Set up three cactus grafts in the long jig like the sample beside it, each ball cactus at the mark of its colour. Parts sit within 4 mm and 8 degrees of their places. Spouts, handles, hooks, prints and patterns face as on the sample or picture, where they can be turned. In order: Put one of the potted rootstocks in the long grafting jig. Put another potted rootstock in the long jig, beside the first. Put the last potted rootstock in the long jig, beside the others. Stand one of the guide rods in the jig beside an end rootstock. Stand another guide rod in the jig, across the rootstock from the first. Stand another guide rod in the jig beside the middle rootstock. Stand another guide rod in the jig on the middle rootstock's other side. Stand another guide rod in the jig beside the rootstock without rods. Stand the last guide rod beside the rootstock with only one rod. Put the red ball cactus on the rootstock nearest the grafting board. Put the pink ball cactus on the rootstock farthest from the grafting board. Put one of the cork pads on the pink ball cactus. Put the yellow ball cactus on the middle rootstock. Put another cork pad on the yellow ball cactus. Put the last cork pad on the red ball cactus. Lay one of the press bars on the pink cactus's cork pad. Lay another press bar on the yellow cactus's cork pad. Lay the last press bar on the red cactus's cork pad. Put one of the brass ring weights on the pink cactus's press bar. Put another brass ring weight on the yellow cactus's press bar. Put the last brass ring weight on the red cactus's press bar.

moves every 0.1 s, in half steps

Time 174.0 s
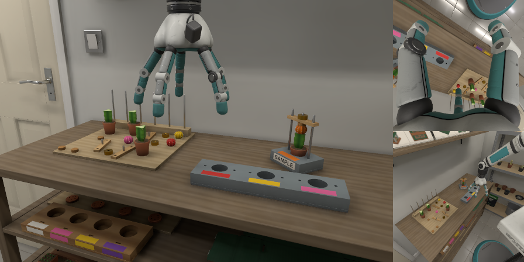C518 R494527379500600500427500569158t500410647i585472647m553573647r447573647l415472647e450401312

R501498496
B502503505
B507513516
B514525531
B520536545
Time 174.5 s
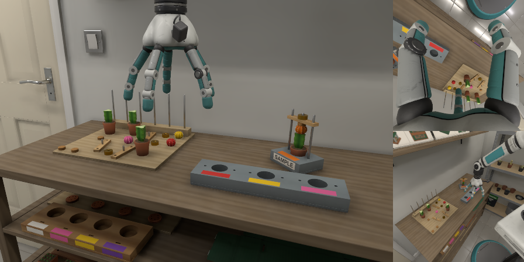C518 R485527391500600500423500564158t500410647i585472647m553573647r447573647l415472647e447401319

B524545556
B526551563
B526553565
B525551563
B523546558
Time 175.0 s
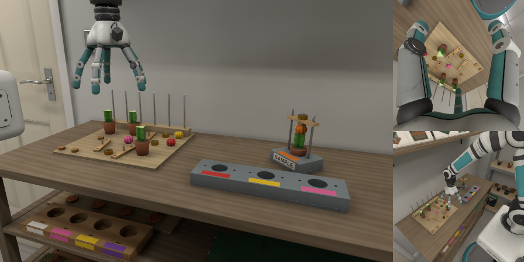C518 R441528432500600500410500543158t500410647i585472647m553573647r447573647l415472647e423401352

B520538549
R503498495 B515527536
B509515521
hold
hold
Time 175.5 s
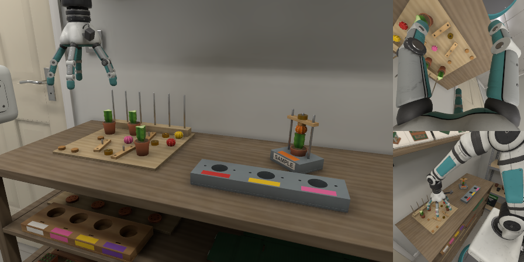C518 R423527444500600500406500535158t500410647i585472647m553573647r447573647l415472647e408401366

hold
hold
hold
hold
hold
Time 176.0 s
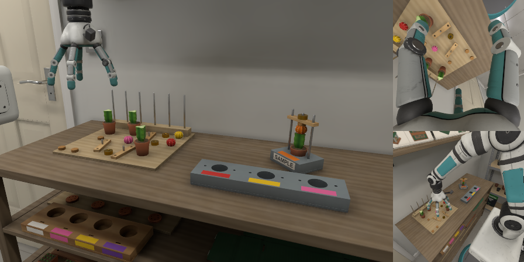C518 R423528445500600500406500535158t500410647i585472647m553573647r447573647l415472647e409401366

hold
R511504498t500501500i499500500m499499500r501499500l501500500
R523512499t500504500i496501500m497496500r503496500l504501500
R534520502500504500500t500508500i493502500m496494500r504494500l507502500
R541524501500506500500t500510500i491503500m495492500r505492500l509503500
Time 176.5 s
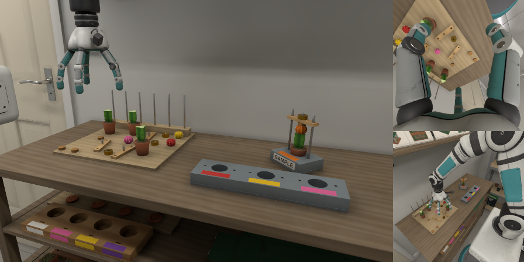C518 R428531445500600500407500537151t500416647i580474647m549568647r451568647l420474647e410403368

R549528501500508500500t500510500i490503500m494492500r506492500l510503500
R553530502502510500500t500508500i490504500m494492500r506492500l510504500
R555532501502512500500t500506500i490504500m494491500r506491500l510504500
R555532501500512498500t500505500i490504500m494491500r506491500l510503500
R553534502500512498500t500506500i490503500m494491500r506491500l510503500
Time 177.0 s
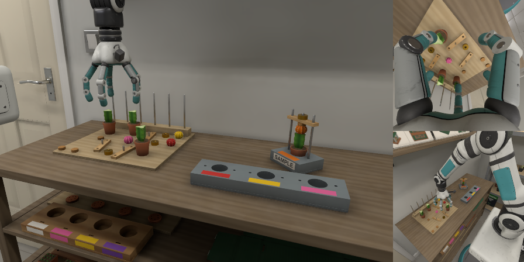C518 R443540446500600500411500546122t500428647i564479647m540554647r460554647l436479647e417407375

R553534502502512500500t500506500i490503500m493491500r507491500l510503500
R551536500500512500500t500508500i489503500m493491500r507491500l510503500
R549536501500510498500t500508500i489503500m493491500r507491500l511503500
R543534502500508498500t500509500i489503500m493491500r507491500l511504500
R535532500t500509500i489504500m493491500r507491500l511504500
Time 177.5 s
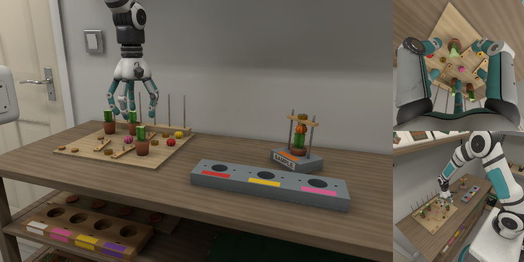C518 R456551447500600500416500554092t500441647i549484647m530541647r470541647l451484647e425414382

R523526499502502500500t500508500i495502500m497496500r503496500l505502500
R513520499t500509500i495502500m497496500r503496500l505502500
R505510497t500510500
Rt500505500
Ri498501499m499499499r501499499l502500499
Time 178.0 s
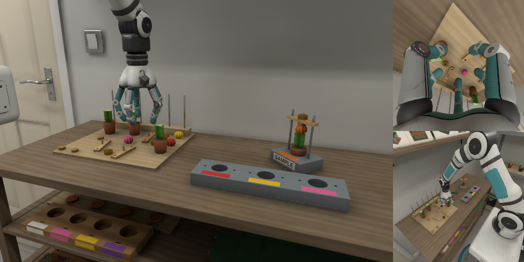C518 R458555447500600500416500555075t500452647i542486647m526536647r474536647l457486647e428417385

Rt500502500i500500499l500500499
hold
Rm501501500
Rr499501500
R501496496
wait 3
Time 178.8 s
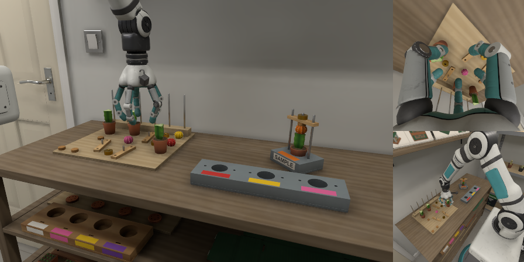C518 R458554447500600500416500555075t500454647i543486646m527537646r473537646l457486646e428417384

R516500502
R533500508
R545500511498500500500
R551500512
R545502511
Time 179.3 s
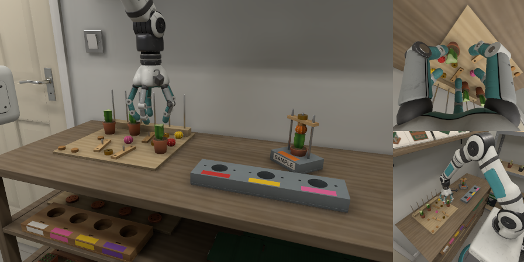C518 R468555450500600499416500555075t500454647i543486646m527537646r473537646l457486646e432420386

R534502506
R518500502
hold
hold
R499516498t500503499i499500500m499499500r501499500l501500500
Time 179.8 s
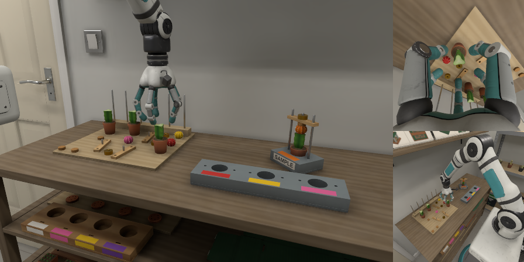C518 R472556451500600500416500555075t500455647i543486646m527537646r473537646l457486646e435422387

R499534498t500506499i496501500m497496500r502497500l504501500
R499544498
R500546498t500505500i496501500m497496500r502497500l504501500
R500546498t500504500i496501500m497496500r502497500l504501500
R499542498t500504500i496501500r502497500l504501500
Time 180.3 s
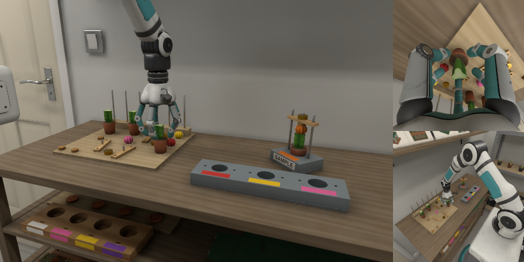C518 R471568451500600499416500555062t500462646i538488646m523531646r476533646l462488646e437429392

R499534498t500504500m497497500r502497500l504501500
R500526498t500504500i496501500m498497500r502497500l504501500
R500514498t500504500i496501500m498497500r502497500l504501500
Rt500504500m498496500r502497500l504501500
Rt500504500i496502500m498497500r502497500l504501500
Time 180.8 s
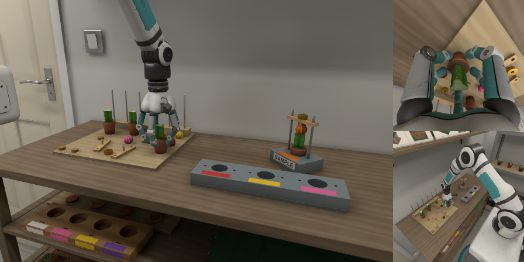C518 R471573451500600499416500555051t500469646i533489646m520527646r479528646l468489646e439432395

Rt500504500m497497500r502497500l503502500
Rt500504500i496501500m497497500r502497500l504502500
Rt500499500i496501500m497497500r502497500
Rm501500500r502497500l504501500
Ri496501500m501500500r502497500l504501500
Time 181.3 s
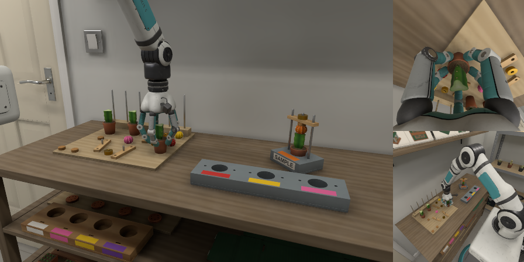C518 R471573451500600500416500555045t500469646i528490646m517525647r482524646l472491646e439432395

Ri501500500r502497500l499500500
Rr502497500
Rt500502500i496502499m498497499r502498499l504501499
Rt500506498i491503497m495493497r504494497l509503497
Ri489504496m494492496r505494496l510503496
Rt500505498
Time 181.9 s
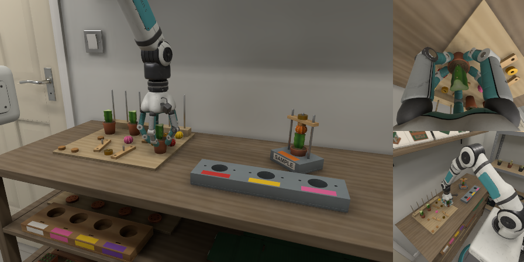C518 R471573451500600500416500555041t500471646i528491646m517523646r484522646l473492646e439432395

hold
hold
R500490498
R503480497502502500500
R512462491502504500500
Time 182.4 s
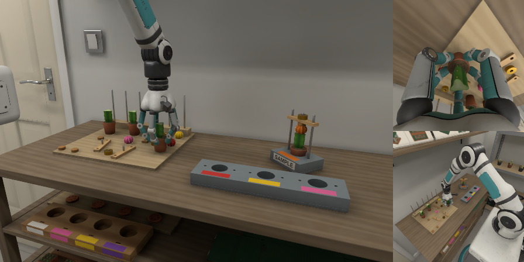C518 R472572451500600500417500555041t500471646i528491646m517523646r484522645l474492646e438431394

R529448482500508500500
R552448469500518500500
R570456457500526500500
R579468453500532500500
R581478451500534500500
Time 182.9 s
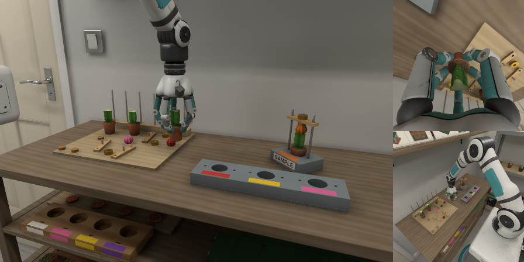C518 R487560442500600501429500570041t500471646i528491646m517523646r484522645l474492646e443425385

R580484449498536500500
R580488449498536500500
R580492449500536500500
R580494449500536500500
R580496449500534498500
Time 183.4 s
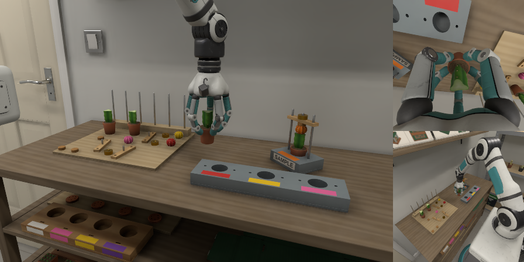C518 R509557429499600500457500590041t500471646i528491646m517523646r484522645l474492646e453427377

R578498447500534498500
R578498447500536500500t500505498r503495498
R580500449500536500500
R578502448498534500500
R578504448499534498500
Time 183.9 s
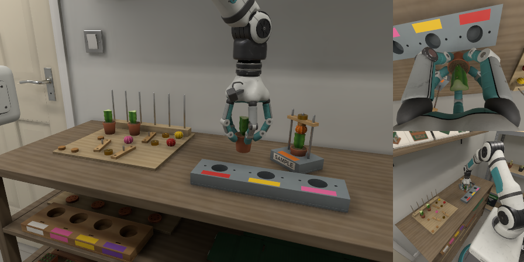C518 R532558414499600500490500599041t500471646i528491646m517523646r483522646l474492646e464433371

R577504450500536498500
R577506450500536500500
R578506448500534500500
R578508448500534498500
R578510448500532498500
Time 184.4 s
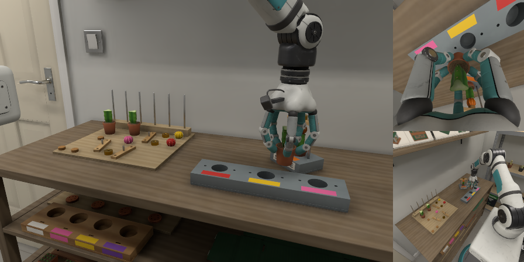C518 R554560400499600500524500597041t500471646i527491646m517523646r483522646l474492646e475444364

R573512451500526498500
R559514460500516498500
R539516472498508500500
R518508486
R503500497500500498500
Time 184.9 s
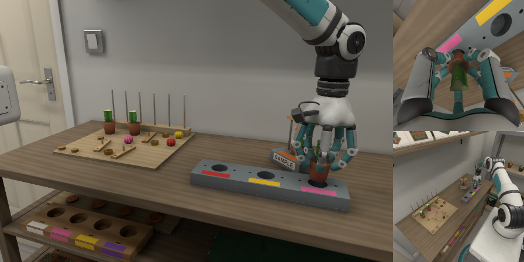C518 R569565391499600500537501593041t500471646i527491646m517523646r483522646l474492646e482458360

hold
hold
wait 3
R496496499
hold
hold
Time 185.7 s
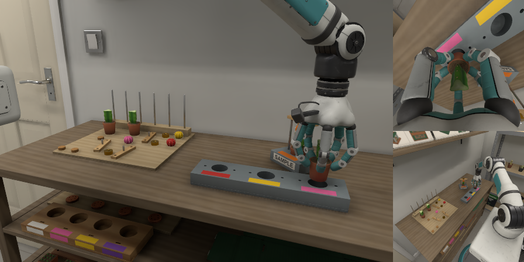C518 R569564391500600500537500593041t500471646i527491646m517523646r483522646l474492646e482457360

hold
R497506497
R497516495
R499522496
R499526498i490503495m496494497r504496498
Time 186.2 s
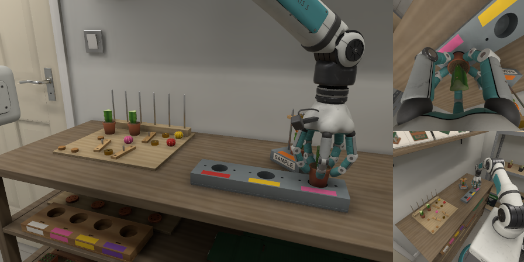C518 R569569391500600500537500593041t500471646i527491646m517523646r483522646l474492646e483459360

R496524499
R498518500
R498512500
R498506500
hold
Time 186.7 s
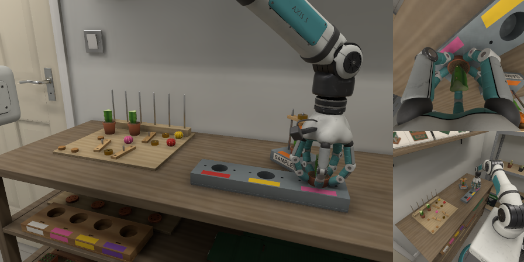C518 R569573391500600500537500593041t500471646i527491646m517523646r484523646l473492646e484463361

R496498499
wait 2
R499498498t500503498i493503497m497496498r503496498l507502497
R499500498t500501499i497501499m499498499r501499499l502501499
Rt500499500i500499500m501500500r500501500l499500500
R496498499i500499500
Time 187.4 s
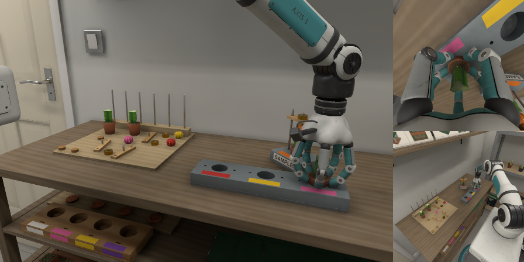C518 R569574391500600500537500593043t500470646i528491646m517524646r483524646l472492646e484463361

Rt500499500i501500500m500501500r499500500l499499500
R496494499t500499500i501500500m500501500r499501500
R496484499t500497500i503499500m502503500r498502500l497499500
R498470500t500493500i506498500m504505500r496506500l493497500
R499454498t500490500i510497500m506508500r494508500l490496500
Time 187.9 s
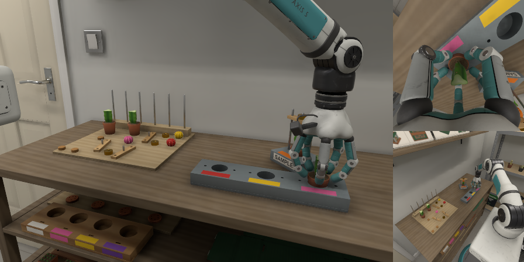C518 R569570391500600500537500593053t500465646i532489646m520528646r480528646l468490646e483461360

R496440499t500489500i511497500m507509500r493510500l488496500
R488422505t500492500
R476412515t500495500i505498500
R454418528t500498500
R437434541500498500500t500499500
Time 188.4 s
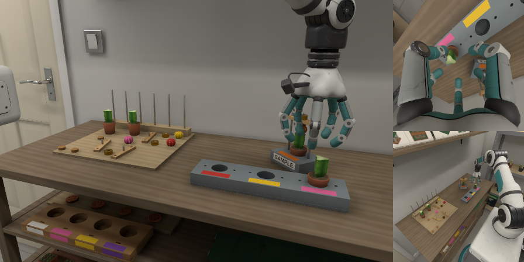C518 R562549396501600500537500593073t500455646i542486646m526536646r474536646l457486646e477445361

R422456552500496500500t500500501
R414472558500496502500
R410478559500496502500
R410480559500496500500
R408482558500496500500
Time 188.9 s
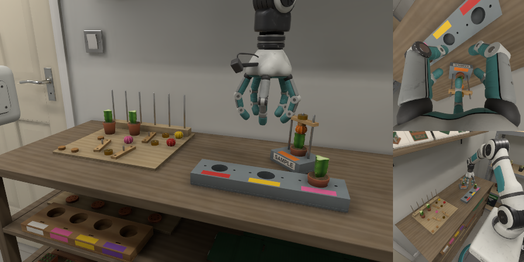C518 R538542412501600500533500594073t500455647i542486646m526536646r474536646l457486646e463429367

R408484558500496502500
R411484557501496502500
R411486557502496500500
R408486558500496500500
R408486558500496502500
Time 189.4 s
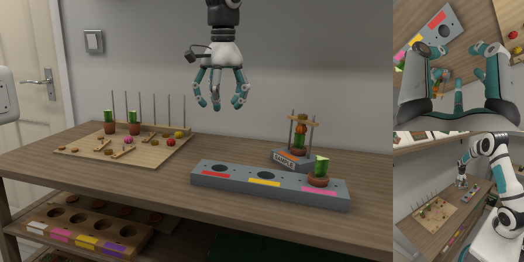C518 R513539429501600500530500596073t500455647i542486646m526536646r474536646l457486646e450420372

R411486557500496502500
R411486557502496500500
R409486557502496500500
R409486557500496500500
R411486557500496502500
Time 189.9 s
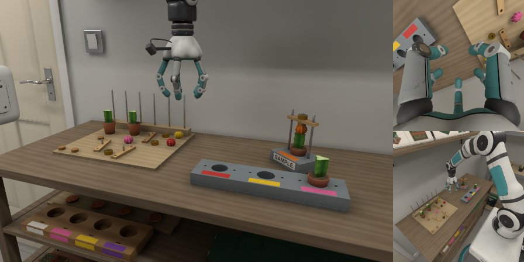C518 R488535446501600500526500597073t500455647i542486646m526536646r474536646l457486646e438416377

R412486559501496502500
R412490559502496500500
R412492561500496500500
R415496564500496502500
R419502565501496502500
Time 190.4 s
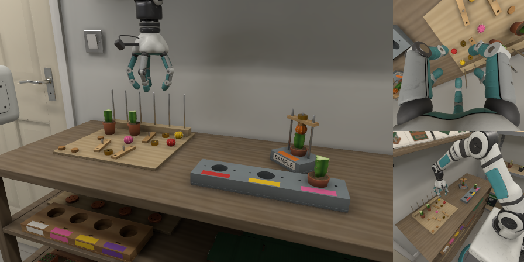C518 R463534464500600499522500597073t500455647i542486646m526536646r474536646l457486646e428416384

R422510570502496500500
R427516573502496500500
R439530576
R451542577500498500500
R460556573
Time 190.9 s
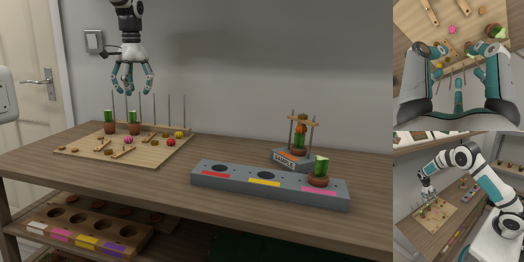C518 R446542485501600499519501598073t500455647i542486646m526536646r474536646l457486646e422428398

R467564562
R481560539
R492548517
R499526504
R500506498
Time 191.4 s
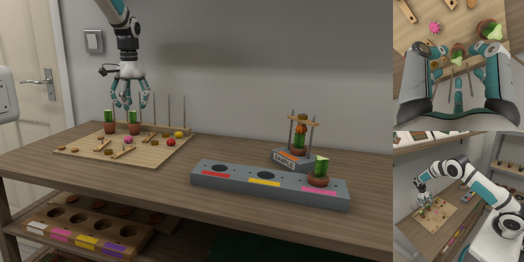C518 R442555493500600499520501598073t500455647i542486646m526536646r474536646l457486646e421441407

hold
hold
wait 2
R503498497
R505498495
hold
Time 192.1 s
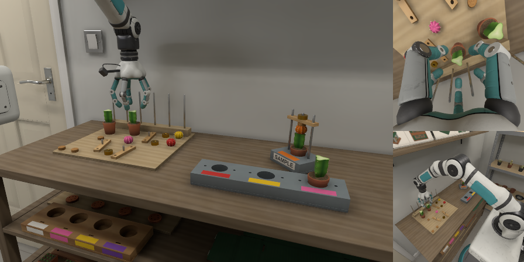C518 R442555493500600500519500598073t500455647i542486646m526536646r474536646l457486646e421441407

hold
hold
R501516496t500504500i497501501m499498501r501498501l503501501
R501534496t500505500i496502501m498497501r502497501l504501501
R500542498t500505500i496502500m497496500r502497500l505501500
R502544499t500505500i494502500m497496500r503496500l506501500
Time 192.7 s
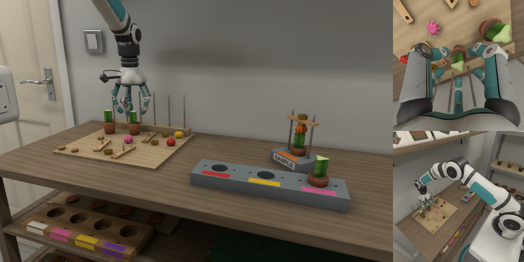C518 R442561493500600500520500598067t500460647i539487647m524533647r475534647l460487647e421444409

R502546499502500500500t500505500i494502500m497495500r503496500l506502500
R501544496t500505500m497496500r503496500l505502500
R501534496t500505500i494502500m497496500r503496500l505502500
R501524496t500505500i494502500m497496500r503496500l506502500
R500512498t500505500i494502500m497496500r503496500l505502500
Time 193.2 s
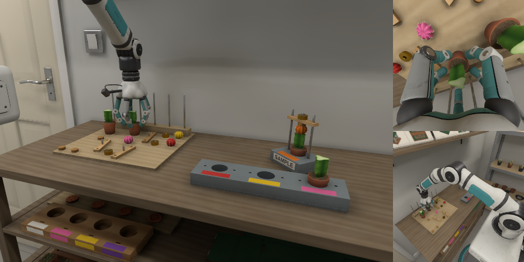C518 R442572493500600500520500598052t500467647i531490647m520528647r479528647l468490647e422451412

Rt500505500i494502500m497496500r503496500l506502500
Rt500505500i494502500m497496500r503496500l506502500
Rt500506500i497501500m497496500r503496500l506502500
Rt500500499i499500499m499499500r503496500l501500499
Rt500503498i493502497m497496498r503496498l506501497
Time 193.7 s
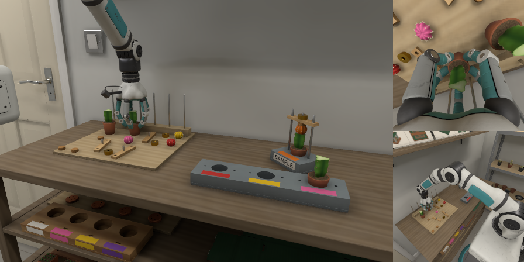C518 R442573493500600500520500598043t500472648i528492648m518524648r483525647l472492648e422451412

Rt500507497i488503495m494492496r505493496l511503495
Rt500508497i487504495m493491495r505492495
hold
Ri489503495
hold
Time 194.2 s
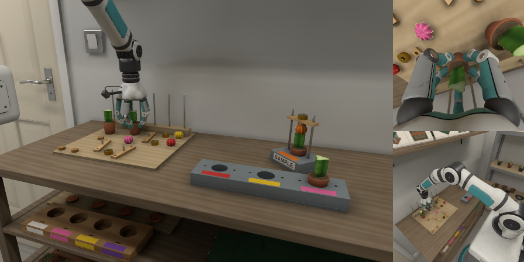C518 R442573493500600500520500598041t500473647i526492647m517523647r483523646l473492647e422451412

R501490496
R501480494
R507462481
R512450460500498502500
R518444434500492502500
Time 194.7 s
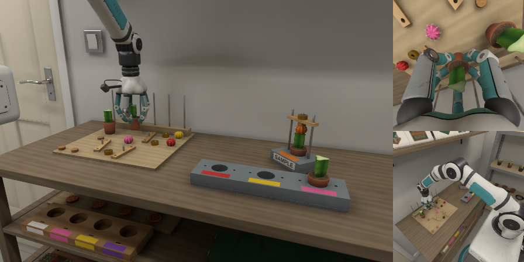C518 R443566489500600500519500598041t500473647i526492647m517523646r483523646l473492647e422443408

R525450411500488500500
R537460406500486500500
R551472407498486500500
R561480414498486500500
R570486420500486500500
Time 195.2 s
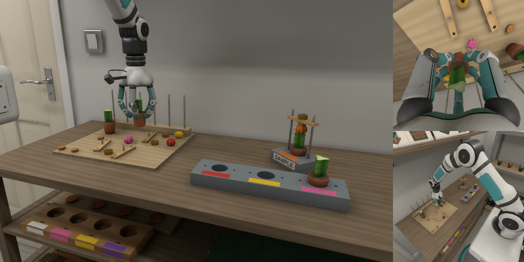C518 R455556465500600500506500600041t500473647i526492647m517523646r483523646l473492647e427425394

R578490424500486500500
R581494427498484500500
R584498429498484500500
R586500432498486500500
R587500434500486500500
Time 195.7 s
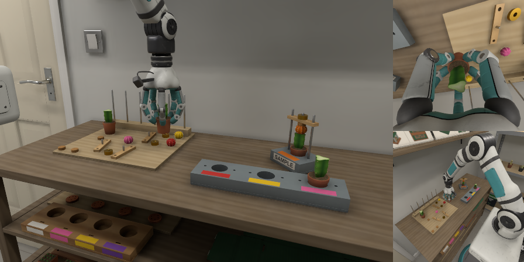C518 R477556445499600500492500600041t500473647i526492647m517523646r483523646l473492647e438421384

R585500436500486500500
R585502436500486498500
R587504436500486498500
R587504436498486500500m495492496r505493497l511502496
R587506436498484500500
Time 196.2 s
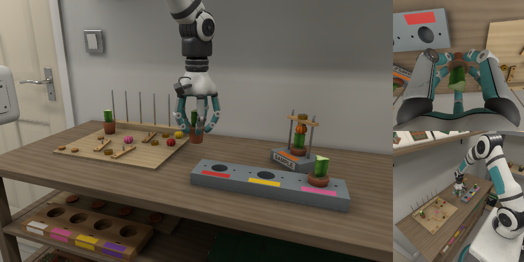C518 R502557428499600500478500598041t500473647i526492647m517523646r483523646l473492647e449423377

R588508439500484498500
R588508439500486498500
R586508438500488500500
R586510440500490500500
R586512442
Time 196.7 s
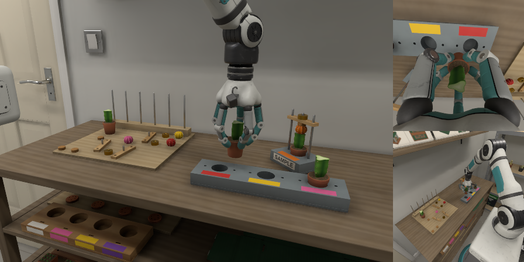C518 R527560411499600501465499594041t500473647i526492647m517523646r483523646l473491647e462430369

R581514445
R562516455499500498500
R542516469
R520508486
hold
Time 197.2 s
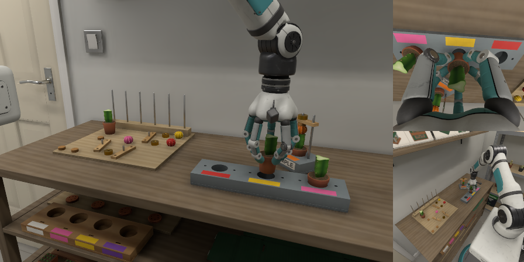C518 R542564401499600500465500594041t500473647i526492647m517523646r483523646l473491647e471438365

hold
R496496499
hold
R496498499
R494498501i489502496m496492496l511503495
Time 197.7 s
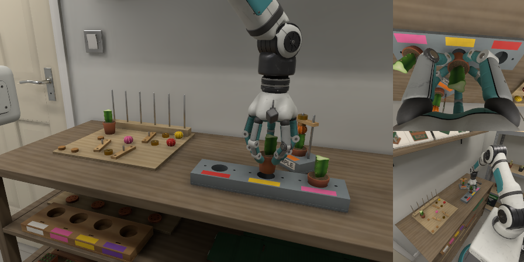C518 R542564401500600500465500594041t500473647i526492647m517523646r483523646l473491647e471438365

hold
R496496499
hold
hold
R499506498500504500500
R499518496500506500500
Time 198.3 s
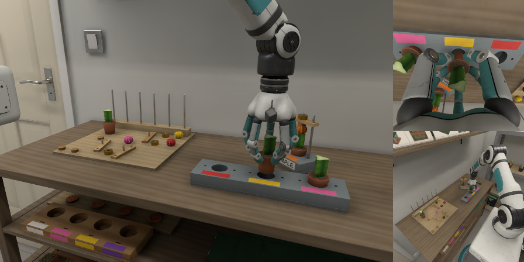C518 R541565401500600500466500594041t500473647i526491647m518523646r483524646l473492647e471438365

R499524496500504500500
R499526498
R496522499
R496518499
R498512500
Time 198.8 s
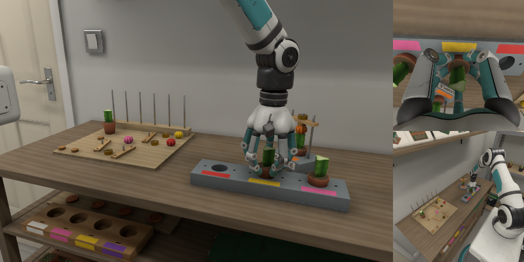C518 R541572400499600500468500595041t500473647i526491647m518523646r483524646l473492647e473442366

R498508500
hold
hold
hold
R498498500t500504499i494502498m497496499r502496499l506501498
R498500500t500501500i499500500m500499500r500499500l501500500
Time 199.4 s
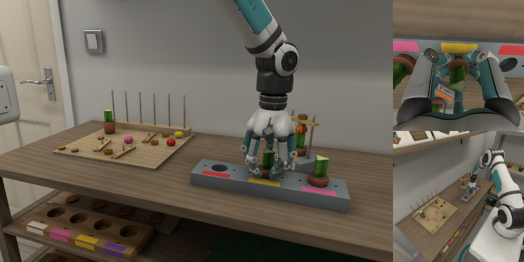C518 R542573401500600500467500595041t500472647i527491647m518523646r483524646l473492647e473443367

Rt500499500i501500500m500501500r500501500l499500500
Rm500501500r500501500
Rt500499500i501500500m501501500r499501500l499500500
R499498498t500499500i501499500
R497484497t500494500i505498500m503504500r497504500l495498500
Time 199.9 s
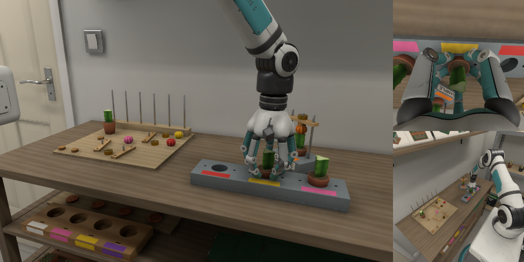C518 R542573400499600500467500595046t500470647i529491648m519525647r482525647l471491647e473443367

R496470499t500491500i508497500m504507500r495507500l492497500
R498454500t500489500i510497499m506509500r493509500l490496500
R498442500t500489500i511496499m507510500r493510500l489496500
R490428506500502500500m505507500r495506500
R480420516500504500500m502503500r498503500
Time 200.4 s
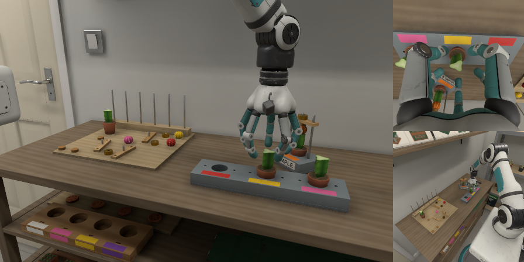C518 R540558402500600500468500595074t500456647i542486647m527536647r474536647l458487647e469435365

R462426532500506500500
R444444546500508500500i501500500
R430466562500512500500
R424482568500514500500
R422492568500514502500
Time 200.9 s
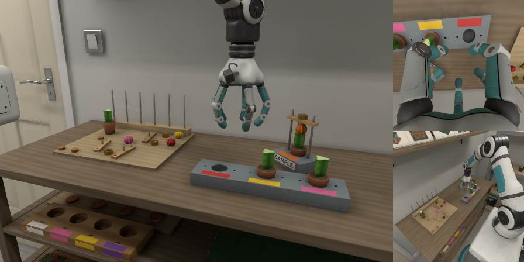C518 R523548417500600500478500598074t500455647i543486647m527536647r474537647l457486647e457425369

R420494568501514502500
R419496565502512500500
R419496565500512500500
R419496565500514500500
R419496565502514500500
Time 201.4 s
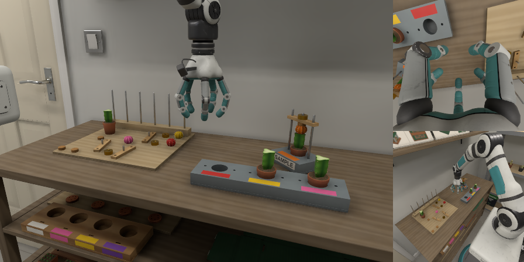C518 R501547436500600500492500600074t500455647i543486647m527536647r474537647l457486647e447421377

R417496563502514500500
R417496563500514500500
R417498563500512500500
R418500561501512502500
R418500561501514502500
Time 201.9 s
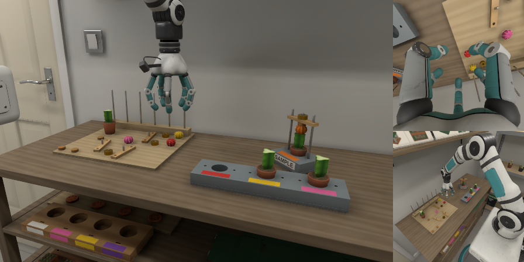C518 R478547454500600500505500600074t500455647i543486647m527536647r474537647l457486647e437421385

R416500558502514500500
R416502558502512500500
R416502558500512500500
R414504558500514502500
R414506558501514502500
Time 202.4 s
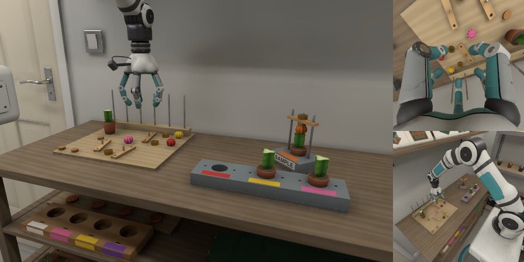C518 R454548471500600500518500598074t500455647i543486647m527536647r474537647l457486647e427424393

R415508556502514500500
R415508554502514500500
R415508554500512500500
R417508554500512500500
R418512553501510502500
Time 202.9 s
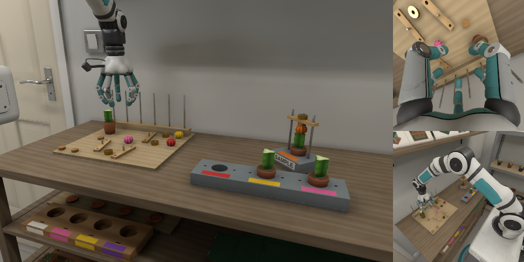C518 R430551488500600499530500595074t500455647i543486647m527536647r474537647l457486647e416432402

R423514550501508502500
R439514539
R459514527502502500500
R481508512
hold
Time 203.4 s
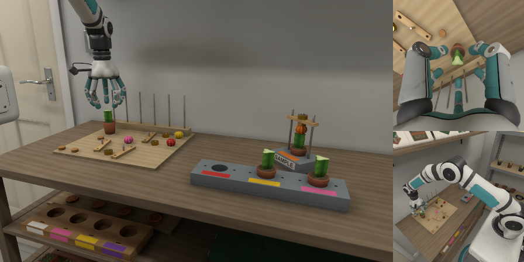C518 R418555496500600500533500594074t500455647i543486647m527536647r474537647l457486647e410440408

hold
hold
hold
R503498497
R505498495
hold
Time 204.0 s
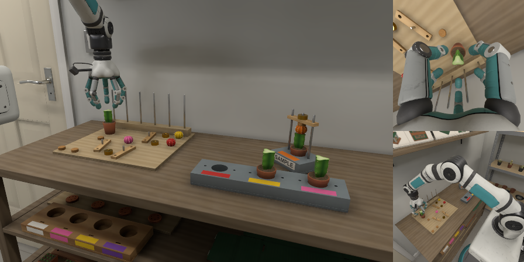C518 R418555496500600500533500594074t500455647i543486647m527536647r474537647l457486647e410439408

hold
hold
R500516498t500504500i497501500m498497500r502497500l504501500
R502534499t500506500i495502500m497496500r503496500l506502500
R502544499t500506500m496496500r503496500
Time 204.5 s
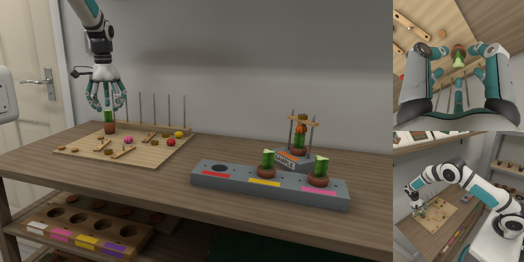C518 R418559496500600500533500594069t500458647i541487647m525534647r475535647l460487647e410442409

R502544499t500506500i495502500m496496500r503496500l506502500
R501546496t500506500i495501500m497496500r503496500l506502500
R500542498t500506500i495501500m497495500r503496500l506502500
R501536496t500506500i495501500m497495500r503496500l506502500
R500526498t500506500i495502500m497495500r503496500l506502500
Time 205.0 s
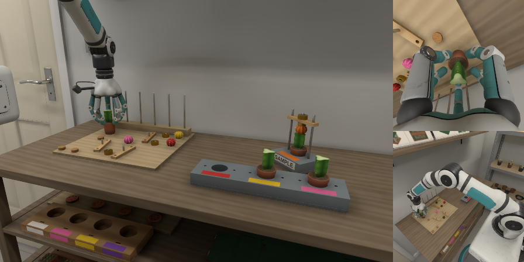C518 R419571496500600500533500594053t500467647i534489647m520528647r479529647l468490647e410449413

R500512498t500506500i495502500m497495500r503496500l506502500
Rt500506500i495502500m497495500r503496500l506502500
Rt500500499i495502500m496495500r503496500l506502500
Ri495502500m499499499r503495500l502500499
Rt500501499i499500500m498498499r500499500l504501499
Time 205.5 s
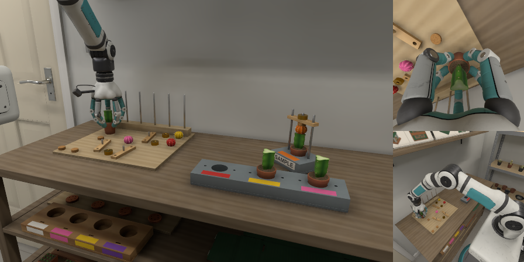C518 R418573496500600500533500594043t500471647i528491647m518524648r483524647l473491648e410450413

Rt500507498i495502497m495494496r503496497l508503496
Rt500510497i490503495m492490495r506492495l513505494
hold
Rl512504495
hold
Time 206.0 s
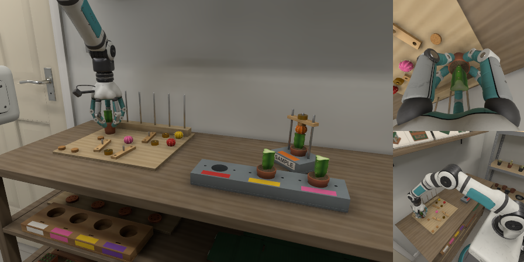C518 R418573496500600500533500594041t500473646i527491646m517524647r483524646l474492647e410450413

hold
R502488499
R505478495
R516462485
R529450472
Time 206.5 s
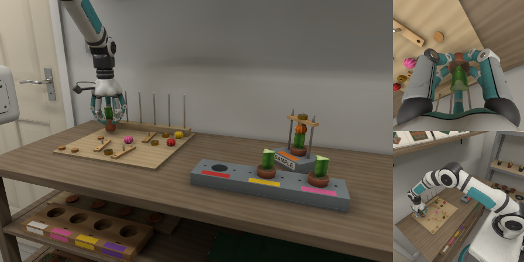C518 R420569495500600500533500594041t500473646i527491646m517524647r483524646l474492647e411446412

R552452453
R570462436500498500500
R578472430i492503497
R581480429498498500500
R581486429
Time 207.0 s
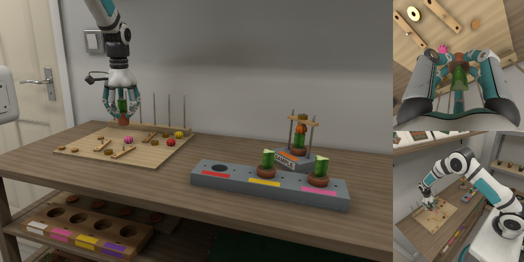C518 R438560479500600500532500595041t500474646i527492646m517524647r483524646l474492647e420432402

R581488427
R581490427500498500500
R579492426
R579494426
R581496427
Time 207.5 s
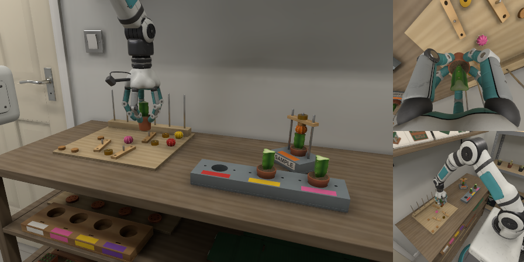C518 R460558459499600500531500595041t500474646i527492646m517524647r483524646l474492647e430424392

R581498427499498498500
R581500427
R579500426500498500500
R579502426
R579504426
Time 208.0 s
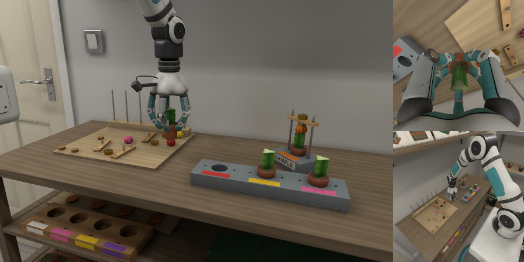C518 R483558439500600501529500596041t500474646i527492646m517524647r483524646l474492647e441421382

R581504427498498500500
R579506426
R579506428
R576508430500500498500
R573512433t500508497i492504497r505493497
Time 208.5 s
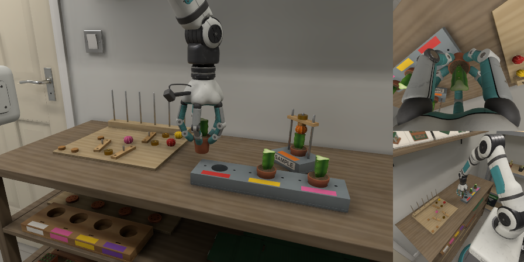C518 R505561419500600500528500596041t500474646i527492646m517524647r483524646l474492647e452423374

R558514446
R537514464
R517508481
hold
R498498500
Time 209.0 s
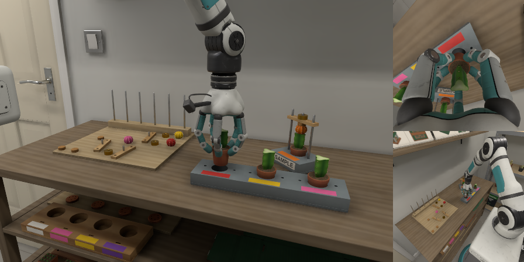C518 R515564410500600500528500596041t500474646i527492646m517524647r483524646l474492647e458426370

hold
hold
hold
R496498499
R496498501
hold
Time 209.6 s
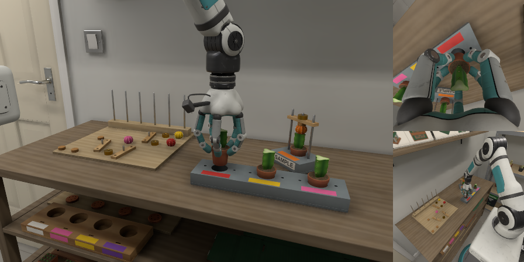C518 R514564411500600500528500596041t500474646i527492646m517524647r483524646l474492647e458426371

hold
hold
R497506495500498500500
R498516491
R497524493500498500500
R499526498
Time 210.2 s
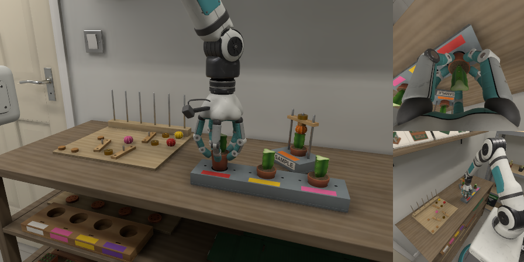C518 R514568410500600500527500596041t500474646i527492646m517524647r483524646l474492647e459428371

R499522498
R499518498
R498512500t500509496i492503497m492490495r506494497l511505495
R498508500
hold
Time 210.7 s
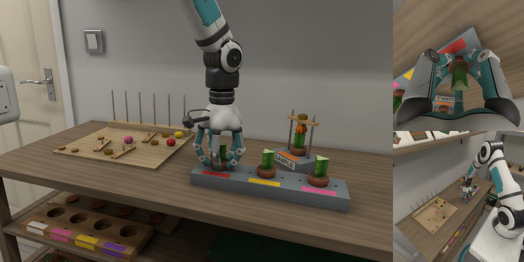C518 R514573410500600500527500596041t500474646i527492646m517524647r483524646l474493647e461431373

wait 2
R499500498t500504499i496501499m496495498r503497499l506502498
Rt500499500i499500500m500499500r500499500l501500500
Ri501500500m500501500r500501500l499500500
Rr500501500
Rt500499499i501500499m500501499r500501499l499500499
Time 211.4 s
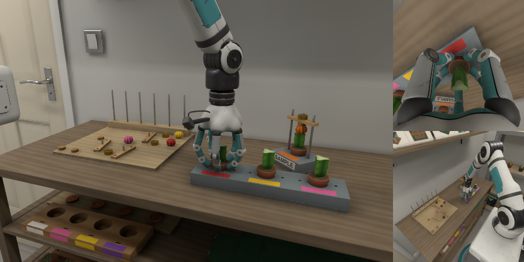C518 R514573410500600500527500596044t500473646i528492647m518526647r482526647l473492648e461431373

R498496500t500499500i501500500m501501500r499501500
R498486500t500495500i505498500m503504500r497504500l495498500
R499470498t500491500i507497500m505506500r495506500l491497500
R499454498t500492500m504504500
R498442501m502502499r497502500l496498499
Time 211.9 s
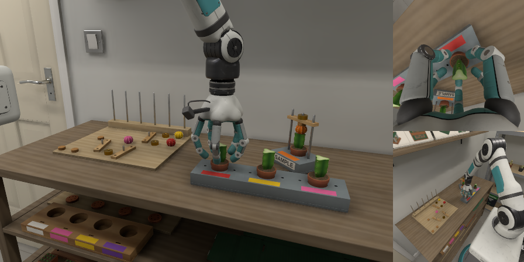C518 R514566410500600500527500596059t500464646i535489646m522531647r478531647l465490647e459428371

R493430513r500499500
R485422529r500499500
R475428554
R470442573
R468456585
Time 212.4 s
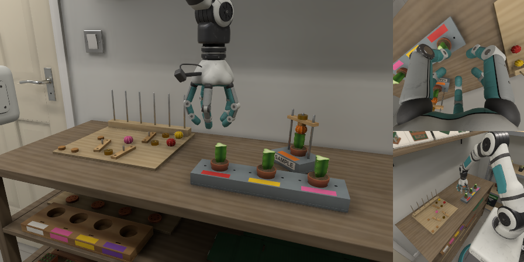C518 R509548424500600500527500596059t500463646i536489647m523531646r478531647l465489646e450420372

R466466591
R466474593
R467480595
R469484596
R469488596
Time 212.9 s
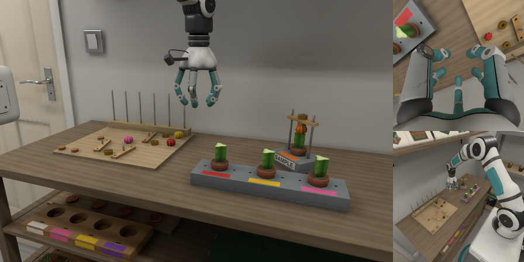C518 R500542451500600499527501596059t500463646i536489647m523531646r478531647l465489646e445424382

R469488596
R471488596
R471488596
R471490596
R474492594
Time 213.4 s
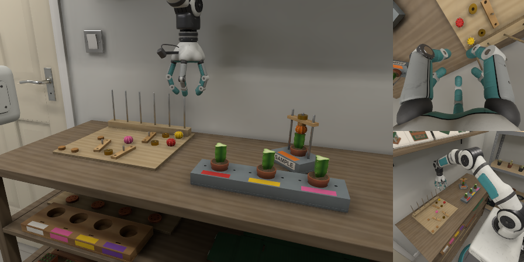C518 R492539478500600499527501596059t500463646i536489647m523531646r478531647l465489646e443437396

R475494589
R480500569
R485506546
R493506521
hold
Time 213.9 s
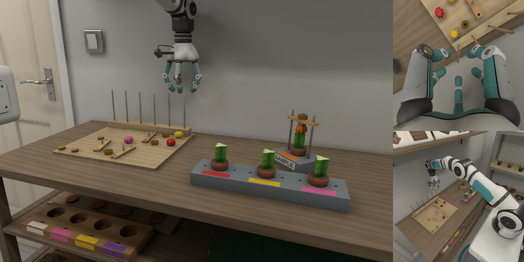C518 R488541493500600499527501596059t500463646i536489647m523531646r478531647l465489646e441452405

hold
hold
R500498498
hold
R500502498t500503500i497501500m498498500r502497500l503500500
R500508498t500504500i495501500m497497500r503496500l504501500
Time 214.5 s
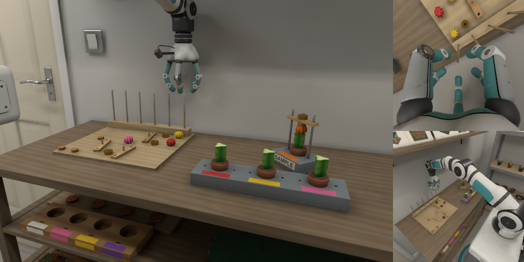C518 R488541493500600500527500596057t500464646i535489647m522530646r479529647l466489646e441453405

R501514496t500504500m498497500r503496500
R501516496t500504500i495501500m498496500r503496500l504501500
R500518498t500504500i495501500m498496500r503496500l504501500
R500518498t500504500i495501500m498497500r503496500l504501500
R500520498500498500500t500504500i495502500m497497500r503496500l504501500
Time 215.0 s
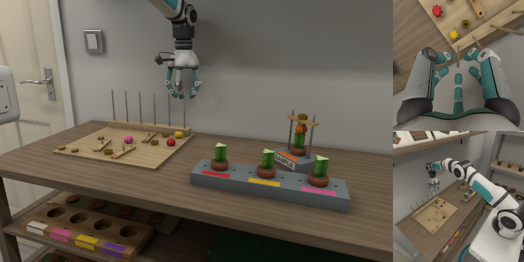C518 R488546493500600500527500596044t500471646i527491647m519525646r483524647l471490646e442455406

R501520496t500504500i495502500m497497500r503496500l504501500
R501520496t500504500i495502500m497497500r503496500l504502500
R500518498t500504500i495502500m498496500r503495500l504502500
R499520498t500504500i495502500m498496500r503495500l504502500
R499520498t500504500i495502500m498496500r503495500l504501500
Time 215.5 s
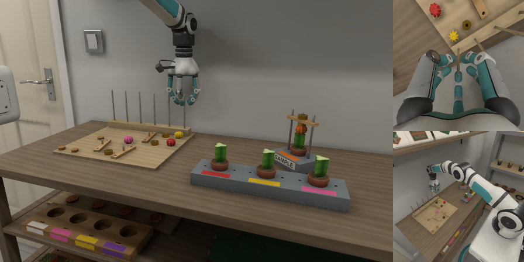C518 R488553493500600499526501597031t500477646i520494647m515520646r487517647l477493646e442459407

R499516496t500504500i495502500m497496500r504495500l504501500
R501512496502500500500t500504500i495502499r504495499l505501500
R500510498t500504500i495502499m497496500r504495499
R500508498t500504500i495501500m497496500r504495500l505502500
R499504498t500504500i496501500m497496500r503496500l505502500
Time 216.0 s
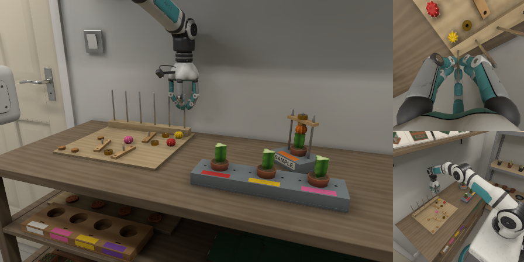C518 R488556493500600500526500597017t500483646i514496647m511515647r492511647l483494647e443460407

Rt500504500i496501500m497496500r503496500l505502500
Rt500504500i495501500m497496500r504495500l505502500
R501498496t500505500i495501500m497496500r504495501l505502500
Rt500505500i495502500m497496500r504494502l506502500
Rt500503500i493502502m496495499l506502499
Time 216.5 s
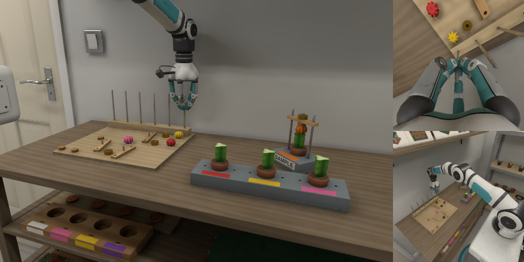C518 R488556493500600500526500597007t500488647i509497648m508511648r495507650l488496648e443460407

Rt500499500i499500499m496494499r502497498l508503501
Rt500499499m495493499
Ri500501496m494493501l502501498
Rt500504499i494504498m496496498r504496498l506502495
Rm497497495
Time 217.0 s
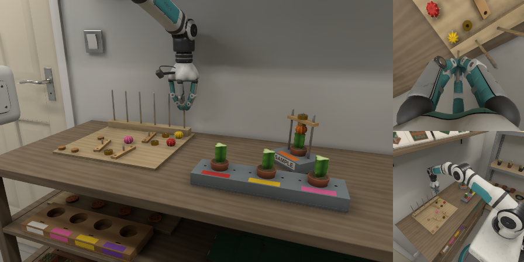C518 R488556493500600500526500597005t500488647i510496649m507508651r494506650l491497649e443460407

Rt500503499
Ri493503497
Rt500501499i493503497
hold
R501500496
hold
Rl505501498
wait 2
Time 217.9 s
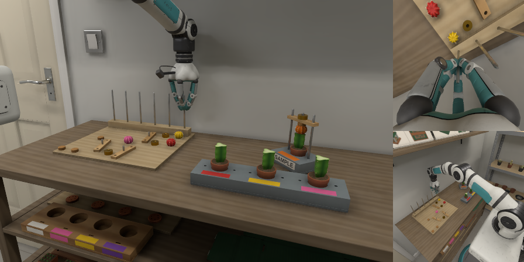C518 R488556493500600500526500597005t500489647i509496650m507509648r494506650l491497649e443460407

R501484496
R501468496
R500448498
R501436494
R514432483
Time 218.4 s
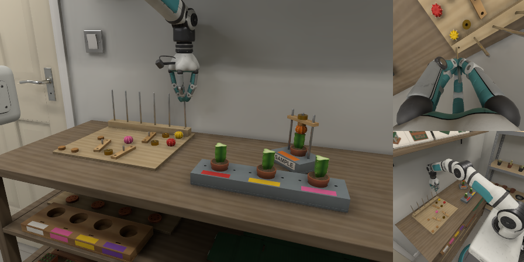C518 R488547492500600500526500597005t500489647i509496650m507509648r494506650l491497649e442455405

R533438467
R554454445
R570470430500502500500
R578482424
R578490424
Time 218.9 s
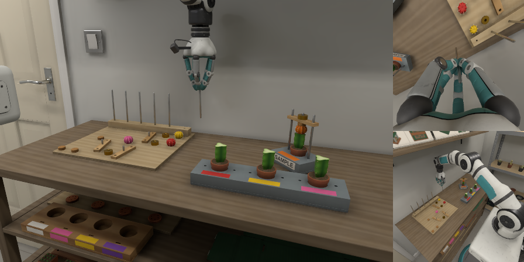C518 R504536477500600501527500596005t500489647i509496650m507509648r494506650l491497649e448444397

R578492424498502500500
R578492424
R578494422500502500500
R578494424
R578494424
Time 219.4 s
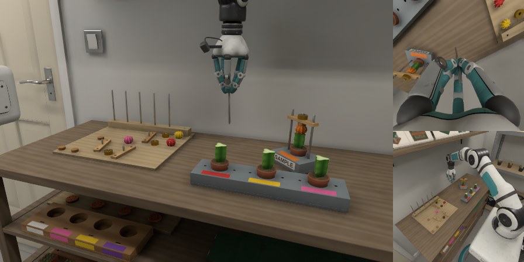C518 R526535456499600500528500596005t500489647i509496650m507509648r494506650l491497649e457441387

R578494424500502498500
R578494424
R576494423498502500500
R576496423
R575498425500502500500
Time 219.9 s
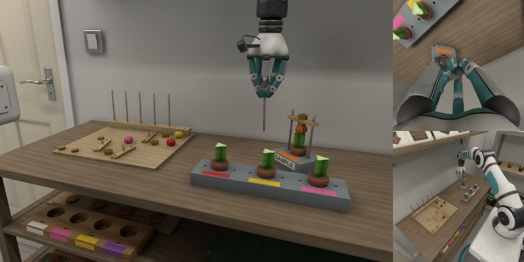C518 R548534435500600500530500596005t500489647i509496650m507509648r494506650l491497649e468445378

R574498423
R572498420500502498500
R571500418
R567504417498502500500
R561510414
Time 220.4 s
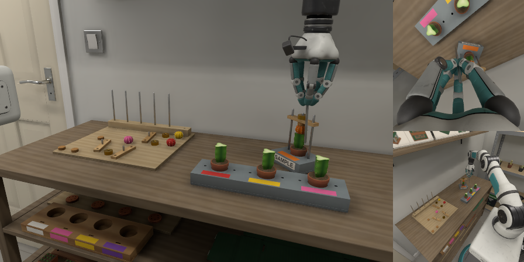C518 R569534413499600500531500595005t500489647i509496650m507509648r494506650l491497649e478456369

R554518412500502498500
R538528408500502498500
R523534411
R514536433
R506532456
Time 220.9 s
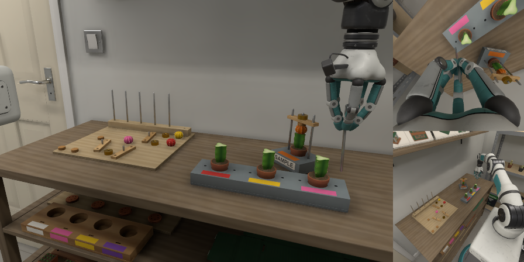C518 R579543390500600500532500595004t500489647i509496650m507509648r494506650l491497649e484461359

R501520480
hold
R496496499
hold
hold
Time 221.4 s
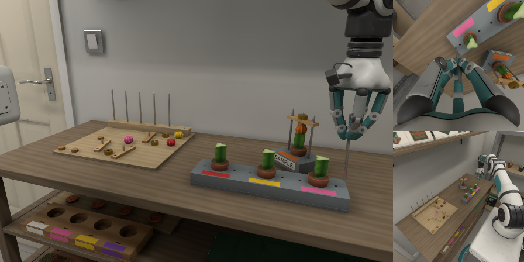C518 R579546388500600500532500595005t500489647i509496650m507509648r494506650l491497649e484461357

hold
hold
hold
R494496501
hold
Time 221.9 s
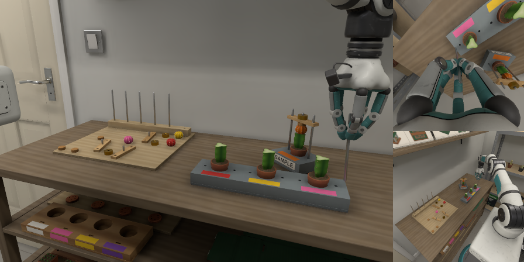C518 R579546388500600500532500595004t500489647i509496650m507509648r494506650l491497649e484461358

hold
hold
R488500509
R479504518
R483508512
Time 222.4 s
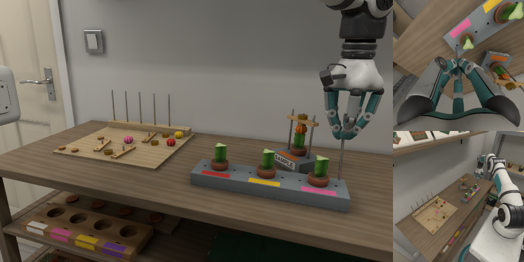C518 R577546390500600500532500595005t500489647i509496650m507509648r494506650l491497649e483459359

R493510503
R497510497
R499510498
R498508500
R498506500
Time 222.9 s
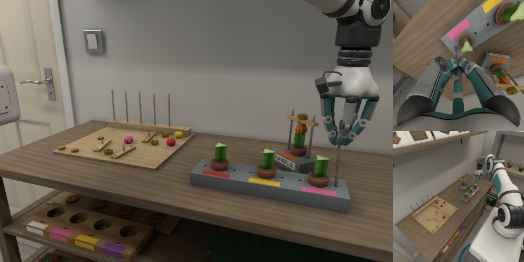C518 R577550391500600500532500595004t500489647i509496650m507509648r494506650l491497649e483460359

R497504497
R497504497
hold
hold
R498498500
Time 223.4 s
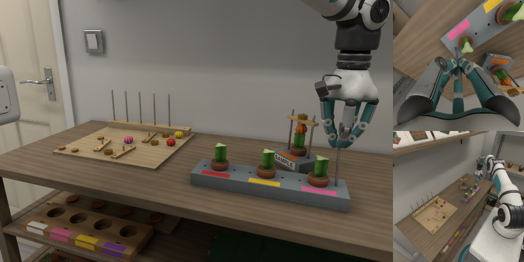C518 R577551390500600500532500595004t500489647i509496650m507509647r494506650l491497649e483460359

hold
hold
R497500493
R500504490
R502508490
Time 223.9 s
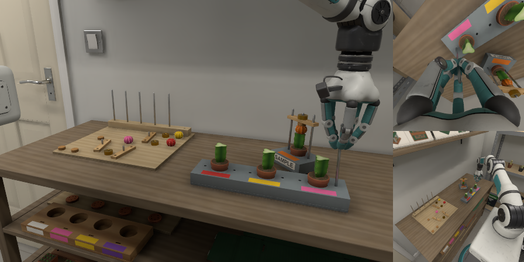C518 R577552390500600500532500595004t500489647i509496650m507509647r494506650l491497649e484461359

R502512492
R499512494
R499510496
R499508498
R499506498
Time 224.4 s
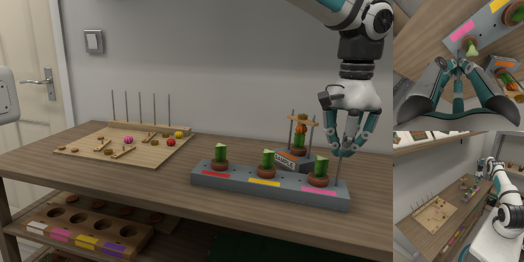C518 R578556389500600500532500595005t500489647i509496650m507509647r494506650l491497649e485464358

hold
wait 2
R496498499t500501500i496502498m499499499r502498499l503501499
R496500499t500501500i499500500m500499500r500499500l501500500
Rt500499500i501500498m500501500r500501499l499500499
Ri502500499m500501500r499501498l499500499
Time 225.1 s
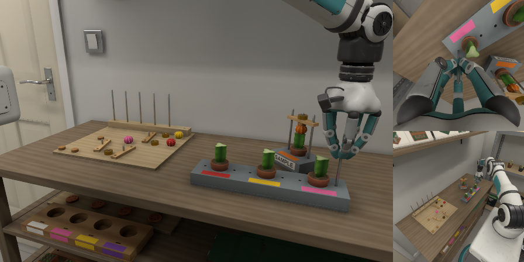C518 R578557388500600500532500595006t500488647i510495650m507510648r494507651l490497649e485464358

Rt500498500i502500498m501501499r499501497l498500499
R498494500t500498500r499502498
R498476500t500495500i505499498m502503499r496506498l494498499
R496456499t500492500i507498498m504505500r495508499l493498499
R497436497t500490500i509497499m505508500r494509499l491497499
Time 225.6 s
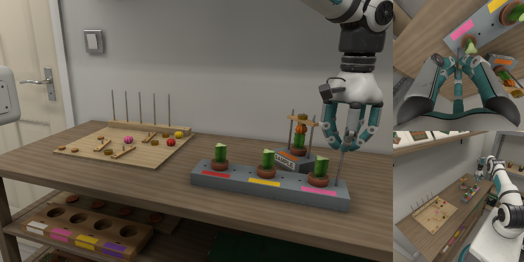C518 R578551389500600500532500595019t500481647i515495647m510513647r490513647l485495647e484462358

R496420499t500489500i511497499m506509500r494509500l490497499
R486412509t500491500i509498500m505507500r495508500l491497500
R474416523t500496500l494498500
R453434540i503499500
R437456559t500501500
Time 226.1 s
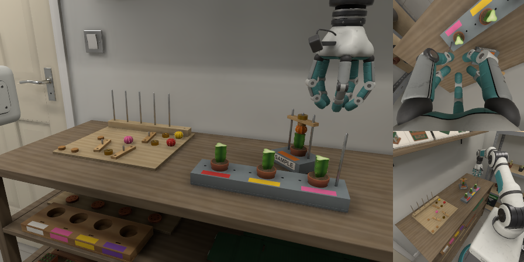C518 R571530396500600500532500595038t500472647i525492647m516521647r484522647l475492647e478447359

R428474569
R423488574500498502500
R422494576
R424496577502498500500
R424498577
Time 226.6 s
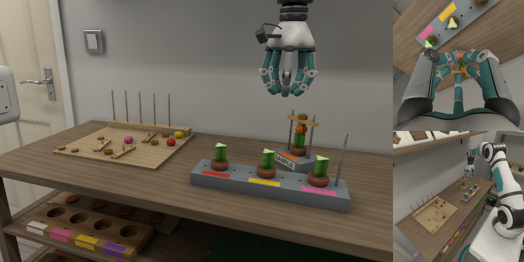C518 R550528417500600500531500595038t500473647i526492647m516522647r484522647l475492647e467434367

R424498577500498500500
R424500577
R426502577
R426502577502498500500
R426502577
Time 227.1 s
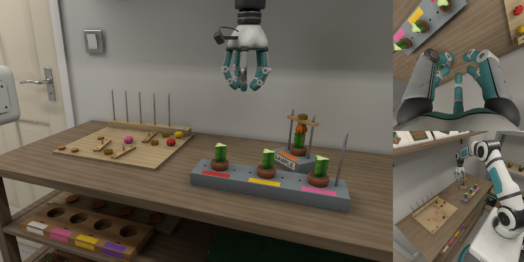C518 R530529439500600500530500596038t500473647i526492647m516522647r484522647l475492647e458430376

R424504577
R424506577500498500500
R427506575
R427506575501498502500
R427508575501498502500
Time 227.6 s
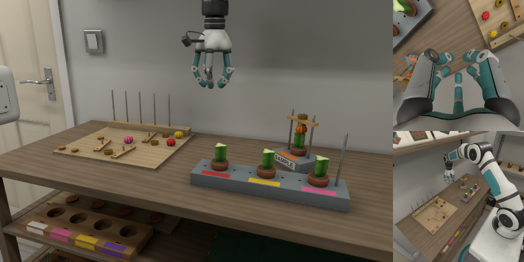C518 R510531461500600500528500596038t500473647i526492647m516522647r484522647l475492647e450432386

R427510575500498500500
R425510575
R425510575502498500500
R427512573
R427514573
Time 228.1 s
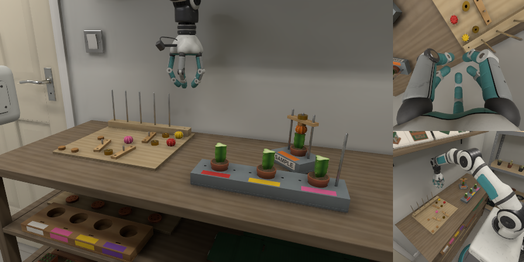C518 R489535483500600500527500596038t500473647i526492647m516522647r484522647l475492647e442438397

R427516573
R431516568
R446518553
R463516534
R484510515
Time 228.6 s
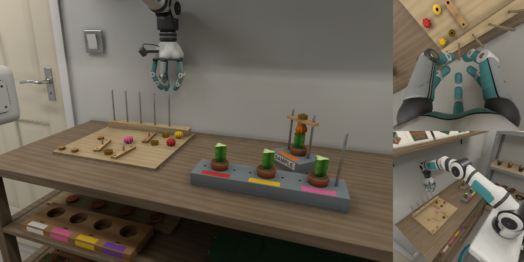C518 R474540498500600500527500596038t500473647i526492647m516522647r484522647l475492647e435450407

R495502503
R501498496
hold
R503500497t500502500i498501500m498498500r502498500l502501500
R503514497t500506500i495502500m497496500r503495500l505502500
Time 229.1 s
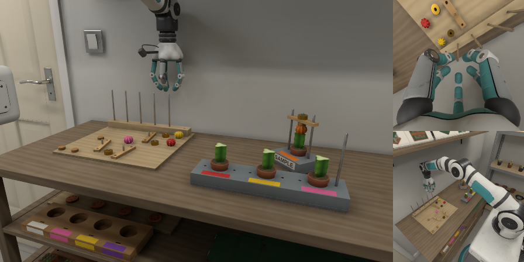C518 R474541498500600500527500596036t500474647i525492647m515521647r485521647l475492647e435451407

R501528496m497496500r503495500l505502500
R501536496500498500500t500506500i495502500m497495500r504495500l506502500
R501540496t500506500i495502500m496495500r504495500l506502500
R501542496t500505500i495501500m496495500r504495500l506502500
R501538496t500506499i494501499m496495499r504495499l506502499
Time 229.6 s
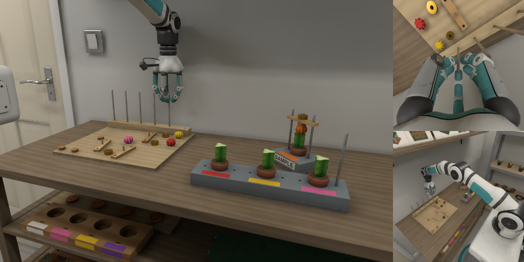C518 R474552498500600500526500597018t500483647i518494647m510514647r490514647l484495647e436455409

R499530496t500506499i494502499m496495499r504494499l506502499
R501522496t500505500i495502500m497495500l506502500
R500510498t500504500i496502500m497496500r503495500l505501500
Rt500504500i496501500m497496500r503496500l505502500
Rt500505500i495502500m496495500r504495500l508502501
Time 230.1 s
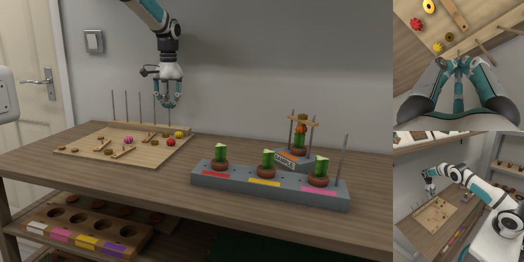C518 R474556498500600500526500597007t500489647i512496647m507509648r493509648l489497648e436458409

Rt500506500i494502500m495494502r505493501l508503501
Rt500507499i492502500m495493500
Rt500504498i491503500m495493498r505493498l507502497
Ri497501497m496494495r504495495
hold
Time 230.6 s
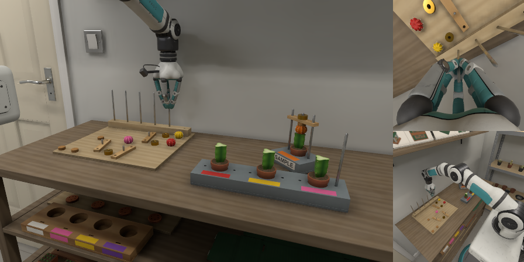C518 R474556498500600500526500597002t500490648i510497650m505507651r495506650l492497651e436458409

R501500496r503497496l505502497
Rt500503498
hold
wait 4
R503498497
hold
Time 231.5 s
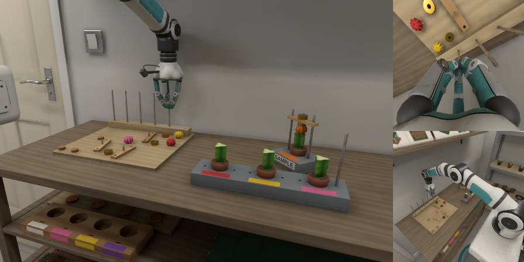C518 R474556498500600500526500597002t500491647i511497648m506508650r495507649l493497650e436458409

hold
hold
R501482496
R501466496
R501448496
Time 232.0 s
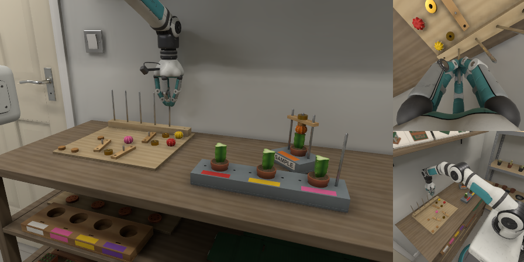C518 R475553498500600500526500597002t500491647i511497648m506508650r495507649l493497650e436456409

R501438494
R513436478
R530442458
R548456435500502500500
R562474418
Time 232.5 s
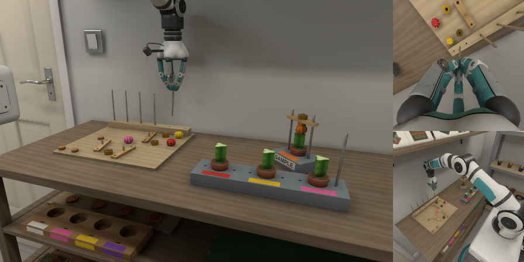C518 R481538489500600500527500596002t500491647i510497648m506508650r495507649l493497650e438443402

R568486413
R568492411500502500500
R568496411
R568498413498502500500
R566500413498502500500
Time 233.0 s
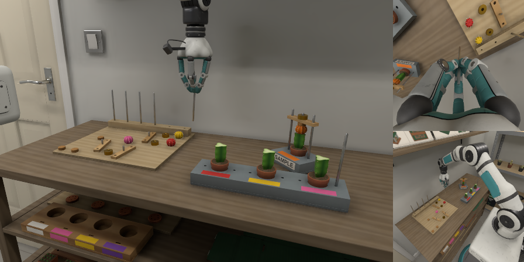C518 R500536465500600500528500596002t500491647i510497648m506508650r495507649l493497650e445432390

R568502413
R568504411500502500500
R568504413
R568504413498502500500
R570504414498502500500
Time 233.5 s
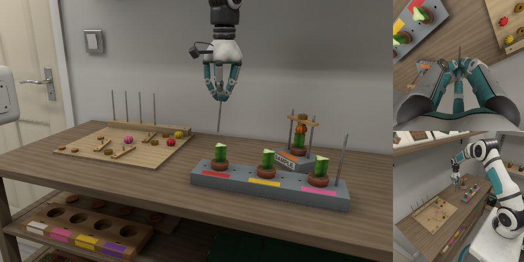C518 R519538441500600500530500595002t500491647i510497648m506508650r495507649l493497650e453428379

R569506416500502500500
R569506416500504500500
R569506416
R569506416
R571508418499502498500
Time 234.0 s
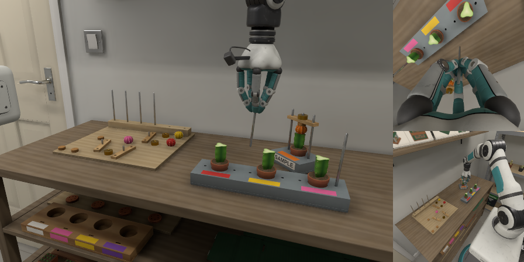C518 R539540418499600500532500595002t500491647i510497648m506508650r495507649l493497650e463430369

R571508418
R568510420500502500500
R565512423
R552514438
R533514456
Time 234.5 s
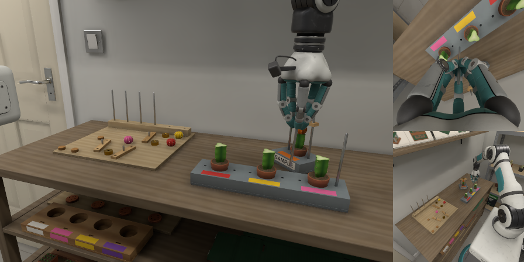C518 R557544397499600500533500594002t500491647i510497648m506508650r495507649l493497650e473438361

R515508479
hold
hold
hold
hold
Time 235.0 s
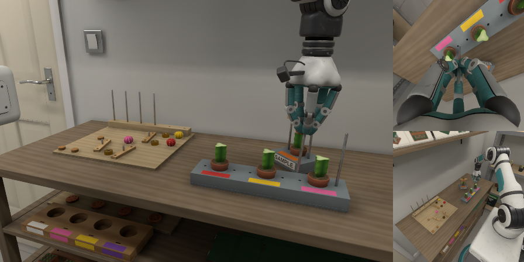C518 R560545395499600500533500594002t500491647i510497648m506508650r495507649l493497650e474439360

hold
R496496499
hold
hold
R496498499
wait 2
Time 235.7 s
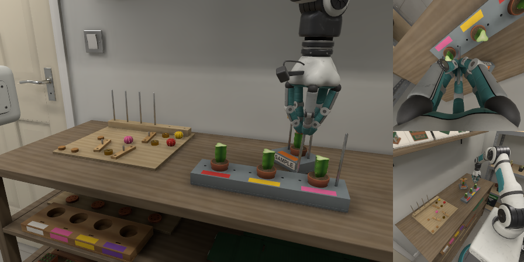C518 R559545395499600500533500594002t500491647i510497648m506508650r495507649l493497650e474439360

R505500497
R514504495
R509512496
R500514498
R496512499
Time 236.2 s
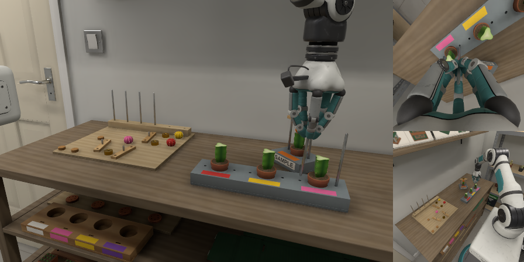C518 R562548394499600500533500594002t500491647i510497648m506508650r495507649l493497650e476442360

R496510499
R496508499
R498506500
R496506499
R497506497
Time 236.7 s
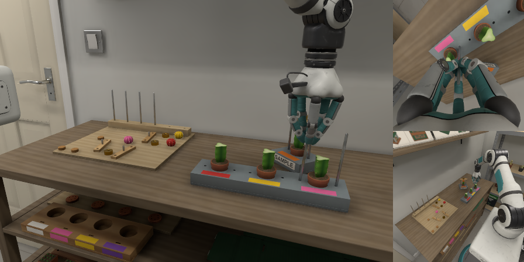C518 R562551394499600500533500594002t500491647i510497648m506508650r495507649l493497650e476444361

hold
hold
R498496500
hold
hold
R494500499
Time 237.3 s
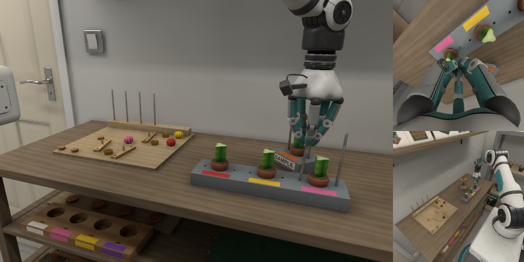C518 R561552394499600500533500594002t500491647i510497648m506508650r495507649l493497650e476444361

R492504498
R492508500
R492510500
R492512498
R494512499
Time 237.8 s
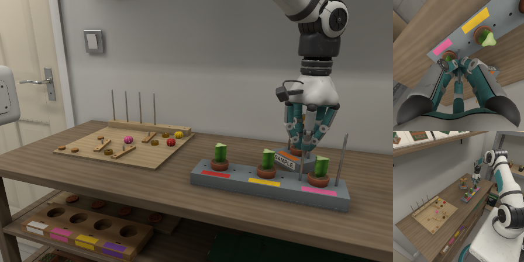C518 R560555394499600500533500594002t500491647i511497648m506508650r495507649l493497650e476444361

R496510499
R498506500
R499502498
hold
hold
hold
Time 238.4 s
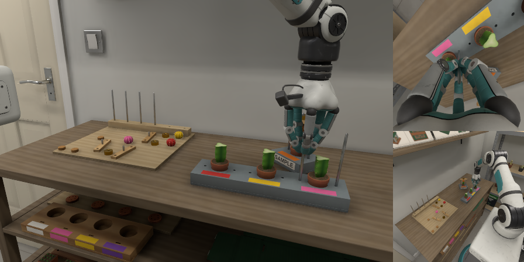C518 R560557394499600500533500594003t500491647i511497648m506508650r495507649l493497650e477445361

R496498499t500501499i498501499m498497498r502498499l502501499
R496500499t500501500i499500500m500499500r501500500l501500500
Rt500499500i501500500m501501499r499501499l499500499
Rl499499498
Rt500498500i501500500m501501499r499501499l498499498
R498494500i502499500m501502499r499502500l497499499
R498478500t500495500i505498500m503504499r497504500l494498500
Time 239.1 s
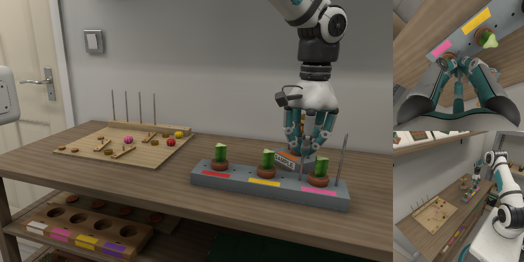C518 R560557394499600500533500594007t500489648i512496648m507510649r494509648l491497648e477445361

R498458500t500493499i506498499m504506498r495506499l492498499
R497434497t500491499i508497499m505507499r494508499l491497499
R494418501t500490499i509497499m506507499r493509499l490497499
R483418512t500490500i510496500m506508500r493509500l489497500
R468428530t500494500i507498500l492498500
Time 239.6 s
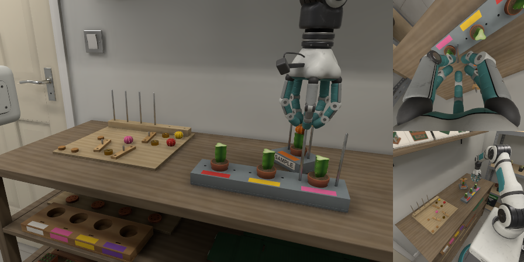C518 R559540395500600500533500594030t500476647i523493647m513518647r487518647l479493647e472436360

R450444548i503499500m502503500
R436460563r499501500
R430476570
R427486573500498500500
R425492573
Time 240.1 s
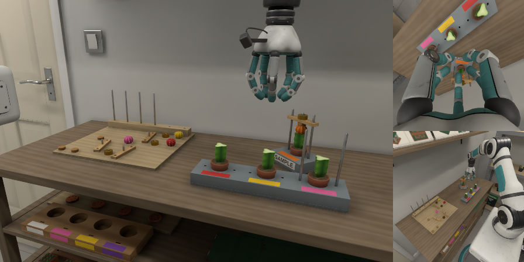C518 R542530413500600500533500595037t500473647i526492647m515521647r484522647l474492647e461426366

R425494573500498500500
R425496573
R427496575502498500500
R427496575
R427496573500498500500
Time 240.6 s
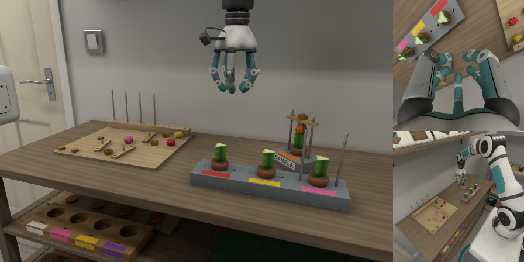C518 R522529434500600500531500595037t500473647i526492647m515521647r484522647l474492647e452423374

R429496574
R429498576500498500500
R429500576502498500500
R431502574502498500500
R431504574
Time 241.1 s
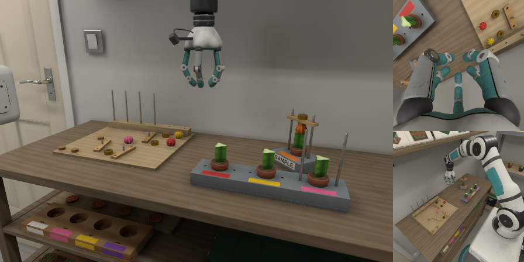C518 R502530456501600500529500596037t500473647i526492647m515521647r484522647l474492647e444424383

R429506574500498500500
R429508574
R431510574502498500500
R431512574
R430514572502498500500
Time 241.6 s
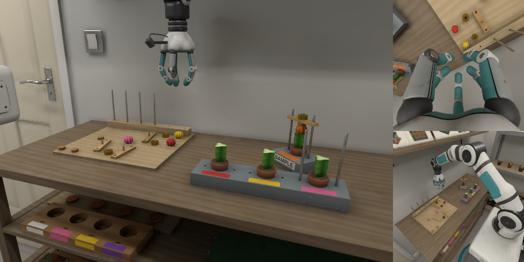C518 R483533477501600500528500596037t500473647i526492647m515521647r484522647l474492647e437431394

R430514572500496500500
R432516572
R434518571
R437520565
R451520550
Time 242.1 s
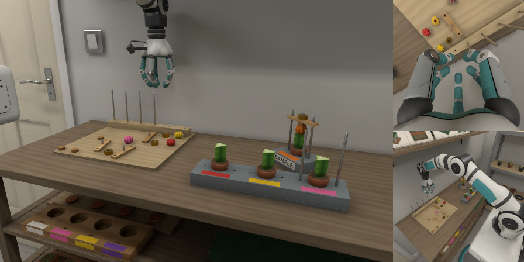C518 R464538498501600499527501596037t500473647i526492647m515521647r484522647l474492647e430444406

R467520533
R484510515
hold
hold
hold
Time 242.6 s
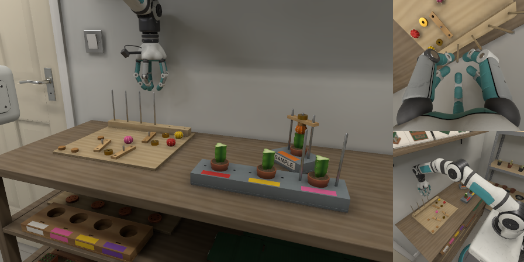C518 R459541503501600500526500596037t500473647i526492647m515521647r484522647l474492647e428449409

hold
hold
R503498497
R505498495
hold
hold
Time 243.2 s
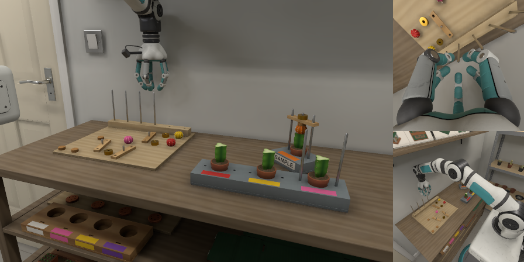C518 R460541502501600500527500596037t500473647i526492647m515521647r484522647l474492647e428449409

hold
R501514496t500504500i496501500m497496500r503497500l504501500
R501530496t500505500i495502500m496495500r504495500l505501500
R501538496501498502500t500505500i495502500l506502500
R500538498t500505500i495502500m496495500r504495500l506502500
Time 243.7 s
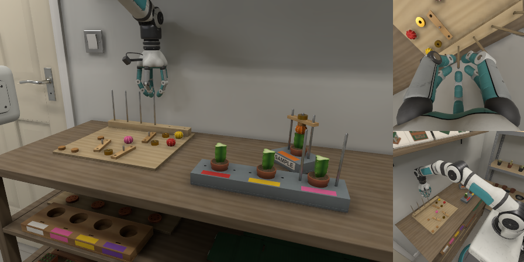C518 R460548502500600500526500597027t500478647i521493647m512517647r487518647l479493647e429452410

R501540496t500505500i495502500m496495500r504495500l506502500
R501538496t500505500i494502500m496495500r504495500l506502500
R500530498t500505500i494502499m496494499r504494499l506502499
R500522498t500505500i494502499m496494499r504494499l506502499
Rt500505500i494501500m496495500r504495500l506502500
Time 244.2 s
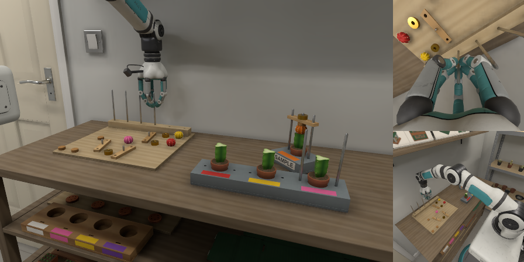C518 R460557502500600500526500597009t500486647i513496647m507509647r493510647l487496647e429457412

R501500496t500505500i495501500m497495500r503495500l505502500
Rt500505500i495502500m495494502r504494500l505502500
Rt500506499i494502499m495494501r505493501l508503501
Rt500507499i492503501l508503501
Rt500504498i492503500m495493497r505493498l508503499
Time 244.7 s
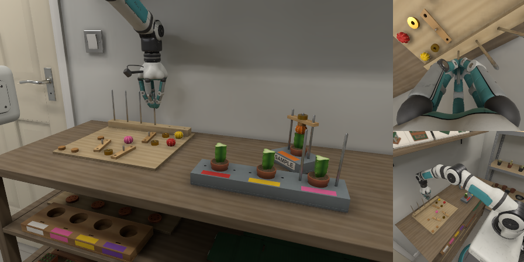C518 R460557502500600500526500597002t500491648i509497650m505508651r495507651l491497651e429457412

Ri497501497r504495496l504501495
Rt500502498m496494497
hold
hold
R500482498
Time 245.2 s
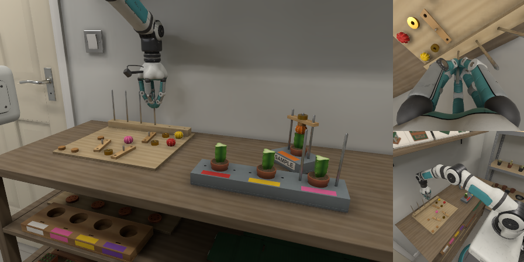C518 R460557502500600500526500597002t500489648i509497648m505506651r495506650l491497648e429457412

R500466498
R501448496
R504438493
R516432483
R534438467
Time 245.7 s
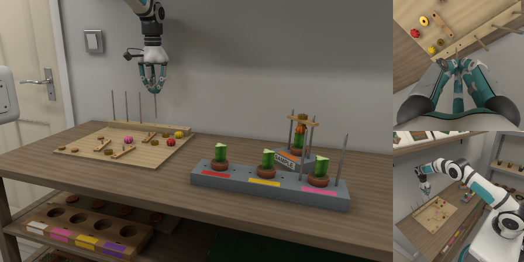C518 R462541500500600501526499597002t500489648i510497647m505506651r495506650l491497648e429449409

R556452447500502500500
R572466431500504500500
R579478424500508500500
R583488425500510500500
R583494427498510500500
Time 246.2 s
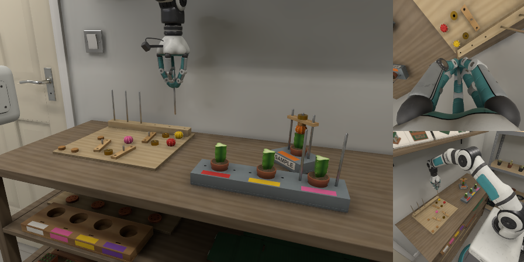C518 R483535482500600501532499595002t500489648i510497647m505506651r495506650l491497648e437436398

R583494427498510500500
R581496427500512500500
R581496425500512500500
R583498425500510500500
R583498427500510500500
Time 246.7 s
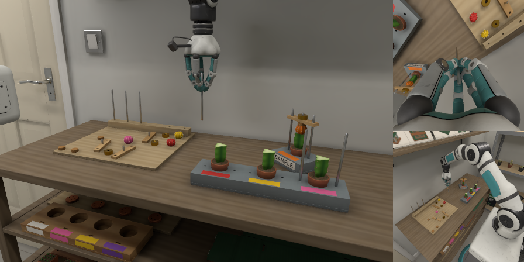C518 R506534462500600501541499591002t500489648i510497647m505506651r495506650l491497648e446431389

R583498427498512500500
R581498427498512500500
R581500427500510498500
R579500426500510498500
R578502424500510500500
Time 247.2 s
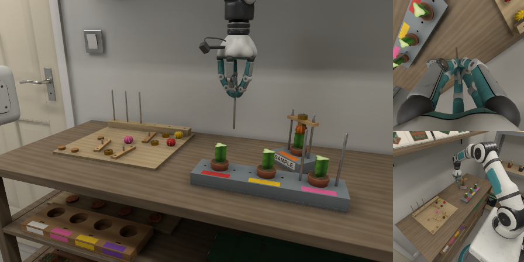C518 R529535441500600501551500586002t500489648i510497647m505506651r495506650l491497648e456432380

R574504421500512500500
R569506416498512500500
R564508412499510498500
R556512409500508498500
R545518404500508500500
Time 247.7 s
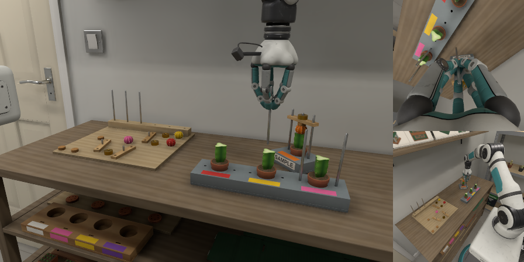C518 R547538417500600501559500581002t500489648i510497647m505506651r495506650l491497648e466434370

R531524403
R520530406
R513528427
R508524450
R502514476
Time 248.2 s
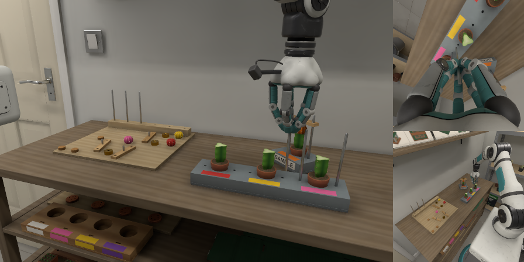C518 R552546397500600500560500580002t500489648i510497648m505506651r495506650l491497648e470434361

R497504493
R496498499
hold
hold
hold
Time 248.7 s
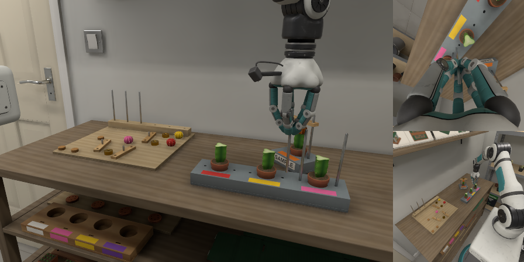C518 R552546397500600500560500580002t500489648i510497647m505506651r495506650l491497648e470434361

R496496499
R494496501
hold
hold
hold
R494500507
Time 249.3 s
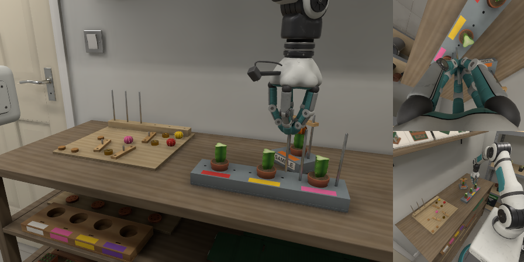C518 R552546398500600500560500580002t500489648i510497647m505506651r495506650l491497648e470434361

R493504513
R493508511
R495512503
R496512499
R497510497
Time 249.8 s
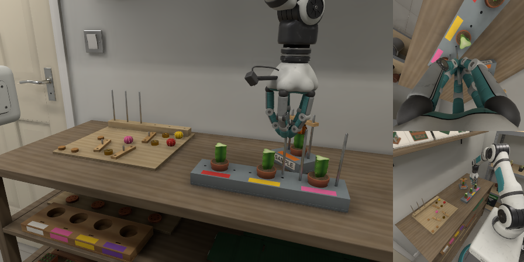C518 R551549400500600500560500580002t500489648i510497647m505506651r495506650l491497648e470436363

R499508498
R499506498
R498506500
R496506499
hold
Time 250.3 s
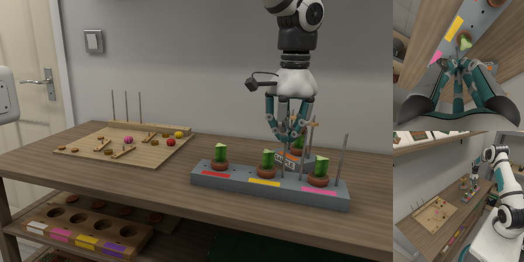C518 R551552400500600500560500580002t500489648i510497647m505506651r495506650l491497648e471437363

hold
hold
R499500496
R498504491
R498508491
R497510493
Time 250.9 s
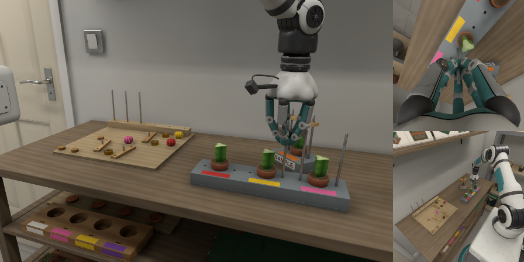C518 R551553398500600500560500580002t500489648i510497647m505506651r495506650l491497648e472437363

R497512495
R497514497
R499510498
R499504498
hold
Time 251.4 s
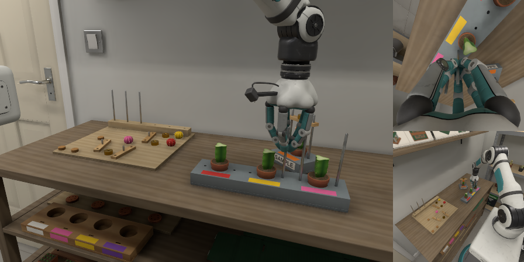C518 R551557398500600500560500580002t500489648i509497647m505506651r495506650l491497648e473439363

R496498499
hold
hold
R498500500i498500499m497497498r503498498l503500498
Rt500501499i499500499m499499499r501499499l501500499
Rt500499500i501500500m500501500r500500499l499500500
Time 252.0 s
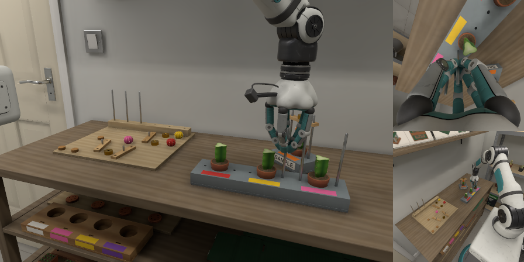C518 R551557398500600500560500580002t500489648i510497647m505506651r494506650l490497648e473439363

Rm501501500r500501498
Rt500499500i501500500m502502498r500502498
R497496497i501500500m504505500l499500500
R497480497t500497500i503500500m503504498r500502499l498500500
R498458500t500495499i505499499m504507498r497505499l495499499
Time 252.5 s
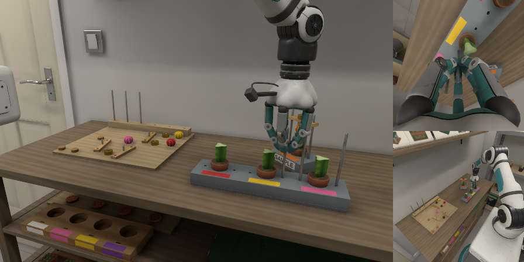C518 R551556398500600500560500580009t500486648i512496648m507509650r492510649l488496649e472438363

R498434500t500493499i507498499m505507498r496506499l493498499
R496418499t500492499i509497499m506508498r495508499l491497499
R487408501t500491499i510497500m506509499r494509499l490497499
R474408504t500493499i508497500m505507499r495508499l492497499
R452428511i505499500
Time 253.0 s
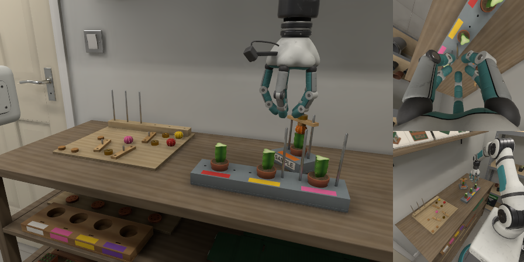C518 R548534398500600500560500580033t500475647i523492647m514519647r486519646l477493647e465427360

R435454522l497499500
R427474538500498500500i501500500
R423488556500494500500
R422498568500492500500
R425500573500492500500
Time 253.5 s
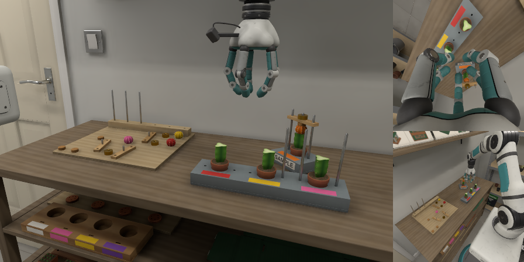C518 R529528411501600500557500582038t500473646i526492647m516521647r484522646l475491646e452417363

R429500574500490500500
R429502574500490502500
R431504576501492502500
R432504579502492500500
R434504579500490500500
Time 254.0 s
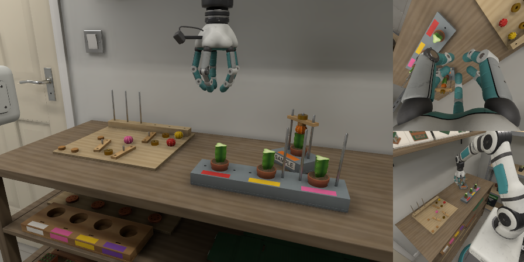C518 R510529433500600500550500587038t500473646i526492647m516521647r484522646l475491646e445416372

R435506577500490500500
R433506577502490500500
R433504577502490500500
R433506577502492500500
R433508577500492500500
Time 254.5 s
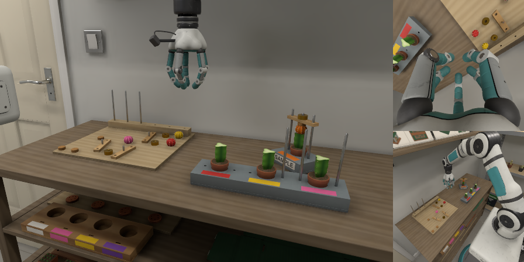C518 R491531455501600500542500591038t500473646i526492647m516521647r484522646l475491646e439420382

R435506577500490500500
R433508575502490500500
R433508575502490500500
R433506575502490500500
R433508575502492500500
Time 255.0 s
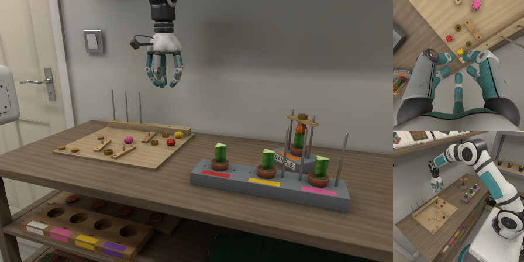C518 R472534477501600500533500594038t500473646i526492647m516521647r484522646l475492646e432427394

R433510575500492500500
R433512575500492500500
R433512575501494502500
R436512573501496502500
R439514568
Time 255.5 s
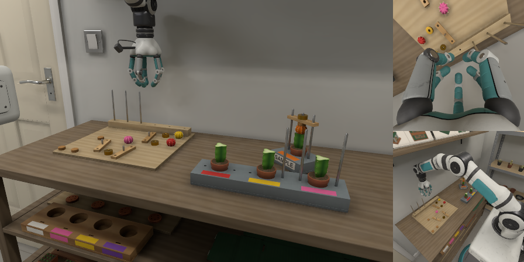C518 R454537499500600499527501596038t500473646i526492647m516521647r484522646l475492646e425442406

R453516551
R469516534
R484508515
R496502501
hold
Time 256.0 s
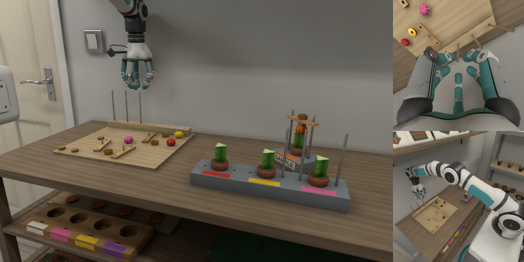C518 R446541508500600500527500596038t500473646i526492647m516521647r484522646l475492646e422451412

hold
hold
hold
R505498497
hold
hold
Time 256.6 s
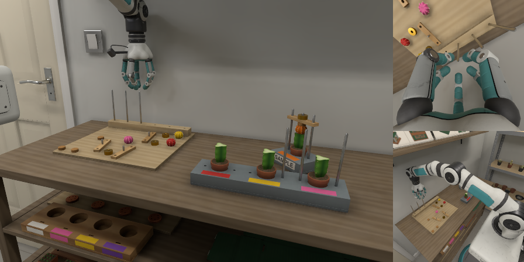C518 R446541508500600500527500596038t500473646i526492647m516521647r484522646l475492646e422451412

R503498497
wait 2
R501508496t500503500i497501500m498498500r501498500l503501500
R499520494t500505500i495501500m497496500r502496500l504502500
R499530494l505502500
R501532496t500505500i495502500m497496500r503496500l505502500
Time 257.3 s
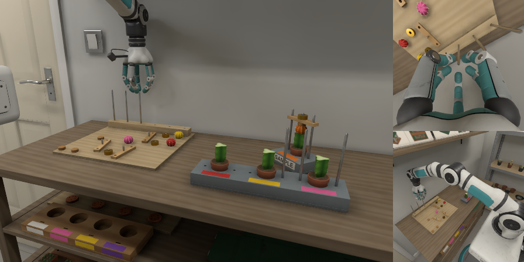C518 R446545507500600500527500596031t500477646i522493647m513519647r485519646l478493647e422453412

R501532496t500504500i495502500m497496500r503497500l505501500
R501530496t500504500i495502500m497496500r503497500l505501500
R499530496t500505500i495502500m497496500r503496500l505502500
R501528496i495502500m497495500r503496500l505502500
R500522498t500505500i494502500m497495500r503496500l505502500
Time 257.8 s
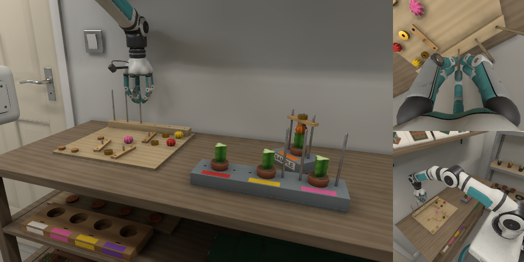C518 R446554507500600500527500596018t500484646i515495647m509513647r490515647l485495647e423457414

R500514498t500505500i494502500m497495500r503496500l505502500
R501506496t500505500i494502499m496495499r503496500l506502499
Rt500505500i494502499m496495499r503496500l506502499
Rt500505500i492502502m496494501r503495500l506502500
Rt500506499i492502501m496493501r504495499l507502501
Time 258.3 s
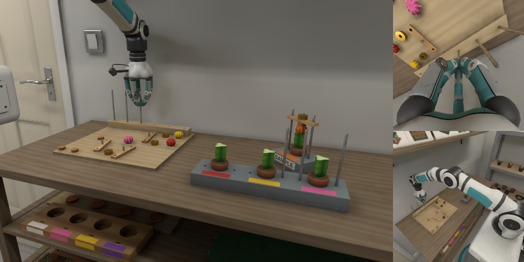C518 R446557507500600500527500596006t500490647i509497649m506508648r493510648l490497648e423458414

Rt500501499i496501499m497496500r505493500l504501500
Rt500502499i495502496m496495497r505493501l505502497
Ri494502497m496495496r502497497l506502496
Rm496496497
hold
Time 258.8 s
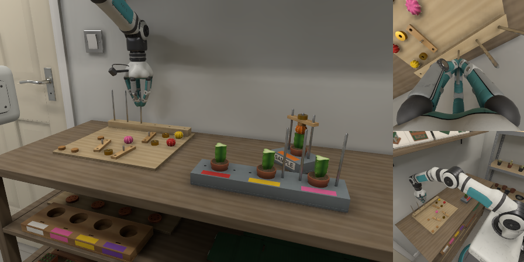C518 R446557507500600500527500596003t500491647i508497651m506507650r494508649l491496649e423458414

hold
R501484496
R500466498
R500448498i494501497
R503438495
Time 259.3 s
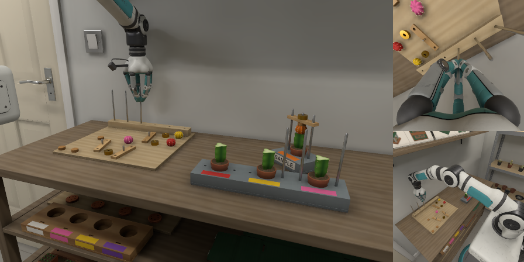C518 R446550507500600500527500596003t500491647i508498651m506507650r494509648l491497649e423455413

R513434480
R527438463
R544450443
R557466425r501497499
R562480418m497495497
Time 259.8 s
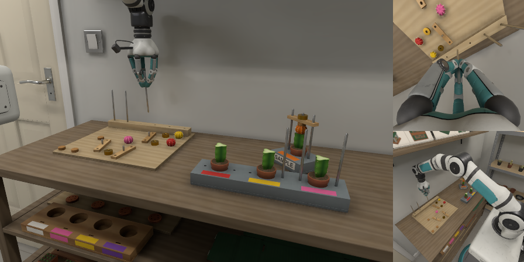C518 R455536496500600500527500596003t500491647i508498651m506507650r494509648l491497649e426438404

R564490419
R564496419500502500500
R566498419
R566500419498502500500r501498498
R566502419
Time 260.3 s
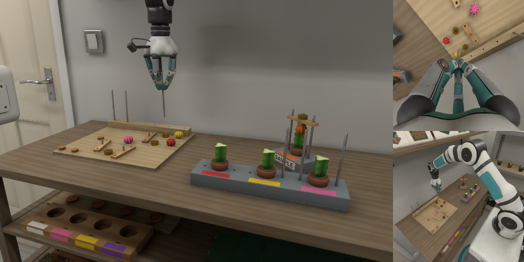C518 R473536474500600500528500596003t500491647i508498651m506507650r494508648l491497649e433426392

R564504419500502500500
R564502419r502498499
R566504419
R566506421498502500500
R566506421
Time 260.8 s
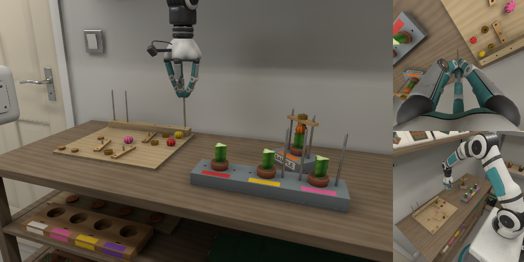C518 R491537452500600500530500595004t500491648i508498651m506507650r494509648l491497649e440420382

R566506421500502498500
R564506421500502498500
R564506421498502500500
R566506421498502500500
R566510421
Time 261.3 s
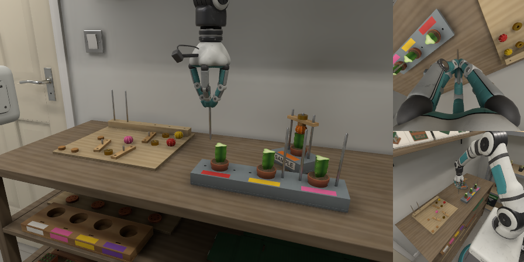C518 R510540430500600500531500595004t500491647i508498651m506507650r494509648l491497649e448419373

R566510421500502500500
R563510422
R563510424500502498500
R560514430
R546516443
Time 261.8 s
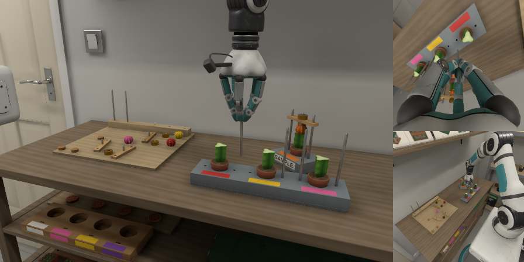C518 R528543409500600501533499594003t500491647i508498651m506507650r494509648l491497649e457422365

R530514462
R513508480
hold
hold
hold
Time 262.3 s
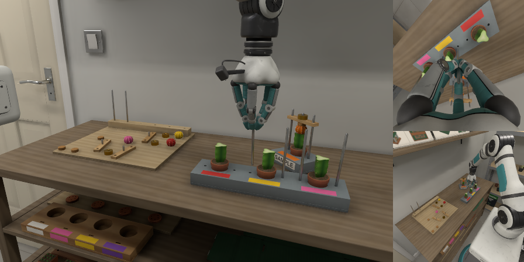C518 R532546404500600501533499594004t500491648i508498651m506507650r494509648l491497649e460423363

hold
hold
R496498499
hold
R496496499
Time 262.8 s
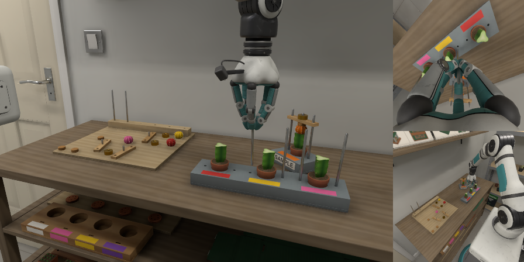C518 R532546404500600500533499594004t500491647i508498651m506507650r494509648l491497649e459423363

hold
hold
R495510497
R491522494
R493520496
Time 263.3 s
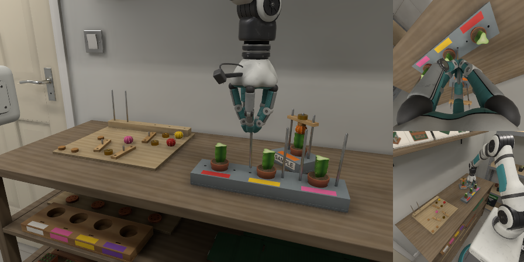C518 R531548404500600500533500594003t500491647i508498651m506507650r494509648l491497649e460424364

R499512498
R499510498
R499508498
R498506500
R500504500
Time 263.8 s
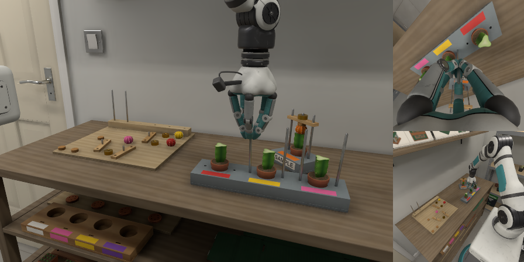C518 R531551403500600500533500594003t500491647i508498651m506507650r494509648l491497649e461425364

R500502500
hold
hold
R500500498
R502504499
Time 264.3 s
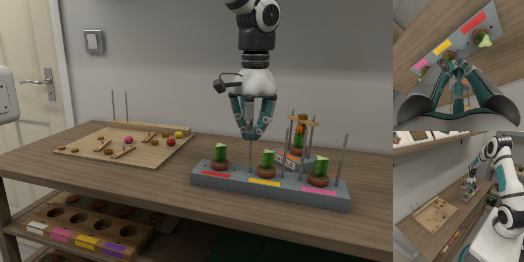C518 R531552404500600500533499594003t500491647i508498651m506507650r494509648l491497649e462426364

R502510500
R502512500
R502514500
R500512498
R499508498
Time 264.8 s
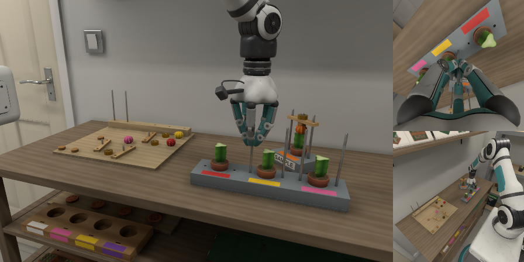C518 R532556404500600500533499594003t500491647i508498651m506507650r494509648l491497649e463428365

R499506498
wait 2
R498500500t500502499i495501498m497496498r501498499l505501498
R498502500t500501499i498500499m499499499r500499499l502500499
Rt500499500i500500499m500501499r500501500l499500499
Ri502500498m501501499r500501500l499500499
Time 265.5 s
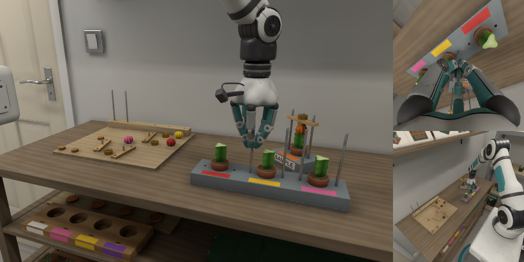C518 R533557404501600500533499594004t500491647i508498651m506507650r493509647l490496649e464429366

Rt500499500i502499498m501501499r499501500l499500499
R499496498t500498500i502499499m501501500r499501500l498500500
R499478498t500497500i504499500m502503500r498503500l496499500
R498458500t500494500i508498499m503506499r497505500l494498499
R496436499t500492499i509497498m504507498r495506499l493498498
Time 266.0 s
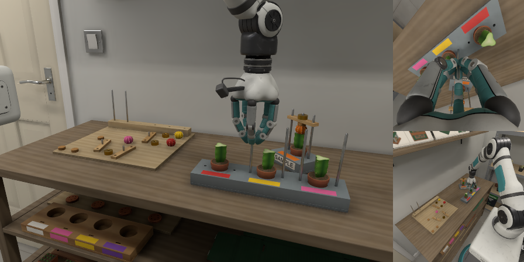C518 R533553404500600500533499594011t500487647i512496648m508510648r492512647l487495648e462427365

R496418499t500490499i510497498m505508498r494507499l492497498
R493402503t500490499i510496499m506508499r493508499l491497499
R485398511500500502500t500492500i508497500m506507500r495507500l491497500
R469414526m504505500
R453438542r499502500
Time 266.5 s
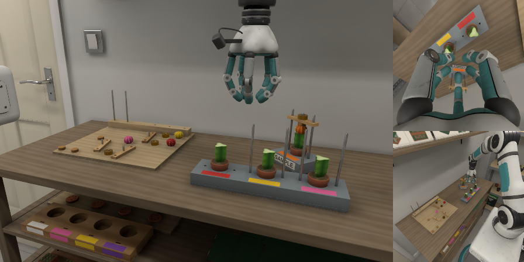C518 R529529407500600501533499594036t500474646i525492646m515520647r484522646l475492646e452416361

R439464560l499500500
R427484573500498500500
R424498579
R426502579500498500500
R426504579500498502500
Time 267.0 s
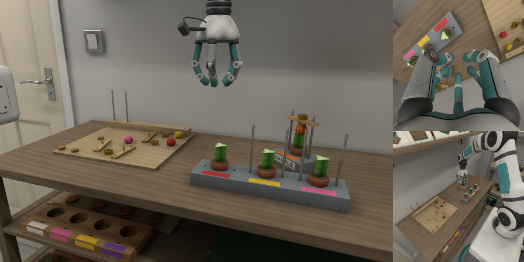C518 R510525427501600500532500595038t500473647i526492647m516522646r484522646l474491646e443413368

R426506579500498502500
R428508580
R428508580502498500500
R428508580
R426510577500498500500
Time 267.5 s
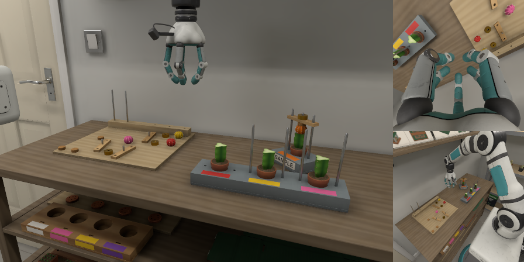C518 R490527450500600499530501595038t500473647i526492647m516522646r484522646l474491646e437416378

R426510577
R426510577502498500500
R428510578
R428510578502498500500
R426512577
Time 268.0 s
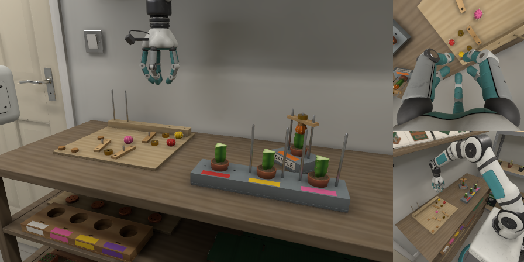C518 R470530473500600499529501596038t500473647i526492647m516522646r484522646l474491646e430423390

R426512577502498500500
R425514575
R425514575500498502500
R427514575
R427516575502498500500
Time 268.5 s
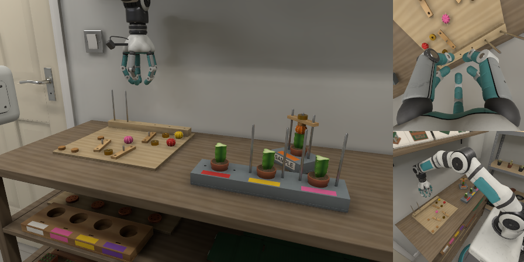C518 R448535495500600499527501596038t500473647i526492647m516522646r484522646l474491646e423436404

R428518571
R433518568
R446518553
R463518534
R484510517
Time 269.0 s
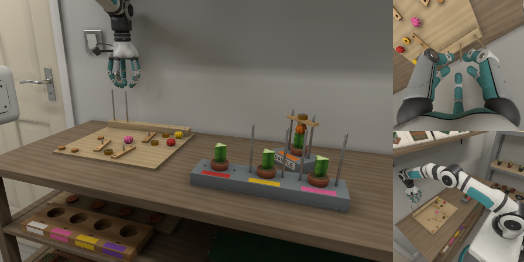C518 R432540512500600499527501596038t500473647i526492647m516522646r484522646l474492646e416453414

hold
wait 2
R501498496
hold
R503498497
R505498495
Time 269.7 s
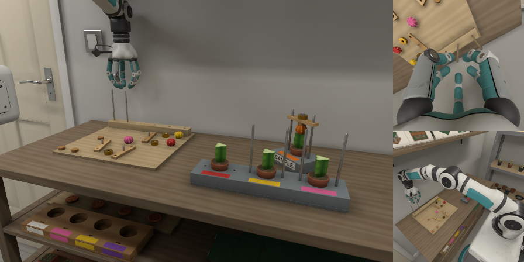C518 R431541513500600500527500596038t500473647i526492647m516522646r484522646l474492646e416455414

hold
hold
hold
R499508496t500503500i497501500m498498500r501498500l503501500
R499520496t500505500i495501500m497496500r502497500l504501500
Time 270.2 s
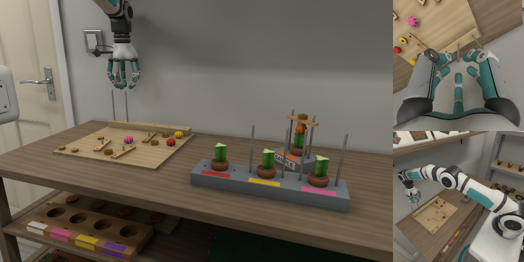C518 R432542512500600500527500596037t500474647i525492647m516521646r484522646l475492646e416455414

R501528496t500505500l504501500
R501532496t500505500i495502500m497496500r503497500l504502500
R501532496t500505500i495502500m497496500r503497500l504502500
R501530496t500505500i495502500m497496500r503497500l504502500
R501530496t500505500i495502500m497496500r502496500l505501500
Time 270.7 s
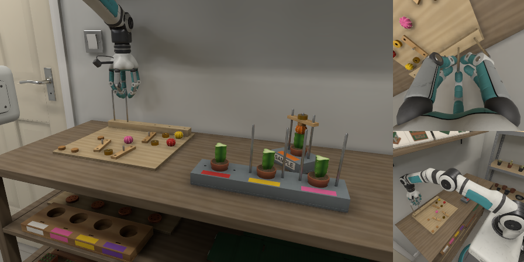C518 R431551512500600500527500596023t500482647i518494647m512516647r488518646l480494647e416459416

R501528496t500505500i494502500m497496500r502496500l505501500
R500520498t500505500i494502500m497496500r502496500l505501500
R501514496t500505500i494502499m497496500r503496500l505502500
R501508496t500505500i494502499m497496500r503496500l505502500
Rt500505500i494502500m496495500r503496500l505502500
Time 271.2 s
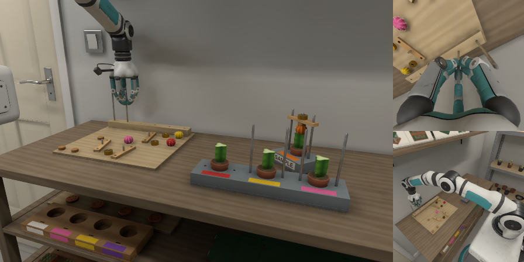C518 R431557512500600500527500596010t500489647i511497647m508511647r491512647l487496647e416462416

Rt500506500i493502501m496495500r503496500l506502500
Rt500506499i492502501m495493501r503496500l507502499
Rm495493501r504495500l509502501
Rt500504498i493502497m496493498r502497498l507502500
Ri494501496m497495495r501498498l504501496
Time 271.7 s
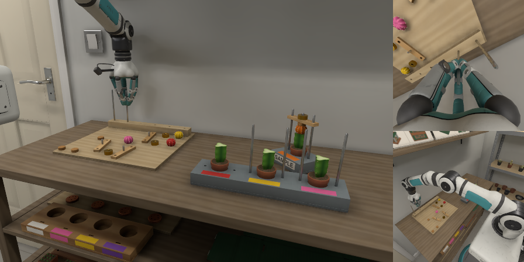C518 R431557512500600500527500596003t500492648i509498651m505508651r494509648l491497651e416462416

Rl504502494
hold
hold
R501482496l503502498
R501464496
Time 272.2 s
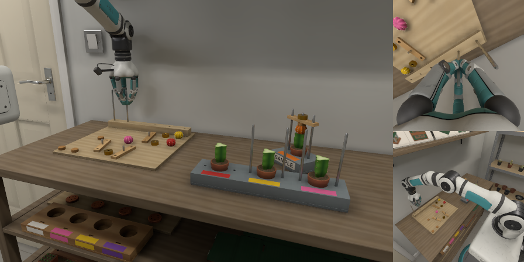C518 R431556512500600500527500596004t500493648i509499650m505509649r493509647l491497648e416461416

R501448496
R505438495
R521436482
R539442464500502500500
R560454446500506500500
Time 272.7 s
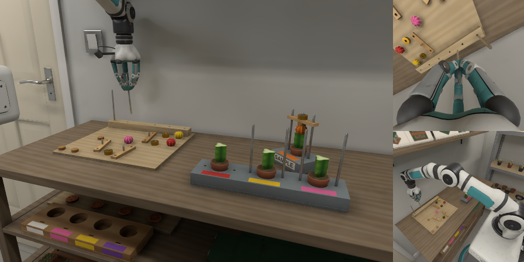C518 R436541509500600500527500596004t500492648i510499650m505510649r493509647l491497648e418449412

R575466433500508500500
R581478429500508500500
R581484427500510500500i496500498
R583488425500510500500
R583490425498510500500m497495497
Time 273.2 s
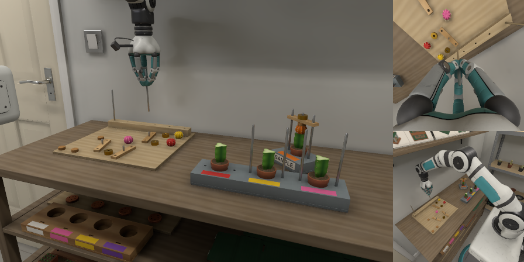C518 R458535490500600500535500594004t500493648i508499650m505509649r493509647l491497648e426432400

R581492425498510500500
R581494425500510500500i494501497
R583496425500510500500
R581496425500510500500
R579498424500512500500i495500498
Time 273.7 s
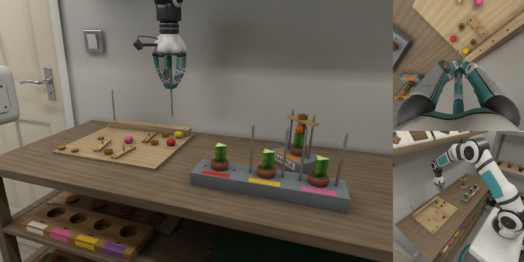C518 R480534469500600500544500590003t500493648i508499649m505509649r493509647l491497648e436425390

R580498422498510500500
R580500422498510500500
R578502424500510498500
R576502421500510498500
R575504419498510500500
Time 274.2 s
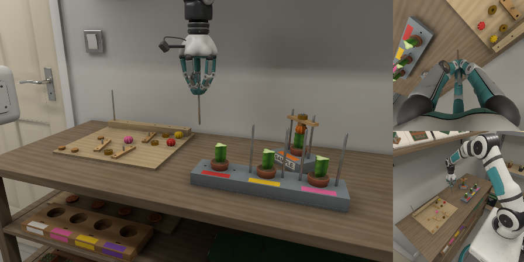C518 R502535448500600500553500585004t500493648i508499650m505509649r493509647l491497648e444422380

R571508416498510500500
R566512413500510500500
R558512409500508500500
R551516407500506500500
R537524404
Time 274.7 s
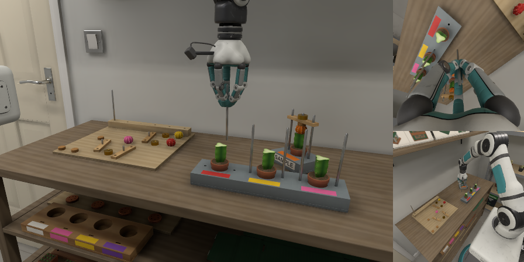C518 R520539424499600500560500580004t500493648i508499650m505509649r493509647l491497648e453421370

R524528407499502498500
R515530426
R508528450
R502516476
R499504494500500500500
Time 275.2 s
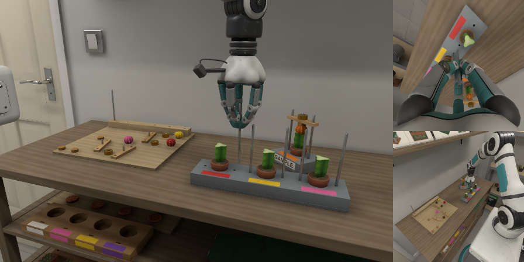C518 R525546406500600500561500579004t500493648i508499650m505509649r493509647l491497648e456421364

hold
hold
hold
hold
R496496499
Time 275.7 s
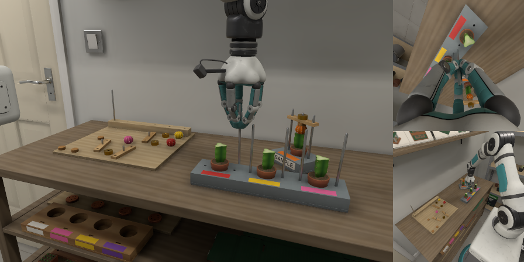C518 R525546407500600500561500579004t500493648i508499650m505509649r493509647l491497648e456421364

hold
R496498499
hold
hold
hold
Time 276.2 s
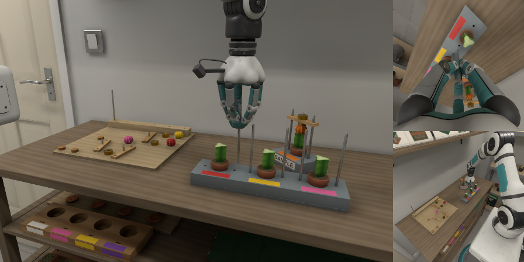C518 R524546407500600500561500579004t500493648i508499650m505509649r493509647l491497648e456420365

R489500502
R483504504
R487510503
R496514499
R499514498
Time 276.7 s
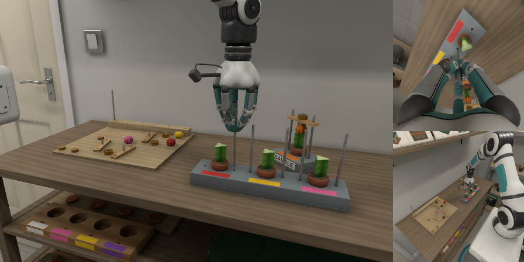C518 R522549408500600500561500580004t500493648i508499650m505509649r493509647l491497648e456421365

R500512498
R499508498
R499506498
R499508498
R499506498
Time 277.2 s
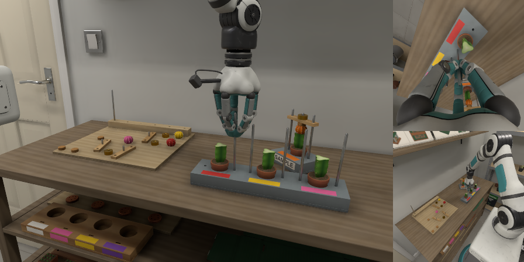C518 R522552407500600500561500579004t500493648i508499650m505509649r493509647l491497648e457422366

R499502498
hold
R498498500
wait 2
R500502498
R501504496
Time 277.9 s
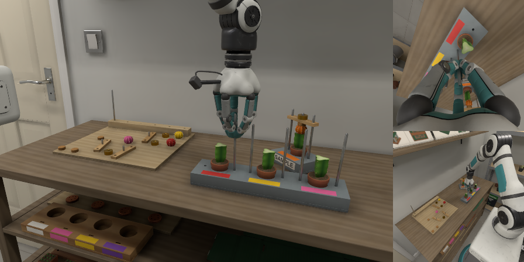C518 R522553408500600500561500579004t500493648i508499650m505509649r493509647l491497648e457423366

R503508495
R503512497
R500514498
R499512498
R499510498
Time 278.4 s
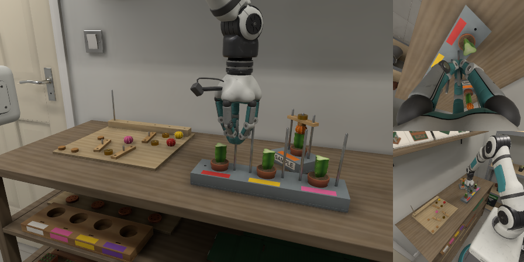C518 R523556407500600500561500579004t500493648i508499650m505509649r493509647l491497648e459425367

R499506498
hold
hold
R498500500t500503499i496500498m498497498r501498499l502501499
Rt500501499i499500499m499499499r500499499l501500499
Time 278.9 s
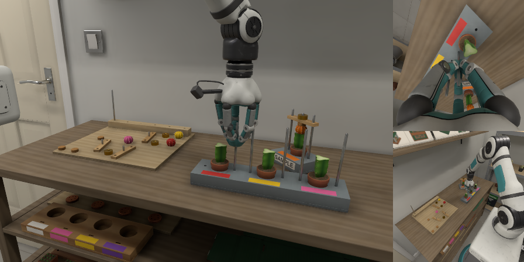C518 R523557407500600500561500579004t500493648i508499650m505509649r493509647l491497648e460425367

Rt500499500i501500499m500501500r500501500l499500500
Ri501499499m501501500
Rt500499500i502499499r499501500l499500500
R499496498t500499500i502499499m501501500r499501500l499500500
R499480498t500497500i504499500m502502500r498503500l497499500
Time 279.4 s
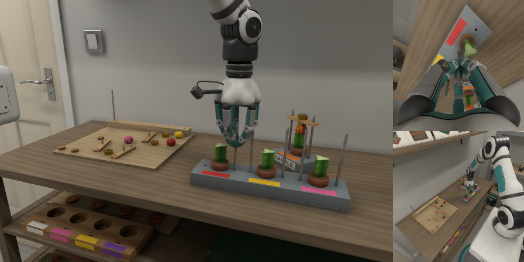C518 R523557407500600500561500579007t500491648i510498648m506510649r492511647l489497648e460425367

R499458498t500493500i506498500m503504499r496505500l494498500
R498434500t500491499i507497499m505505498r495507499l492497499
R498420501t500490499i509496499m506506498r494508500l491497499
R496414518t500490499i510496499m507507499r493509500l490497499
R491418537t500491499i509496499m506507500r494508500l491497500
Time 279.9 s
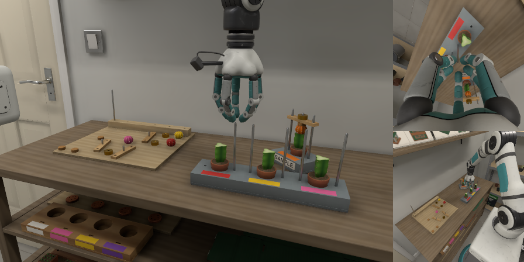C518 R523540409500600500561500579028t500479647i519494647m512517646r486520647l480494646e453418364

R477438554t500494500i506498500r497505500l494498500
R460458567500498500500r499502500
R443476575500496500500r501499500l499500500
R430488578500496500500r501498500
R426496579500496500500
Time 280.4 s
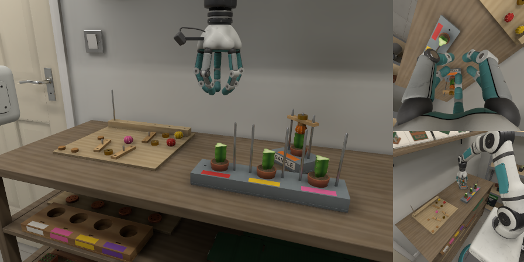C518 R511529428500600499559500581039t500473647i525492647m516522647r483523647l474492646e445415369

R424498579502496500500
R422502576502496500500
R422504576502496500500
R422506576502494500500
R422506576
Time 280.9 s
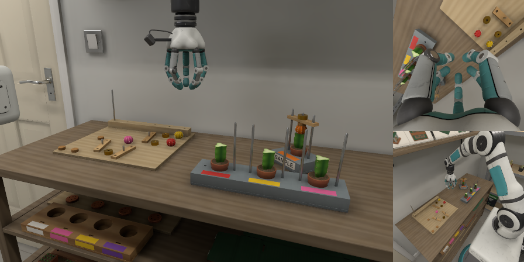C518 R490530450501600500555500583038t500473647i525492647m516522647r484522646l474492646e437416379

R423506574500496502500
R423504574500496500500
R421506572502496500500
R421506572502494500500
R421506572
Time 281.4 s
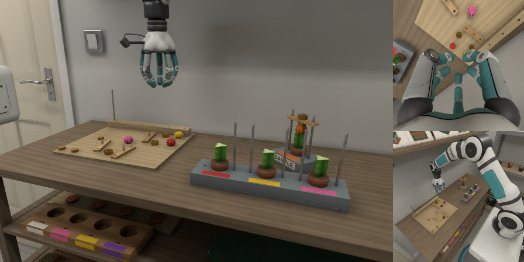C518 R468533471501600500552500586038t500473647i525492647m516522647r484522646l474492646e429422390

R421506574502496500500
R419506571501496502500
R420506569500496502500
R420506569500494500500
R420508569
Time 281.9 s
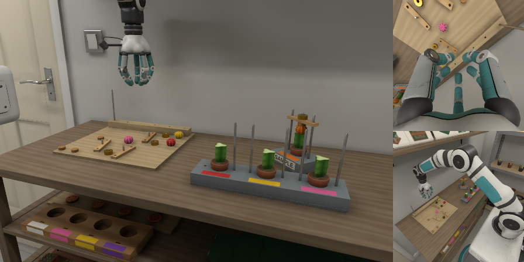C518 R445535492500600499548501588038t500473647i525492647m516522647r484522646l474492646e421432402

R420508569502496500500
R420508569502496500500
R420510568
R426512563
R441514548
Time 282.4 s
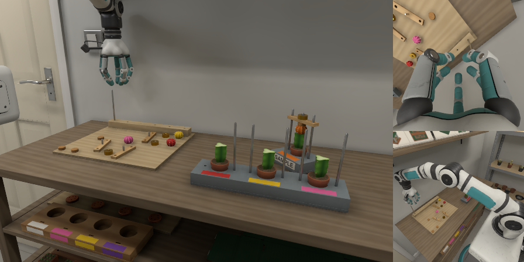C518 R423538512501600499546500589038t500473647i525492647m516522647r484522646l474492646e411451414

R459516534
R480508516
hold
hold
hold
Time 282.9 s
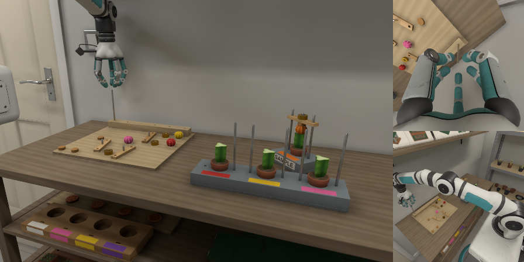C518 R417540517500600500546500589038t500473647i525492647m516522647r484522646l474492646e409459417

hold
hold
R503498497
R505498495
hold
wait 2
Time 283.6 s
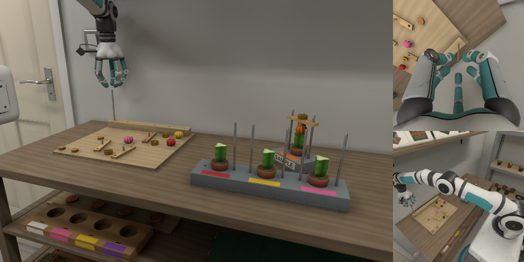C518 R417541517500600500546500589038t500473647i525492647m516522647r484522646l474492646e409459417

R501512496t500504500i496501500m497497500r502497500l503501500
R501528496t500506500i495501500m497496500r503496500l504501500
R501538496i495502500m497496500l504501500
R501540496t500506500i495502500m497495500r503496500l505501500
R501540496t500506500i495502500m497495500r503496500l505501500
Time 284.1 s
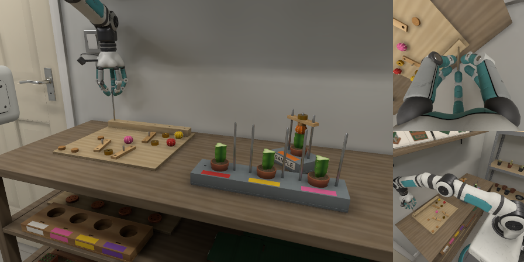C518 R417550517500600500546500589026t500480647i519494647m512517647r487518647l479493647e409463417

R501538496t500506500i494502500m496495500r503496500l505501500
R501532496t500506500i494502500m496495500r503496500l505502500
R501522496t500506500i494502500m496495500r503496500l505502500
R501510496t500506500i494502500m496495500r503496500l505502500
Rt500506499i494502499m496495499r503496499l505502499
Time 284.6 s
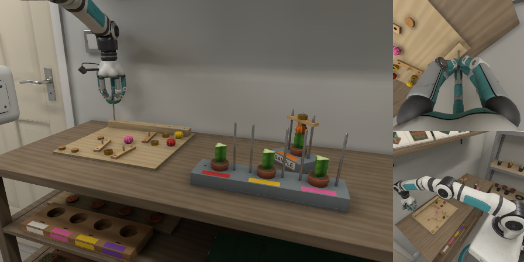C518 R417557517500600500546500589009t500489647i512497648m507510648r491512647l486495647e409467418

Rt500506499i493502499m496494499r503495499l505502499
Rt500506499i492502501m495493501r503496500l505501500
Rt500503499i492502501m496494501r503496500l505501500
Rt500501498m499497497r504495499l506501499
Rt500501498r503497500l508502501
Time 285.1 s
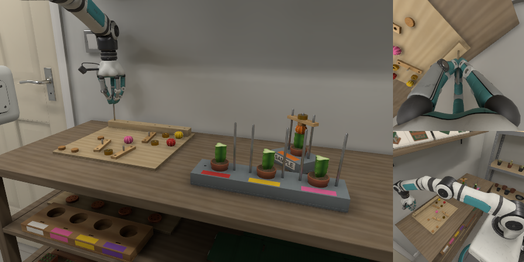C518 R417557517500600500546500589004t500490648i509497652m504508650r494508648l490496648e409467418

Rt500505498i491502496m498494497r502497498
Ri494501498l503502497
Rm496495500
hold
hold
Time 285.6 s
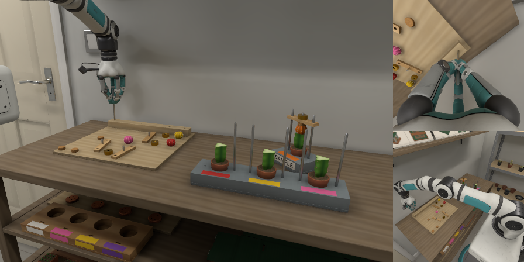C518 R417557517500600500546500589003t500492648i507498651m504508651r493509648l489497648e409467418

R501482496
R501466496
R501448496500498500500i494501497m497495497
R502438492t500503498i495501498
R513436480l504501498
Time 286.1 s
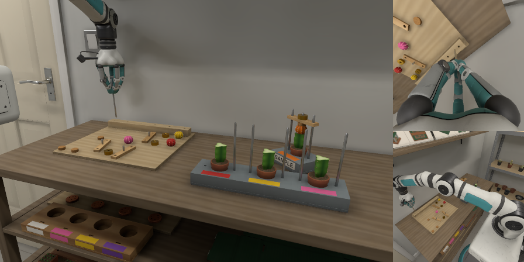C518 R418545516500600500545500589003t500492648i506499650m503508651r493509648l489497648e409461417

R527444463m498494497
R546460443
R561476426500498502500r503497498
R564486419500496502500
R567494417
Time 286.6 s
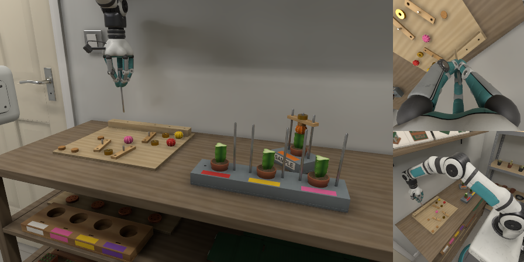C518 R432537499499600500544500590003t500491648i507498651m504508650r493509648l489496648e415438407

R567498417500496500500
R566500419
R566500419498496500500
R566500419
R568502420498496500500
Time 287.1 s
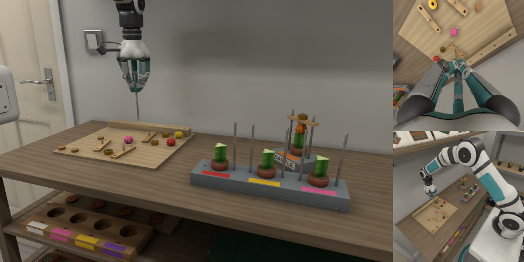C518 R450538477499600500541500591003t500491648i507498651m504508650r493509648l489496648e422424394

R568504420
R568504421500498498500
R566504421500496498500
R566504419500496500500
R568504420500496500500
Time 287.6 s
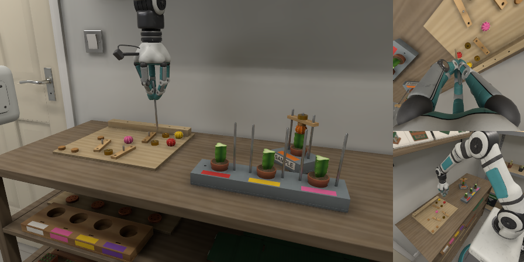C518 R469540455500600501538500593003t500491648i507498651m504508650r493509648l489496648e429417384

R568504421498496500500
R568504421
R568504421500498500500
R566504421500496500500
R566504421
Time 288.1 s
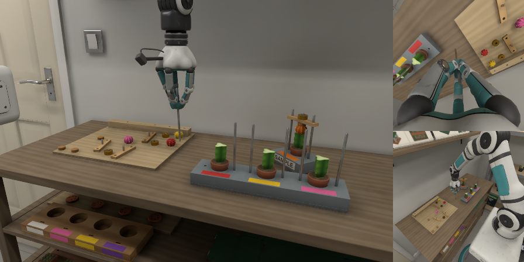C518 R488542433499600500535500594003t500491648i507498651m504508650r493509648l489496648e437413374

R566506421498496500500
R565508423
R560510428500498498500
R548512444
R532512460
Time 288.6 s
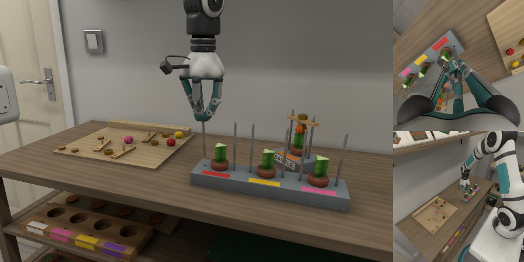C518 R504545415500600501533500594003t500491648i507498651m504508650r493509648l489496648e445414367

R515508479
hold
hold
hold
hold
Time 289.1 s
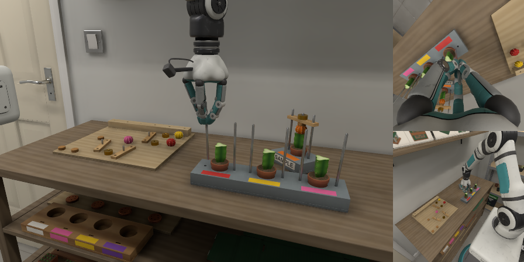C518 R505546414500600500533500594003t500491648i507498651m504508650r493509648l489496648e446414366

hold
R498498500
hold
R498498500
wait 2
R493502504
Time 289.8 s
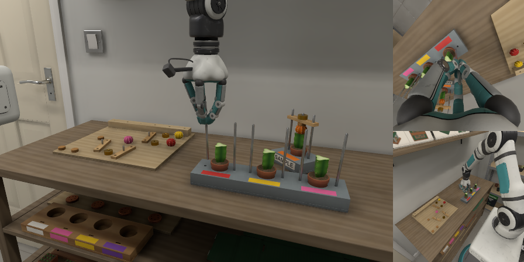C518 R505546414500600500533500594003t500491648i507498651m504508650r493509648l489496648e446414366

R488506507
R490510506
R496514501
R500514498
R501510496
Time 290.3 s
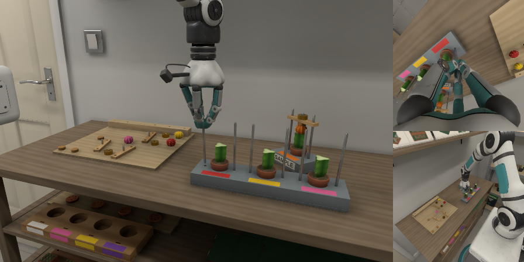C518 R503549415500600500533500594003t500491648i507498651m504508650r493509648l489496648e447416368

R501508496
R499508498
R499508498
R499506498
hold
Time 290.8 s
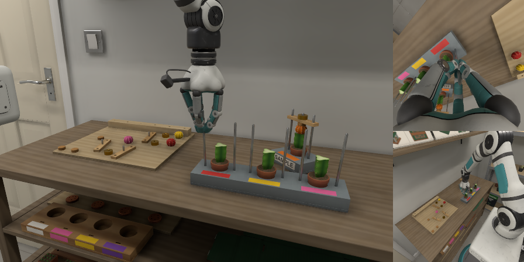C518 R503552415500600500533500594003t500491648i507498651m504508650r493509648l489496648e448417369

hold
hold
R501502496
R504506493
R506508491
R506510493
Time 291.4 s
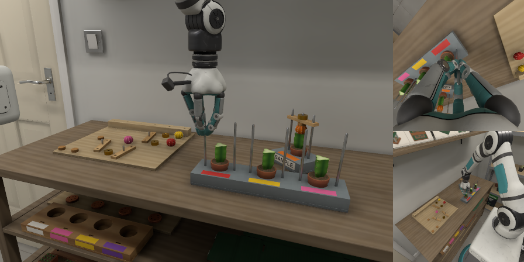C518 R504553414500600500533500594003t500491648i507498651m504508650r493509648l489496648e449418369

R501514494r503498498
R499514496
R499510498
R500506498
hold
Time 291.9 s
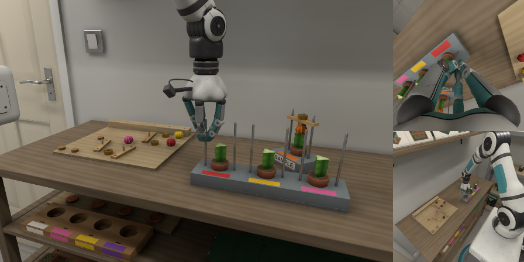C518 R505557413500600500533500594003t500491648i507498651m504508650r493509647l489496648e451419370

hold
Ri494501497
hold
Rt500503499i495501498m498496498r502498499l503501498
R498500500t500501500i499500500m499499500r501499500l501500500
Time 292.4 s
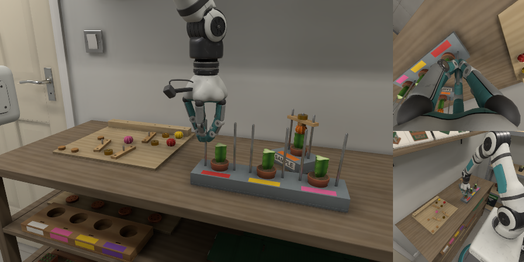C518 R505557413500600500533500594003t500491648i508498651m504508651r494509647l489496648e451419370

Rt500499500i500501500m500500499r499500500l499500500
R499500498i501500499m501501498r499501500
Rt500499500i506498501m501502498l499500500
Rt500499500i504499498r499501500l499500500
R499496498t500497499i509497500m503503499r498503499l497499499
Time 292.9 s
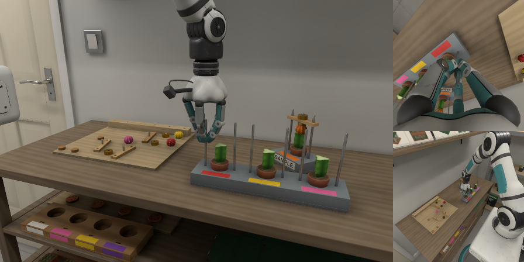C518 R505557413500600500533500594008t500489648i508498651m505510649r492511648l487496648e451419370

R498480500t500494499i509497497m505505499r497505499l494498499
R498458500t500492499i510497497m506506498r496507499l493498499
R499436498t500490500i509497498m506507499r494508500l491497500
R500424498500498500500t500492500i507497499m505506499l493498500
R500436500500490500500r497503500l497499500
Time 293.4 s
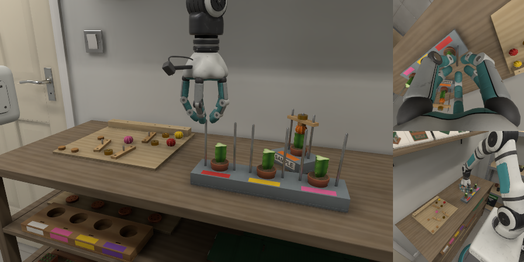C518 R505543414500600500531499595029t500478647i520494647m512518647r486519647l478493647e445413366

R500454502500484500500m502502500r500501500
R501454506500488502500r501499500
R499448514
R488468526
R477494536
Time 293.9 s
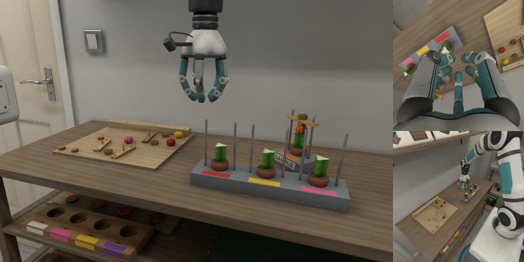C518 R503533418500600500525500597030t500477647i522493647m513519647r487519647l478493647e441410364

R479516526
R487526511
R494518501
hold
hold
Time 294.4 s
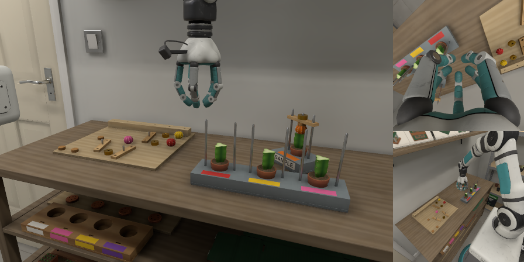C518 R501537421499600500525500597030t500477647i522493647m513519647r487518647l478493647e441412367

hold
Ri501500500r499501500l499500500
Rt500491503i513496504m506508503r494508503l487496504
Rt500469506i543486505m519525506r482525506l457486505
Rt500449504i564479498m528539504r472539504l436479498
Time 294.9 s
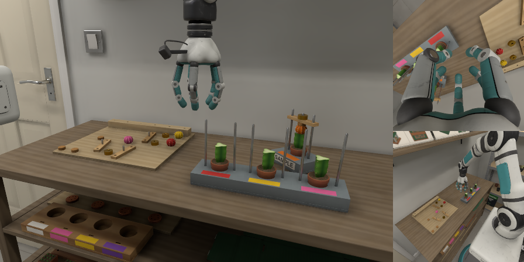C518 R501537421499600500525500597067t500457652i546485653m524533652r476533652l454485653e441412367

Rt500445497i575476480m531542498r469542498l426476480
Rt500463494m524533494r476533494l448483478
Rt500482494
Ri510496491l487496490
Rt500498499i505498495
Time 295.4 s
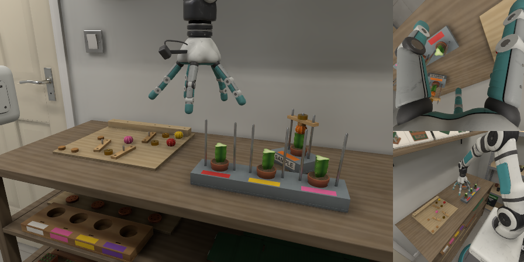C518 R501537421499600500525500597158t500410647i609464632m552572647r448572647l389464631e441412367

hold
R498500500t500506500m499499499r501499499
R494504507t500511500m497496500r503496500
R490510518500498498500t500512500m495493500r504494500
R485516529500494498500t500510500m495492500r505493500
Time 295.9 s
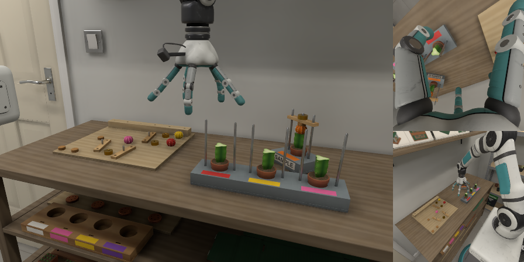C518 R499539424500600500523500597147t500422647i609464632m548567647r451567647l387464629e441412368

R483520537500492500500t500507500m494492500r506492500
R480524542500486500500t500505500m494492500r506491500
R476526548500482500500t500504500m494492500r506491500
R476528550500480500500t500504500m494491500r507491500
R476528550500478500500t500505500m494491500r507491500
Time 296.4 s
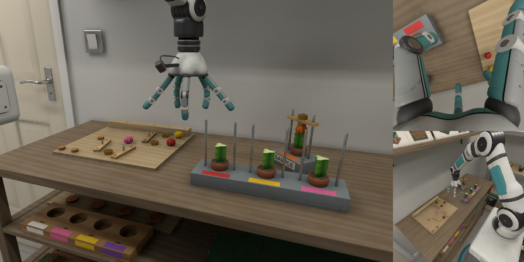C518 R494546438500600499508501600120t500430647i610464632m540554647r461554647l387464629e442418377

R474530547502478500500t500506500m494491500r507491500
R473530547502480500500t500507500m493491500r507491500
R473532545500480498500t500508500m493491500r507491500
R473532545500480498500t500508500m493491500r507491500
R473534543502480500500t500508500m493491500r507491500
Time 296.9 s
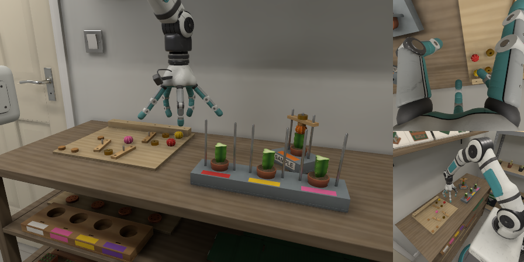C518 R486555451501600499488501599090t500441647i610464632m530541647r471541647l387464629e442426387

R475534544502480500500t500508500m493491500r507490500
R475534544500482500500t500509500m493490500r507490500
R476534542500484500500t500510500m493490500r506491500
R479534536t500511500m497495500r503495500
R483530527502498500500t500511499m497496499r502497499
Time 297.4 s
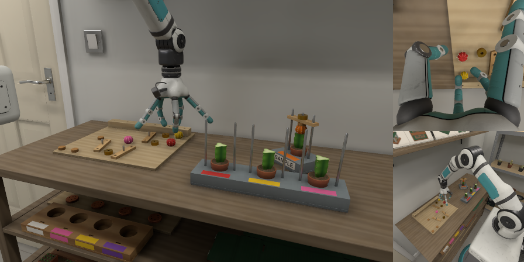C518 R480566463500600499475501597061t500456647i610464632m521529647r479529647l387464629e441435396

R488524518t500511499
R493518511t500506500r501499500
R497510503t500504500
Rt500499500i502499498m499499500r501499500l501500501
Rt500501500i503499497m500500501l500499500
Rt500502500i504499496l500499500
Rt500502500l500500499
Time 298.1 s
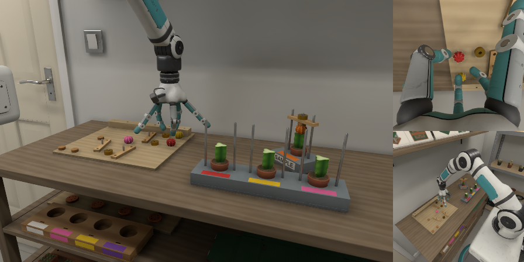C518 R479569465500600500475500597053t500465647i610464632m520528647r480527646l387463629e440439398

Rm500500499l500501500
Ri503499497m500500499
hold
hold
R500512498500498500500t500503500m498497500r502497500
R500528498500496500500t500505500r503496500
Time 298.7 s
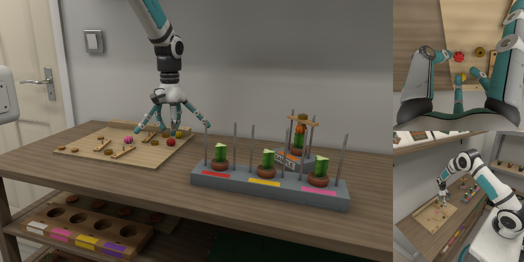C518 R479570465500600500474500597051t500466646i610464632m520527646r481527646l387464629e441440399

R500536498500496500500m497497500
R500534498500496500500t500505500m497496500r503496500
R500530498t500505500r503496500
R499524498t500505500m498496500r503496500
R499512498t500505500m498496500r503496500
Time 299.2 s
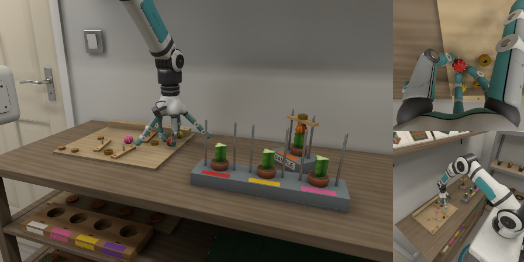C518 R479580465500600499472501596036t500474646i610464632m516522646r485521647l387464629e442446401

Rt500505500m497496500r503496500
Rt500505500m497496500r503496500
Rt500505500m497496500r503496500
Rt500500499m499498500r500500499
Rt500504498i502500498m498498499r502497498l502500502
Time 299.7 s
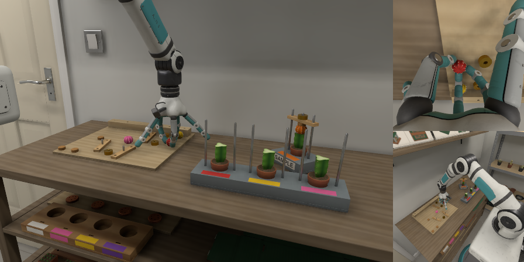C518 R478580465500600500472500596028t500479647i610464631m514518647r487518648l387464629e442446402

Rt500505497i499500501m498497497r503496497l505501505
Rt500505498i497501502m498498498l506502505
Rt500504499i497501502r502497499l505502505
hold
R500496498i495502504l504501503
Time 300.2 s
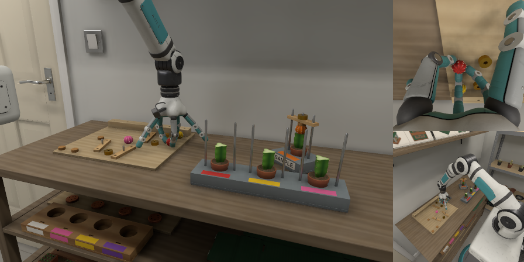C518 R478580465500600500472500596028t500479647i606465634m513518646r487518647l393465634e442446401

R500488498l502500501
R501476496
R505456489500504500500l502501501
R511438480500510500500
R523426464500518500500
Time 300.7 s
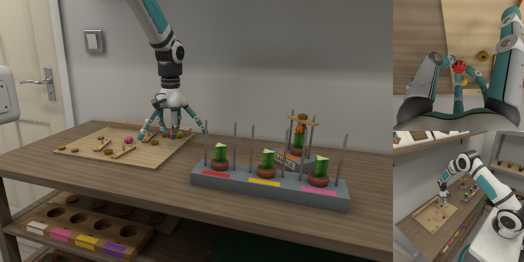C518 R480571463500600500475500597028t500479647i602467638m513518646r487518647l397467637e441439398

R535424447500526500500
R544428436500530500500t500504498i499500500r502496498l501500501
R547436431500530500500
R548442427500530502500i499500500r503496498l502500501
R548444427500530502500i499500501l502501501
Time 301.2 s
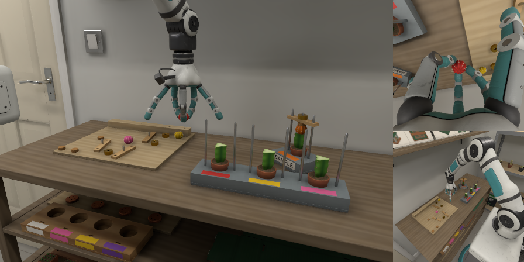C518 R491552446500600500502500600028t500479647i601467638m513518646r487518647l398467638e443424384

R550444426498530500500m498497499l502501501
R550444426498530500500t500505498i498501501l502501501
R548444425500528500500i498501501l502500501
R547448423500526500500i498501501l502500501
R547462423498518500500
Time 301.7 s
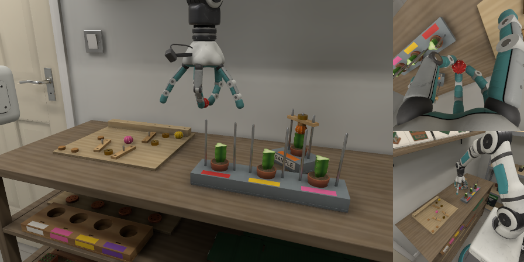C518 R505537426500600501530499595027t500479647i599468640m513518647r487518647l401468640e444415370

R544480426498508500500
R537512441
R525542455
R515570471
R508584483
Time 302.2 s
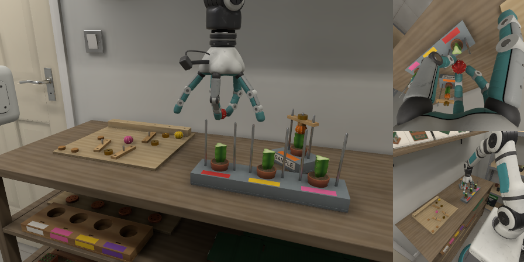C518 R514544411500600500533500594027t500479647i598468640m513518647r487518647l402468640e450417366

R502574492
R499552496
R499526498
R499506498
hold
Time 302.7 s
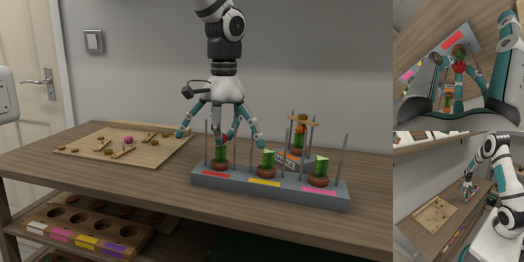C518 R515557410500600500533500594027t500479647i598468640m513518647r487518647l402468640e455422369

hold
hold
hold
R498498500
R496498499
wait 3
R499500498
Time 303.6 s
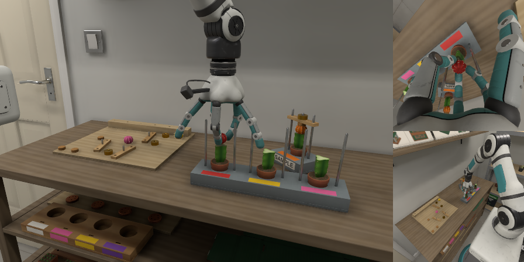C518 R514557410500600500533500594027t500479647i598468640m513518647r487518647l402468640e455422369

R499504496
R499506496500502500500
hold
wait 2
R498500500t500502499m499498499r501498499
Rt500501500m500499500r500499500
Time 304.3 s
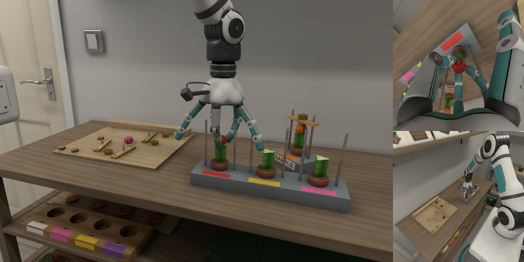C518 R514558410500600500534500594028t500479647i598468640m513519647r487518647l402468640e456423369

R499500498t500499500m500501500r500501500
Rm501501500r499501500
Rt500499500m501501500r499501500
R498496500t500498500m501501500r499501500
R498484500t500495500i501500499m503504500r497504500l499500499
R498466500t500491500i507497495m505507500r496506500l492498495
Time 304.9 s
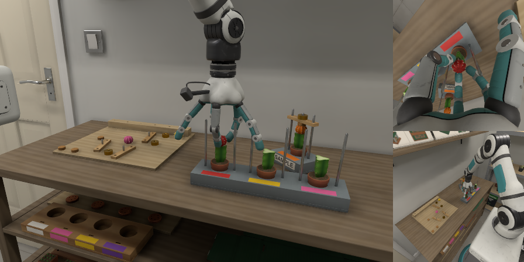C518 R514557410500600500534500594033t500476647i598468640m515521647r486520647l402468640e455422369

R494444501t500490500i510497493m506508500r494508500l489497493
R488428507i509497494l489497492
R471424518i507498494m502502500l493498494
R454432530500502500500i506498495l495498496
R438452545
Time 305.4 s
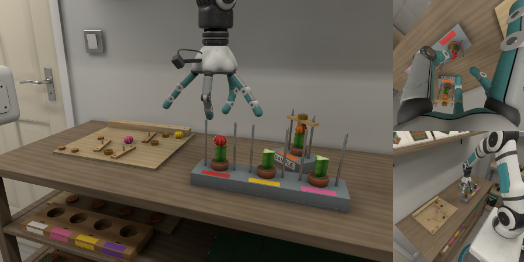C518 R508539414500600500535500594052t500466647i610464632m520528647r480528647l389464631e445413365

R427474557
R422496560500502502500
R425510558
R427524559502502500500
R427532557502502500500
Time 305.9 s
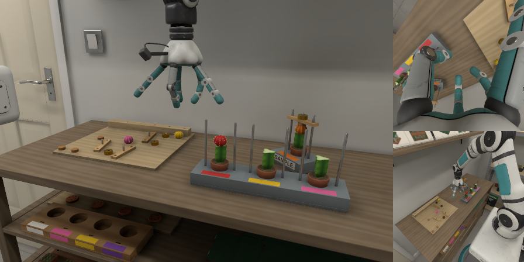C518 R488539431500600500536500593052t500466647i613464629m520527647r480528647l387463629e437412371

R427536557500502500500
R429538557502502500500
R431540558502502500500
R431540556
R431538558502502500500
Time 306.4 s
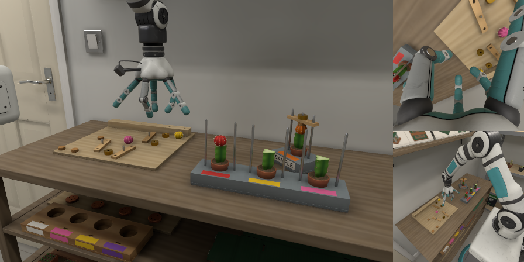C518 R468550448501600500538500593052t500466647i613464629m520527647r480528647l387463629e432417383

R431538558
R433540556501502502500
R433542556
R436542555500502500500
R439542549
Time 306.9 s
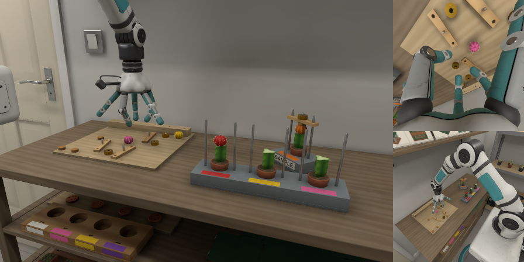C518 R449562464500600499540500592052t500466647i613464629m520527647r480528647l387463629e425427397

R454536538502502500500
R472528524
R488516509
hold
hold
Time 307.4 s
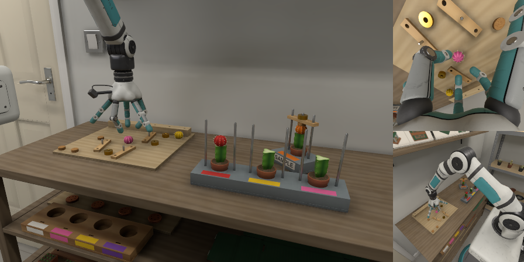C518 R442569471500600500541500591052t500466647i613464629m520527647r480528647l387463629e422433402

hold
R500498498
hold
R503498497
hold
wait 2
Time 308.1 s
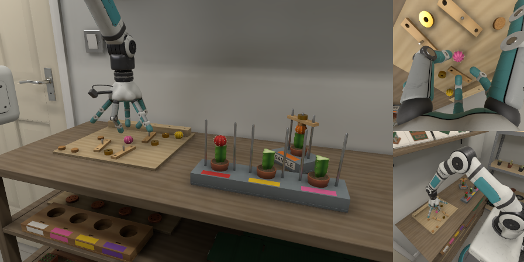C518 R442569471500600500541500591052t500466647i613464629m520527647r480528647l387463629e422433402

R500512498500502500500t500505500m497497500r503496500
R500528498500504500500t500507500m496496500r504495500
R500536498500504500500m496496500r504495500
R502534499500504500500t500507499m497495499r504494499
R500530498t500507499m497495499r504494499
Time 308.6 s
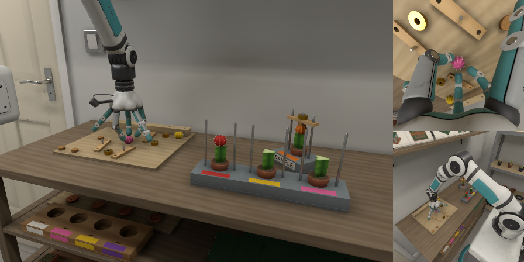C518 R442577471500600499544500590037t500475647i613464629m516522646r485522647l387463629e423438405

R501524496m497496500
Rt500505500m497497500r503496500
Rt500504500m497497500r503496500
R500498498t500499500m497496500r499500500
Rt500502499m499498499r501498499
Rt500505497i496501504m498497498r503496497l503501502
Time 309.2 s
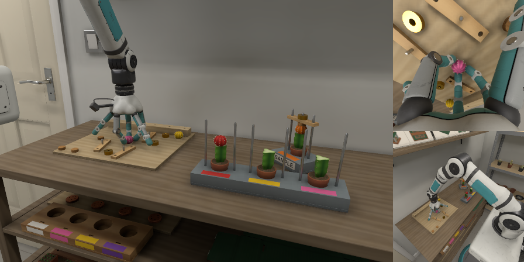C518 R442580471500600500544500590028t500479647i613464629m513518647r486518647l388463629e423440406

Ri494502505m499499498r503497498l505502504
Rt500505498i494502505m499498499l506502505
Rt500504499l505502504
Ri495501503l505501504
R502488499i495501503l505502504
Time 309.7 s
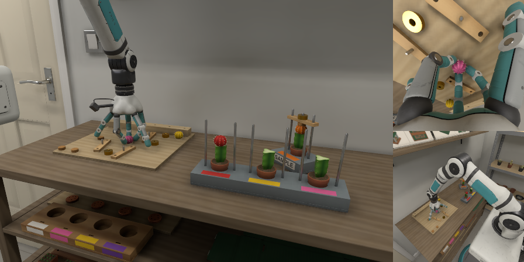C518 R442580471500600500544500590028t500480647i604466636m514519647r487518646l395466636e423440406

R503476497
R510460494
R521446489
R544442480t500504498i499501501m498497499l501500501
R564446472
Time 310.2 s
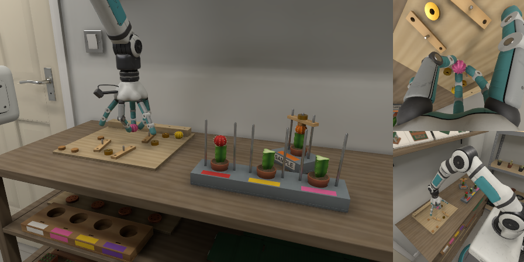C518 R449567468500600500544500590028t500480647i602467638m514519647r487518646l398467638e425433401

R580458465500498500500i498501502l502500501
R589466461m497497498r502496499l501500500
R592474458500498500500
R594480457500498500500l501500500
R594484457500498500500t500505498i499500501r502496498
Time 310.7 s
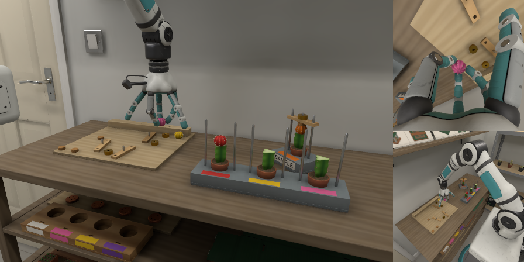C518 R474560457500600500542500591028t500480647i600468639m513519646r487518647l400467639e436428392

R594484458500498500500l501501501
R594482457500498500500m498497499
R593482454498498500500
R593478456499498498500
R591478456500496498500
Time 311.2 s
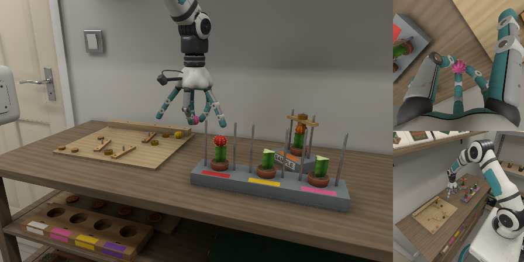C518 R500555445500600500540500592028t500480647i599468640m513519647r487518647l401468640e447429385

R589474453m498497498l501500501
R589472453
R589470455500498500500
R587468453
R585466452499498498500
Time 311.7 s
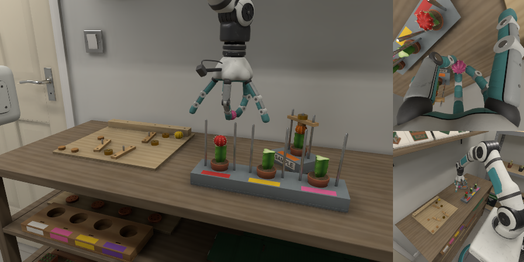C518 R525547433499600500538500593028t500480647i599468640m513519646r487518647l402468641e457431378

R583464452499498498500
R581462451500498500500
R582462449500498500500
R581466445
R579466443500498498500
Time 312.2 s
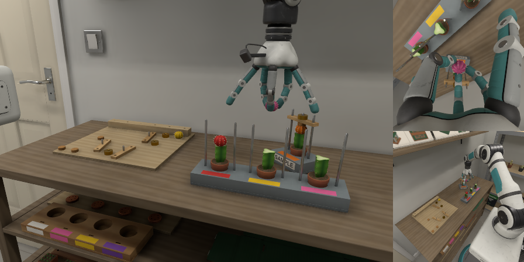C518 R549538418499600500536500593028t500480647i599468640m513519646r487518647l402468641e466436371

R576470438500496498500
R573474435
R562486428500498500500
R549500423
R533524430
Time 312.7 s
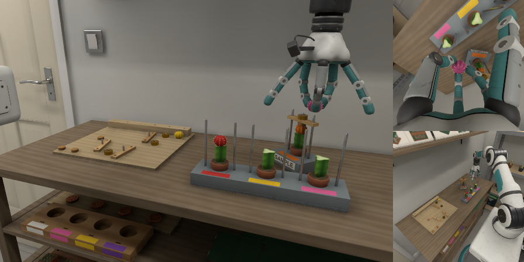C518 R566535399499600501534500594028t500480647i599468640m513519646r487518647l402468641e475443362

R520550443499498498500
R511572462
R506584477
R503574488
R499552494
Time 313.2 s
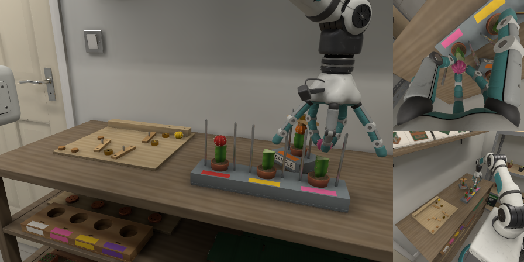C518 R569555391500600500533500594028t500480647i599468640m513519646r487518647l402468641e480452360

R497524497
hold
hold
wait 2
R496498499
R494496499
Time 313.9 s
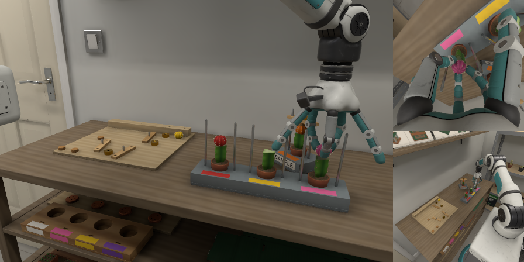C518 R569557391500600500533500594028t500480647i599468640m513519646r487518647l402468641e481453360

hold
hold
R498498500
hold
R496500499
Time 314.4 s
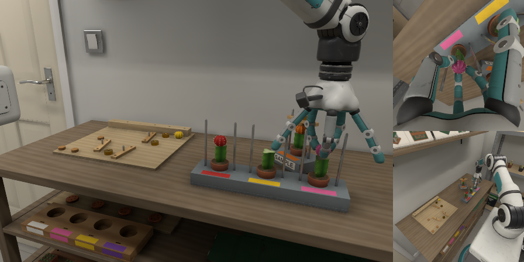C518 R569557391500600500533500594028t500480647i599468640m513519646r487518647l402468641e481453360

R495502497
R495504497
R497504497
hold
Rt500505497m499497499r503496498
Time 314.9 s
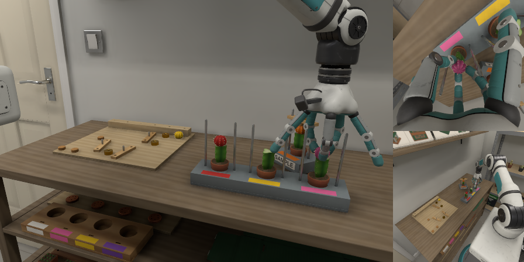C518 R569558391500600500533500594028t500480647i599468640m513519646r487518647l402468641e481453360

hold
hold
Rt500503499m499499499r501498499
R498500500t500500501m499500500r499500500
Rt500499500m500501500
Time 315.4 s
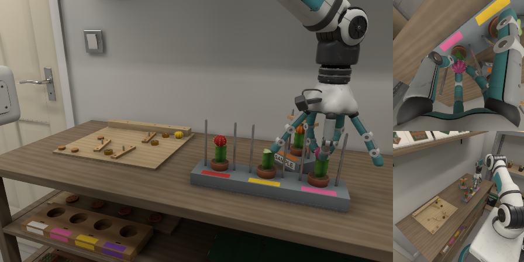C518 R569558391500600500533500594028t500479647i599468640m514519647r487518647l402468641e481453360

Rt500499500r499501500
Rt500499500m501501500
R497494497t500499500m501501500r499501500
R497482497t500495500i501500499m503504500r497504500l499500499
R496464499t500492500i507498495m504505500r496505500l493497495
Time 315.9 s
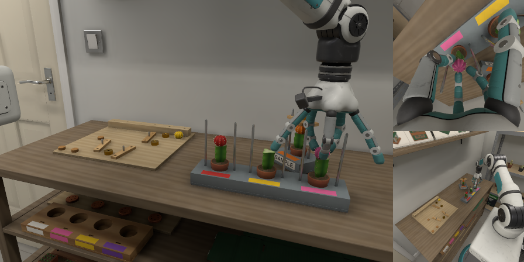C518 R569556391500600500533500594035t500475647i599468640m516522647r485521647l401468640e481452360

R486442507i510497492m503504500l489496492
R474424516i510497492m501502500l489496491
R456422531i507498494l492498493
R438428543i505498496
R428436551
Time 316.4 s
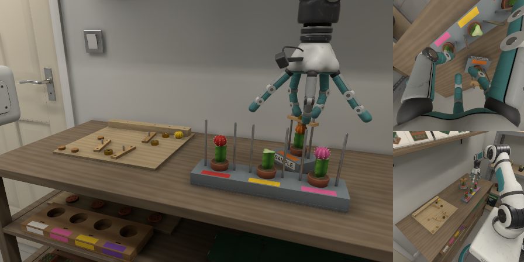C518 R558537399501600500533500594044t500470647i612464630m517525647r482524647l392465633e472437361

R422446552
R416460552
R410470551
R405480545
R402490543501500502500
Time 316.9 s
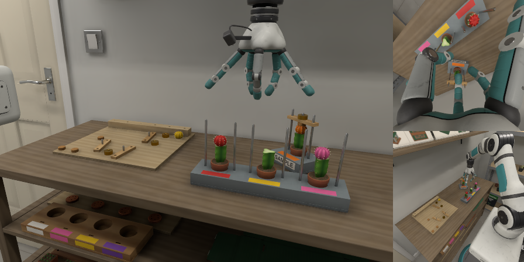C518 R534529413501600500533500594044t500470647i612463629m517525647r482524647l392465633e457422365

R400500540
R399508536
R400514534
R400518532
R400522530
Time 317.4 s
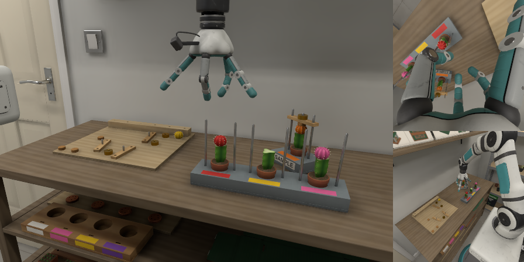C518 R506533424500600500533500594044t500470647i612463630m517525647r482524647l392465633e444413367

R401524528
R401526526
R401526526
R401528526
R401528526
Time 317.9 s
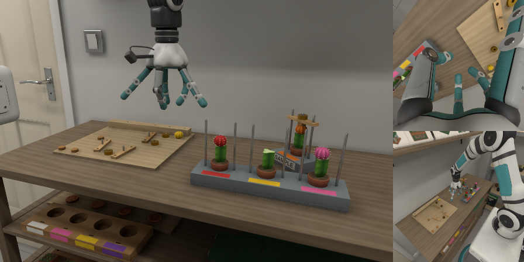C518 R478541432500600500533500594044t500470647i612463630m517525647r482524647l392465633e433410371

R402530524
R402530524
R402532524
R402532524
R404534523
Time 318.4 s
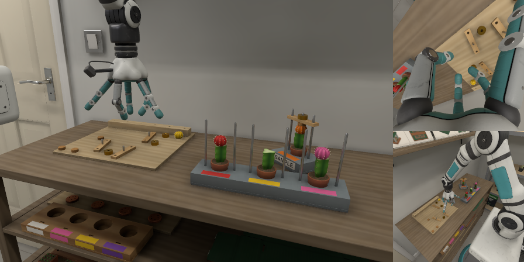C518 R451550439500600500533500594044t500470647i612463630m517525647r482524647l392465633e424410377

R404534523
R404534523
R404534523
R404534523
R405536521
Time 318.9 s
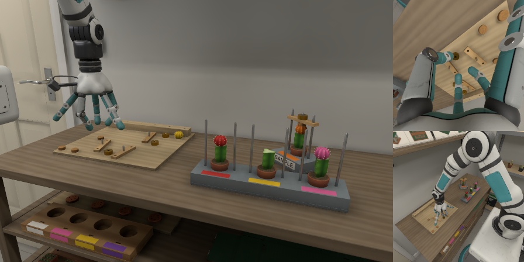C518 R423560446500600500533500594044t500470647i612463630m517525647r482524647l392465633e414414386

R409538522
R413538519
R433532515
R455526510
R479514503
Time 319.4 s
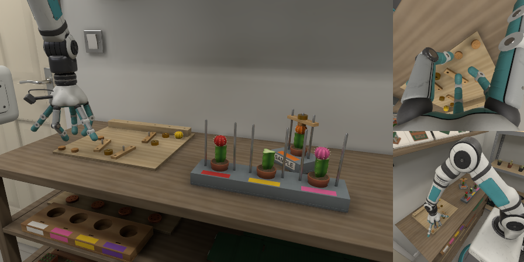C518 R404570451500600500533500594044t500470647i612463630m517525647r482524647l392465633e404421395

hold
hold
R501498496
hold
hold
R503498497
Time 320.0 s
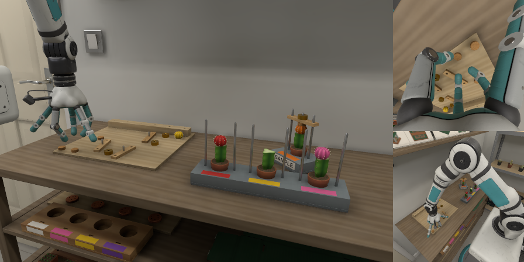C518 R404570451500600500533500594044t500470647i612463630m517525647r482524647l392465633e403421395

R505498497
hold
hold
hold
R501514496t500505500m498497500r503497500l495498496
R503528497t500506500m497496500r504495500
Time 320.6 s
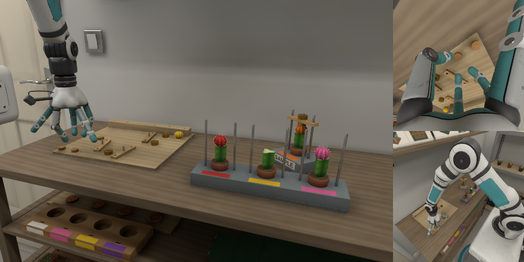C518 R405571451500600500533500594043t500471647i612463630m517524647r482524647l391465633e404422396

R502536499t500506500m497496500
R502536499t500506500m497495500r504495500
R501530496t500506500m497495500r504495500
R501522496t500506500m497495500r504495500
R500512498t500506499m497495499r504495499
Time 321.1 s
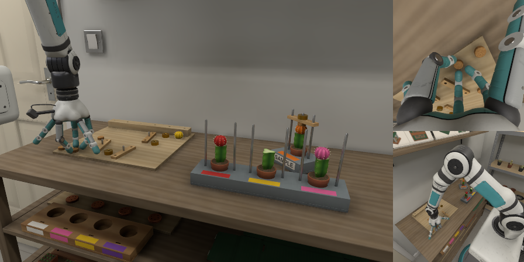C518 R405580451500600500533500594025t500481647i612463630m513517647r488517647l387463629e404428401

Rt500506499m497495499r504495499
Rt500506500m497496500r503495500
Rt500501499m499499499r501499499
Rt500504497i498501501m498497497r502497497l503501503
Ri496502504l506502505
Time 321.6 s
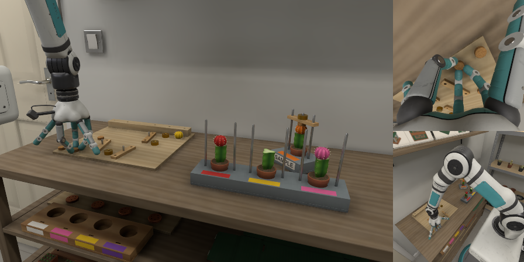C518 R405581451500600500533500594018t500484647i612463630m511515646r490514647l388464629e404429401

Rt500505498i494502505m497496498r503496498l506502505
Ri494502505l506502505
Ri494502505l506502505
Ri494502504l506502505
R501500496l506502504
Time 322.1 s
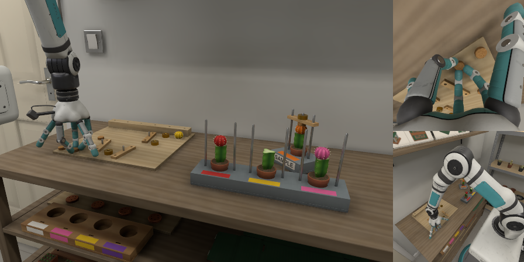C518 R405581451500600500533500594017t500485647i604466637m511515646r491513647l397467637e404429401

R501492496
R503478497i496501502
R507454496i497501502m497497499l502500501
R514436493t500504498i499500501r502497499l499500500
R532426485i502499499l499500499
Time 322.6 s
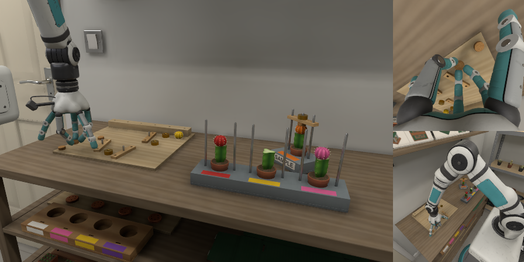C518 R406572450500600500533500594017t500485647i599468640m511515647r491513647l401468640e405422396

R552422481l498500499
R570430475m498497498
R583440470
R592452468t500505498r503496498
R595460465i499501501m497496497r503496497l502500501
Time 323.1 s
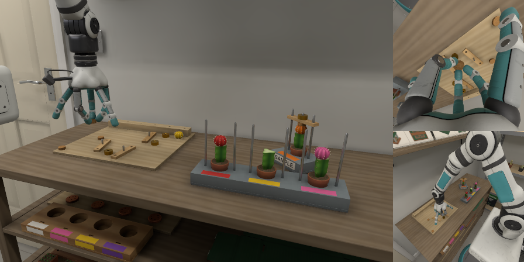C518 R426554444499600501533500594017t500485647i600467639m511515647r490513647l399468639e413411382

R597468463i498501501m497496498
R601472464t500505497l502500501
R601476464r503497498l502500501
R601476464
R601476464
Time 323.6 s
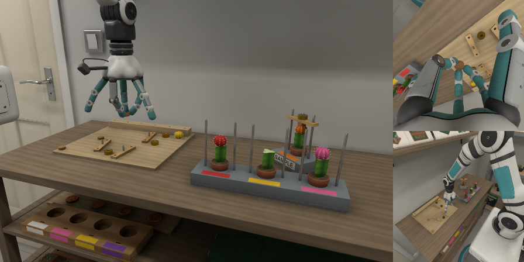C518 R454547434499600501533500594017t500485647i598468640m511515647r491513647l402468640e424408373

R601476464
R601478464
R599478464
R599478464
R601478464
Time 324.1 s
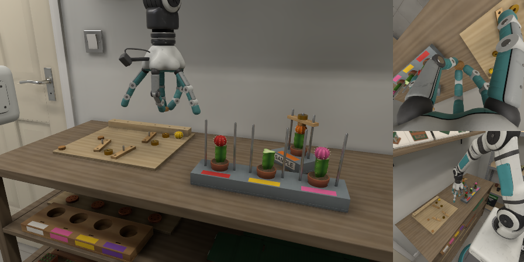C518 R482541425499600501533500594017t500485647i598468640m511515647r491513647l402468640e434408368

R601480464t500503499m498497498r502497499l499500500
R601482464i502499499l498500499
R599484464
R599482464t500505498r502497498l498500499
R599484464
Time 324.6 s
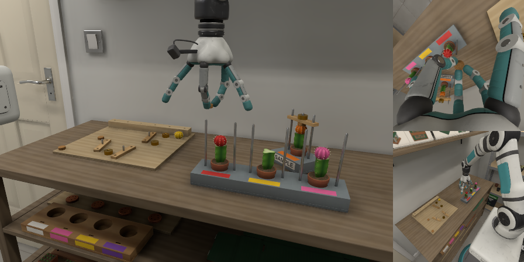C518 R510536415499600500533500594017t500484647i600467639m511514647r491513647l400468639e445413364

R601486464
R601488464i501500499l499500499
R599488462
R599490462
R599492462
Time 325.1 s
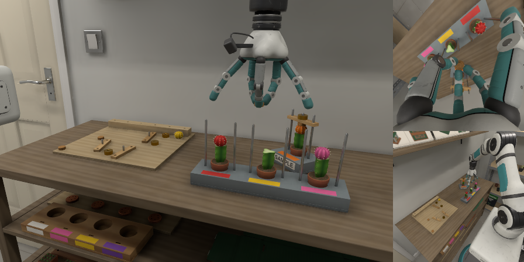C518 R539533405499600500533500594017t500485647i601467638m511515647r491513647l398467638e460422362

R598494459
R594498458
R588510459
R577528461r503497498l501500500
R554554470t500505497i499500501m497496498l502500501
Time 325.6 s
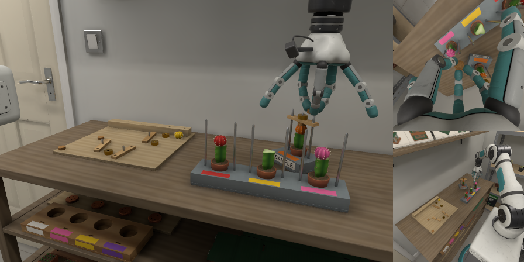C518 R564536394499600500533500594017t500485647i601467638m511515647r491513647l399467638e475440359

R533572481i498501502l502500502
R514570491i497501502l502501502
R505552495t500504498i498500501m497497498r502497498l501500501
R499526498i500500499l499500499
Ri502499499
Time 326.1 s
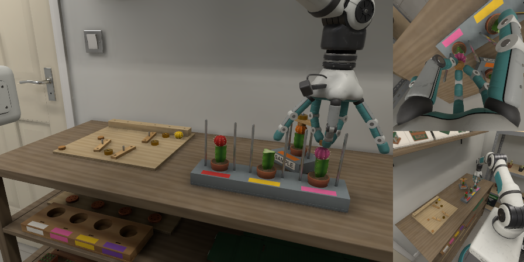C518 R570552391499600500533500594017t500485647i599468640m511515647r491513647l400468640e480451359

hold
hold
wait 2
R496498499
R494498499
hold
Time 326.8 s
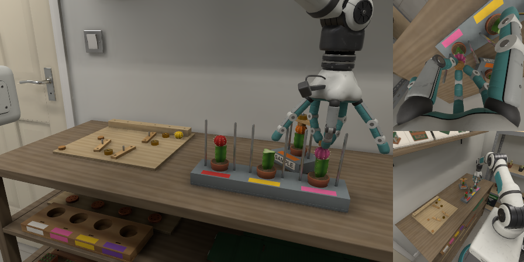C518 R569552391500600500533500594017t500485647i601467639m511515647r491513647l399467638e480451359

R496496499
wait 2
R498500500
R497504497
R497504497
R499502498
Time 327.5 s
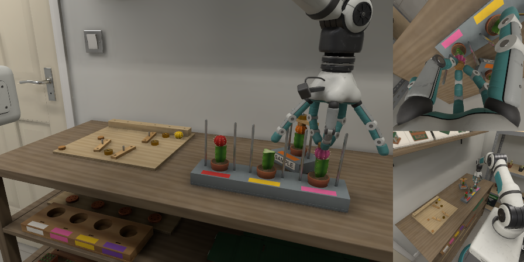C518 R569553391500600500533500594017t500485647i601467639m511515647r491513647l399467638e480451359

hold
hold
R496496499
hold
Rt500503499m499497499r502498499
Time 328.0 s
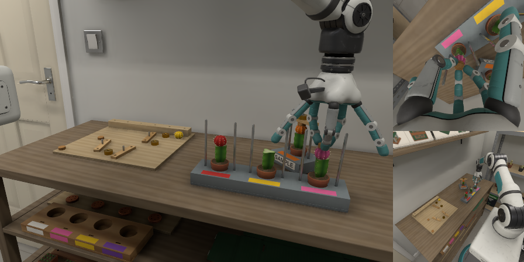C518 R569553391500600500533500594017t500485647i601467639m511515647r491513647l399467638e480451359

R498498500t500501500m500499500r501499500
R498500500t500500499m500501500r500501500
Rt500500499m500501500r499501500
Rt500499500
Rt500499500m501501500r499501500
Rt500496500m502503500r498502500
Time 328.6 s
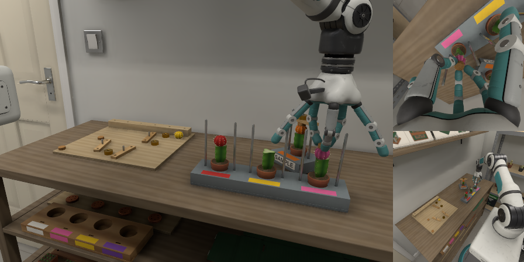C518 R569553391500600500533500594021t500483647i601467639m512516647r490515647l399467638e480451359

Rt500492500i504499497m504505500r496505500l496499497
R497494497t500490500i508498494m505507500r494507500l493497494
R497484497t500489500i509497493m506509500r493509500l491497493
R496468501t500489500i508498494m507509500r493510500l493497494
R485450511t500489500i505498496m507510500r493510500l495498496
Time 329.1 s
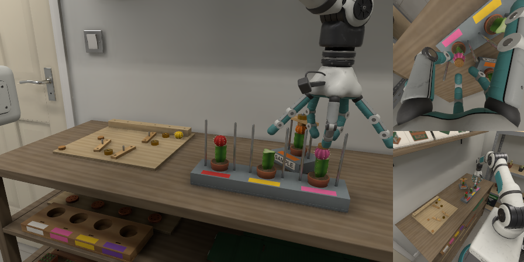C518 R569549392500600500533500594048t500468647i611464631m519527647r481525647l390464631e480449359

R469436526t500489500m507510500r493510500
R451436544t500489500m507510500r493510500
R435448559t500489500i501500499m507510500r493510500l499500499
R427470567t500489500i501500499m507510500r493510500
R424488570t500492500m505506500
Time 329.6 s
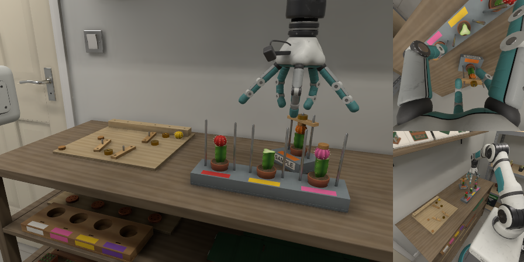C518 R553536407500600500533500594083t500451647i612464630m530541647r471540647l387463629e470435364

R421504572m502503500
R423514572
R423522572
R424524570
R426528569
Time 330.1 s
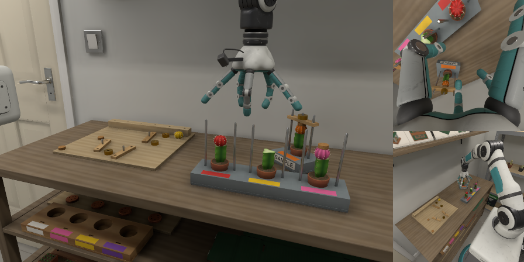C518 R532542427500600500533500594088t500448647i613463629m531543647r469542647l387463629e461430373

R426530569
R424532568500498500500
R424532568
R423532566
R425532565
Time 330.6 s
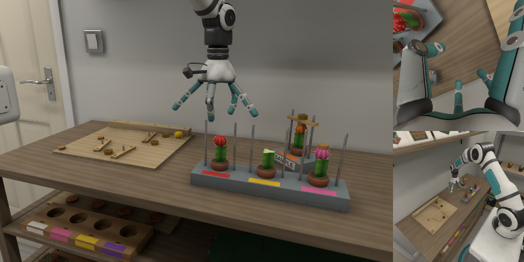C518 R512551447500600500532500595088t500448647i613463629m531543647r469542647l387463629e453432383

R425532565
R423534564
R424536562
R424538560
R426538561
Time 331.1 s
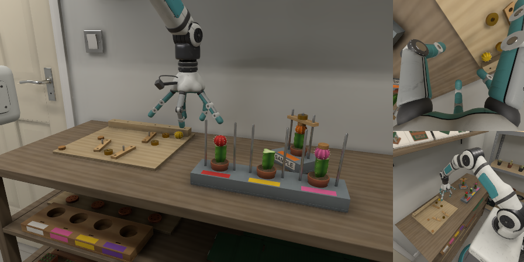C518 R491562465500600499532500595088t500448647i613463629m531543647r469542647l387463629e446438395

R431538558
R447534543
R465528527
R483514512
hold
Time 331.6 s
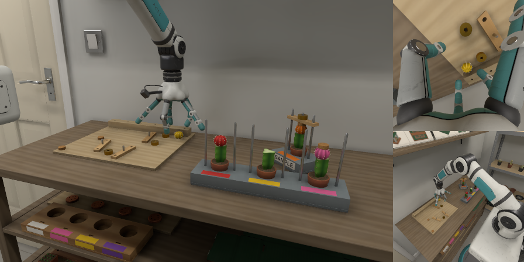C518 R480569474500600500532500595088t500448647i613463629m531543647r469542647l387463629e441445402

R500498498
hold
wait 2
R503498497
hold
R503500497
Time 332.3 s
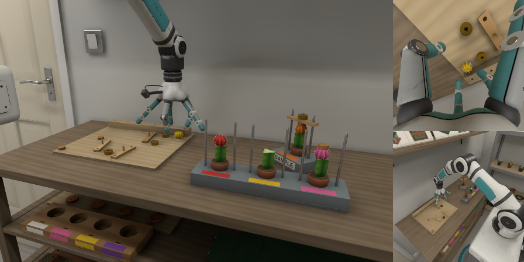C518 R480569474500600500532500595088t500448647i613463629m531543647r469542647l387463629e441445402

hold
hold
hold
R500512502t500504500m498497500r502497500
R501528506t500507500m496494500r504494500
R503538507t500510500m494491500r506492500
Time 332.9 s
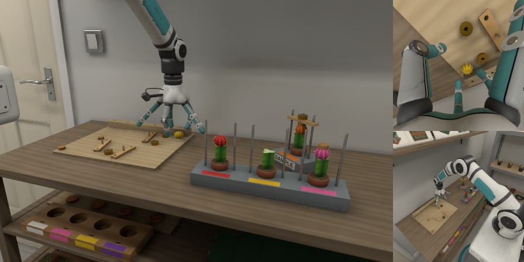C518 R480573475500600500532500595083t500451647i613463629m529540647r471540647l387463629e441448403

R503538503t500511500m493490500r507491500
R502528500t500511500m493490500r507490500
R501516502t500504499i499500501m498497499r502497499l501500501
R501506502t500506498i495502504m497496498r503496498l505502505
R501500502t500506498i494502505m497496498r503496498l506502505
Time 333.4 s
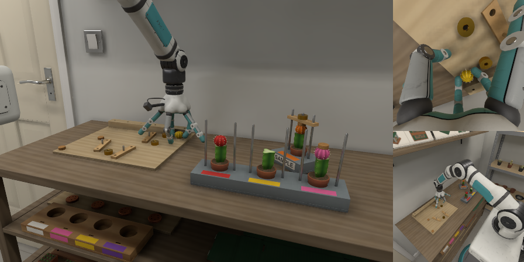C518 R481580476500600500532500595058t500464646i611464630m522530646r478530646l388463630e442454405

R501498502t500505499i494502505m497496499r503496499l506502505
Ri494502505l505502504
Ri494502505l506502505
Ri494502504l506502505
R496498489t500501500i496501503m497499500
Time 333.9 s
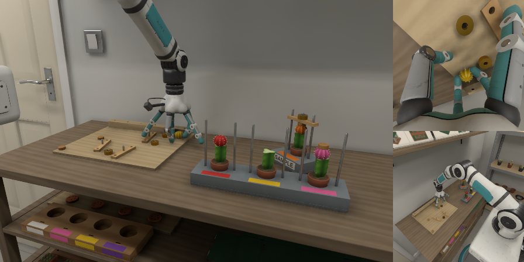C518 R481580477500600500532500595051t500469645i602467638m521527646r478527646l397467638e442455405

R494498480i497501502r503499500l501500500
R493496476i497501502l498499499
R493496476t500496502i511496491m499502501r502501501l489496491
R491498475
R493498478i512496490
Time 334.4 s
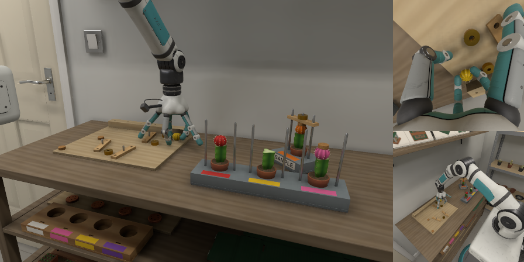C518 R479580471500600500532500595053t500467646i607465634m522528647r478528647l391464633e442450403

R495498485t500499500m498501500l496499496
Rr503500500
Rm497500500
Rr503499500l497499497
Rm497500499
Rt500498500m498502499r502501499
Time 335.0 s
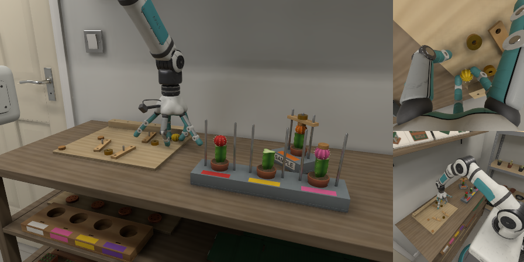C518 R479580469500600500532500595054t500466647i612463629m521528647r479528647l389464631e442448403

Rt500494500m500505499r500504499
R500496498t500493500m502508499r498507499
Rm502507499r497507499
R500492498t500497500m502505499
R502480500m502500500r498501500
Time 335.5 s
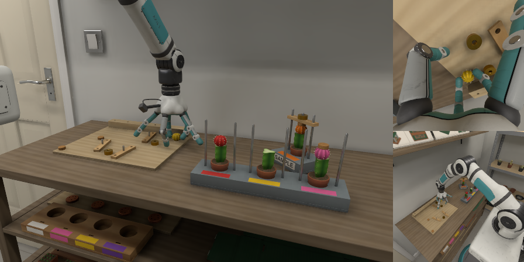C518 R479579469500600500532500595069t500458647i612463629m524536646r476535646l388464630e442448403

R503470507m501498501r499499501
R506462518
R510460527
R510468529r500499500
R509480523
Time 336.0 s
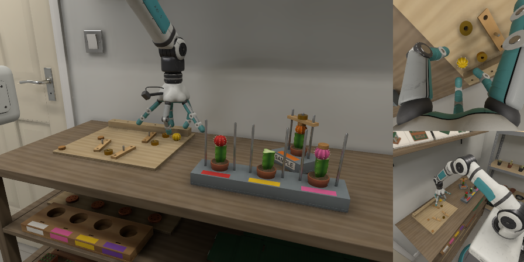C518 R481570475500600500532500595069t500458647i613463629m525534647r475535647l388464630e441447403

R505490512
hold
hold
R500496498500498500500m500499500l499500499
R500498498500486500500t500504500m498496500r503496500
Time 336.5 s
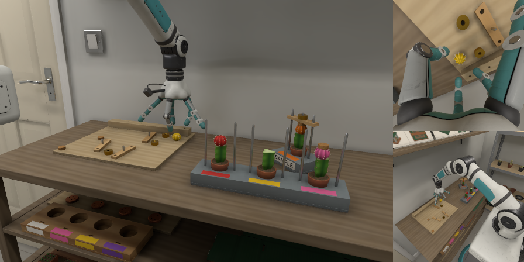C518 R481569477500600500530500595068t500458647i613463629m524534647r475534647l389464631e441448403

R500498498500472500500t500505500m497495500
R500498498500466500500t500505500r503496500
R500498500502466500500t500505500m497496500r503496500
R500498500502466500500t500503499i499500501m498498499r502497499l499499498
R502498499500466500500t500501500i501500500m499499500r501499500l498499498
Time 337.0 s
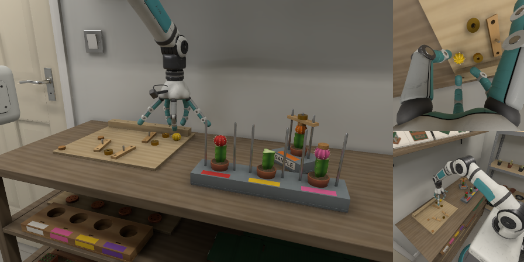C518 R481569477500600500498500600054t500465646i612463629m521528646r479528646l390464632e441448403

R502498499500466500500t500501500m499499500r501499500
R500498498500466500500t500504499i496501503m498497499r502497499l499500499
R500498500500466500500t500501500i499500500m500499500r501499500l498499498
R500498500500466500500l497499497
R500498498500468500500i503499498
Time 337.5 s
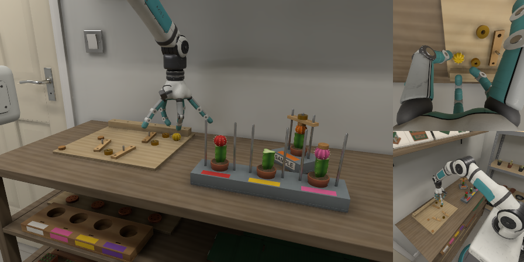C518 R482569478500600500466500594051t500467646i612463630m520527646r480527646l389464631e441449403

R500498498500468500500i501500500
R500498500500466500500i501500500
R500498500500466500500
R500498500500466500500
R502498500502466500500
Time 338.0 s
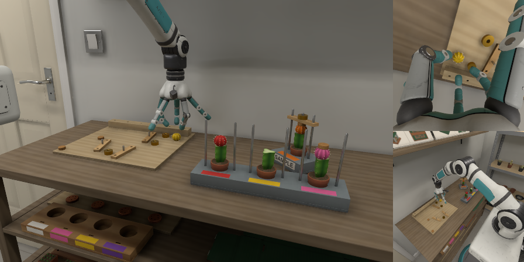C518 R482569478500600500437500578052t500466646i613463629m520527646r480527647l389464630e441449404

R502498499502466500500
R500498498500466498500
R500498500500466498500
R500498500500466500500
R500498498500466500500
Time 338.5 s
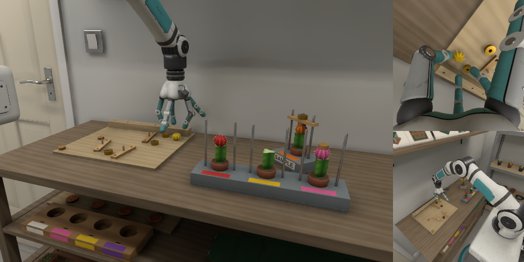C518 R482569479500600500415500553052t500466646i613463629m520527646r480527647l389464630e441450404

R500498498500468500500
R500498498500480500500
R500498498
hold
hold
R500512498500498500500t500503500m498498500r502497500l499500499
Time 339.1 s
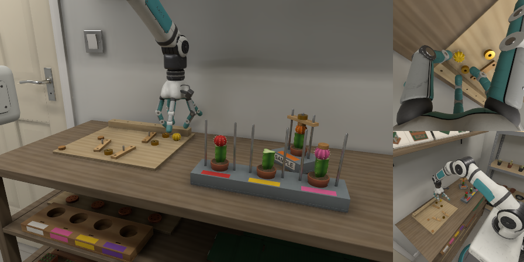C518 R482569479500600500409500542052t500466646i613463629m520527646r480527647l389464630e441450404

R499528498t500504500m497497500r503496500
R499536498500498500500t500504500m497496500r503496500
R500534498502496500500t500504500m497496500r503496500
R500530498t500504500m497496500r503496500
R500522498500500500500t500504500m497496500r503496500
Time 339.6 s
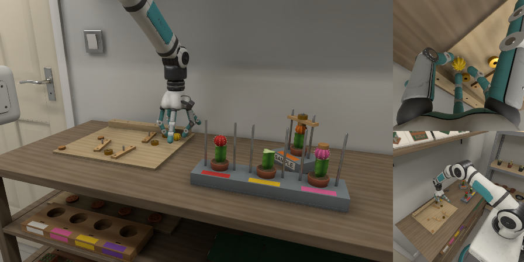C518 R482578479500600500408500539039t500472646i613463629m516522647r484522647l390464631e443456406

R499512496t500504500m497496500r503496500
Rt500504500m497496500r503496500
R500498498t500504500m497496500r503496500
Rt500504500m497496500r503495500
Rt500501500m499499500r501499500
Rt500503498i498501502m498497498r502497498l499500499
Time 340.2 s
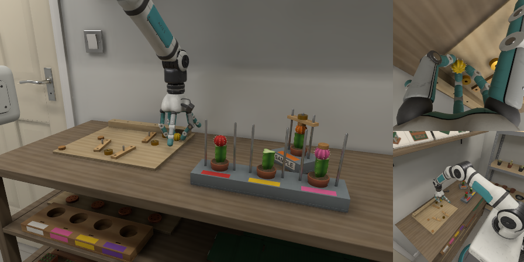C518 R482580479500600500408500540028t500477647i613463629m513518647r487517648l390464631e443457406

Rt500504497i495501504m497497497l502501501
Rt500506498i494502505m497496498r503495498l503501503
Ri494502505r503496498l503501503
Ri494502505
R500496498t500505498i494502505m497496498l502500501
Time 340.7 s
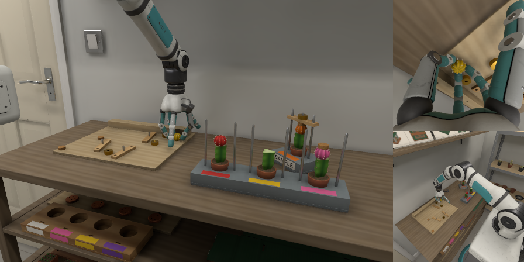C518 R482580479500600500408500540027t500478647i606466635m513517647r488517647l394466636e443457406

R500488498i494502504
R500476498
R504452493500504500500
R510430484500508500500i497501502r504496498
R525418471500518500500
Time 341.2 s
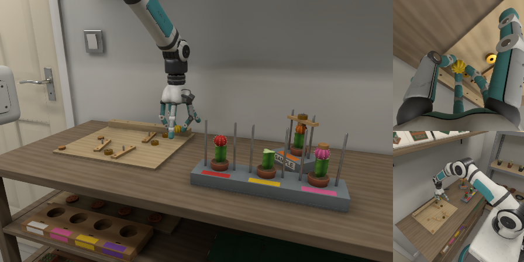C518 R483570477500600500409500542027t500478647i599468639m513517647r488517647l400467640e442450403

R537418455500530500500
R548428444500536500500
R554440437500536500500
R559452434500536502500
R562458430500536502500
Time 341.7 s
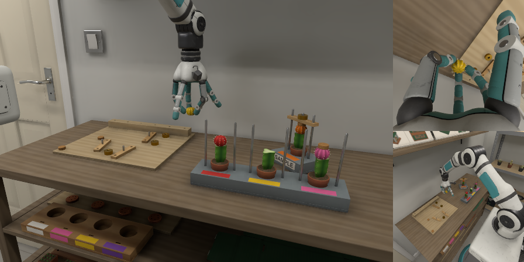C518 R496552462500600501428500569027t500478647i597468641m513517647r488517647l400467640e446435392

R563464426500538500500
R561464426498538500500
R561464426498536500500
R559466425500536500500
R559464425500538500500
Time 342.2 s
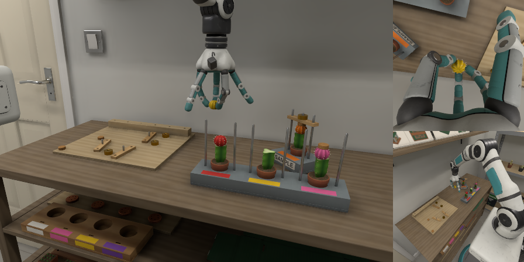C518 R514542442500600501457499590027t500478647i597468641m513517647r488517647l400467640e451427380

R557464423498538500500
R553462422498536500500
R551462422500536500500
R552466420500536500500
R550470417500536500500
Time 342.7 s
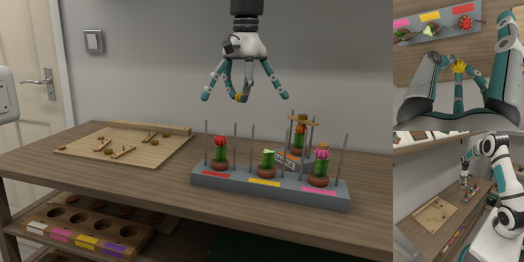C518 R529533421500600501492499600027t500478647i597468641m513517647r488517647l400467640e455422368

R548482419498536500500
R545500424498534500500
R537532441500534500500
R525562456500532500500
R515586473499524498500
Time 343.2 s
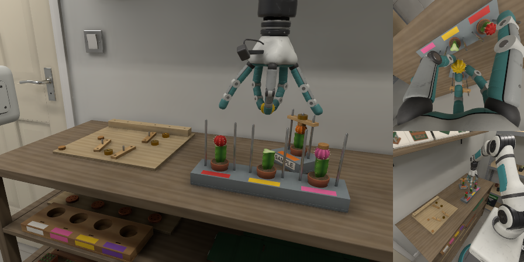C518 R540538403499600500525500597027t500478647i597468641m513517647r488517647l400467640e462425362

R506594485499518498500
R500580492500510500500
R499556496
R498526500
R496506499
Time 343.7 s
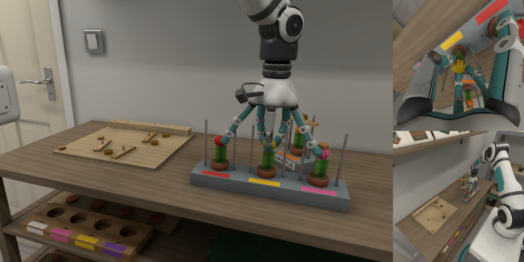C518 R542557401499600500533500594027t500478647i597468641m513517647r488517647l400467640e468434364

hold
hold
R498496500
hold
R498496501
R496496501
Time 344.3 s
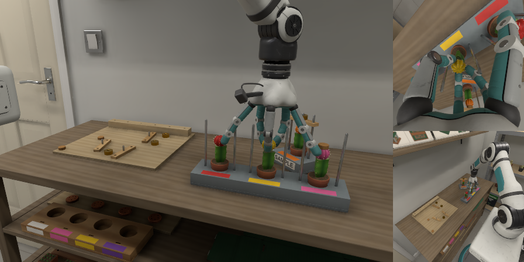C518 R542557401500600500533500594027t500478647i597468641m513517647r488517647l400467640e468433364

hold
hold
hold
R499500498500502500500
R499504498
R498504500500502500500
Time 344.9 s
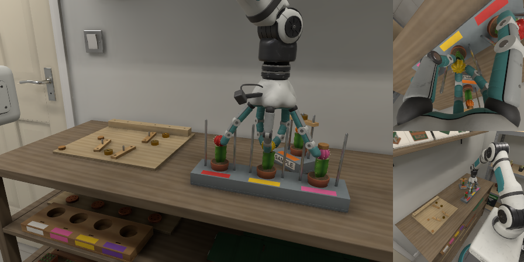C518 R541558401499600500534500594027t500478647i597468641m513517647r488517647l400467640e468434364

R498502500
hold
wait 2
R498498500t500503499m498498499r502498499l498499498
R498500500t500501500m500499500r500499500l499500500
Rt500499500m500501500r500501500
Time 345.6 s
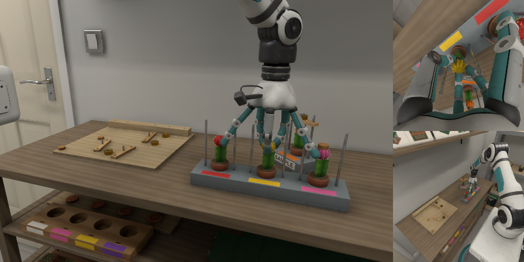C518 R542558401499600500534500594028t500477647i597468641m513518647r488517647l401467641e469434364

Rm501501500r499501500
Rt500499500r499501500
R499496498t500498500m501501500r499501500l501500501
R499482498t500495500i501500499m503504500r497504500l501500500
R494466499t500493499i508497495m504506499r495506499l494498495
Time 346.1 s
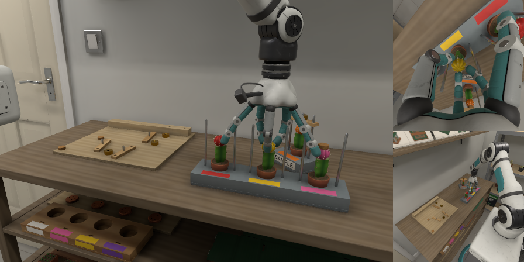C518 R542556401499600500534500594035t500473647i598468641m515520647r485520647l401467640e468434364

R482444506t500496499i512496492r496505499l491497493
R466430515t500498500i511496491l489497491
R441432525i506498495l492498493
R420444535
R408458542500500500500i504499497l497499497
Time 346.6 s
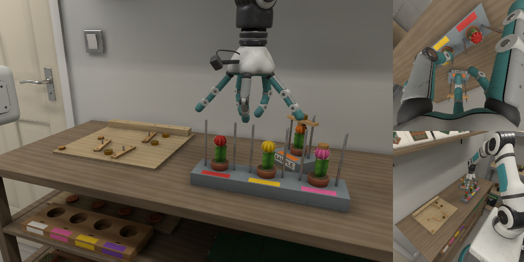C518 R527540408500600500534500594044t500470647i609464632m518524646r482524647l389464630e457421364

R403470545i504499496
R403480547
R404488549i504499497
R403496553
R407504556i503499497
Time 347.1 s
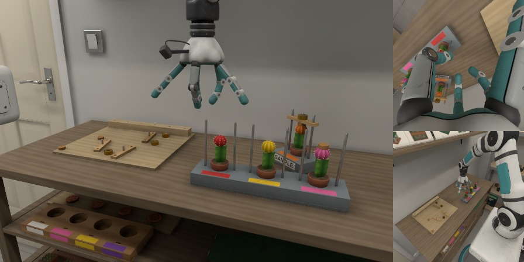C518 R500537422500600500534500594044t500470647i612464630m518524646r482524647l388464629e442412367

R410512559
R412518559
R412522559
R414526560
R416528560502498500500
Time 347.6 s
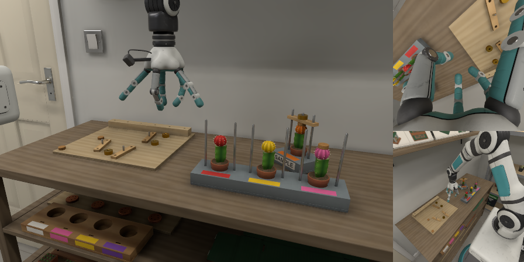C518 R476543440500600500534500594044t500470647i613463629m518524646r482524647l388464629e434412375

R414530558
R413530556
R414530558
R415532556
R415534556
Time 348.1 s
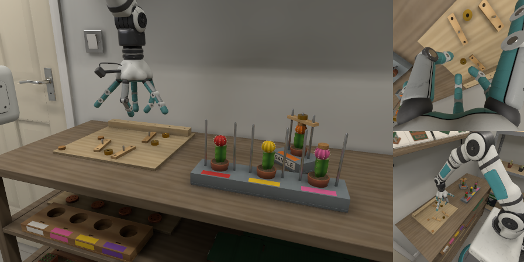C518 R452552456500600500533500594044t500470647i613463629m518524646r482524647l388464629e425418387

R415534554
R413534554
R414534552
R416536552
R418536553
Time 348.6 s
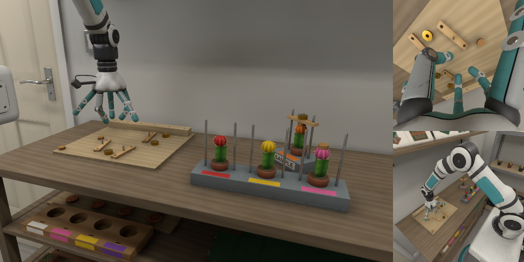C518 R427563472500600500534500594044t500470647i613463629m518524646r482524647l388464629e416427399

R423536550
R438534537
R458528523
R481514510m499500500
hold
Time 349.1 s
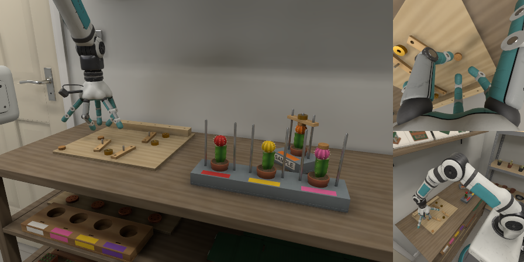C518 R415570480500600500533500594044t500470647i613463629m518525646r482524647l388464629e409436407

R502496499
hold
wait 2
R503498497
hold
R503498497
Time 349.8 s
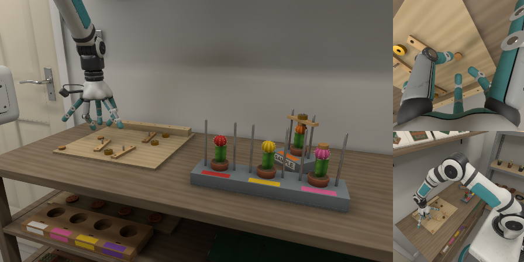C518 R415570480500600500533500594044t500470647i613463629m517525646r482524647l388464629e409436406

hold
hold
R500512498t500502500m500499500r501499500
R502528499t500506500m498496500r503496500
R502536499
R501536496t500506500m498497500r503496500
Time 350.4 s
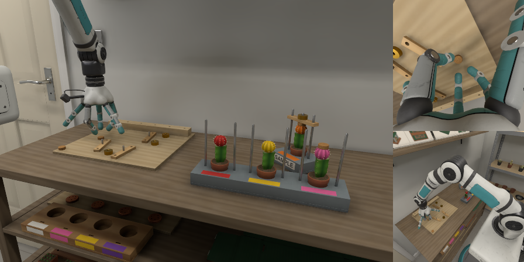C518 R416576480500600500533500594037t500475647i613463629m516522646r484522647l388464629e409440409

R501530496t500506500m497497500r503496500
R501522496t500506500m497497500r503496500
R500510498t500506500m497497500r503496500
R500502498t500506500m498496500r503496500
Rt500506500m498496500r503496500
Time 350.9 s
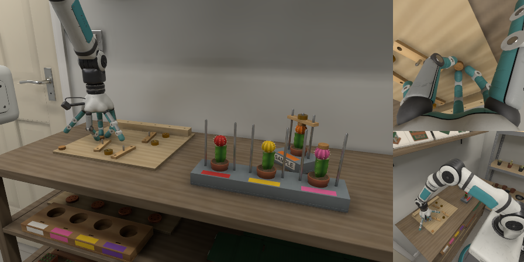C518 R415580480500600500533500594023t500483647i613463629m513518646r488516647l388464629e409443410

R502502499t500506500m498496500r503496500
Rm497496500r503495500
Rt500503498i499500501m499498499r502498498
Rt500505496i495502505m497497497r503496497l503501503
Ri494502505r503497497l504501504
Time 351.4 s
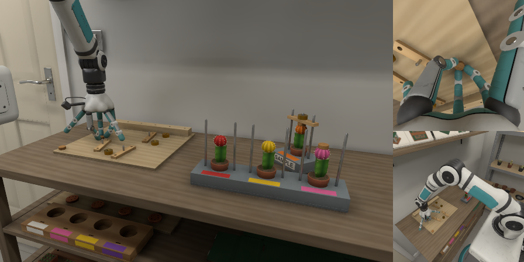C518 R415580480500600500533500594018t500486647i612463630m512516647r490514647l388464630e409443410

Ri494502505l506502505
Ri495501504l506502505
R501500496i494502505l506502505
R501492496t500504498i494502505l506502505
R503478495i496501503l506502504
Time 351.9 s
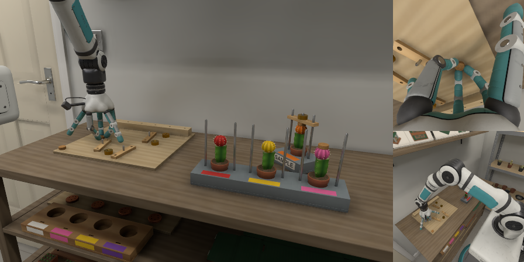C518 R416580480500600500533500594018t500487646i603466637m512516646r490514647l396466637e409443410

R515456487i499500500m498498499r502498499
R534440477t500503499i502499498m499498499l502500501
R555438466i501500499
R574442456i499501500l499500499
R584450448m498498499l499500499
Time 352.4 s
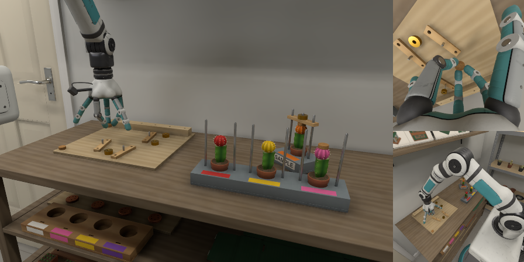C518 R427566473500600501533499594018t500486647i602467638m512516646r490514647l400467639e415431402

R589456447
R589460447
R589462445t500504498m498497499r502497498
R591464443
R591464443t500503498
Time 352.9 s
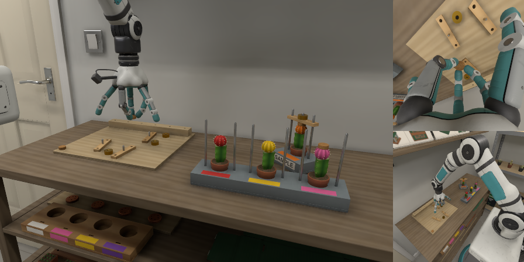C518 R452555458500600501533499594018t500486647i601468638m512516647r490514647l399467638e426421390

R591464445
R591466445l499500500
R591466445
R589466445l500500501
R590466447t500504498i500500501l502500501
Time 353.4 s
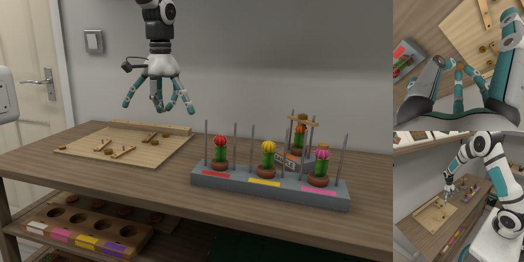C518 R477546443500600501533499594018t500486646i601468638m512516647r490514647l398467638e435416379

R591466445i499500501m497497498l501500501
R591466445i498500502l499500499
R589466445i497501502l501500500
R589470443l500500499
R590476441r503497498l502501501
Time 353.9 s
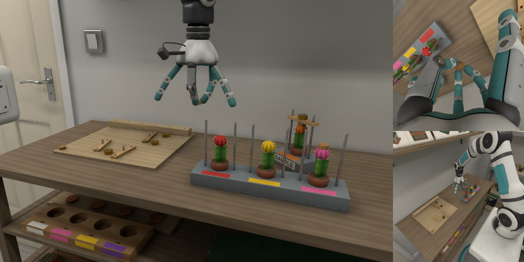C518 R503537428500600501533499594018t500486646i599468640m511516646r490514647l400467639e443415371

R590480441m498497498l502501502
R588484439
R587488434
R585494434l501500500
R580510439l499500499
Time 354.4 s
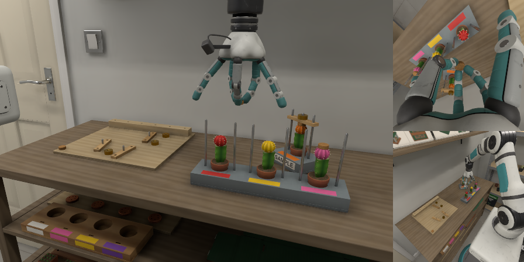C518 R528534411500600501533500594018t500486646i598468640m512515646r490514646l402468641e454418364

R573528445
R555550458l501500500
R538564470
R521562482
R506550491
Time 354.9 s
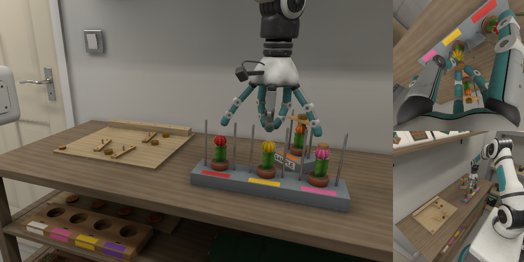C518 R542548401499600500533500594018t500486646i598468640m512515646r490514646l403468641e465429363

R499528498
hold
hold
hold
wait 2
R496498499
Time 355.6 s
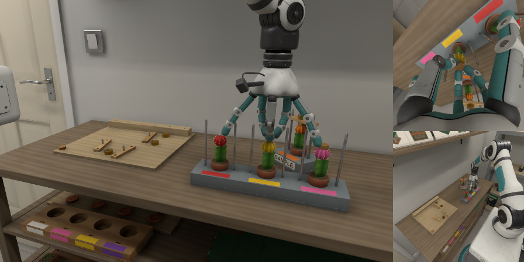C518 R542551401500600500533500594018t500486646i598468640m512515646r490514646l403468641e467431363

R494498499
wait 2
R498498500
hold
R499500498
R497502495
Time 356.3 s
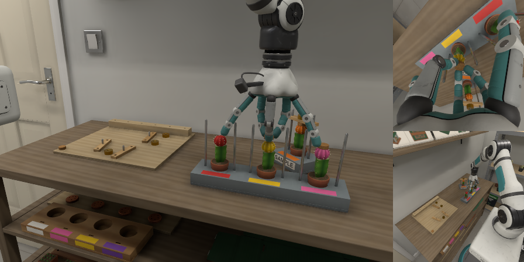C518 R542552401500600500533500594018t500486646i598468640m512515646r490514646l403468641e467431363

R497504493
R497504495
hold
hold
R498498500
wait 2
Rt500502499m499499499r501499499
R498500500t500501500m500499500r500499500
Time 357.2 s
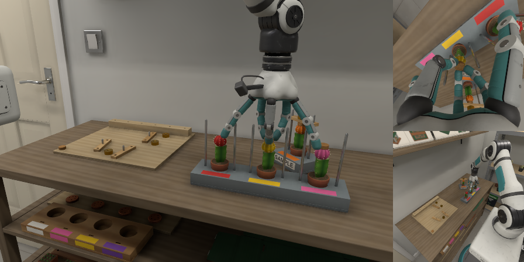C518 R542553400500600500533500594018t500486646i598468640m512516646r490514646l403468641e467431363

Rt500499500m500501500r500501500
Rm501501500r500501500
Rt500499500r499501500
Rt500498500m501501500r499501500
Rt500494500i501500499m503504500r497504500l499500499
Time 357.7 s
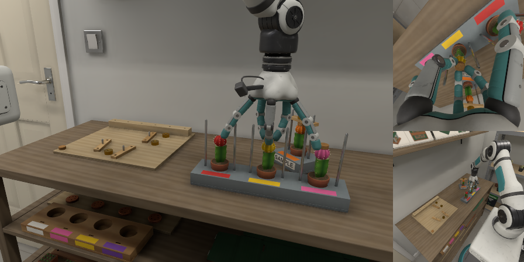C518 R542553400500600500533500594021t500484647i598468640m513517646r489515647l403468641e467431363

R497494497t500489500i508497495m505507500r495507500l492497495
R497484497t500487500i511496492m506509500r494509500l488496492
R496468499t500491500i511496492r496506500l488496492
R491448504i505498496m502503500l492498494
R481430512i504499497l496499496
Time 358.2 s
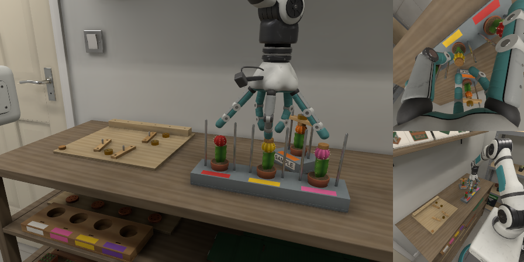C518 R541547400500600500533500594044t500471647i609464632m519526646r483524647l390464632e464428362

R461424526i503499497m499499500
R444430536l498499497
R427452540l498499498
R415474539l498499498
R409492538i501500499
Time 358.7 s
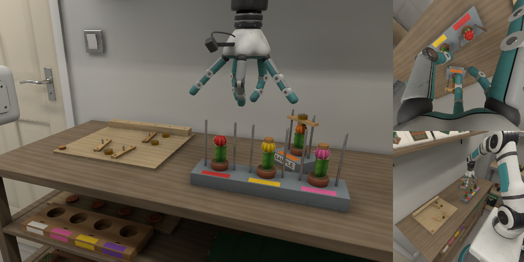C518 R525532410500600500533500594044t500470647i612463630m518525646r483524647l392464633e451416363

R405504535l496499496
R402514532l496499496
R402518532
R404520533
R404522531
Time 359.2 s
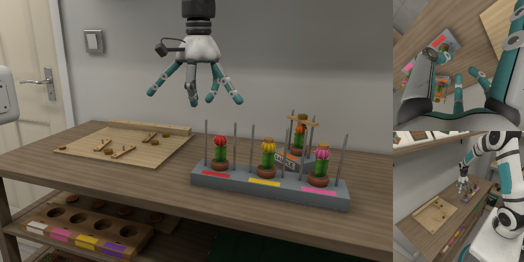C518 R498536420500600500533500594044t500470647i613463629m518525646r483524647l392465633e439410366

R405524529
R405526529
R405526529
R405526529
R405526529
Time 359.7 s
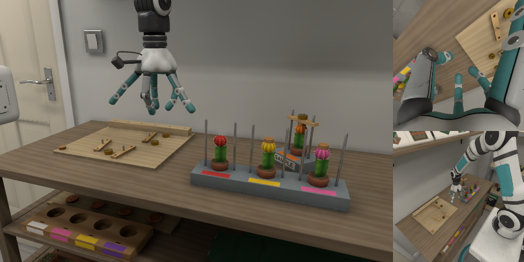C518 R471544429501600500534500594044t500470647i613463629m518525646r483524647l392465633e430408370

R405526529
R405528527
R407528529
R407526529
R407526529
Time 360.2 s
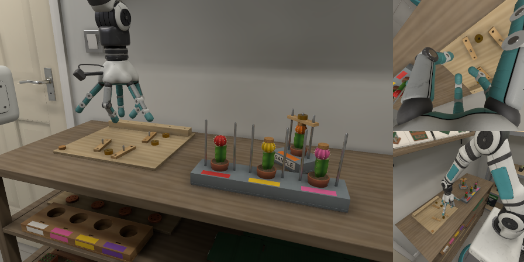C518 R445552438501600500533500594044t500470647i613463629m518525646r483524647l392465633e421410378

R407528527
R407528527500498500500
R407526529
R407526529
R407528527
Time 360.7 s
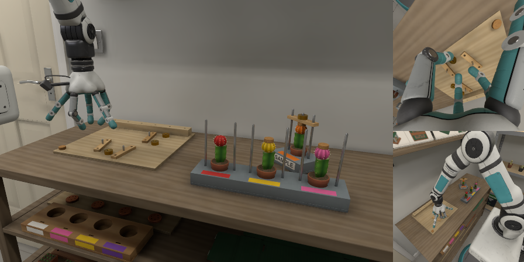C518 R418560447501600499533500594044t500470647i613463629m518525646r483524647l392465633e410414387

R409530528
R412530526
R416530525
R434528519501500502500
R456524512
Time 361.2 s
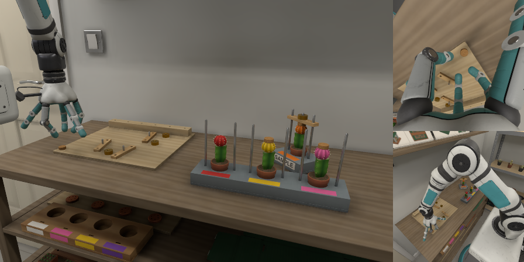C518 R395569454501600499533500594044t500470647i613463629m518525646r483524647l392465633e398422396

R480512506
hold
R501498496
hold
hold
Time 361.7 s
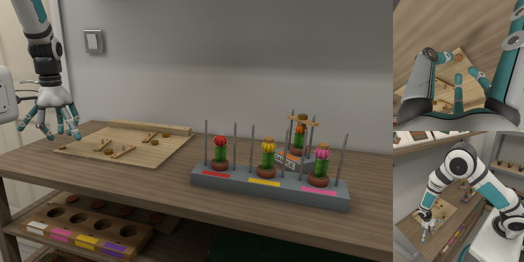C518 R392571455500600500533500594044t500470647i613463629m518525646r483524647l392465633e397424397

hold
R505498497
hold
hold
hold
R502512499t500504500m498498500r502497500
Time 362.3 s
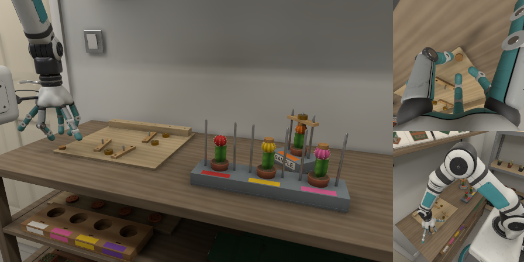C518 R392571455500600500533500594044t500470647i613463629m518525646r483524647l392465633e397424397

R504526501t500505500m498497500r503496500
R504534501t500505500m498497500r503496500
R502534500t500505500m498497500r503496500
R500530498t500505500m498497500r503496500
R500522498t500505500m498497500r503496500
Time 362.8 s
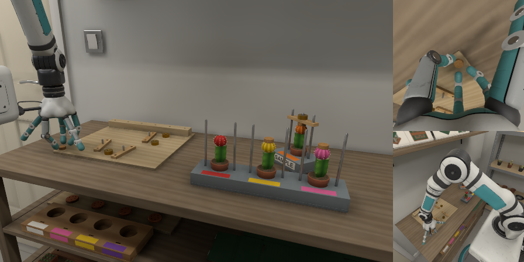C518 R393580456500600500533500594032t500478647i613463629m515521646r486519647l392465633e397430402

R500510498t500505500m497497500r503496500
Rt500505500m497497500r503496500
Rt500505500m497496500r503496500
Rt500505500m498496500r503496500
Rm498496500r503496500
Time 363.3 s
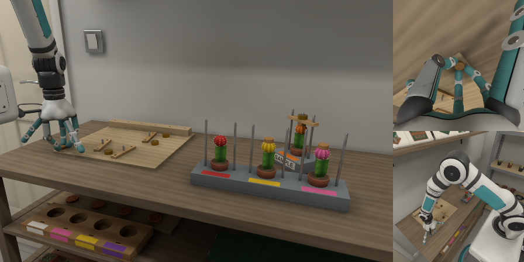C518 R393580456500600500533500594019t500484647i613463629m512516646r490514647l392465633e397431403

Rt500500499m497496500r500500499
Rt500503499m499499500r502498499
R501504496t500506497i497501503m498498498r503496497l497499497
Rt500507497i494502505l500500499
Ri494502505m498497498r503495498l502501501
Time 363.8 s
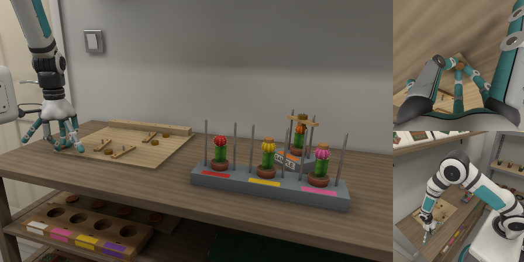C518 R393580456500600500533500594017t500485647i611464631m511515647r491513647l392465634e397431403

Ri494502505l502501501
R503494497i494502505
R505480495i494502505l499499499
R514458491i494502504
R530440486
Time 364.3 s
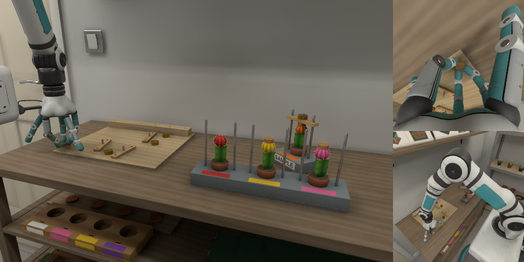C518 R394576455500600500533500595017t500486647i602467638m511515647r490513647l399467639e398427400

R556438478
R577442471t500505498i498501501r503495497
R588448465
R593454464
R593460464
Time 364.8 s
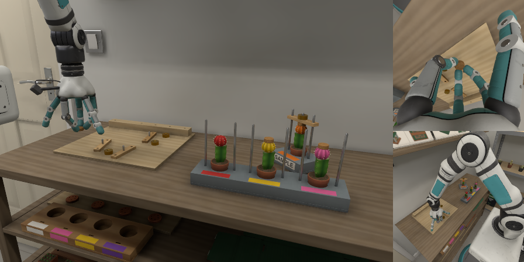C518 R415561448500600500533500594017t500485647i598469640m511515647r491513647l399467639e408415389

R593464462
R595466463
R597468463
R597468465
R597468463
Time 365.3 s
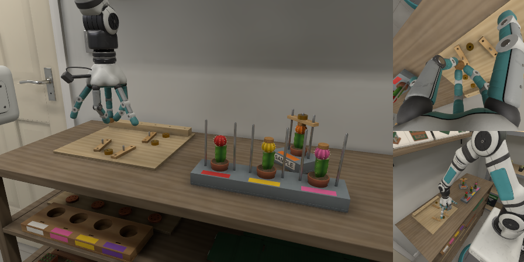C518 R441552438500600500533500594017t500485647i598469640m511515647r491513647l399467639e419410378

R597470463
R597470465
R597472465
R597472465
R598472466
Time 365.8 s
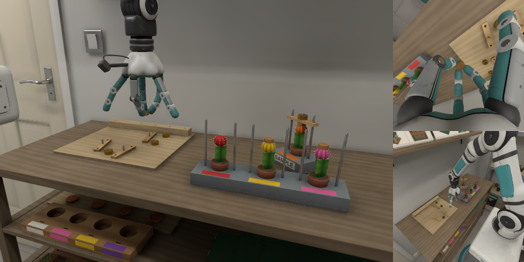C518 R468544429500600500533500595017t500485647i598469640m511515647r491513647l399467639e429408370

R598474466t500505498r502496498
R597476465t500504498i501499499m499497498l496499497
R597476465i502499499
R597478463i503499498l496499497
R596482461r502497498
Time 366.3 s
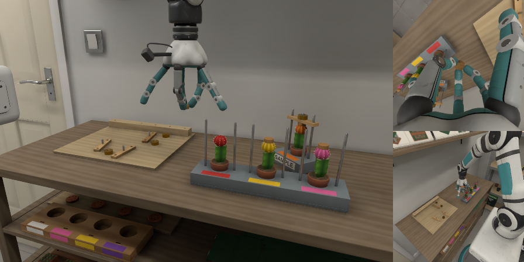C518 R495538419500600500533500595017t500485647i600468639m511515646r491513647l396466637e439409365

R588490459
R575504462t500505497r502496498
R554536470
R534562479i499500501m498497499
R515564489
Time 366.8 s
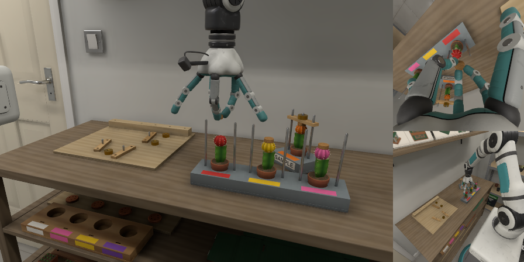C518 R514544411499600500533500594017t500485647i601467638m511515646r491513647l394465636e450416365

R505550495t500505498i498501502r503495498l501501501
R499526498
Ri498501501
hold
hold
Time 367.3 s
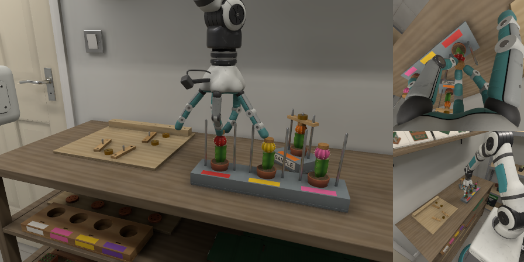C518 R514551410500600500533500594017t500485647i598469641m511515646r491513647l395466636e453419367

hold
hold
Rr502496497
R498498500t500504498i502499499m498498499
Rr502496498l499499499
Ri502499498
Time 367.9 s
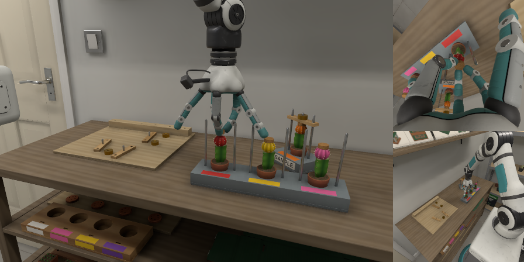C518 R514551410500600500533500594017t500485647i600468639m511515647r490513647l395466636e453419367

Ri502499499
hold
R499500498
R499504494
R501506494
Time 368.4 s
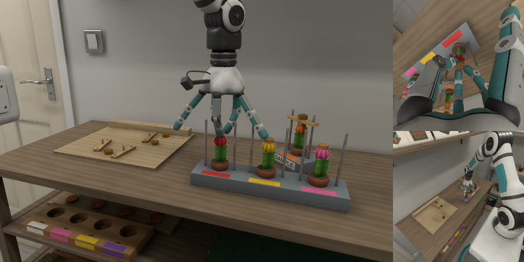C518 R515552410500600500533500594017t500485647i602467638m511515647r490513647l395466636e453420367

R501504496
R499502498
hold
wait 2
Rt500502499m499499499r501498499
R499500498t500499500m500499500r500499500l499500500
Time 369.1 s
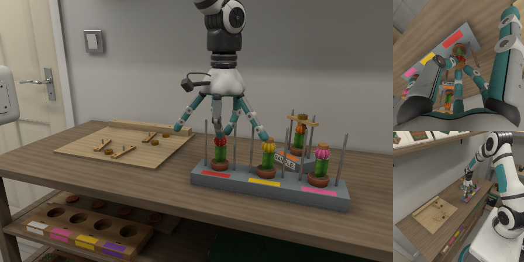C518 R515553410500600500533500594017t500485647i602467638m511515647r490513647l395466636e454420367

Rm500501500r500501500
Rm501501500r499501500
Rt500499500r499501500l500499500
Rm501502500r499501500l502500501
Rt500495500i501500499m503504500r497504500l500500501
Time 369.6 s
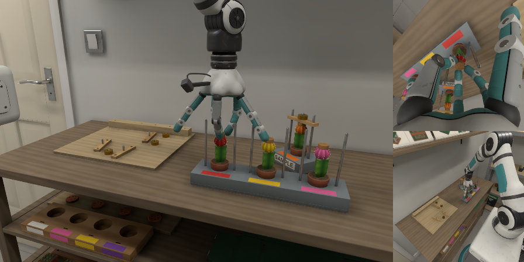C518 R515553410500600500533500594021t500483647i602467638m512517647r489514648l395465636e454420367

R498496500t500491499i506498496m505507500r495507499l496499497
R498484500t500489499i508497493m506508500r494508499l493498494
R498470501t500490499i508497493m506508500r494508499l493498494
R486450509500504500500i506498495m504505500r496506500
R468436521500510500500t500497500i504499496m502502500
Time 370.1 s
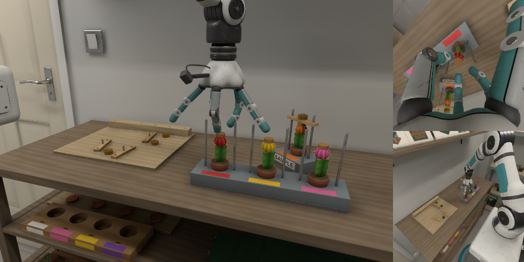C518 R514547411500600500534500594045t500470646i610464631m519526647r483524646l391464633e451417366

R446440539500520500500m500499500l496499496
R430454551500530500500m499499500
R421470557500536500500i504499496m499499500
R417484556500538500500i504499496l496499496
R415496556500538500500
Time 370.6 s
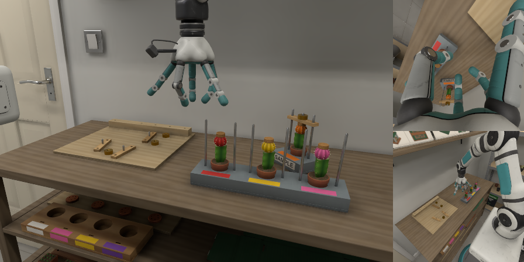C518 R495536425501600500559500581047t500469646i610464632m519526647r482525647l390464632e438410368

R413506554501538502500i504499496
R414516552501536502500i504499496
R415524548502536500500
R413530545502538500500
R414532543502538500500
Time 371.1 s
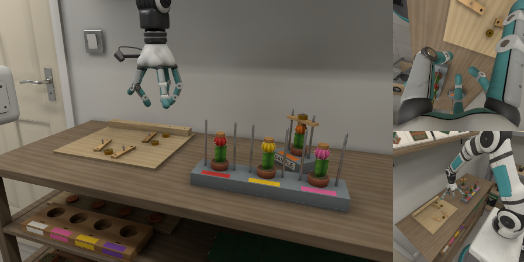C518 R471541440501600500584499554047t500469646i610465632m519525647r482525647l389464631e430411375

R414536541500538502500
R417540540500538502500
R417542538502536500500
R417544538502536500500
R418546536502538500500
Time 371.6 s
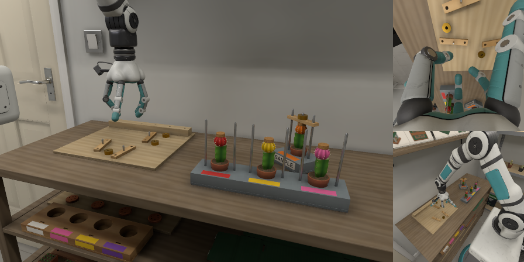C518 R447553451500600499598500521047t500469646i610465632m519525647r482525647l389464631e422416386

R420548535502538500500
R420550535502534500500
R423550531501528502500
R441544525501518502500
R461534516502508500500
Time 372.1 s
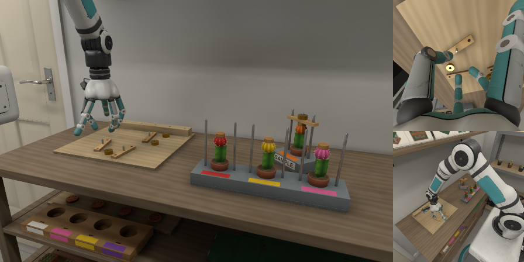C518 R426567461500600499600500493047t500469646i610465632m519525647r482525647l389464631e414425398

R482518506502504500500
hold
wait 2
R500498498
hold
hold
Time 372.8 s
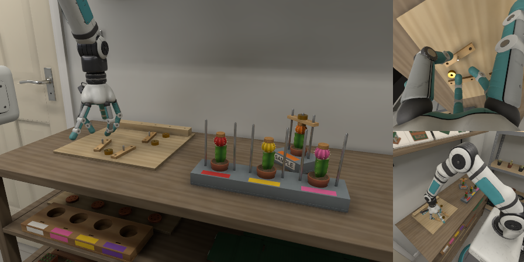C518 R423570462500600500600500491047t500469646i610465632m519525647r482525647l389464631e413427399

R503498497
hold
hold
hold
R500512498t500503500i503499497m498497500r502497500l498499498
R502528499t500505500m497496500r503496500
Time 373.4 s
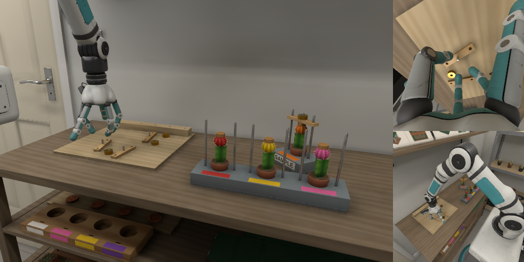C518 R423571462500600500600500491045t500470646i610465632m518525647r482525647l389464631e413428400

R502538499m497496500r503496500
R502538499t500505500m497496500r503496500
R500532498500500500500t500505500m497496500r503496500
R501524496t500505500m497496500r503496500
R501512496t500505500m497496500r503496500
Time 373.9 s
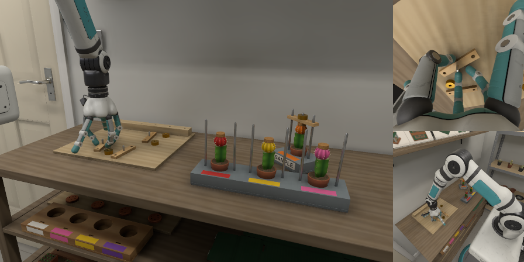C518 R424581462500600500600500491030t500478646i610465632m514519646r486519647l389464631e414434404

Rt500505500m497496500r503496500
Rt500505500m497496500r503496500
Rt500505500m497496500r503496500
Rt500499500m498498500r501500500
R500504498t500503498i502499498m498497498r502497498l499500499
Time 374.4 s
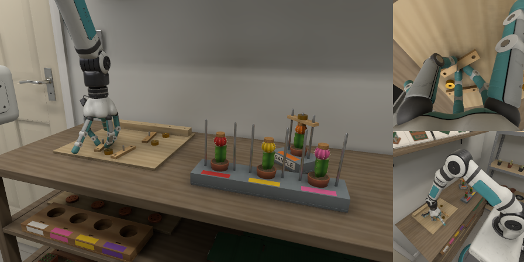C518 R424580462500600500600500491021t500482647i610465632m511515647r489515647l389464631e414434404

Rt500507496i499500501m497495496r503495496l502501502
Ri495501504m498496497r503495497l506502505
Ri493502505m498496498l507502506
Ri493502505l507502506
R503500497i494502505l506502505
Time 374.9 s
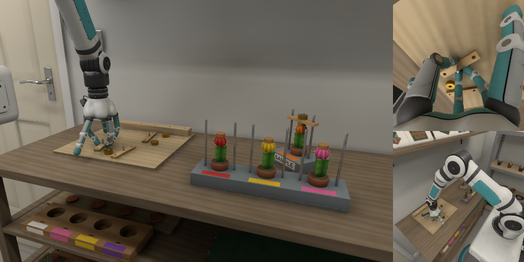C518 R423581462500600500600500491019t500483646i603467638m510515646r490515646l396466637e414434405

R503490497i494502504
R505476495i494502504
R517454488500498500500
R535440475500494500500i496501502m499495498r501495498
R556436464500486500500
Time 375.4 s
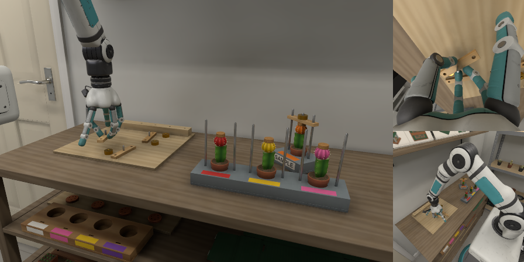C518 R429570459500600500600500495020t500483646i595469642m510515646r490515646l401468640e416428399

R573440453500478500500i497501502
R582444449500472500500i497501502
R584450448498470500500
R585454446498470500500i499500500
R585456446500470500500
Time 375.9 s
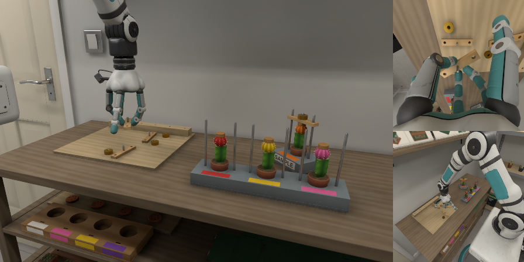C518 R452556445500600500598500522020t500483646i592470644m510515646r490515646l401468640e425416386

R585460444500470500500
R587462444499468498500i498501501
R588464443499468498500
R588466443500470500500
R588468443500470500500
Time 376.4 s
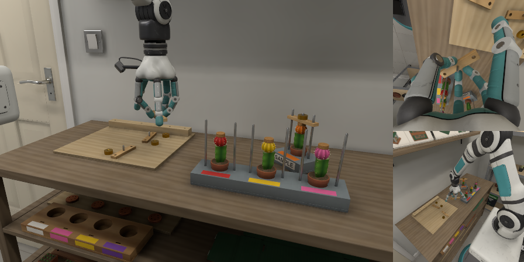C518 R476546430500600500587500550020t500483646i590471645m510515646r490515646l401468640e433411373

R588468443498468500500
R588470443498468500500
R588472443500470498500
R588474441500470498500
R588476443498468500500
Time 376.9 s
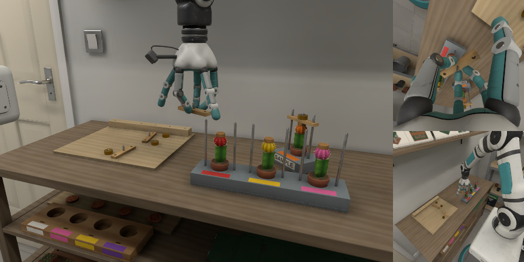C518 R500539414500600500568500573020t500483646i590471645m510515646r490515646l401468640e440410364

R589480443498468500500
R593482446500470498500
R592486448500470498500i499500500m500494498r500495499
R594490448498470500500
R596494451498472500500
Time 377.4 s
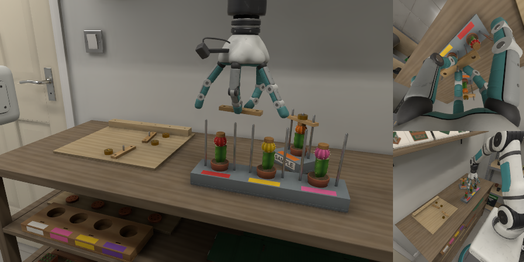C518 R527535399499600500544501590020t500482646i589471645m511514646r489514647l401468640e452415359

R597498455500474498500
R596504457500482498500
R596510459500492498500
R596514461
R591516464
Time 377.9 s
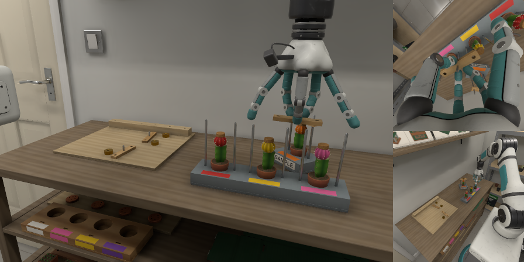C518 R554538388499600500533500594020t500482646i589471645m511514646r489514647l401468640e467428356

R570518471
R546518480
R521510491
hold
hold
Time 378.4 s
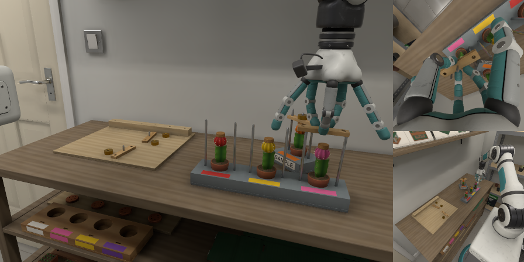C518 R564542384500600500533500594020t500482646i589471645m511514646r489514647l401468640e475438355

hold
Rm499496498r500494497
R496498499
hold
R496496499
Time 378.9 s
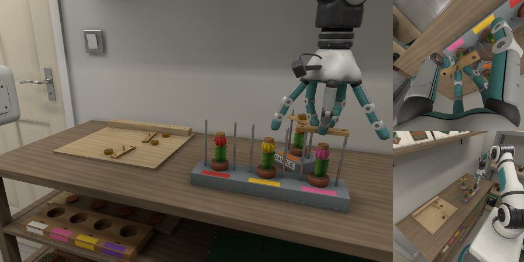C518 R563542384500600500534500594019t500482647i589471645m510514646r489514646l401468640e475437355

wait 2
R496498499
R498498501
R501498504498498500500
R504498507
R504498509500498502500
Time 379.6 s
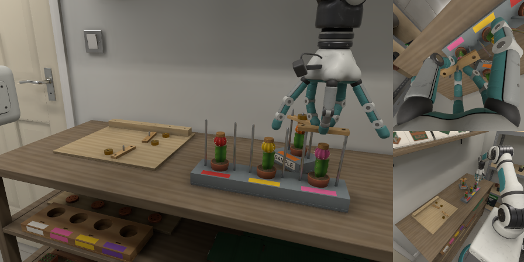C518 R564542386500600499533501595019t500482647i589471645m510514646r489514646l401468640e475439356

R504498507t500507496m501495498r500496498
R504496507500498500500
R503498507
R504498509498498500500
R504498509
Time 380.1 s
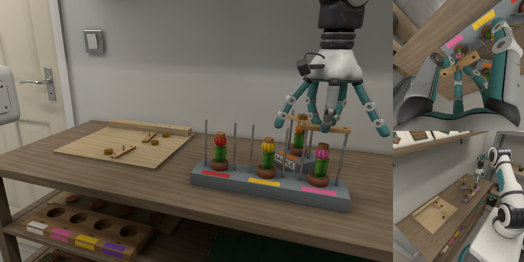C518 R566542388499600498531502595020t500482646i589471645m511514646r489514646l401468640e477442357

R504496507
R505498505
R504498507500498500500
R504498507
R504498507498498501500
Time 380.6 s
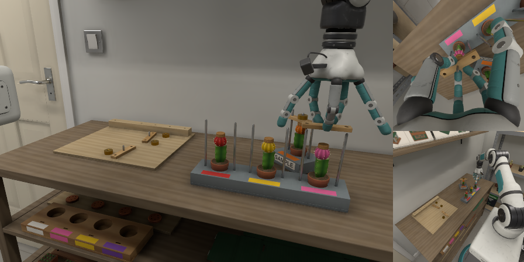C518 R568542391499600498530502595020t500482646i589471645m511514646r489514646l401468640e478445359

R503498507498498500500
R501498504497500493500
R496498501496500489500
R493498503496500489500
R495498503498500489500
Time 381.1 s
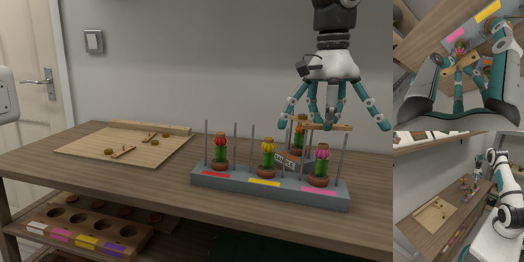C518 R568542392506600495530503595020t500482646i589471645m511514646r489514646l401468640e476444360

R496500501499500494500
R496504499
R499506498
R500504498
R500502498
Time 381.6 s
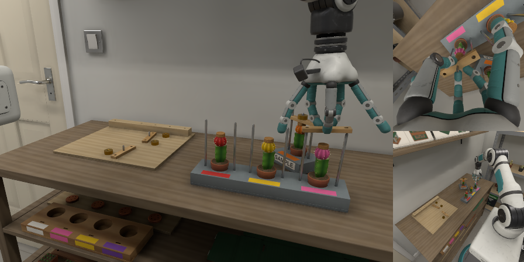C518 R569544392507600495530503595020t500482646i589471645m511514646r489514646l401468640e476443361

hold
R499500498501500504500
R499500498502500509500
R500504498504500511500
R499506498504500511500
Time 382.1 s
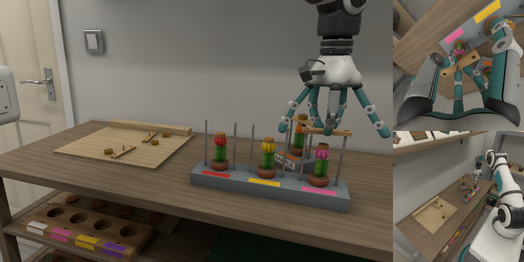C518 R569545392501600496530503595020t500482646i589471645m511514646r489514646l401468640e478447360

R497506497503500507500
R496506499501502502500
R494508499
R494510499500502500500
R496510499
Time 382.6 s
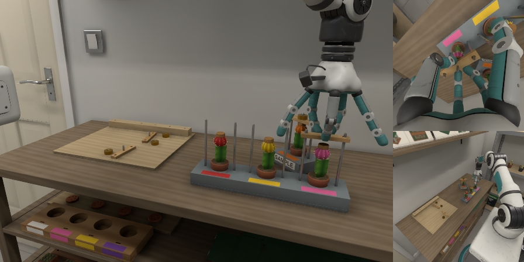C518 R569548392498600497531503595020t500482646i589471645m511514646r489514646l401468640e480450360

R498508500
R496508499
R496506499
R498504500
hold
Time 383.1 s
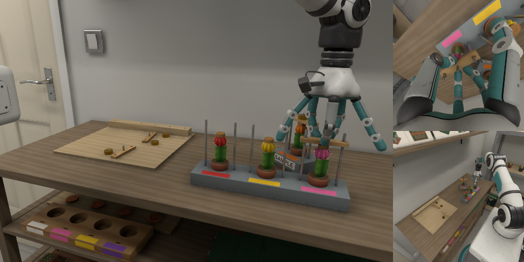C518 R569551392498600497531503595020t500482646i589471645m511514646r489514646l401468640e480452360

Rt500508496m500496499r500496499
hold
hold
R497498497t500504498m500498499r500498499l499500500
Rt500499500m500499500r500500499
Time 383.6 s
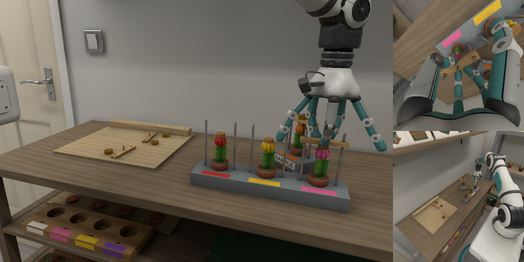C518 R569551392498600497531503595020t500482646i589471645m511515646r489515646l401468641e480452360

Rm501500500
R498498500t500499500m501500500r499500500
Rm501501499r499501500l501500501
R496494499t500499499r498501500
R496478499t500495500i502500499m503504500r497504500l499500500
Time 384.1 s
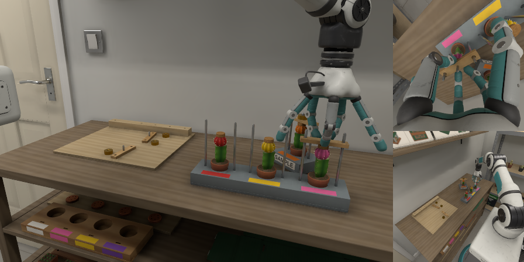C518 R569550392498600497531503595024t500480646i589471645m512516646r488516646l401468640e480452360

R494460501t500491500i512496493m505507501r495507501l493498495
R475448509500504500500t500490501i516495491m506509501r494508501l491497493
R451448517500508500500t500493500i516495490l493498494
R428456528500518500500i512496491r498504500
R414468535500528498500i506498495r499502500l494498495
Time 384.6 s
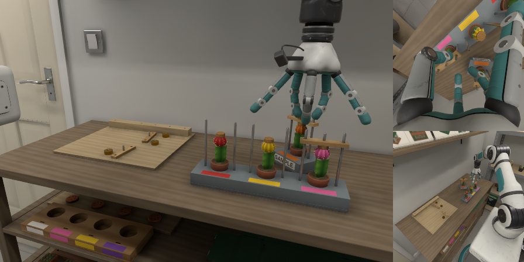C518 R557538397498600498541503591045t500469646i608465634m518525647r482524647l394466635e473438361

R407478538502532499500i506498494l493498494
R407484536502536500500i504499496
R410490534502536500500i504499496
R409494536500536500500i502499498
R409500538500536500500
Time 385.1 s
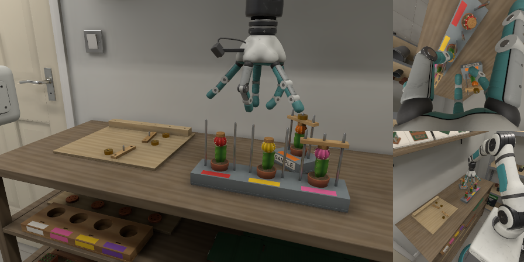C518 R532536408499600499569501572046t500469646i609464632m518525647r482525647l387464629e458422363

R409504538502536500500
R409508536502536500500i504499496
R411514537500538498500
R413520537500538500500
R413522537502536500500i503499498
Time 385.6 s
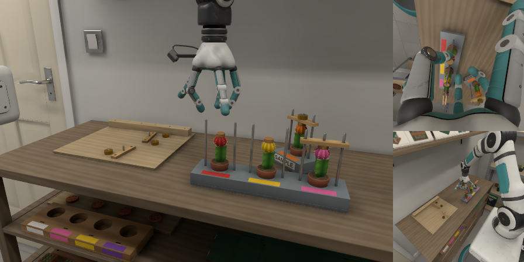C518 R507540419500600499590500543046t500469646i610464632m518525647r482525647l387464629e446415367

R416526536502536500500
R416528536500536500500i503499497
R416530536500536502500
R416532536501536502500
R418532536502536500500
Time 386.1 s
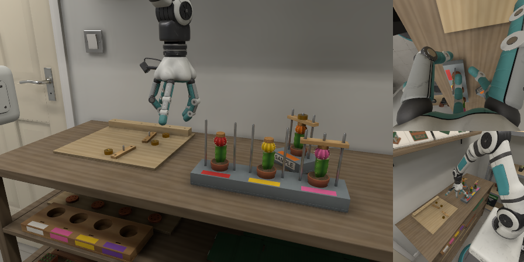C518 R484549429500600500600500510046t500469646i613463629m518525647r482525647l387464629e438414373

R418534536500536500500
R418536536500536500500
R419536537502536500500
R420536535502538500500
R420536535502536500500
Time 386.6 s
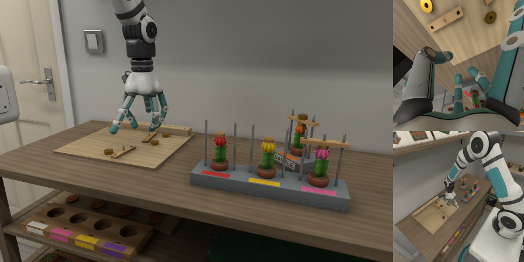C518 R461559440501600500597499474046t500469646i613463629m518525647r482525647l387464629e431417383

R418540534501532502500
R422540535501526502500
R438536527500516500500
R459530517
R480516508502502500500
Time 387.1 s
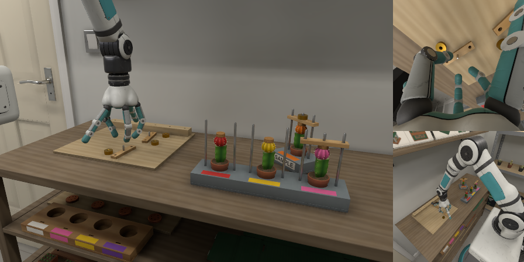C518 R444569448500600499591499459046t500469646i613463629m518525647r482525647l387464629e424423393

hold
hold
hold
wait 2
R503498497
hold
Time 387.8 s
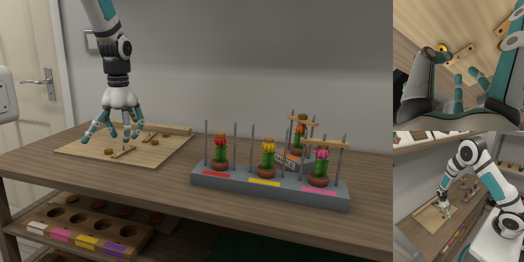C518 R444569448500600500591500458046t500469646i613463629m518525647r482525647l387464629e424423393

R503498497
hold
hold
hold
R500514498t500503500m498497500r502497500
R500532498t500505500m497496500r503496500
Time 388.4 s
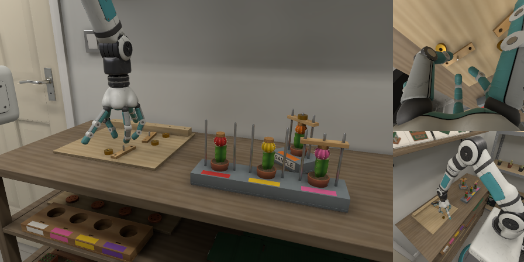C518 R444571448500600500591500458045t500470646i613463629m518525647r482525647l387464629e425424394

R500540498m497496500r503496500
R500538498t500505500m497495500r503496500
R501532496t500504500m497495500r503496500
R501524496t500504500m497495500r503496500
R500512498t500505500m496495500r503496500
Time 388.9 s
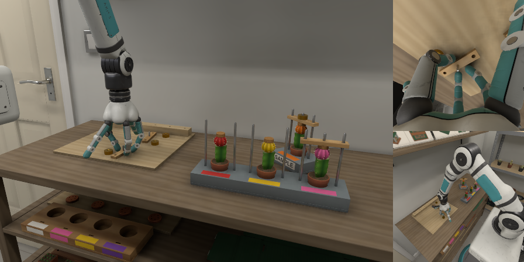C518 R444581448500600500591500458029t500477646i613463629m513518647r486518647l387464629e426430398

R500502498m497496500r503496500
Rt500505500m497496500r503496500
Rt500505500m497496500r503496500
Rt500499500m500499500r503496500
Rt500502498i499500501m498497498r502498498
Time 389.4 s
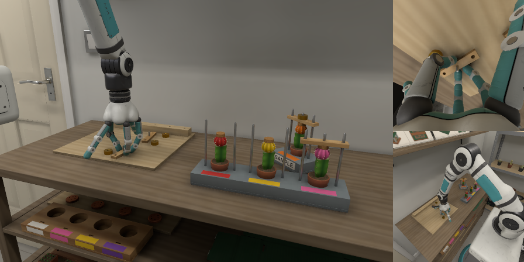C518 R444580448500600500591500458021t500480647i613463629m510514647r490514647l387464629e426430398

R499504496500502502500t500506497i496501504m497495497r503496497l503501503
Rt500508496i494502505m496495497l506502505
R501502496t500507497i494502505m497496498
Ri494502505m498495498l506502505
R501500496i494502505r501496498l506502505
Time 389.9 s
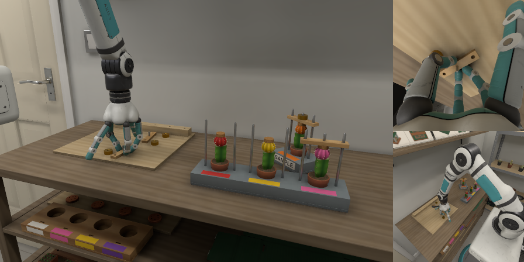C518 R444581448500600500591500458018t500482646i606466635m509513646r490514646l394466635e427430399

R501490496i494502505l506502505
R503476497i494502504l506502504
R516452493500504500500l506501504
R533434489500510500500
R555436484500520500500t500507497i496502502l505501503
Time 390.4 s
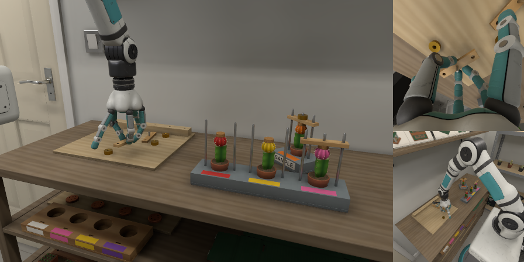C518 R449570447500600500588500452018t500481646i598468640m509513647r490514646l402468641e427424393

R575444479500530500500i495502503l503501502
R584452477500536500500i494502503m499495497
R584458475498538500500i495502503l501501501
R585462473498536500500
R585464473500536500500i496501502r500495498l500500499
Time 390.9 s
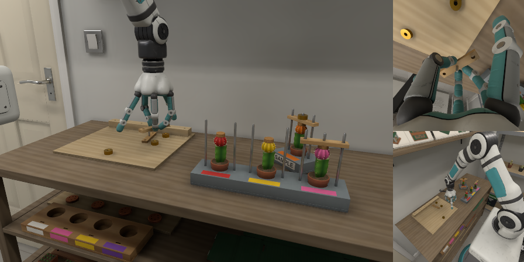C518 R472558440499600500567500426018t500482647i591471644m510513646r490514646l405469643e435419384

R585466473500538500500i498500501l498499499
R586466473500538498500l499500499
R585468471500536498500i499500500l502500501
R585468471498536500500l498499499
R585472469498536500500
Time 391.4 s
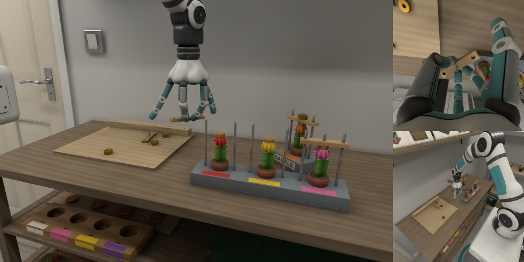C518 R496549433499600500536500407018t500481647i589471645m509513646r490513646l407469644e443419377

R584474466500538500500
R584474464500538498500
R585476462500536498500
R583480460500536500500m500495498
R581482460500536500500
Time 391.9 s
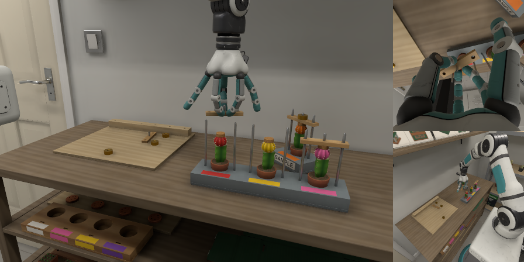C518 R520543422499600500501500400019t500481647i589471645m510513646r490513646l403468642e453422371

R582486458499536498500
R582488456499536498500
R583490454500534500500
R581492453500530500500
R567500460500520498500
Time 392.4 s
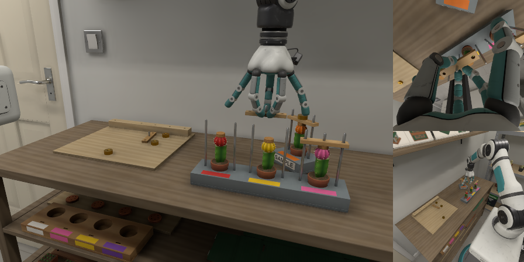C518 R543541410499600500470500405019t500481647i589471645m510513646r490513646l403468642e464430367

R548504472500508498500
R522504485
hold
hold
hold
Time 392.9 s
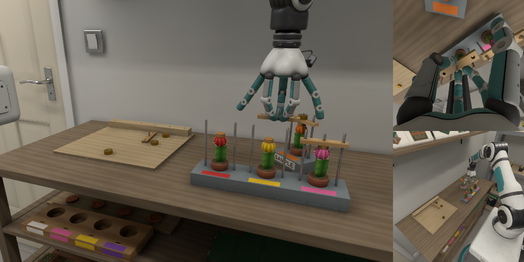C518 R548542408500600500468500405019t500481647i589471645m510513646r490513646l403468642e467433365

hold
Rt500508496m501495499
R496496499
R496496501
hold
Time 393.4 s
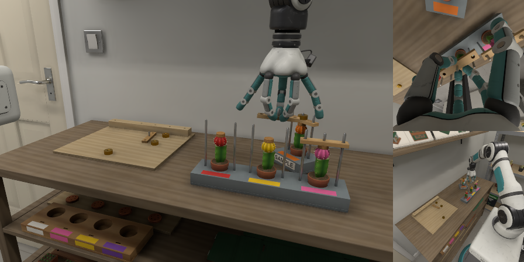C518 R548542408500600500468500405019t500482647i589471645m510513647r490513646l403468642e467433365

R496498499
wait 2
R497498497m500495498r499496499
R494498492
R490496489500502498500
R490496489
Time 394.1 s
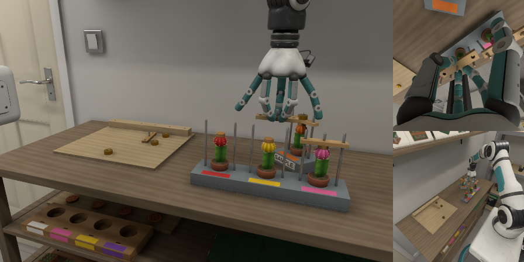C518 R546542406500600500467500406019t500482646i589471645m510513647r490514646l403468642e466431365

R490498489
R490498489
R490498489499500498500
R492498490
R492498490
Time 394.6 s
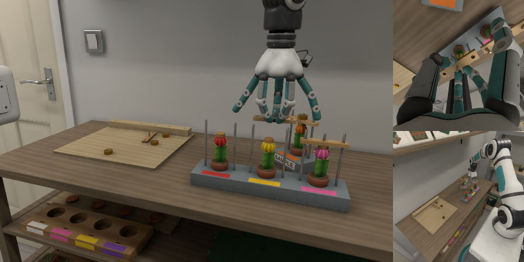C518 R545542404502600500467500406019t500482646i589471645m510513647r490514646l403468642e465429364

R492496490500500498500
R490498489
R490498489
R492496490
R490498489500500498500
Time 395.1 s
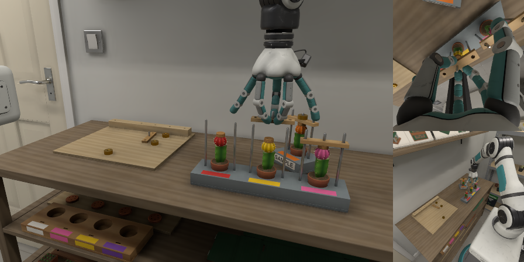C518 R543542402502600500467501406019t500482646i589471645m510513647r490514646l403468642e463426362

R490498489
R490500491
R493502494
R497506495
R499508498
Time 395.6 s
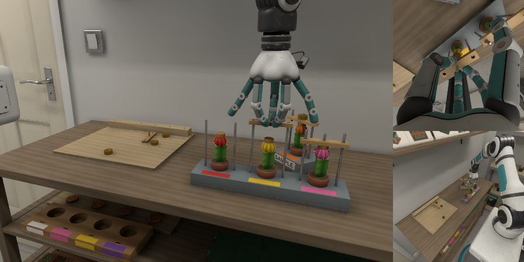C518 R542543400503600500467501406019t500482646i589471645m510513647r490514646l403468642e463425362

R497508497
R496508499
R496508499
R498508500
R499510498
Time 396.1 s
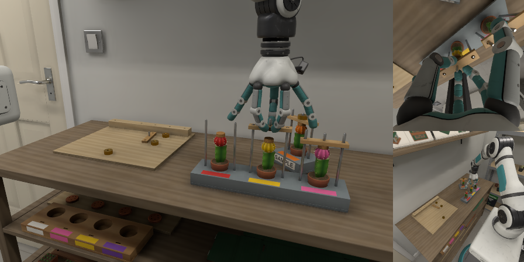C518 R541546400503600500467501406019t500482646i589471645m510513647r490514646l403468642e464426362

R499510498
R496508499
R496508499
R498508500
R499508498
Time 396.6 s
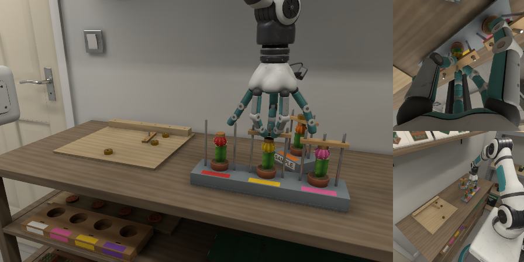C518 R541549400503600500467501406019t500482646i589471645m510513647r490514646l403468642e465428363

R499506498
R496504499
R498502500
hold
hold
hold
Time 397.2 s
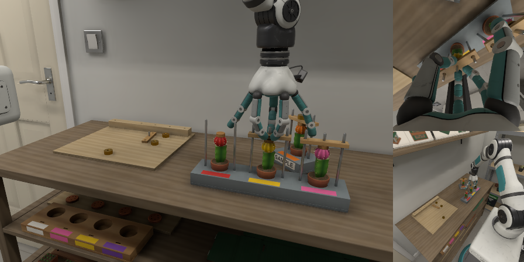C518 R541551400503600500467501406019t500482646i589471645m510513647r490514646l402468642e465429363

Rt500504498m500498499r499498499l499500499
R496500499t500499500m500499500r500499500l499500500
Rm501500500r500501500
Rm501501500r499501500
Rt500500499m501501500r499501500
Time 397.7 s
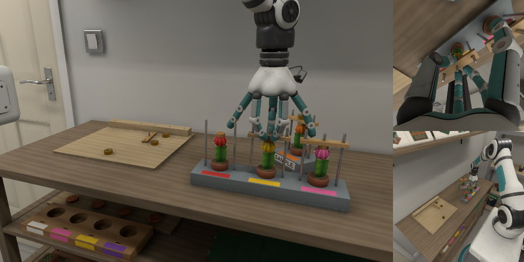C518 R541551400503600500467501406022t500480647i589471645m511514647r489515646l402468641e465429363

R499494498t500499500i502500499m502502500r498502500
R499478498t500495500i503499499m504504500r497504500
R496460501t500492500i512496493m505507500r495507500l492497494
R483446512500496498500t500490500i515495491m506509500r494509500l490497492
R467442527500490500500i515495490l488496491
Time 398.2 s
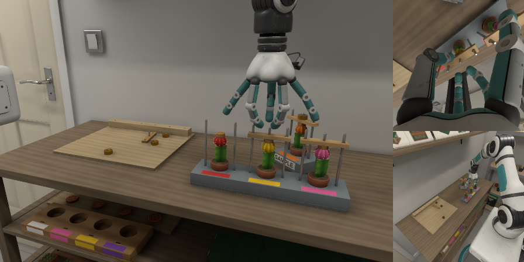C518 R539542402504600500469501405040t500471647i601467638m516522647r484522646l395466636e462425362

R451456542500480500500i512496491l492497493
R440474554500470502500t500499500i508497493l494498495
R437490559500464502500i505498495
R439500560500464502500i503499497
R441508558500464502500
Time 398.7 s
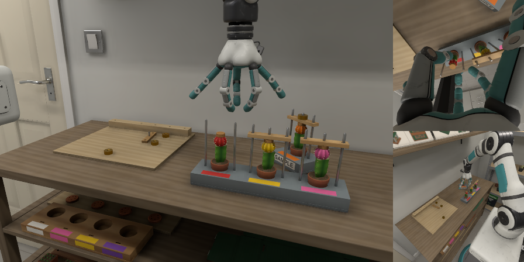C518 R523538418502600500499500400046t500469647i612464630m518525647r482525646l387463629e453419367

R442512556500464502500
R442514556500464502500
R442516556500464502500
R444518557500462502500
R444520557500462502500
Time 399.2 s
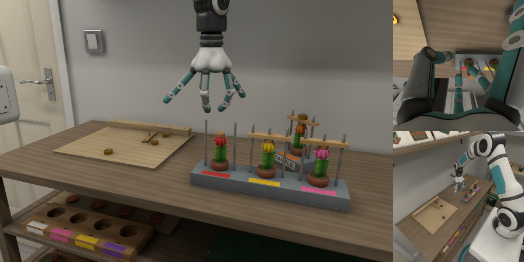C518 R507543434501600499535499406046t500469647i612463629m518525647r482525646l387463629e448421375

R444520557501464502500
R445520557501464502500
R446522555500464500500
R444524555500464500500
R444524555502464500500
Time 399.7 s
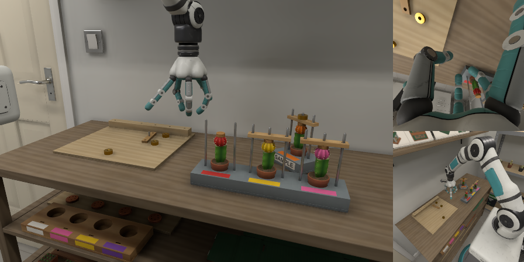C518 R492550450500600499565499424046t500469647i612463629m518525647r482525646l387463629e443425384

R444524555502464500500
R446524555502464500500
R446526555500464500500
R446526555500464500500
R446526553502464500500
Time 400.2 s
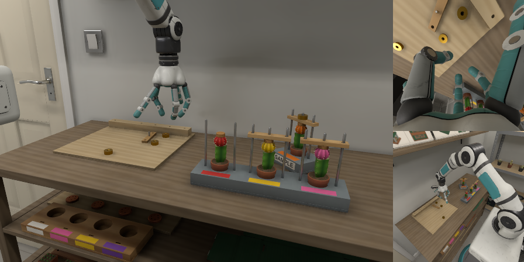C518 R477557466500600499587499452046t500469647i612463629m518525647r482525646l387463629e438432394

R446528553502464500500
R446528553500464500500
R444532557500466500500
R444534557502472500500
R455534545501482502500
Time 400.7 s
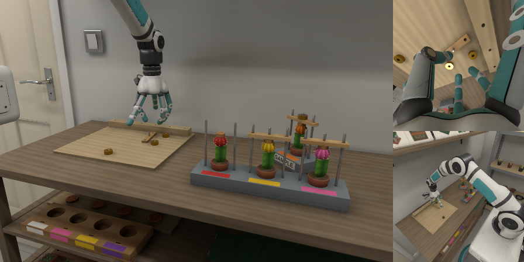C518 R461567482500600500598500480046t500469647i612463629m518525647r482525646l387463629e432442405

R468528530501492502500
R485514513502498500500
R495502503
hold
hold
R503498497
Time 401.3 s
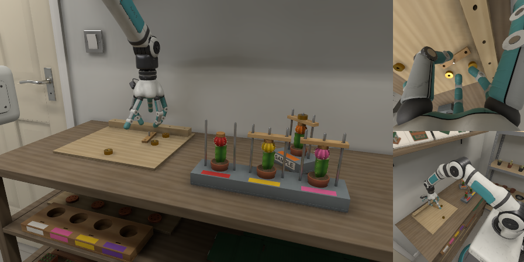C518 R458570486500600500598500482046t500469647i612463629m518525647r482525646l387463629e430447408

hold
R505498495
R505498495
hold
hold
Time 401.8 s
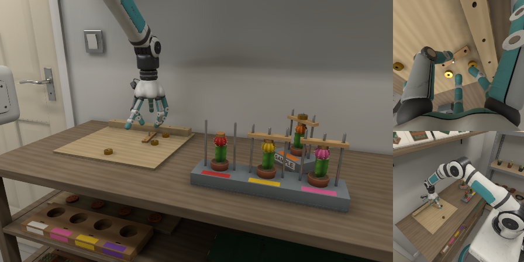C518 R459570485500600500598500482046t500469647i612463629m518525647r482525646l387463629e430447407

R500512498t500502500m498498500r501498500
R500528498500502500500t500505500m497496500r503496500
R500538498t500505500m497496500
R502538500500502500500t500505500m497496500r503496500
R500532498t500505500m497496500r503496500
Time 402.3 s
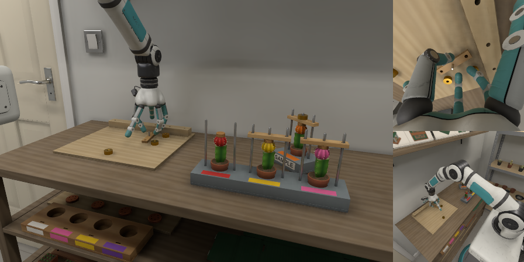C518 R459578485500600499598500481036t500474647i612463629m515521647r485521647l387463629e431452410

R500524498t500505500m497496500r503496500
R501512496t500505500m497495500r503496500
Rt500505500m497496500r503496500
Rt500505500m497496500r503496500
Rt500505500m497496500r503496500
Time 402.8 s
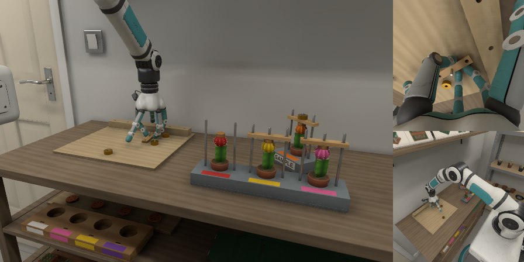C518 R459580486500600500598500481022t500481647i612463629m511516647r489516647l387463629e431454410

Rt500500499m500499500r503496500
R499504496t500503499m499498499r501498499
Rt500506497i498501502m497496497r502496497l502501502
Rt500509496i495502505m496495497r502496497l506502505
Rt500507496i494502505l507503506
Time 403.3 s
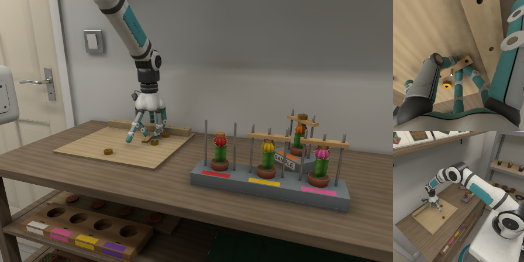C518 R459581486500600500598500481019t500483647i609464632m510515646r490514646l391465633e431455410

Ri494502505m497494497r503495497l506502505
R501500496t500507497i494502505l506502505
R501490496i494502504m498495498l506502505
R501476496i494502504r502495498l506502504
R505448495500498500500i494502504
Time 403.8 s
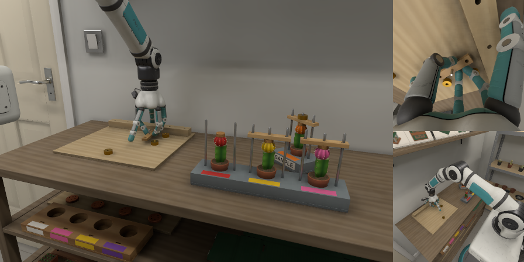C518 R459577485500600500598500481019t500483647i600467639m510515647r490514646l400468640e431453410

R512426491500492500500i493502504
R524416485500482500500i493502504m498494497l504501502
R536416478500472500500i493502504l506502503
R548422470500466500500i494502503l506502503
R554432461500464500500l505502503
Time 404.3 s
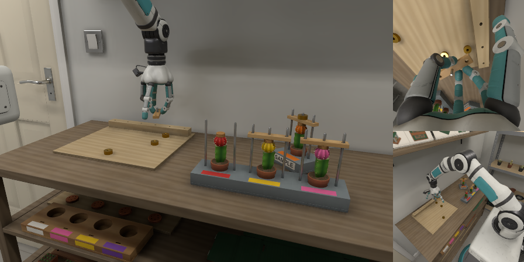C518 R468556480500600500600500504019t500482647i591470644m510514646r490514646l407470643e433439402

R553446449500464500500r501494497l505501502
R552454438498464500500
R548460429498466500500
R543464424500466500500
R540468419500464500500
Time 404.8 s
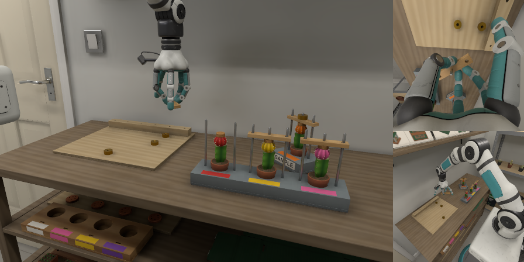C518 R481544462500600501593500538019t500482647i589471645m510514646r490514646l411471645e437426390

R538472418498464500500
R536476416498464500500m499494498r501495498
R534478416500464500500
R532478415500464500500
R532480415498464500500
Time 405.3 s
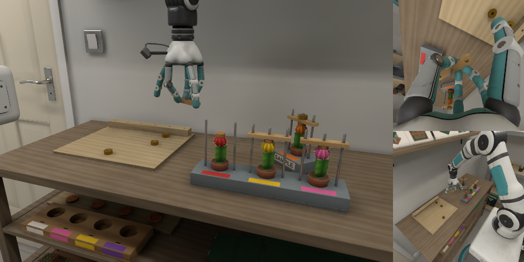C518 R491538439500600501574499567019t500482647i589471645m510514647r490514646l411471645e438415376

R534482416498464500500
R537486414498464500500
R537488414498464500500
R536494416500464500500
R540506417500468500500
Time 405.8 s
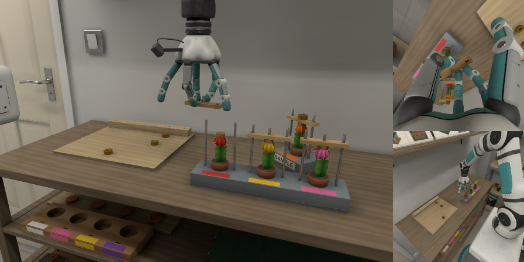C518 R501536415500600501547499588019t500482647i589471645m510514647r490514646l411471645e440410364

R541516421498472500500
R533524438498482500500
R520526459498492500500
R509516480
R501504494500500500500
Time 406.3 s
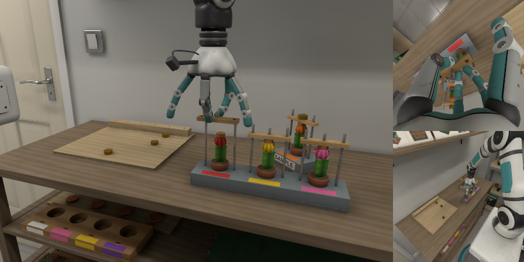C518 R508541403500600500536500593019t500482647i589471645m510514647r490514646l411471645e445411361

hold
hold
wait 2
R496498499m500494497r500495498
hold
R496498499
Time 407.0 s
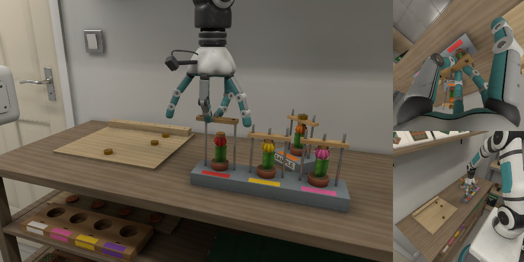C518 R508541404500600500536500593019t500482647i589471645m510514646r490514646l411471645e445411361

hold
Rt500509495m500495498
hold
R500498500
R501498504
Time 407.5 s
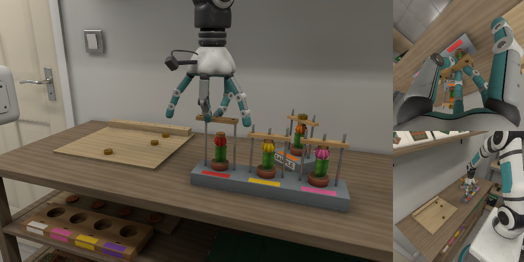C518 R508541404500600500536500593019t500483647i589471645m510514646r490514646l411471645e445411361

R502500509498500500500
R502500511
R502500509
R502498509498498501500
R502498509
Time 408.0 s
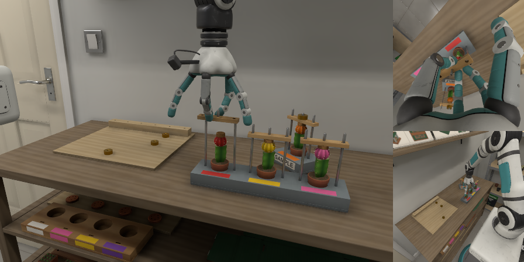C518 R509541407499600498535502594019t500483647i589471645m510514646r490514646l411471645e446412363

R502498509
R502498509498500500500
R504498509
R504500509
R502500509
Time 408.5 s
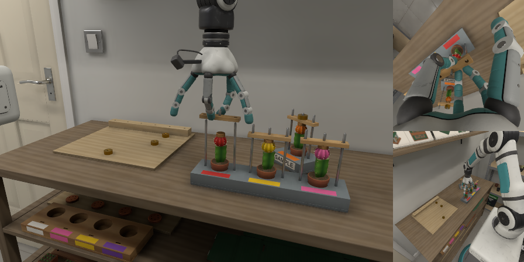C518 R510542410499600497535503594019t500483647i589471645m510514646r490514646l411471645e447414365

R502498509498500501500
R502498509
R501500506497500495500
R497500503496500489500
R498500501496500489500
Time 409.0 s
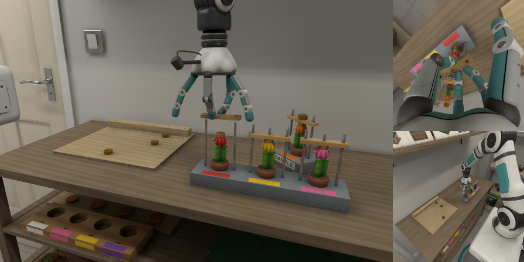C518 R510542412504600494535505593019t500483647i589471645m510514646r490514646l411471645e447415367

R498502500496500489500
R498504500
R498504500
R498506500
R498506500
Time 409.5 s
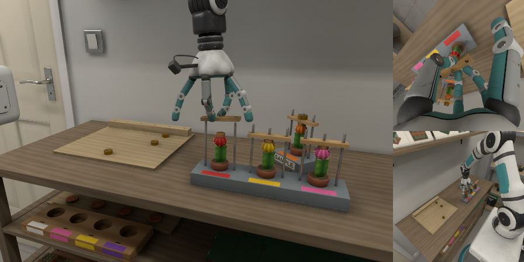C518 R510544412507599492536505593019t500483647i589471645m510514646r490514646l411471645e446415368

hold
R499500498
R499500498501500502500
R499502498503500507500
R503502497504500511500
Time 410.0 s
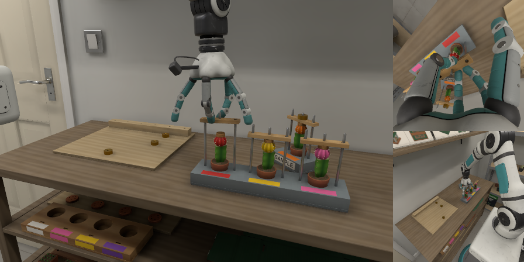C518 R510545412504600493535505593019t500483647i589471645m510514646r490514646l411471645e447415368

R505504497505500514500
R503506497
R500508498501498502500
R499508498500496500500
R499510498
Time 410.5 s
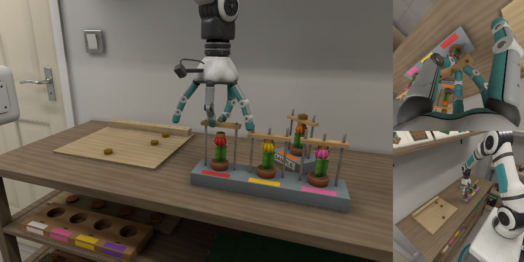C518 R511547412499600495534505594019t500483647i589471645m510514646r490514646l411471645e450418368

R500510498500498500500
R500510498
R499508498
R499506498
R498506500
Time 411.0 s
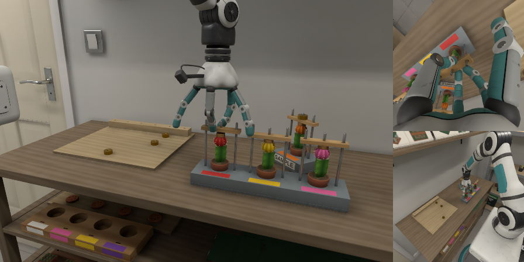C518 R511550412499600495533505594019t500483647i589471645m510514646r490514646l411471645e451419369

hold
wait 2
R499498498t500505497m500497499r500497499
R499500498t500501500m500499500r500499500
Rt500499500m500501500r500501500
Rm501501500r499501500
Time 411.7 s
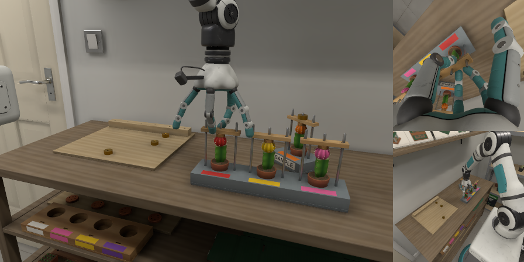C518 R511551412499600495533505594021t500481647i589471645m510515647r490515647l411471645e452420369

hold
R499496498t500499500m501501500r499501500
R499478498t500496500i502500499m503503500r497503500l498500499
R496460501t500492499i511496494m505506500r495506500l489497494
R485448513t500490499i516495491m506509500r493508500l484495491
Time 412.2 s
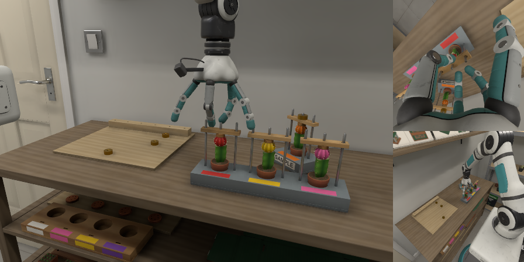C518 R510545413499600495533505594032t500475646i595469642m514519646r486519646l406469642e450417368

R467446527t500491500i515495490m506508500r494508500l486495491
R445458549i512496491l489496492
R429476565502500499500i508497493l491497493
R425500573504500499500i506498495
R429520574l495499496
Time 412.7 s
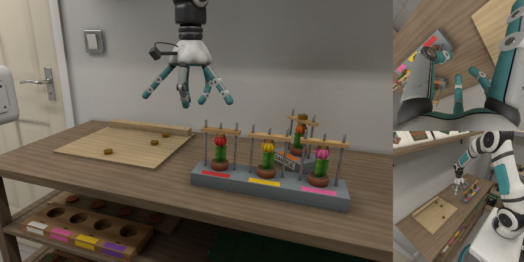C518 R494539429500600497533503594048t500468647i612464630m519526646r481526646l389464631e440413371

R436536573502500500500
R442546573504500501500i501500499
R444552571504500501500
R445554569504500499500
R445556569
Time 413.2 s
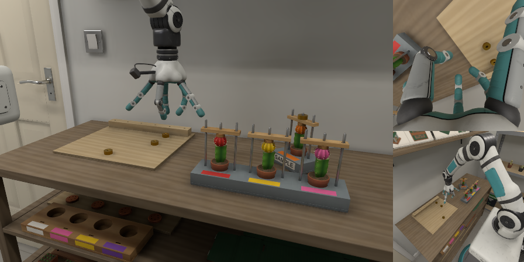C518 R477553450500600499533501594048t500468647i611464631m519526646r481526646l388464630e437421385

R447556570
R451556571
R454554565
R464548547504500501500
R477538529
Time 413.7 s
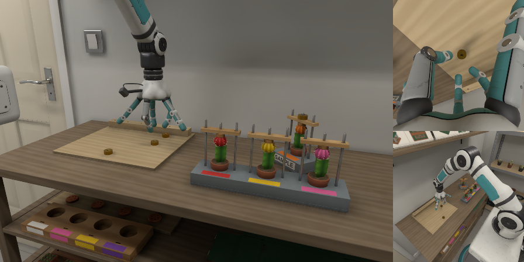C518 R465568467500600499533501594048t500468647i611464631m519526646r481526646l388464630e434435399

R491520512
hold
hold
hold
R500498498
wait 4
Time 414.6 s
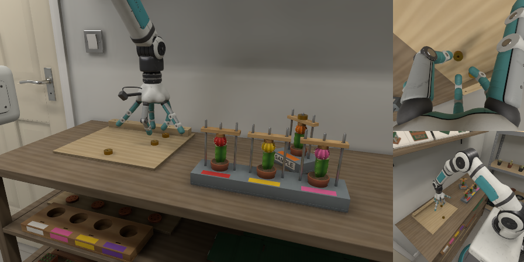C518 R465570468500600500533500594048t500468647i611464631m519526646r481526646l388464630e434437400

R503512497t500504500m498498500r502498500
R501526496t500506500m497496500r503496500
R500534498
R500534500t500506500m497496500r503496500
R500530498t500505500m497496500r503496500
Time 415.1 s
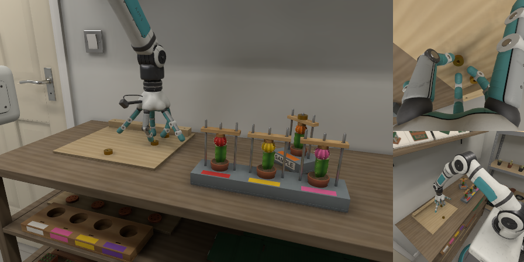C518 R465577468500600500533500594037t500474647i611464631m516522646r484522646l388464630e435442403

R501522496t500505500m497496500r503496500
R501512496t500506500m497496500r503496500
Rt500506500m497496500r503496500
Rt500506500m497496500r503496500
Rm497496500r503496500
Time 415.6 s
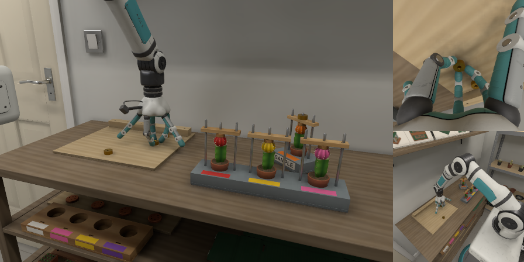C518 R465580468500600500533500594024t500482647i611464631m512517647r488517647l388464630e435444404

Rt500502499m499499499r500499499
Rt500505497i501500499m498496498r502497498l501500501
Rt500509495i498501502m496494496r504495496l505501505
Rt500508496i494502505r504495497l506502505
Ri493502506l506502505
Ri493502506l506502505
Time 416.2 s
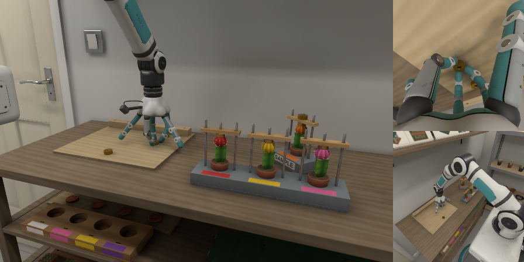C518 R465580468500600500533500594022t500483647i606466635m512517647r489516646l393465634e435444404

Ri494502505l506502505
R500488498l506502505
R503476497l506502504
R515460489l502501502
R532446477
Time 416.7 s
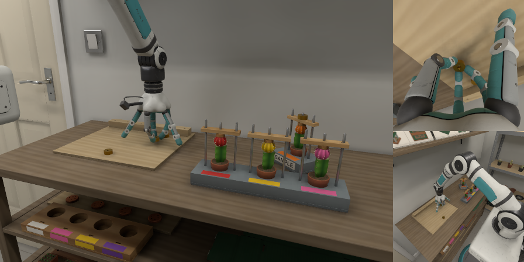C518 R466576467500600500533500594022t500483647i599468641m512517647r489516646l401468641e435440402

R553436465l502501501
R568438456
R575442452
R577446450498500500500l503501502
R580450449
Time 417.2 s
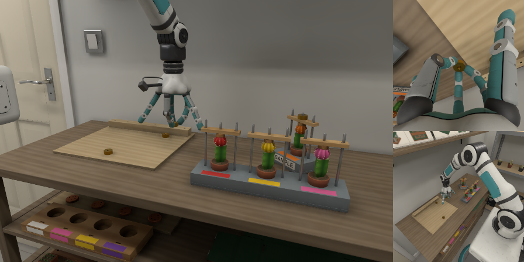C518 R484560456500600500533500594022t500483647i599468641m512517647r489516646l404469642e442430391

R580454447
R579456445
R579458445
R579460443
R579462443
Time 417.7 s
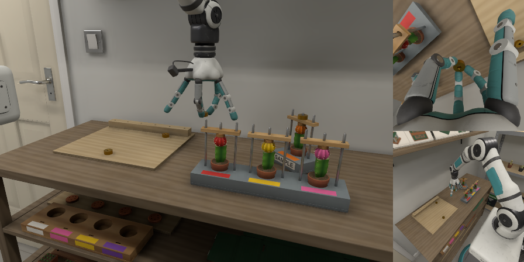C518 R507548441500600500533500594022t500483647i599468641m512517647r489516646l406470643e449426381

R580464441
R580466441
R580468439
R580470439
R581472437
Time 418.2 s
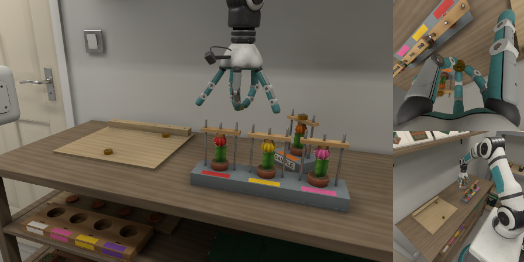C518 R529539424500600500533500594022t500483647i599468641m512517647r489516646l406470643e458427372

R581478437
R579482436
R579488434
R578498432
R576508432
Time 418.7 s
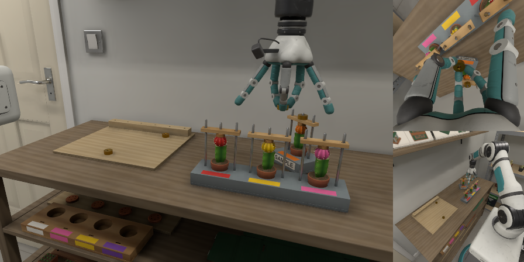C518 R552536406499600500533500594022t500483647i599468641m512517647r489516646l406470643e468434364

R573516433
R567522436
R551524450
R532522469
R514512485
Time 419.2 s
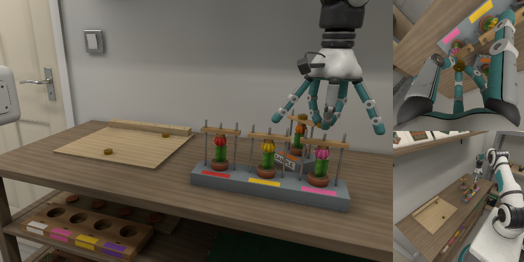C518 R569542392499600500533500594022t500483647i599468641m512517647r489516646l406470643e478446359

hold
hold
hold
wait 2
R496498499
R494496499
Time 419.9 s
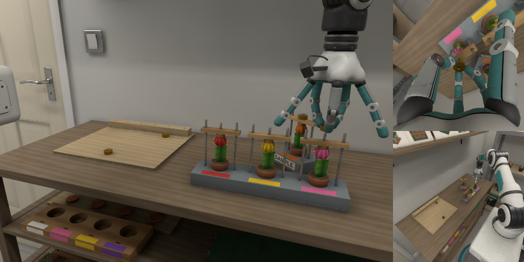C518 R569543391500600500533500594022t500483647i599468641m512517647r489516646l406470643e478446359

hold
hold
R498498500
hold
R496500499
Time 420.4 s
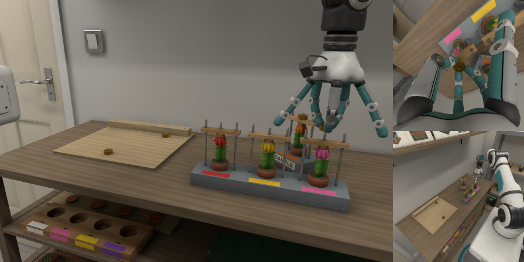C518 R569543391500600500533500594022t500483647i599468641m512517647r489516646l406470643e478446359

R495502497
R497506495
R497508495
R496508499
R496508499
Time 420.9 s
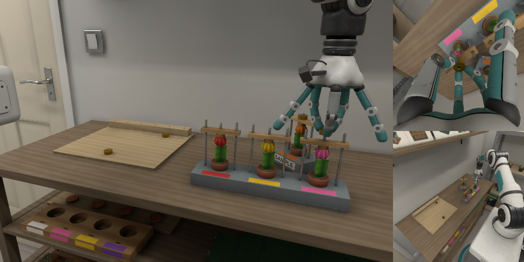C518 R569545391500600500533500594022t500483647i599468641m512517647r489516646l406470643e479447359

R496508499
R499508498
R498508500
R496506499
R496502499
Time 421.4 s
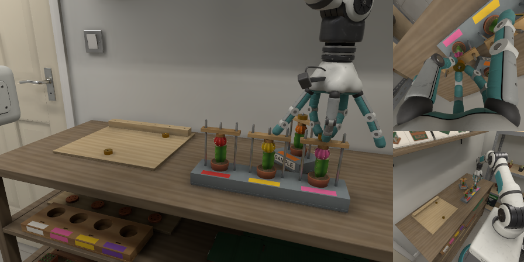C518 R569548391500600500533500594022t500483647i599468641m512517647r489516646l406470643e479448359

hold
hold
Rt500507497r502496498l499500499
R499498498t500503498i501500500m498497498r501498499l500500499
Rt500499500m501500500r501500500l499500500
Rr500501500l500500501
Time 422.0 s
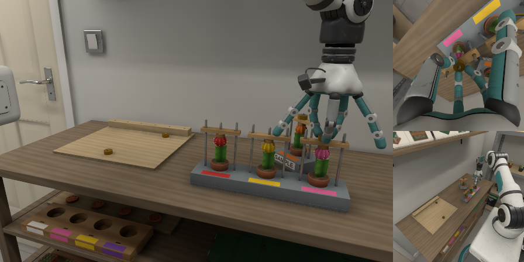C518 R569548391500600500533500594024t500482647i599468641m513517647r489516647l404469643e479448359

R496498499m500501500r499501500
Rt500499500i499500501m500501500r499501500
R498496500i500500501m501502500r499501500l501500500
R498484500t500494500i501499499m503504500r497504500l498499498
R494470501t500491500i507497494m505506500r495507500l490497493
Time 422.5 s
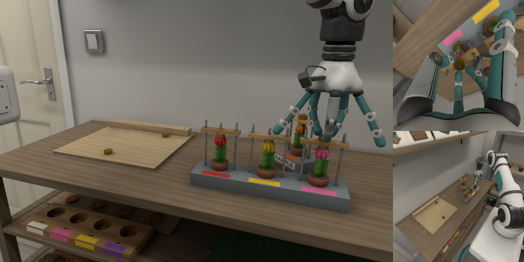C518 R569546391500600500533500594031t500478647i598468641m514520647r487519646l405469643e479448359

R474456512t500488500i509497493m506508500r493509500l486495490
R453452526t500492499i509497493l486495489
R431456541i512496490m502503500r497503500l491497492
R416468552l494498495
R409476555l496499497
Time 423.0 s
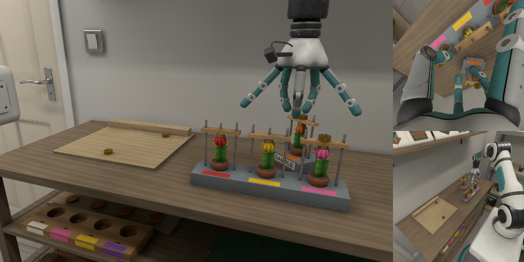C518 R552536401500600500533500594049t500468646i611464631m519526647r481526647l389464630e469433362

R407480554
R407486554
R405490554
R405496554
R405500554
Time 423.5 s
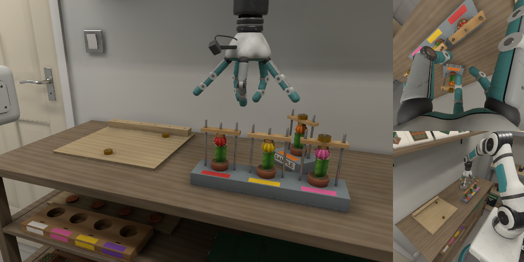C518 R527534417500600499533500594049t500468646i613463629m519526647r481526647l387464630e455421366

R405506554
R404510551
R405516547
R406522543
R404528539
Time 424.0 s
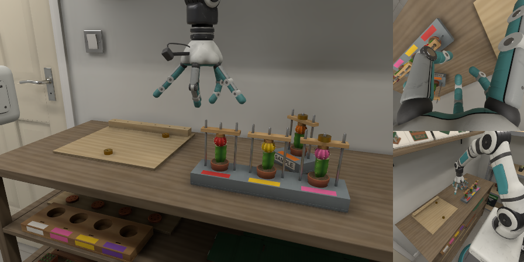C518 R500539431500600499533500594049t500468646i613463629m519526647r481526647l387464630e444416372

R403530537
R402532530
R401536526
R402538524
R402538522
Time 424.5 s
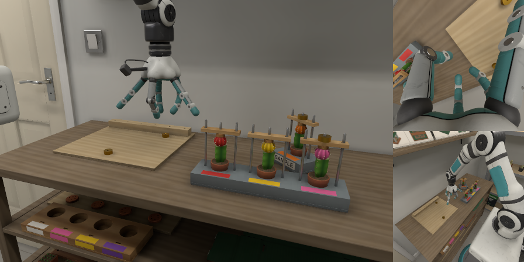C518 R473549440500600499533500594049t500468646i613463629m519526647r481526647l387464630e434415378

R403540518
R404542516
R402542516
R404542516
R406544515
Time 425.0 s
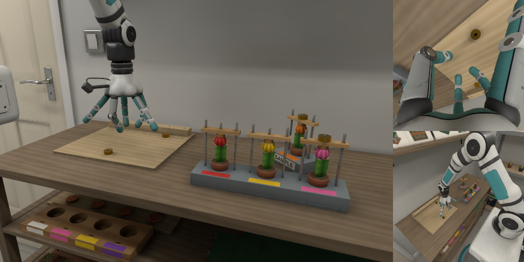C518 R446562445501600499533500594049t500468646i613463629m519526647r481526647l387464630e425417387

R412544514
R432538509
R455530506
R479516501
hold
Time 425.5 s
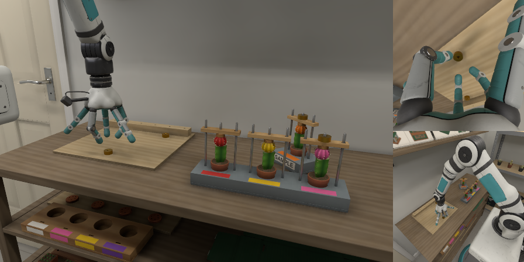C518 R432570448500600499533500594049t500468646i613463629m519526647r481526647l388464630e418422394

R501498496
hold
hold
hold
R504498499
hold
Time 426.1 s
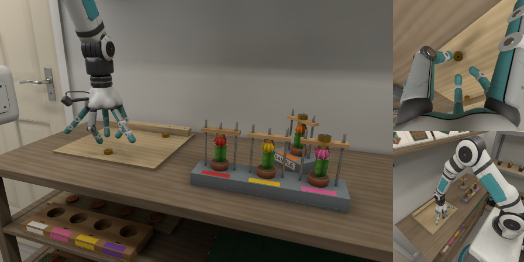C518 R432570448500600500533500594049t500468646i613463629m519526647r481526647l388464630e418422394

R503500497
hold
hold
hold
R500512498t500503500m497497499r502497500
R500526498t500504500m496495499r503496500
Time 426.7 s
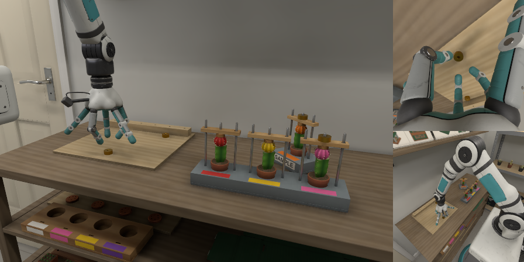C518 R432571447500600500533500594047t500469646i613463629m519526647r481526647l387464630e418423394

R500534498t500504500m497496500
R503534497t500504500m498496500r503496500
R503530497502498500500t500504500m498496500r503496500
R500522498t500504500m497496500r503496500
R500510498t500504500m497496500r503496500
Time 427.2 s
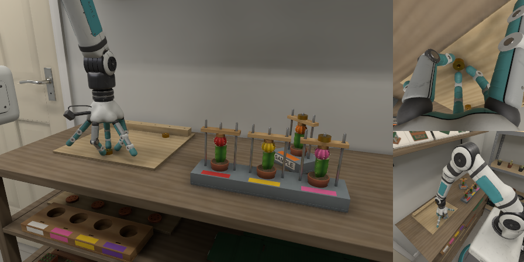C518 R432580447500600500533500595033t500475646i613463629m515520647r485520647l387464630e420428399

Rt500504500m497496500r503496500
Rt500504500m497496500r503496500
Rt500504500m497496500r503496500
Rt500504500m497496500r503496500
Rt500499500m500500499r503496500
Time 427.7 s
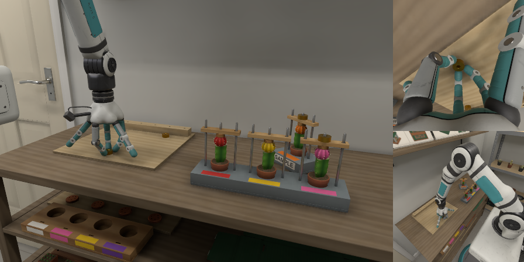C518 R432580447500600500533500595023t500480647i613463629m511515647r489515647l387464630e420428399

Rt500502499m498498499r502498499
Rt500506497i498501502m496495497r503496497l502500501
Rt500509496i494502505m496494497l506502505
R500500498t500508496i493503506l506502505
Ri494502505r503495497l506502505
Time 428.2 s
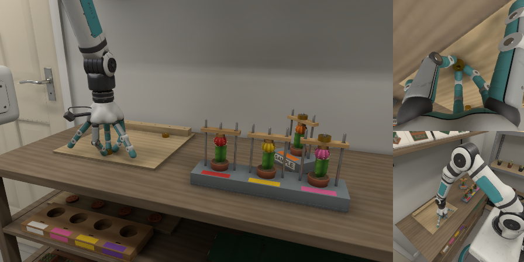C518 R432581447500600500533500595021t500480646i608465634m511515647r490514647l392465633e420429399

Rt500507497i494502505l506502505
R500494498i494502505l506502505
R500484498i494502504l506502504
R507466496i495501503l506502504
R519444490
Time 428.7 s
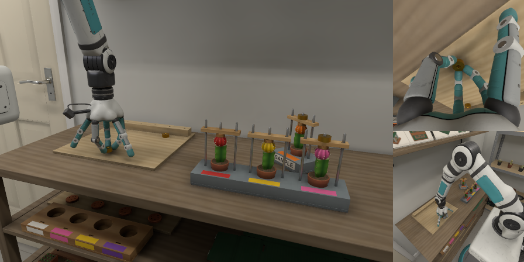C518 R433577447500600500533500595021t500480647i599468640m511515647r490514646l401468640e420426397

R538430480i495501503l505502503
R557426468
R573428462
R581436460i497501501m498494497r502495497l503501502
R586444459
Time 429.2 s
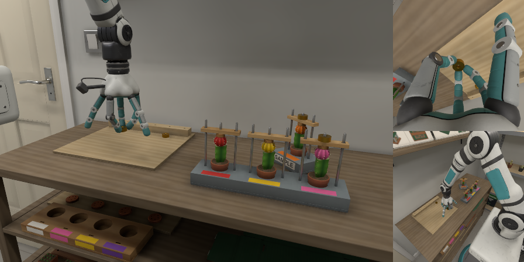C518 R449558439500600501533500595021t500480647i594469643m511514647r490514646l406470643e425414382

R588450457
R590452458i497502502r502496498
R590454458i496502502l499500499
R593458456
R593462456
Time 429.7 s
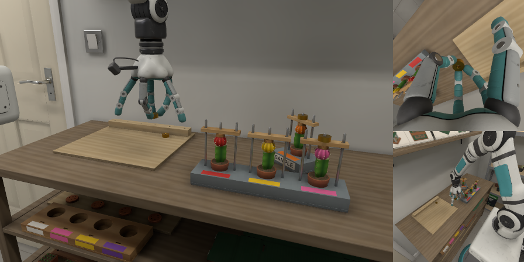C518 R474545428499600501532500595021t500480647i589471645m511514647r490514646l407470644e432409371

R594464458l502500501
R594464457
R594466457
R594470457
R596478457
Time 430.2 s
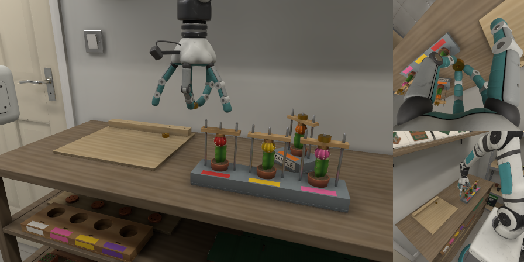C518 R500536416499600501532500595021t500480647i589471645m511514647r490514646l409470645e440410364

R598484457
R600492460
R599502462
R597514463
R594526467
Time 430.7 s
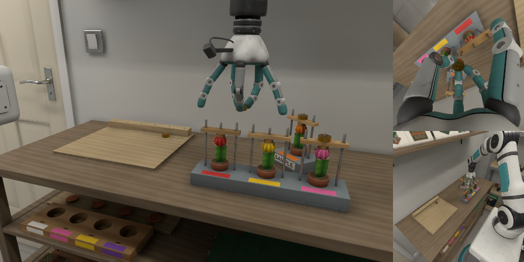C518 R528536405499600500532500595021t500480647i589471645m511514647r490514646l409470645e455418362

R579532471
R556532480t500508496m497495498r501495499
R529522488
R510508494
hold
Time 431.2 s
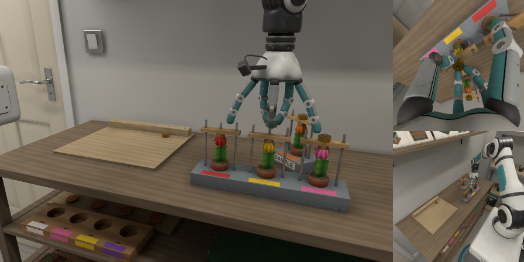C518 R542543401499600500532500595021t500481647i589471645m511515647r489514647l409470645e464427362

hold
hold
hold
hold
R494496501
Rm498494497r502495497
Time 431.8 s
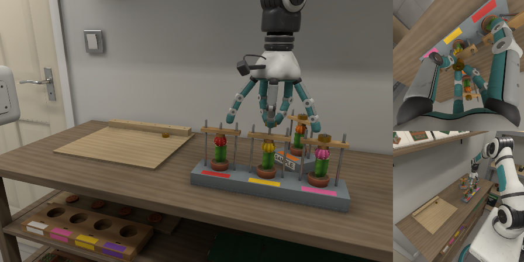C518 R542543401500600500533500595021t500481647i589471645m511515647r489514647l409470645e464427362

hold
hold
R498500500
R498502500
R498504500
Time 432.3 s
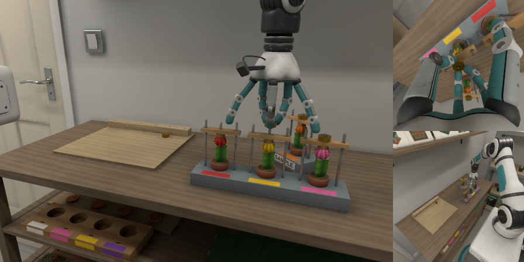C518 R542544401500600500533500595021t500480647i589471645m511514647r489514647l409470645e464427362

R498506500
R498508500
R498510500
R496510499
R496508499
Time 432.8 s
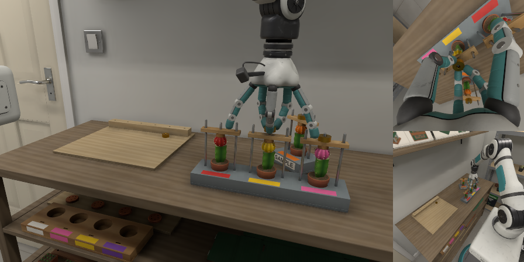C518 R542547401500600500533500595021t500480647i589471645m511514647r489514647l409470645e465429363

R497508497
R499506498
hold
hold
hold
R498498500t500504499m499497499r501498499
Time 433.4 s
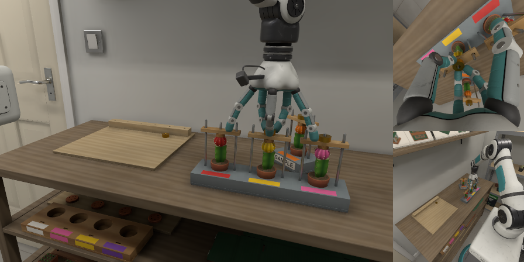C518 R542548401500600500533500595021t500480647i589471645m511515647r489514647l409470645e466429363

R498500500t500499500m500501500r500501500
hold
Rm501501500r499501500
Rt500499500
R497496497t500498500m501501500r499501500
R497484497t500495500i503499499m503504500r496504500l497499499
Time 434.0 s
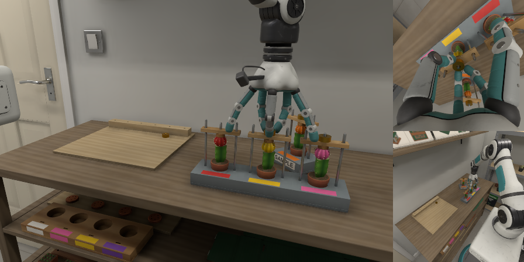C518 R542548401500600500533500595025t500478647i589471645m512516647r488515647l409470645e466429363

R496470501t500492500i513496493m505507500r494508500l488496493
R485456511t500490500i513496492m507509500r493510500l488496492
R472450522t500489500i513496492m507510500r493511500l491497493
R451460542t500489500i512496491m507510500r493510500l489497491
R432478560t500489500i511496492m507510500r493510500l490497492
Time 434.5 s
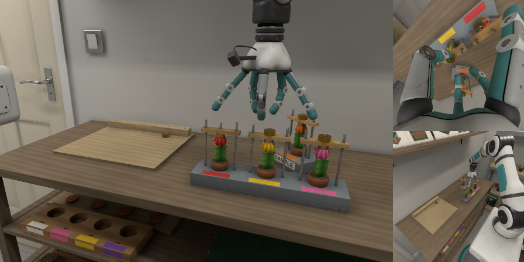C518 R536538407500600500532500595054t500464647i605466636m520527647r480528647l396466636e459423364

R426494571t500489500m507510500r493510500l492497493
R427506573t500489500m507510500r493510500
R428518571t500493500i501500499
R430522570t500497500i502499498l499500499
R432528570
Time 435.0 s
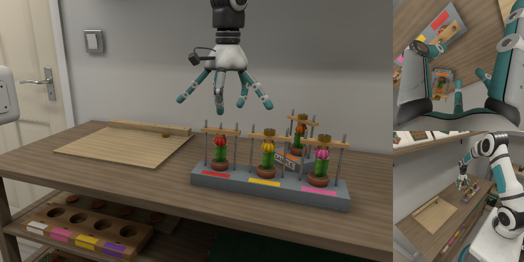C518 R516541427500600500533500595082t500450647i611464631m529540647r471540647l388463629e451421372

R434530571
R432532570500502500500i501500499
R432532570
R433534568
R434536569
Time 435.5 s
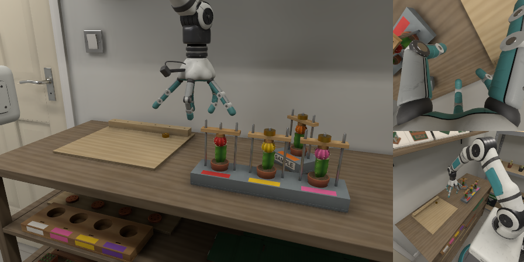C518 R498551447500600499533501594083t500450647i613463629m529540647r471540647l388463629e446426384

R434536569
R434536569
R433536566
R433536566
R435538565
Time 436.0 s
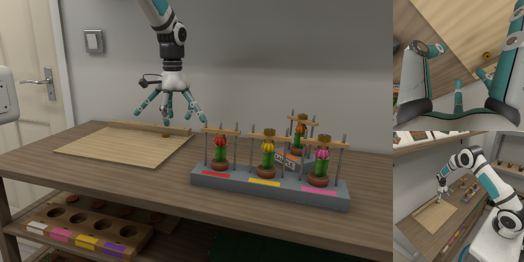C518 R479561467500600499533501594083t500450647i613463629m529540647r471540647l388463629e439436397

R441540560
R455536545
R471528528
R487514513
hold
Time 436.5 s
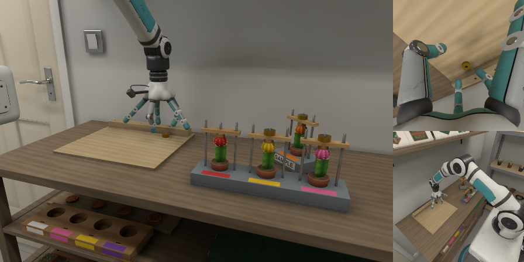C518 R468570478500600499533501594083t500450647i613463629m529540647r471540647l388463629e435445405

hold
hold
hold
hold
R503498497
hold
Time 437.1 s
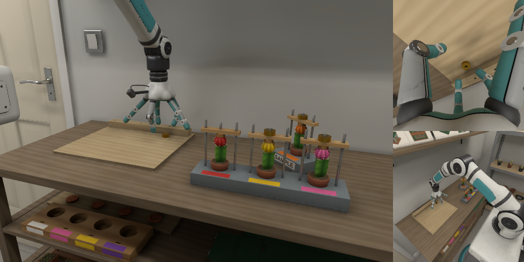C518 R468570478500600500533500594083t500450647i613463629m529540647r471540647l388463629e435445404

hold
R501498496
hold
R500502498t500503500m499498500r501498500
R501514502t500506500m497495500r503495500
R503530505t500509500m495492500r505493500
R501538504t500510500m493491500r507491500
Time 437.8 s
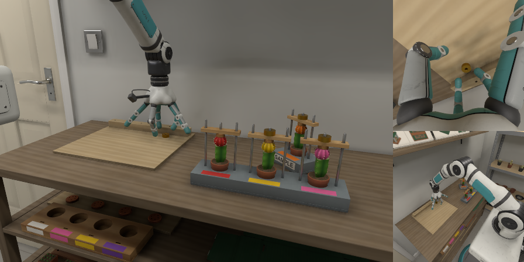C518 R469575479500600500533500594070t500457647i613463629m526535647r474535647l388463629e436448406

R501538502t500511500m493491500r507491500
R501528502t500506500m496495500r505494500
R503516503t500506499m496495499r504495499
R503504503i499500500m498497499r502498499
R502500500t500506498i496501504m497496498r503497498l504501504
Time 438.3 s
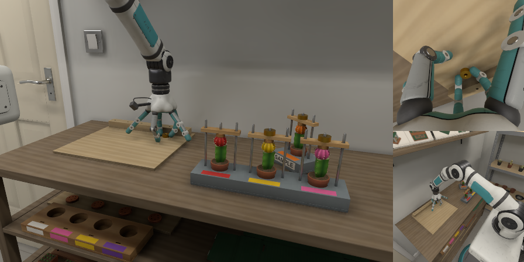C518 R469581480500600500533500594050t500468646i612464630m520527646r480527646l388463629e437454408

R502500500i494502505r502497499l506502505
R502498500i494502505m497497499l506502505
Rl506502505
Rt500501500i499500501l506502505
R496498489r503499500l506502504
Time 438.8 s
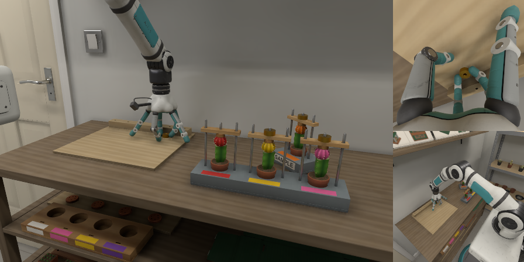C518 R469581481500600500533500594044t500472645i603467638m519524646r480525646l396466637e437454408

R492498480i502499498
R491498475t500496502i504499496m499502501r502501501l490497491
R493498476i505498495l489496491
R493498476t500497501i509497492l489497492
R493500476i507498494l496499497
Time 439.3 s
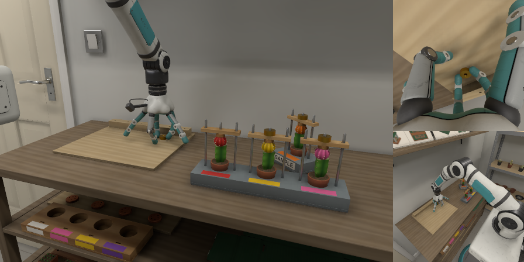C518 R467580475500600500533500594049t500469647i610464631m520526647r481526647l388464630e436449406

R495500485m498500500l498499499
hold
Rm497499500
Rr502499499
Rt500498500m498501499r502501499l499500499
Rt500495500m501504499r499504499
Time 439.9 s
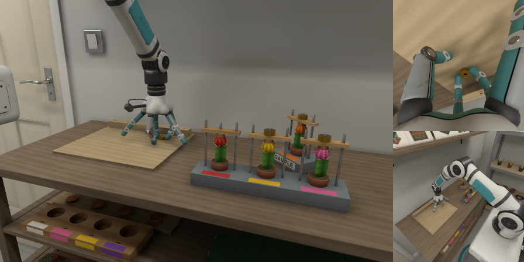C518 R467580474500600500533500594049t500468647i613463629m519526647r480526647l389464631e436448406

R501498496t500492500m503507499r497508499
R500494498t500494500m504508500r497508500
R500492498m503505500r497505500l497499497
R502482500m502501500r498501500
R503470505r499499500
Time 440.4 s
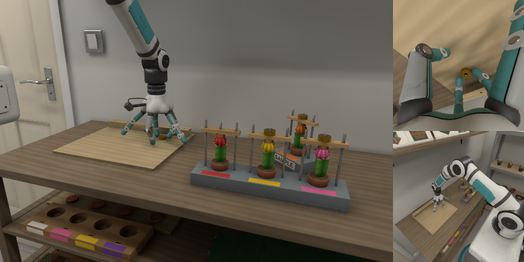C518 R467579474500600500533500594065t500461647i613463629m523534646r477534646l388464630e436447405

R507462514m500498500
R509460523
R509468525
R508478520
R504488509
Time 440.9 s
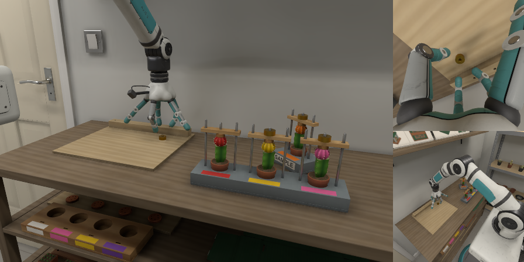C518 R469570480500600500533500594063t500461647i613463629m523532646r477533646l388463630e435446405

hold
R500498498
hold
Rt500502500m499499500l499500499
R502504499t500505500m497497500r502497500
R502510499
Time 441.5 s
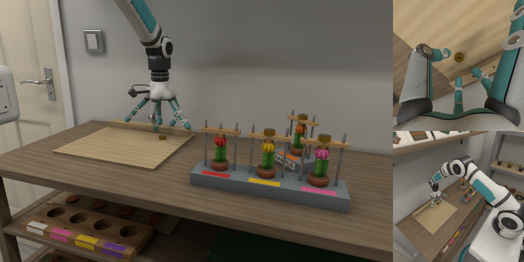C518 R469570480500600500533500594061t500463647i613463629m522531646r477532646l389464631e435447405

R502516499t500505500m498497500r502497500
R500518500t500505500m498496500r502497500
R500518500t500505500m498496500r502497500
R502516500t500505500m498497500r502497500
R502516499t500505500m497497500r502497500
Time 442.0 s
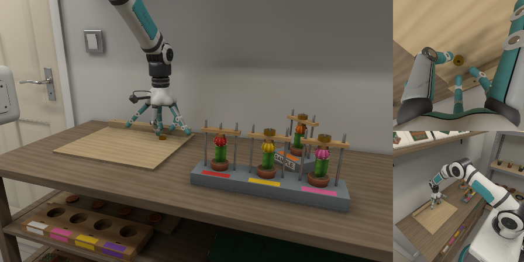C518 R469576481500600500533500594048t500471647i613463629m519526646r480528646l389464631e436451407

R500516498t500505500m497497500r502497500
R500516498t500505500m497497500r502497500
R500514498t500505500m498496500r502497500
R500510498t500505500m498496500r502497500
R500506498t500505500m498496500r502497500
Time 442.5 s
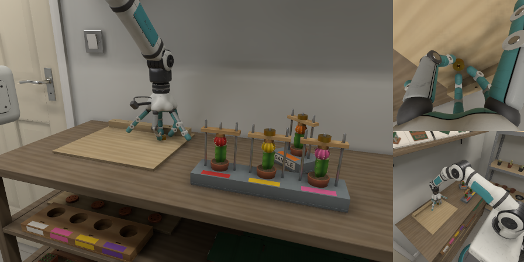C518 R470580481500600500533500594035t500478647i613463629m515521646r483523646l389464631e437454408

Rt500505500m497496500r502497500
Rt500505500r502497500
Rt500505500m497496500r502497500
Rm497496500r502497500
Rt500500499m500500499r502497501
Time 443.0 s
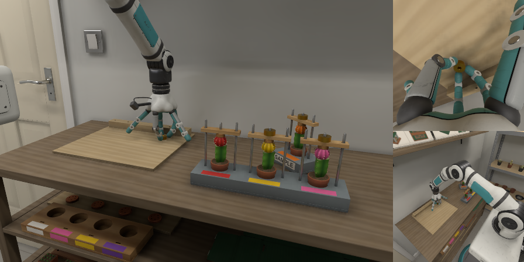C518 R469580481500600500533500594025t500484647i613463629m513518647r486519646l389464631e437454408

Rt500499499m500500499r502497500
Rr503496500
Rr503495500
Rt500502499m499499499r501499499
Rt500507497i497501503m497496498r502497498l501500500
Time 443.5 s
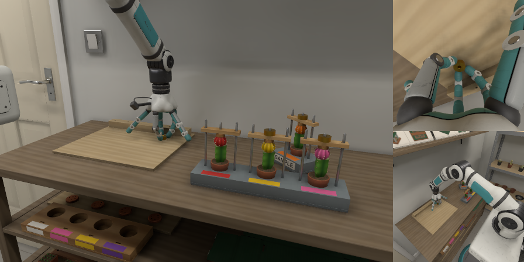C518 R470580481500600500533500594024t500482647i613463629m513518646r488516647l389464631e437454408

Rt500508496i494502505m497495498r502497497l504501504
Rt500506497m498496498l506502505
Ri494502505l505502504
Ri494502505m497496498l504501503
Ri494502505l505502504
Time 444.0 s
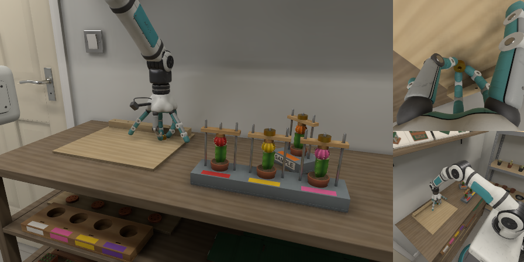C518 R470581481500600500533500594023t500484646i605466636m513517646r488516646l396466637e437454408

Ri494502504r502496498l505502504
Ri494502504m498495498l504501502
Ri493502504l501500500
R500488498t500506497i493502504r503496498
R503476495i494502504l497499498
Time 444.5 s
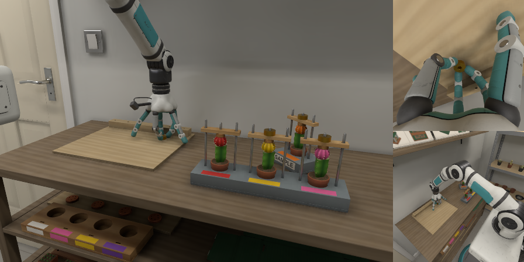C518 R470580481500600500533500594023t500484646i596469642m513517646r488516646l404469642e437454408

R510456484i494502503m497495498
R520440468
R532428450
R542426434
R548426429
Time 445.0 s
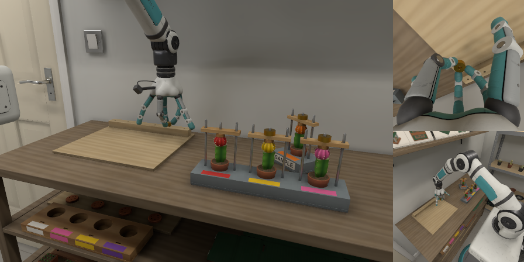C518 R476564471500600500533500594022t500484646i589471645m513517646r488516646l401468641e438438399

R548428427500500500500
R547432425
R547434425
R547436423
R550440419
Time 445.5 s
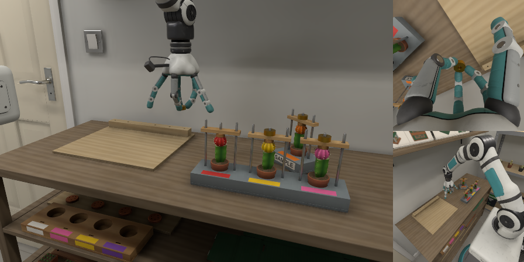C518 R489545450500600501533499594022t500484646i589471645m513517646r488516646l401468641e441422383

R553452416
R554466412
R555484408
R557498407
R556510409
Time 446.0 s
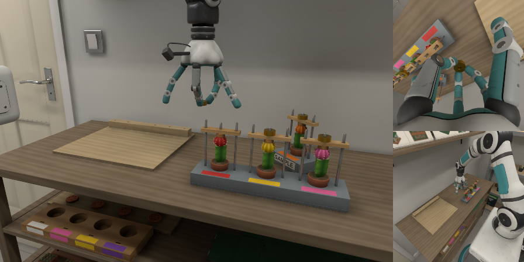C518 R505538426500600501533499594022t500484646i589471645m513517646r488516646l401468641e444415370

R553516414m497494497l499500499
R540520433
R527522455
R514512477
R502502492
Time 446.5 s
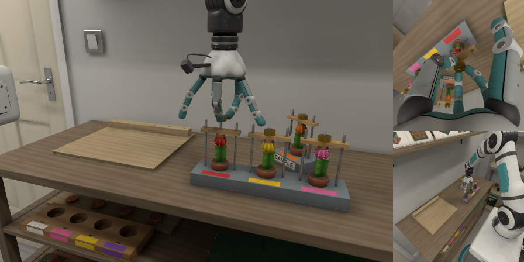C518 R515543410500600500533500594022t500484646i589471645m513517646r488516646l404469643e450416365

hold
hold
hold
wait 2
R498498500m496494497r502497499
hold
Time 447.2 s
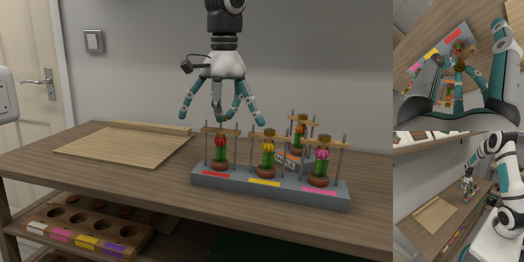C518 R515543410500600500533500594022t500484646i589471645m513517646r488516646l404469643e450416365

hold
hold
R497500497
R495502495
R497506495
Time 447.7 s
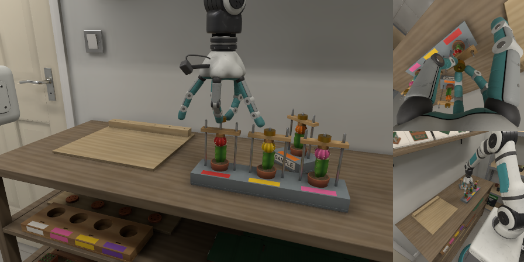C518 R514544410500600500533500594022t500484646i589471645m513517646r488516647l404469643e450416365

R499508498
R498510500
R499510498
R499510498
R499508498
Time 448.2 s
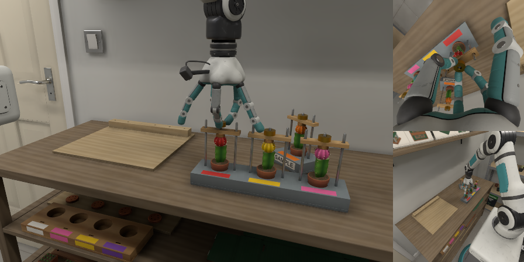C518 R514547410500600500533500594022t500484646i589471645m513517646r488516647l404469643e451417365

R499506498
R499504498t500505498r502496498
hold
hold
Rr502497498
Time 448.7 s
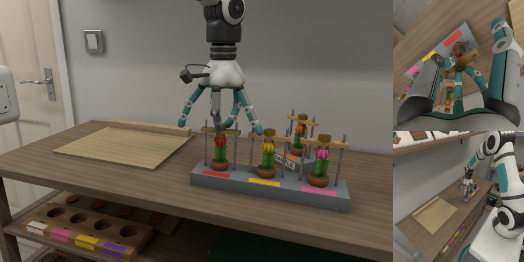C518 R514548410500600500533500594022t500483647i589471645m512517646r488516646l404469643e452418366

R498500500t500503499m499497499r501499500l498499499
Rt500500499m500501500r500501500l499500500
Rt500499500
Rm501501500r499501500
Rt500499500r499501500
R499496498t500497500i503499499m501501500r499502500l497499498
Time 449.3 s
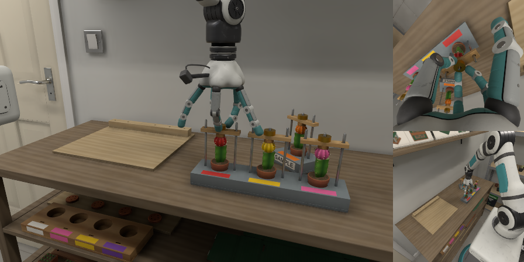C518 R514549410500600500533500594026t500482647i589471645m513518647r487517647l405470644e452418366

R499486498t500493500i507498497m503504500r497504500l494498496
R499472498t500490500i513496492m505507500r495507500l488496491
R499464496t500489500i513496492m507509500r494509500l490496493
R500460492t500488500i512496491m507510500r493510500l488496490
R500456484t500488500i511497491m507510500r493510500
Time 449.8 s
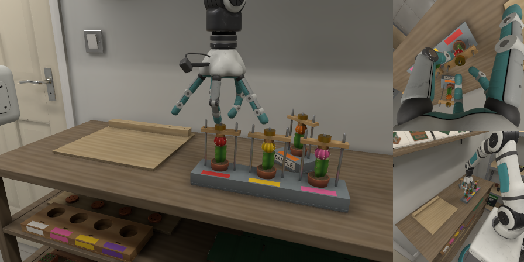C518 R514541409500600500533500594049t500468647i606466636m520527646r481526646l396466637e449415364

R500454473t500489500i505498496m507510500r493510500l492497493
R501458461t500489500m507510500r493510500
R502462455t500489500m507510500r493510500l497499497
R503466451t500489500i504499496m507509500r493509500
R504470448m504506500r496506500
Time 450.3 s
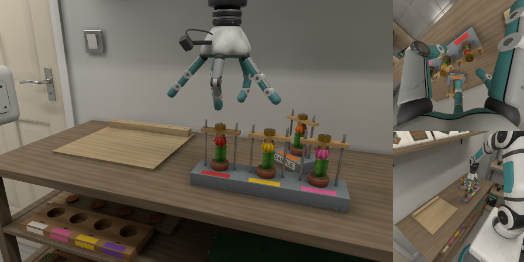C518 R515531399500600501533499594084t500451647i610464631m530541647r471540647l389464631e444408356

R503476445m502502500r498502500
R503484443m499500500l498499498
R504492441m499499500
R503500443
R503506451l496499496
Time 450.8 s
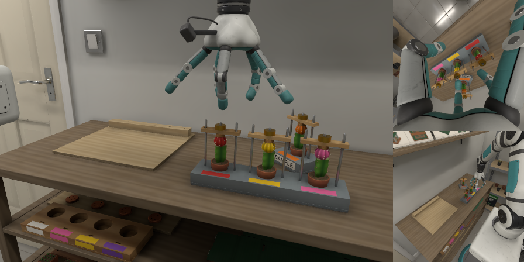C518 R516527384500600501533499594090t500447647i613463629m531543647r469543647l391464633e441405349

R503510462
R500512473
R499514485l497499498
R499508494
Rl497499497
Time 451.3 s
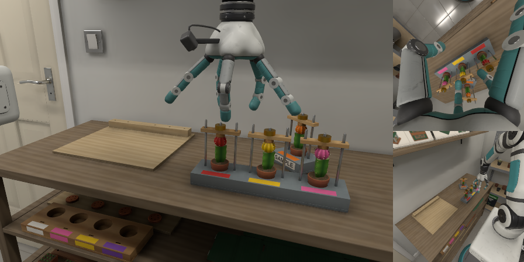C518 R517531377500600500533500594090t500447647i613463629m531543647r469543647l389464631e442405347

R499498498
hold
hold
hold
hold
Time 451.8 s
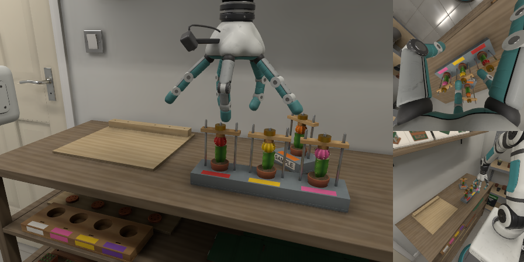C518 R517531377500600500533500594090t500447647i613463629m531543647r469543647l387463629e442405347

hold
hold
hold
hold
hold
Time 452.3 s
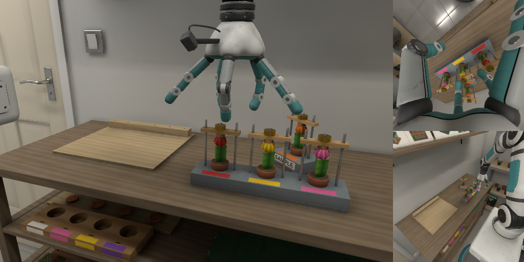C518 R517531377500600500533500594090t500447647i613463629m531543647r469543647l387463629e442405347

done
